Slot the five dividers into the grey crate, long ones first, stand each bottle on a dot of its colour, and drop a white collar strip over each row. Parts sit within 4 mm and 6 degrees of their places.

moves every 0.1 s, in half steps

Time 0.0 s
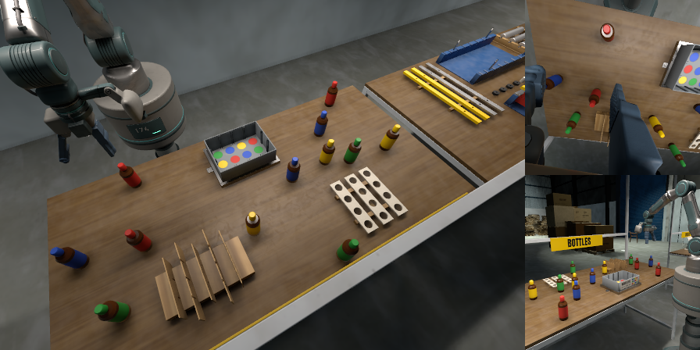C556 R394630355500600500594500535090e369524438

R499498502
B505500500
B517498500
B532497500
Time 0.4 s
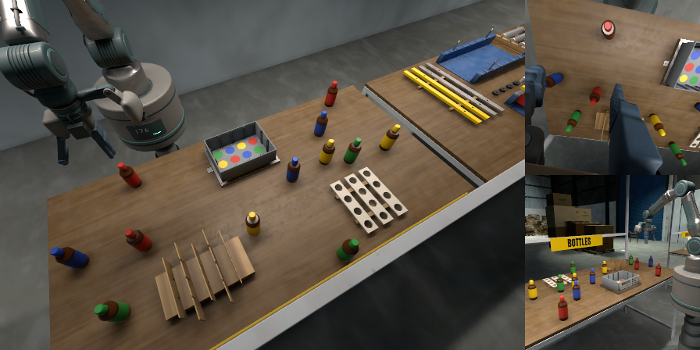C556 R396629352500600500594500535090e370525435

B544496500
B550495500
B548495500
B538496500
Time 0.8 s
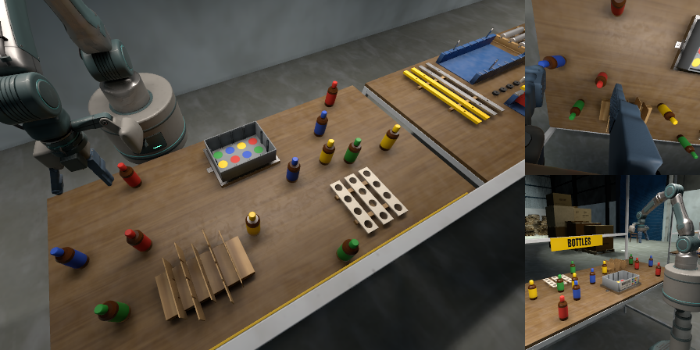C556 R401630330500600501594500535090e375525415

B523498500
hold
hold
hold
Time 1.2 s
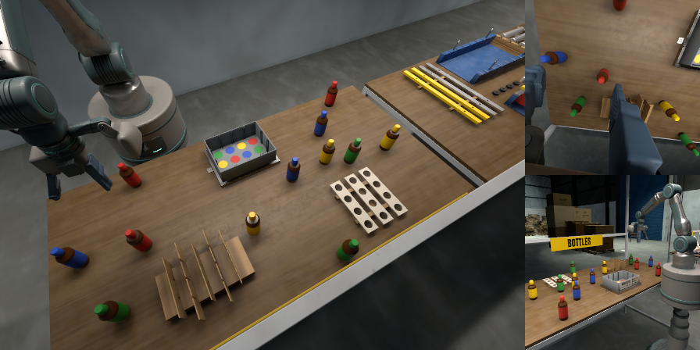C556 R402629328500600500594500535090e376524411

hold
hold
hold
hold
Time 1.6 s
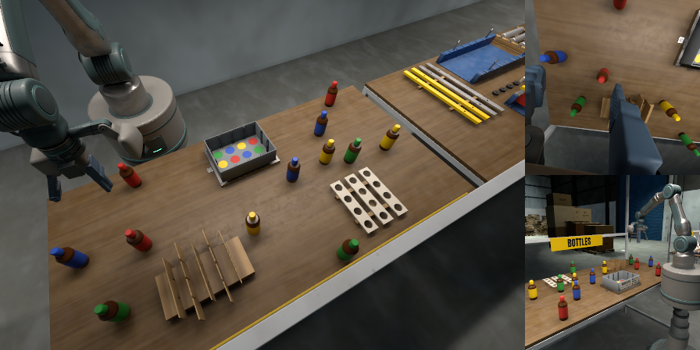C556 R402630328500600501594500535090e377524410

R515504495500500500496
R533514485500498500486
R557524472500496500500
R575530464498496499475
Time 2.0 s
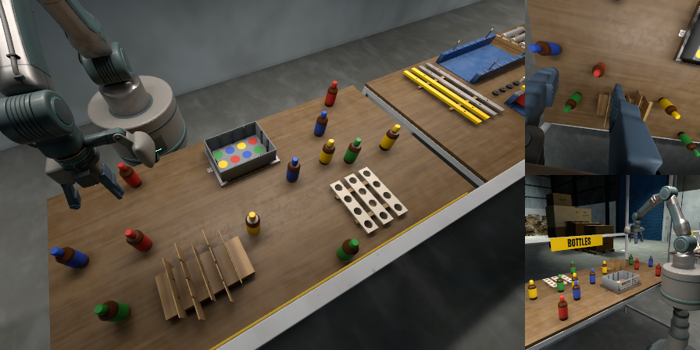C556 R411634323500600501593500537070e380527405

R586536460498494499500
R590538458498494499489
R590538455499494497500
R590536456499494497488
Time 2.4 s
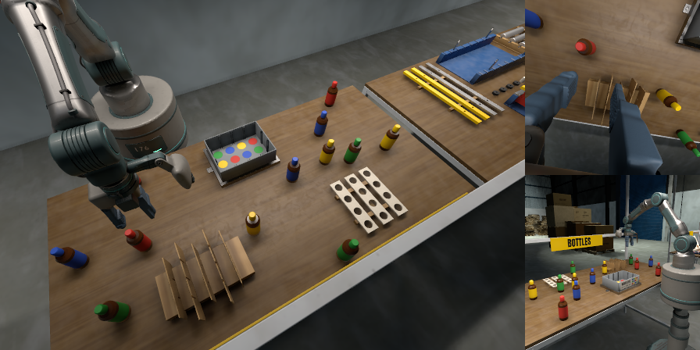C556 R430642313500600501591500541050e391537393

R592536455498494499500
R592538456498494499489
R591538456499494497500
R588540455499496497490
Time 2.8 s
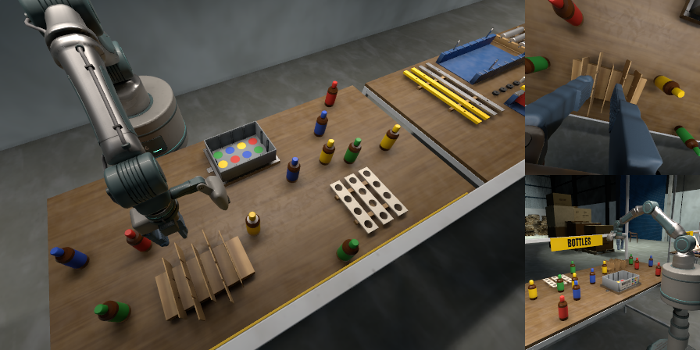C556 R450651303499600501590500544028e403551381

R583548458498496499500
R574558463498494499497
R554568473
R532572483
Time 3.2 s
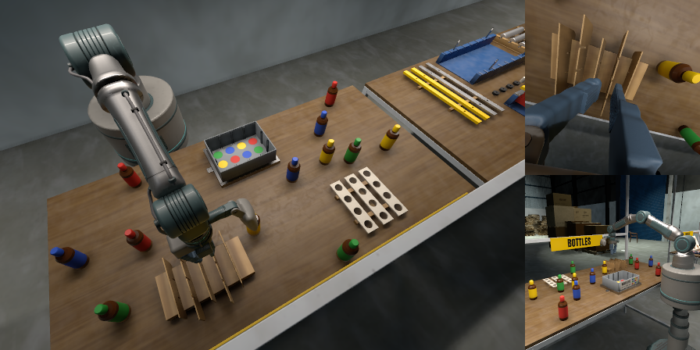C556 R465665296499600501588501547020e414569373

R514560491
R504542497
R500518500
R497504501
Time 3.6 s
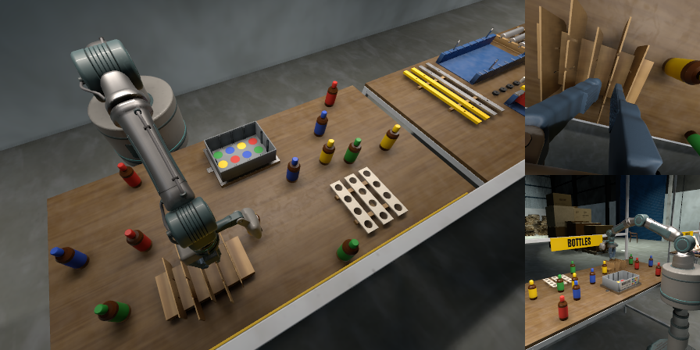C556 R466673295499600500588500547020e416576370

hold
hold
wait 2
R496494503
R494492503
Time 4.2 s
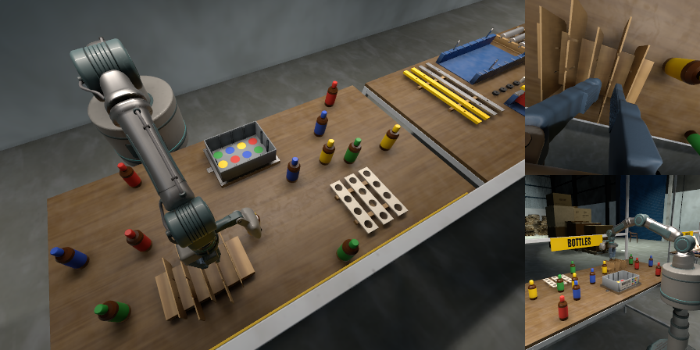C556 R466673295500600500588500547020e416576370

hold
hold
hold
R499516502
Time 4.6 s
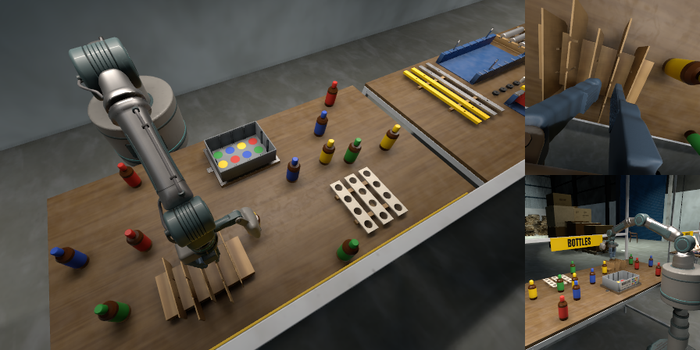C556 R466673295500600500588500547020e416575370

R501534503
R502550501
R502554501498502499493
R496550500
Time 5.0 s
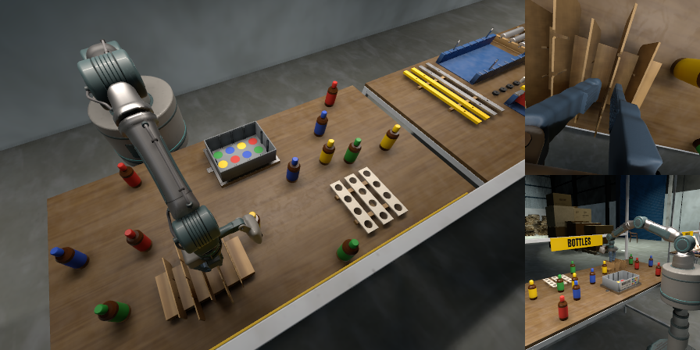C556 R466684295500600500589500546019e417580369

R491536500
R494518499
hold
hold
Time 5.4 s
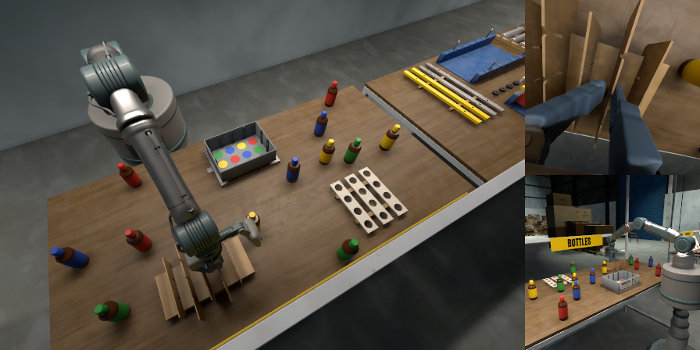C556 R466688295500600500589500546013e418583368

R496496503500500500487
hold
hold
hold
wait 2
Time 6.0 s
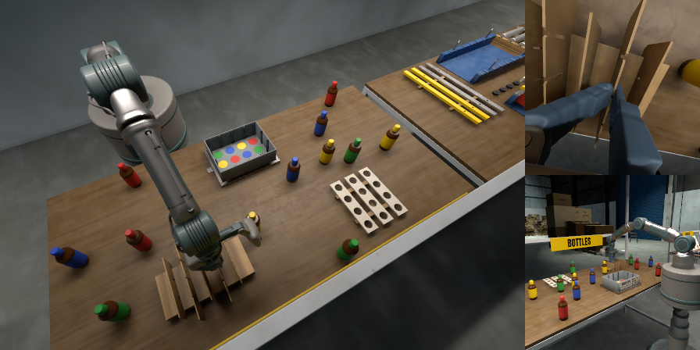C556 R466688295500600500589500546002e418583368

R497478501
R497454501
R496424503
R496404507501498498500
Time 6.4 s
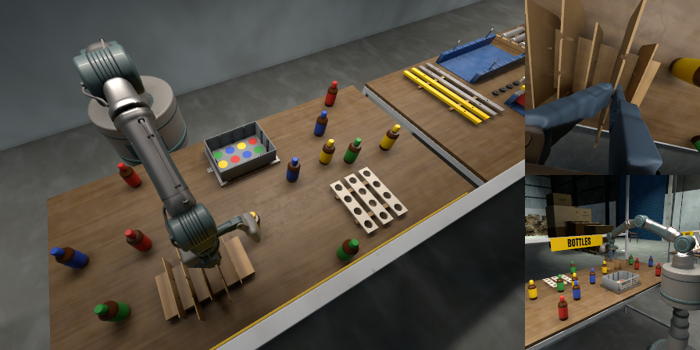C556 R466677295500600499589500546002e416578369

R499392520500494500500
R498396538502488501500
R501414564501478503500
R504436585501468503500
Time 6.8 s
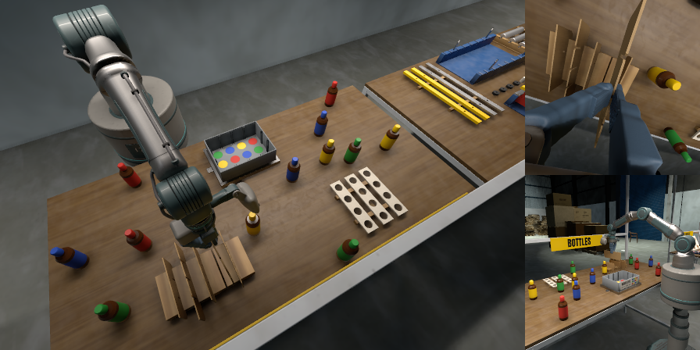C556 R466657305500600499582501557002e414563377

R506460601502464504500
R504478605503462502500
R505490605503462503500
R506490605503462503500
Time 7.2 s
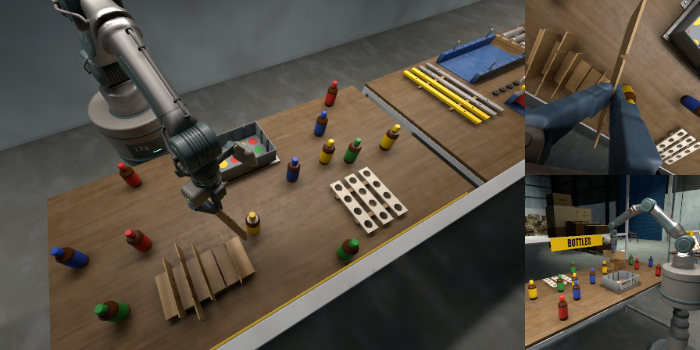C556 R468653327498600500563502578002e412548391

R505490607503462503500
R504490606502460503500
R503490605504460502500
R503490605503462501500
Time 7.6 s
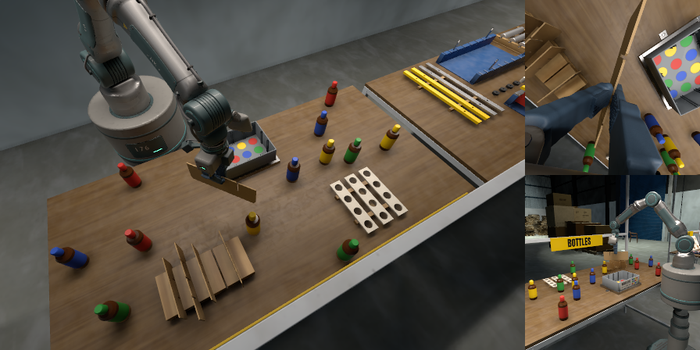C556 R469651350496600500537502593002e411539404

R504490605503462501500
R506488606503462503500
R504488605503462503500
R504490603502462502500
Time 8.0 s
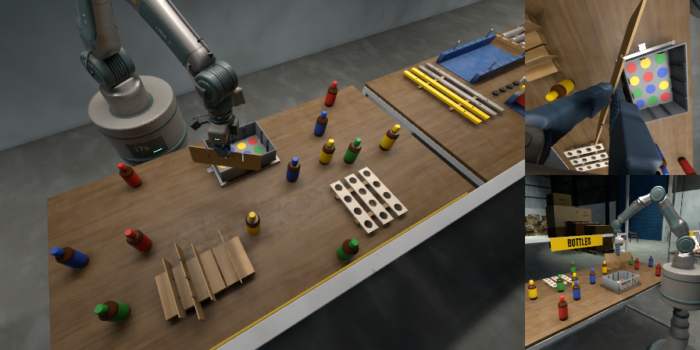C556 R470650372494600499509501600002e409532416

R505490604502462502500
R505490606502462504500
R506490606502462502500
R504490605504462502500
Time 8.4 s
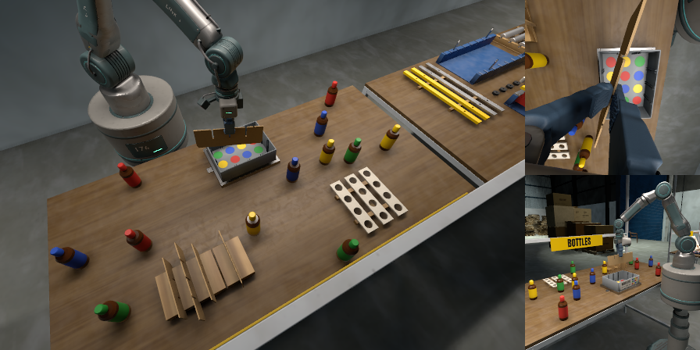C556 R472648395493600497480501598002e407528427

R505496604504462503500
R504510600503464503500
R505536582502470501500
R504556555502480501500
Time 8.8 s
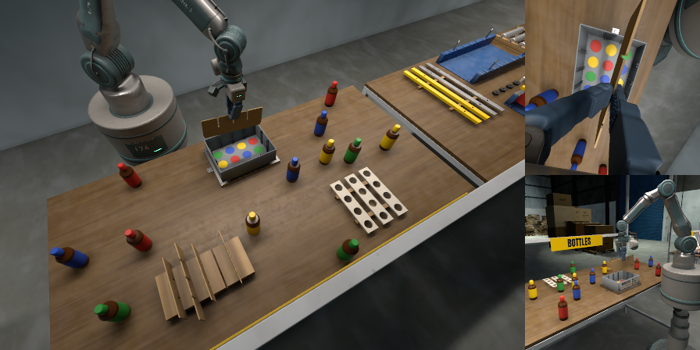C556 R473653414492600496456500590002e407527435

R500558529502490501500
R497544510
R496522503
R496504503501500498500
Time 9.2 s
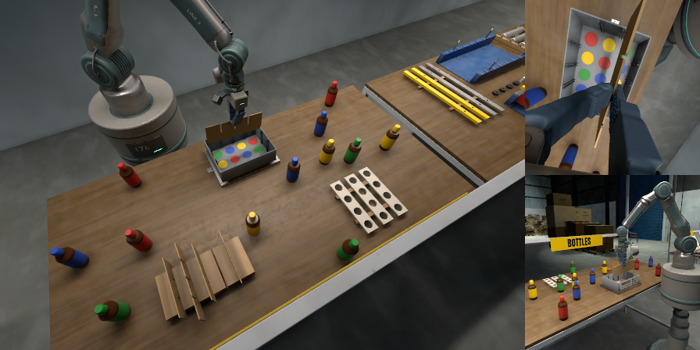C556 R473662416491600497454499589002e413530435

hold
hold
R497514501
R496532500
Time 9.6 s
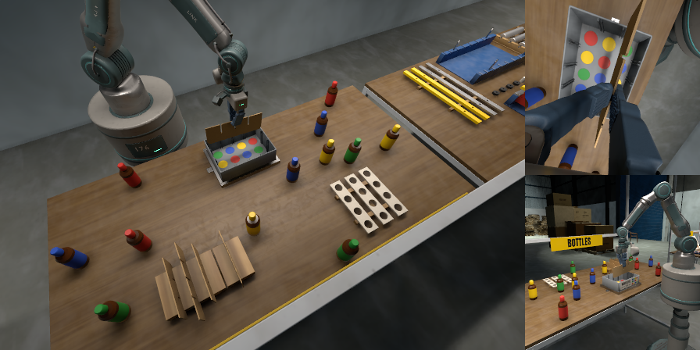C556 R473664416491600497454498589002e414530435

R494536499
R496528500
R503518504
R508512506
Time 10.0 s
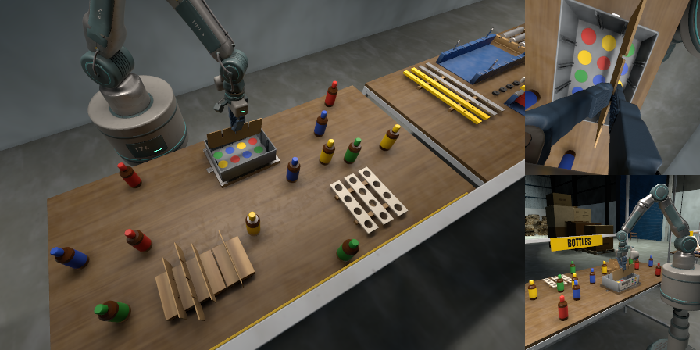C556 R474670417491600497454498589002e418533434

R504510505502500496500
R499510502503500495500
R496512500504500493500
R496516500503500490500
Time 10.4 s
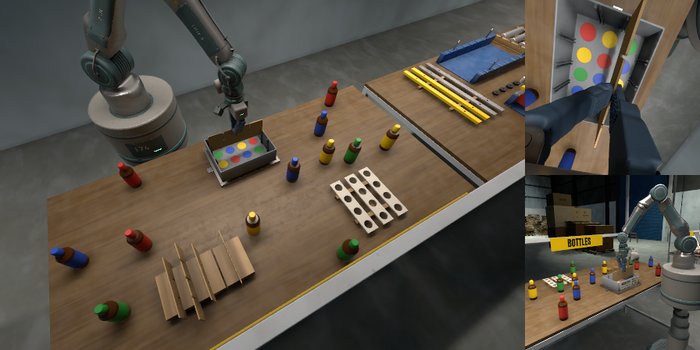C556 R474673417496600499454498589002e419533433

R494528499503500490500
R495538497504500493500
R494546499
R494548499
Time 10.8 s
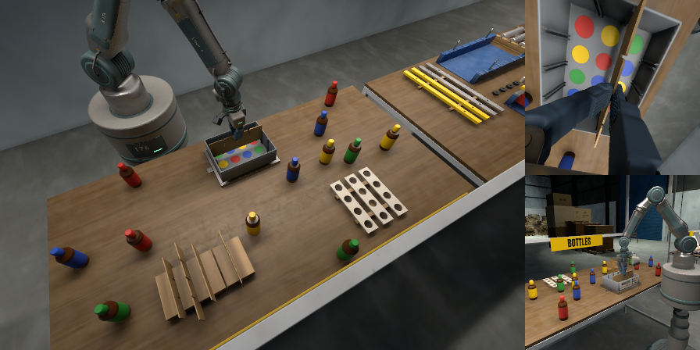C556 R473682416500600502454498589002e423536430

R496540500
R497530501
R497518501
R497510501
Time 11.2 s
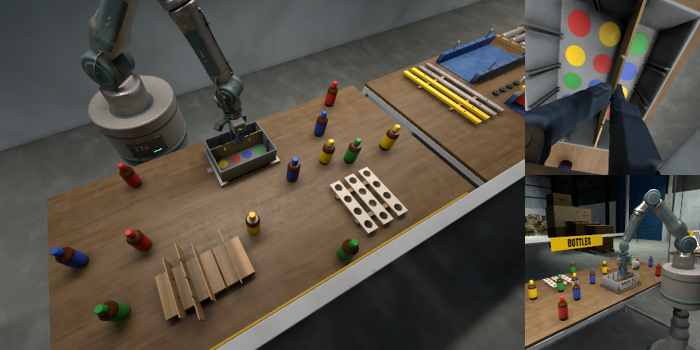C556 R473688416500600502454498589002e428540428

hold
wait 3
R497498501500500500510
R497498501500500500509
hold
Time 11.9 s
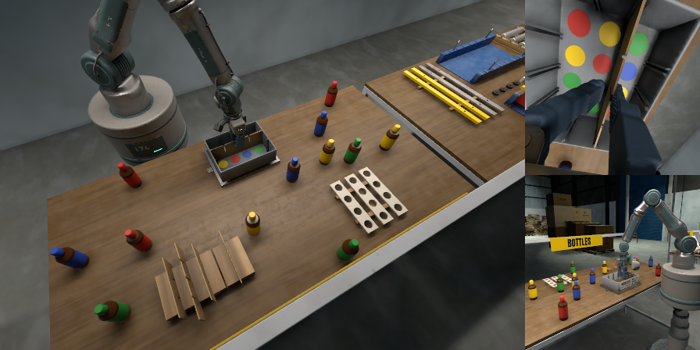C556 R473689416500600502454498589016e428541428

hold
R496496503
R495494504
R495484506
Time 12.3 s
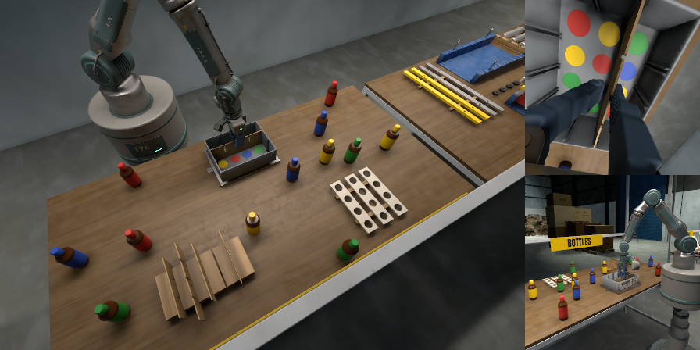C556 R473688416500600502454498589015e428540428

R495468504
R497448494500502500500
R493430478500508500500
R488438453500518500500
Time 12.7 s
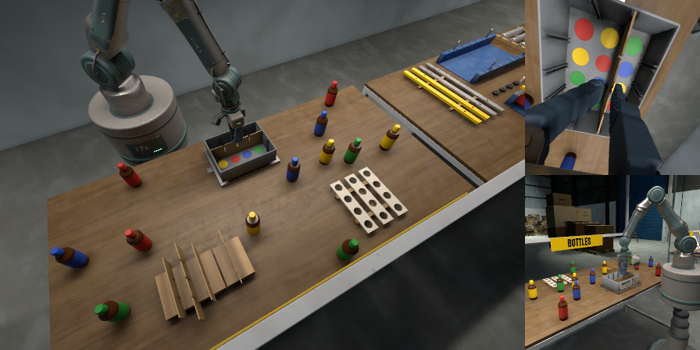C556 R472678415500600502456499590015e421535430

R480466421500528500500
R479490399500534500500
R477500394499536502500
R476500397498536501500
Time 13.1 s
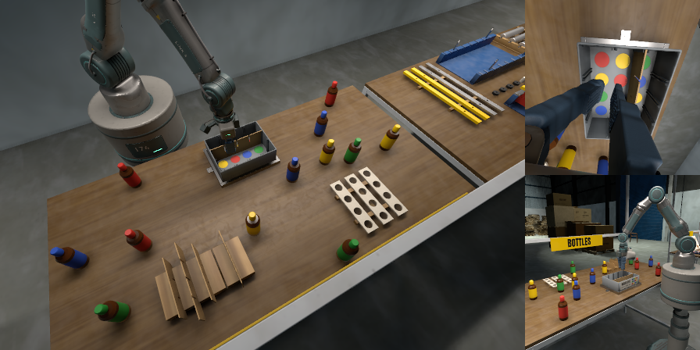C556 R469674398500600502475498597015e416534421

R476500396498536500500
R475500395498536500500
R475502396498536502500
R475500396498536502500
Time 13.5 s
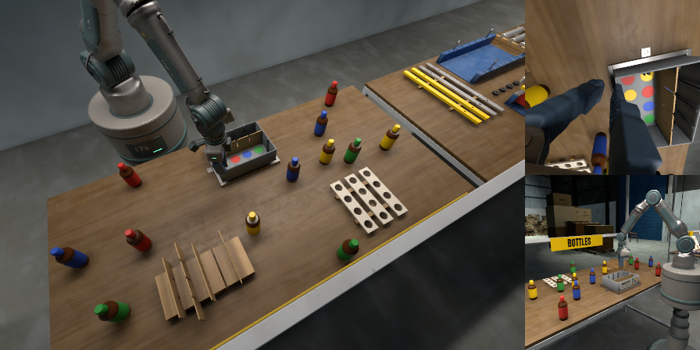C556 R464675372500600502505498600015e414538409

R476500395498536500500
R477498396498536500503
R476500397498536500500
R477500397496536501500
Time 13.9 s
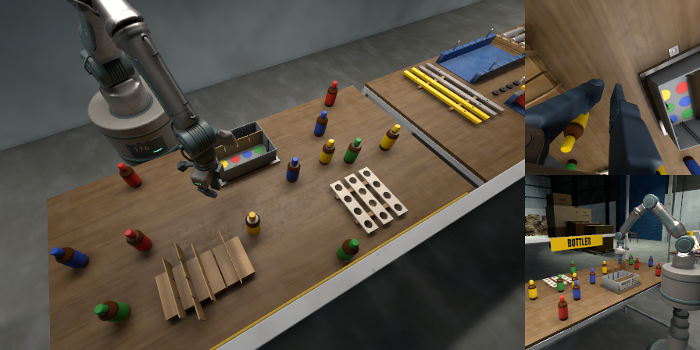C556 R459675350500600502532498595018e412543397

R477500396496536499500
R478498394497536499500
R475500396498536501500
R476500396498536501500
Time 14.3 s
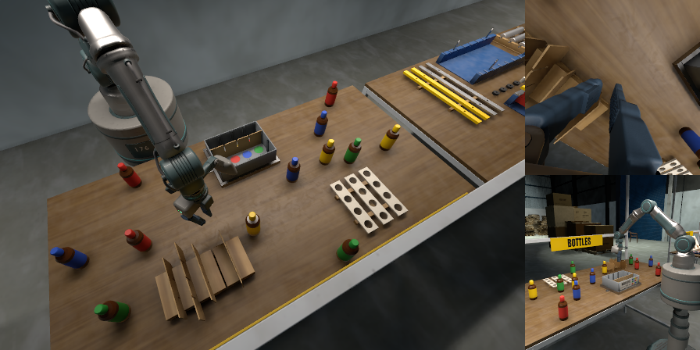C556 R455676327500600501556499583018e410551386

R478500397497536499500
R477498396497534500500
R477498397497534500500
R477498400497534500500
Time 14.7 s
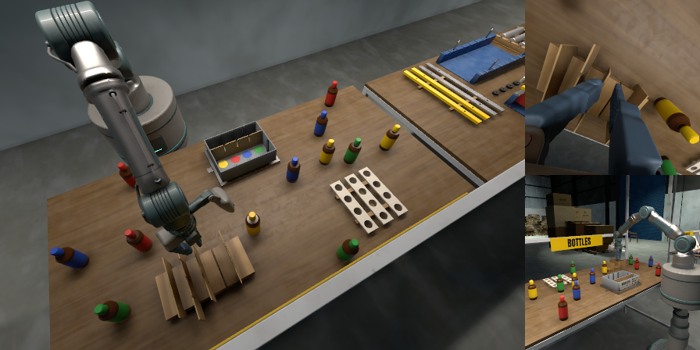C556 R450676304500600501576499565018e408562374

R478500405498534499500
R481500421498528499500
R485498445497520501500
R494496471497510501500
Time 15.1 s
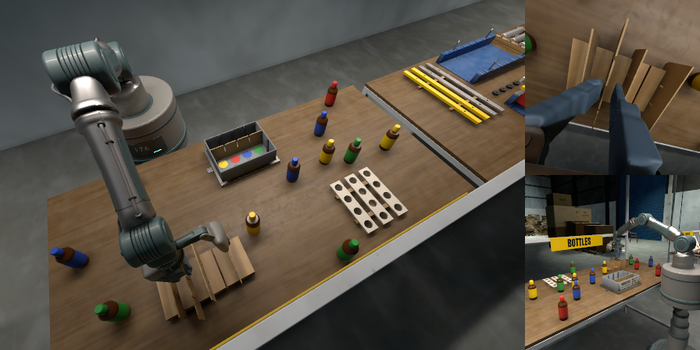C556 R446677286500600501588500548018e406574365

R497496489
R498498499
hold
R498498504500500500500
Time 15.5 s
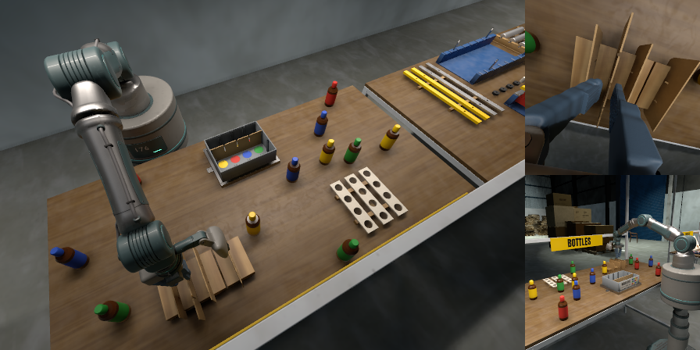C556 R446677285500600500589500546018e406576364

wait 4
R501498503
hold
hold
R499496502
hold
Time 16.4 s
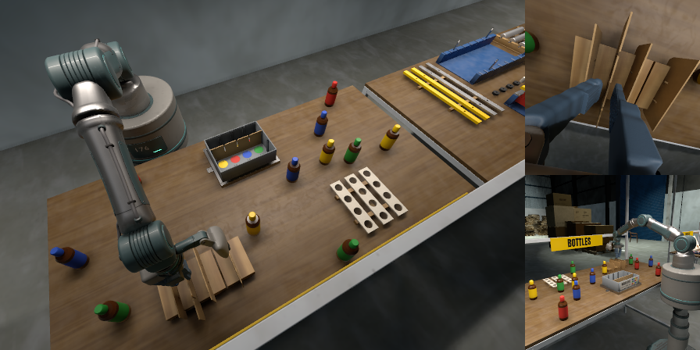C556 R447677285500600500589500546018e406576364

R499498502
R498510504
R497524505
R495538504
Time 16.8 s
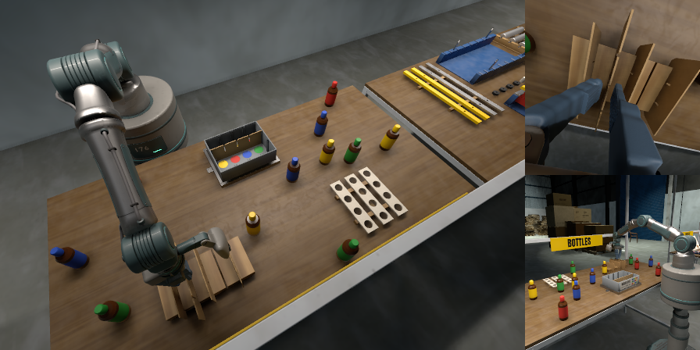C556 R447680285500600500589500546018e407577364

R496542503500500500495
R495536502
R493526501
R493512501
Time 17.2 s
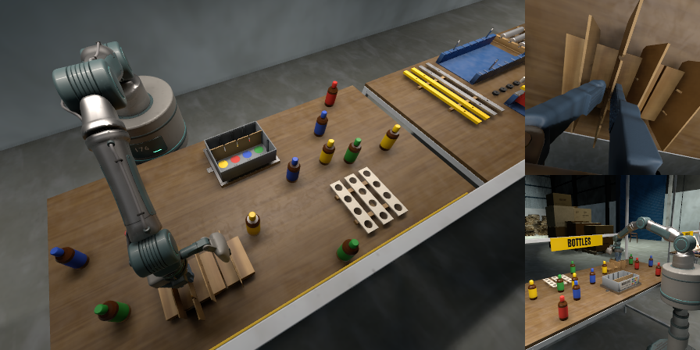C556 R446688285500600500589500546013e407581362

hold
R499496502
R499498502498500499487
hold
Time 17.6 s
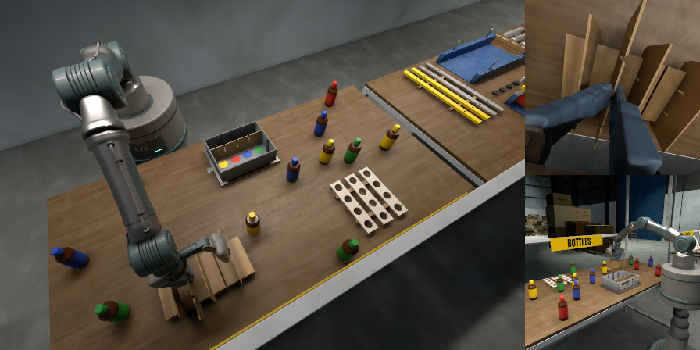C556 R446688285500600500589500546002e407581362

R499496502
hold
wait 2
R498478504
R498454504
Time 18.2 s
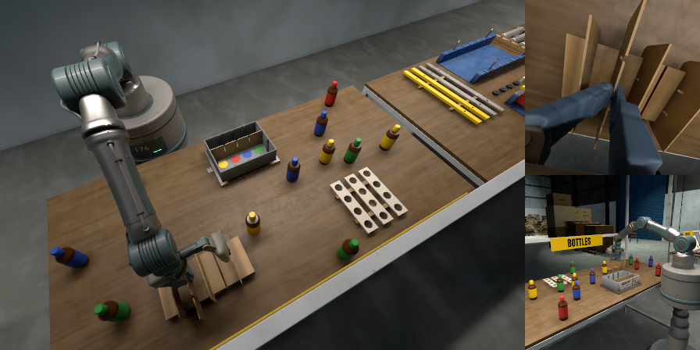C556 R446688285500600500589500546002e407580363

R498424504
R498406508502498501500
R505396525502492501500
R512404547502484501500
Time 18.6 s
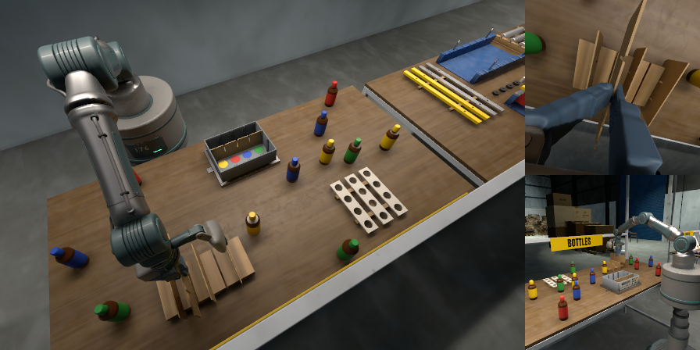C556 R446669287500600500587500549002e405570367

R520428575501474503500
R525456594501466503500
R528474604502462504500
R528480604503460502500
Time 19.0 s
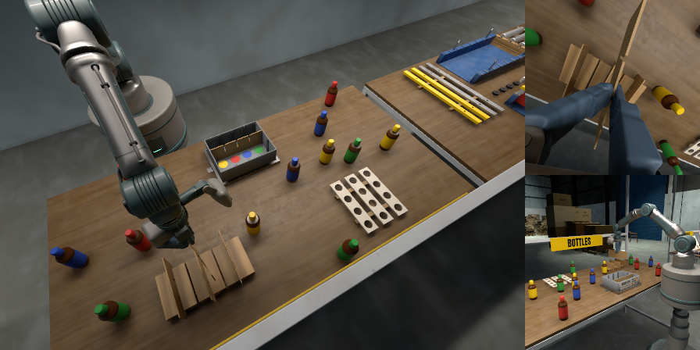C556 R451658305498600500574501568002e406554380

R527484604503460503500
R529484604503462503500
R530482604504462502500
R528482604504462502500
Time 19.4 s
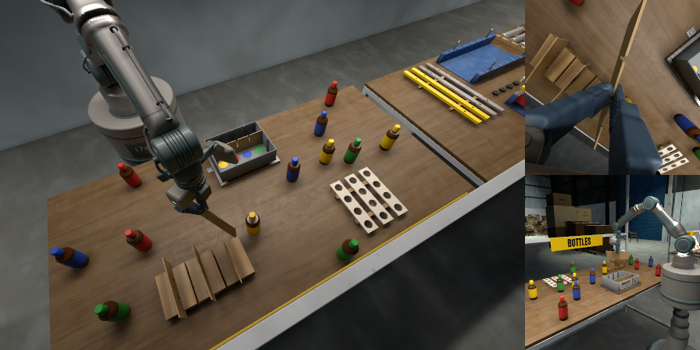C556 R458655328496600500551502586002e408544393

R526482603503462501500
R526482603503462501500
R527482604503462501500
R529482604503462501500
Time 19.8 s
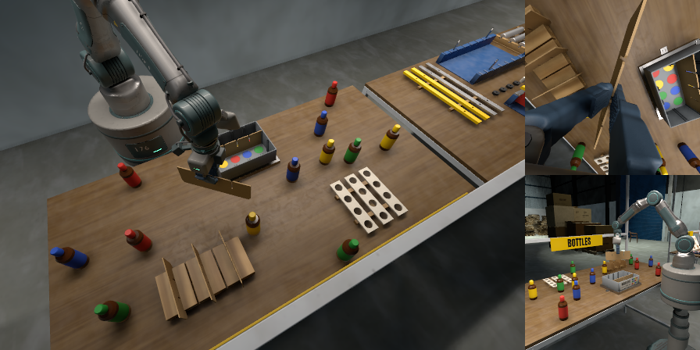C556 R464651350495600500524501597002e408536406

R528482604503462503500
R527482603503460504500
R528484602502460502500
R528484604502462502500
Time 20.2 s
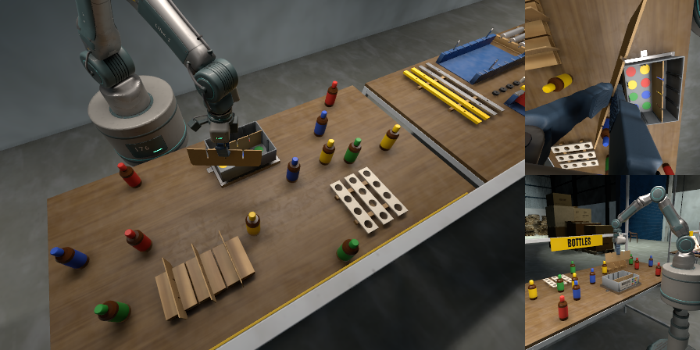C556 R470648369493600499498501600002e409531418

R526484604502462502500
R527488602504462503500
R525508597504464501500
R525530588502468501500
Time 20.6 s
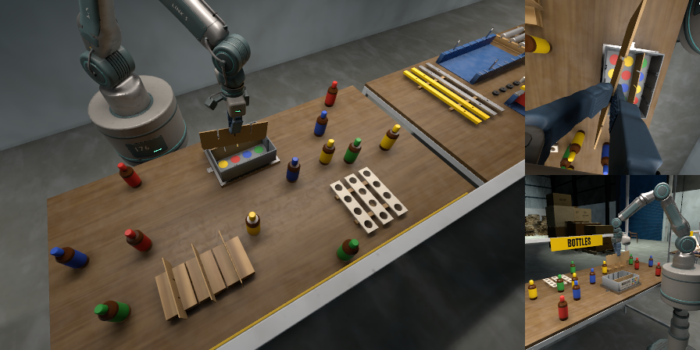C556 R477647394492600497466500594002e410529427

R517554566502476501500
R511568541502484501500
R502564519
R500544509501498498500
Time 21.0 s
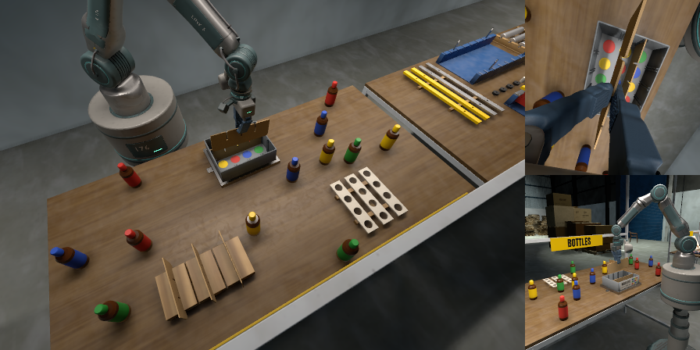C556 R480661404491600497454499589002e418533429

R498520504
hold
hold
hold
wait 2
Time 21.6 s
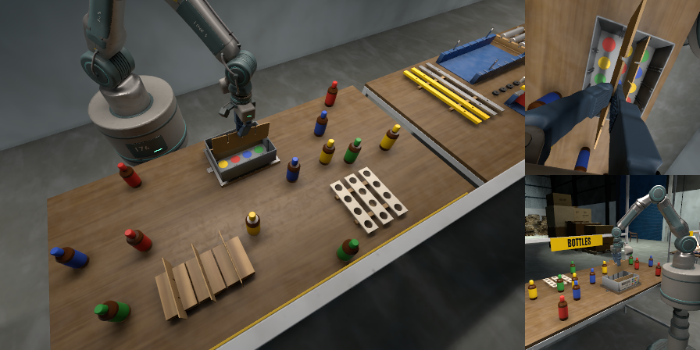C556 R480663404492600497454499589002e419534429

R496498500
hold
hold
hold
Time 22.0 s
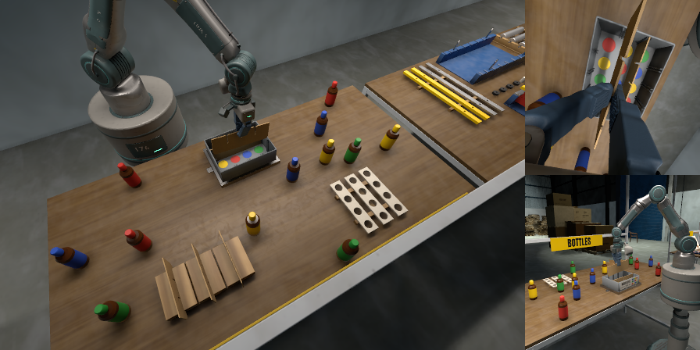C556 R480663404492600497454499589002e419534429

R498508499
R498520499
R498528499
R497526501
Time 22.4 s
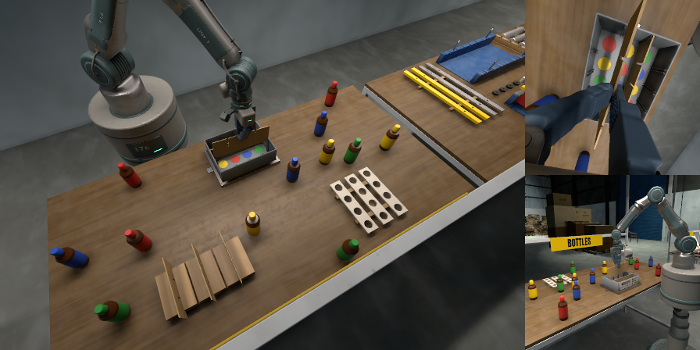C556 R480668403492600497454499589002e421536428

R501518503
R506512505
R506510505501500498500
R501510503503500495500
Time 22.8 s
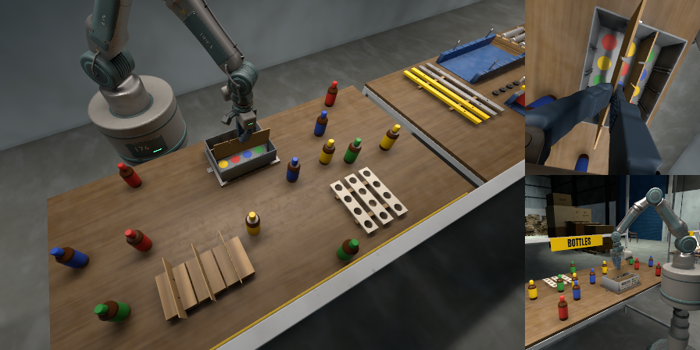C556 R480672404492600498454498589002e424538427

R500512500503500490500
R499518502503500490500
R497528501505500491500
R498540499504500493500
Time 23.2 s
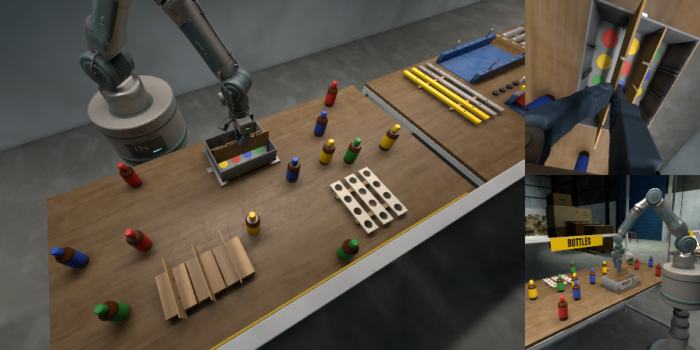C556 R480677403499600501454499589002e424538425

R498548499
R497550501
R497542501500500500500
R497530501
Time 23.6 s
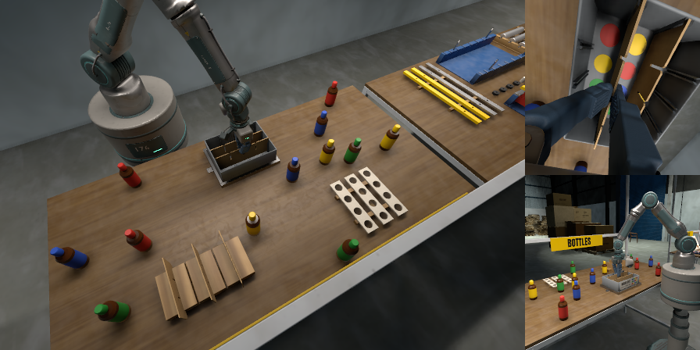C556 R480687403499600501454499589002e429543422

R497518501
R497510501
R497502501
hold
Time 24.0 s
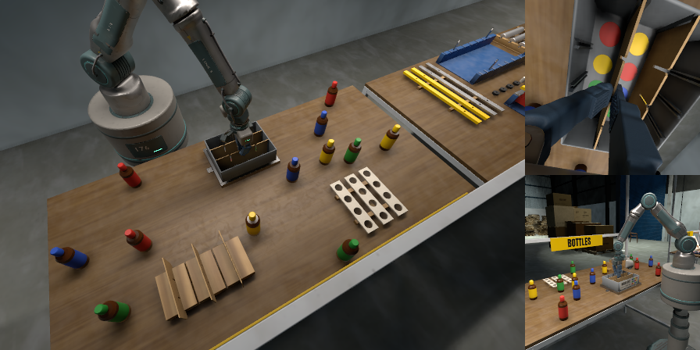C556 R480689403499600501454499589002e431545422

hold
hold
hold
hold
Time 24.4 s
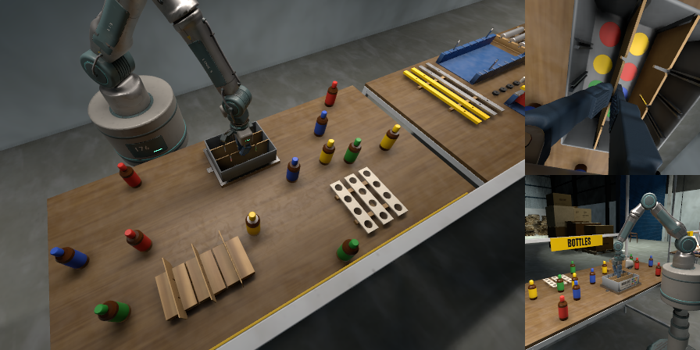C556 R480689403499600501454499589002e431545422

hold
R497500501500500500510
R497500501500500500509
hold
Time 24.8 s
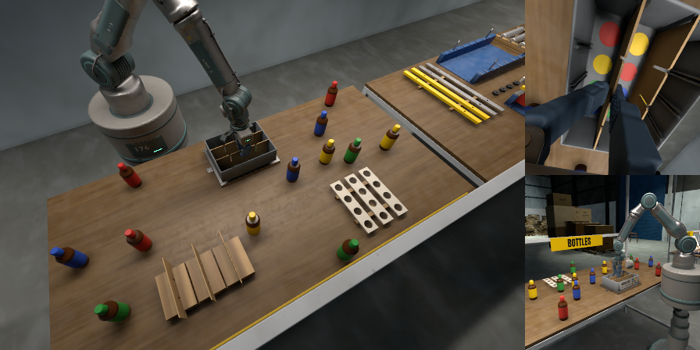C556 R480689403499600501454499589015e431545422

hold
hold
R496496503
R495494504
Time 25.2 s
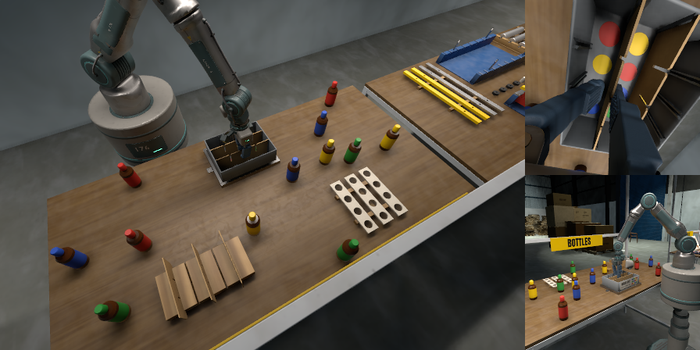C556 R479689404499600501454499589015e431545422

R495480504
R496462503
R496440491500506500500
R496426473500512500500
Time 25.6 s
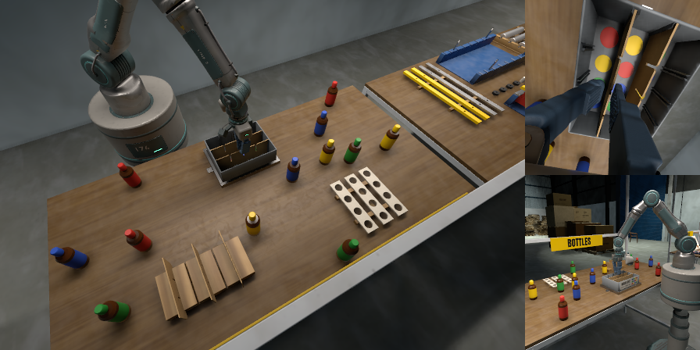C556 R479680402499600501456499590015e426541423

R495442446500522500500
R495476425500532500500
R497498412500538500500
R496500410500540500500
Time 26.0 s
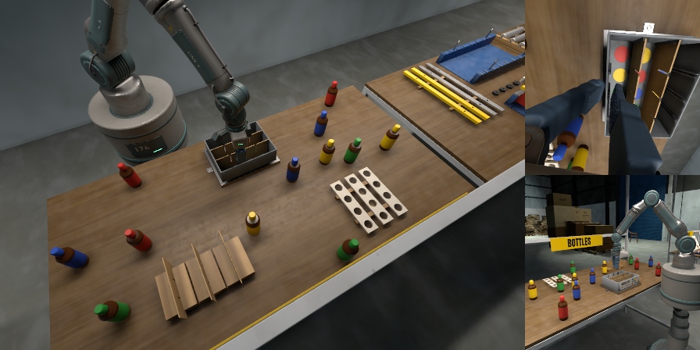C556 R479675386500600502479498598015e422540417

R493498412498540500500
R493498412498540500500
R494500411498538500500
R496500412498538500503
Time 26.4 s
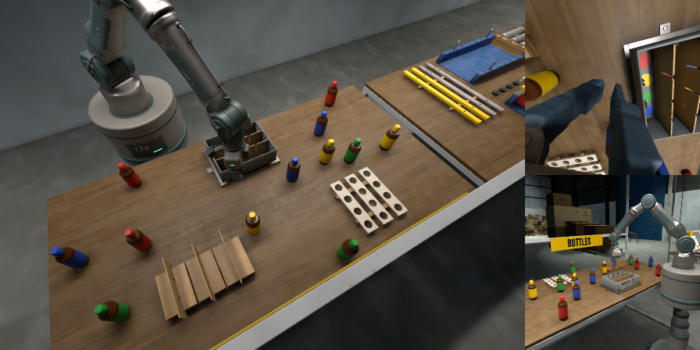C556 R478676366500600502508498600015e422544407

R495500412498538500503
R495498412498540500503
R494498411498538500500
R494500412498538501500
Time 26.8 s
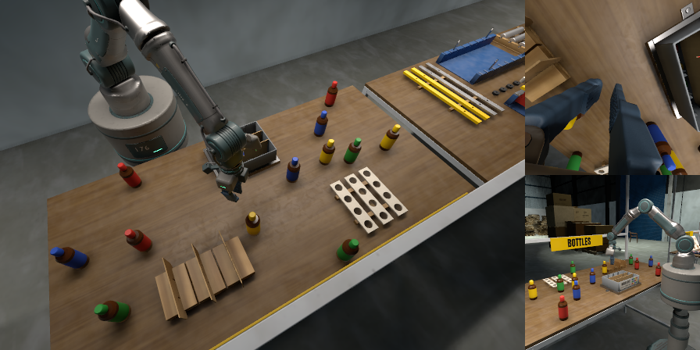C556 R478676347500600501537499593018e422550397

R494500413498538501500
R496498412497538499500
R496498412499538498500
R495498413499538498500
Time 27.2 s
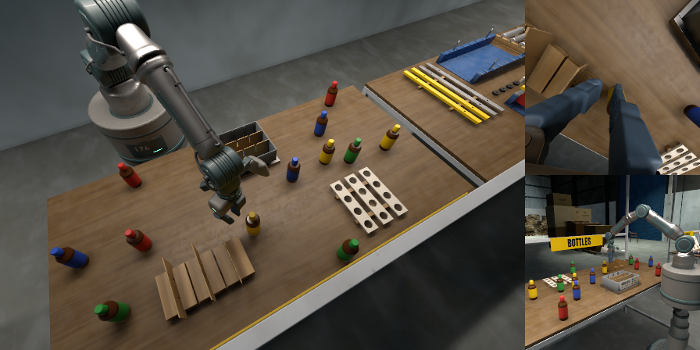C556 R477676328500600501562499578018e422559387

R494500412497540500500
R495498412497540500500
R495498417497536500500
R495498420498534499500
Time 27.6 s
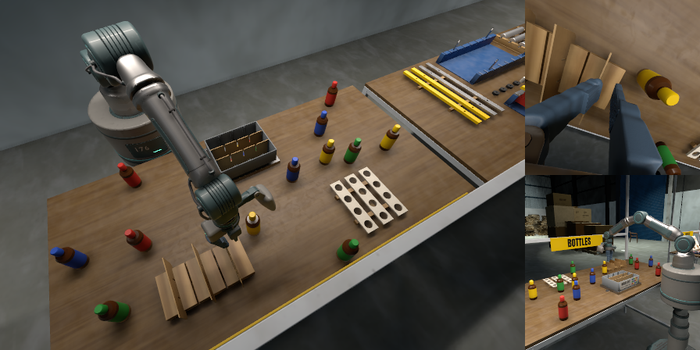C556 R477676309500600500582500557018e422571378

R495498436498528499500
R495498456498520499500
R497498477498510499500
hold
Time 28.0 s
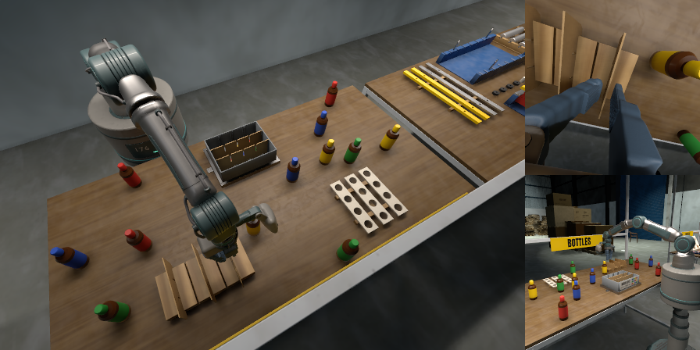C556 R477677300500600500589500546018e422580372

hold
R498496504500500500500
hold
R497502501
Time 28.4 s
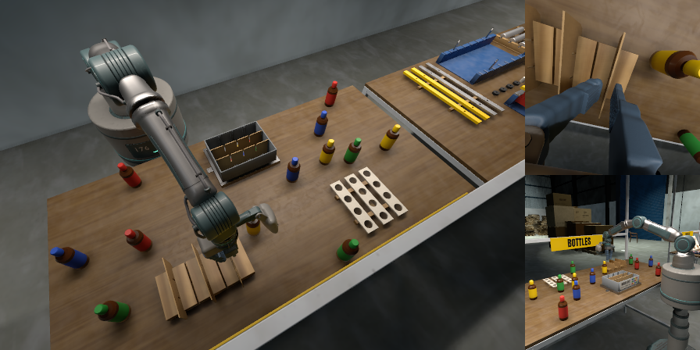C556 R477677300500600500589500546018e422580372

R496514503
R496526503
R496536503
R495540502500500500495
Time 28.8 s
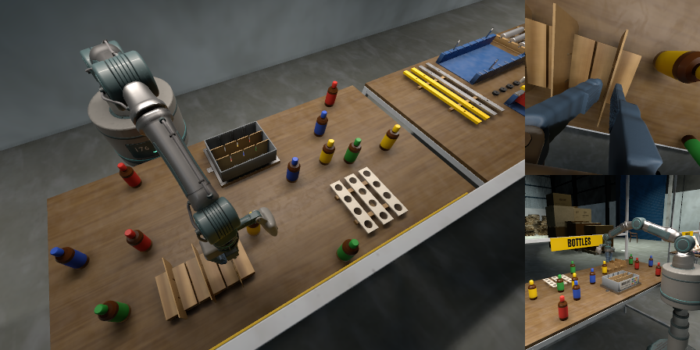C556 R477683300500600500589500546018e422583371

R493536501
R491524500
R494508499498500499500
hold
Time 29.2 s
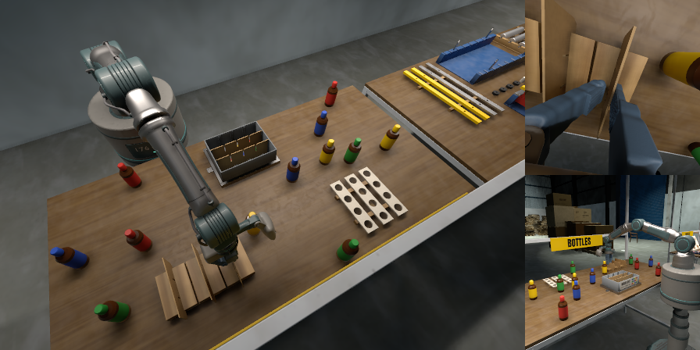C556 R476688300500600500589500546013e423585370

hold
R498496504500500500487
hold
hold
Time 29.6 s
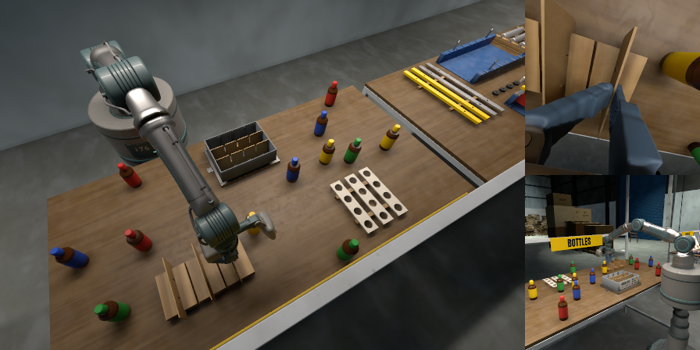C556 R476688300500600500589500546002e423585370

hold
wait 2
R497478501
R497456501
R496426503
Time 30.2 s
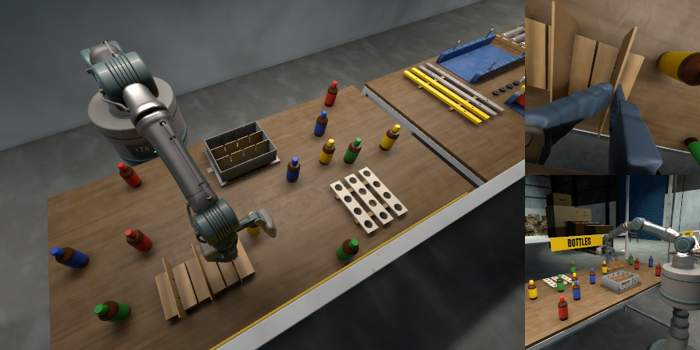C556 R476682300500600500589500546002e422583371

R497406505
R499394520
R501398537502500501500
R504414563
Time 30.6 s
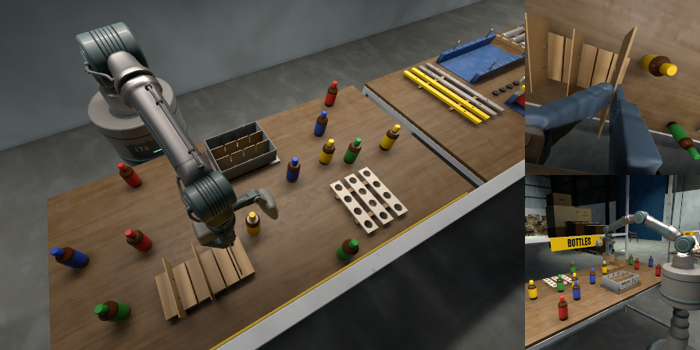C556 R476661305500600500589500546002e420570376

R508436585504500502500
R510460602
R511478609505500503500
R511488614
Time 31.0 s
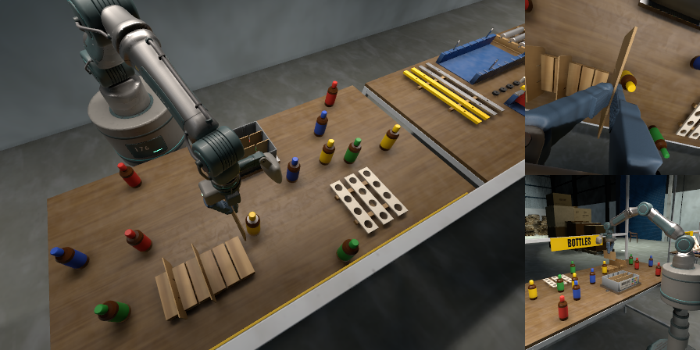C556 R479654327499600502589500546002e419555389

R512490612504500500500
R510490611504500500500
R510492611506500501500
R512492612
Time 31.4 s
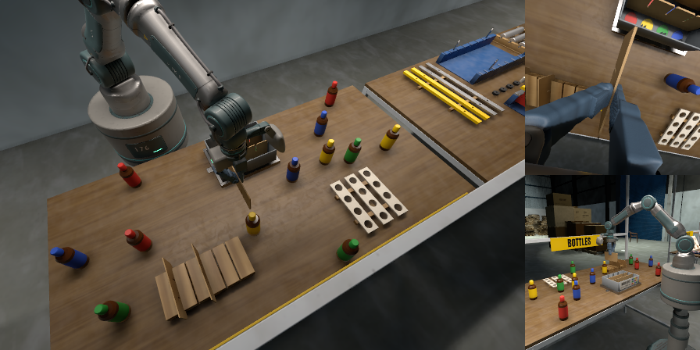C556 R482653351498600505589500546002e418545401

R512490612504500502500
R511490614505500503500
R511490614506500501500
R510490611
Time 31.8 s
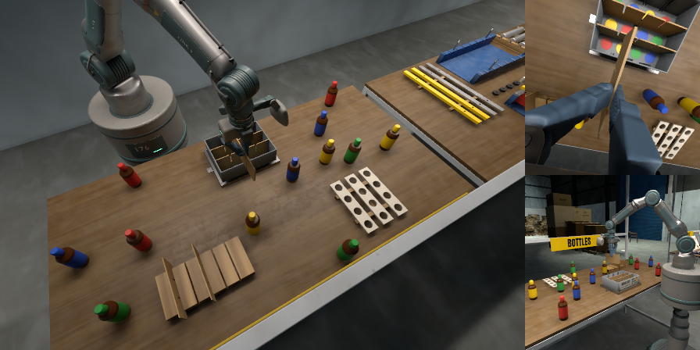C556 R485651375497600507589500546002e417538413

R510490611504500500500
R512490612506500501500
R512492612
R511500609504500502500
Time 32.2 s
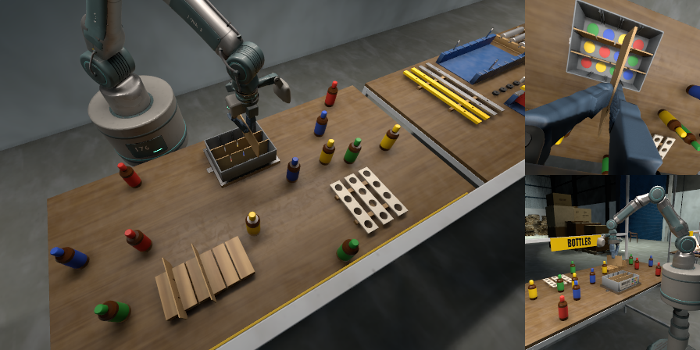C556 R488650399496600509589499546002e417534424

R510512604504500500500
R507538582504500500500
R505556556504500500500
R503556529
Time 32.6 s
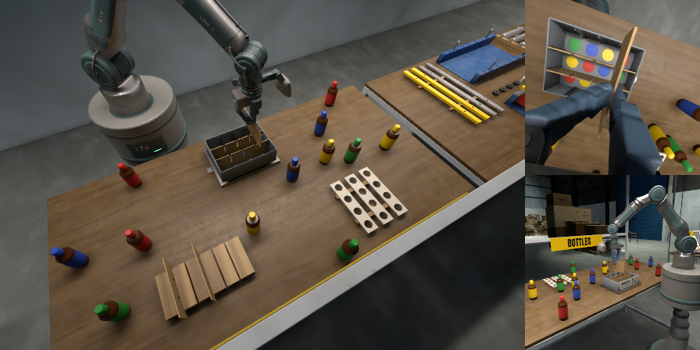C556 R490659415495599511589499546002e421535429

R499542511
R495522504
hold
hold
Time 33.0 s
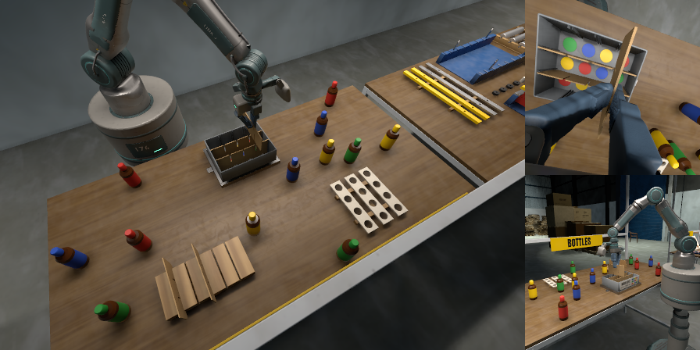C556 R489664415496599512589498546002e423537429

hold
R498508499
R498518499
R497524501
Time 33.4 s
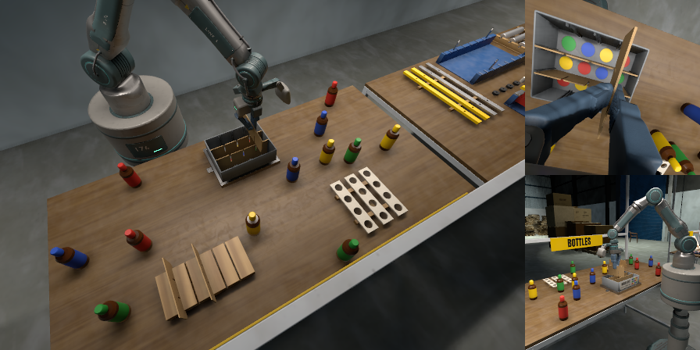C556 R490667415496599512589499546002e425538429

R497522501
R499518497
R502514492
R501510494496498498500
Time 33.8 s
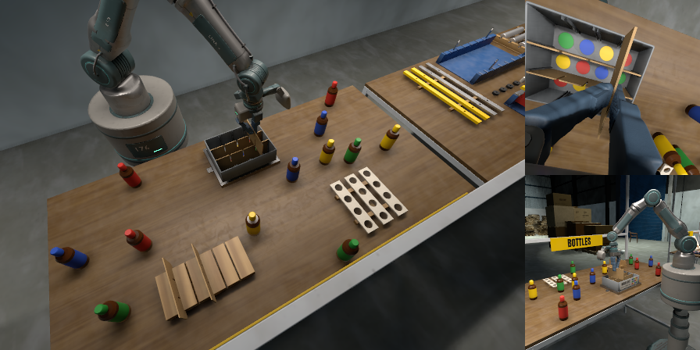C556 R490671414495599512589499546002e427540427

R498508499493498496500
R496512503489500494500
R498518504488500493500
R495528504489500494500
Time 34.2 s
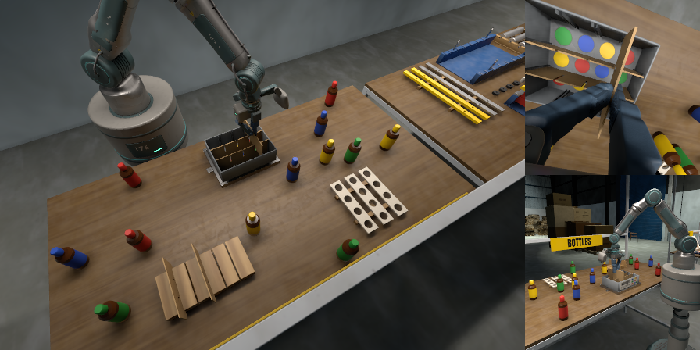C556 R490675415499600504588499547002e428540429

R495538504491500495500
R495546504495500497500
R496548503
R496542503
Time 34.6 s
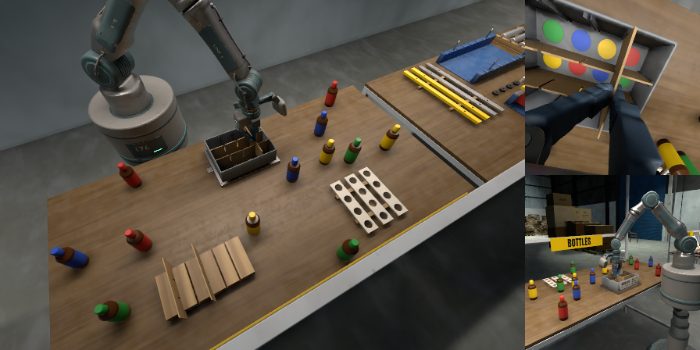C556 R489685415500600501588499547002e432544430

R496530503
R496516503499500497500
R497508501
R497502501
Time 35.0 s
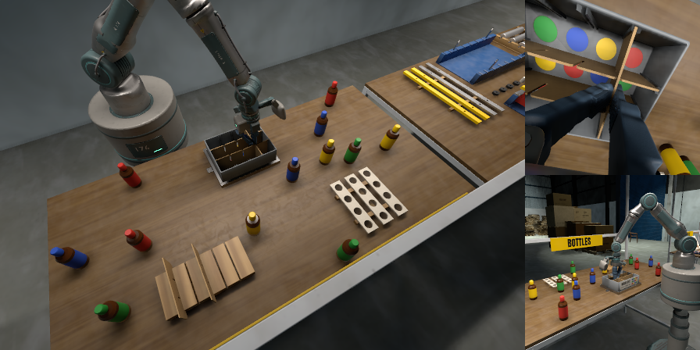C556 R489689416502600501588498547002e435546429

hold
hold
R497498501500500500510
R497498501500500500509
hold
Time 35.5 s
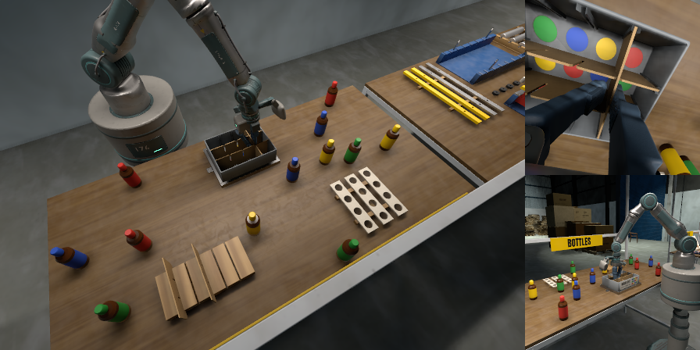C556 R489689416502600501588498547016e435546429

R497498501
hold
R499496502
R503490504
R503474504
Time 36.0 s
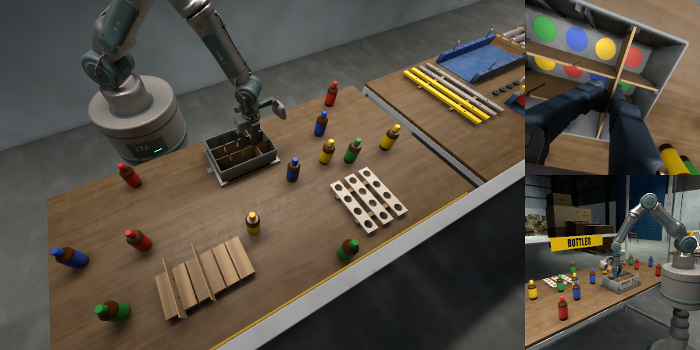C556 R489689416501600501588498547015e435546429

R498456499
R491436482500500500500
R486428461
R479452428
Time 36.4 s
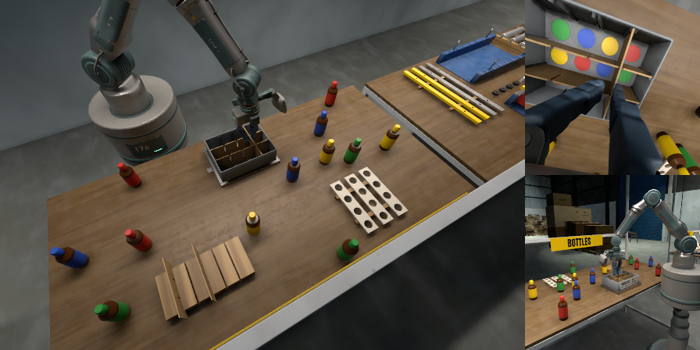C556 R489679413502600501588498547015e427540429

R471482404
R469500391499500502500
R469500391
R468500393
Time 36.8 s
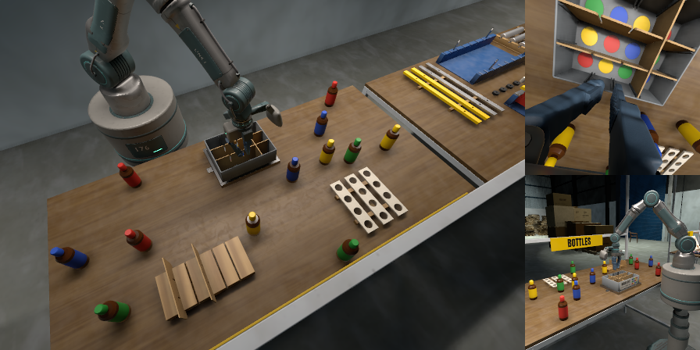C556 R483675390501600501588499547015e424541418

R468500393
R468500393
R468500393497500501503
R468498393497500501503
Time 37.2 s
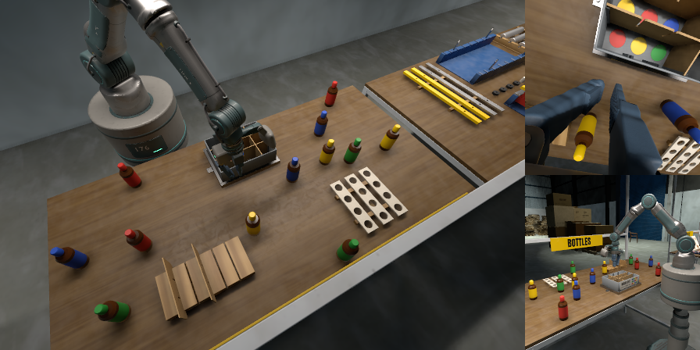C556 R477675366501600501588499547015e421544406

R468498393499500502503
R467498390
R467500390
R468500393
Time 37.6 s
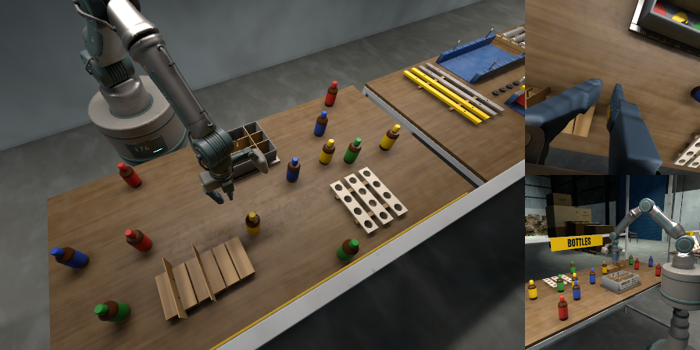C556 R470676342500600501588499547018e418550394

R470500394
R468498393
R468498393
R468498393
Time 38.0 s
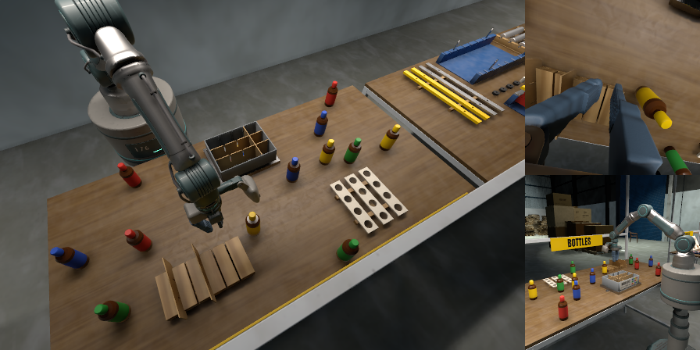C556 R464676319500600502588499547018e415559381

R468500393497500501500
R470500398
R472498406
R478498430
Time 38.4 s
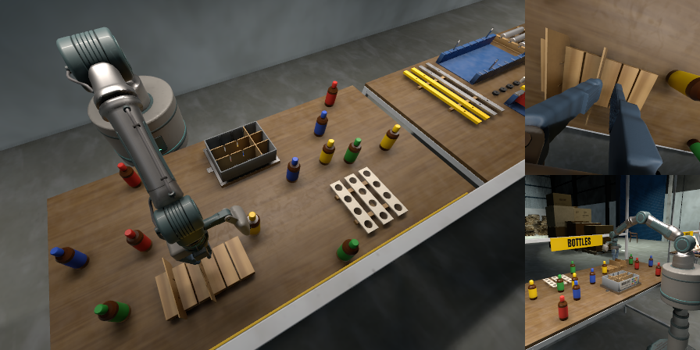C556 R458676296500600501588500547018e412572370

R484498453
R492498480
hold
hold
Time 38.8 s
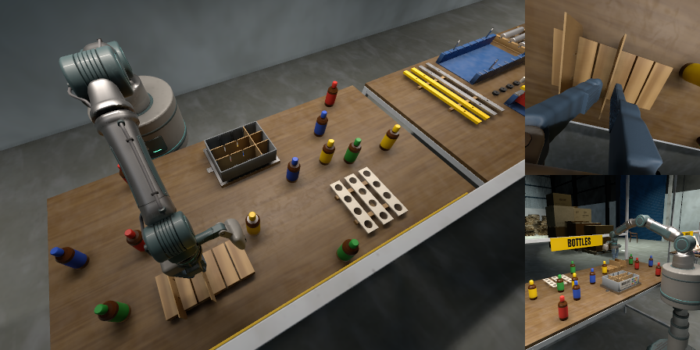C556 R456677290500600501588500547018e412577367

hold
hold
hold
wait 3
R499510502
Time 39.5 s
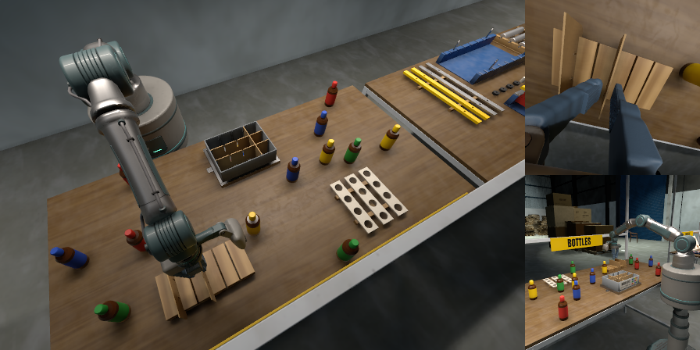C556 R457677290500600500588500547018e412577367

R499524502
R499538502
R497540501498502499495
R493536501
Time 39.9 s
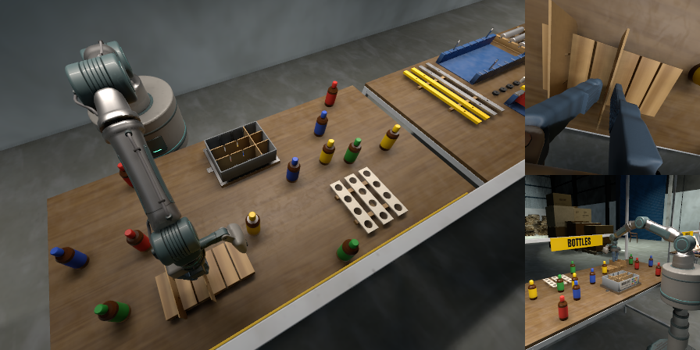C556 R457685290500600500589500546014e412580365

R491526500
R494512499
hold
hold
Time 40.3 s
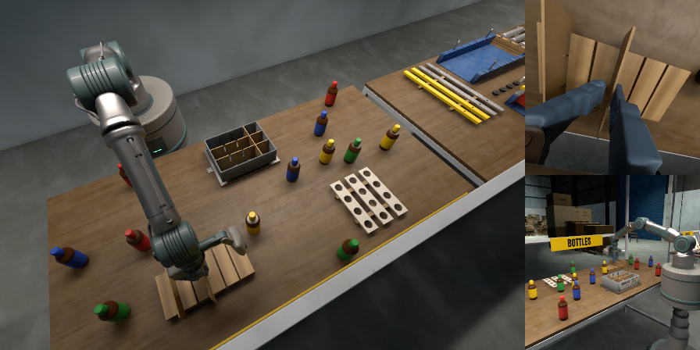C556 R456688290500600500589500546013e412582365

R498496504500500500487
hold
hold
hold
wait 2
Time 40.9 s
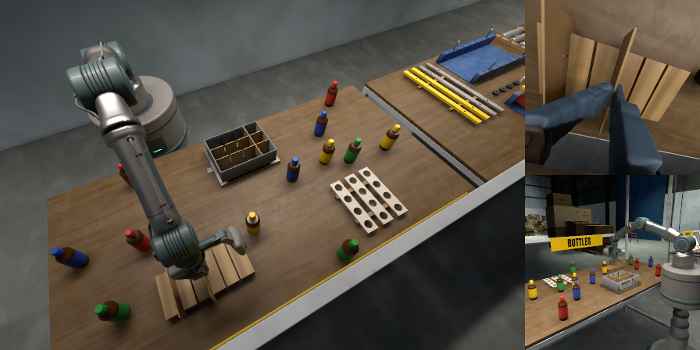C556 R456688290500600500589500546002e412582365

R499478502
R499454502
R498424504
R498410512
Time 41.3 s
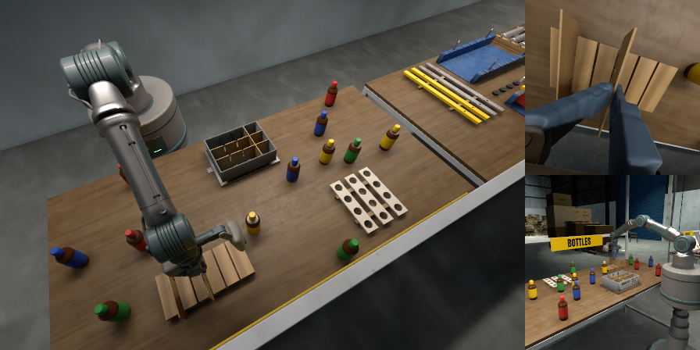C556 R456677290500600500589500546002e412577366

R504420545502500501500
R513444579504500502500
R517468601
R519484611504500502500
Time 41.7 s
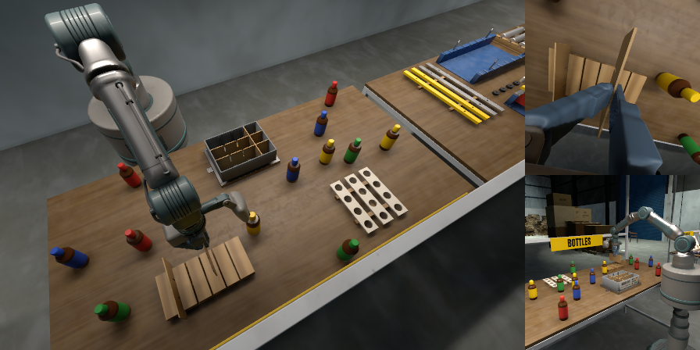C556 R459667307499600501589500546002e411562376

R518490613
R519490611504500500500
R519490611506500501500
R518490613
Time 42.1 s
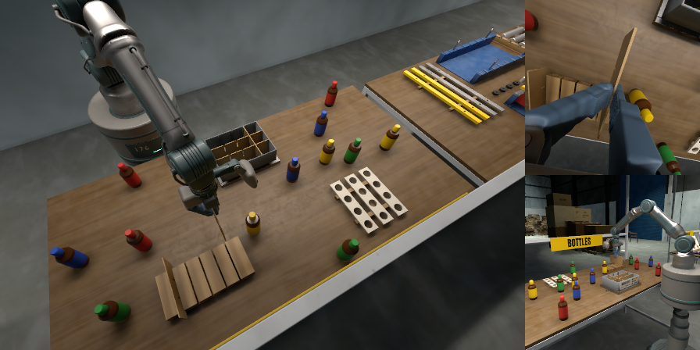C556 R463665331498600503589500546002e413550389

R518490613504500500500
R517490612504500500500
R518490610506498501500
R519490611
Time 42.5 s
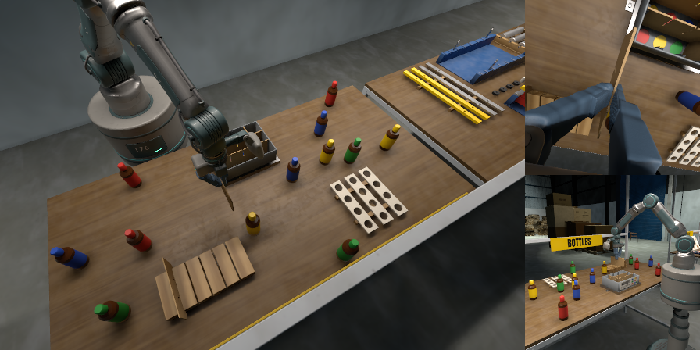C556 R467664352498600505589500546002e413542401

R519490611504500502500
R517488613504500502500
R518488613506500501500
R518490611
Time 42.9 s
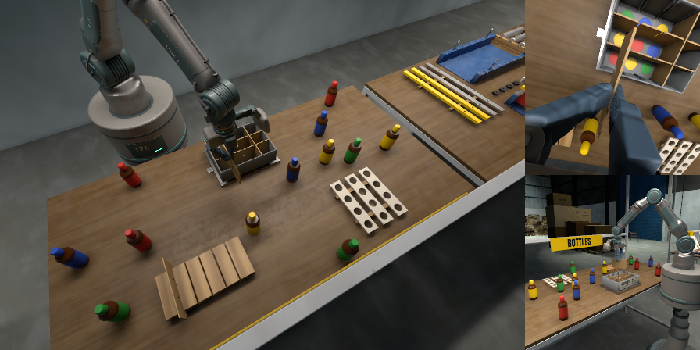C556 R472662379496600508589500547002e414536413

R519490610504500500500
R519490611506500501500
R517490606
R515494596504500500500
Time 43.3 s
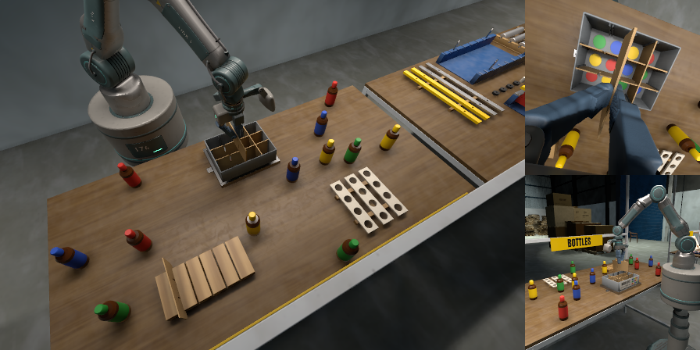C556 R476661402495599510588499547002e414533424

R510506566
R504520536
R499516511
R499504502
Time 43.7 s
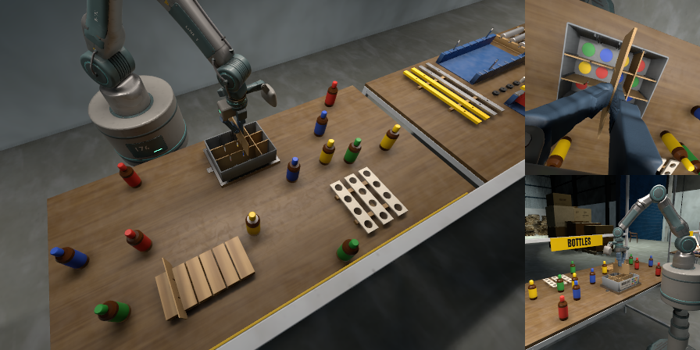C556 R477664409495599511589499546002e417533427

hold
hold
R497508501
R496518500
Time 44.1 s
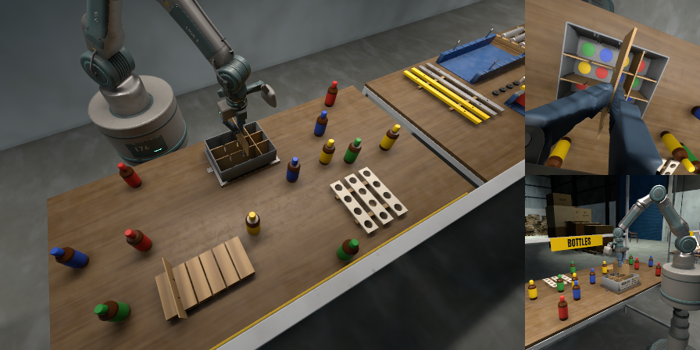C556 R477665409496599511589499546002e417533427

R496524500
R497522501
R499518497
R501514494
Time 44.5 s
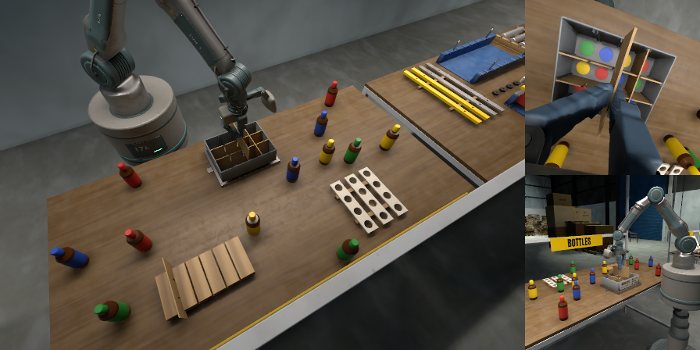C556 R477670408496599511589499546002e420535425

R501510494496500498500
R498508499495500497500
R498510504489500494500
R498518504488500494500
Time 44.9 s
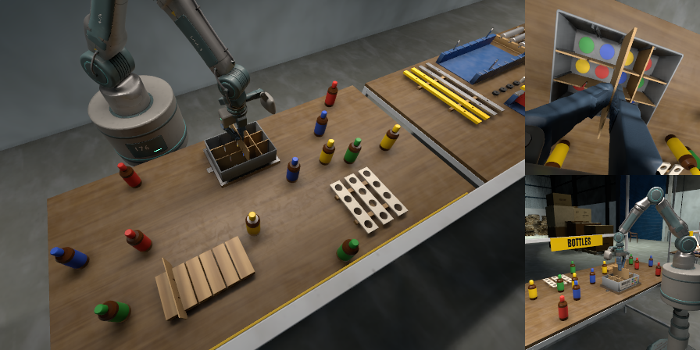C556 R477673409498600506589499546002e421536426

R497528505489500492500
R495538504492500494500
R495546504495500497500
R495550504
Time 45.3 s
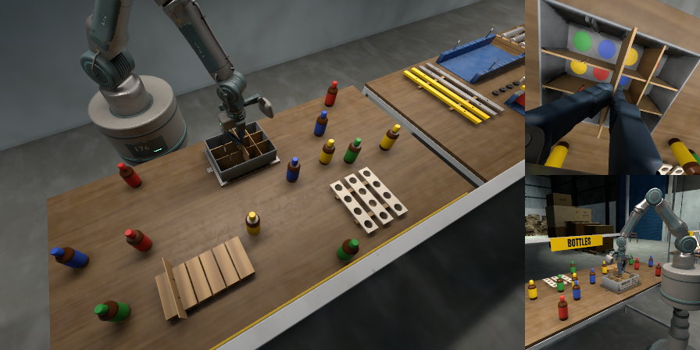C556 R477682409501600501589499546002e424538427

R496542503
R496530503
R497516501
R497510501
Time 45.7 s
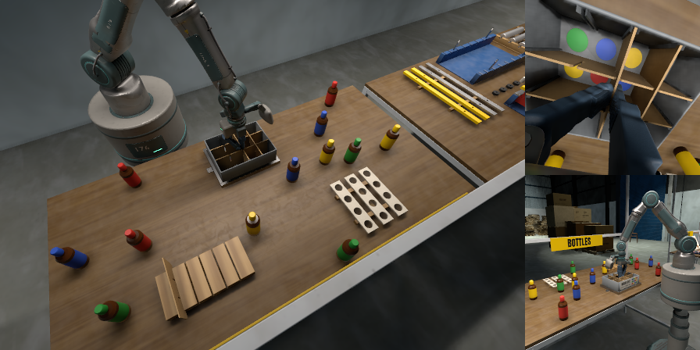C556 R477689409501600501589499546002e429542425

hold
hold
hold
R497500501502500501510
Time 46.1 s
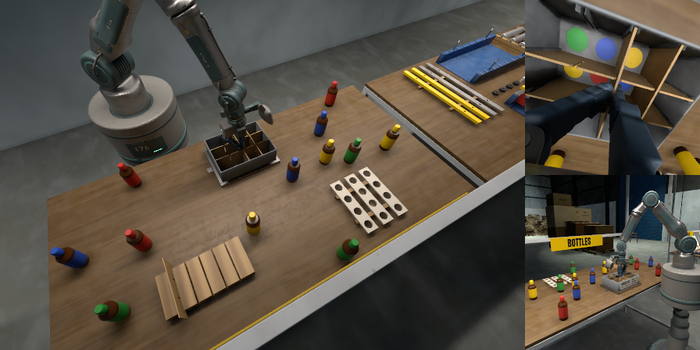C556 R477689409501600500589499547002e429542425

R497500501502500501509
hold
hold
R498494504
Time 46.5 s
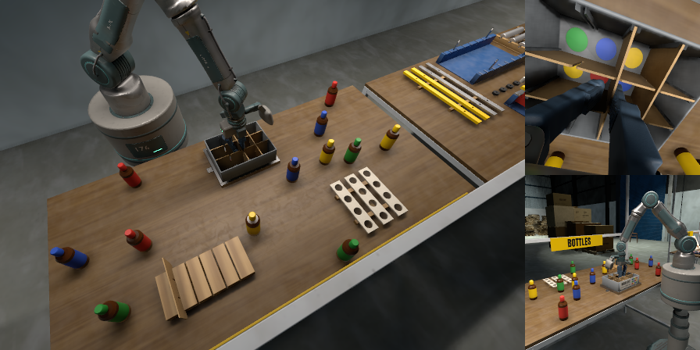C556 R477689409501600501589499546015e430543425

R502492505
R503484504
R499468502
R495448493
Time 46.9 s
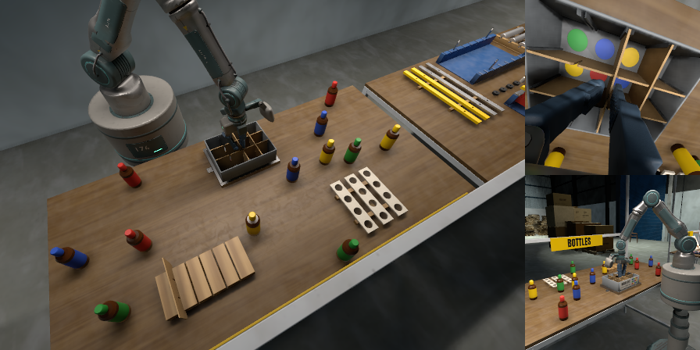C556 R478685410501600501589499547015e428541426

R489430478
R482436452
R473466421
R468492400
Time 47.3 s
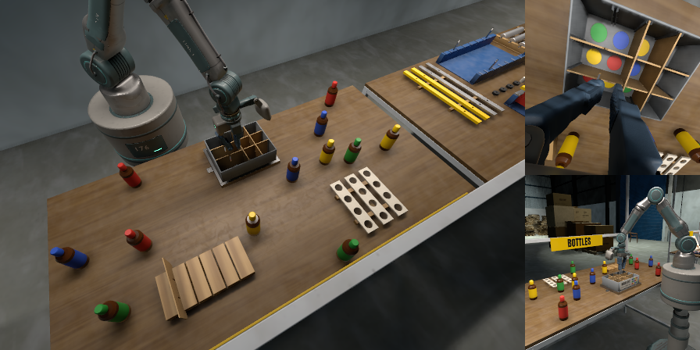C556 R474675397501600501588498547015e419535423

R464500396
R463500397
R463498397497500501500
R465500398
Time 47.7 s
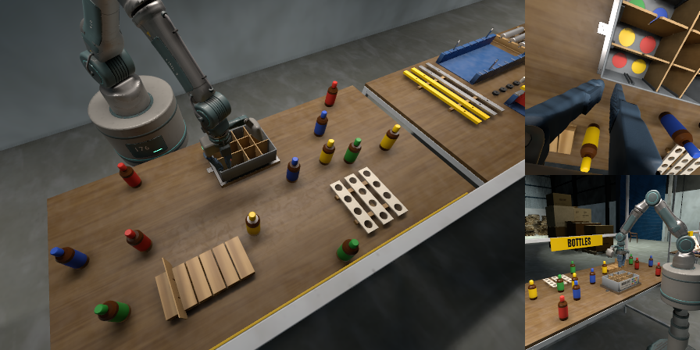C556 R466675374501600501588498547015e416538412

R465500398
R464500396
R463500397
R465498398497500501503
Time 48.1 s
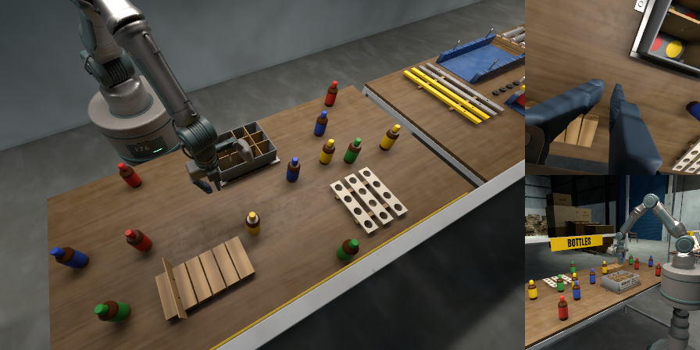C556 R459676352501600501588499547015e413542400

R465498398
R466500397
R463500397
R463500397
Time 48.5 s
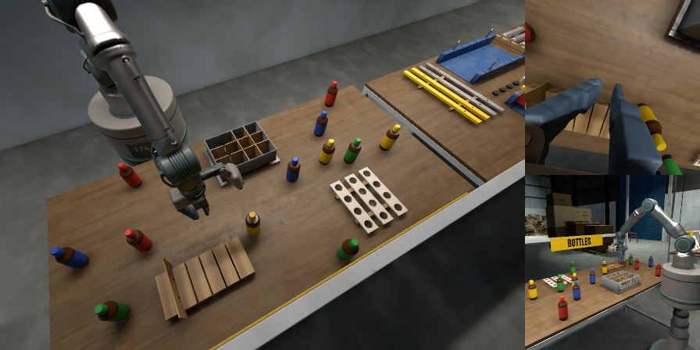C556 R453676332501600501588499547018e409548389

R463498397
R465498398
R465498398
R465500398497500501500
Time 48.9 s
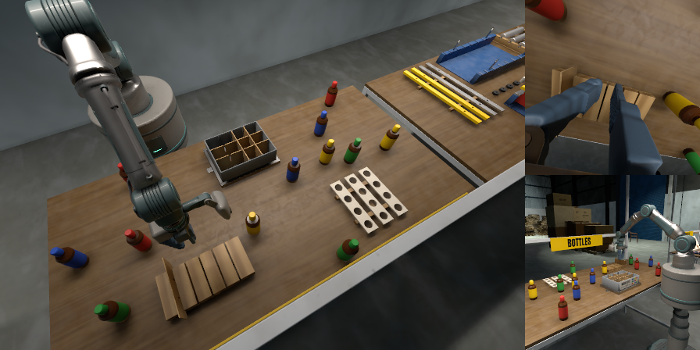C556 R445676307500600501588499547018e406557377

R465500398
R466498401
R468498406
R473498423
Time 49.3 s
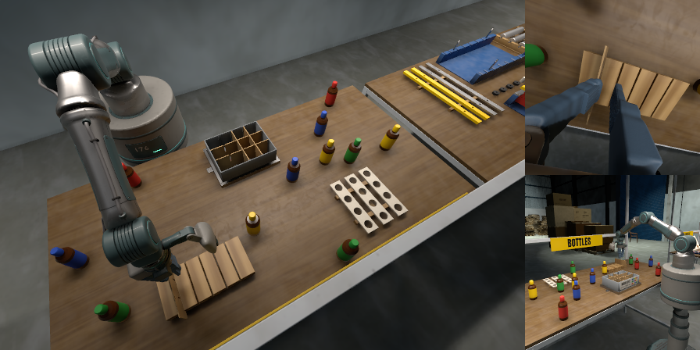C556 R438677285500600501588499547018e403570366

R480500447
R490498472
R496496491
R498496499
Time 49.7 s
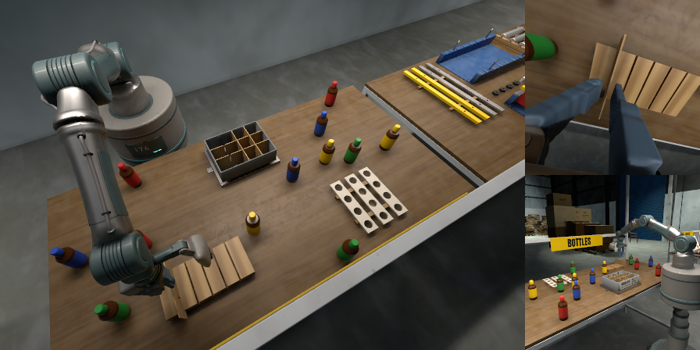C556 R436677280500600500588500547018e401577362

hold
hold
R499512502
R501524503
R499538502
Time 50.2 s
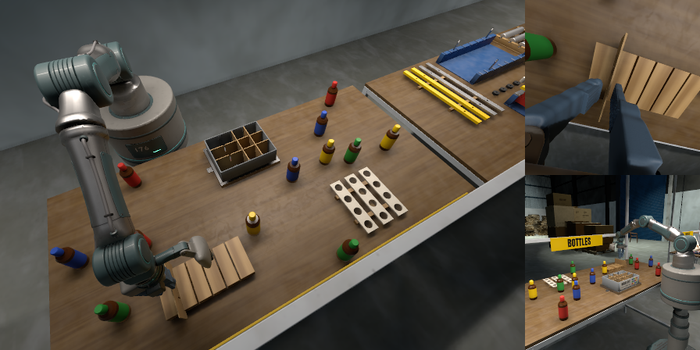C556 R437680279500600500588500547018e402579361

R497542501499500502495
R496538500
R496526500
R495512502
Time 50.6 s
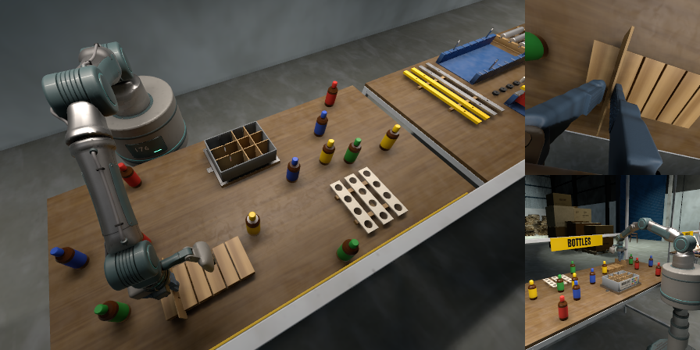C556 R436688279499600500588501547013e402583359

hold
hold
R499496502500500500487
hold
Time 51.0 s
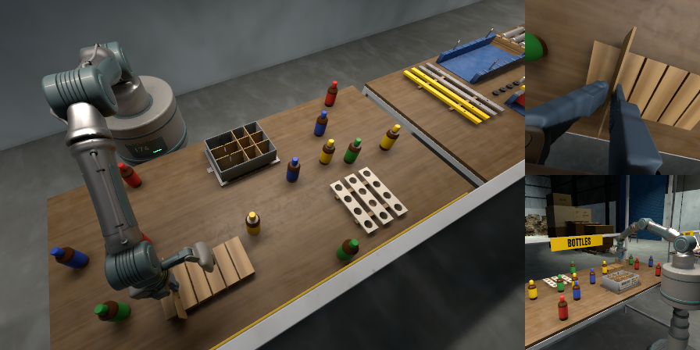C556 R436688279499600500588501547002e402583359

hold
hold
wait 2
R499480502
R499458502
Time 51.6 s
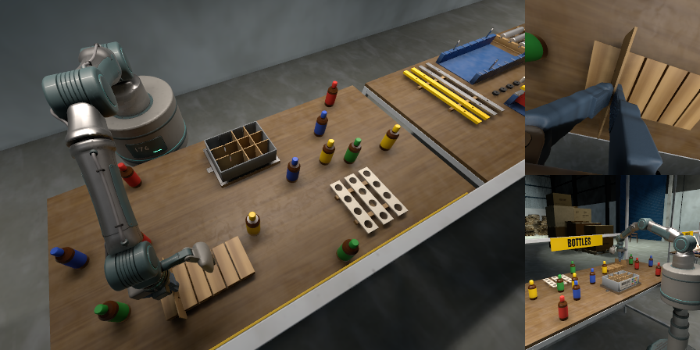C556 R436688279499600500588501547002e402583359

R498430504
R499414511
R506418539
R515438571503500499500
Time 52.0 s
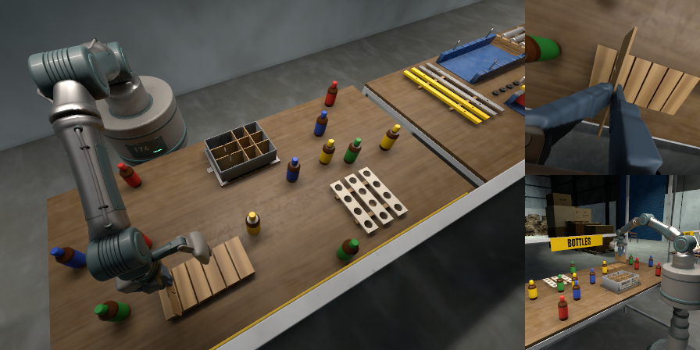C556 R436673280499600500588501547002e401572364

R523464594504500500500
R525482603
R526492606504500502500
R525490608504500502500
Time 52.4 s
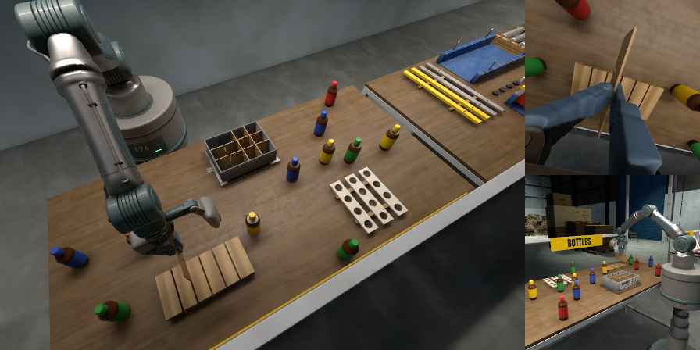C556 R442667303499600501588500547002e403556376

R525492608506500501500
R523490607
R524490605504502500500
R524490605504500502500
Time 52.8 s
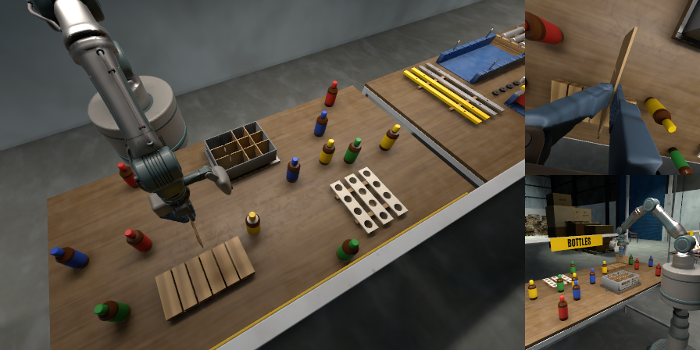C556 R446665323498600503589500547002e404545388

R524492607504500502500
R523490607504500500500
R523490607504500500500
R523490607506500501500
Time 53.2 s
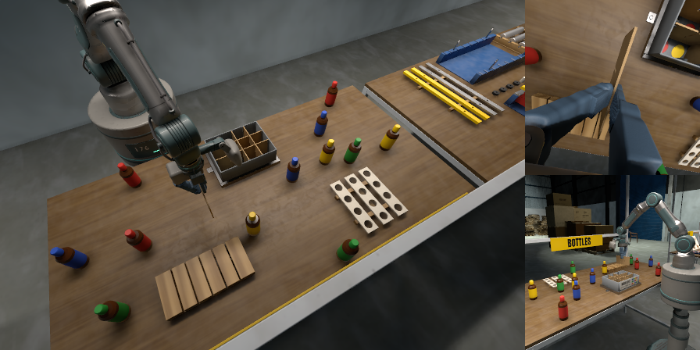C556 R452664349497600506589500546002e406538400

R524490605
R524490605504500500500
R523490607504500500500
R522490606504500500500
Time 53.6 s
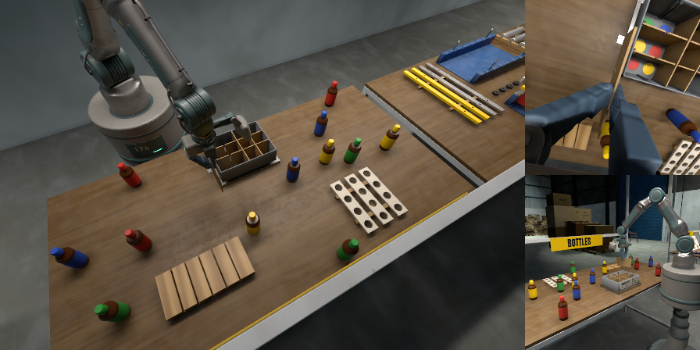C556 R458662371496600508589500546002e407533412

R523490604504500500500
R524490605504500500500
R523492600504500500500
R518496591504500500500
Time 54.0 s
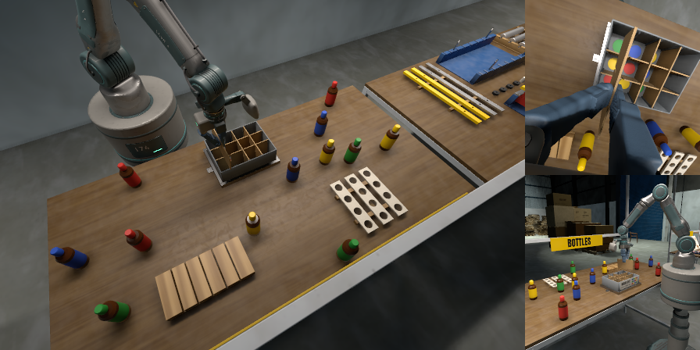C556 R463661394495599510589500546002e408529422

R513508561504500500500
R506520532
R502516510
hold
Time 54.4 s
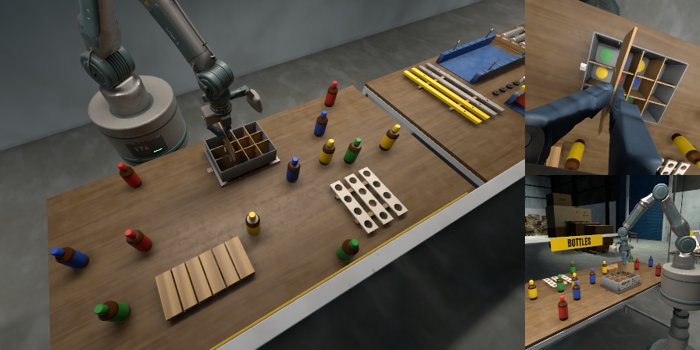C556 R465664402495599512589499546002e410530424

hold
hold
hold
R496508500
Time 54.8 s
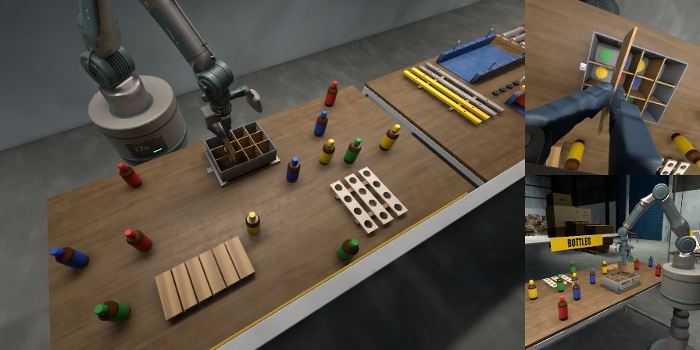C556 R465664402495599512589499546002e410530424

R495520502
R495526502
R496524503
R499518497
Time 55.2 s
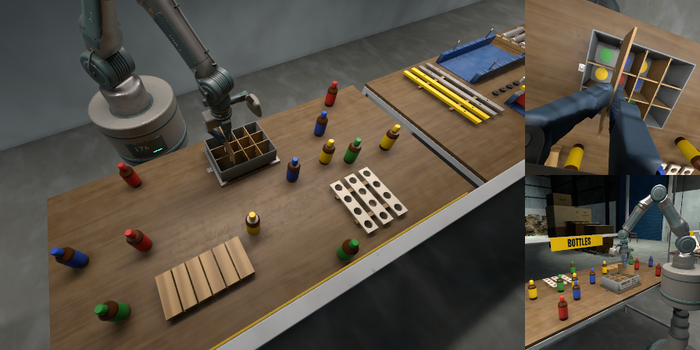C556 R465669402495599512589499546002e413532423

R502512492
R501508494496500498500
R498508499493500496500
R496512503489500494500
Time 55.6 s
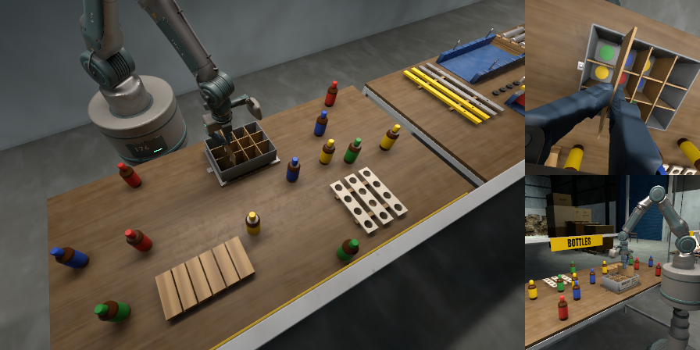C556 R465672402496599509589499546002e415533422

R498518504489500494500
R497528505489500494500
R497538505490500493500
R495546504
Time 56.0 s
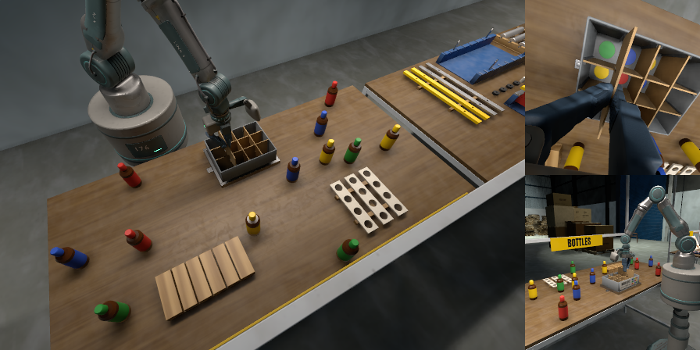C556 R465677402500600503589499546002e417534423

R495548504498500499500
R496542503
R497530501
R496518503
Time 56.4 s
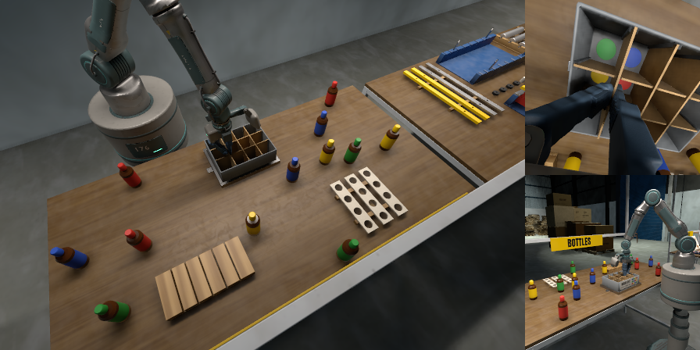C556 R465688403501600501589499546002e423539421

R496508503
R497502501
hold
hold
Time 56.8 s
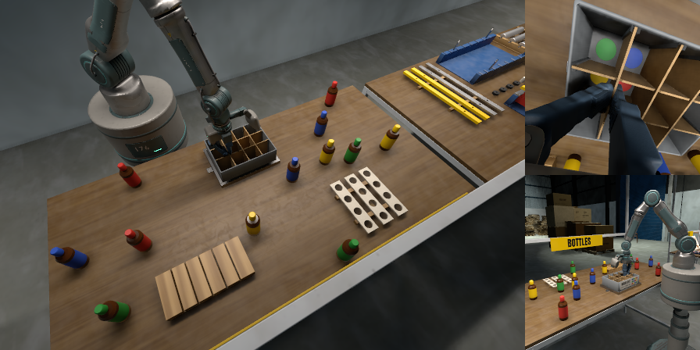C556 R464689403501600501589499546002e424540420

R497502501500500500510
R497502501500500500509
hold
hold
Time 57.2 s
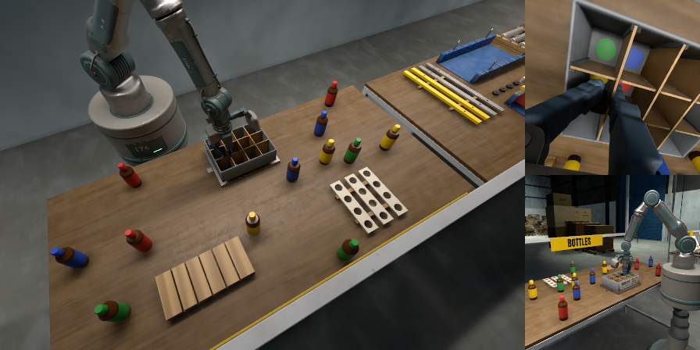C556 R464690403501600501589499546015e424540420

R499494502
R503492504
R503482504
R500470504
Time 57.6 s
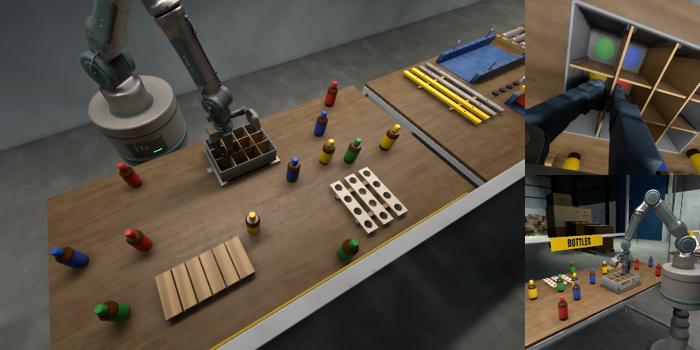C556 R465687403501600501589499546015e423539421

R493450496
R487430486
R471432465500500500503
R453456439
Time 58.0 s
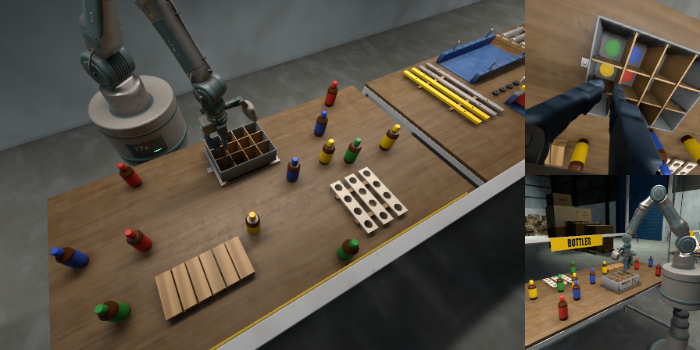C556 R461675398501600501589498546015e414532423

R440480420500500500505
R437490413
R436490415499500502500
R435488417
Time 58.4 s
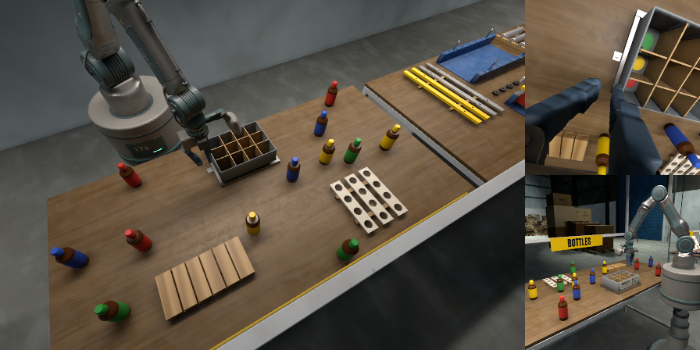C556 R448672380501600502589498546020e405531415

R436490415497500501504
R436490415
R436490415
R436490415498500504500
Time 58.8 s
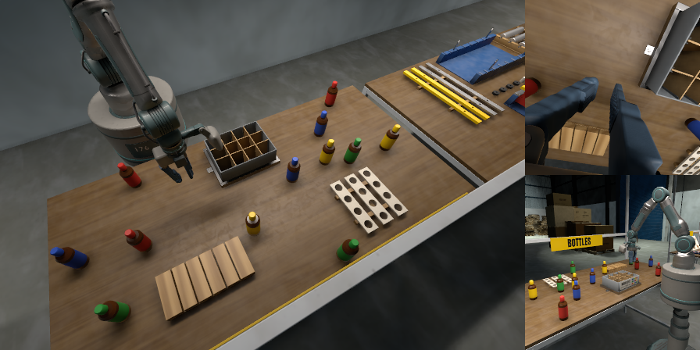C556 R435671361502600501589498546024e398531408

R437490413498500504504
R436492415
R436492415
R436490415497500501500
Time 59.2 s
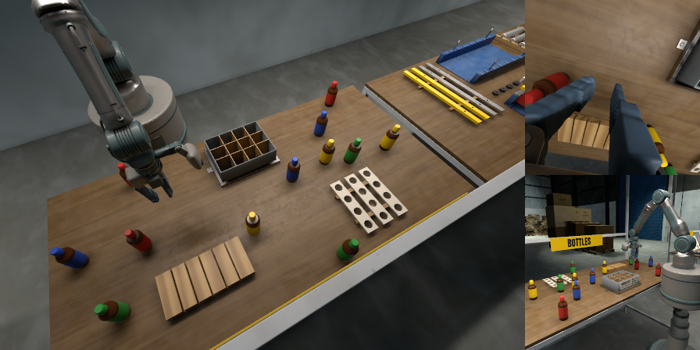C556 R423669345501600501589499546028e392533399

R436488415497500501505
R438490416
R440492419
R443492423
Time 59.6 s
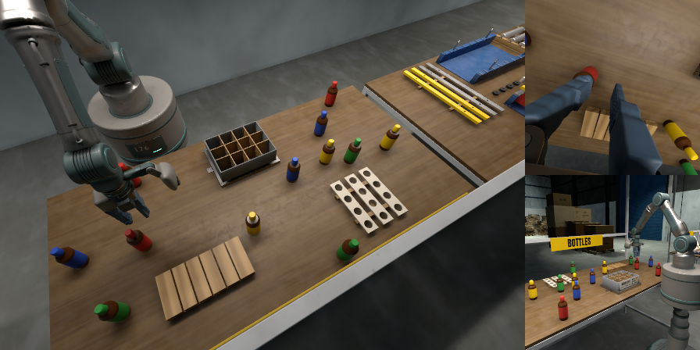C556 R409667325501600501589499546033e386536391

R452492437
R467492456
R482494475496500503503
hold
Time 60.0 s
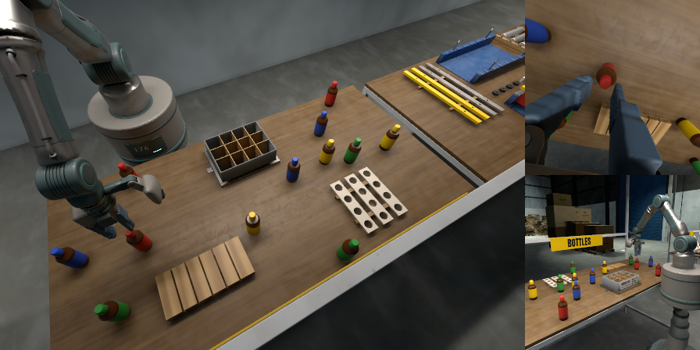C556 R403666316500600500589500547033e383539386

R499498502
R501498503500500500500
hold
hold
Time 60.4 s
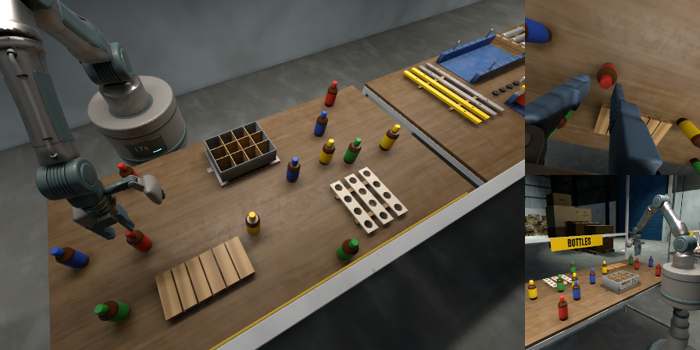C556 R403666316500600500589500547036e383539385

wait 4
R501498503
hold
hold
hold
R500508504
R500520504
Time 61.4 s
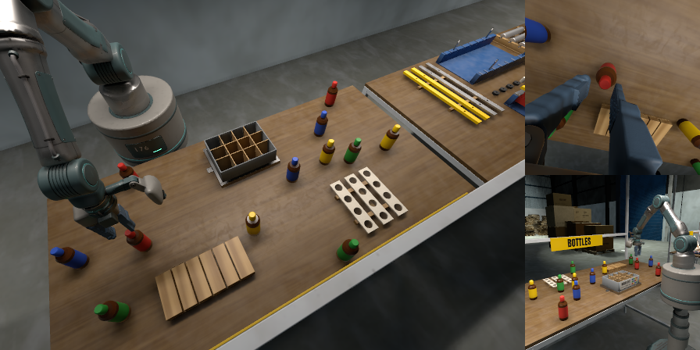C556 R403668316500600500589500547036e383540385

R501532503
R499538502500500500494
R497534501
R494524499
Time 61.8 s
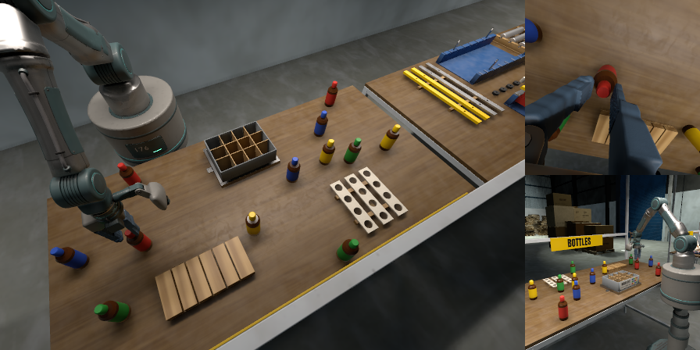C556 R403676316500600500589500547030e384543381

hold
hold
hold
R499498502500500500470
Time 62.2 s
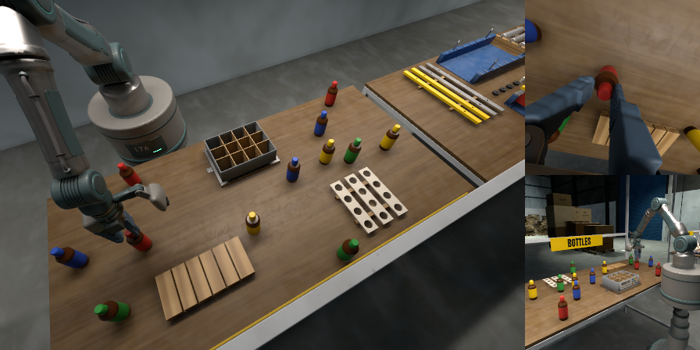C556 R402677316500600500589500547026e384544380

hold
hold
hold
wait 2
R501480503
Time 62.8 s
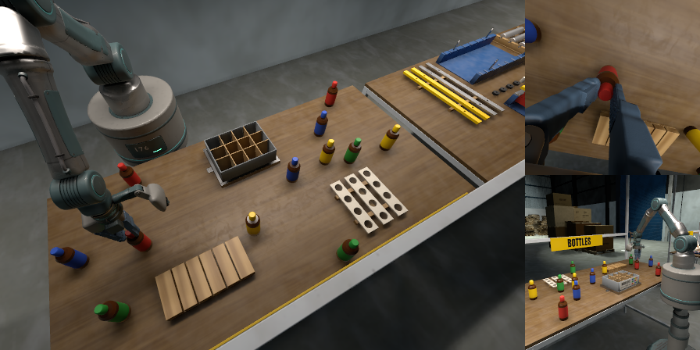C556 R402677316500600501589500547022e384544380

R503458506
R516436522
R529426540
R548442563
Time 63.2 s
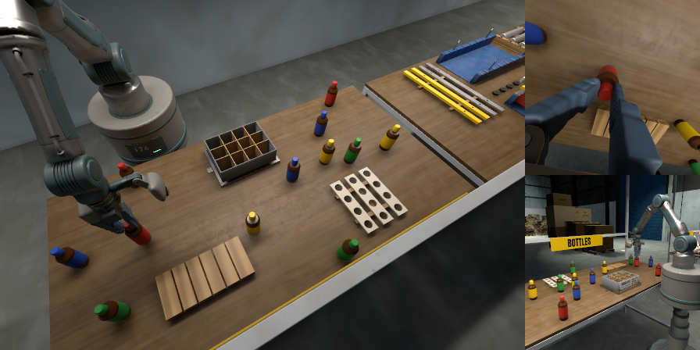C556 R405665320500600500589500546021e384537388

R561464582
R566480589
R566482589
R566484589
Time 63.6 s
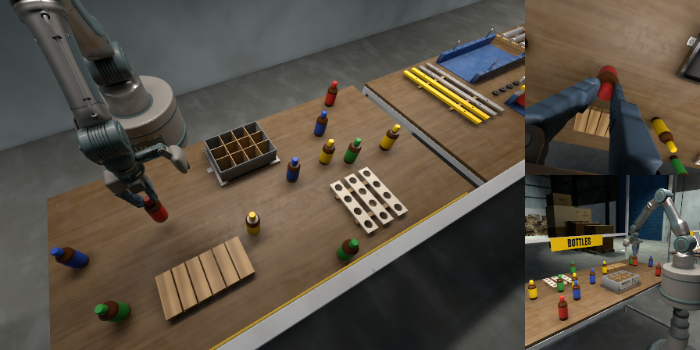C556 R419660338499600500589501546021e388531401

R566482589
R566484589
R566484589
R566484589
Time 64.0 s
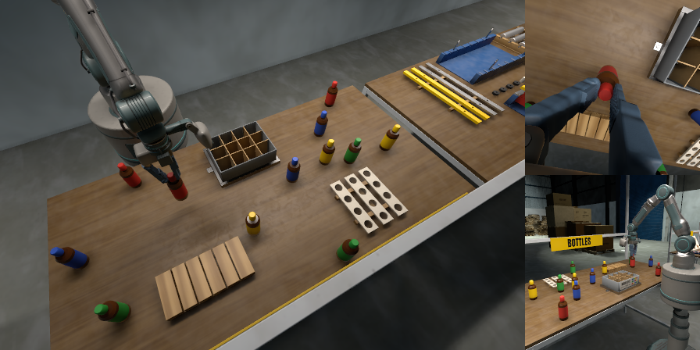C556 R433657356499600500589501546021e392527412

R566482589
R566482589
R566482589
R566482589
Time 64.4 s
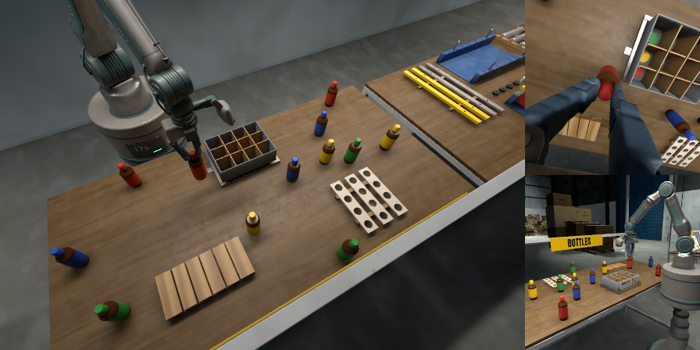C556 R448654375499600499589501546021e395525422

R565484588
R565484588502500496500
R566482589
R566482589
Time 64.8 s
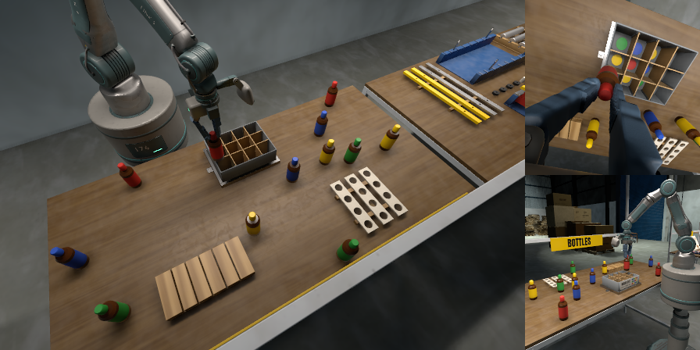C556 R462651394500600500589500546021e398524429

R566482589
R566482589
R566482589503500499500
R566482589
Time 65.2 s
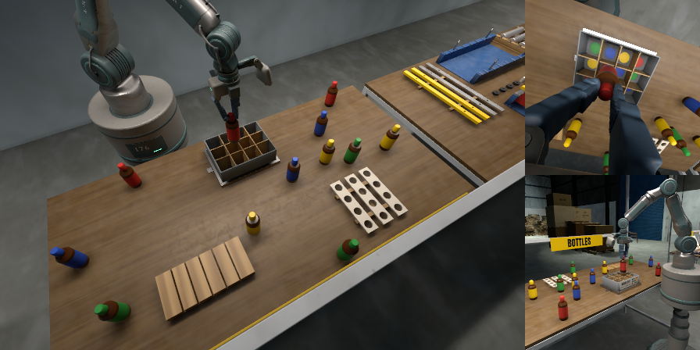C556 R476647413500600500589500546021e404525435

R565484588
R560496583
R552510572
R535524545
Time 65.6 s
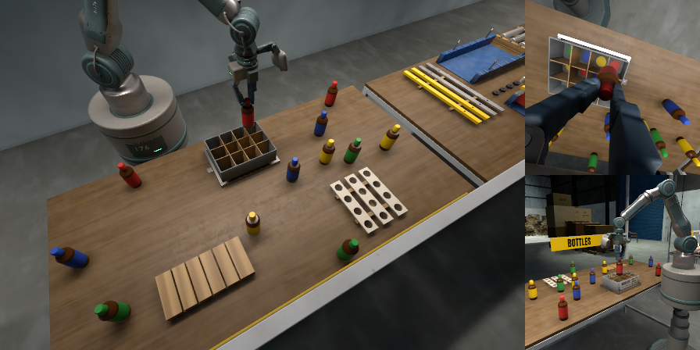C556 R489647430500600500589500546021e412528441

R515530519
R501520503
R497504501
hold
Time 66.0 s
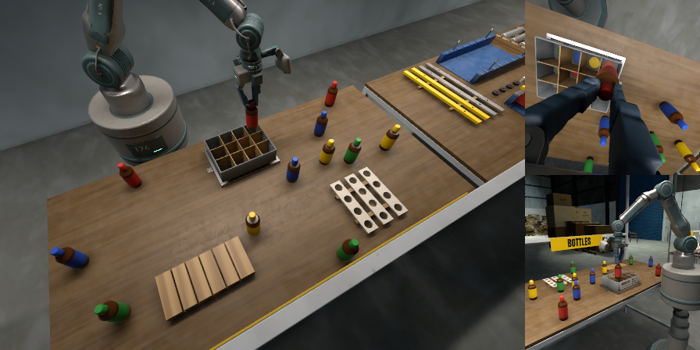C556 R491652433500600501589499546021e415530441

hold
hold
hold
R496496500
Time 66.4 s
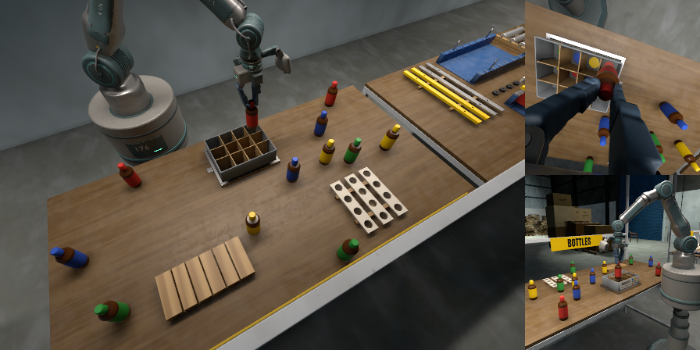C556 R492652433500600501589499546021e415530441

R494496499
hold
hold
hold
R497510501
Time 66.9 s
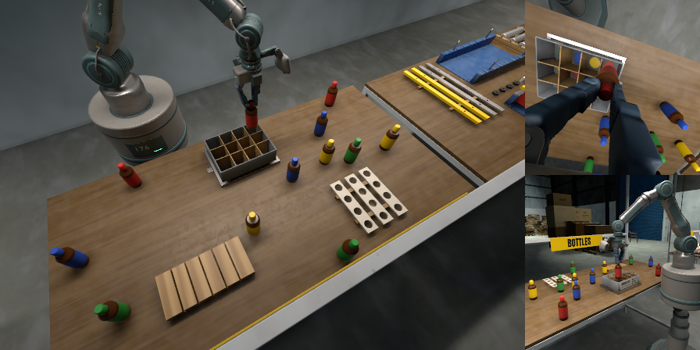C556 R491652432500600501589499546021e415530441

R496524500
R495534502
R497536501
R497544501
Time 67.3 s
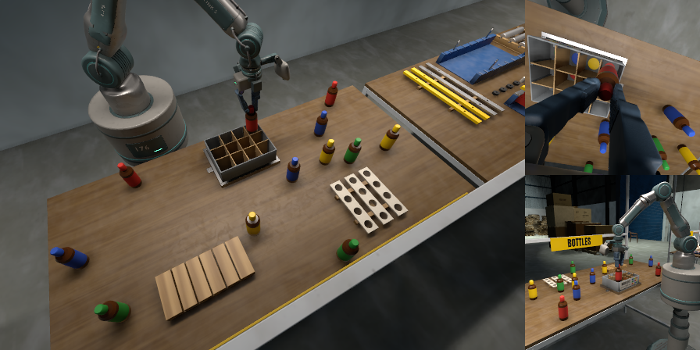C556 R491659432500600501589499546021e419532441

R497554501
R497560501
R497558501
R497544501
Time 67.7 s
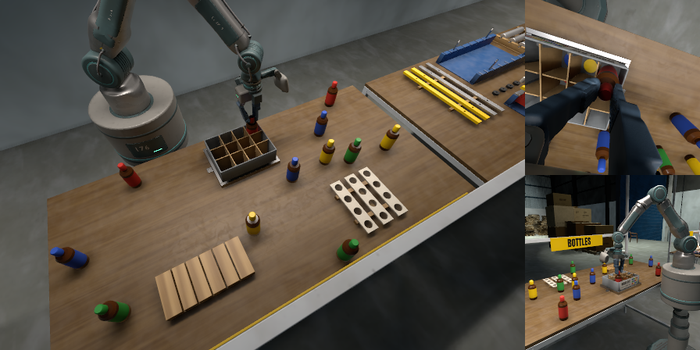C556 R491672432500600501589500546021e426537440

R496528503
R495512502
hold
R497504501500500500500
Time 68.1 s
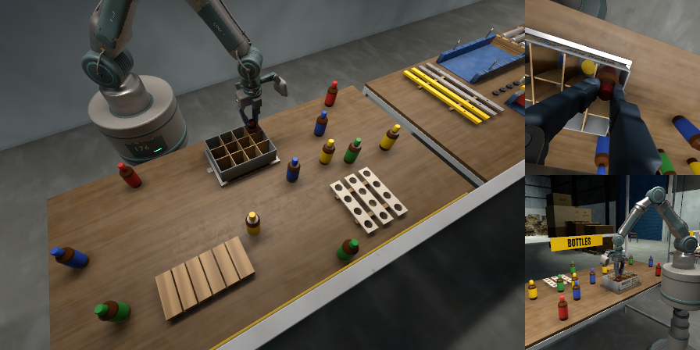C556 R491675432501600501589499546022e428539439

hold
R497504501500500500510
hold
hold
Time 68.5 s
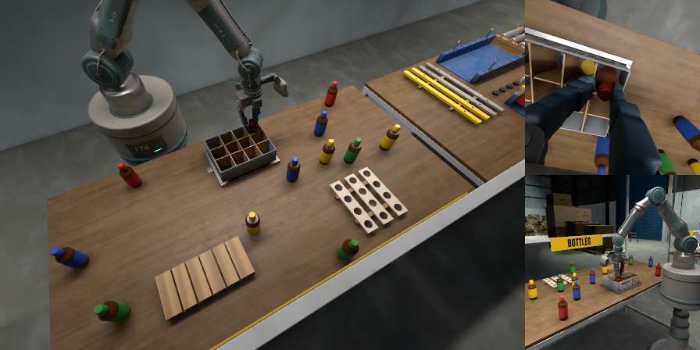C556 R491676432501600501589499546032e428539439

hold
hold
R498494504
R501490503
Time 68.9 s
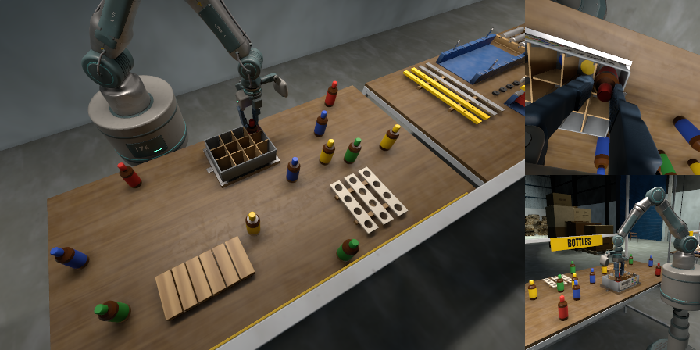C556 R491676433501600501589499546032e429539439

R501474503
R496458498
R482438486
R464432470
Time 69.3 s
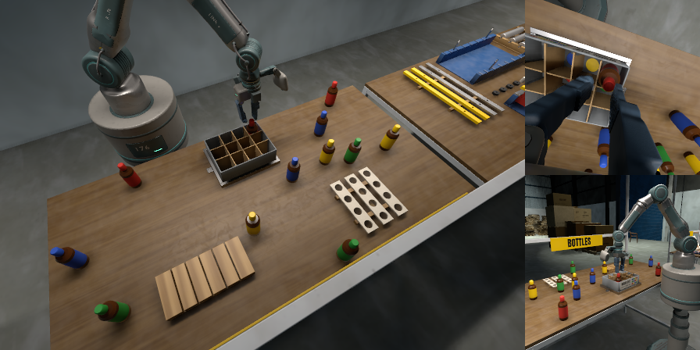C556 R489666431501600501589499547032e423535439

R441454449
R425484432
R418500424
R417502425
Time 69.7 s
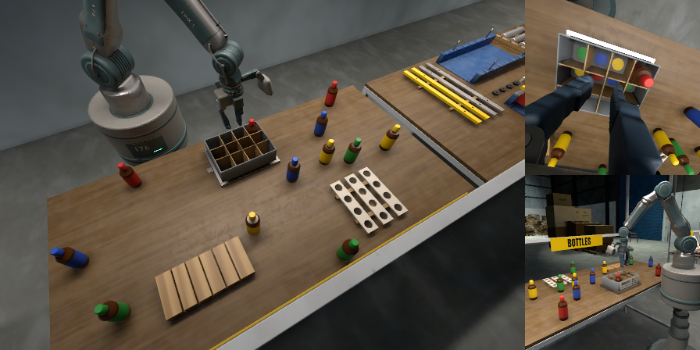C556 R474663416501600501589498546032e412529434

R417502425
R417500425
R415500424
R416502423
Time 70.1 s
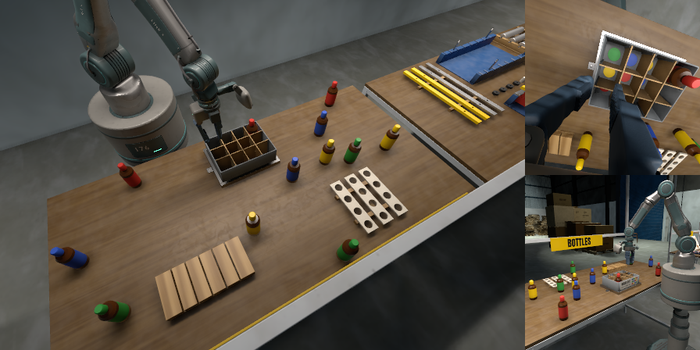C556 R456663399501600502589498547032e403526428

R416502423
R416500423496500503500
R416500423
R415502424
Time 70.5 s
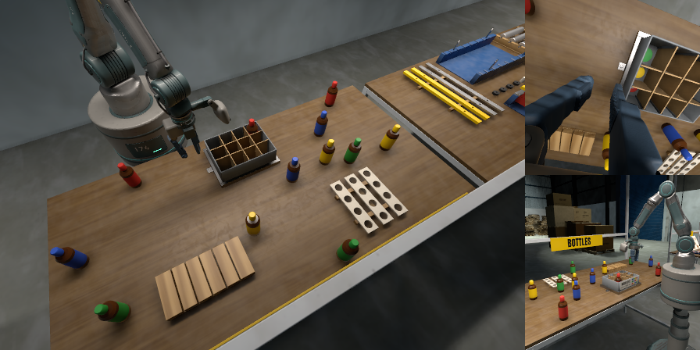C556 R439664383501600501588499547032e395524422

R416502423
R416500423
R416500423
R416500423499500502503
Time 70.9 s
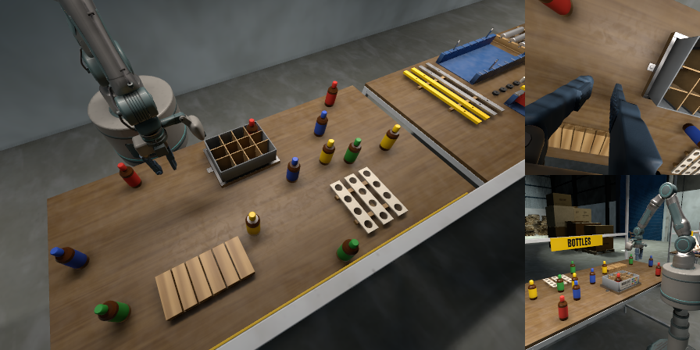C556 R421664366501600501588499547032e388525415

R416500423499500502503
R416500423496500503503
R416500423
R416502422
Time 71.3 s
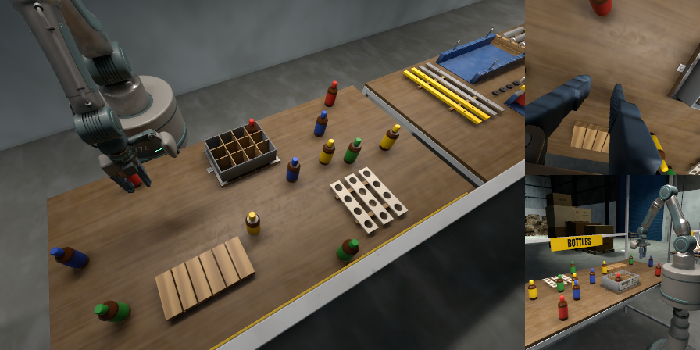C556 R404665350501600500588499547035e382526407

R416502422
R416500422
R416500422
R418500423
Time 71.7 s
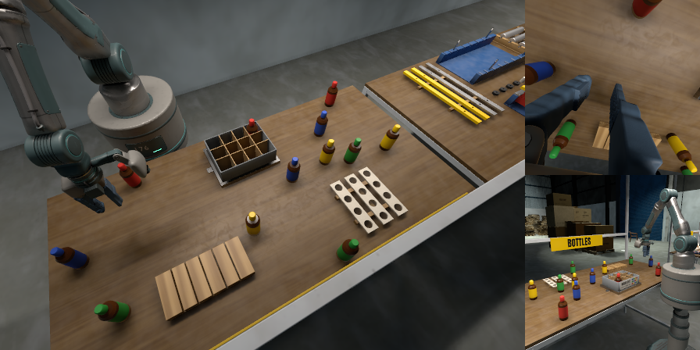C556 R386665333501600500588499547035e375530398

R418500423
R418500423
R418500423
R418500423
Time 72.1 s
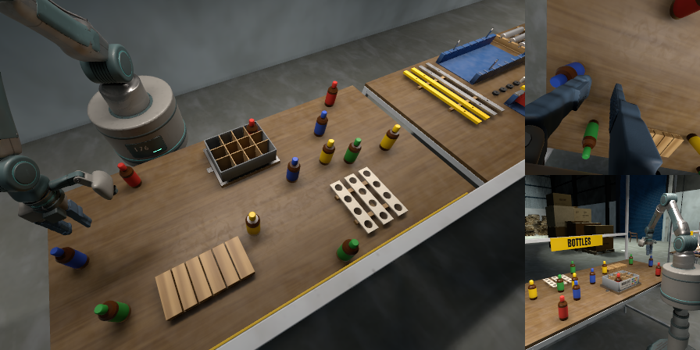C556 R369666316501600500588499547035e367536388

R422500425
R429500433
R447500450
R467498469
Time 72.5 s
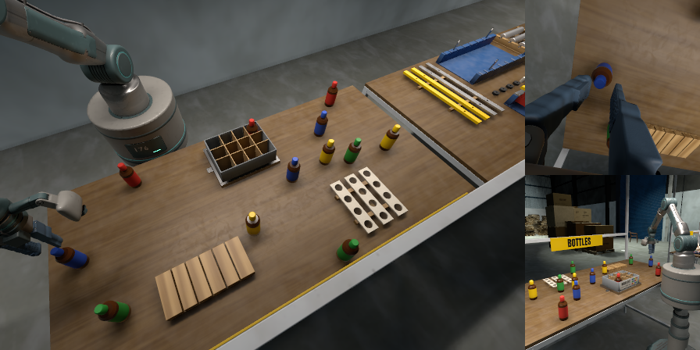C556 R355666303501600500588499547035e360543379

R485496485
hold
R501498503499500502500
hold
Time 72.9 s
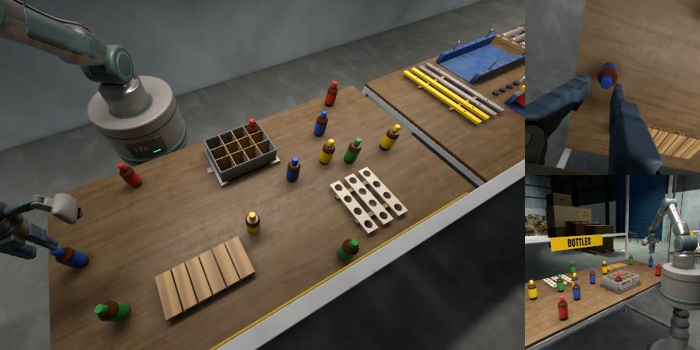C556 R354666302500600500588500547035e359544378

R501500503
R503508504
R503520504
R503532504
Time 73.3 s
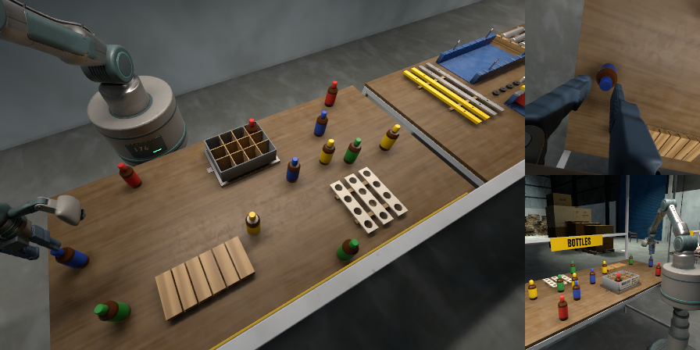C556 R354670302500600500588500547035e359545377

R501538503500500500495
R497532501
R496522500
R497510501
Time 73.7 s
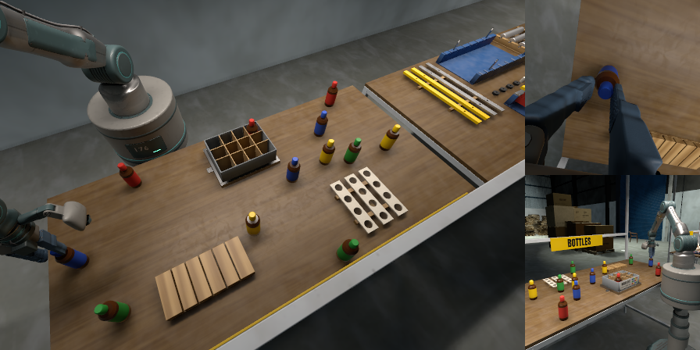C556 R353676302500600500588500547030e359548374

hold
hold
R501496503500500500470
hold
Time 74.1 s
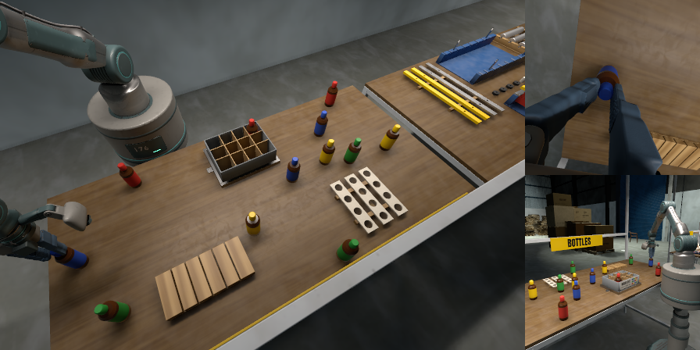C556 R353676302500600500588500547022e359549373

hold
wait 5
R504496505
hold
hold
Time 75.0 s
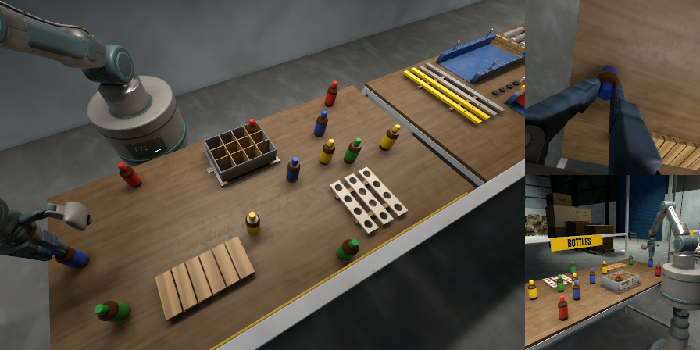C556 R353676302500600500588500547021e359549374

hold
R503476504
R507458508
R525446526
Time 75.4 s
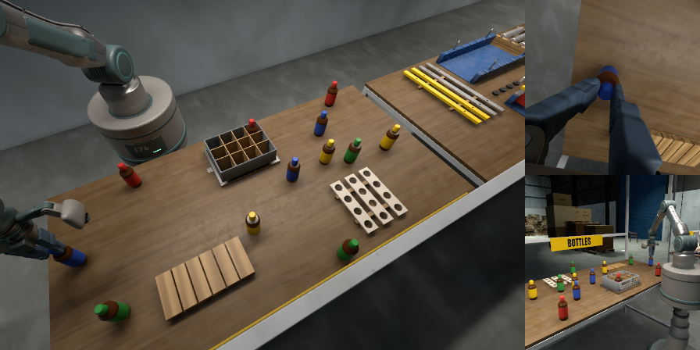C556 R354672302500600500588500547021e359546376

R545446548
R562460567
R574476578
R578486579
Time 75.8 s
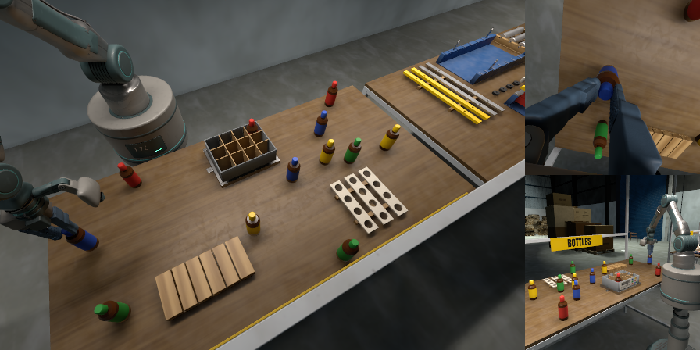C556 R366665315500600500588500547021e366537387

R578486580
R577484581
R577484581
R577484581
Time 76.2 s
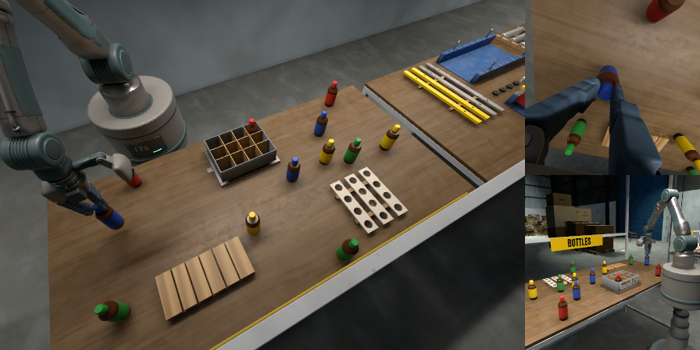C556 R382662332499600500588501547021e372529399

R577486581
R577486581
R578486579
R578484579
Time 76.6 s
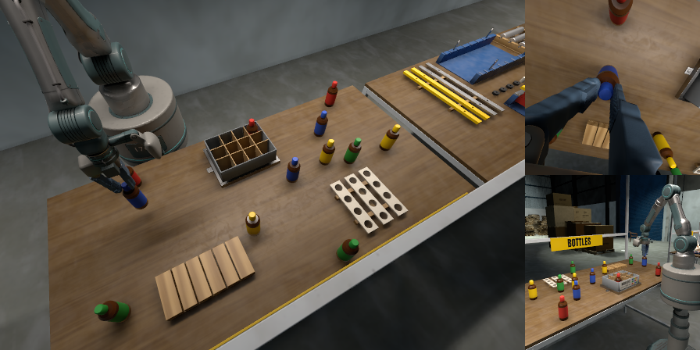C556 R399659349499600500588501547021e378525410

R576484579
R575484580
R577486581
R577486581
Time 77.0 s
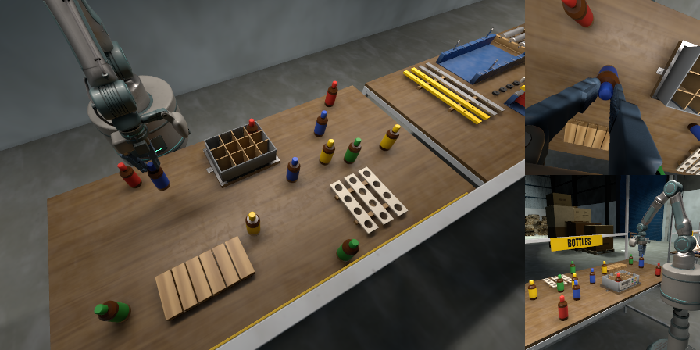C556 R415657366499600499588501547021e382522421

R578484579
R576484579
R576484579502500496500
R578486580
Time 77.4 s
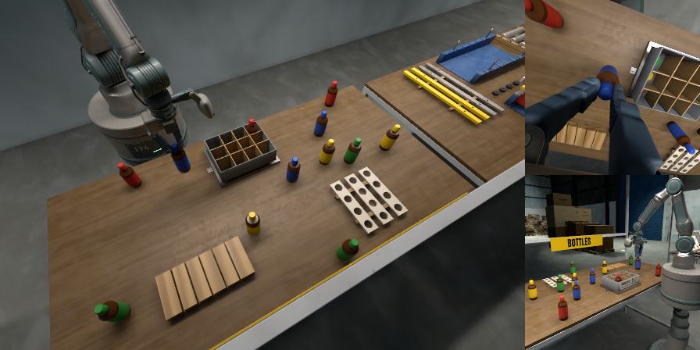C556 R432654383499600499589501547021e384520429

R577484581
R577484581
R576484578
R576484578
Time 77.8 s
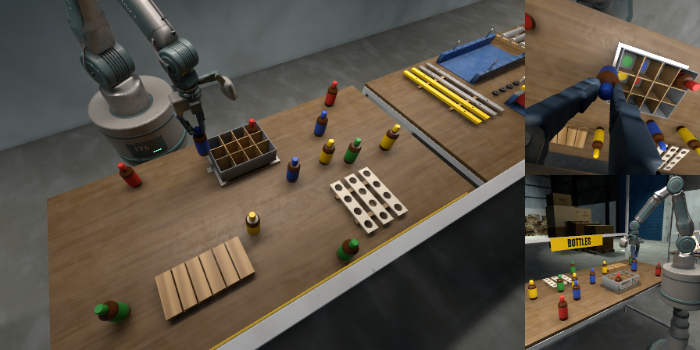C556 R448651400500600499589501547021e389520434

R576484578
R573486577
R565490570
R545504548
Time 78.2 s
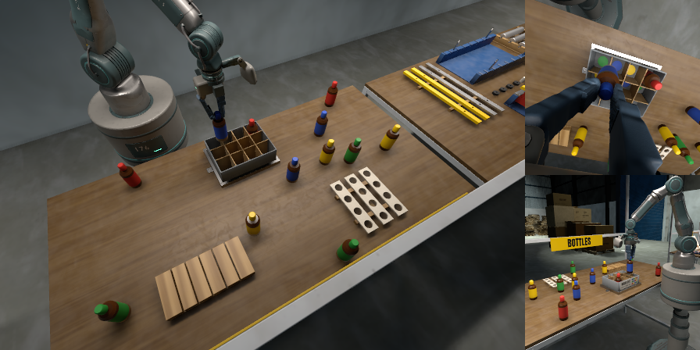C556 R463649416500600499588500547021e395522438

R524516524
R510514507
hold
hold
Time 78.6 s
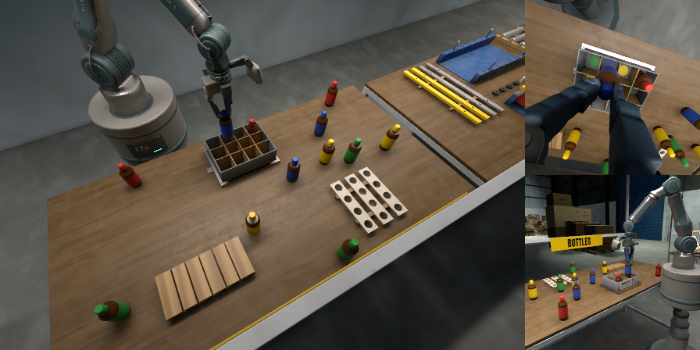C556 R467652419500600500588500547021e399523438

R496496503
R496498503
R497510501
R497522501
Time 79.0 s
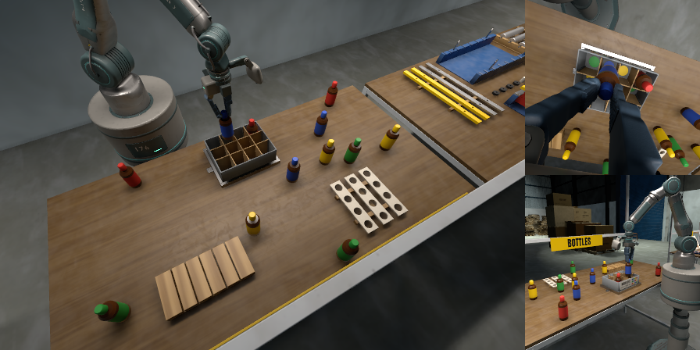C556 R467653419500600500588500547021e400523438

R497532501
R497536501
R497544501
R497554501
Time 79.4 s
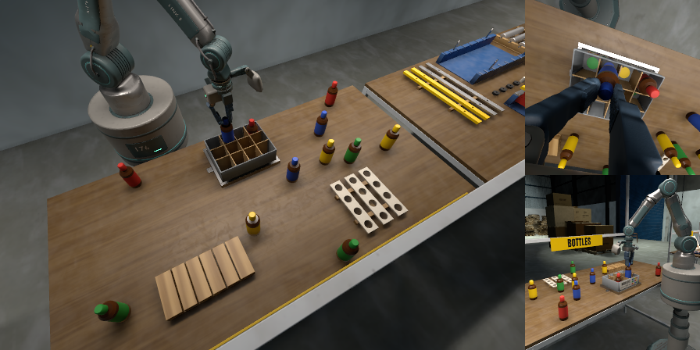C556 R467662419500600500588500547021e406526436

R497558501
R497556501
R496542503
R496526503
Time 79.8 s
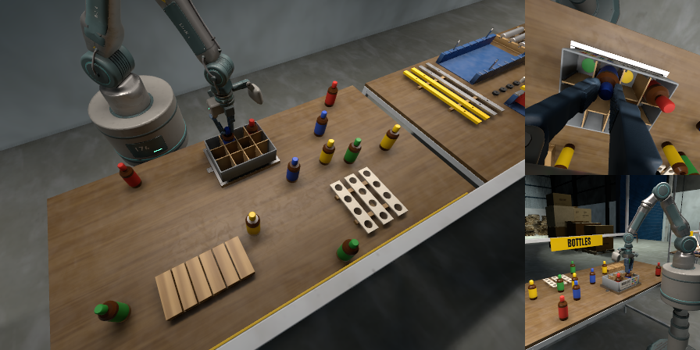C556 R467674419500600500588500547021e415531433

R497510501
R497504501
hold
hold
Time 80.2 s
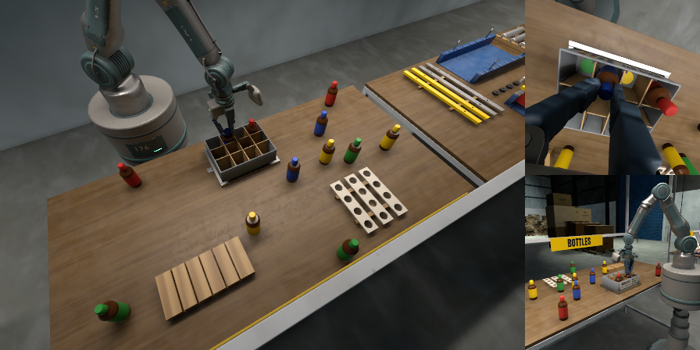C556 R467675419500600500588499547021e416531433

R497504501502500501510
hold
R497504501500500500500
hold
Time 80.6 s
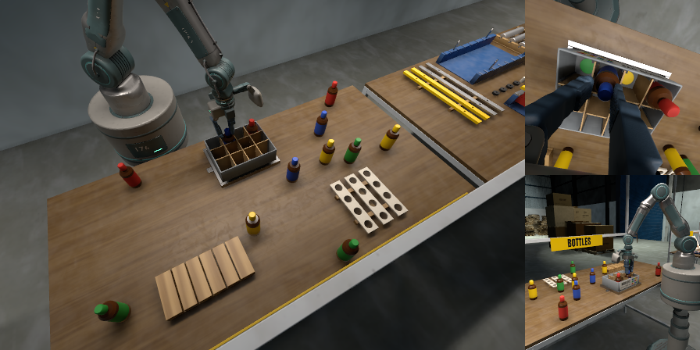C556 R467676419500600501589500546032e416532433

hold
R499492502
R501482503
R501466503
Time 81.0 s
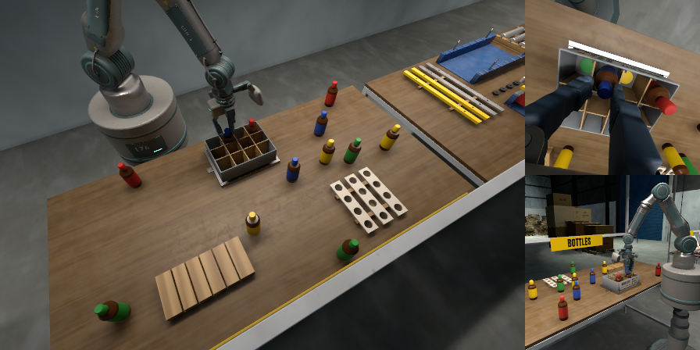C556 R467674420500600501588500547032e416531433

R501448489
R507434470
R515444440
R525472414
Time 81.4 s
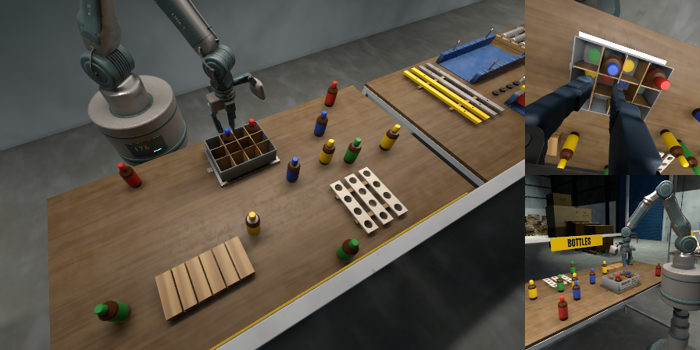C556 R470663411500600501588499547032e409528432

R530496396
R531504392
R530504394
R530502394
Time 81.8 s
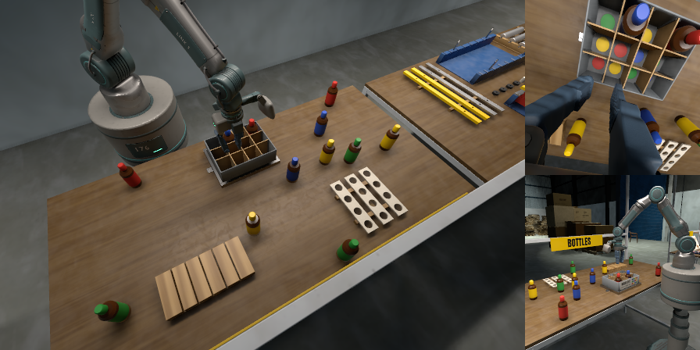C556 R478664387500600502589499547032e415533421

R530502394498500499503
R530502394
R529504393
R530504391
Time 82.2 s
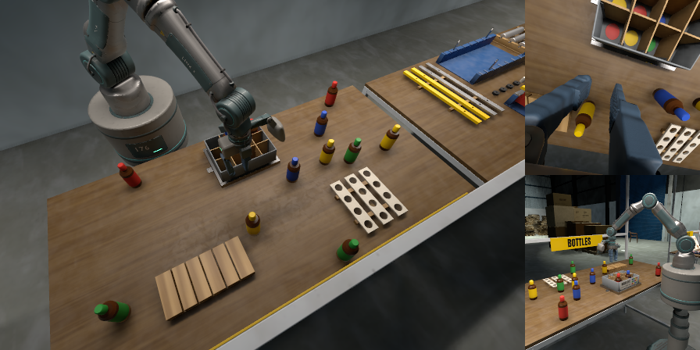C556 R485665364500600502588499547035e421542409

R531502392
R532502395496500500500
R530502399
R529502402
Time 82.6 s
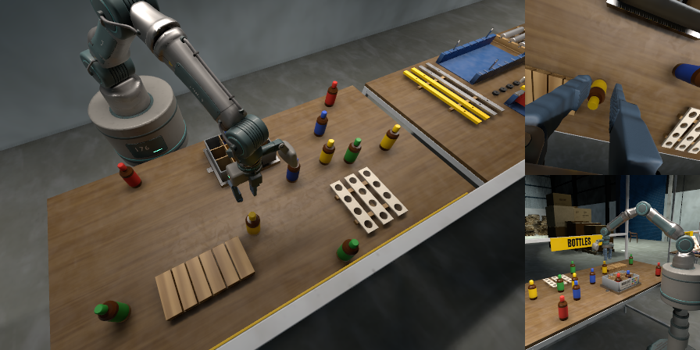C556 R492666341499600501589500547035e426555397

R523502417
R515500440
R508498468
R501496489
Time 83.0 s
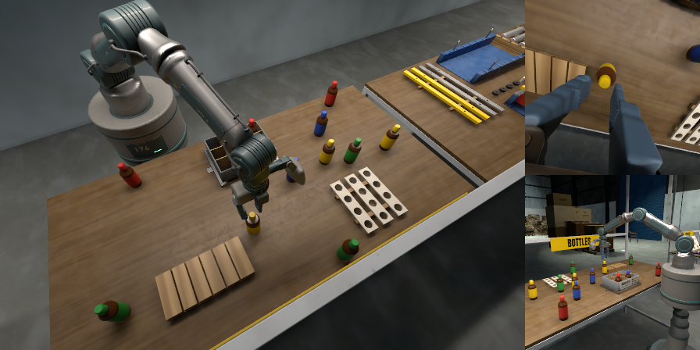C556 R495666330500600500589500546035e429565389

hold
hold
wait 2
R497498501
R496498500
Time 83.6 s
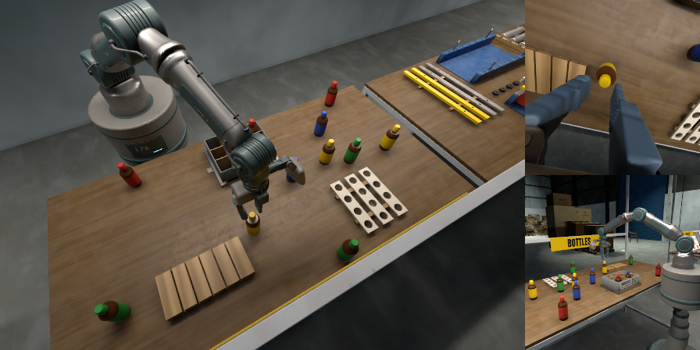C556 R495666330500600500589500547035e429565389

R493498501
hold
hold
hold
R499508502
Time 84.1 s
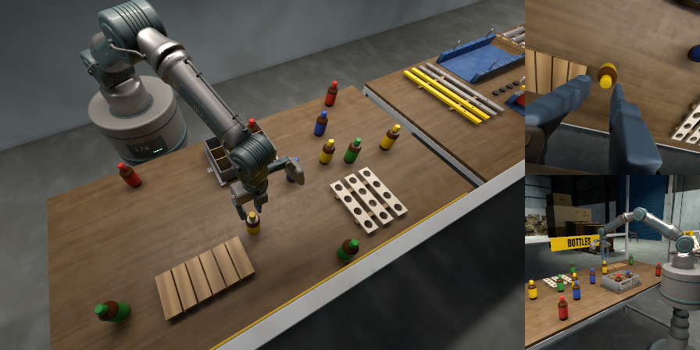C556 R495667330500600500589500546035e429565389

R498522504
R496534503
R495538502500500500495
R494532499
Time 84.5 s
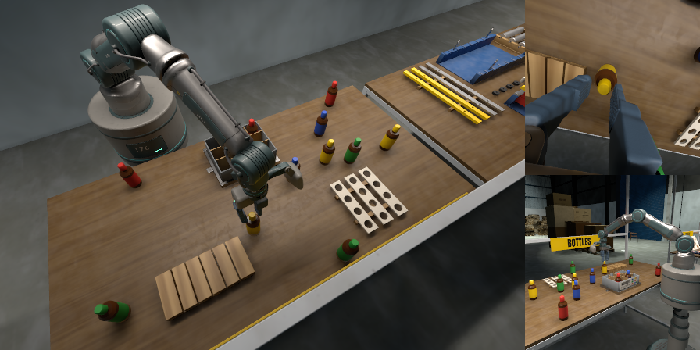C556 R495674330500600500589500547035e431568388

R492522498
R494510499
hold
R496496503
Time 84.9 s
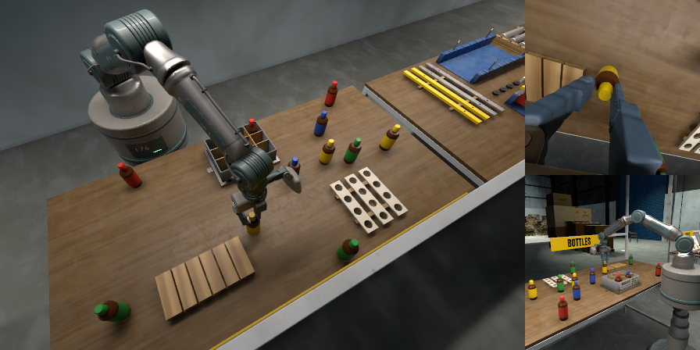C556 R494677329500600500589500547030e431569387

R496496503500500500471
hold
hold
hold
hold
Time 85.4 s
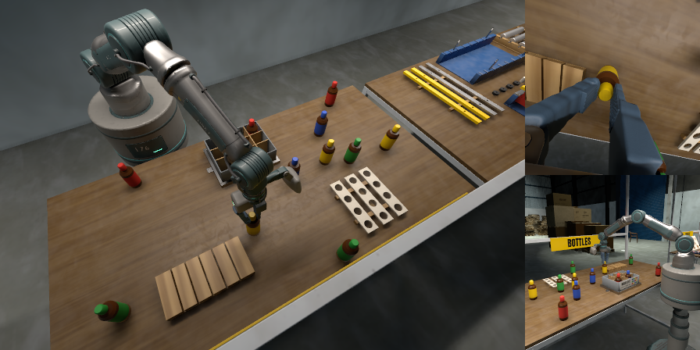C556 R494677329500600500589500547022e431569387

hold
R496478503
R495456504
R491428518
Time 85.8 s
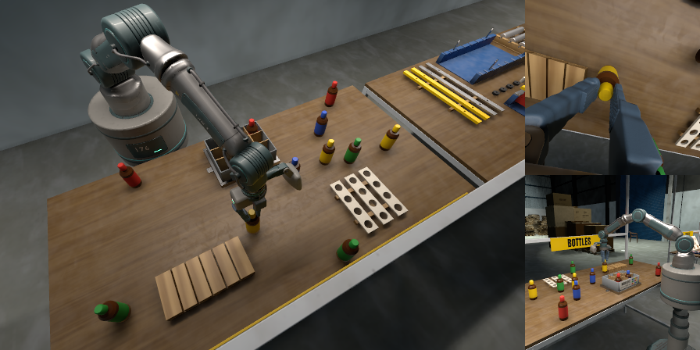C556 R494672330500600500589500546022e430567388

R481416535
R469424563
R458446584
R452464597
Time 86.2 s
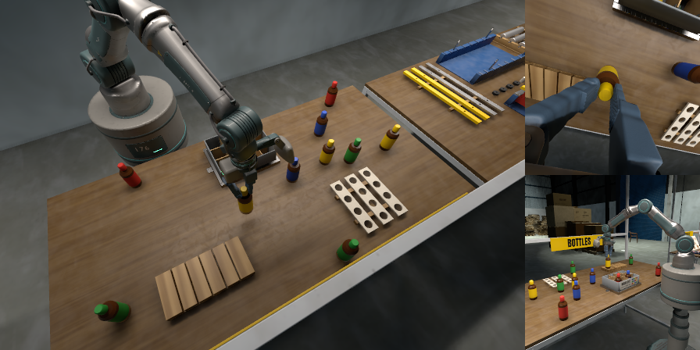C556 R487658344500600499589500546022e423551398

R452476601
R452482601503500499500
R452482601
R449480602
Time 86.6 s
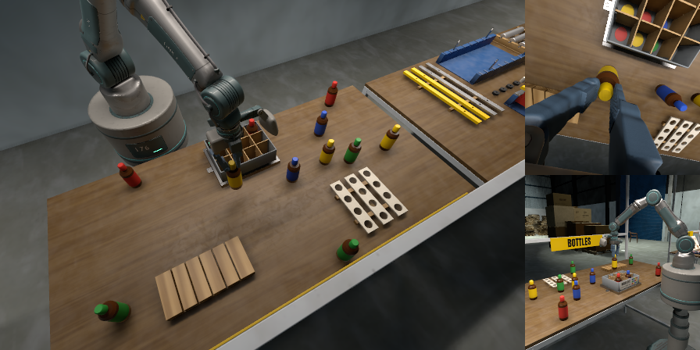C556 R478655363501600500588499547022e414537411

R451480603
R452480601
R452482601
R452482597
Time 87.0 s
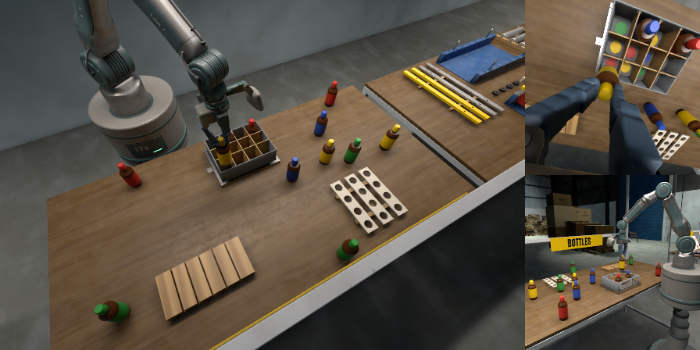C556 R467651388501600500588499547022e403527424

R456482588
R467486568
R479492545
R488496523
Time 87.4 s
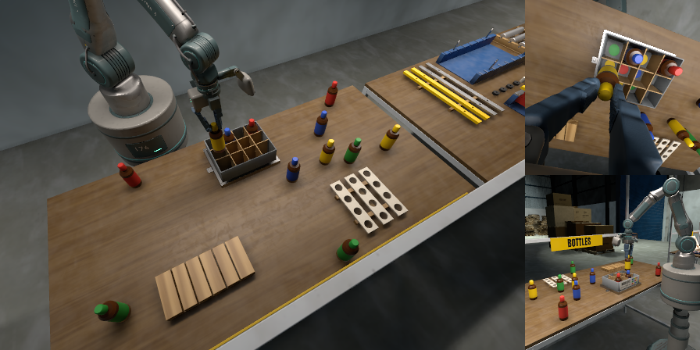C556 R461649400501600500588499547022e396523432

hold
R497496501
hold
R497498501
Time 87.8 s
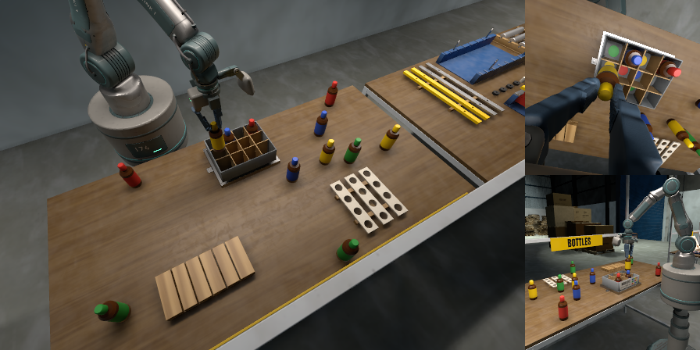C556 R461649400501600501589499547022e395522432

R496512503
R496526503
R497536501
R498540499
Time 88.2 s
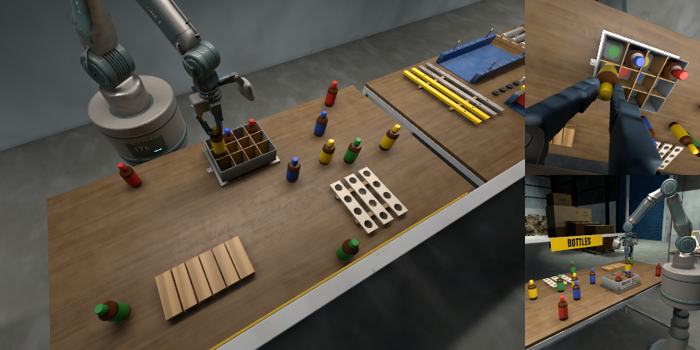C556 R460656401500600501588499547022e398524431

R497552501
R497562501
R497568501
R497566501
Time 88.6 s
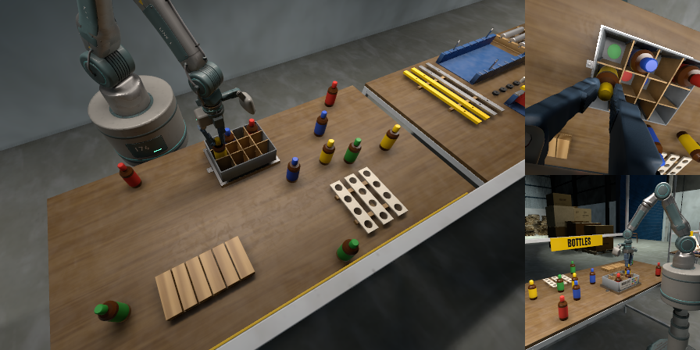C556 R461670400500600501588499547022e407528426

R497552501
R496532503
R496512503
hold
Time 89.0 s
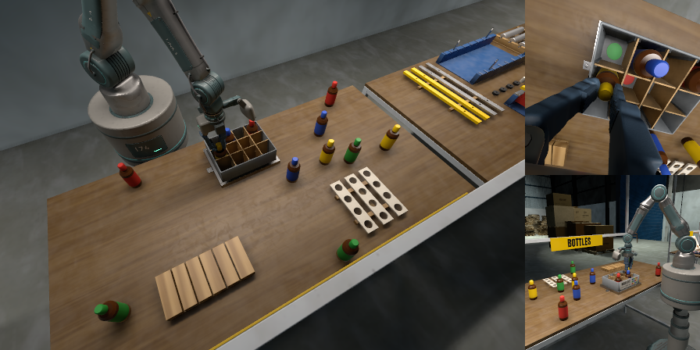C556 R461676400501600500588499547022e413532424

R497506501
hold
R496506503500500500510
R496506503500500500509
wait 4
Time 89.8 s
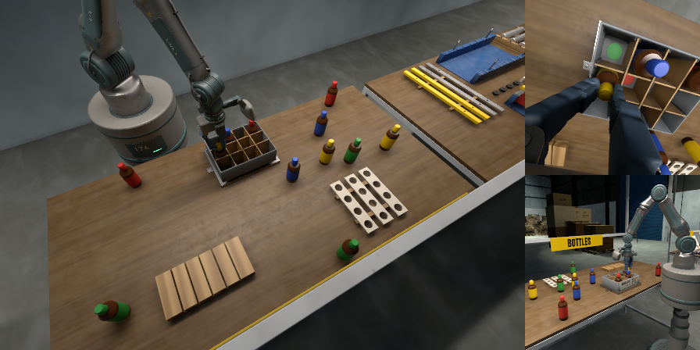C556 R461676400501600500588499547023e413532423

hold
hold
hold
R499494502
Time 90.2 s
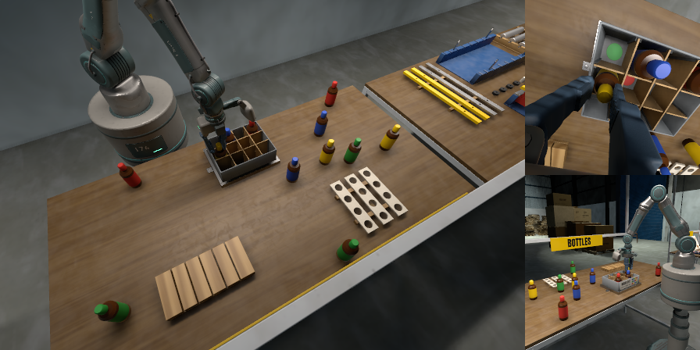C556 R460677401501600501588499547031e413532423

R501490503
R501474503
R498458499
R490440484
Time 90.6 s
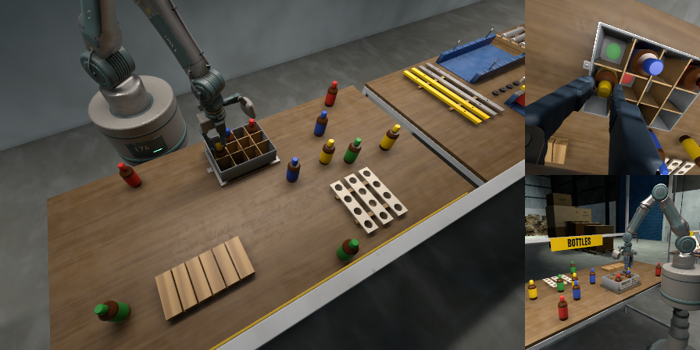C556 R461672401501600500588499547031e410530425

R480434465
R468454436
R458484412
R454500402
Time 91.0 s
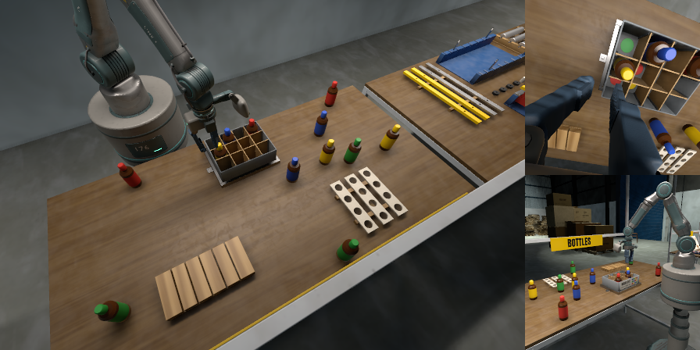C556 R456663391501600501588499547031e402527422

R452502401
R452500403
R452500403
R452502403
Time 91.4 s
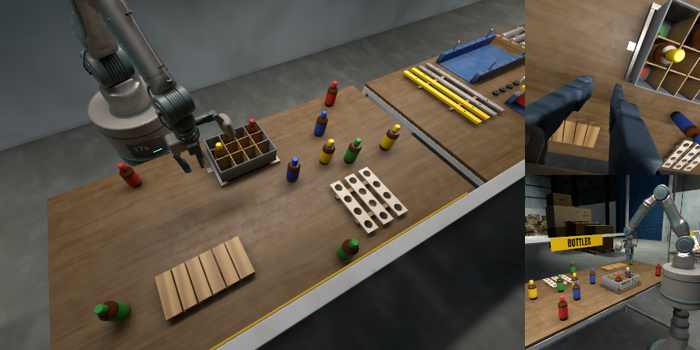C556 R446663367501600501588498547031e399529412

R452502403497500501503
R452502401
R453502401
R452502402
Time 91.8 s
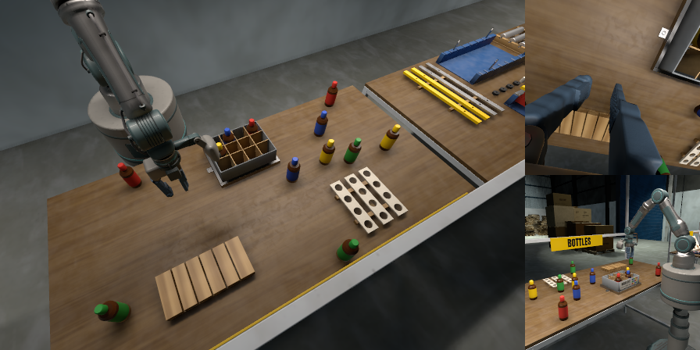C556 R437664348501600501588499547034e396533401

R452500403
R452500403
R453502401
R453502403
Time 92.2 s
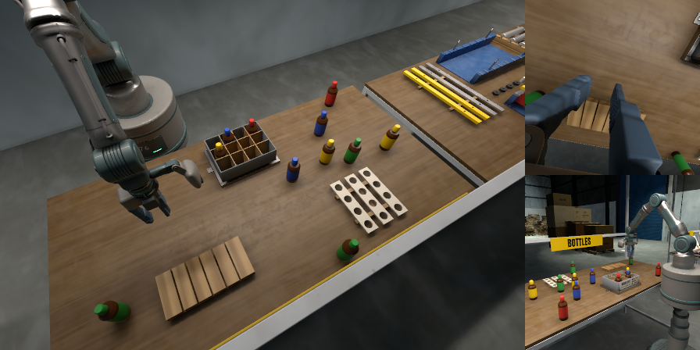C556 R426665324501600501588499547034e393539389

R453500403
R453500403
R453500403
R453500403
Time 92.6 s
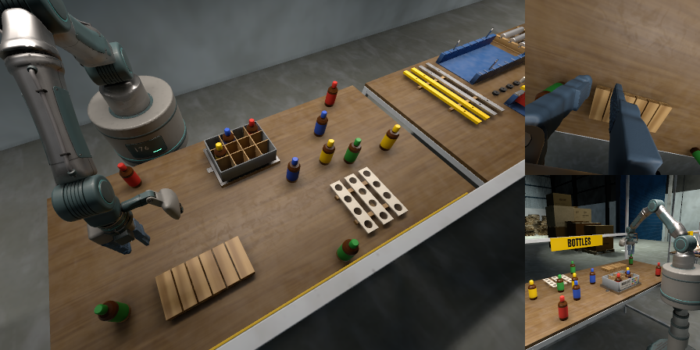C556 R416665302501600501588499547034e389548377

R453500403
R453500403
R455500404
R457500410
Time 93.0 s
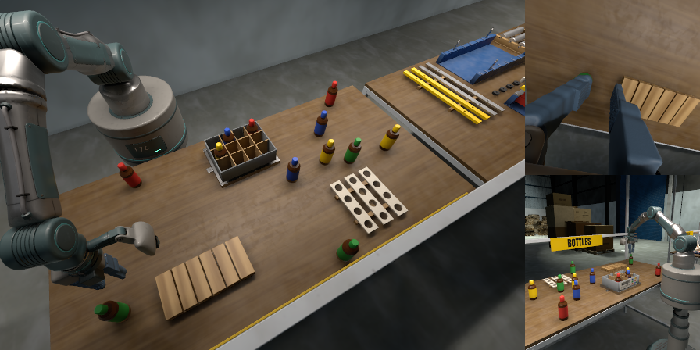C556 R406666281501600501588498547034e385562365

R461500419496500503500
R471500440
R480500460
R491498482
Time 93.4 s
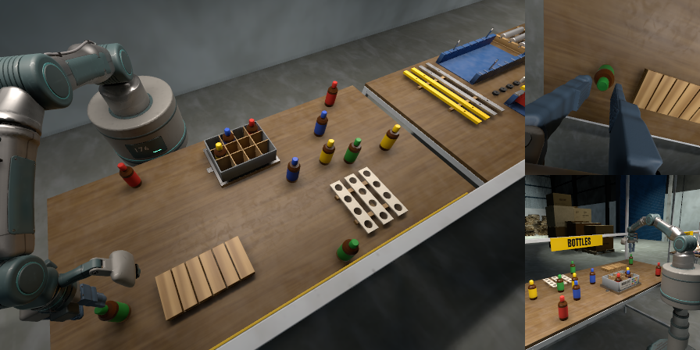C556 R400666266500600500588500547034e382575357

hold
hold
hold
hold
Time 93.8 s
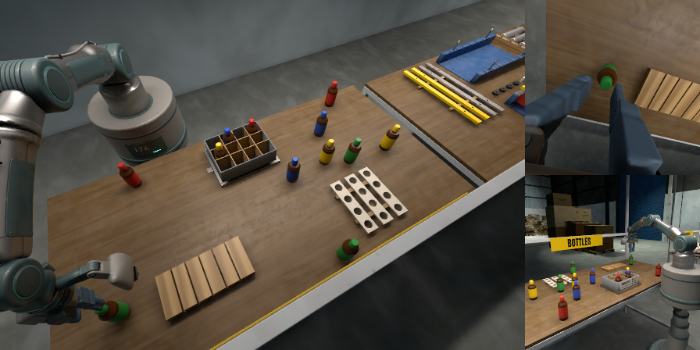C556 R399667266500600500588500547034e382576356

hold
R503496504
R504496505
hold
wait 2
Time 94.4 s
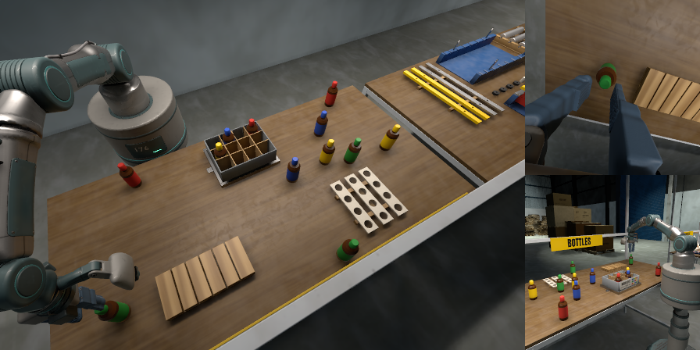C556 R400666266500600500588500547034e382576356

R501508503
R503522504
R503534504
R501538503500500500496
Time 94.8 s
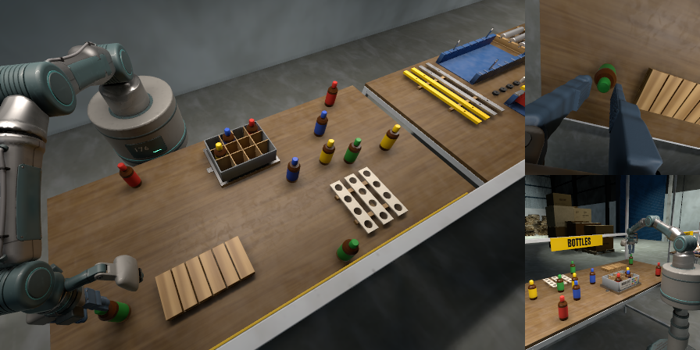C556 R400672266500600500588500547034e383578356

R496534503
R493524501
R495510502
R499502502
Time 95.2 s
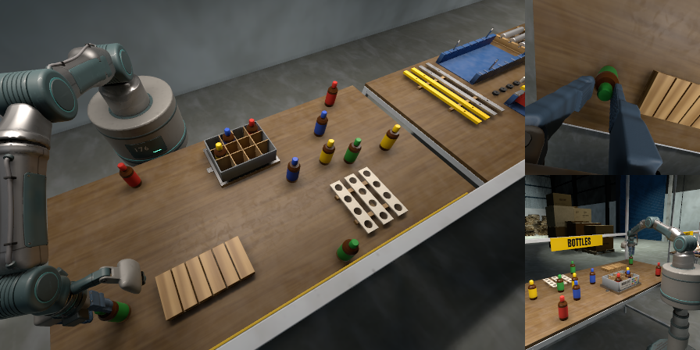C556 R399677265500600500588500547030e382580354

hold
R501496503500500500470
hold
hold
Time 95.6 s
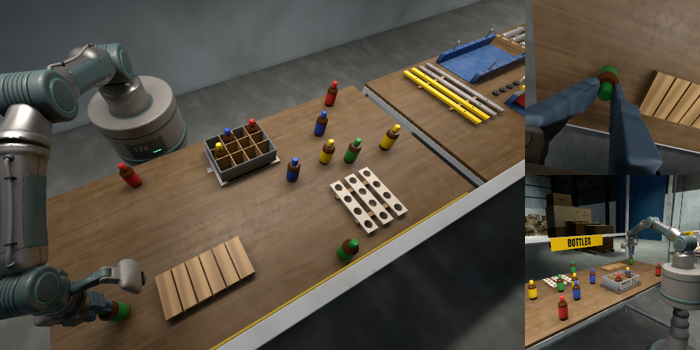C556 R399677265500600500588500547022e382581354

hold
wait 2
R502478505
R504458509
R520446531
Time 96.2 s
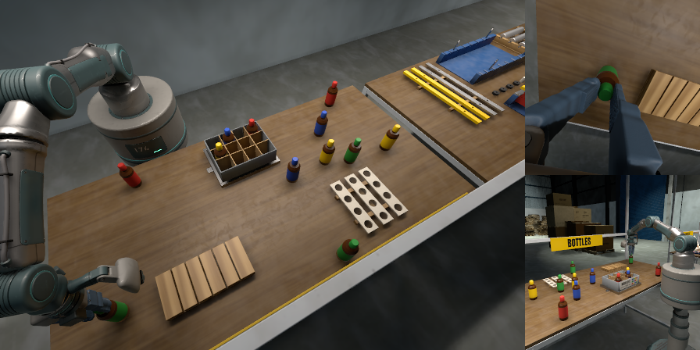C556 R400673266500600500588500547022e382578355

R537446558
R553458580
R561474591
R564484593
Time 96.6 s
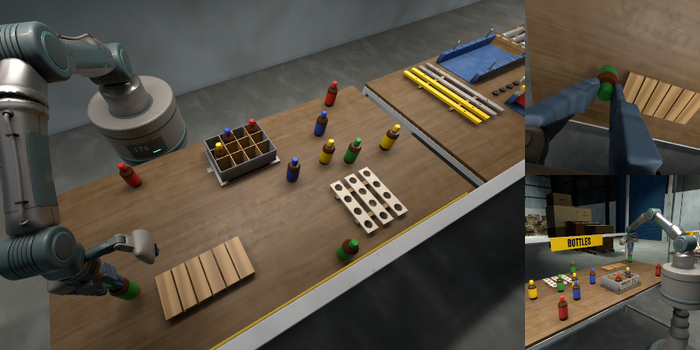C556 R410665281500600499588500547022e387561366

R562484592
R561484593
R561484593
R562484593
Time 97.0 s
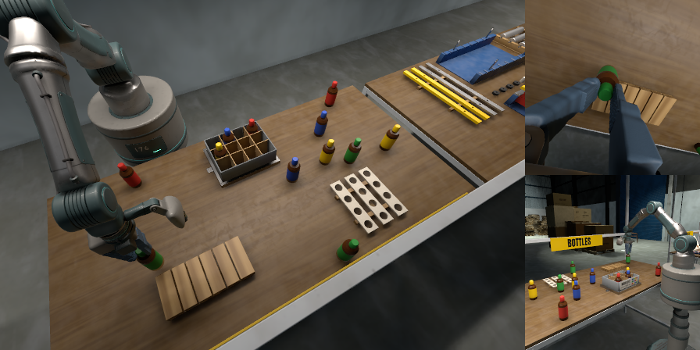C556 R421663298500600499588501547022e392549378

R562484592503500499500
R562484592
R562484593
R562484593
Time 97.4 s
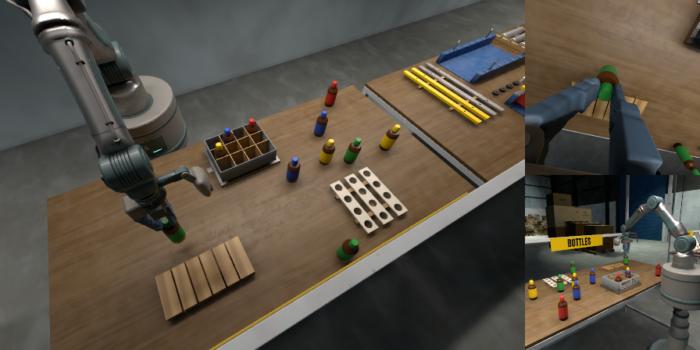C556 R437660320500600500588500547022e398541389

R562482593
R561484591
R561484591501500498500
R560484592
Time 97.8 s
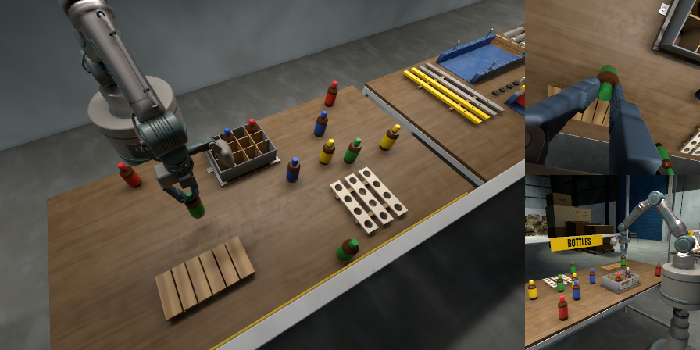C556 R450657340500600500588500547022e402536400

R560482592
R560484592
R561484591
R561484591
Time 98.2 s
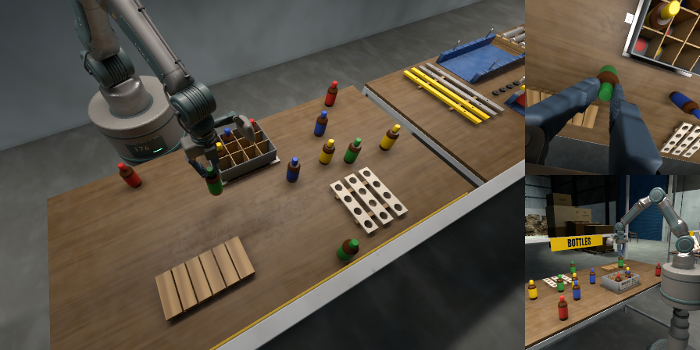C556 R464654360500600500589500547022e406533411

R561482591
R560482592
R560484592
R560484592
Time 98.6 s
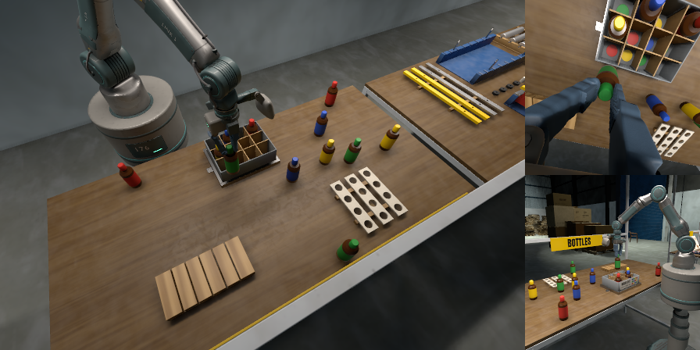C556 R477651379500600500589500547022e410531420

R559482590503500499500
R557484586
R551488579
R535504554501500498500
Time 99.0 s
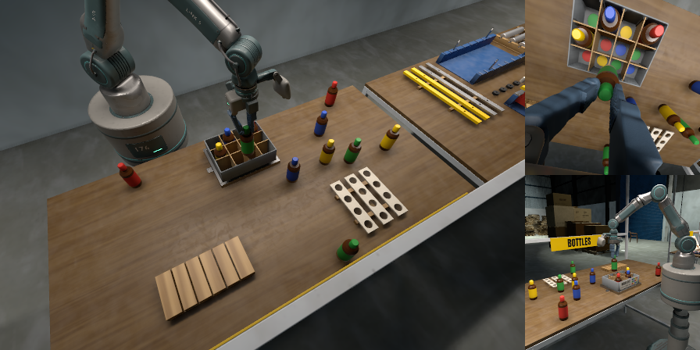C556 R488649396500600500589500546022e415532427

R517518529
R504514509
hold
hold
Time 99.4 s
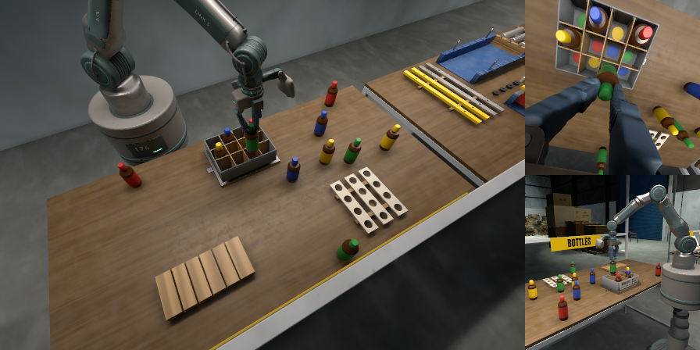C556 R492652401501600501589499546022e418533428

hold
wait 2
R496496500
R494496499
hold
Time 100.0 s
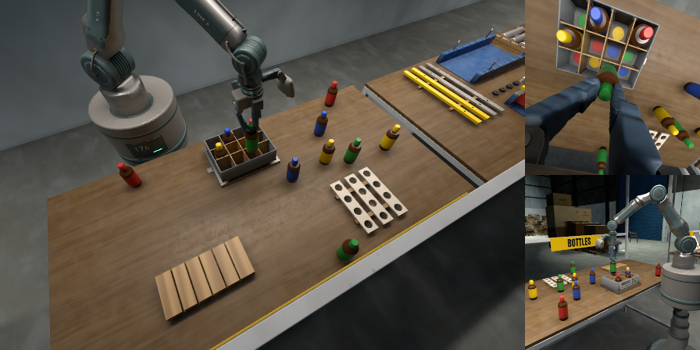C556 R492652401501600501589499546022e417533428

hold
hold
R496510503
R496526503
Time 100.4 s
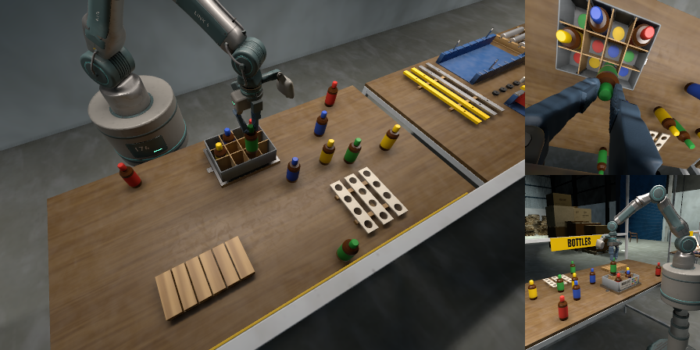C556 R492654401501600501589499546022e418533428

R496534503
R497536501
R497544501
R497554501
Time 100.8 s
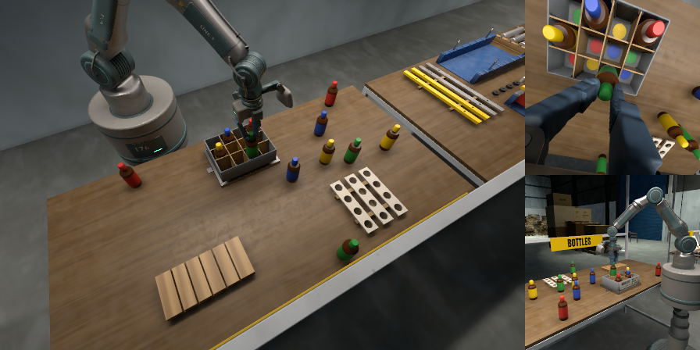C556 R492664401500600501589499546022e422537426

R497558501
R497558501
R497544501
R497528501
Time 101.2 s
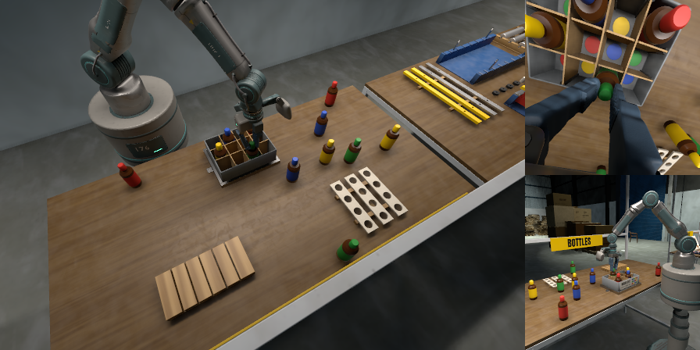C556 R492675401500600501589499546022e428542424

R496510503
hold
R497504501
hold
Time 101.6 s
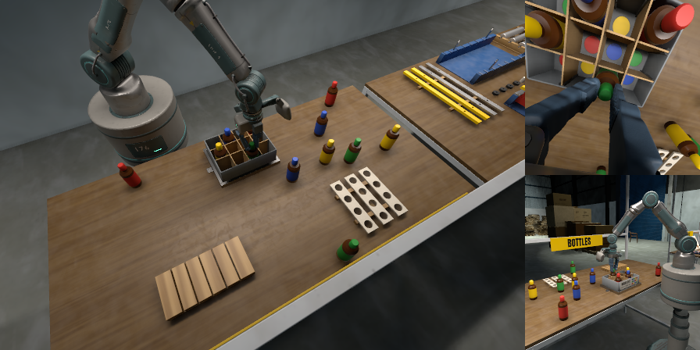C556 R492676401501600501589499546022e429543424

R497504501500500500510
R497504501500500500509
hold
hold
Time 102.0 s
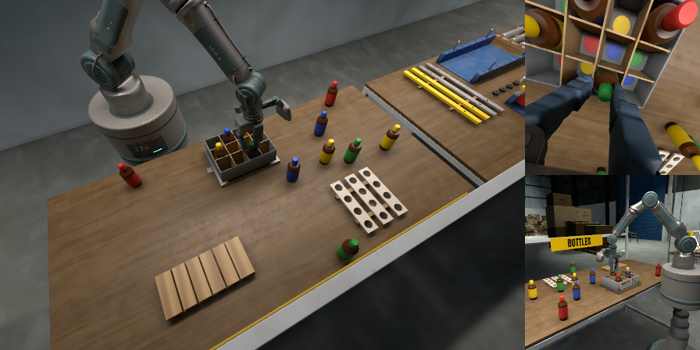C556 R492677401501600501589499546031e429543423

hold
R498492504
R500490504
R501480503
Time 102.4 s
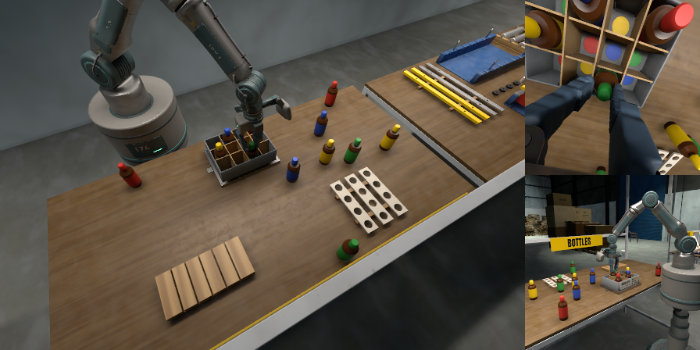C556 R492676402500600501589499546031e429543424

R499470502
R497456501
R497448501
R497454501
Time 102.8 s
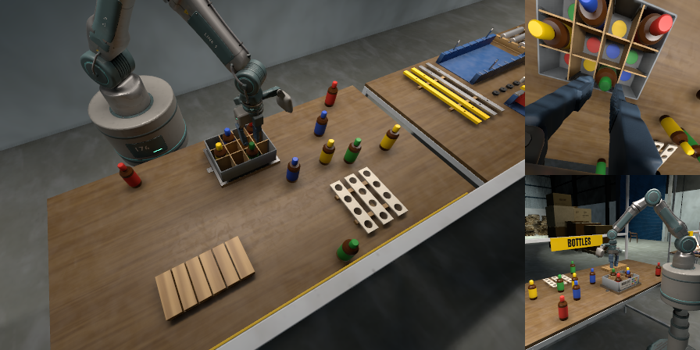C556 R492668402501600501589499546031e425539425

R497468501
R497484501
R497492501
hold
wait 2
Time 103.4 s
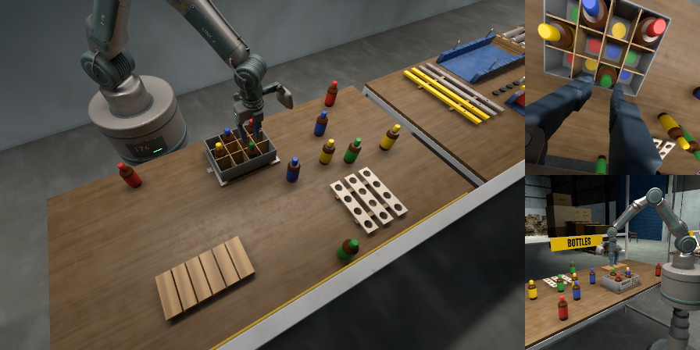C556 R492664401501600501589499546031e423537426

B499504500
B499511500
B498518500
R501500503 B497526500
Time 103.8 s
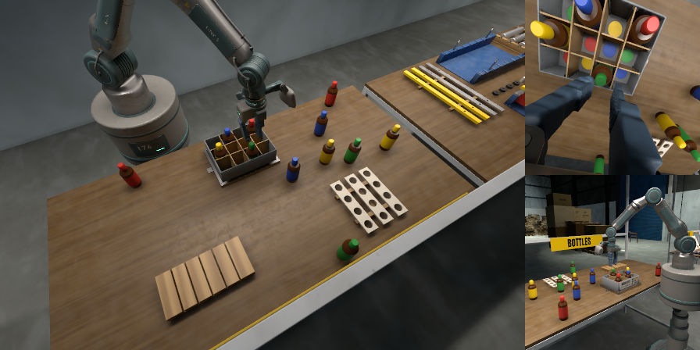C556 R496664403501600501589499546031e427538428

B495533500
B495540500
B494546500
B493552500
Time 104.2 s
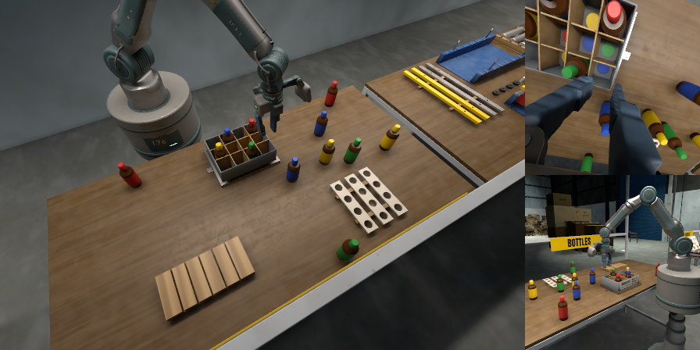C556 R511664411501600501589499546031e442538436

B492557500
B492561500
B492565500
B492568500
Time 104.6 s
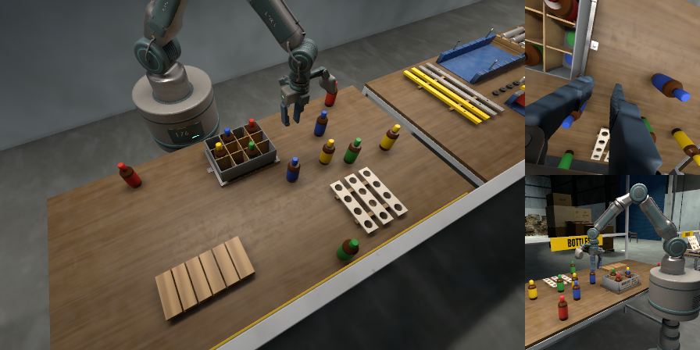C556 R531664422501600501589499546031e465538448

B491570501
B491572501
B491572500
B491571500
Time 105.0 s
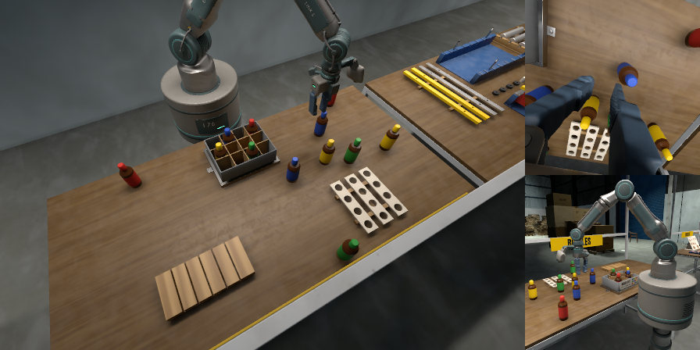C556 R562664438501600501589499547031e492537462

B490570500
B491568500
B492565500
B492561500
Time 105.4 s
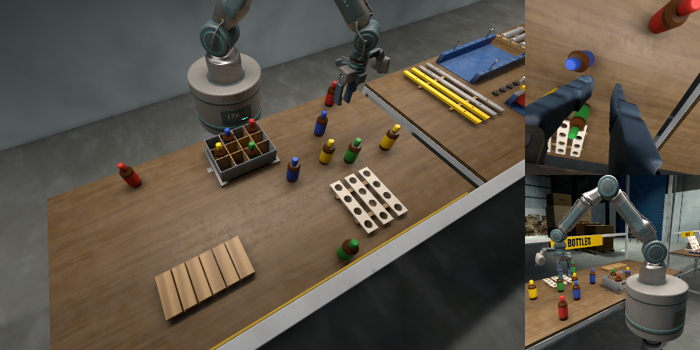C556 R585664450501600501589499547031e518537476

B492557500
B493552500
B494547500
B495540500
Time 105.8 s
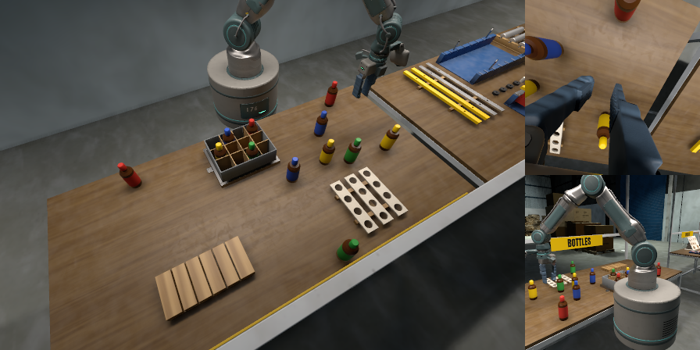C556 R608664463501600501589499547031e539537487

B496533500
B497526500
B498519500
B498511500
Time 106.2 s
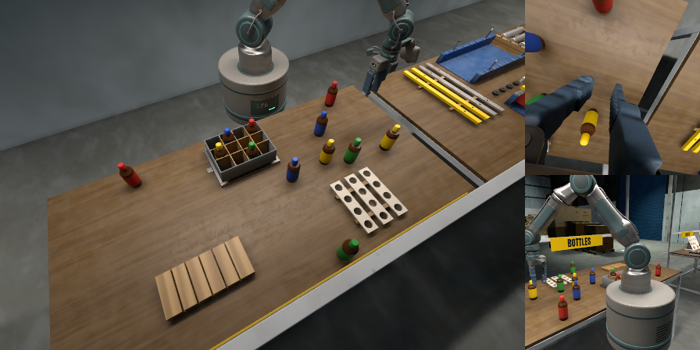C556 R619664468500600501589499547031e549537492

hold
hold
hold
hold
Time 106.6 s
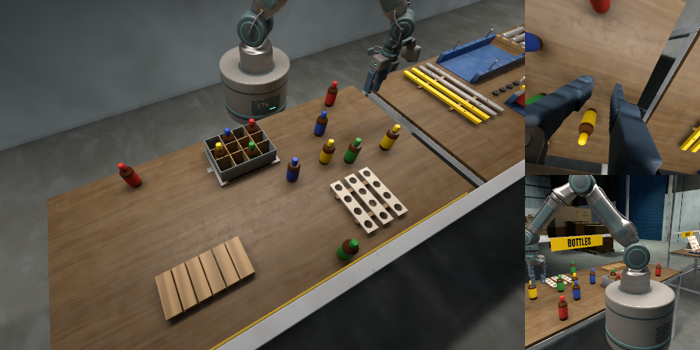C556 R619664468501600501589499546031e550537493

hold
hold
hold
R497478501
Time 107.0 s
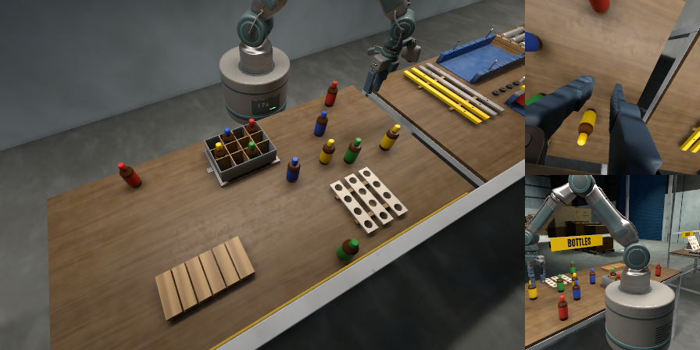C556 R619664469501600501589499547031e550538493

R496460495
R487452468496500498500
R477458436495502497500
R469476412493504496500
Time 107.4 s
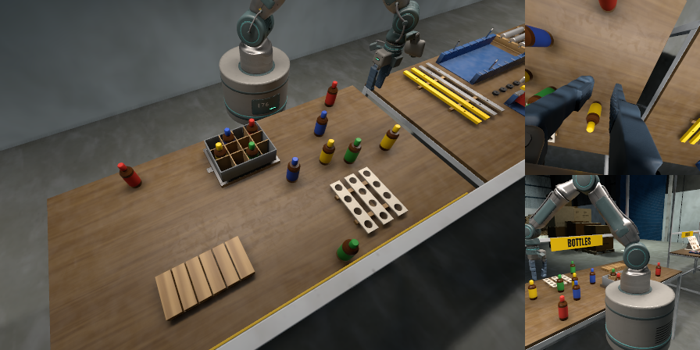C556 R617656462502600499589499546031e545534492

R466494399490504497500
R465504395490502497500
R465506395490502497500
R463504395490502497500
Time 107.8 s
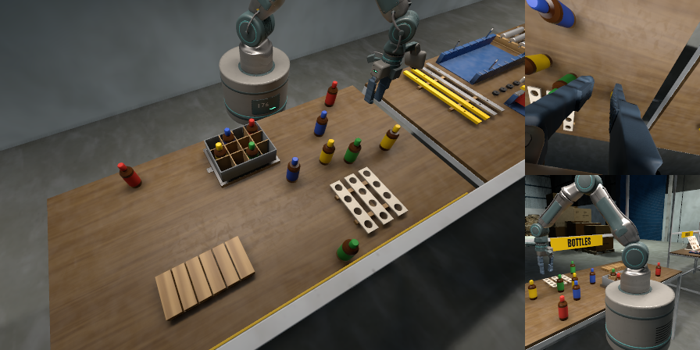C556 R611656439504600493590500544031e542535484

R463504393488502497500
R465504394489504495500
R464506394489504495503
R463504394488502497503
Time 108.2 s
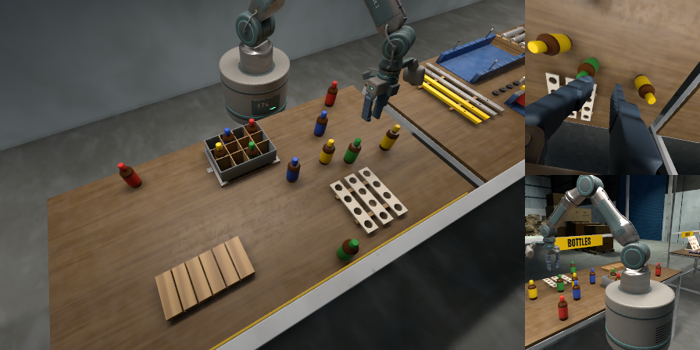C556 R603657416507599486591500542031e539537475

R465504394488502497503
R464504396490504498500
R465504394488504497500
R466504395489502495500
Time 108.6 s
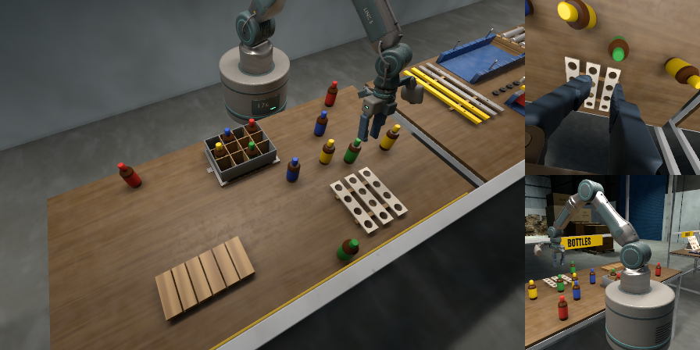C556 R596659393509597479591500540034e537542465

R465504395489502495500
R463504394489504495500
R465504395488504497500
R464504394488502497500
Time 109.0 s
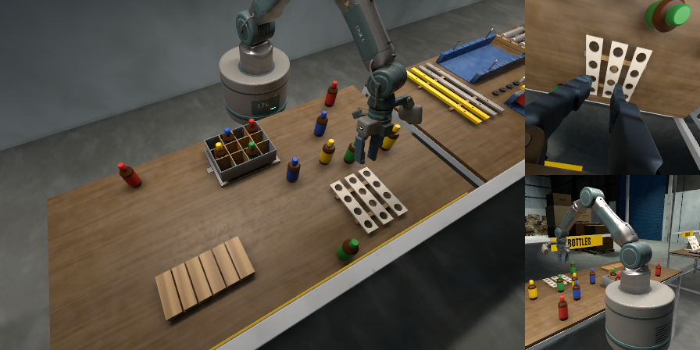C556 R589661370511595472592500538034e535548454

R466502395489502495500
R466502395491504496500
R465502395489504495500
R464504395489502496500
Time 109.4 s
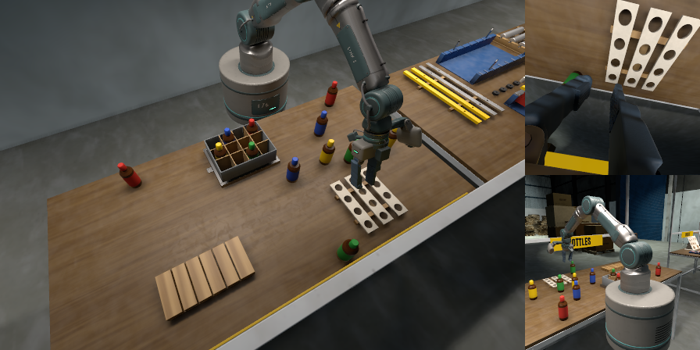C556 R582662347513593466593500536034e532557443

R465502396489502496500
R465502396489504496500
R467504397489504496500
R469504401489502496500
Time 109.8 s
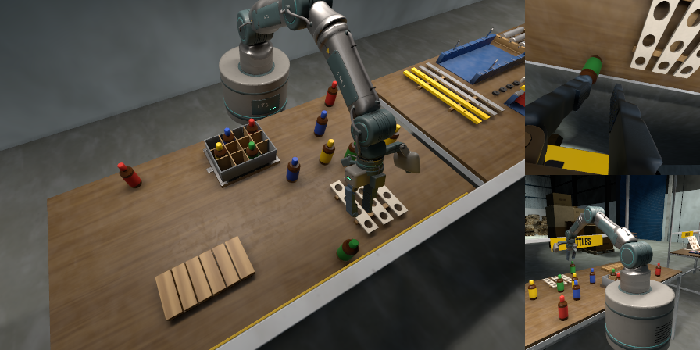C556 R575663324515590459594500534034e529571432

R471502409491502497500
R478500432492502497500
R486500457494502498500
R492496480
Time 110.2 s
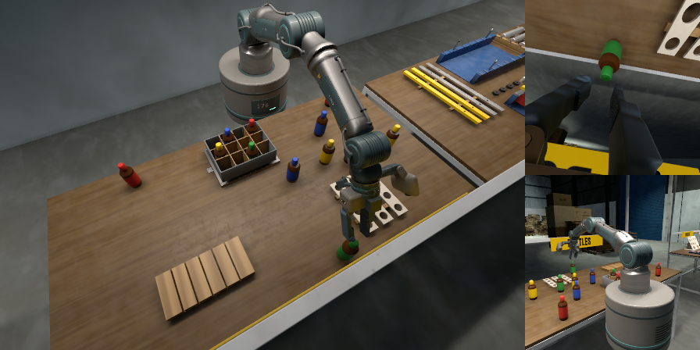C556 R570664309516588456594500533034e526585424

hold
hold
hold
hold
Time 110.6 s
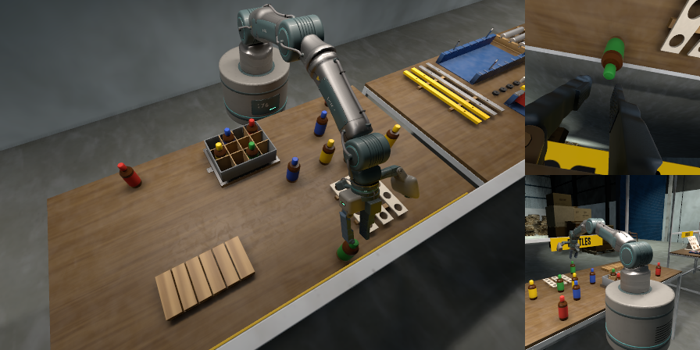C556 R570664307516588455594500533034e526586424

hold
R501498504
R502498505
hold
hold
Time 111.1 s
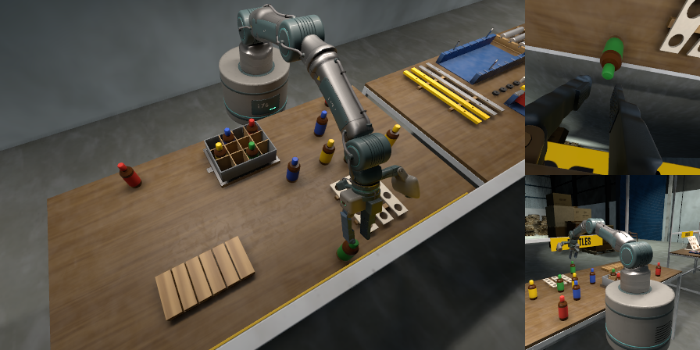C556 R570664307516588455594500533034e526586424

hold
R498510506498498499500
R500526506
R501538504
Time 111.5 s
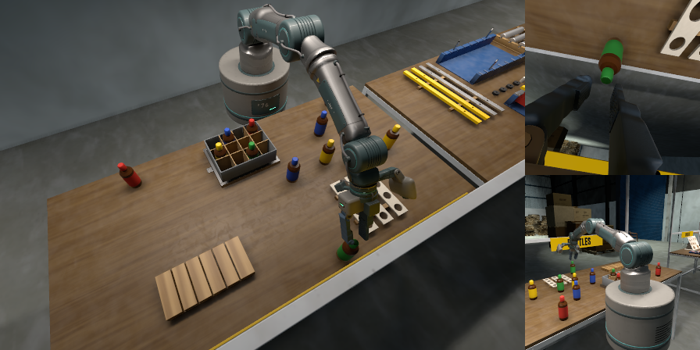C556 R570668308517587454594500534034e526586424

R499544504500500500496
R495538502
R493526502
R495512502
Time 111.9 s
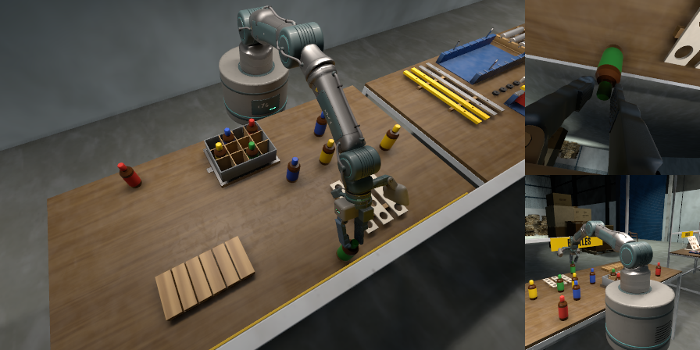C556 R570676307517587454594500534030e527590423

hold
hold
R499496502500500500470
hold
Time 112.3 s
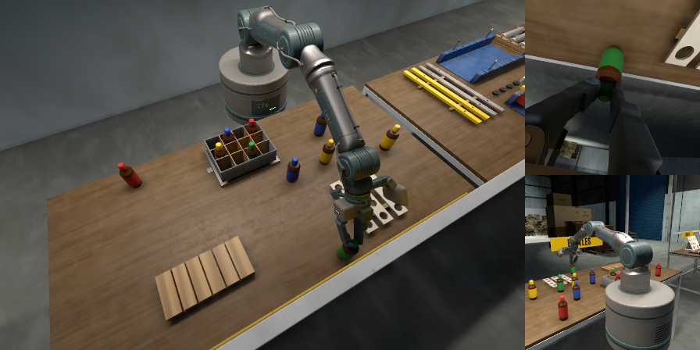C556 R570676307517587454594500534021e527591422

hold
hold
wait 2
R499480504
R493460508
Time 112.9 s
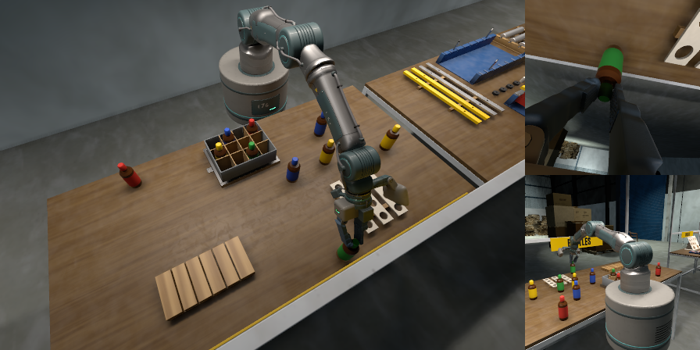C556 R570674307517587454594500534021e526590423

R477440524500498500500
R457436544500496500500
R438446560500494500500
R425462570500494500500
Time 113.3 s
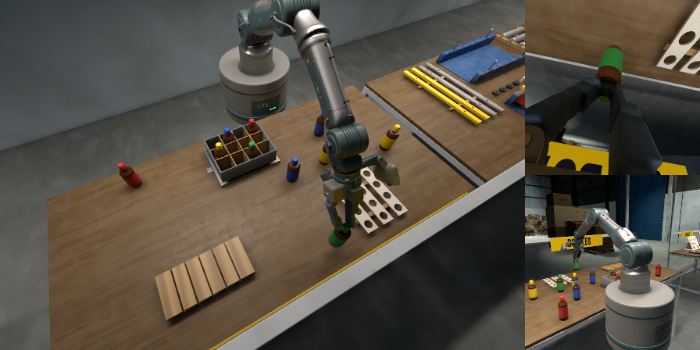C556 R559663317518587454593500537021e521571429

R421472572502494501500
R422474572502494501500
R423472572502494501500
R423472574502494501500
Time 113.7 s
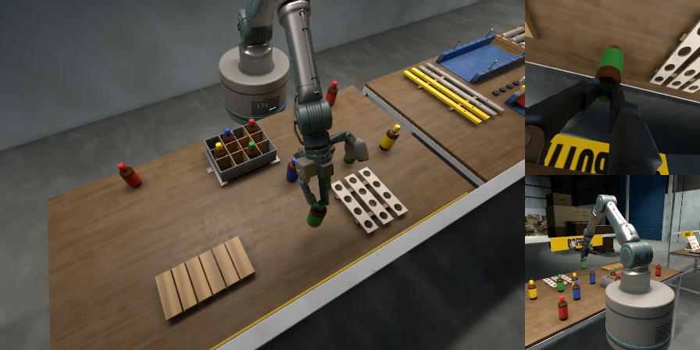C556 R543658332521587455591500541021e511552439

R422472573502494501500
R423472573502494501500
R422472572502494501500
R422472574502494501500
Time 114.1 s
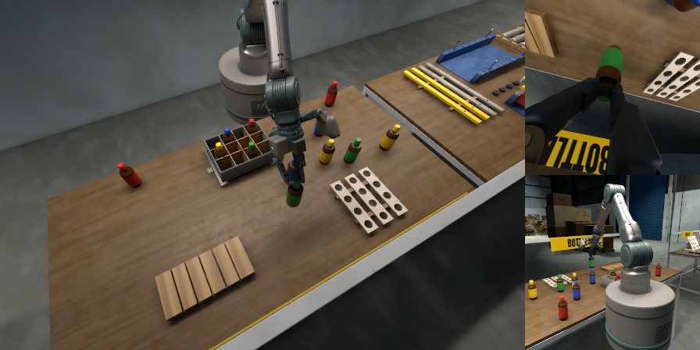C556 R526652348523587456589499545021e502540450

R423472574502494501500
R423472573500494500500
R424472573500494500500
R423472572502494501500
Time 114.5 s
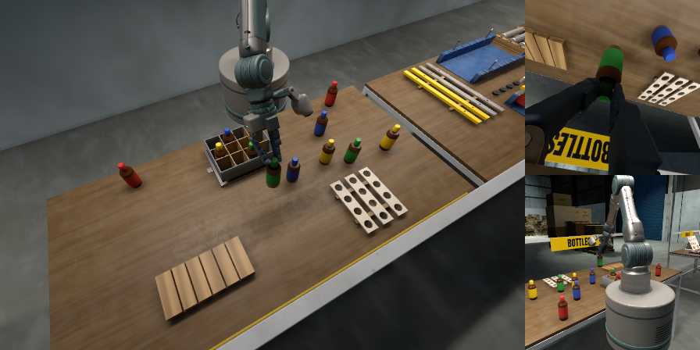C556 R509647363525587457587499549021e493531463

R424472572502494501500
R422472573502494501500
R423472573502494501500
R422472572502492501500
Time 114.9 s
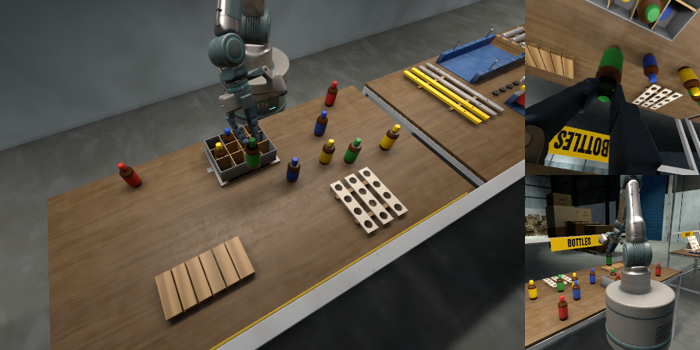C556 R492641378527587459585499553021e487524476

R424472571499494502500
R424470572499494502500
R424470573502494501500
R422472573502494501500
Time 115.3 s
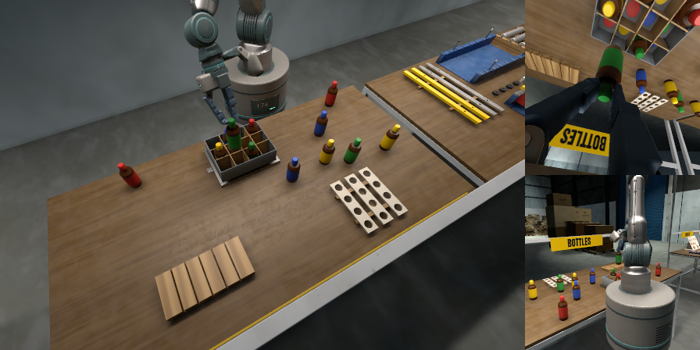C556 R476635394528587460582499557021e483520489

R422474572502494501500
R422478573502494501500
R426498570502494501500
R432522562502494501500
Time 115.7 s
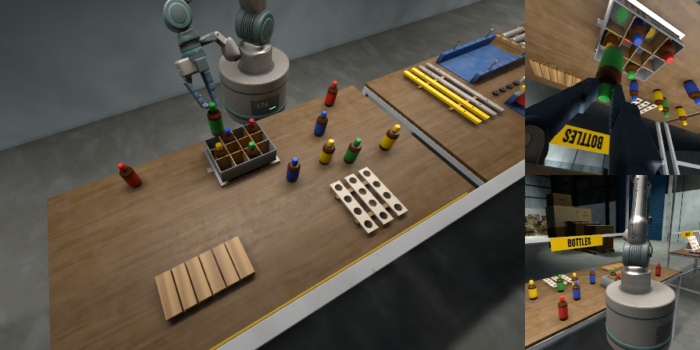C556 R460634409530587461579499561021e481519497

R449550544502496501500
R468566528
R486560515
R495540506500498500500
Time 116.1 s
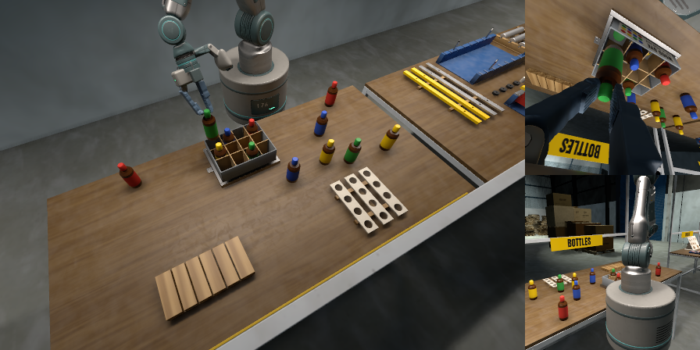C556 R454646414531587462579499562021e475521491

R499518504
hold
hold
R500496503
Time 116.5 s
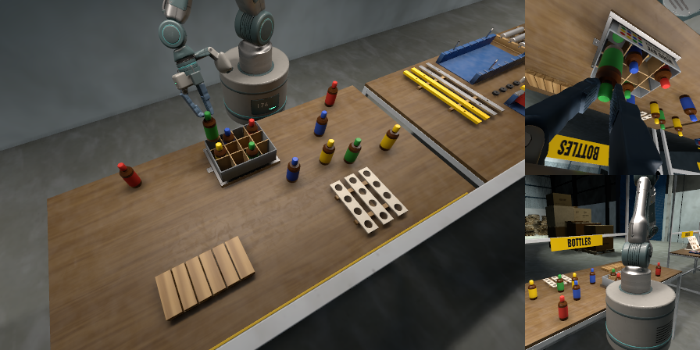C556 R453648414531587463578499562021e473522489

hold
hold
R502496501
hold
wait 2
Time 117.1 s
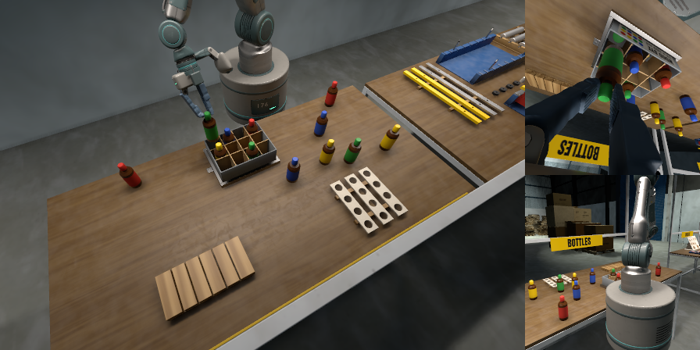C556 R453648414531587463578499562021e473522489

R505512504
R508526503
R506536502
R502540504
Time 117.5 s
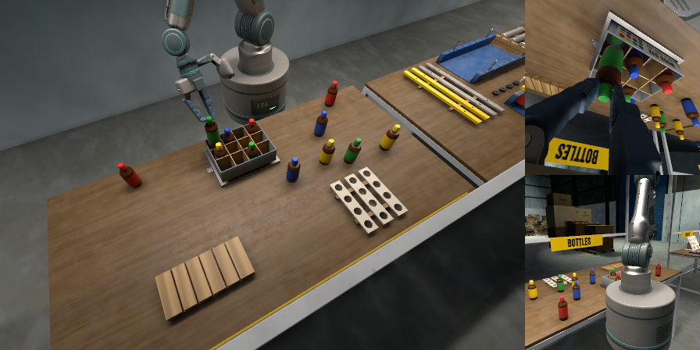C556 R454655414531587462578499562021e471523486

R500552503
R500564503
R500568503
R500564503
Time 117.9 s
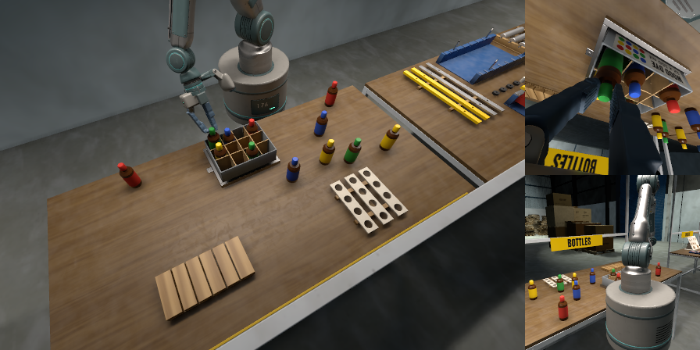C556 R454669414531587463578499563021e463529477

R502548504
R502532504
R502514504
hold
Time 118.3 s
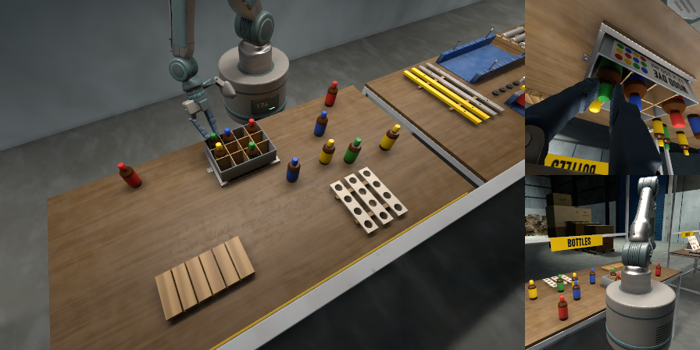C556 R454675414531587462578499562021e459533471

hold
R502502501502500501510
hold
hold
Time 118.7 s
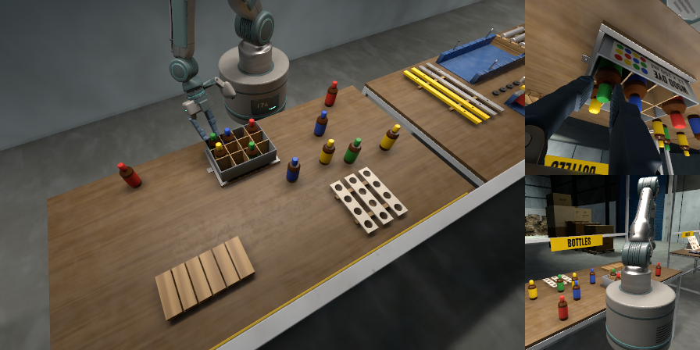C556 R454675414531587463578499562031e459533471

hold
R502496504
R503494505
R505488507
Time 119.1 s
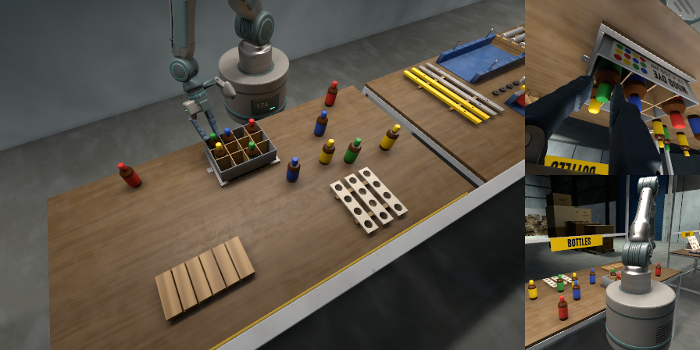C556 R454675414531588463578499562031e459533471

R503474505
R505456504
R519436505502500501500
R539428508503500502500
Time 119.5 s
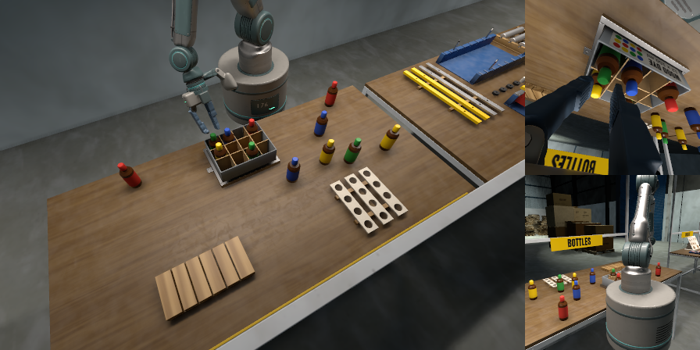C556 R457665414530588463578499562031e465528477

R571450513505500504500
R598482514506500505500
R610502515508500506500
R612504517508500506500
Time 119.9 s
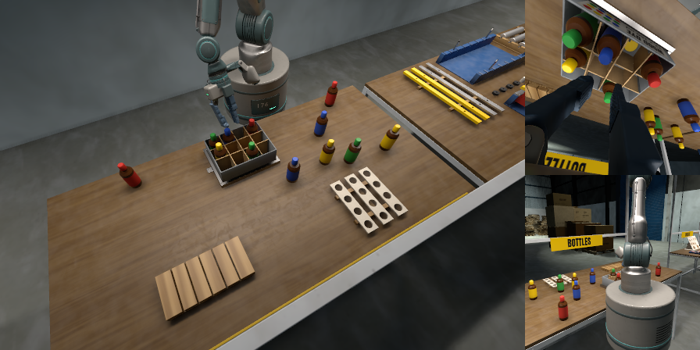C556 R478661417526591468579500562031e479522485

R612504519506500505500
R612502519506498505500
R612502519509498505500
R612504520509500505500
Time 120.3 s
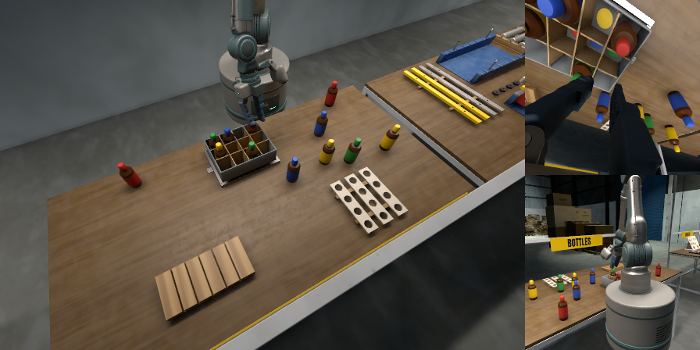C556 R501662421521594473579500562031e490520488

R610504526508500503500
R608502534508498503500
R606502543509498505500
R604502549509500505500
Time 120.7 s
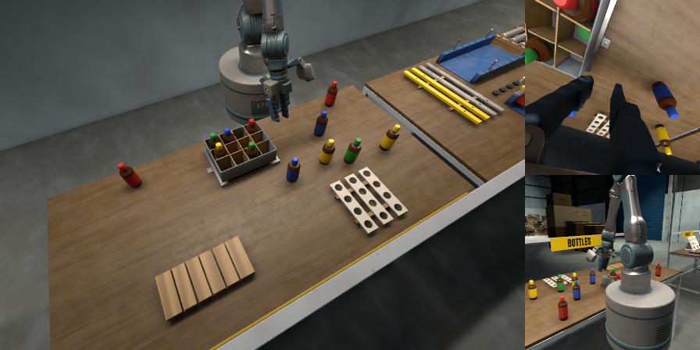C556 R524664428516596479578500562031e499520489

R599502555509500505500
R596500563509500505500
R591500572509498505500
R586502578509498505500
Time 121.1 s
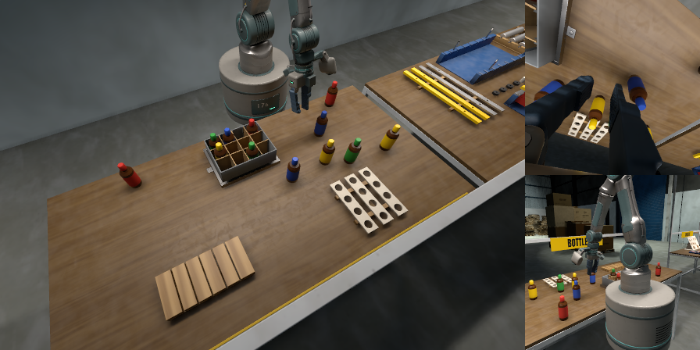C556 R544665442511598484578501562031e507520492

R580504583509500505500
R576504588509500505500
R571504591509500505500
R568504594509498502503
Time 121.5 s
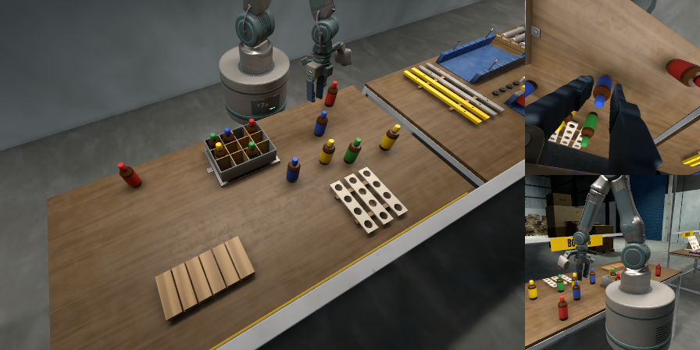C556 R560666461507599489579501562031e514521497

R567504593510498503500
R566502593509500505500
R567504592509500505500
R568504592510500503500
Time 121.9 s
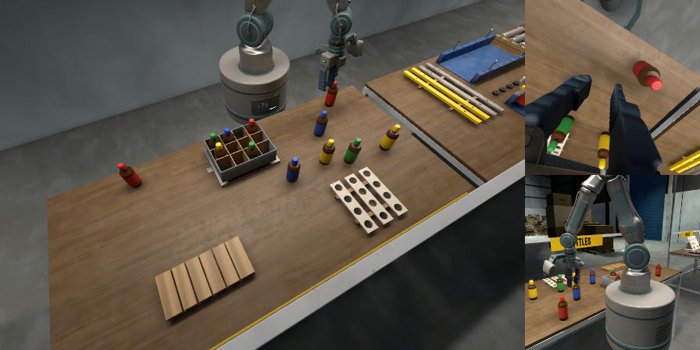C556 R575667480503600494578501562034e523522502

R564502589510500503500
R558502581509500505500
R545502563508500503500
R529500541506500502500
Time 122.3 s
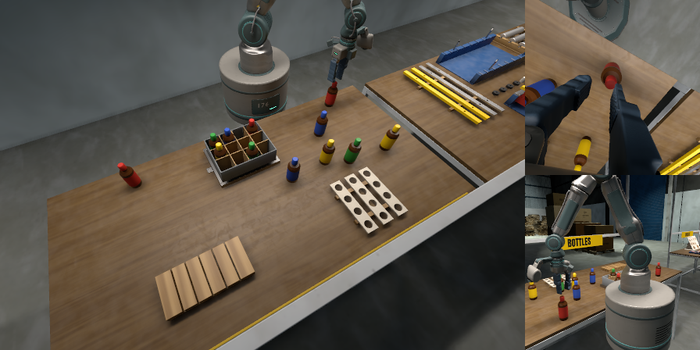C556 R586667495500600498578501562034e531525506

R512498520
hold
hold
hold
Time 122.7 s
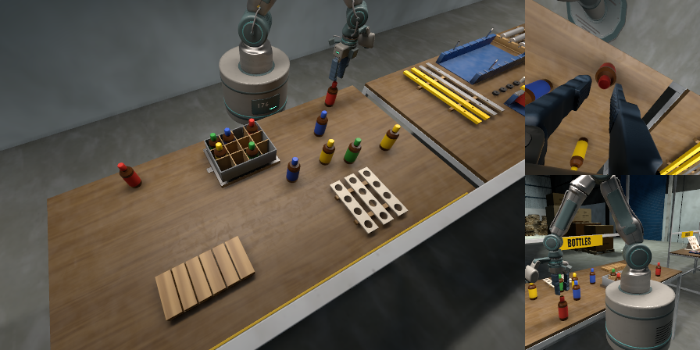C556 R587667497499600500579501562034e533525507

hold
hold
R494498501
hold
hold
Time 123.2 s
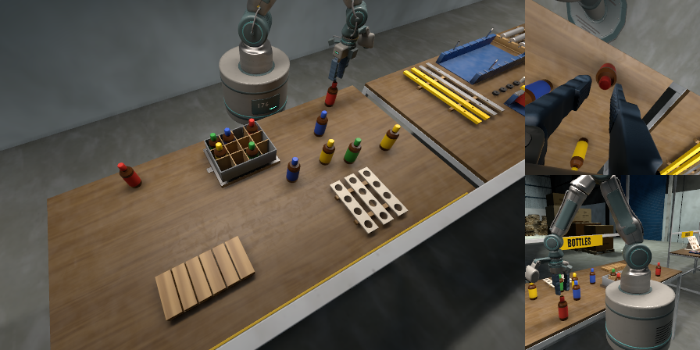C556 R587667497499600500579501562034e533525507

hold
R499510502
R499522502
R497532500
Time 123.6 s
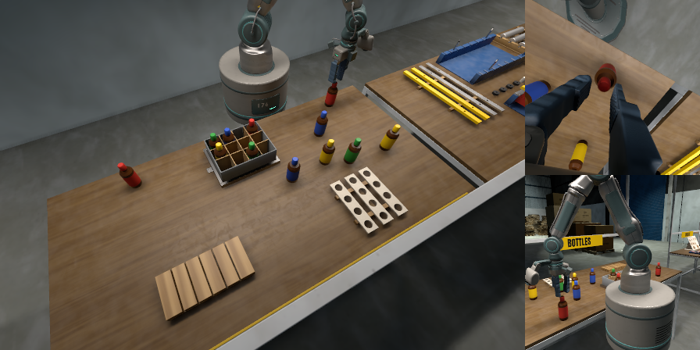C556 R587671497499600500579501562034e535526506

R496536499501500498496
R494532498
R492522497
R493510499
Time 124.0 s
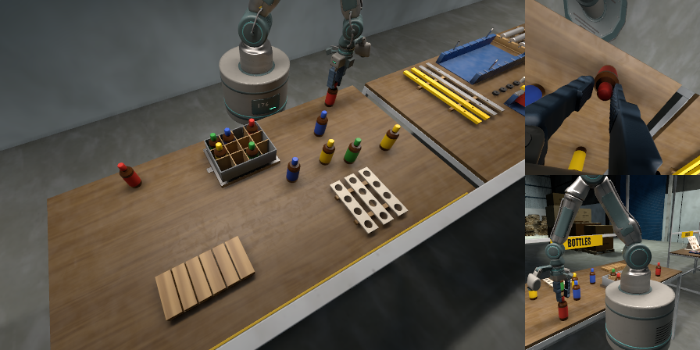C556 R587677496500600500579500562030e540529505

hold
R497498500
R497498500500500500470
hold
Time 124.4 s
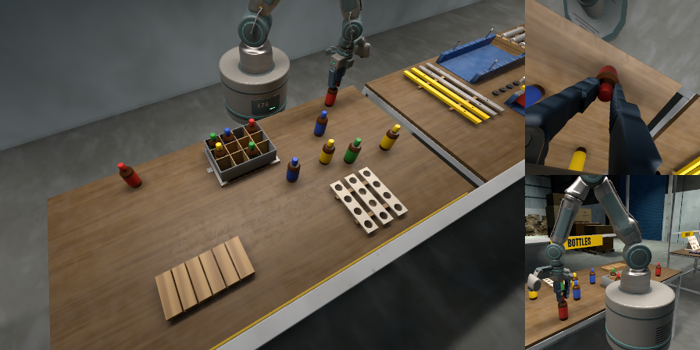C556 R586677496500600500579500562022e541529505

hold
hold
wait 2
R497480500
R492460497
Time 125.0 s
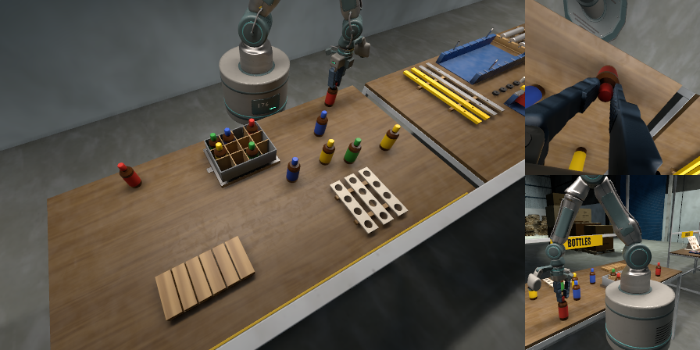C556 R586676496500600501579500562022e540529505

R476446481
R454442464
R436452445
R425466434
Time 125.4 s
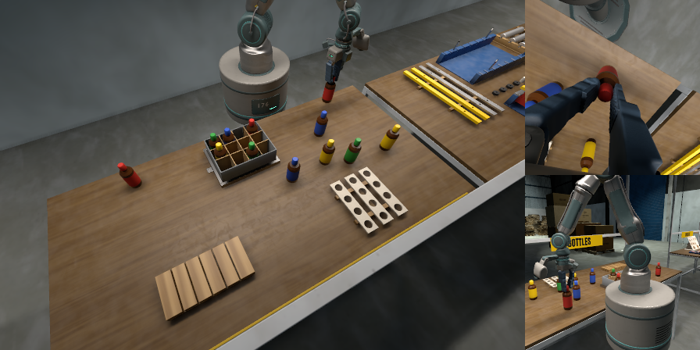C556 R578666489501600501578499562022e526523504

R420476430
R419476432
R419476432
R419476432
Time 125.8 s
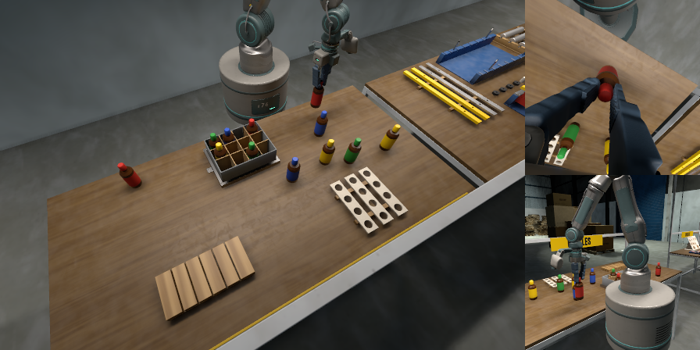C556 R561661474501600501578499562022e512519502

R419476432
R419476429
R419476429
R420476430
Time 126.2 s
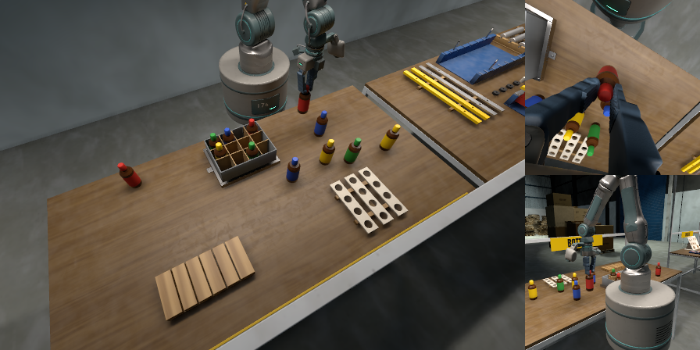C556 R544656458501600502578498562022e503518502

R420474430
R419474429
R419474429
R420476430
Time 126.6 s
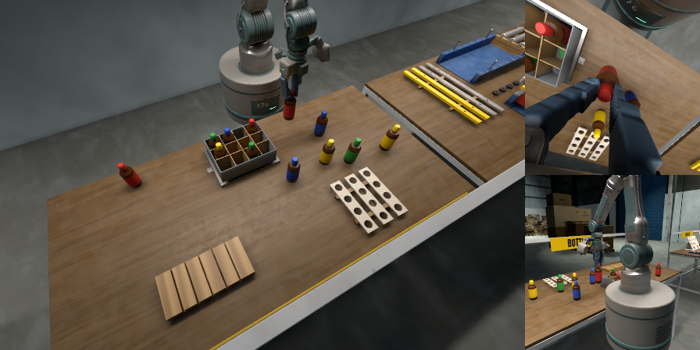C556 R528651443501600501578498562022e498518502

R420476430
R420476430
R420474430
R420474430
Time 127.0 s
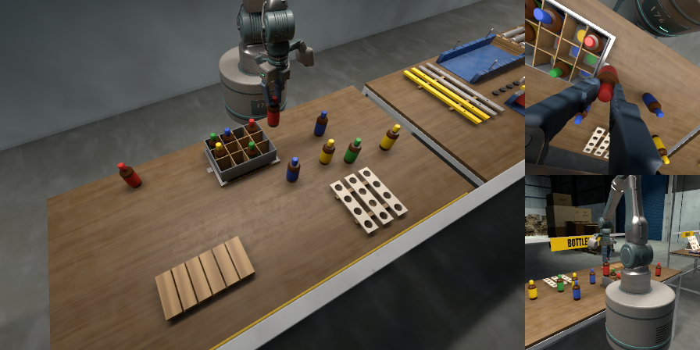C556 R511646428501600501578498562022e496518497

R420476430
R421476428
R421474428
R420474430
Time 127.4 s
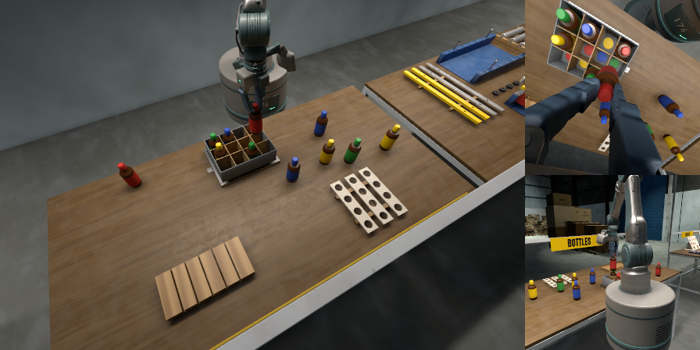C556 R496642415501600501579498562022e492520489

R420476430
R421476428
R421484428
R425498434
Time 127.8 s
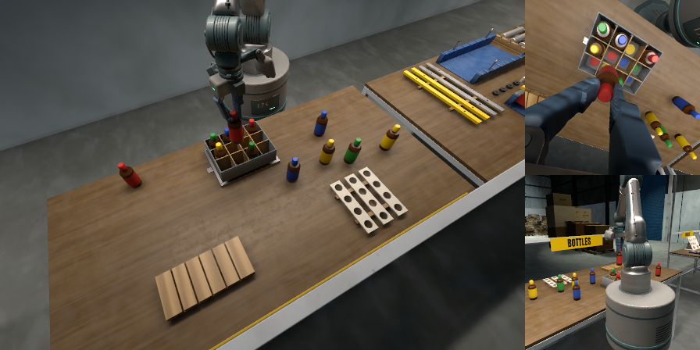C556 R477637398501600501579498562022e487524478

R441526449
R460550464
R481552482
R495540493
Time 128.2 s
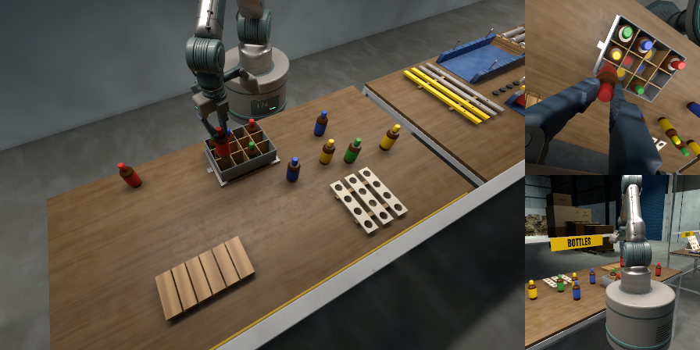C556 R467646389501600501579499562022e483529467

R502520501
hold
hold
hold
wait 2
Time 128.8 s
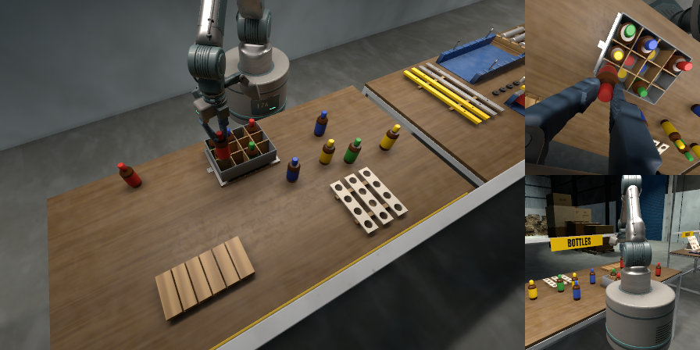C556 R467649389500600501579499562022e482530465

R505496504
hold
hold
R502496504
hold
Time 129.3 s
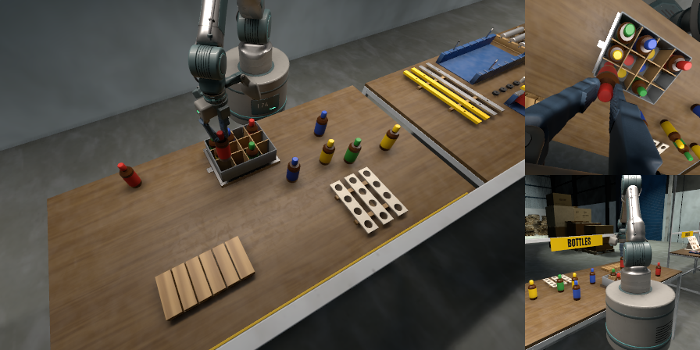C556 R468649389500600501579499562022e482530465

R500498503
R500510503
R499524502498498499500
R499534502
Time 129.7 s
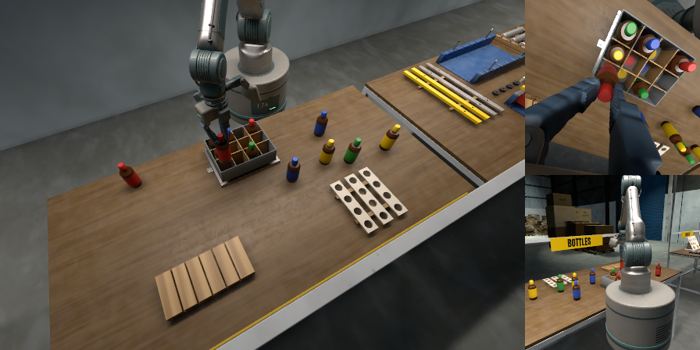C556 R467653389501600500578499563022e482531464

R500540503
R502550501
R503562502
R500570503
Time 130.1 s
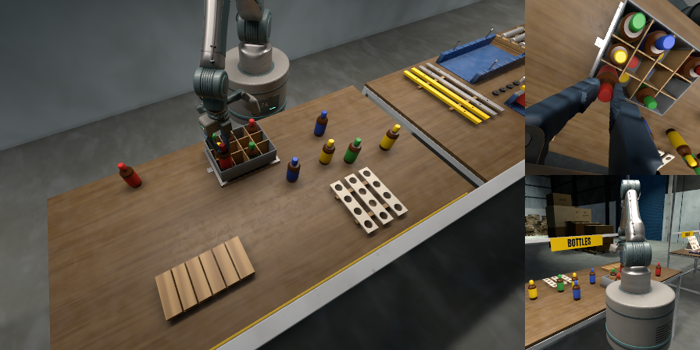C556 R467665389501600501578499563022e481535458

R500568503
R500552503
R502534504
R502516504
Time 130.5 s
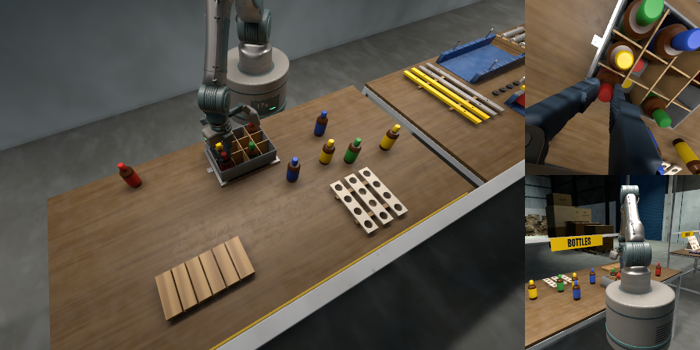C556 R467676389501600500578499563022e479540451

hold
hold
R500500503500500500510
R500500503500500500509
hold
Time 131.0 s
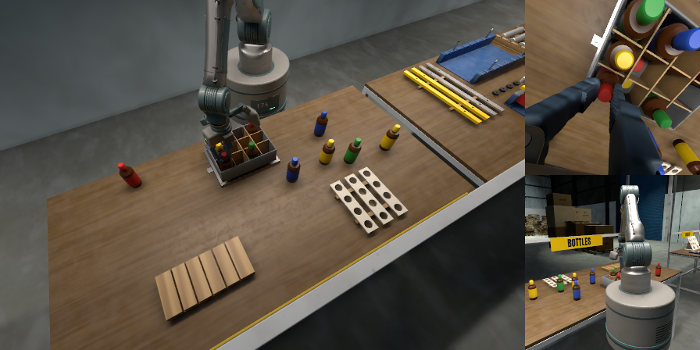C556 R467676389501600500578499563026e479540451

hold
hold
hold
R502494504
R503492505
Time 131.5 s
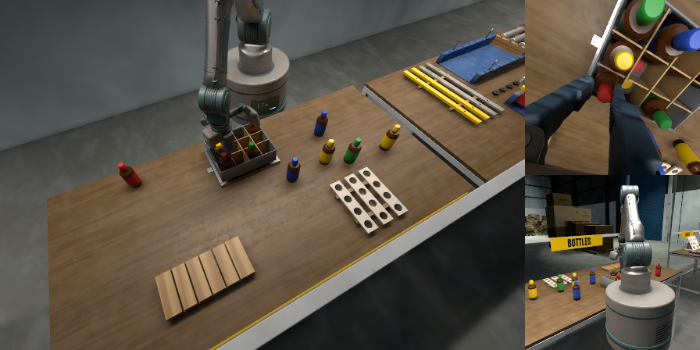C556 R467676389501600500578499563031e479540451

R506484505
R505470504
R492452501
R470434499
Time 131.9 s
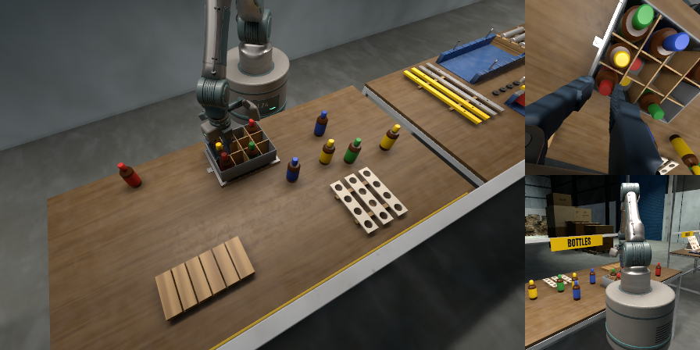C556 R466669389501600500578499563031e480537454

R444440496
R415468494
R397494492
R391502490
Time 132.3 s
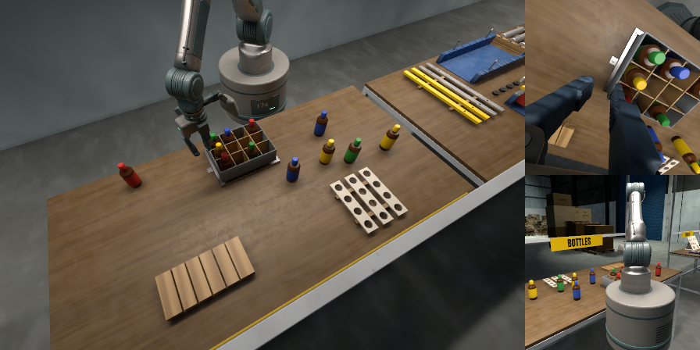C556 R447664387502600500578498563031e473537456

R391502490500502503503
R391502492500502503503
R392502491
R391502490
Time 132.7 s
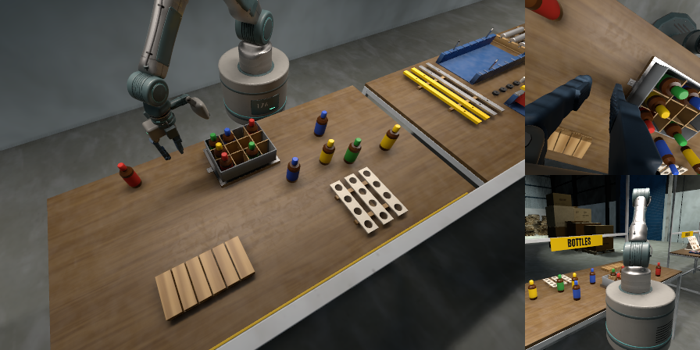C556 R424664384502600501578498562034e461544453

R391502490
R391500490498500503500
R392500492
R392500492
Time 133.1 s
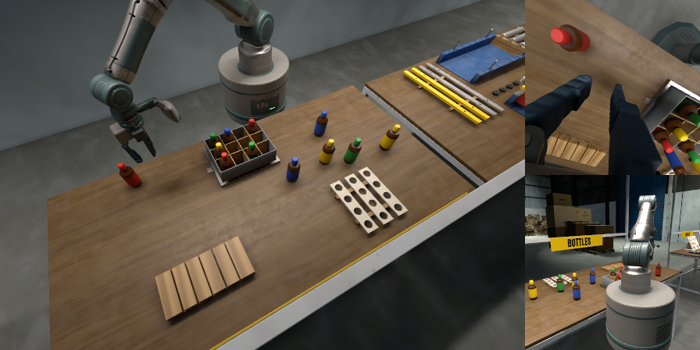C556 R400665382501600500578499562034e448552451

R393502490
R399502489
R414500493
R438498497
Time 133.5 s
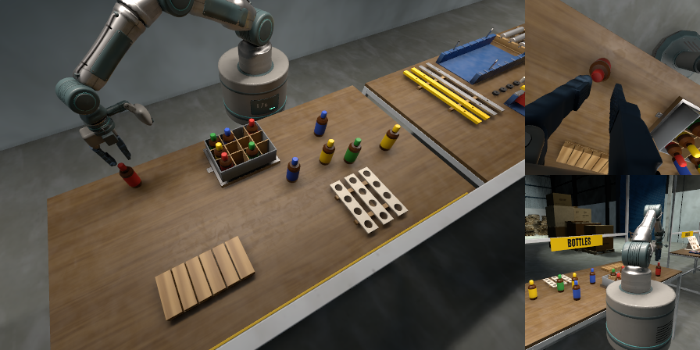C556 R379666379501600500578499562034e437565448

R466498498
R487498500
hold
hold
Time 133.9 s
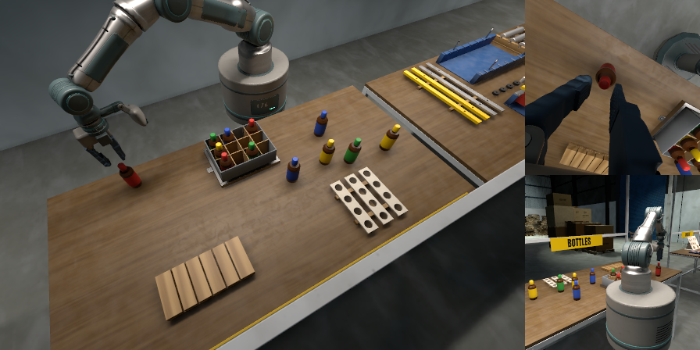C556 R376666379500600500578500562034e434568447

R502508501
R502520501
R502534501
R500536500499498502496
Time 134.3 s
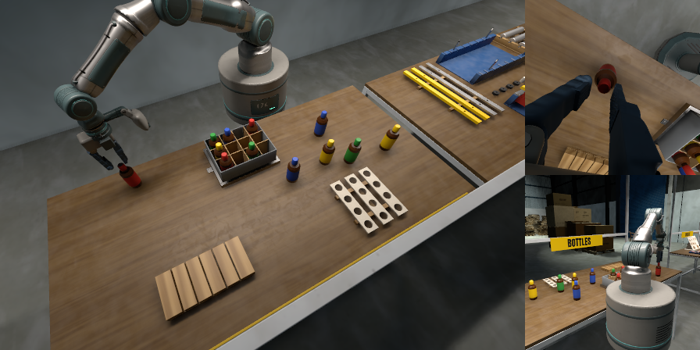C556 R376672379500600500578500562034e434570446

R500532500
R498522499500500500500
R497510500
hold
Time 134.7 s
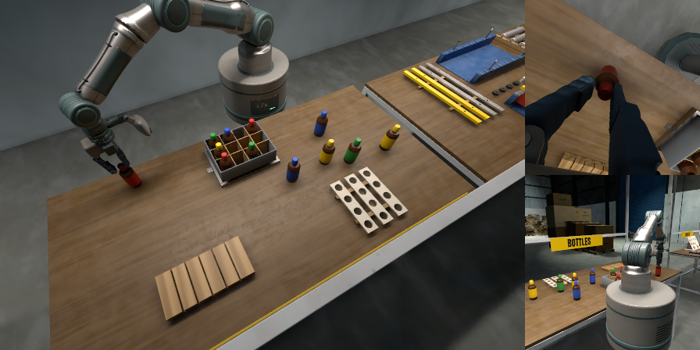C556 R375677378500600500578500562030e432574445

hold
R502496504500500500470
hold
hold
R503498502
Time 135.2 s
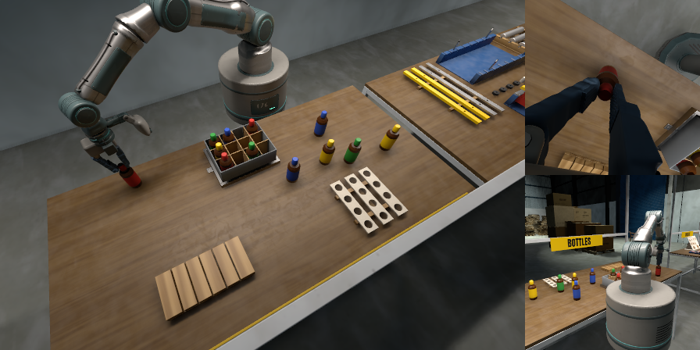C556 R375676378500600500578500562022e432574445

hold
hold
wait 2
R502480501
R505462504
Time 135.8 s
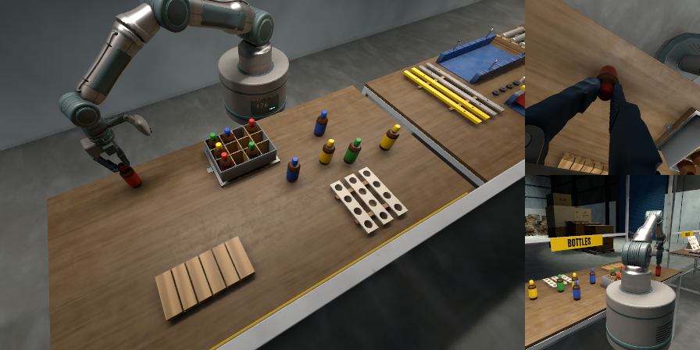C556 R376676378500600501578499562022e433574445

R517436508
R534422515
R561424520
R581442526
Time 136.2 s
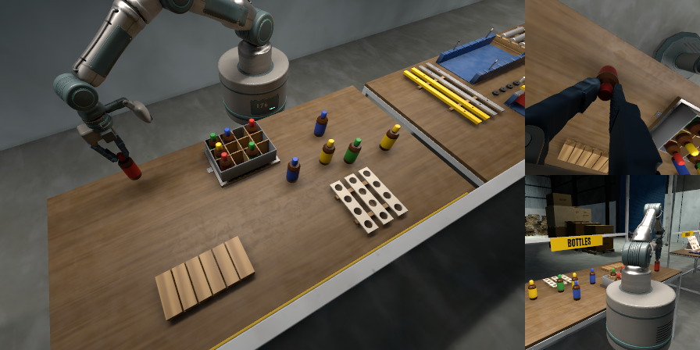C556 R383662380500600500578500562022e439561449

R592456530
R596460531
R596462531
R595462532
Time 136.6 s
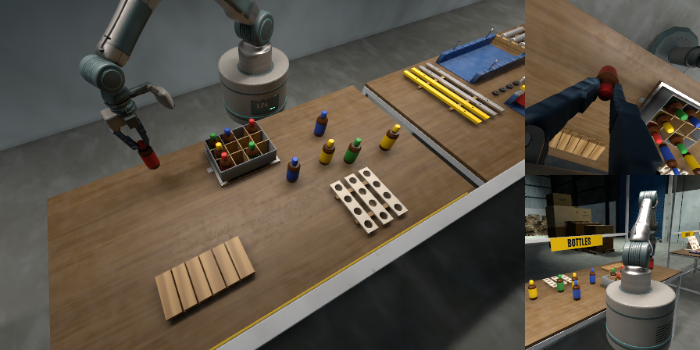C556 R403654386499600500578501562022e452545456

R595462532
R596462531
R596462531
R596462531501500498500
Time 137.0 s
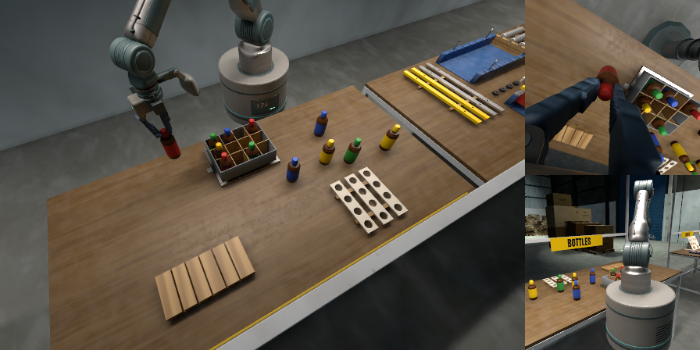C556 R421647392500600500578500562022e464534465

R596462531
R596464530
R596464530
R596462530
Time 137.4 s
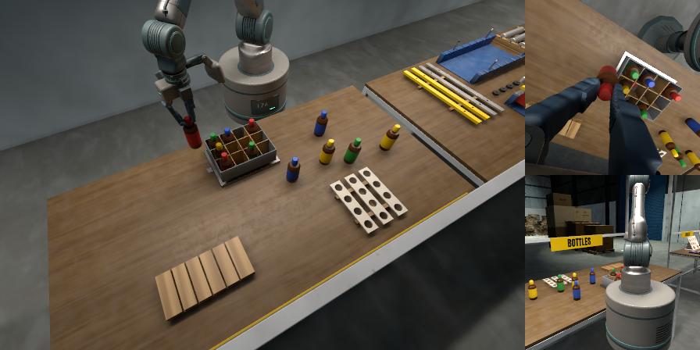C556 R443639399499600500578500562022e476526475

R599464530
R597470529
R593490528
R584516526
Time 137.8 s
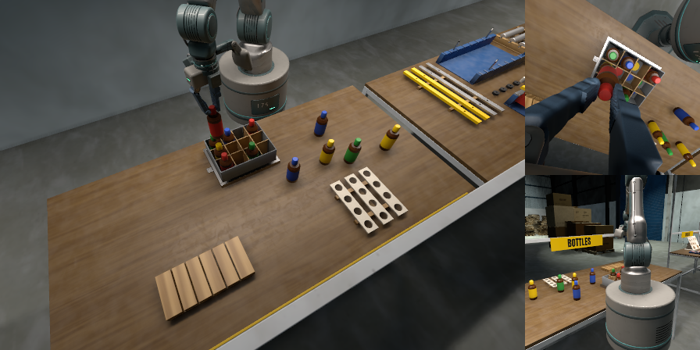C556 R464634405499600500578500562022e485521484

R561544520
R538560513
R518556507
R506538502
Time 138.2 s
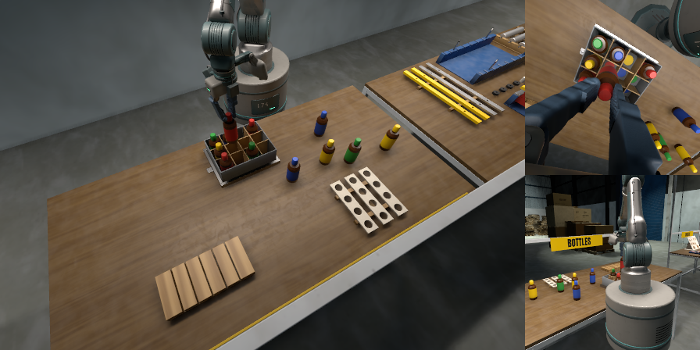C556 R473646408500600501578500562022e486522481

R502516504
R502502504500500500500
hold
hold
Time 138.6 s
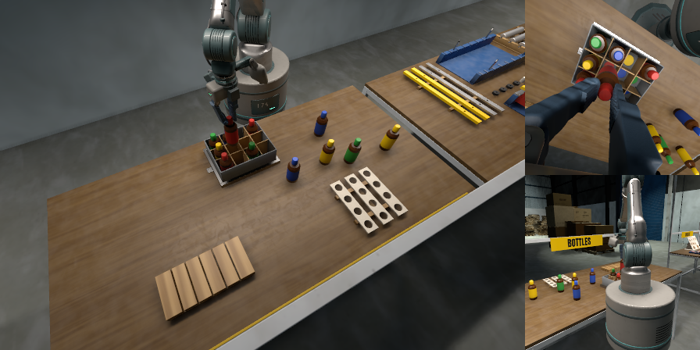C556 R473648408500600501578499562022e486523480

R500512503
R500526503
R500536503
R500540503
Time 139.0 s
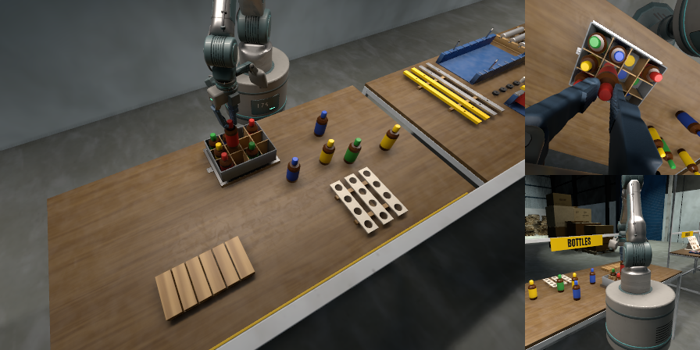C556 R473654408500600501578499562022e485524476

R500552503
R502564501
R502568501
R500564503
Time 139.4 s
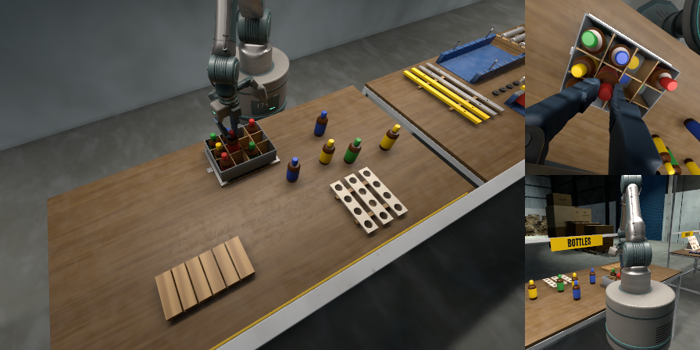C556 R473667408500600501578499562022e484529467

R502550504
R502532504
R502512504
R500502503
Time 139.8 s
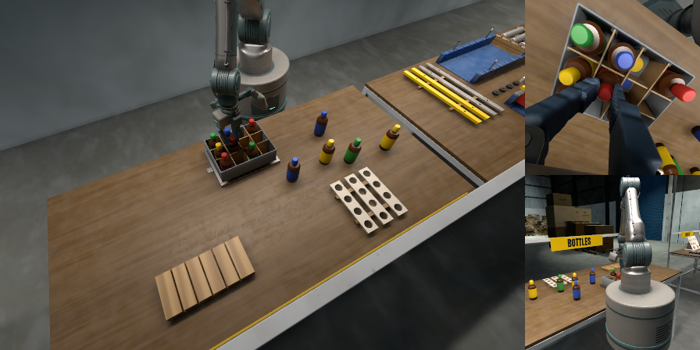C556 R473675408500600501578499562022e483532461

hold
hold
R502502504500500500510
R502502504500500500509
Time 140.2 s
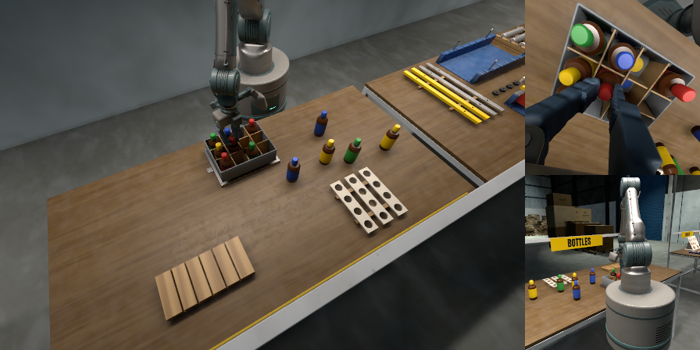C556 R473675408500600501578499562022e482532461

hold
R502498501
hold
R502494504
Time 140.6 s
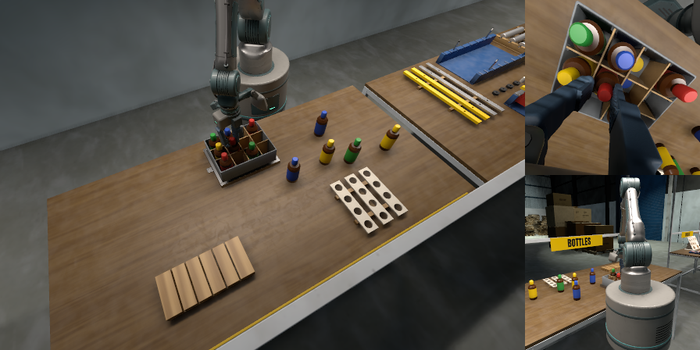C556 R473676408500600501578499562031e482533461

R503490505
R503474505
R506456505
R526440503
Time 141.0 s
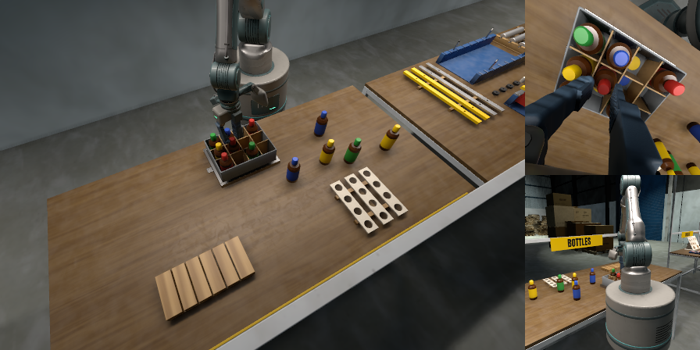C556 R474669408500600501578499562031e483530465

R550436501
R580458499
R602488500
R614504498
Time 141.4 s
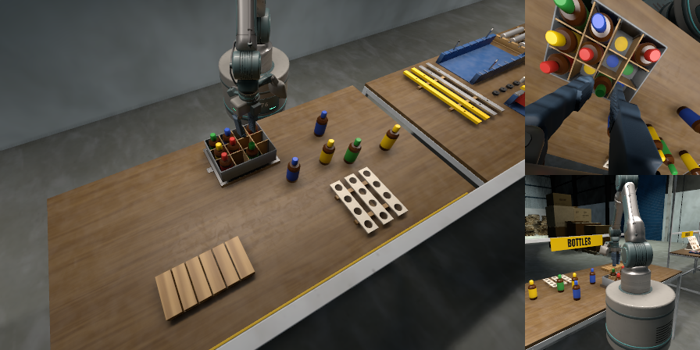C556 R493663408500600501578500562031e491527471

R615506500498500499503
R614504501
R616504502
R615506500
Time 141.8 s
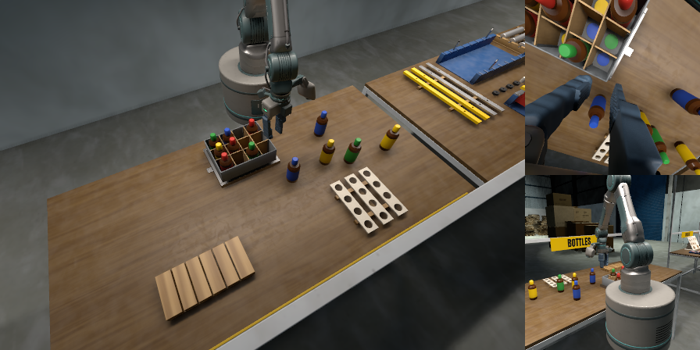C556 R517664408499600500578501562034e501528469

R615506500
R614504498
R614504498
R614506498
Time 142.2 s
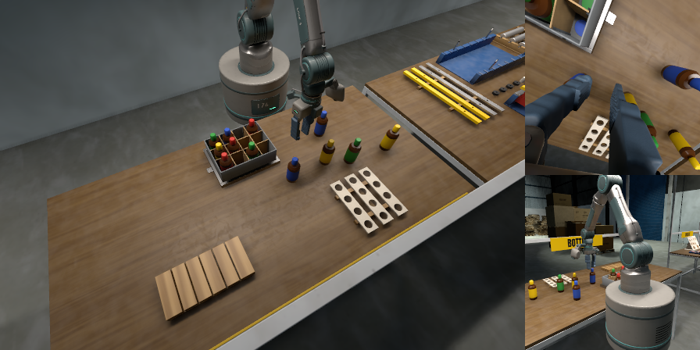C556 R541665407499600500578501562034e513531467

R614506498
R610504500
R601504498
R577504500
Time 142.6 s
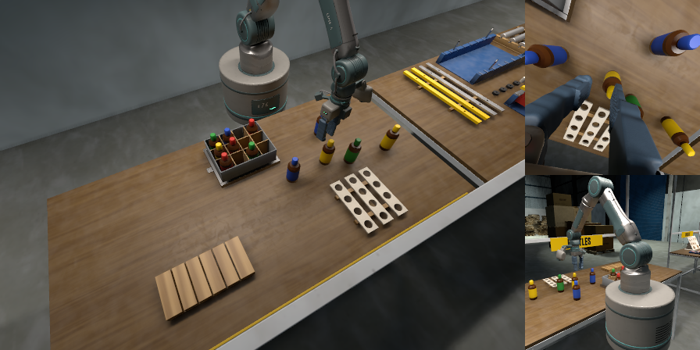C556 R564666407499600500578501562034e524536465

R550502499
R523500500
hold
hold
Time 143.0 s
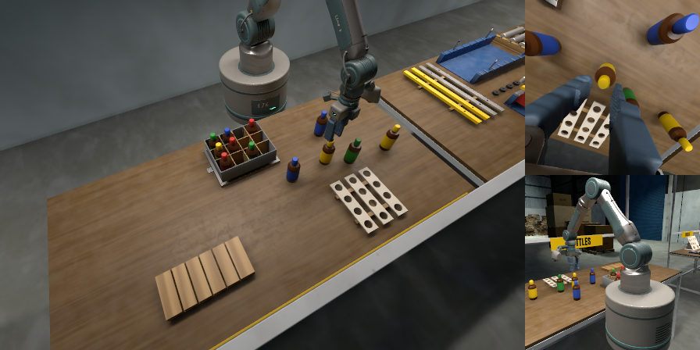C556 R569667407500600500578500562034e528538464

hold
hold
hold
R494498501
hold
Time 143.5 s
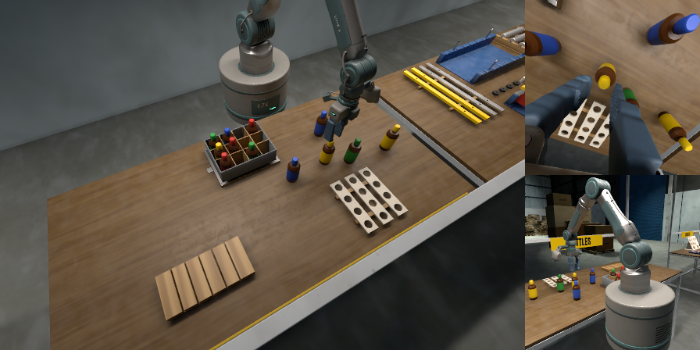C556 R569667406500600500578500562034e528537464

hold
hold
R499508502
R499520502
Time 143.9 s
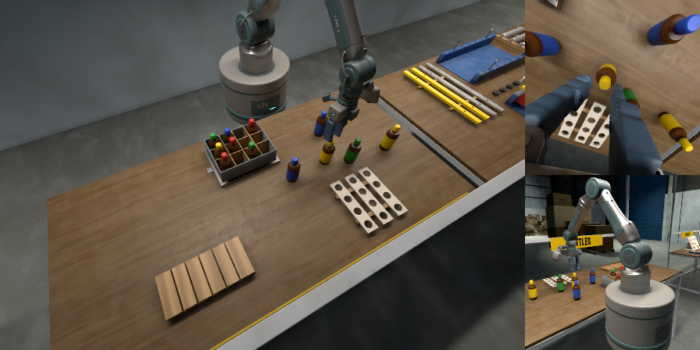C556 R568668406500600500578500562034e528538463

R499532502
R497536500500500500496
R494534501
R494522498
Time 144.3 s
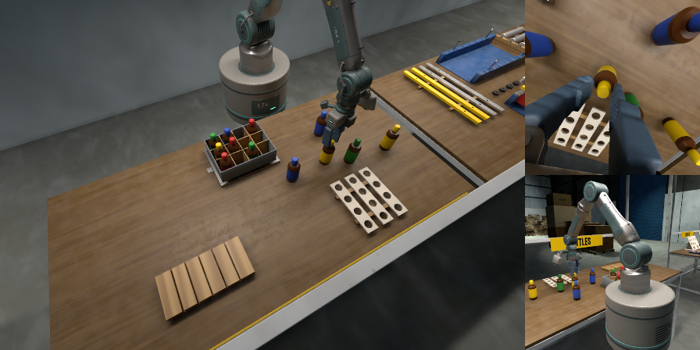C556 R568675406500600500578500562030e530541460

R494510498
hold
hold
R499496502500500500470
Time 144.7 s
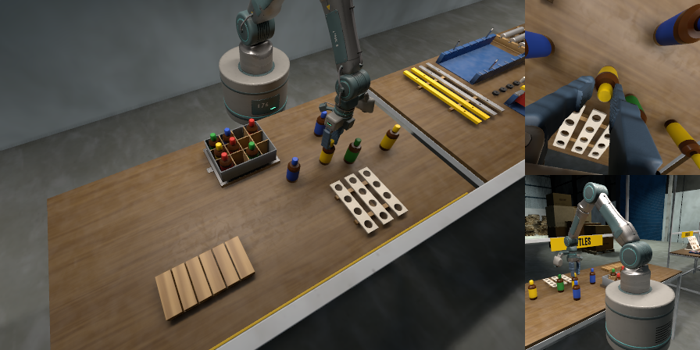C556 R568677406500600500578500562030e531542459

hold
hold
hold
hold
hold
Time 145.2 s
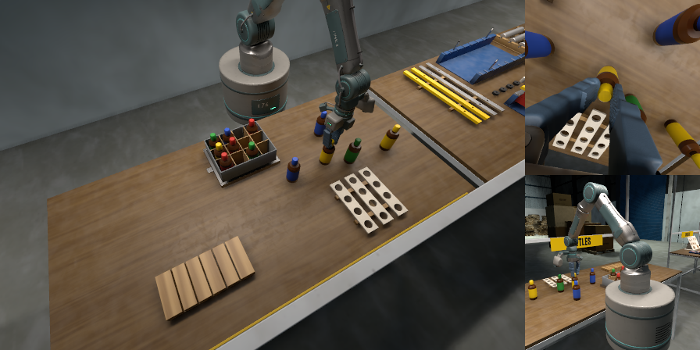C556 R568677406500600501578500562022e531542459

R497478500
R494456501
R477430500
R456418498
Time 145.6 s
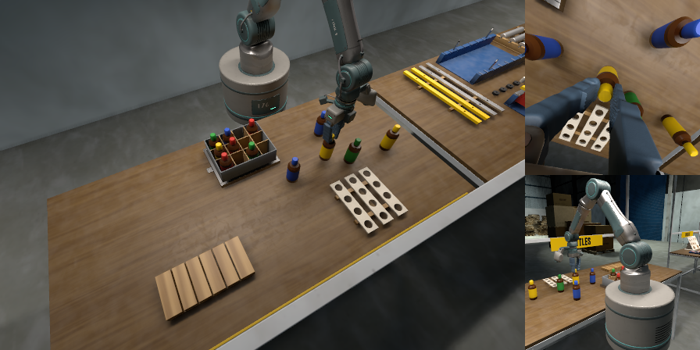C556 R565667405500600500578500562022e527538463

R425424494
R405440491
R396452489
R393456489
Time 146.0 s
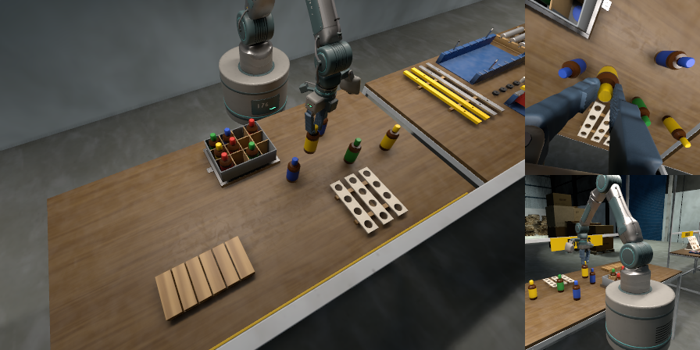C556 R545655403501600500578499562022e515530469

R393456490
R392456491
R393456490
R393456490
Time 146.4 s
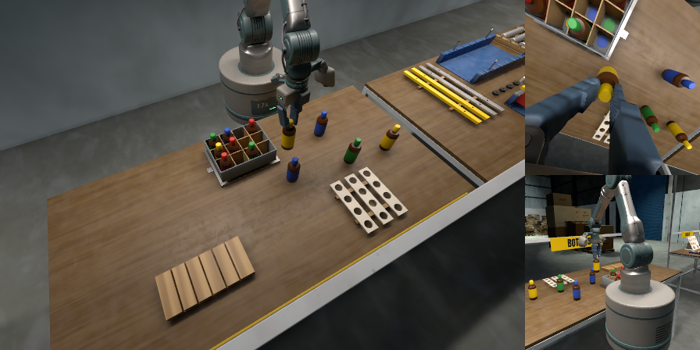C556 R523646401501600501578499562022e504525475

R393456490
R393456490
R395456491
R396460489
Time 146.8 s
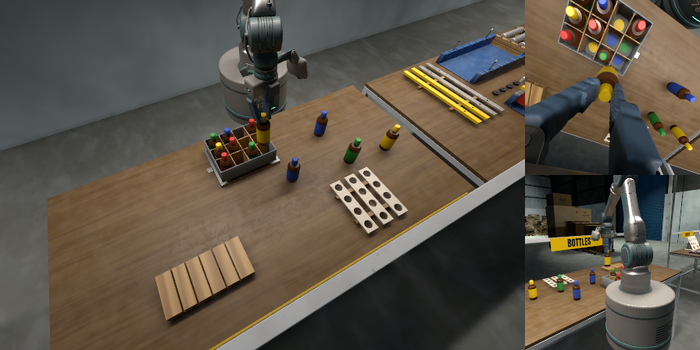C556 R500637398501600501578499562022e495523479

R395476488
R398500490
R422534492
R451560494
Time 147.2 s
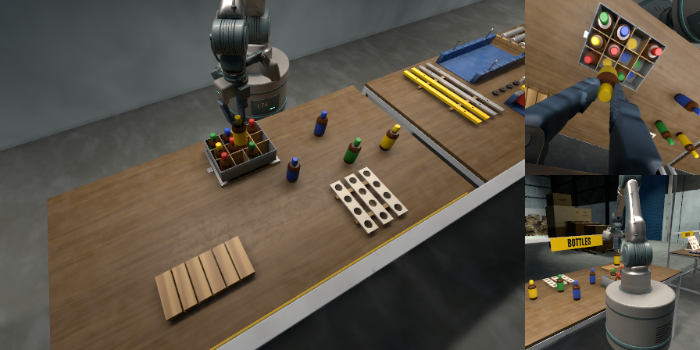C556 R481640396501600501578499562022e489524477

R477562497
R492546501
R499522504500500500500
hold
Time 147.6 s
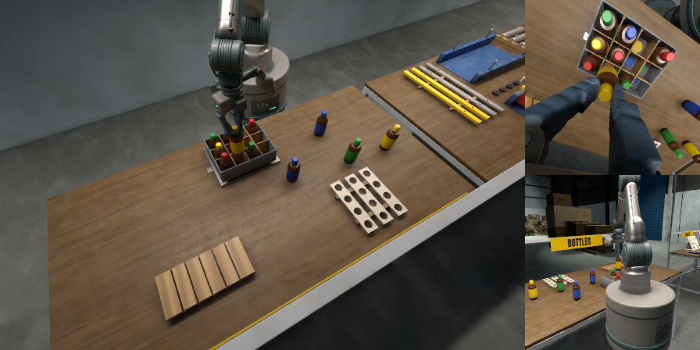C556 R479649396500600501578499562022e487526471

hold
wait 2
R503496502
R505496504
R505496504
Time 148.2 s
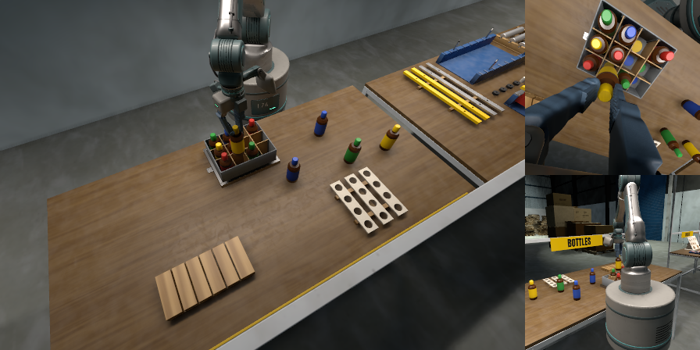C556 R480648396500600501578499562022e487526471

hold
hold
R500512503
R499528502
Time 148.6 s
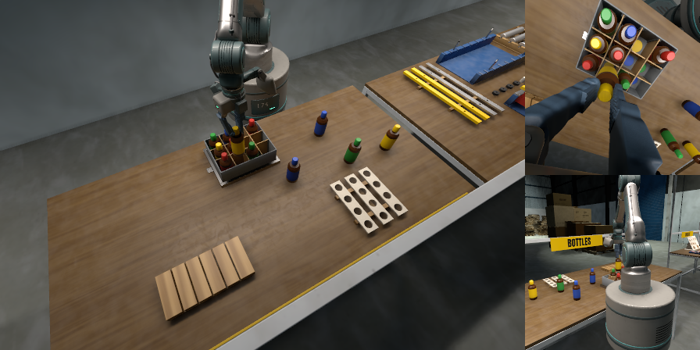C556 R480651396500600501578499562022e487527470

R500536500
R500540503
R502552504
R502564504
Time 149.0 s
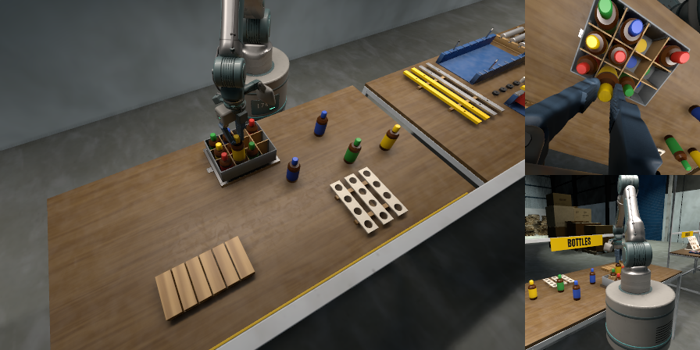C556 R480661396500600501578499562022e487530464

R502568501
R502566501
R500552503
R502534504
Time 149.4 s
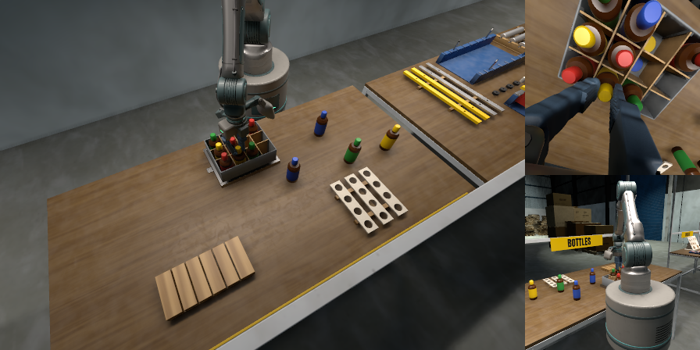C556 R480675395500600501578499562022e486536455

R502514504
hold
hold
R500500503500500500510
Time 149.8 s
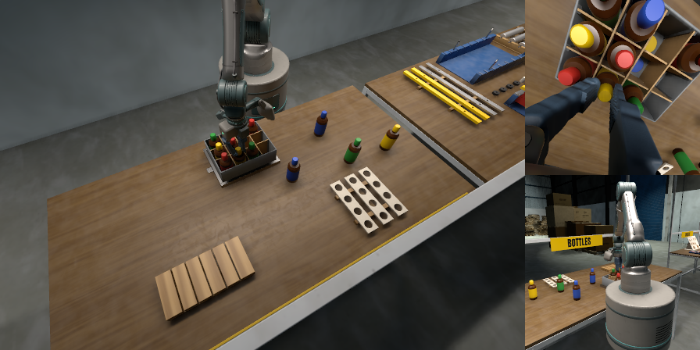C556 R480676396500600501578499562022e486537454

R500500503
hold
hold
hold
R503494502
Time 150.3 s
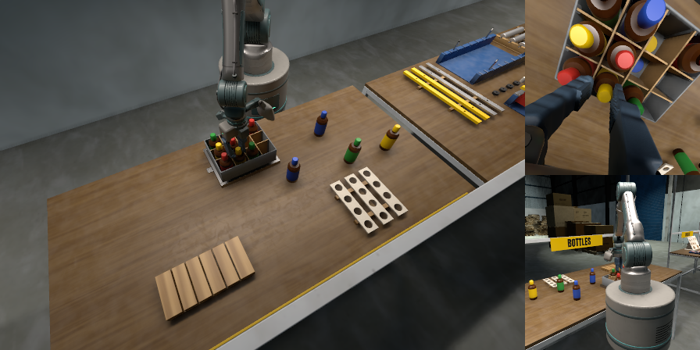C556 R480676396501600501578499562032e486537454

R505490504
R503476505
R505458504
R519440508
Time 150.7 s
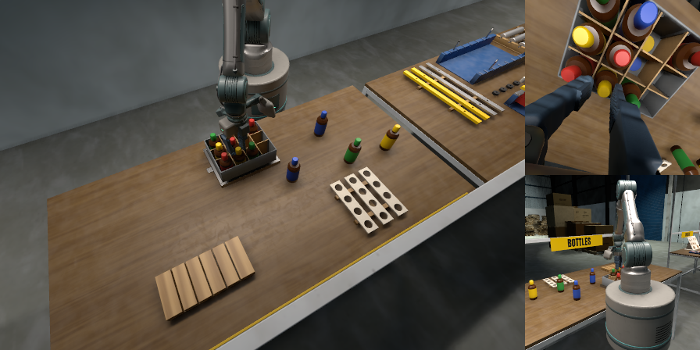C556 R480672396500600501578499562032e486534457

R541434510
R572454516
R596484520500500500500
R608500522
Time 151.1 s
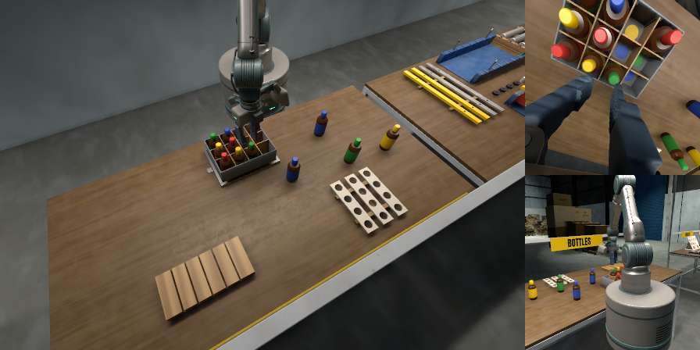C556 R494663399500600501578500562032e493530465

R608502522
R608500522
R609500523
R609502523
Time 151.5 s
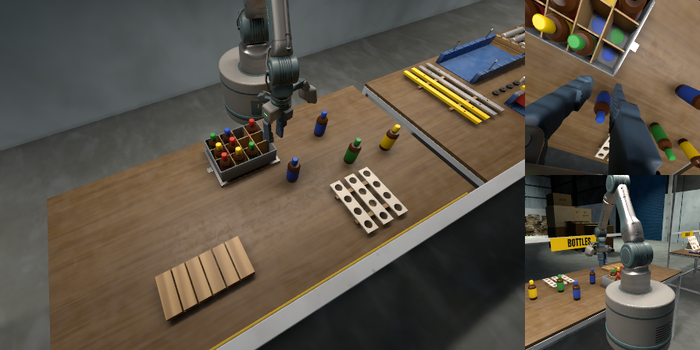C556 R517663403499600500578500562032e503529467

R609502523
R608502522
R608502522
R608502522
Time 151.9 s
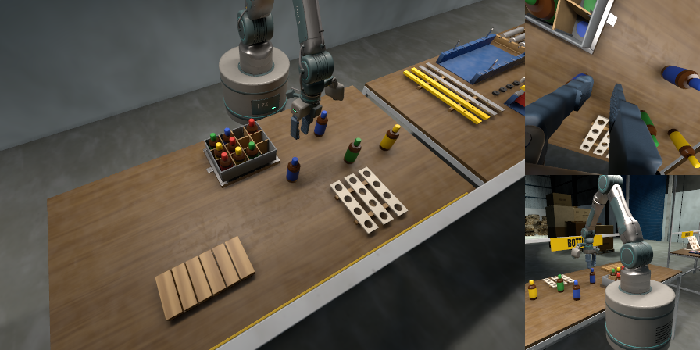C556 R540664407499600500578500562032e513531467

R608502522
R606500521
R606502521
R606502521
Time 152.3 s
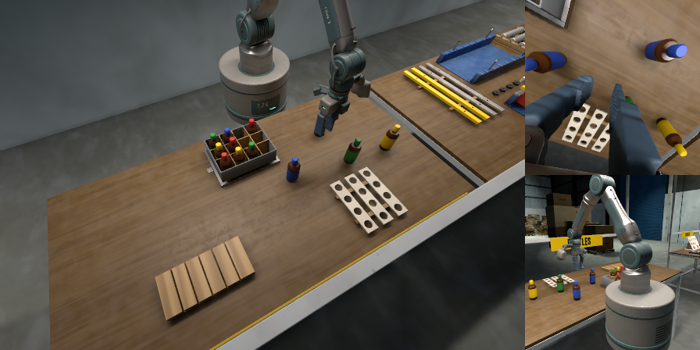C556 R564664411499600500578500562032e525534468

R608502522500500497503
R607500523
R605500522
R605502519
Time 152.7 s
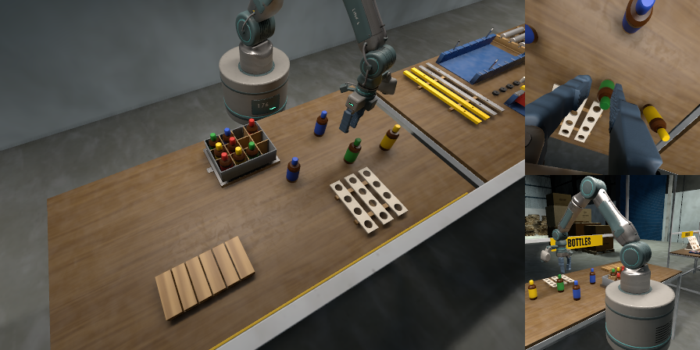C556 R587665416499600500578500562035e536539469

R605502519
R603500521
R603498521
R603500521
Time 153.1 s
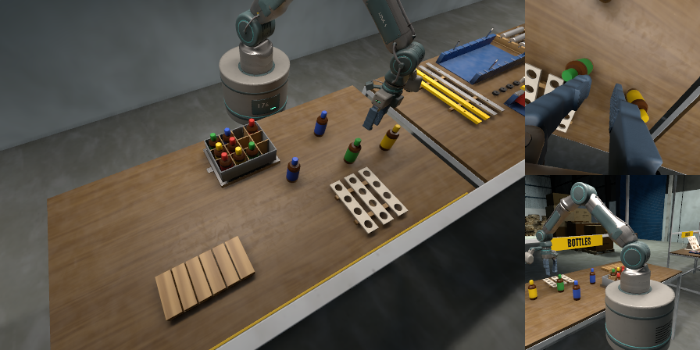C556 R610666420499600500578500562035e549547469

R603502521
R599500520
R590498518
R567498515
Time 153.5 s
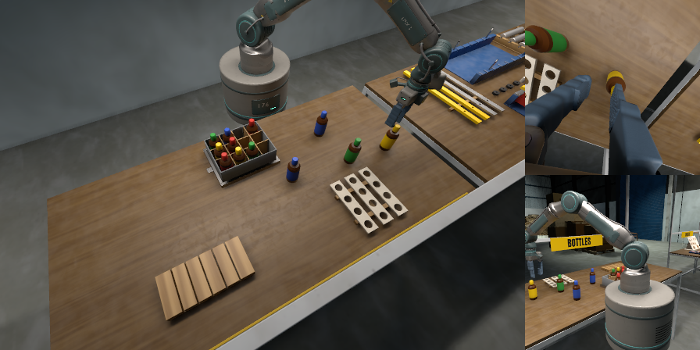C556 R632666424499600500578500562035e561557470

R543498511
R518498504
R503498502
hold
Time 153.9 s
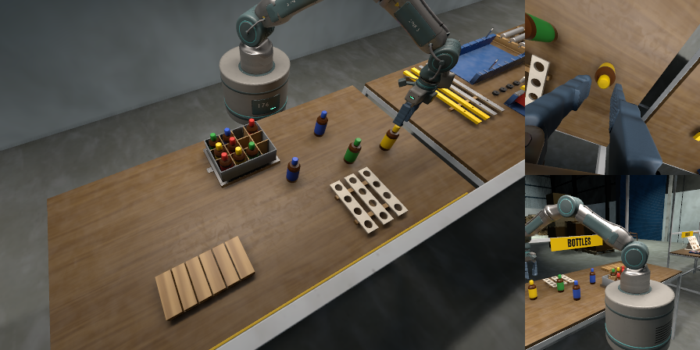C556 R638667426500600500578500562035e564561470

hold
R497496500
hold
R493496499
R493496499
hold
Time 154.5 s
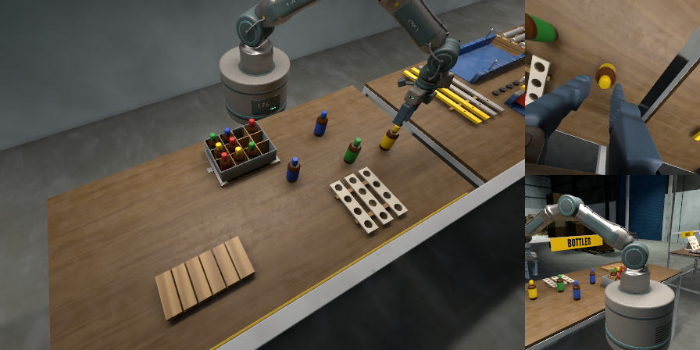C556 R637667425500600500578500562035e563560470

hold
hold
R499508502
R499520502
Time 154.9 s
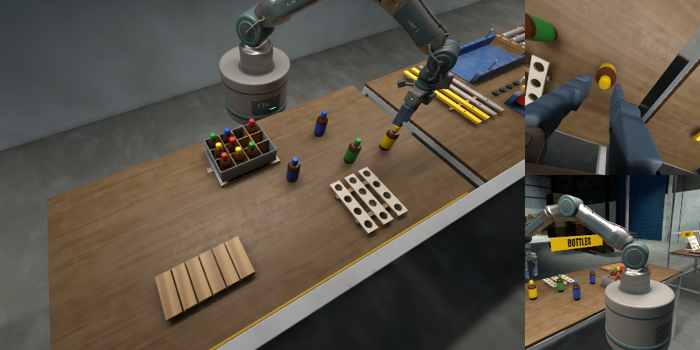C556 R638668425500600500578500562035e564561470

R497532500499500502500
R494536501499500502495
R493534499
R492524497
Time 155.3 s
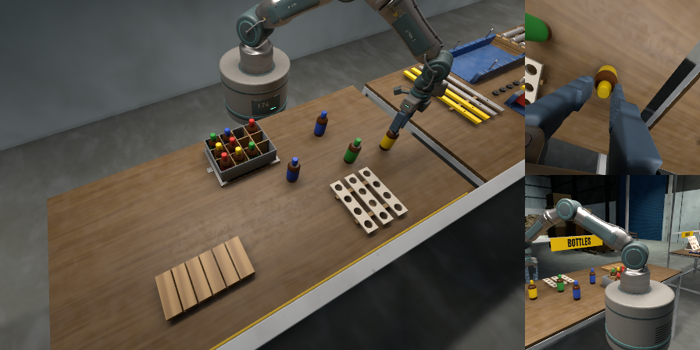C556 R637675425499600500578501562031e566564469

R494508498
hold
hold
R496498502500500500470
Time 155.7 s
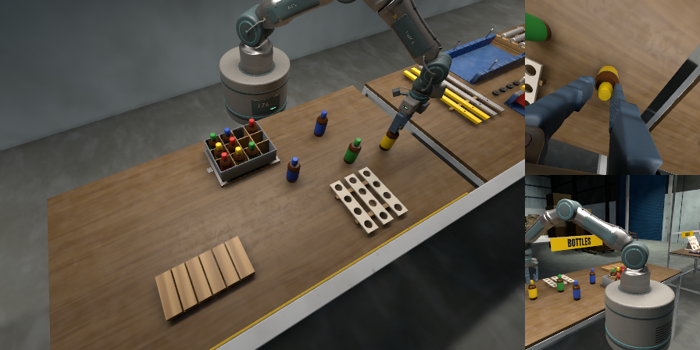C556 R637677425499600500578501562025e566565469

hold
hold
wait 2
R497498500500500500500
hold
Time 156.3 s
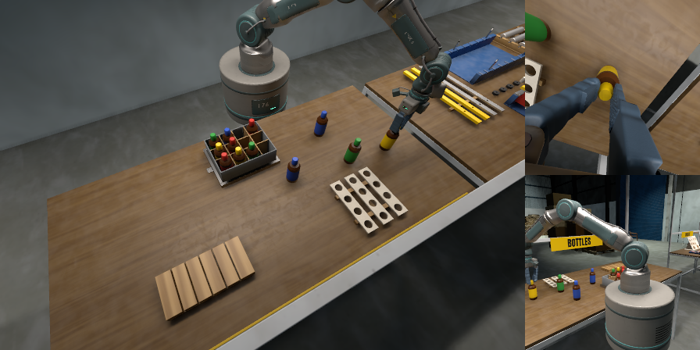C556 R637677425500600500578500562022e566565468

hold
R498480503
R493460502
R478436503
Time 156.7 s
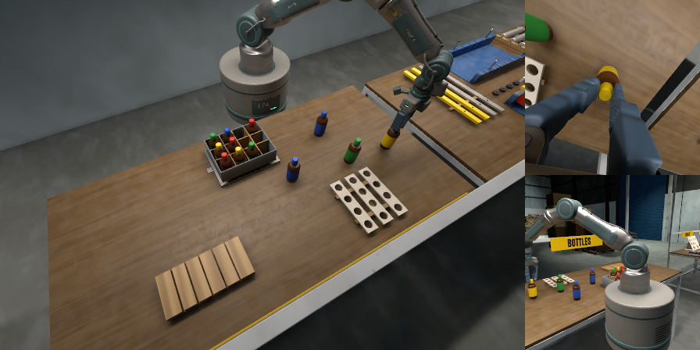C556 R637673425499600500578500562021e565563469

R455424502
R428434501
R406456502
R393470502
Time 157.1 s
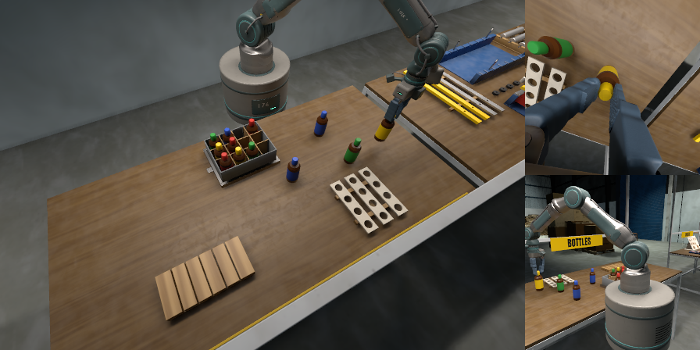C556 R623661425500600500578500562021e554549472

R393474502
R393476502
R393478502
R392476504
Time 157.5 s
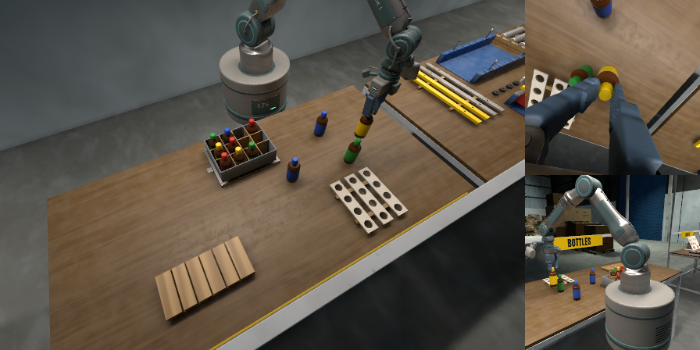C556 R600657425500600500578500562021e539537475

R392476504
R391476503
R392476501
R393476502
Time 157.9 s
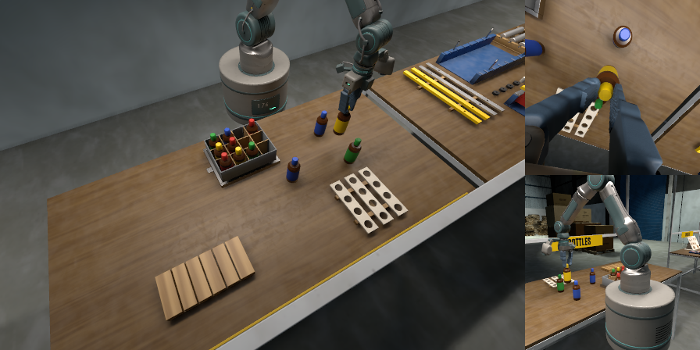C556 R577652425500600500578500562021e525528480

R393476502
R392478501
R392478501
R393476502
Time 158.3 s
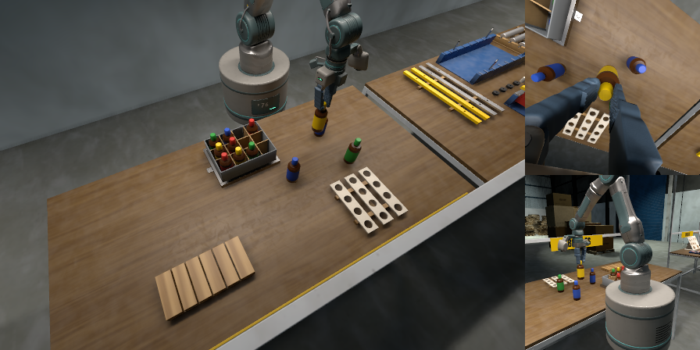C556 R554648426501600500578499562021e512523486

R393476502
R392476501
R392476501
R393476502
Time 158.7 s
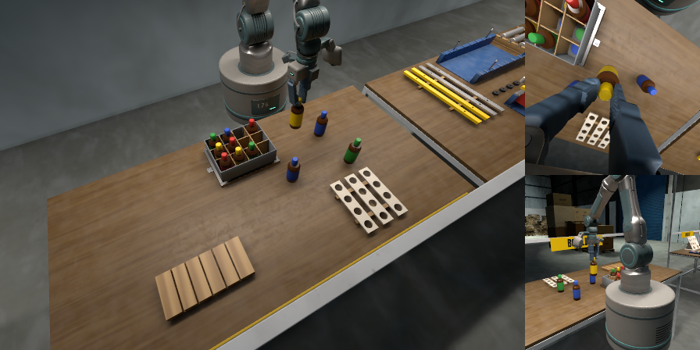C556 R532643426501600500578499562021e501519494

R394476502
R392476501
R392476501
R394476502
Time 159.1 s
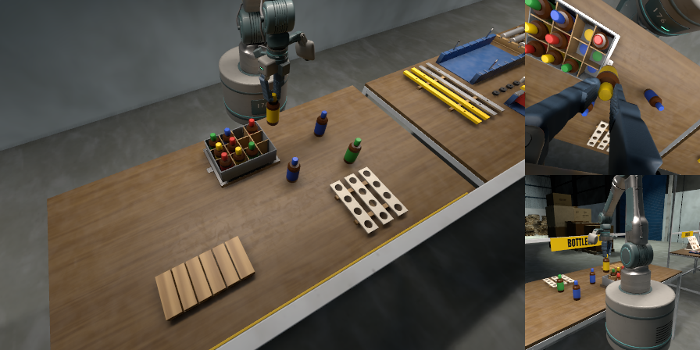C556 R512640426501600500578499562021e495518501

R394478502
R392486501
R398500500502500501500
R419526499
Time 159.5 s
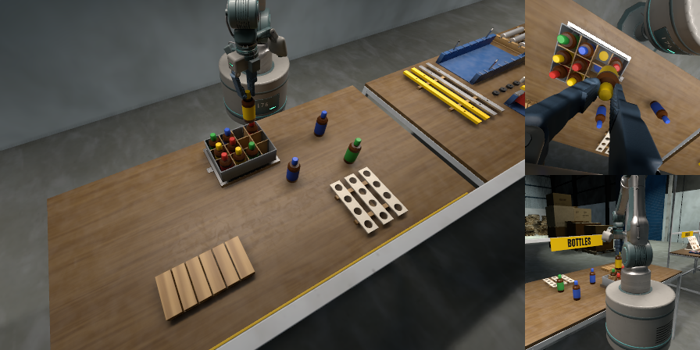C556 R487637427502600501578498562021e492517504

R444550499
R472552501
R490540500
R497518500
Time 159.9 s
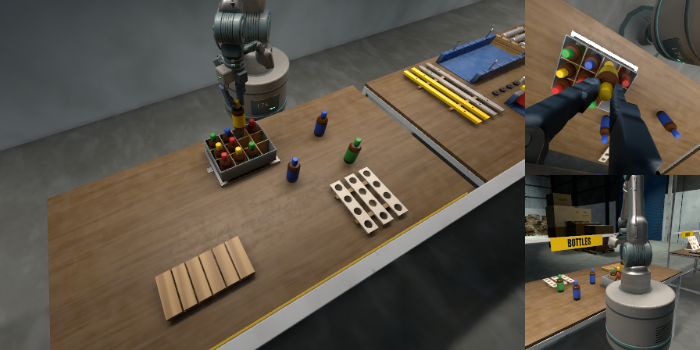C556 R479647426501600501578499562021e489519495

hold
R500496503
hold
hold
hold
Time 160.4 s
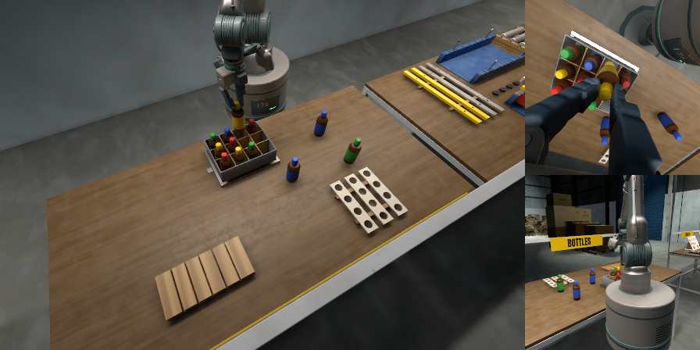C556 R479648426501600501578499562021e489519495

R503498502
R505498504
hold
hold
hold
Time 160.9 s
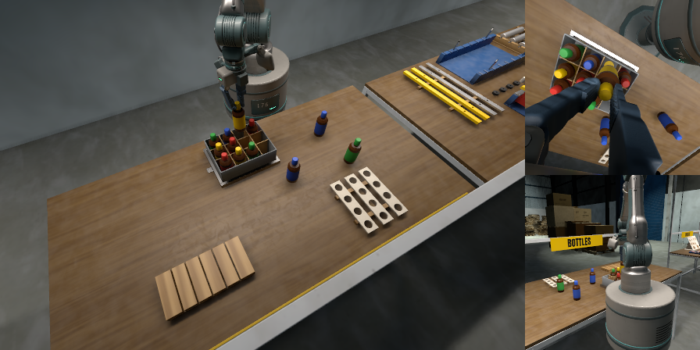C556 R479648427501600501578499562021e489519495

R500512503
R499528504499500502500
R500538503
R500540503
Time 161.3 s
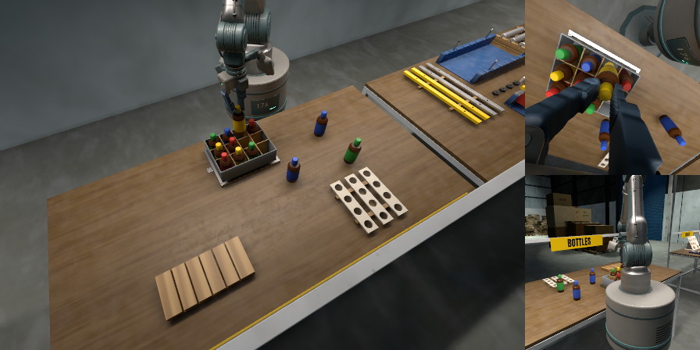C556 R479654427500600501578500562021e489520490

R500552503
R500564503
R502568501
R502564501
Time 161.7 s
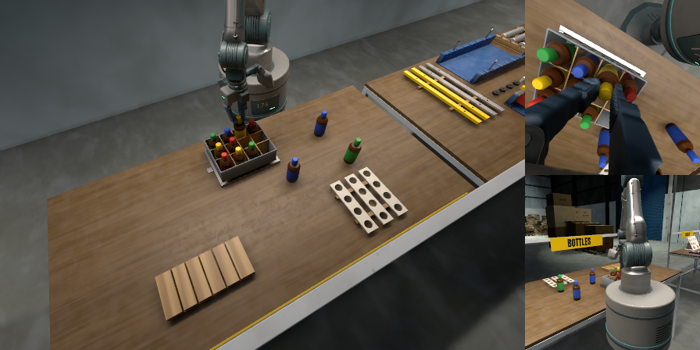C556 R479668426500600501578500562021e487523478

R500550503
R500532503
R500512503
hold
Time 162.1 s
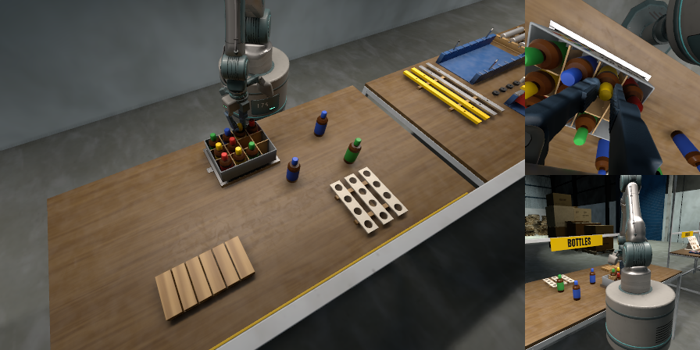C556 R479675427500600501578500562022e486527471

R500502503
hold
R500502503500500500510
hold
hold
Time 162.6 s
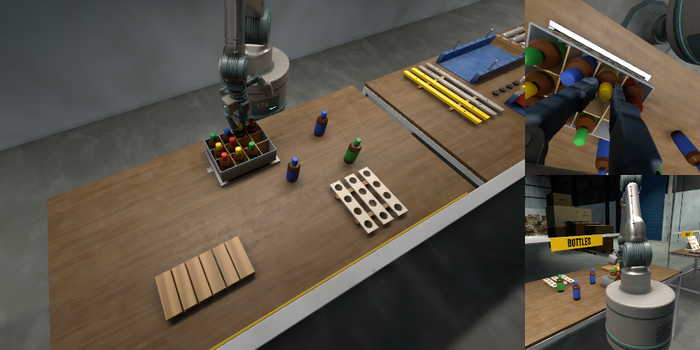C556 R479676427500600501578499562031e485527471

hold
hold
R502494504
R505490504
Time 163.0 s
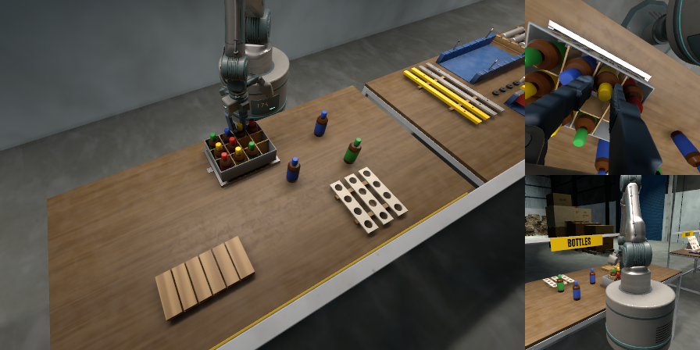C556 R479675427500600501578499562032e485527470

R505476504
R506458502
R517440491
R534436476
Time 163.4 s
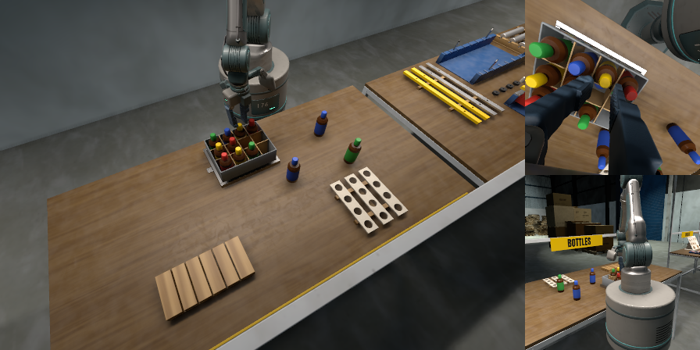C556 R482666425500600500578500562032e487524478

R559460455
R578488440
R586504433498500499500
R586506433498500499503
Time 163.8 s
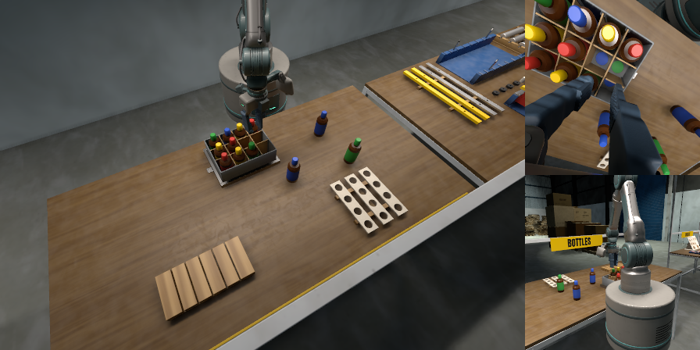C556 R498664412500600500578500562032e494525474

R587506436
R588506434
R586506433
R586506433
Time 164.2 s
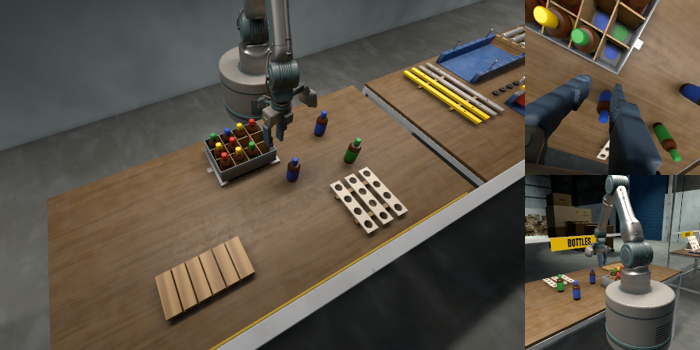C556 R514665399499600501578500562035e502531463

R581506436
R574506441
R556504455
R538502471
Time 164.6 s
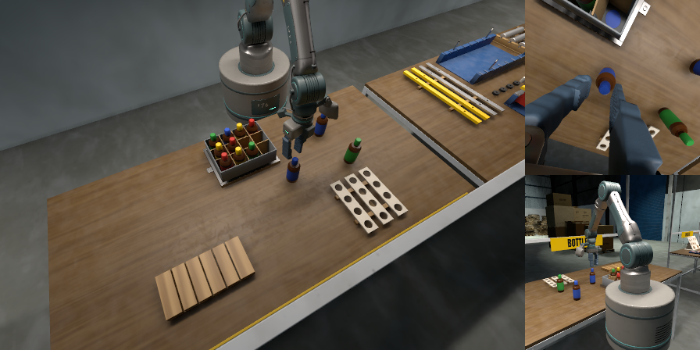C556 R531666386499600501578500562035e510538455

R517500488
hold
hold
R499498502
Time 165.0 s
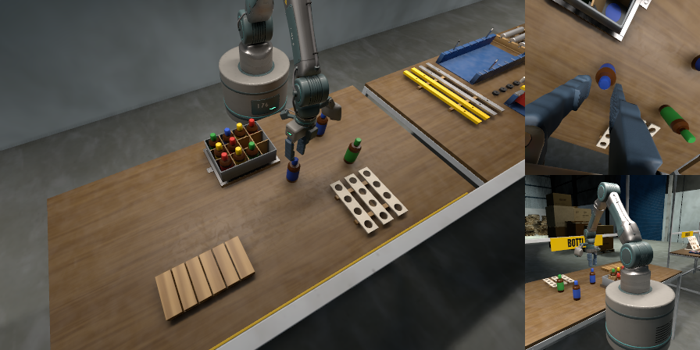C556 R532667385500600500578500562035e511539453

hold
hold
R500508503
R500522503
R500534500
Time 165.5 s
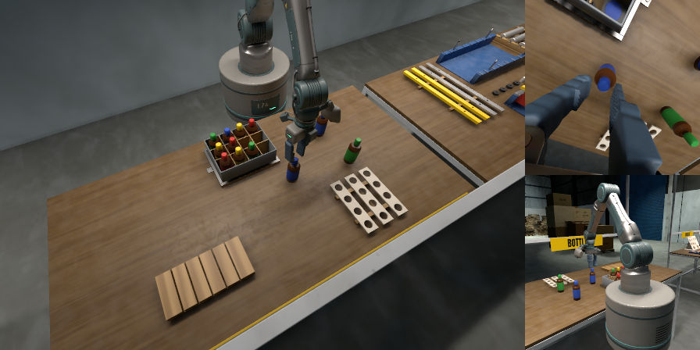C556 R532670385500600500578500562035e511540452

R498538499499500502495
R496532499
R496522499
R497510500498500499500
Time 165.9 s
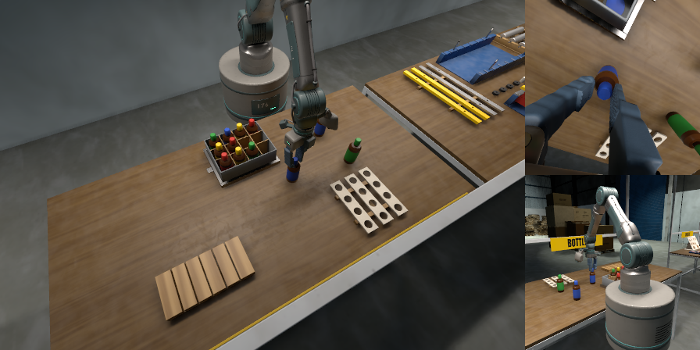C556 R532677384499600500578500562030e512544448

R499502502
hold
R499496502500500500470
hold
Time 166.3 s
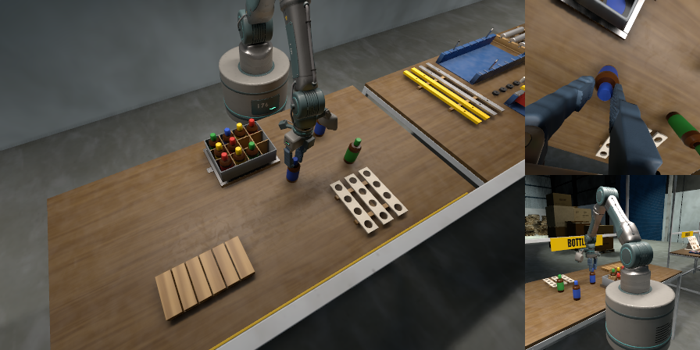C556 R532677384500600500578500562027e512544448

hold
R500498503
hold
hold
R500480503
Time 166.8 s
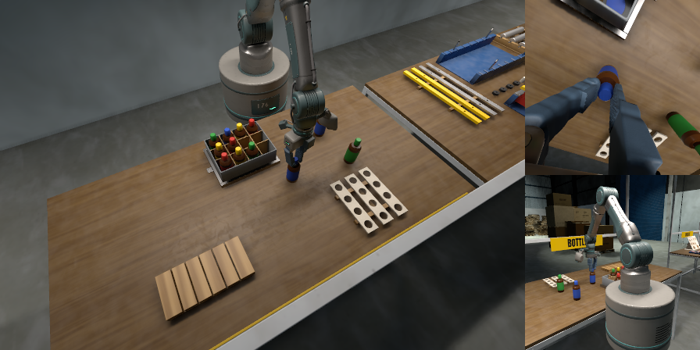C556 R532677384500600500578500562022e512544448

R498460503
R490432510
R479412517
R462408529
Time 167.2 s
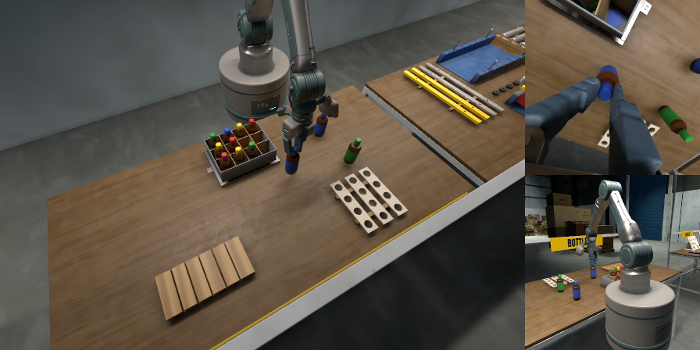C556 R529662386500600499578500562021e509537456

R445416538
R431430545
R425438550
R423444552
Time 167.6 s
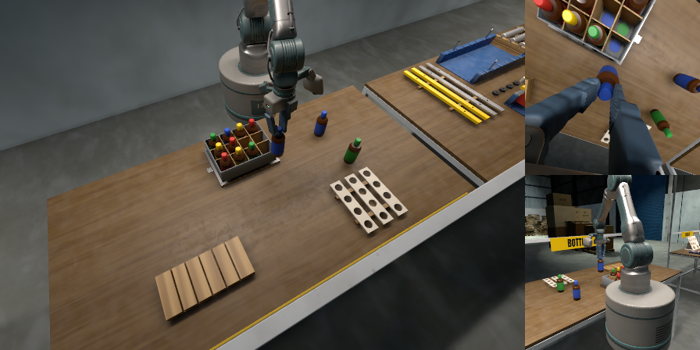C556 R514647396501600499578500562021e501527470

R422444553
R422446553502500501500
R421448555
R421464555
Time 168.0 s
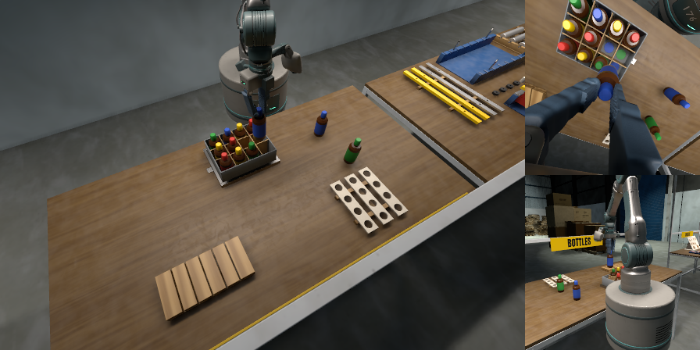C556 R497637407501600500578500562022e494521486

R422488553502500501500
R439526541
R462556526
R483558512
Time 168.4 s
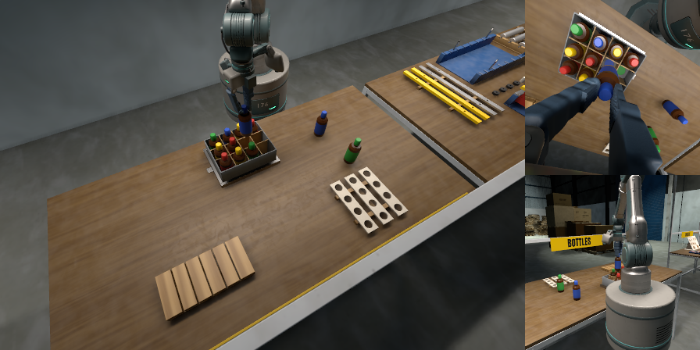C556 R486644414501600500578499562021e491520489

R493542505
R499518504
hold
hold
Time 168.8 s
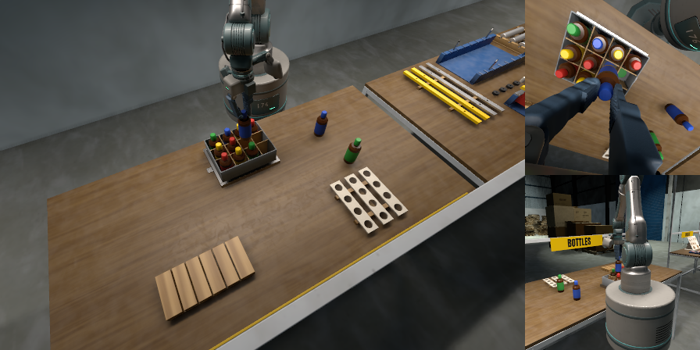C556 R486648414500600500578499562021e490521486

hold
R500512500
R500528500
R500538500
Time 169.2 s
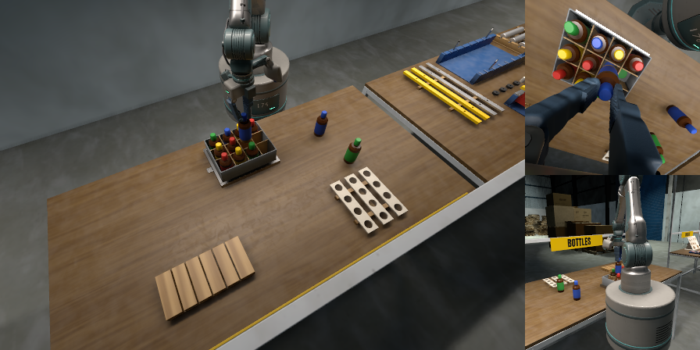C556 R486652414500600500578499562021e490522483

R499542502498500499500
R500552503
R500562503
R502568501
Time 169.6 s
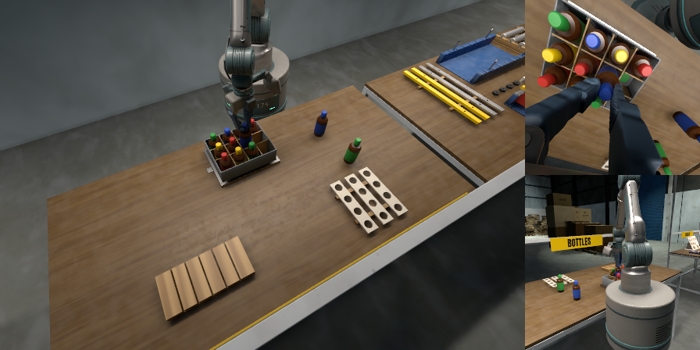C556 R485665414501600500578499562021e489525475

R502566501
R502552501
R500534503
R502514504
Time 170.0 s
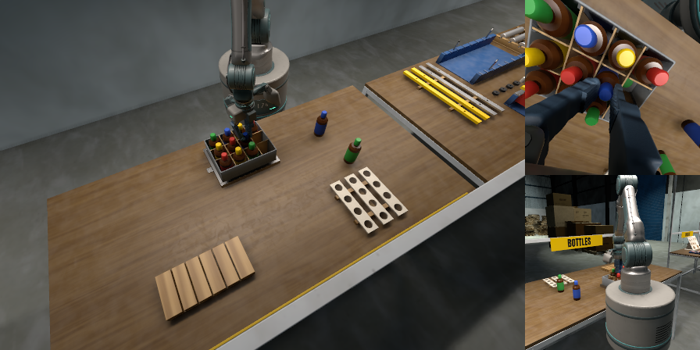C556 R485675414501600500578499562022e488530464

hold
R500500503
hold
R500502503500500500510
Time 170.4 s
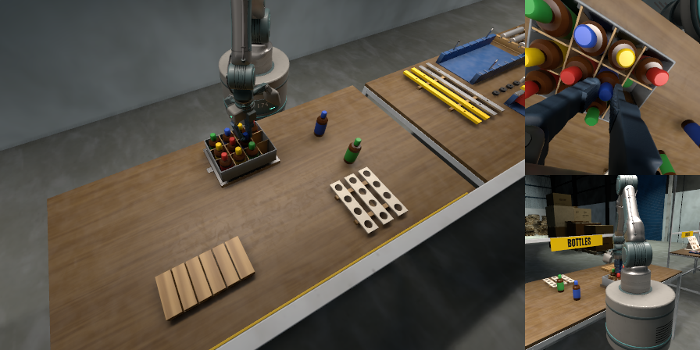C556 R486675414501600500578499562021e488530464

hold
hold
hold
R500496503
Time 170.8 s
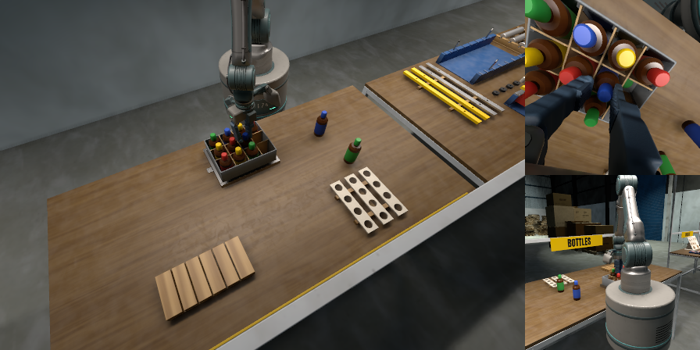C556 R486676414501600500578499562032e488530464

R502494504
R503490505
R503476505
R505460504
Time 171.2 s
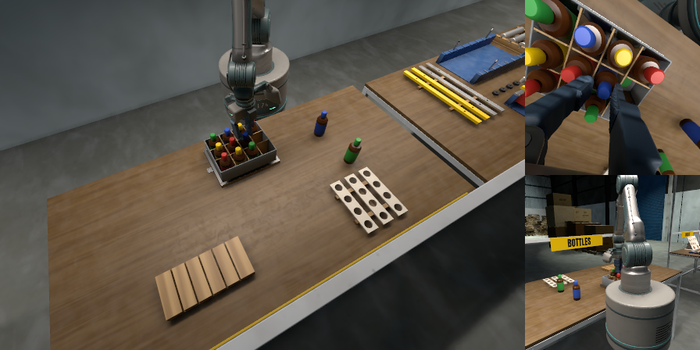C556 R486673414501600500578499562032e489529466

R519442502
R538434500
R568454498
R592484496
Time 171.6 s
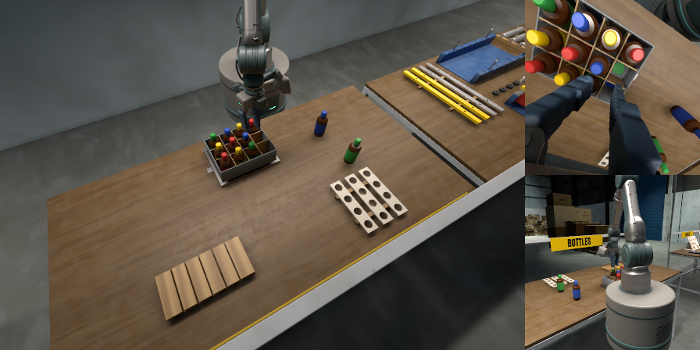C556 R496662414501600500578500562032e493525475

R605500494
R606504495
R607504498
R608504496
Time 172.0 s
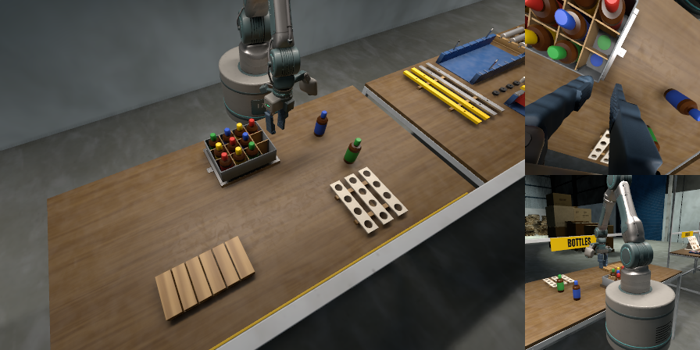C556 R519663412500600500578500562032e502526473

R608504496
R606502495
R606504495
R606504495501500498503
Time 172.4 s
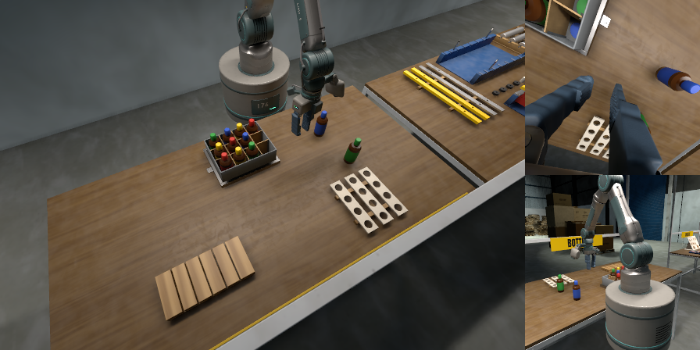C556 R542664411500600500578500562032e512529470

R606504495
R606504495
R606504495
R603502495
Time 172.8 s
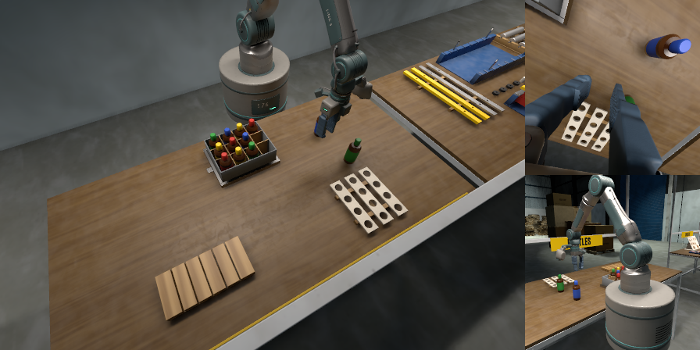C556 R565665410499600500578500562035e524534467

R603502495
R603504495
R599504494
R588502496
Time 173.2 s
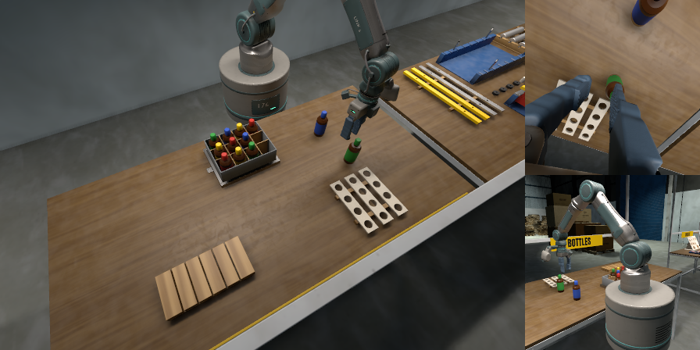C556 R587666408499600500578500562035e536541464

R564500497
R540498498
R518498499498500499500
hold
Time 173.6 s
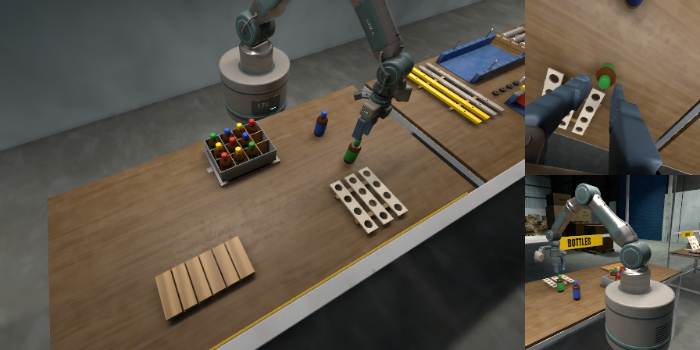C556 R595667408499600500578501562035e541545463

hold
hold
hold
hold
R494496501
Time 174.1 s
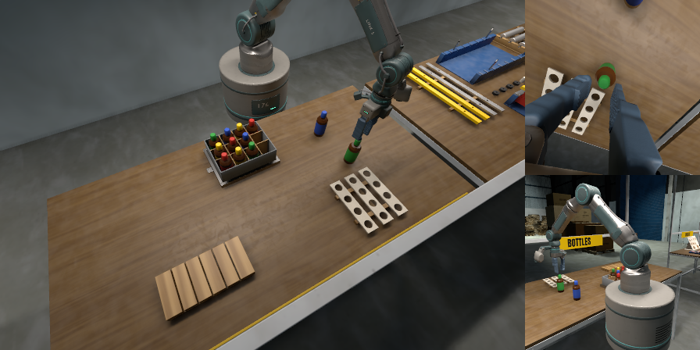C556 R595667408500600500578500562035e541545463

hold
R494498501
hold
hold
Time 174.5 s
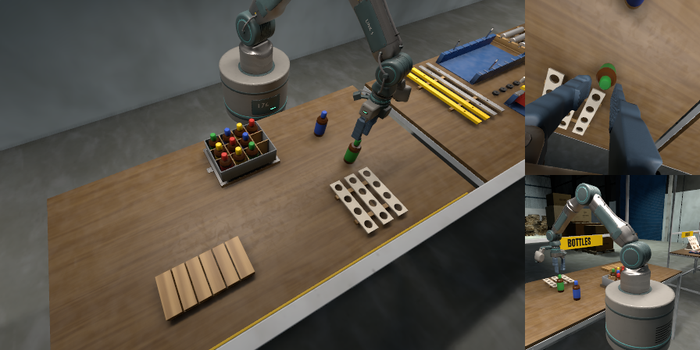C556 R594667408500600500578500562035e541545463

R499508502
R499520502
R497532500
R494538501500500500495
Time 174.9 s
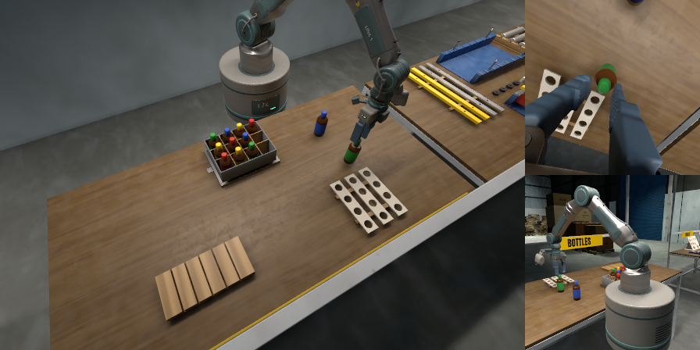C556 R594672408500600500578500562035e543547462

R493532499
R492522497
R494510498
hold
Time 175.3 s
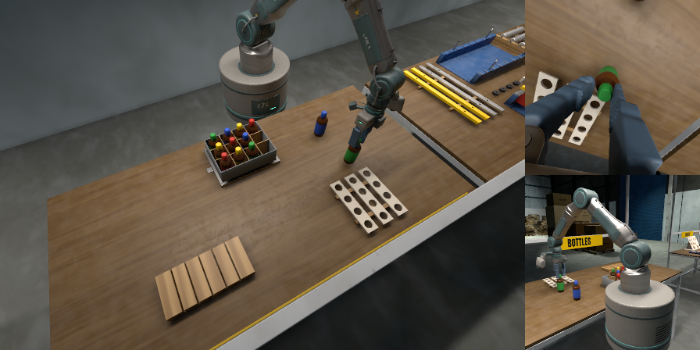C556 R594677407500600500578500562030e544550460

hold
R497496500500500500470
hold
hold
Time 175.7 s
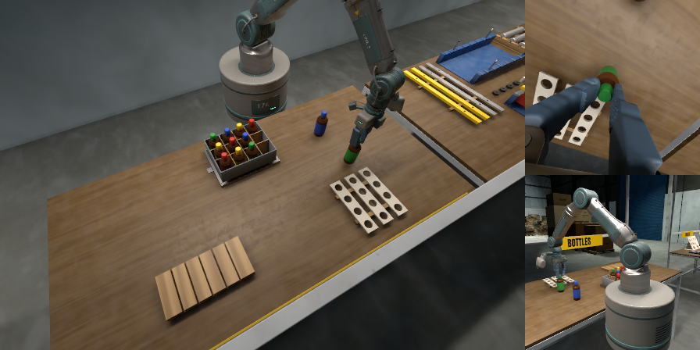C556 R594677407500600500578500562021e544550460

hold
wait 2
R496480502
R493462502
R472446506
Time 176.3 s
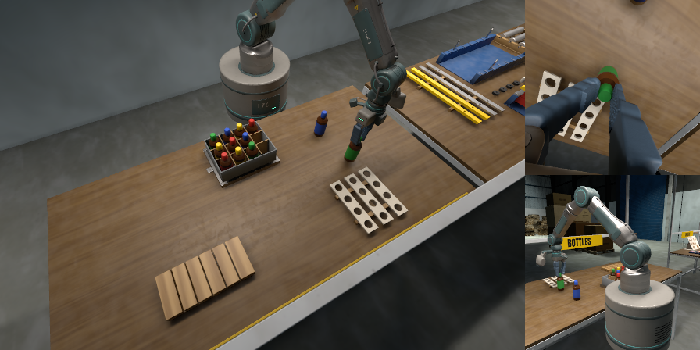C556 R593672407500600500578500562021e542548461

R446440510
R419450512
R405468514
R398478516
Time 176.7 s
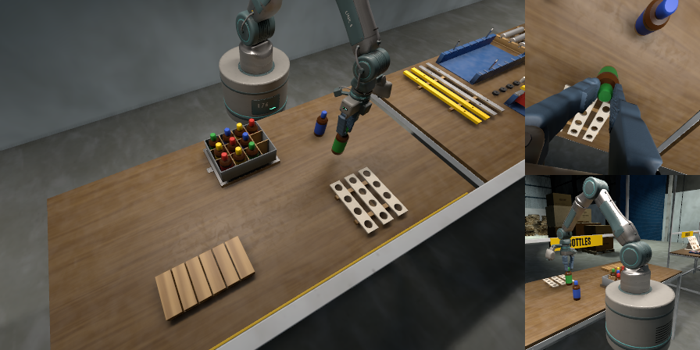C556 R578664409500600500578500562021e531538466

R398478516
R398478516
R396478515
R395476516502500501500
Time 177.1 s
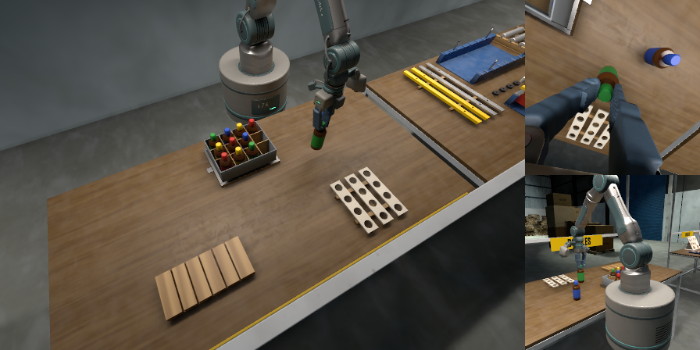C556 R554660413500600500578500562021e519530472

R398476516
R398478516
R398478516
R398476516
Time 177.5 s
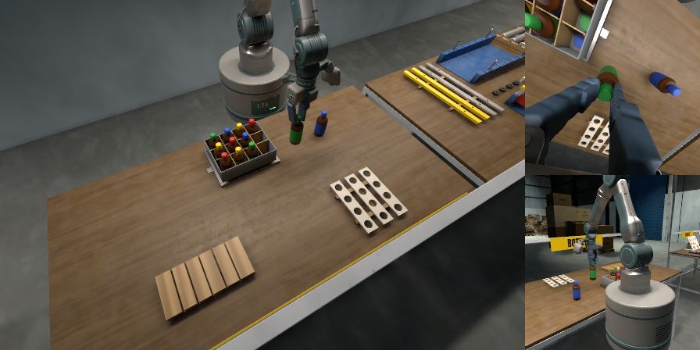C556 R532655416501600500578499562021e507524478

R398476516
R396478515
R399478514
R405478514
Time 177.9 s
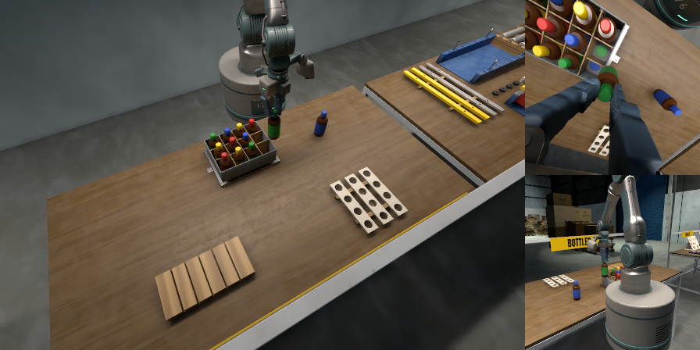C556 R510651419501600500578499562021e498521486

R413480513
R433484511502500501500
R455488508
R479494504
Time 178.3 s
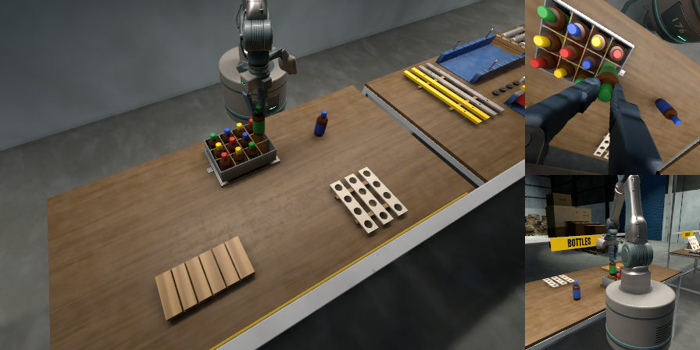C556 R498648421501600501578498562021e494520490

R496496502499500502500
hold
hold
hold
R499498502
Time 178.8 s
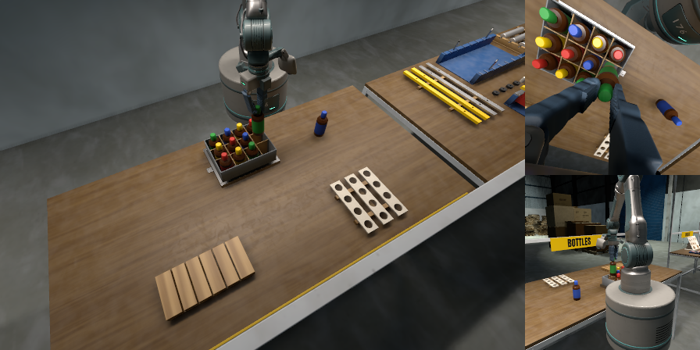C556 R498648421501600501578499562021e494520491

R500498503
hold
hold
hold
R499512502
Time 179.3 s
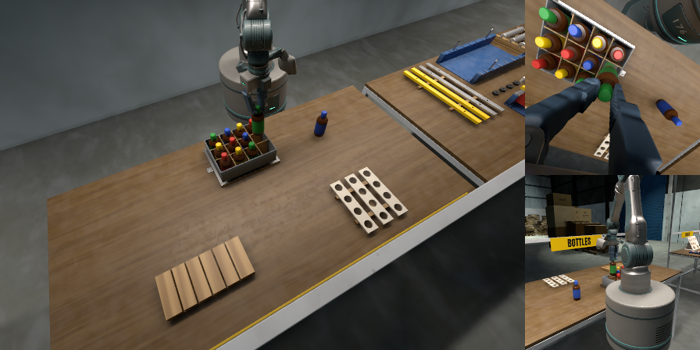C556 R498649421501600501578499562021e494520491

R499528502
R499538502
R502540501
R500552503
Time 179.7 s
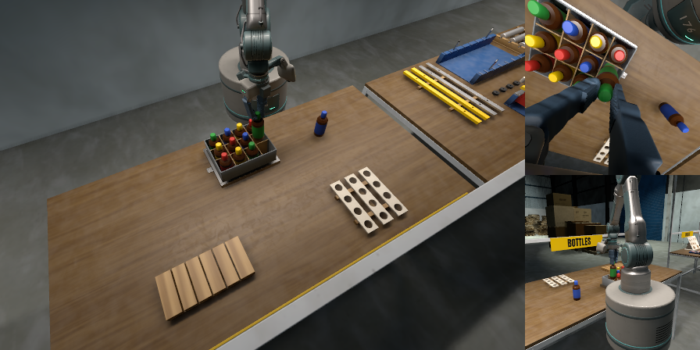C556 R498657421501600501578499562021e494521484

R500564503
R499570502
R500566503
R500550503
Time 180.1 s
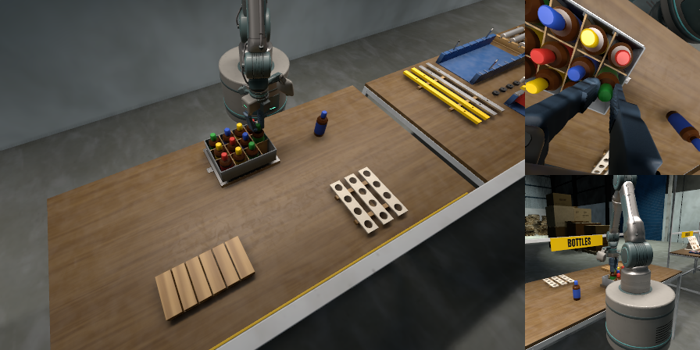C556 R497672421501600501578499562021e494526471

R500532503
R500514503
hold
hold
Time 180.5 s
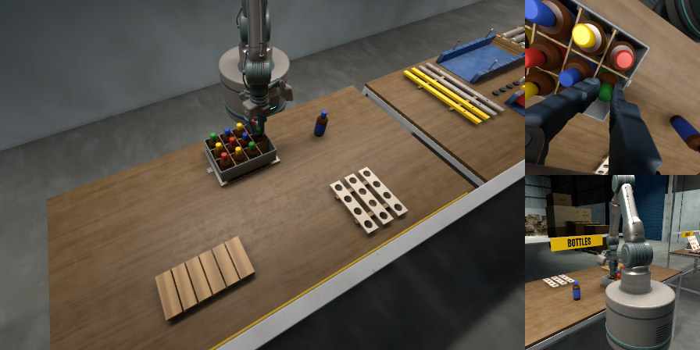C556 R498676421501600500578499562021e495528467

hold
R500504500500500500510
hold
hold
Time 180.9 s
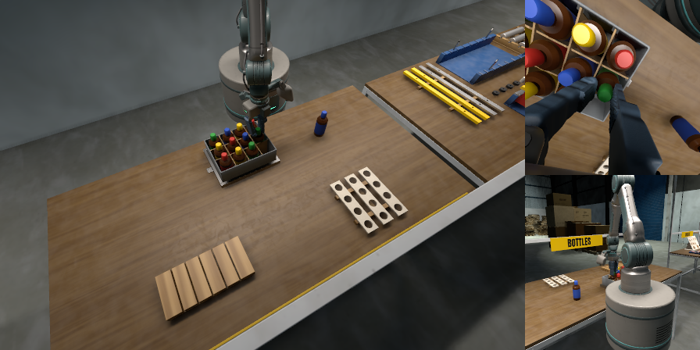C556 R498676421500600501578499562031e495528467

hold
R501496506
R502492507
R503482505
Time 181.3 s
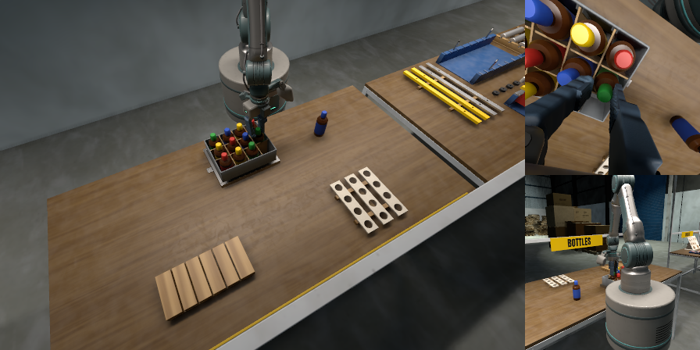C556 R498676421500600501578499562032e495528467

R503470502
R509452505
R521436512
R548442520
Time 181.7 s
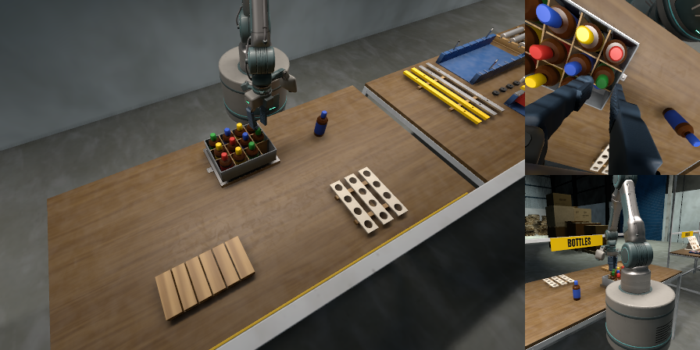C556 R500667422500600500578499562032e495524476

R576470530
R595496535
R601504537
R600506538
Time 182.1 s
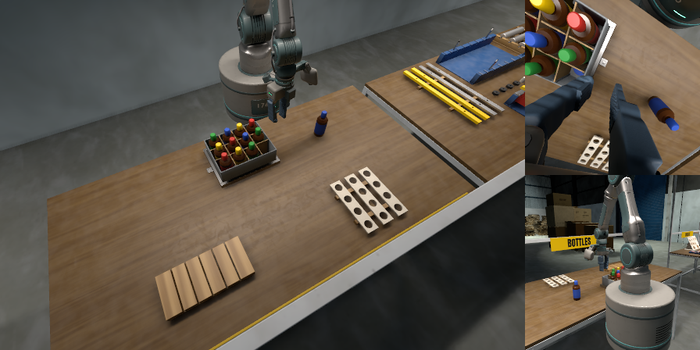C556 R521664429499600500578500562032e502522482

R599506540
R599506540500500497503
R600506538
R598506537
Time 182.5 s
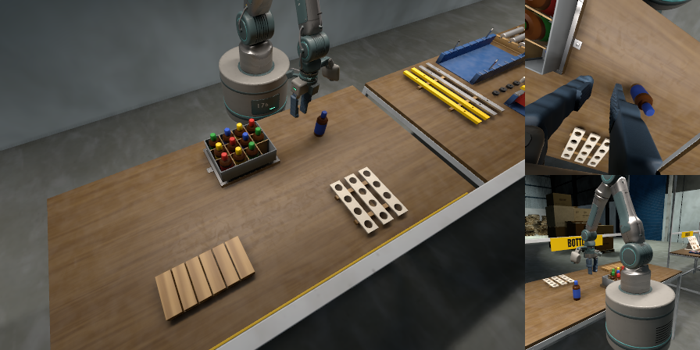C556 R542665437499600500578501562034e511523484

R598506537
R597506536
R591504534
R574504528
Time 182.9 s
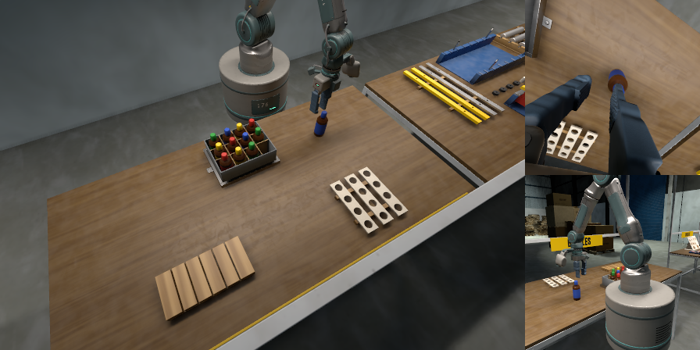C556 R562667444499600500578501562035e521525485

R552502521
R528502512
R511500506
hold
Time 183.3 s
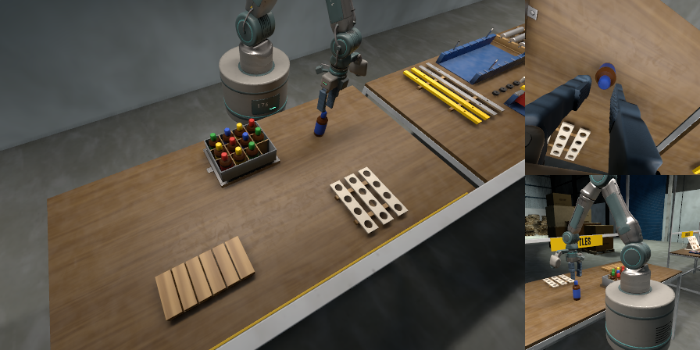C556 R568667446500600500578500562035e525527485

hold
R497496500500500500500
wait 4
R496498502
hold
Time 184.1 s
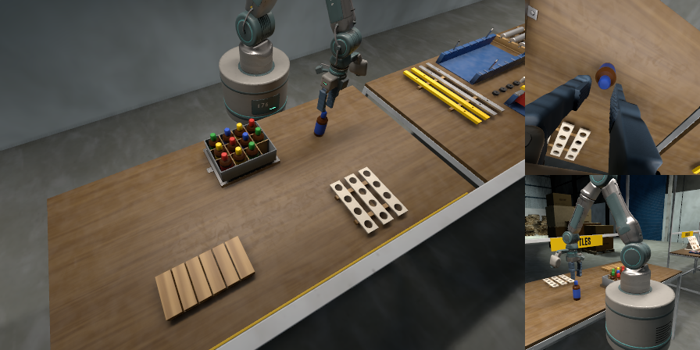C556 R568667446500600500578500562035e525527485

hold
hold
R497508500
R497520500
R497532500
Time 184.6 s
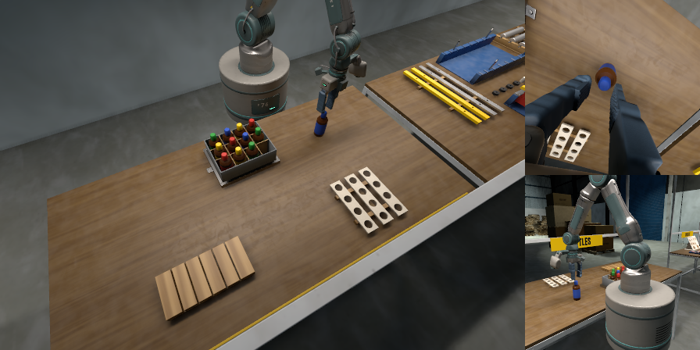C556 R568669446500600500578500562035e526527484

R497536500500500500495
R494532498
R491522498
R493510499
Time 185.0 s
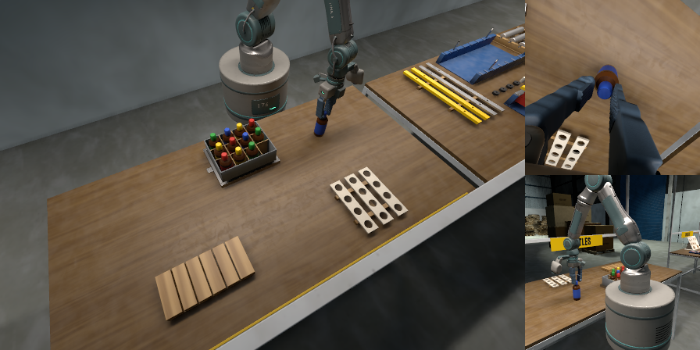C556 R567676446500600500578500562030e530531479

hold
hold
R498498503500500500471
hold
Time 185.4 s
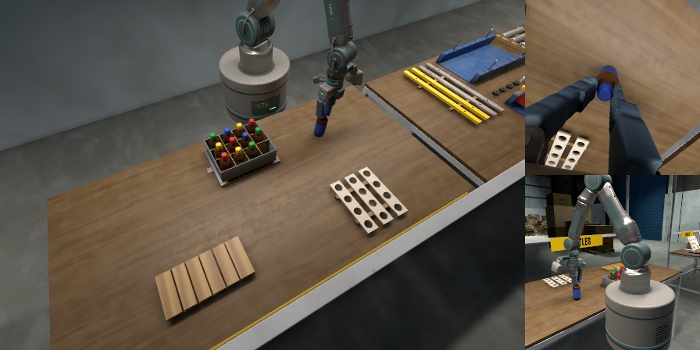C556 R567677446500600500578500562022e530531479

hold
hold
hold
hold
R497480500
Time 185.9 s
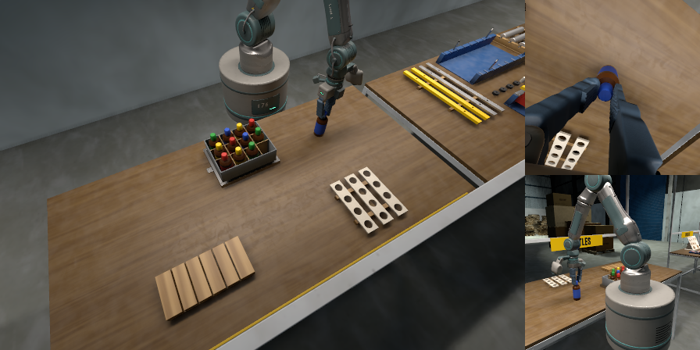C556 R567677446500600500578500562022e530531479

R494462498
R476446489
R455440477
R433448462
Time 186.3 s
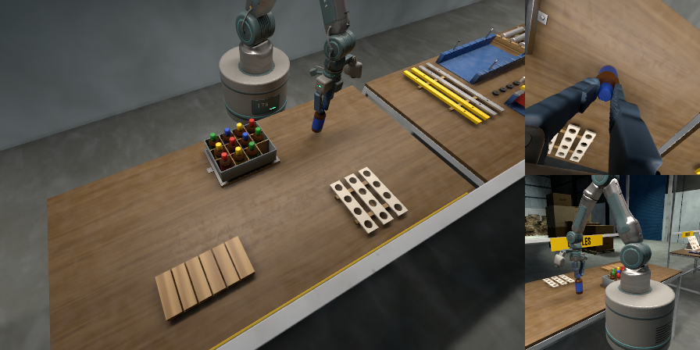C556 R560666442500600500578500562022e522526484

R419464454
R413472449
R412472451
R412470451
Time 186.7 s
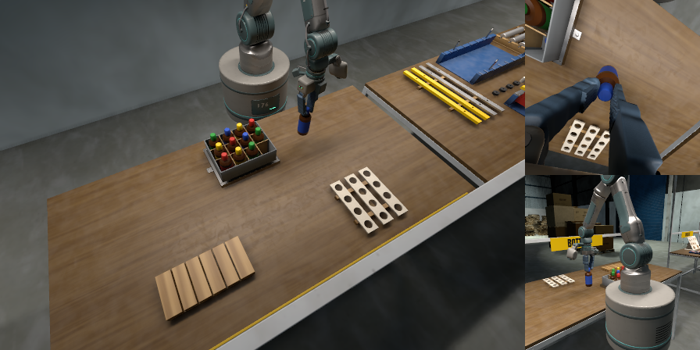C556 R542660431501600501578499562022e511523484

R412472451499500502500
R413472449
R413472449
R413472449499500502500
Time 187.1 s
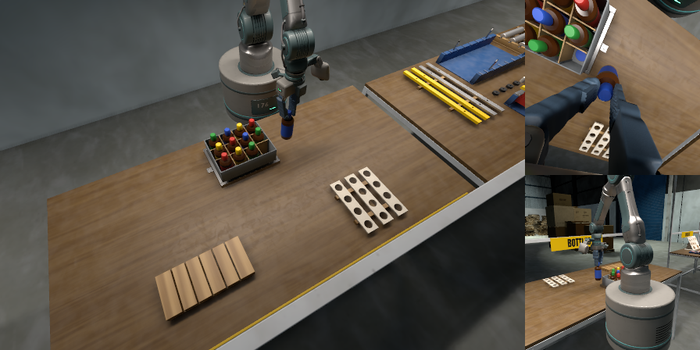C556 R524654420501600501578499562022e503522484

R413472449
R416472454
R425474459
R446480468
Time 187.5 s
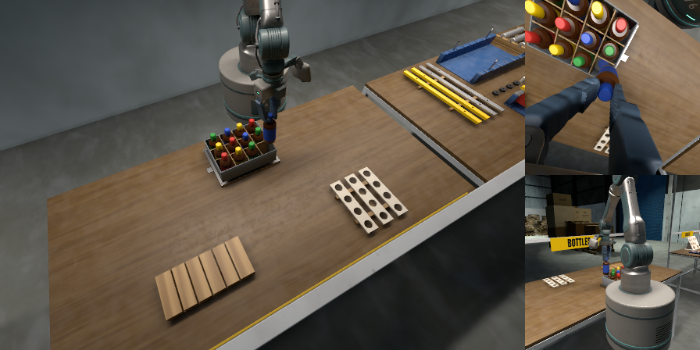C556 R507649411501600501578498562022e497522482

R465488480
R483494489
R494496498
R500496503500500500500
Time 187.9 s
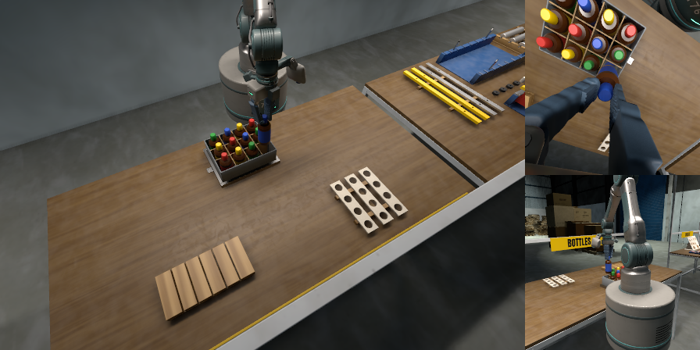C556 R504648408501600501578499562022e496522481

hold
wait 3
R502498501
R503498502
hold
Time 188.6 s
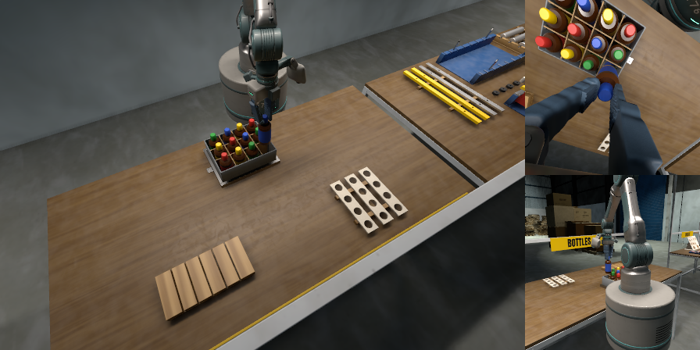C556 R504648408501600501578499562022e496523481

hold
hold
R502512501
R500528500
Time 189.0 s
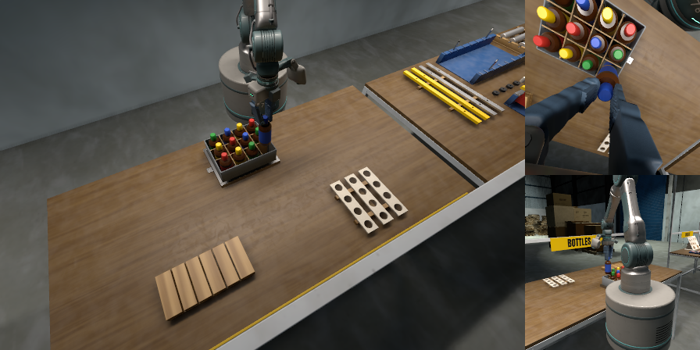C556 R504649408501600501578499562022e496523480

R500536500
R500540503
R500552503
R500564503
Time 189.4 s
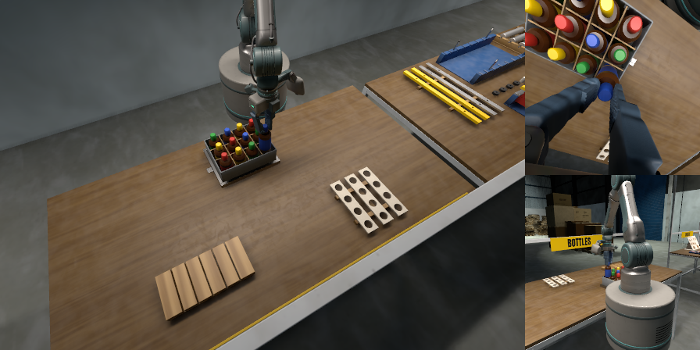C556 R504661408501600501578499562022e497526473

R500570500
R500566503
R500552503
R500532503
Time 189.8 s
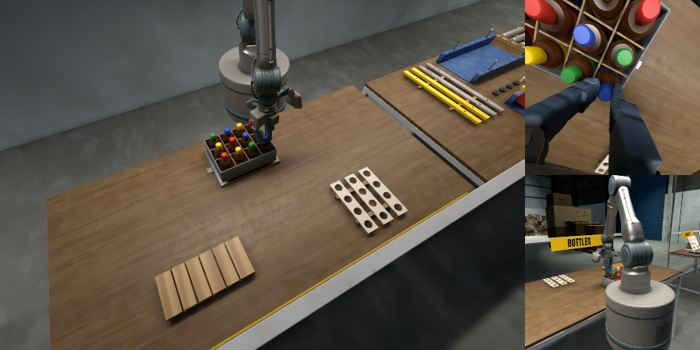C556 R504675408501600501578499562022e498531462

R500514503
hold
hold
R500502503500500500510
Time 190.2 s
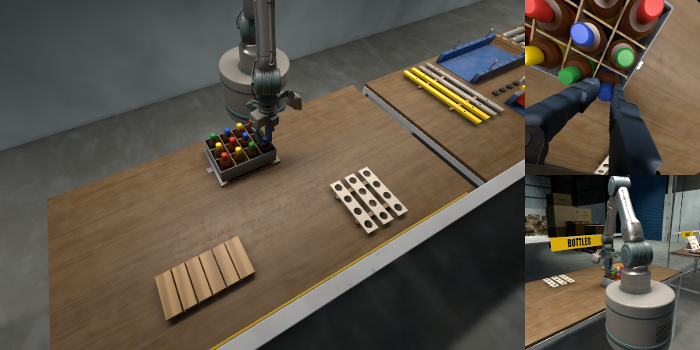C556 R505676408501600501578499562022e498532461

R500502503500500500509
hold
R499498502
hold
R502494504
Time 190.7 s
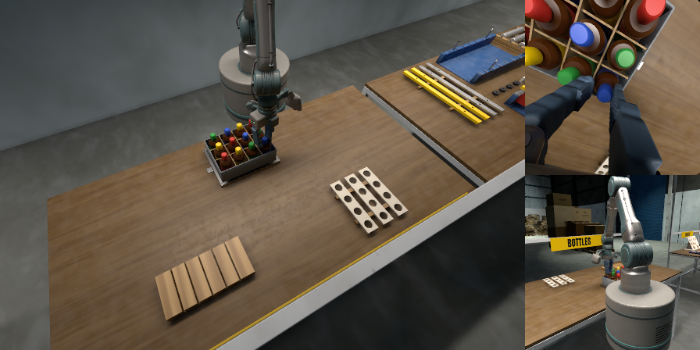C556 R504676408501600501578499562031e498532460

R503490505
R503476505
R504460501
R520444491
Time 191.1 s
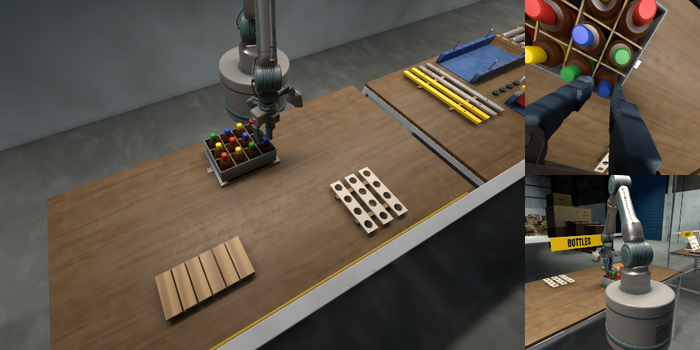C556 R505672408501600500578499562031e498530464

R540444475501502498505
R562474460502504497500
R581510449502506497508
R589528442502506497500
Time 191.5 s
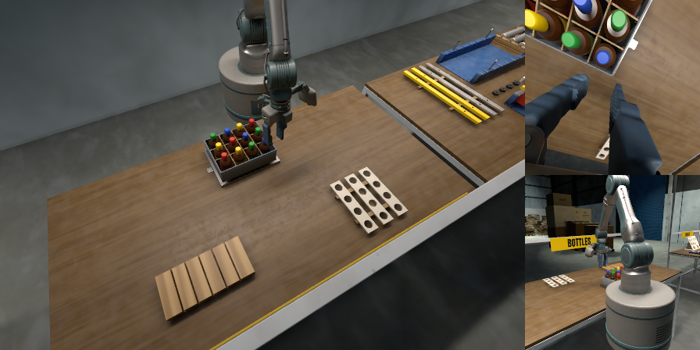C556 R517666400502600502580497560039e503532462

R590528442501506496503
R590526444501506496500
R588526445501506496504
R588528442501506496500
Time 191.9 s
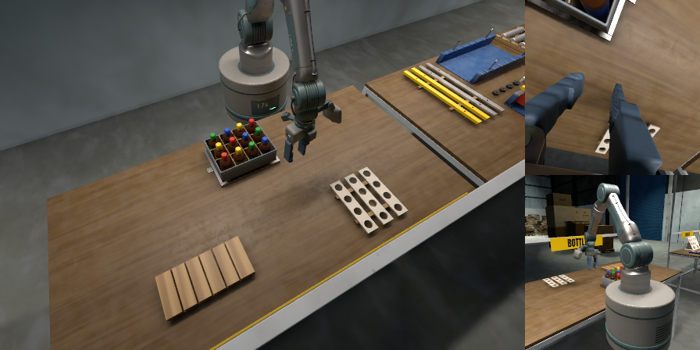C556 R534672389504600503582495557045e513542451

R589528442502506494503
R589528443502506494500
R588528442500506496503
R588528441500506496500
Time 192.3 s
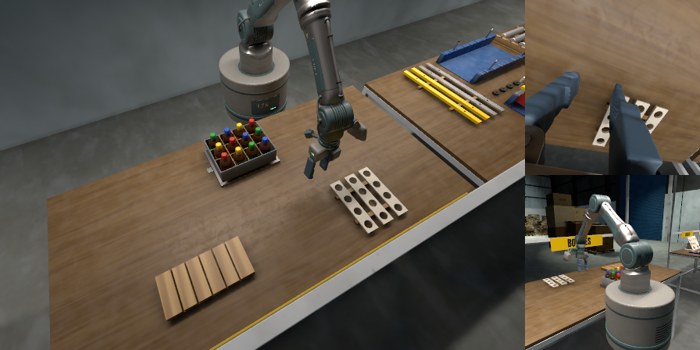C556 R556679375507600505585491552052e523555440

R588528443499506495503
R587528442499506495500
R587526443501506494503
R583526445
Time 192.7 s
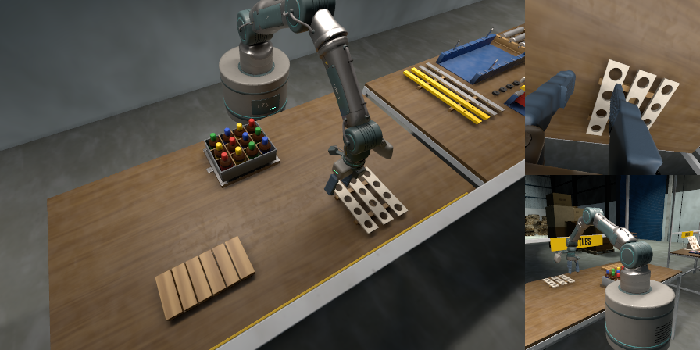C556 R575686362510599506587488548058e532573432

R574524449500504496500
R556518462500504496500
R538512474
R517504488497502496500
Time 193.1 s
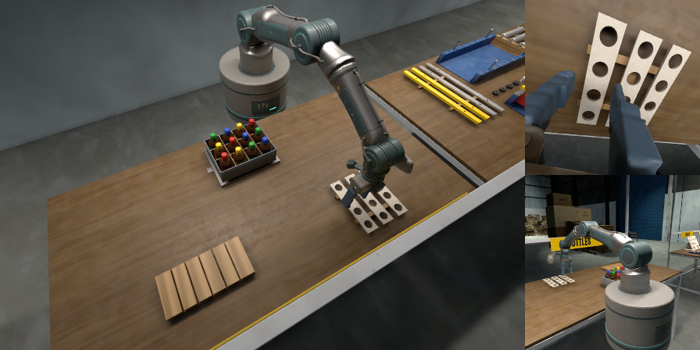C556 R588690354511599507588487546058e538592427

hold
hold
hold
R497498501500500500500
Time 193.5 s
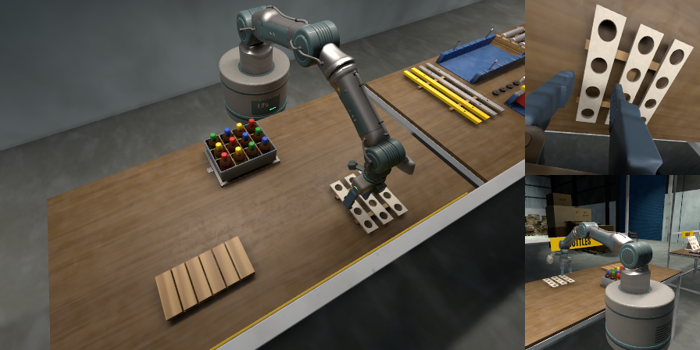C556 R589690353513599506588486546058e538592427

hold
R499502502
R499514502
R499526502
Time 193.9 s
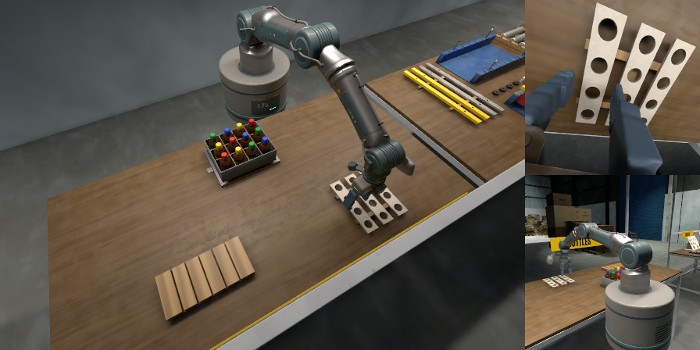C556 R589692353512599506588486546058e539594427

R497536501
R496538500500502500497
R493530501
R494516499
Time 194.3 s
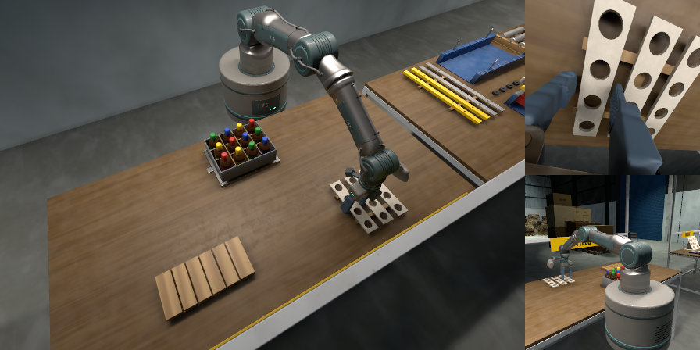C556 R589700352512599507588486545055e539599426

hold
hold
R498496504500500500480
R498496504
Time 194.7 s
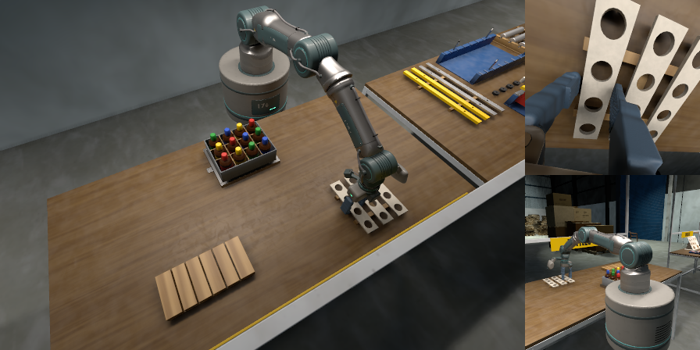C556 R588701352512599507588486545045e539600426

hold
hold
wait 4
R495496502
hold
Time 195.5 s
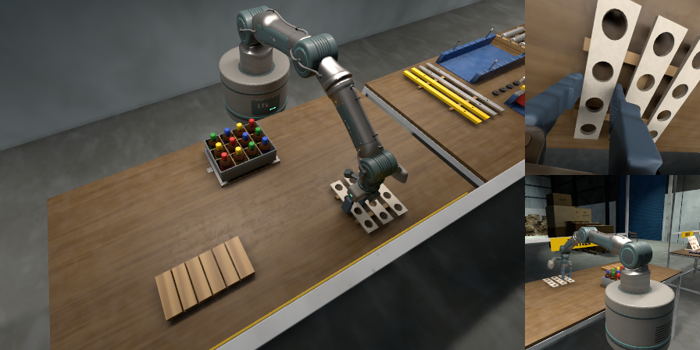C556 R588701352512599507588486545045e539600426

R496496503
hold
hold
R498480504
R494460504
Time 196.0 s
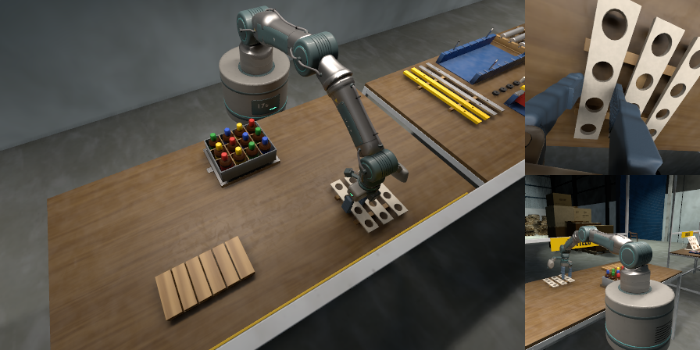C556 R588698352512599506588486545045e539598426

R477440511498508499500
R457436520500518500500
R438444527500526500500
R423464532502532501500
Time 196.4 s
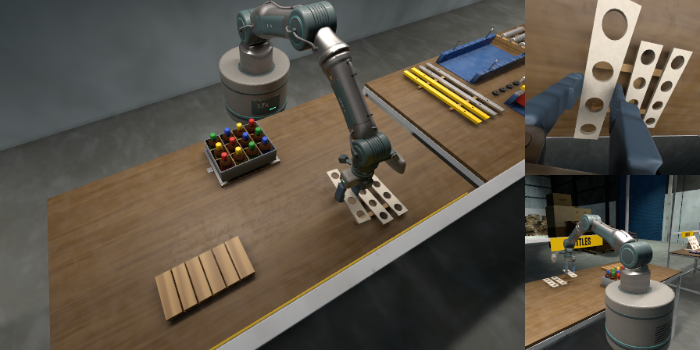C556 R578687356513599504594486531045e534581429

R415472533502536501500
R415472533500536500500
R416472535500536500500
R417472534502536500500
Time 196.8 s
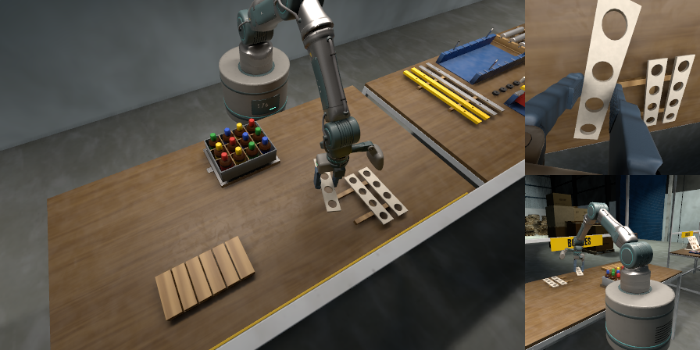C556 R560682363515599500599485505045e524563435

R418474534502536500500
R417474534500536500500
R417472533500536502500
R418472533500536502500
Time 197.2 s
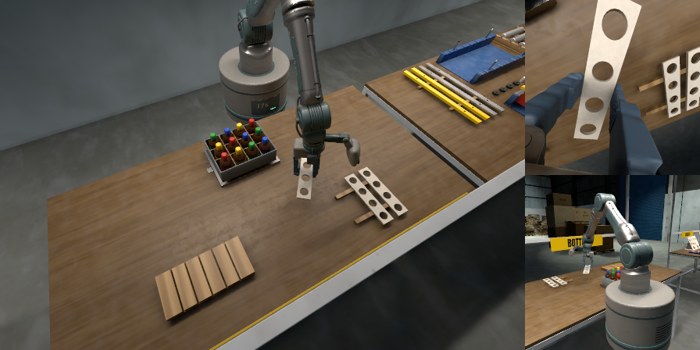C556 R542676370515599496596485477045e514551441

R419474533500536502500
R418474533502536499500
R417472534502534499500
R417472534501534502500
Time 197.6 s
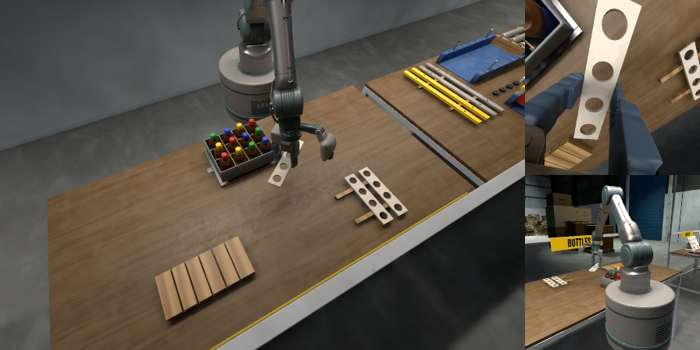C556 R524671377514599493587484453045e505542448

R419472535501536502500
R420474534501536502500
R419474535501536502500
R418474536501536502500
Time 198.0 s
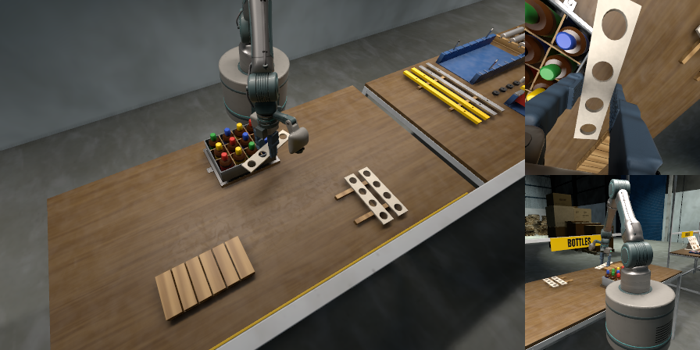C556 R507666384511599490571485431045e496535456

R416472534500536500500
R420474533499536501500
R425488531500532503500
R435504529502528501500
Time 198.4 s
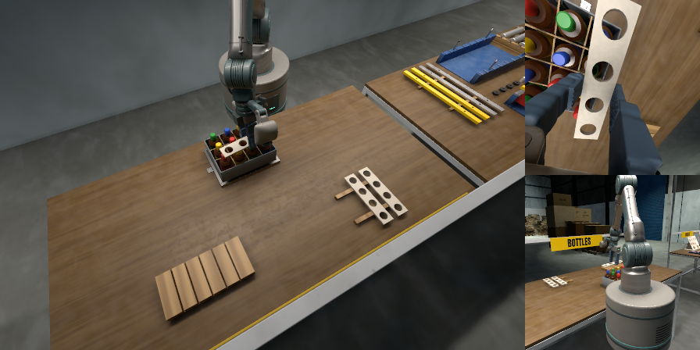C556 R490662390509599487551485415045e489530464

R459520518502518501500
R485526508499508502500
R500520504
hold
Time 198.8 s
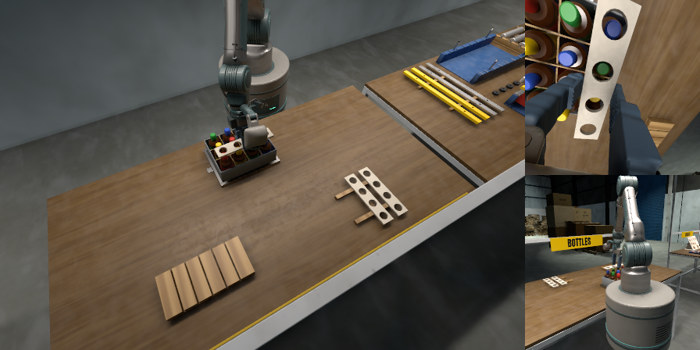C556 R486667391507599487546485412045e487531463

R500496504500500500500
hold
R500500500
R502514501
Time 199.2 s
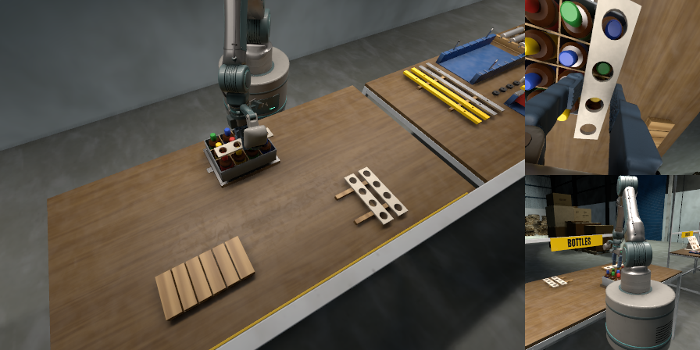C556 R486667391507599487546485412045e487531462

R502526501499500502500
R502536501
R501538503
R501534503
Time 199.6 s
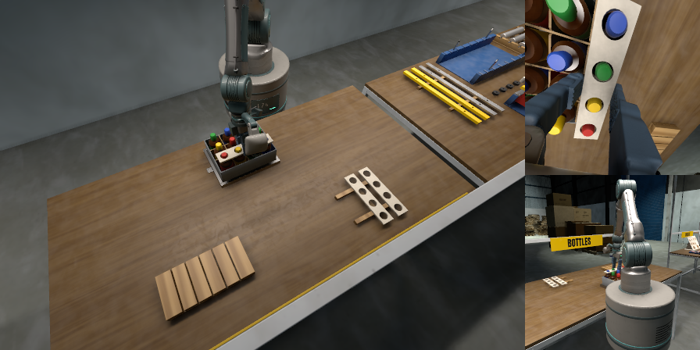C556 R486675391507599487546485412045e487534457

R501526503
R501514503
hold
hold
hold
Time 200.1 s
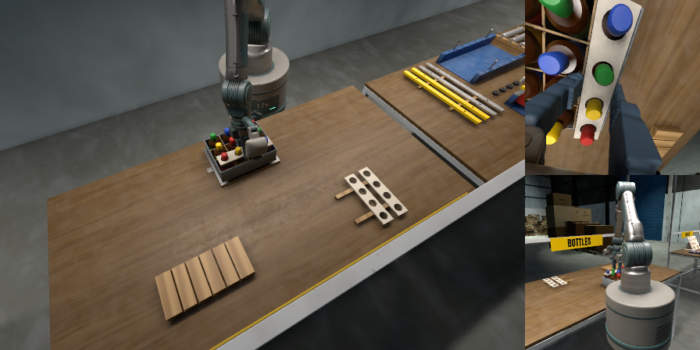C556 R486679391507599487546485412045e487536454

hold
hold
R504498502
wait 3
R501496503500500500510
R503496504500500500503
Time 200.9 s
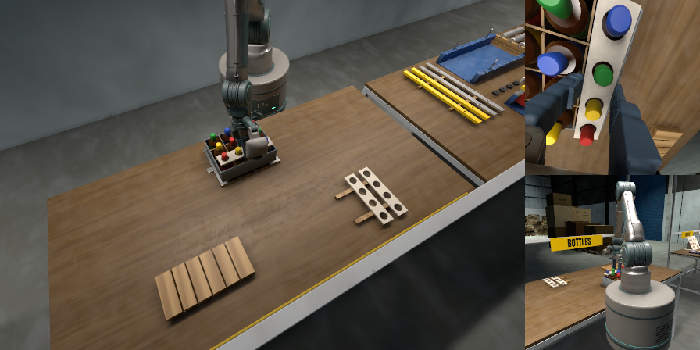C556 R486679391507599487546485412045e487536454

R502496501500500500506
R503494499
R503484499
R503468499
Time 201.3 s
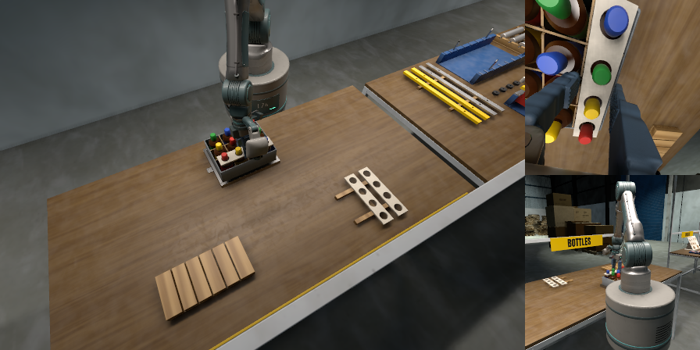C556 R487677391507599487546485412051e487536455

R504446502
R508422502500498500500
R531424495500490500500
R564452487500476500500
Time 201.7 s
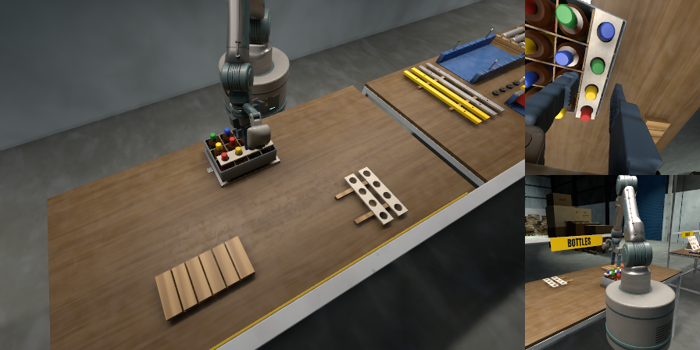C556 R489664390507599487548485414051e489530464

R588486478500466500500
R598512477500464500500
R598524478500464500503
R599526479500464500500
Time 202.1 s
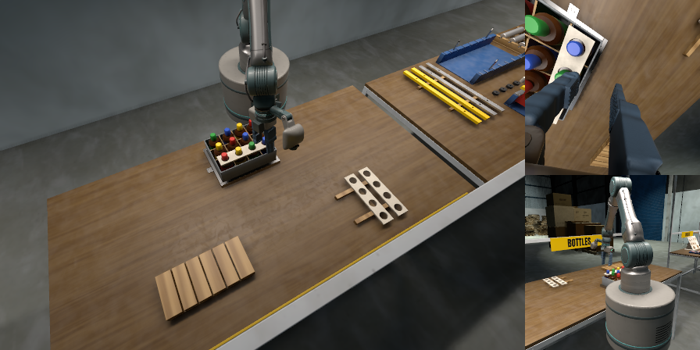C556 R509665385509599490569486429051e497533459

R598524479499462499500
R598526478500462497500
R597526477500464497500
R597526478499464498500
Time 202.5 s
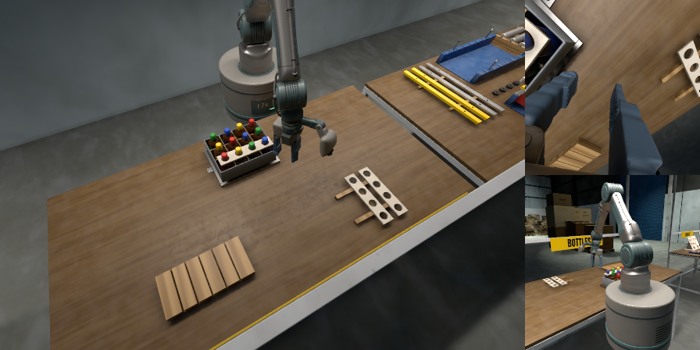C556 R530671379512599493586486451054e507540451

R597526478499462498500
R596526477499462498500
R596526476499464498503
R596524477499464498503
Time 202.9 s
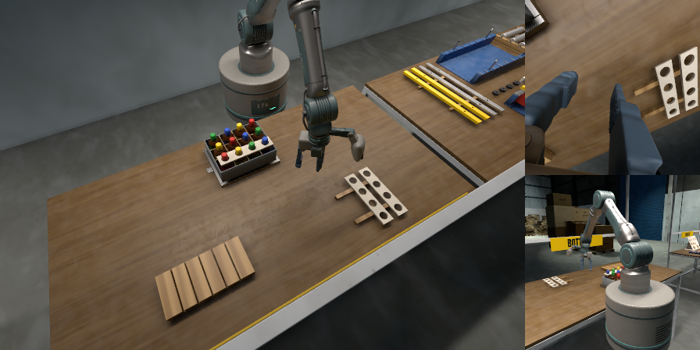C556 R551677374513599497596486476054e518549444

R596524478499464498500
R595524477500464498500
R596526477500464500500
R595526478498464500500
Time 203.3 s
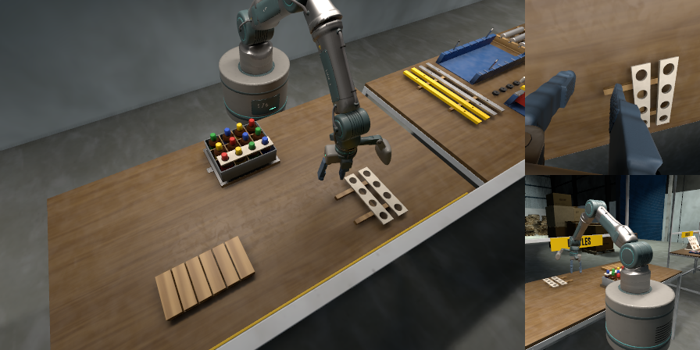C556 R572683369513599501599487503057e529562438

R594526477498464498500
R594524477498464498500
R592524477500464498500
R587522478500466498500
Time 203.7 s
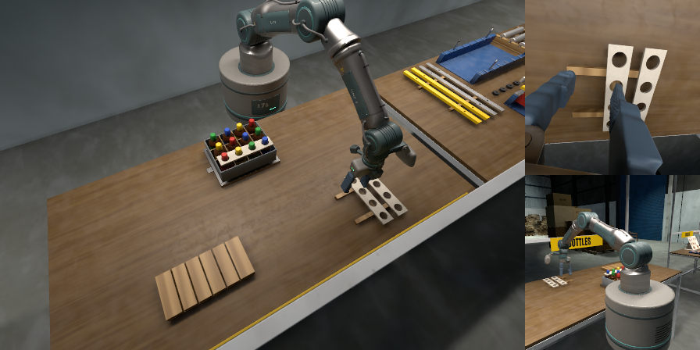C556 R590688364513599504595487527057e541580433

R570518483499472498500
R548512490499480497500
R526504494499490497500
R510500498
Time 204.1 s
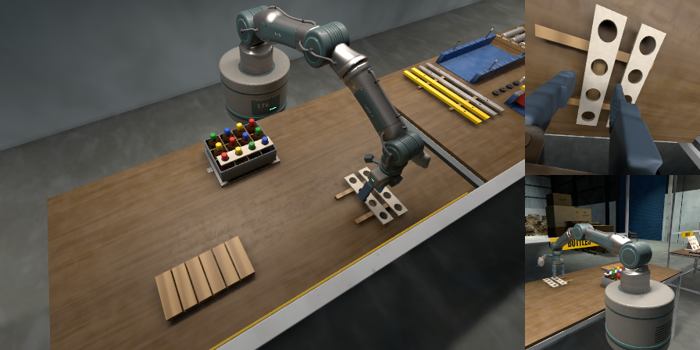C556 R604692361512599507589486544057e547595431

hold
R496496503500500500500
hold
R496498503
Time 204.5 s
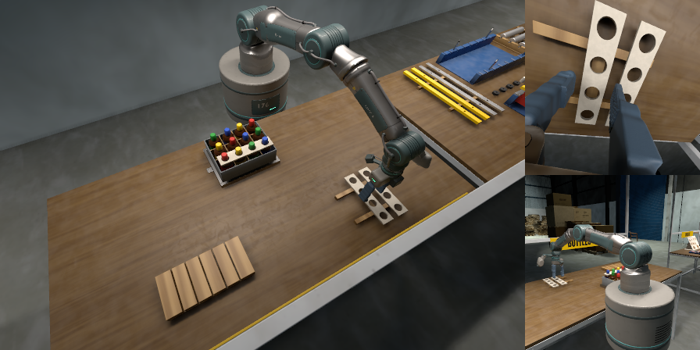C556 R605692360512599507588486545057e547596431

hold
hold
R493496501
hold
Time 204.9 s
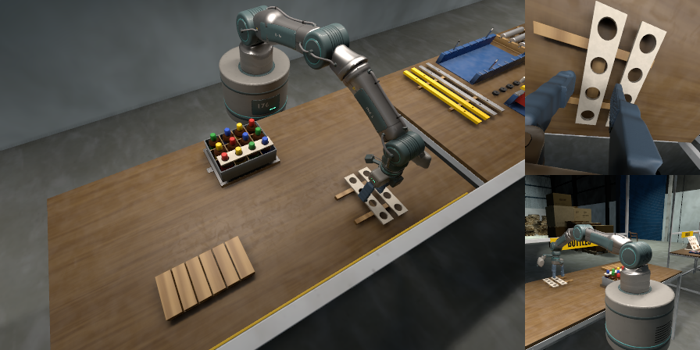C556 R605692360512599507588486545057e547596431

hold
hold
R496514503
R494532504500500500497
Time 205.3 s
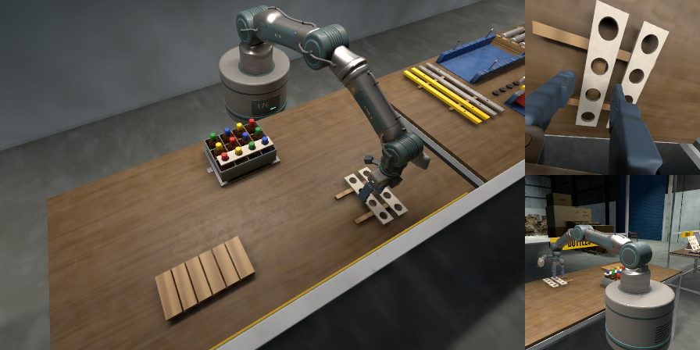C556 R604695360512599507588486545057e547596431

R493540501
R492532498
R493518501
hold
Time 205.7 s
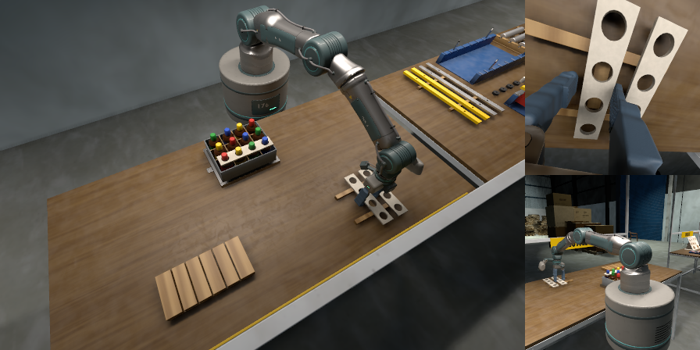C556 R603701360512599507588486545054e547601430

hold
R497496501498500499481
R497498501
hold
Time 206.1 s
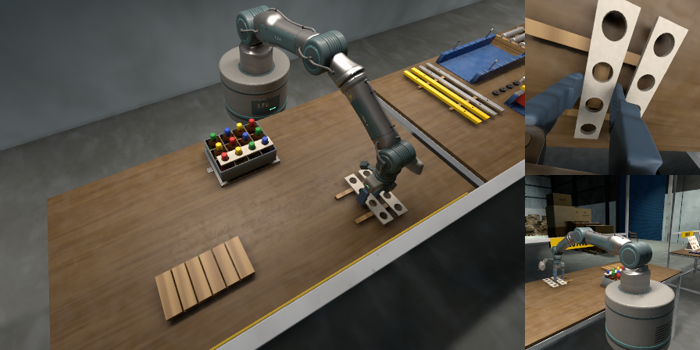C556 R603701360512599506588486545045e547600430

hold
hold
hold
R498478504
R496456505
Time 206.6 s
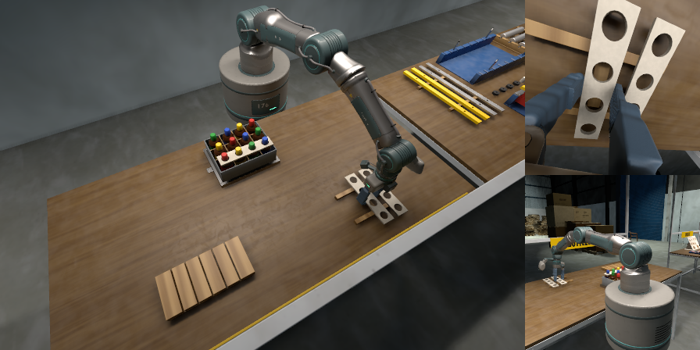C556 R603700360512599506588486545045e547599430

R483428507500504500500
R467416513500510500500
R442420522500520500500
R417438531502530501500
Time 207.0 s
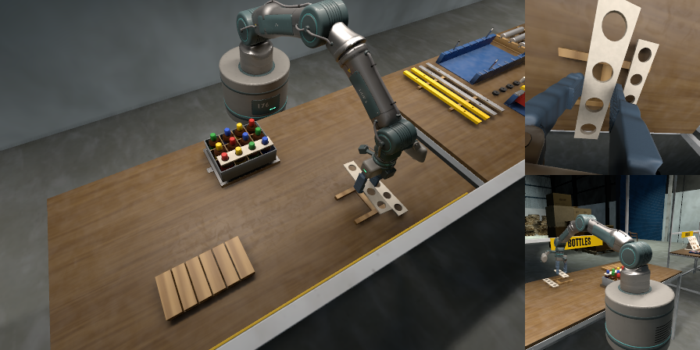C556 R595683363513599504593486535045e542581434

R401458535503534499500
R396472537502536501500
R395478537502536500500
R397478538500538500500
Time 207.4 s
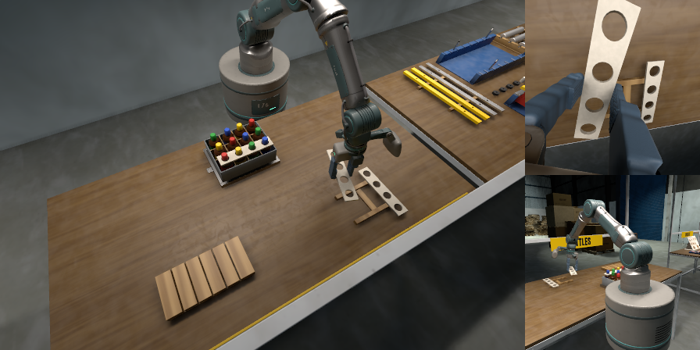C556 R573677371515599501598485509045e530560440

R396478538500538502500
R395478538500536502500
R396478538502536502500
R396480539502538502500
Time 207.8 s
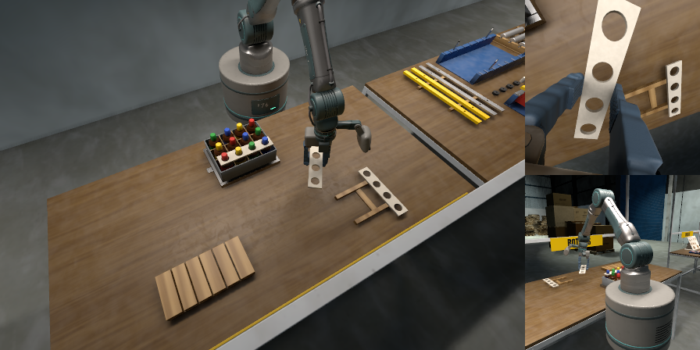C556 R551673379515599497597485481045e518546447

R395480539500538502500
R396478538501536502500
R397478538501536502500
R396478538500538500500
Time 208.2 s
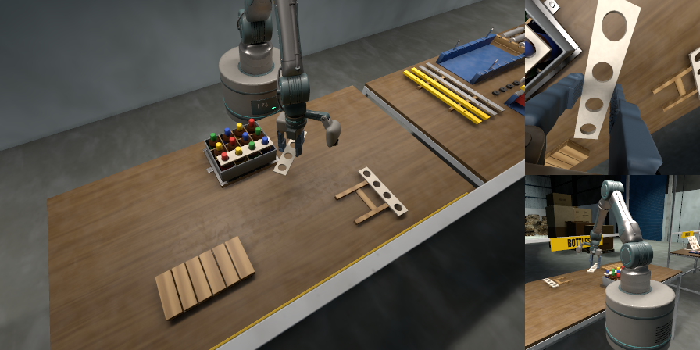C556 R528669387513599493588485455045e506537455

R396478537500538500500
R396478537501536502500
R396480537501536502500
R397480538501538502500
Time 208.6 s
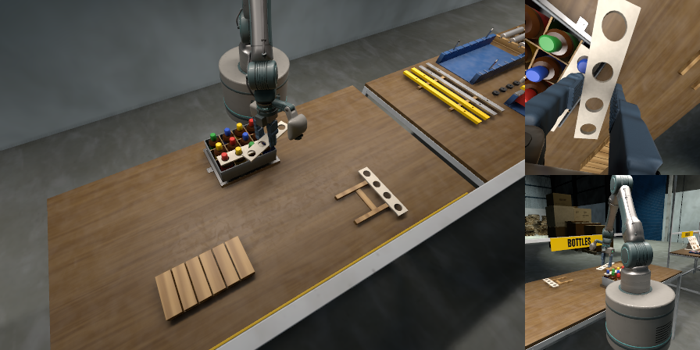C556 R506664395512599489572484432045e496530464

R396478538501538501500
R398480537500536503500
R403492535500534503500
R415506531502530501500
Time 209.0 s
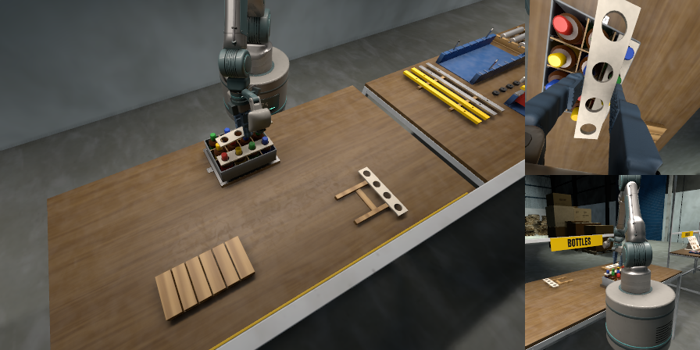C556 R485662402509599487551484415045e488526472

R446520519502520501500
R477530508501508503500
R495522502
hold
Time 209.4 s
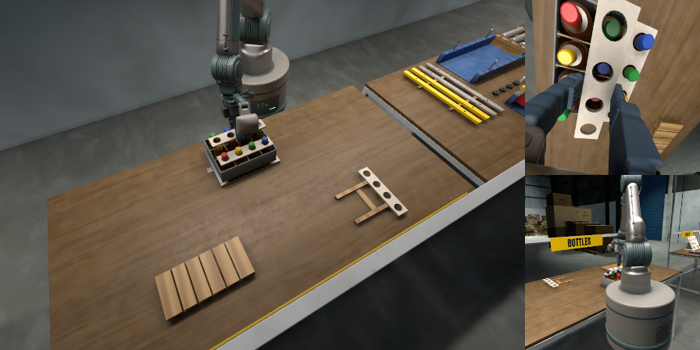C556 R479667404507599487546485412045e485527470

hold
hold
hold
hold
R504498502
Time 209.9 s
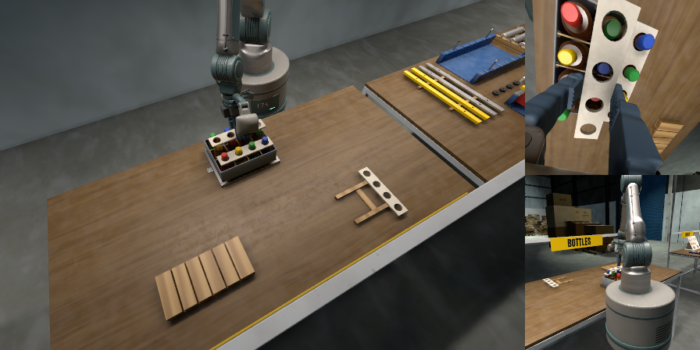C556 R479667404507599487546485412045e485527470

R506498501
hold
hold
hold
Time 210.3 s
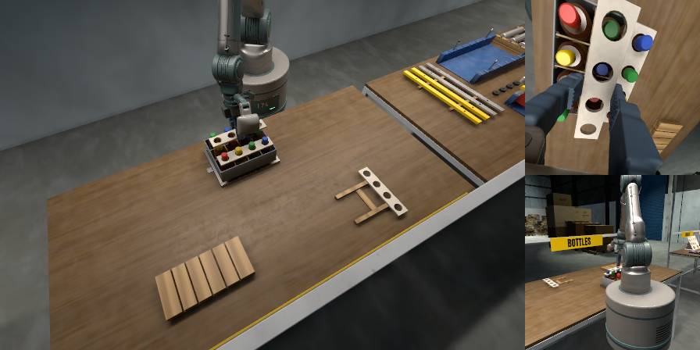C556 R480667404507599487546485412045e485527470

R503510504
R503522504
R502530501
R501530503
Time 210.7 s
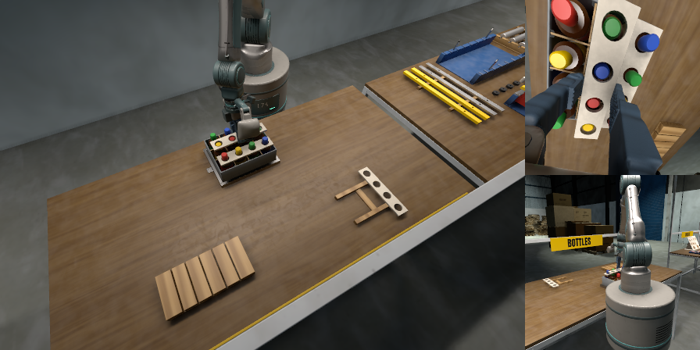C556 R480672404507599487546485412045e484529466

R501528503499502502500
R501522503
hold
hold
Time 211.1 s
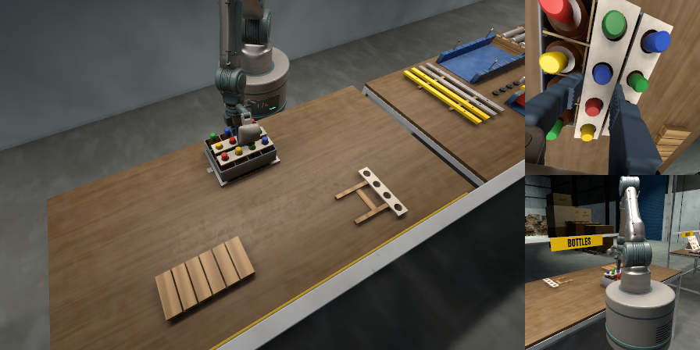C556 R480676403506599487545485412045e484531462

R500498504
hold
R501498503500500500510
R502496501500500500503
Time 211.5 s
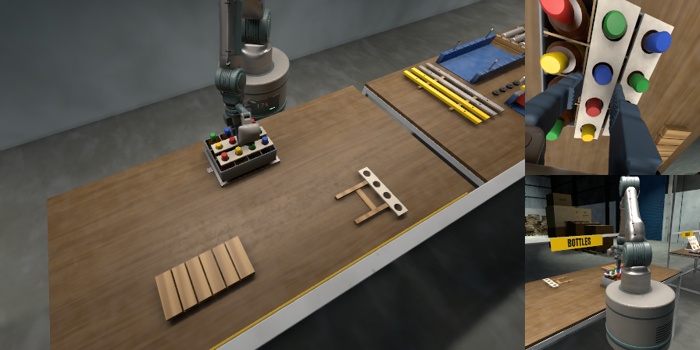C556 R480676404506599487545485412045e484532462

R502496501500500500506
R502494501
R504490500
R504474500
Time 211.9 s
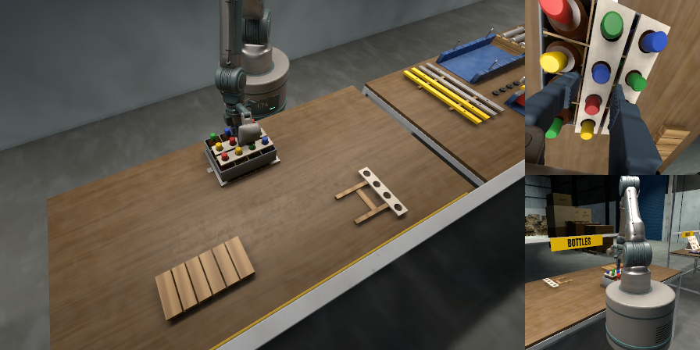C556 R481675403506599487545486412051e484531463

R504456500500498500500
R513432500498494499500
R531424495498490499500
R565450486500480500500
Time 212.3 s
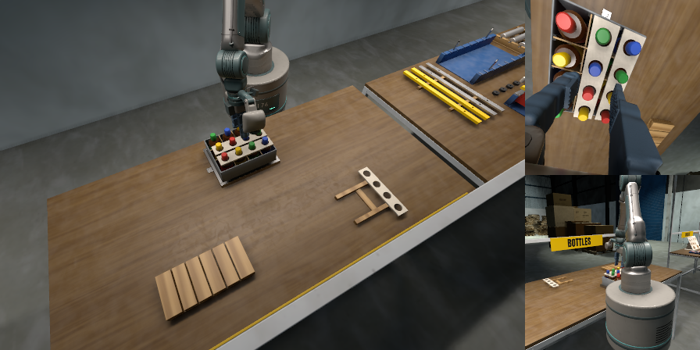C556 R485662402507599486550485415051e487526472

R595488478502470501503
R611512472502466501500
R612514474500464500500
R611514477500464497500
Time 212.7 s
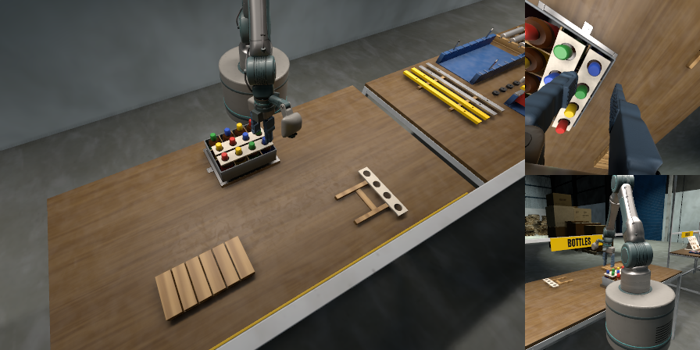C556 R508664396509599490570487430054e495528467

R612514476500466497500
R610516475499466499500
R611516475499464498500
R610516476500464497500
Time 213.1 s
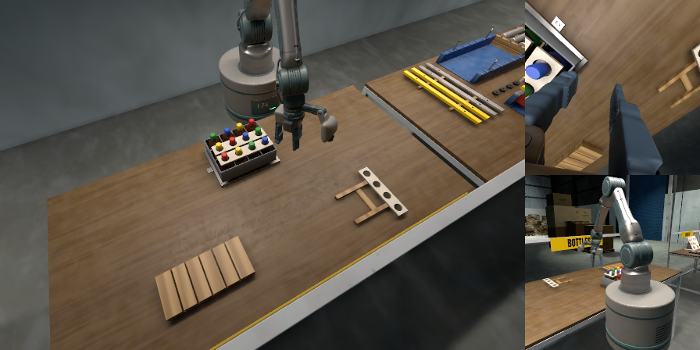C556 R529667391511599492584487448054e506533460

R610514475501464497500
R610514474499464498500
R609516474499464498503
R610516473499464498500
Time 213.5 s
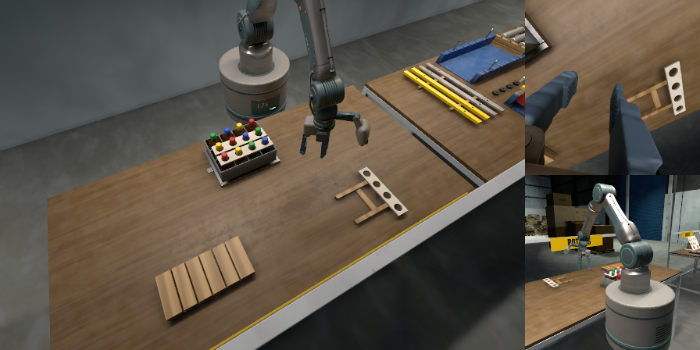C556 R555671385513599496596487475057e517541453

R610516475499466498500
R607514475500466498500
R607514476500464498500
R608514475500464498500
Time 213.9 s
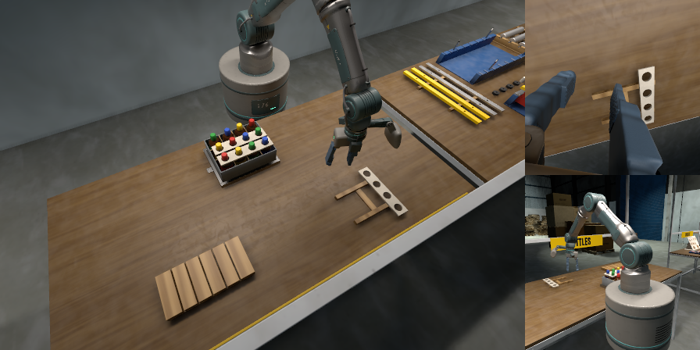C556 R579674379513599500599487501057e530552447

R607516475500466498500
R606516474500466498500
R606514475498466498500
R607514473498466498500
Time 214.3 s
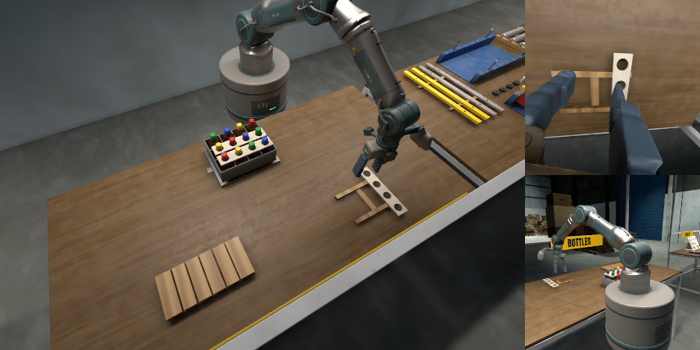C556 R603678373512599504596487526057e543569441

R602520475500466498500
R585540480501472498500
R562556486499478497503
R532554491499488497500
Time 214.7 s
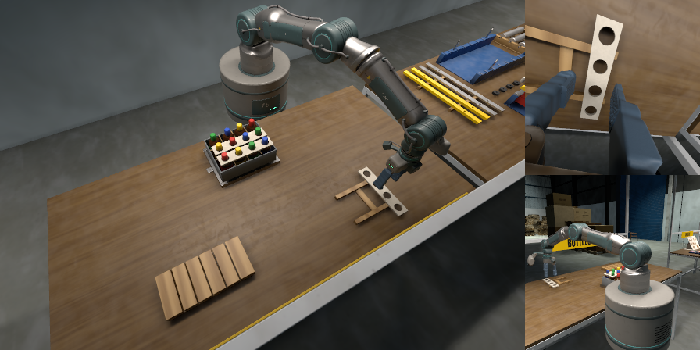C556 R620688369511599507589487544059e554594437

R511542496499496497500
R500520500
R496504503
hold
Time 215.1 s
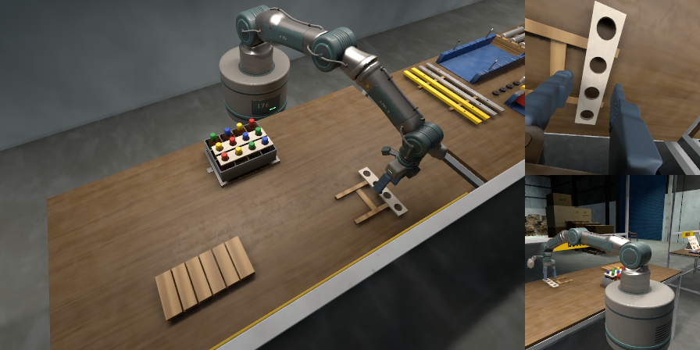C556 R621692369512599506588486545060e555601436

hold
hold
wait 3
R494496504
R492496503
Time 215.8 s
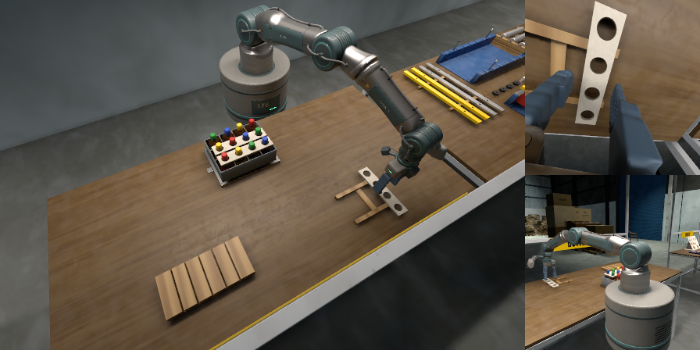C556 R620692369512599506588486545060e555600436

hold
hold
hold
R496514505
R494532504500498500495
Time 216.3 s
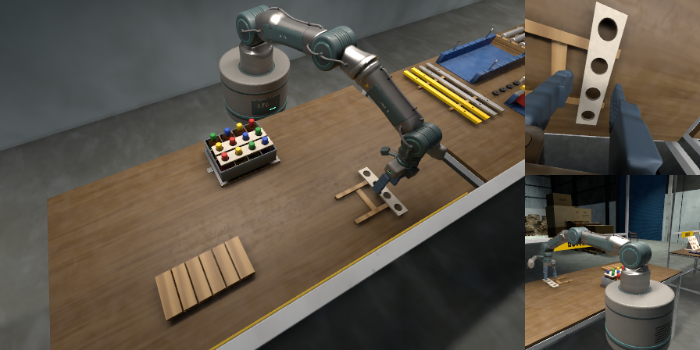C556 R620693369512599506588486545060e555600436

R493540501
R492534498
R494518499
hold
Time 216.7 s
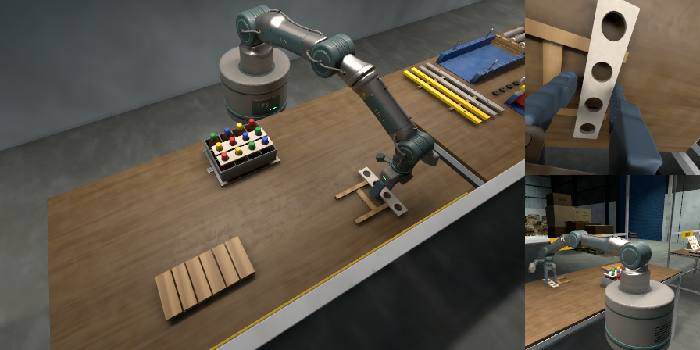C556 R619700368512599507588486546055e555606435

hold
R496494505498500499480
hold
R496496503
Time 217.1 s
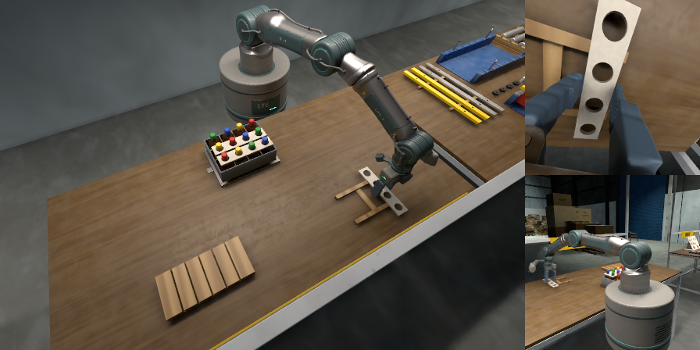C556 R619700368512599506588486546045e555604435

hold
hold
hold
R496478503
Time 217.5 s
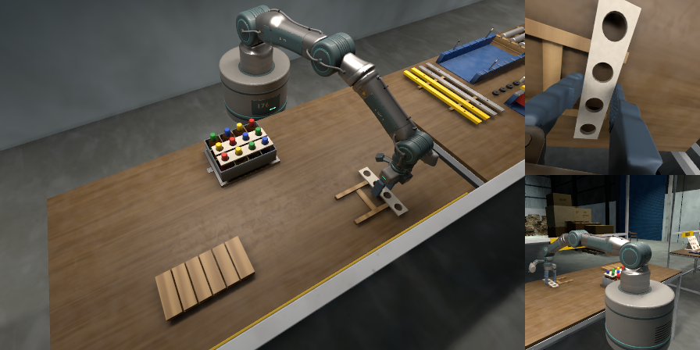C556 R619701368512599506588486546045e555604435

R494456504500502500500
R478432509500506500500
R457422515500512500500
R432432524501520498500
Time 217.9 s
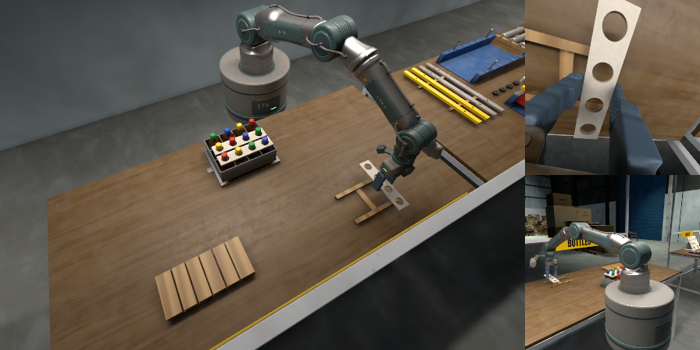C556 R615689370513599505590486542045e552589437

R409454531502526501500
R397468536502530501500
R394474536502532501500
R394476535502532500500
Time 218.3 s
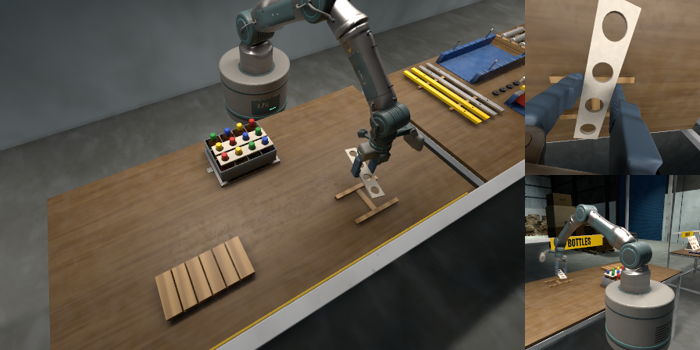C556 R595681376515599502597485521045e540565442

R396476536500532502500
R397476536500532502500
R396476536502532502500
R394476536502530502500
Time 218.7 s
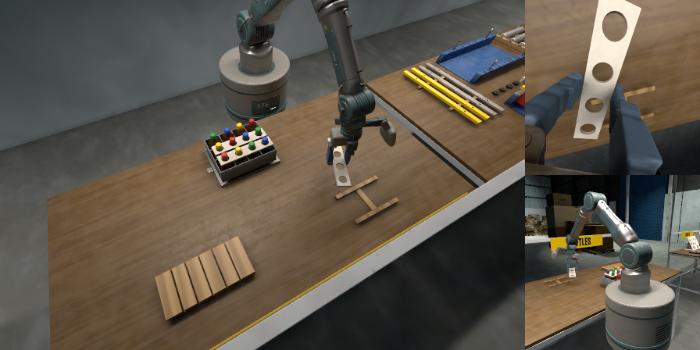C556 R573676384515599499599485497045e528550448

R394476535500530502500
R395476534500532500500
R396476534500532500500
R397476535500532502500
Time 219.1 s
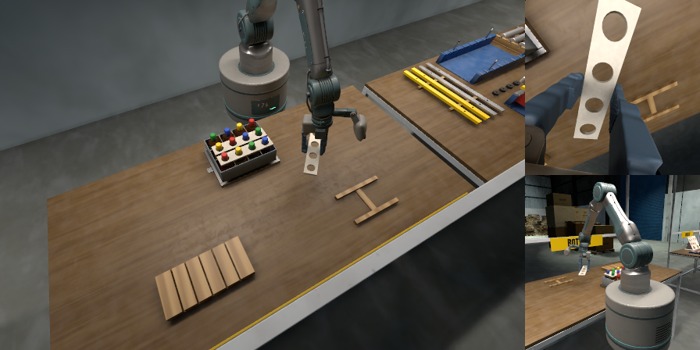C556 R550672391515599495595484474045e516539456

R398476536503530501500
R396476535503530501500
R395476535501532502500
R397476535501532502500
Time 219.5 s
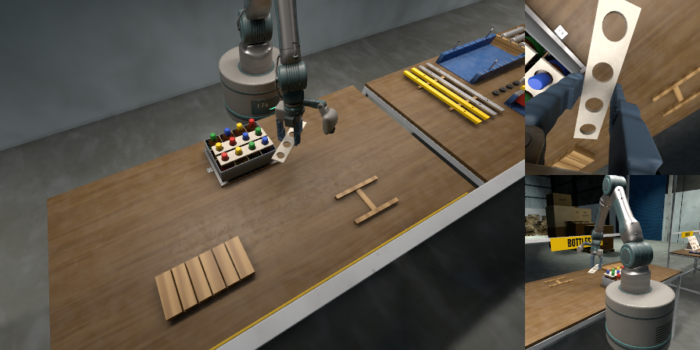C556 R528667398514599492586484452045e504531464

R397476534501532502500
R395476535499532503500
R396476535500530503500
R396476536501530502500
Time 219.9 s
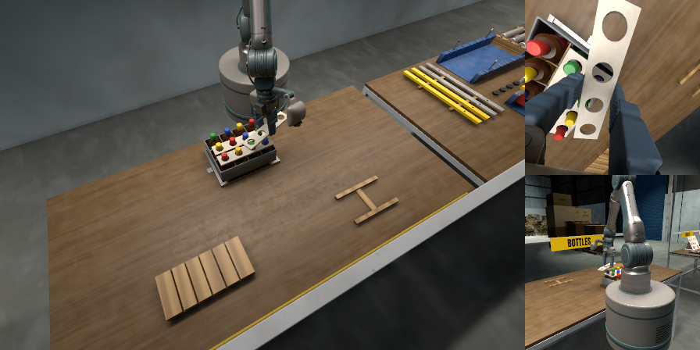C556 R506662406511599489573484433045e495525474

R396476534501532501500
R395478535500532503500
R398482534500530503500
R410506530500528503500
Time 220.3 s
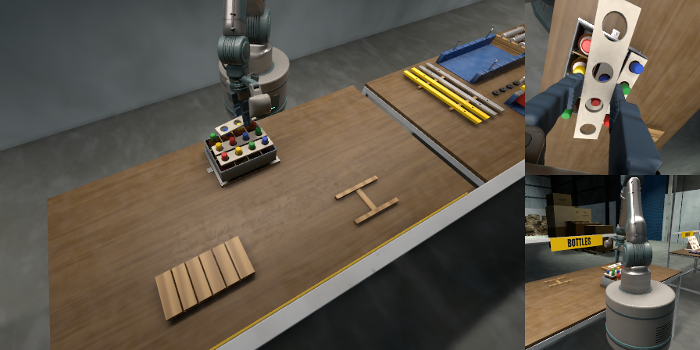C556 R483658413509599487555484418045e487522483

R429532524501522503500
R456542512501512503500
R481538506502504501500
R496520503
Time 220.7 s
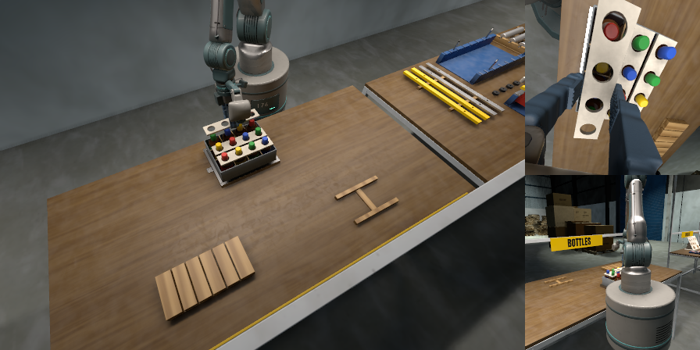C556 R473665416507599487546485413045e483524478

hold
R501498503499500502500
R501498503
hold
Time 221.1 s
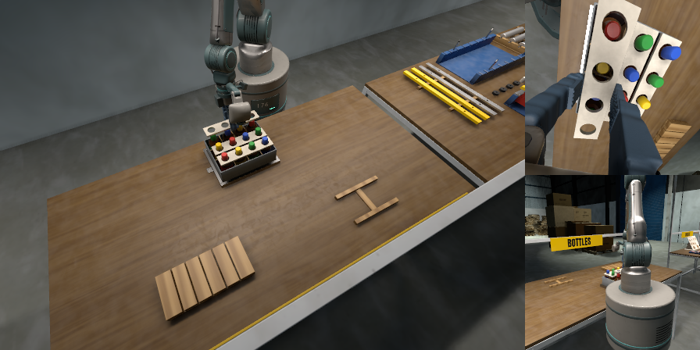C556 R473666416506599487546485413045e482524477

R502500501
R502510501
R503522504
R503530504
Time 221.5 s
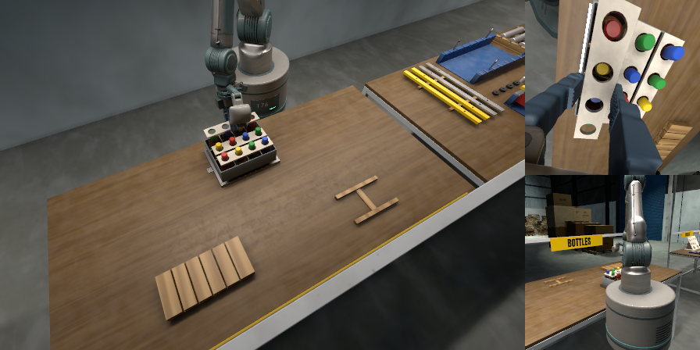C556 R473669416506599487546485412045e482525475

R501532503
R501530503
R501524503
R502512505
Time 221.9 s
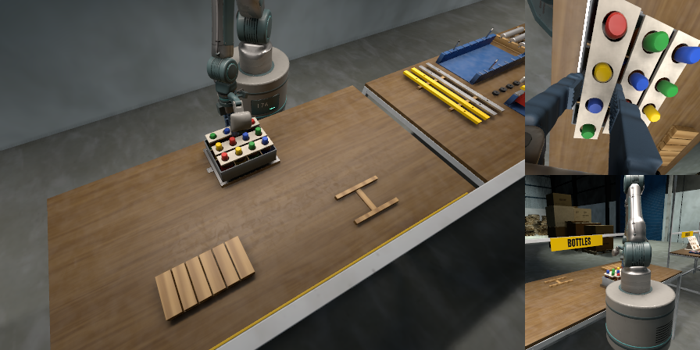C556 R473676416506599487546485412045e480528469

R501502503
hold
hold
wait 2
R505498503
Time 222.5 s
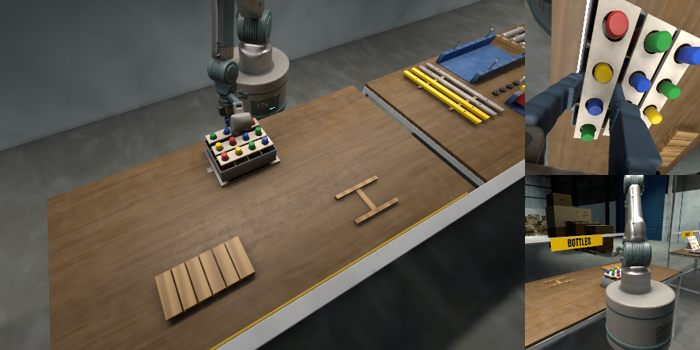C556 R473677416506599487546485413045e480529468

hold
R505498503
hold
hold
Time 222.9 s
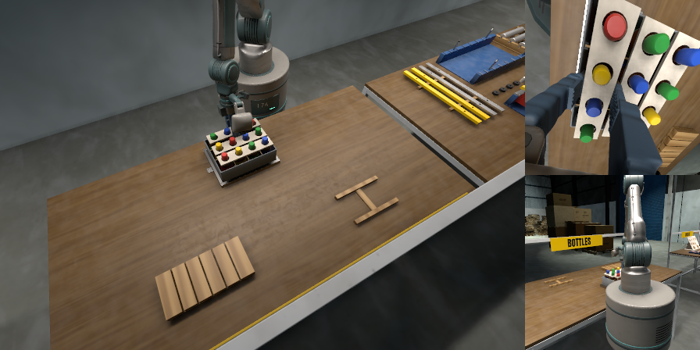C556 R474677416506599487546485412045e481529468

R501498503500500500510
R501498503500500500503
R501498503500500500505
R502496501
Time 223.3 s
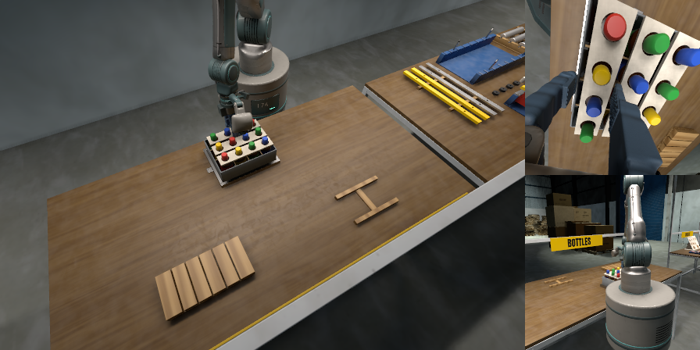C556 R474677416506599487546485412055e481529468

R503492499
R503482499
R502472501
R501452503
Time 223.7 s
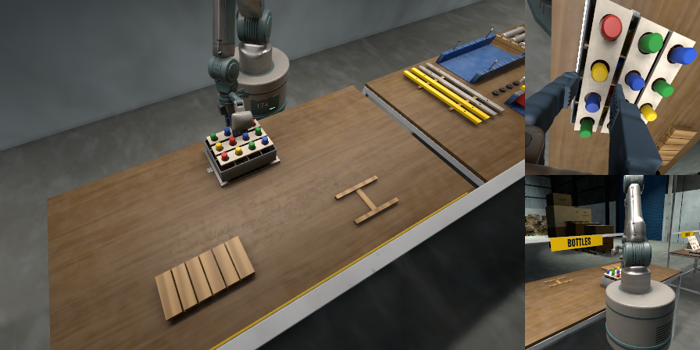C556 R474674416506599487546485412052e481527471

R501434503500500500511
R501418503
R501412503500500500519
R501414503
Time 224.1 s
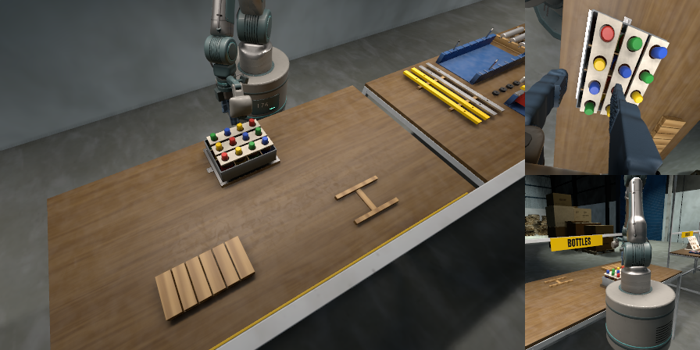C556 R474658416506599487546485412076e485521485

R501422503500500500514
R502438501
R502458501
R502476501
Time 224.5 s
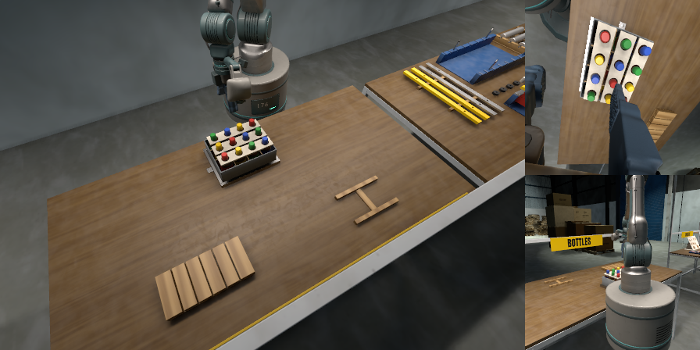C556 R474644416506599487546485412090e487519495

hold
hold
hold
hold
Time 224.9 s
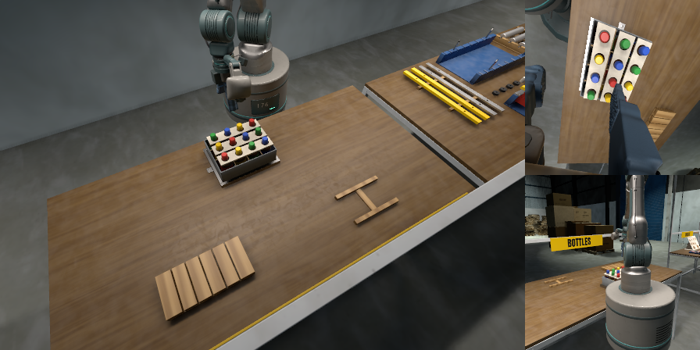C556 R474643415506599487546485412090e488519495

hold
hold
hold
hold
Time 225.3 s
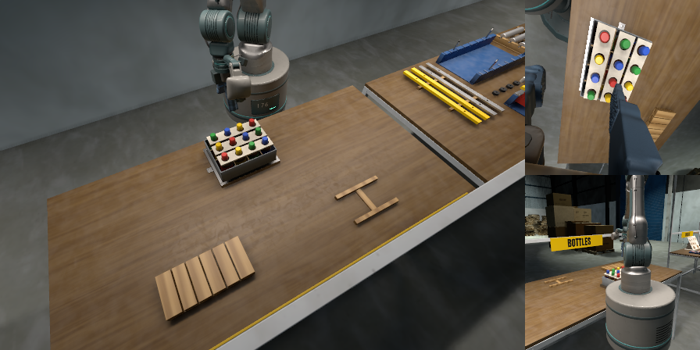C556 R474643415506599487546485412090e488519495

done
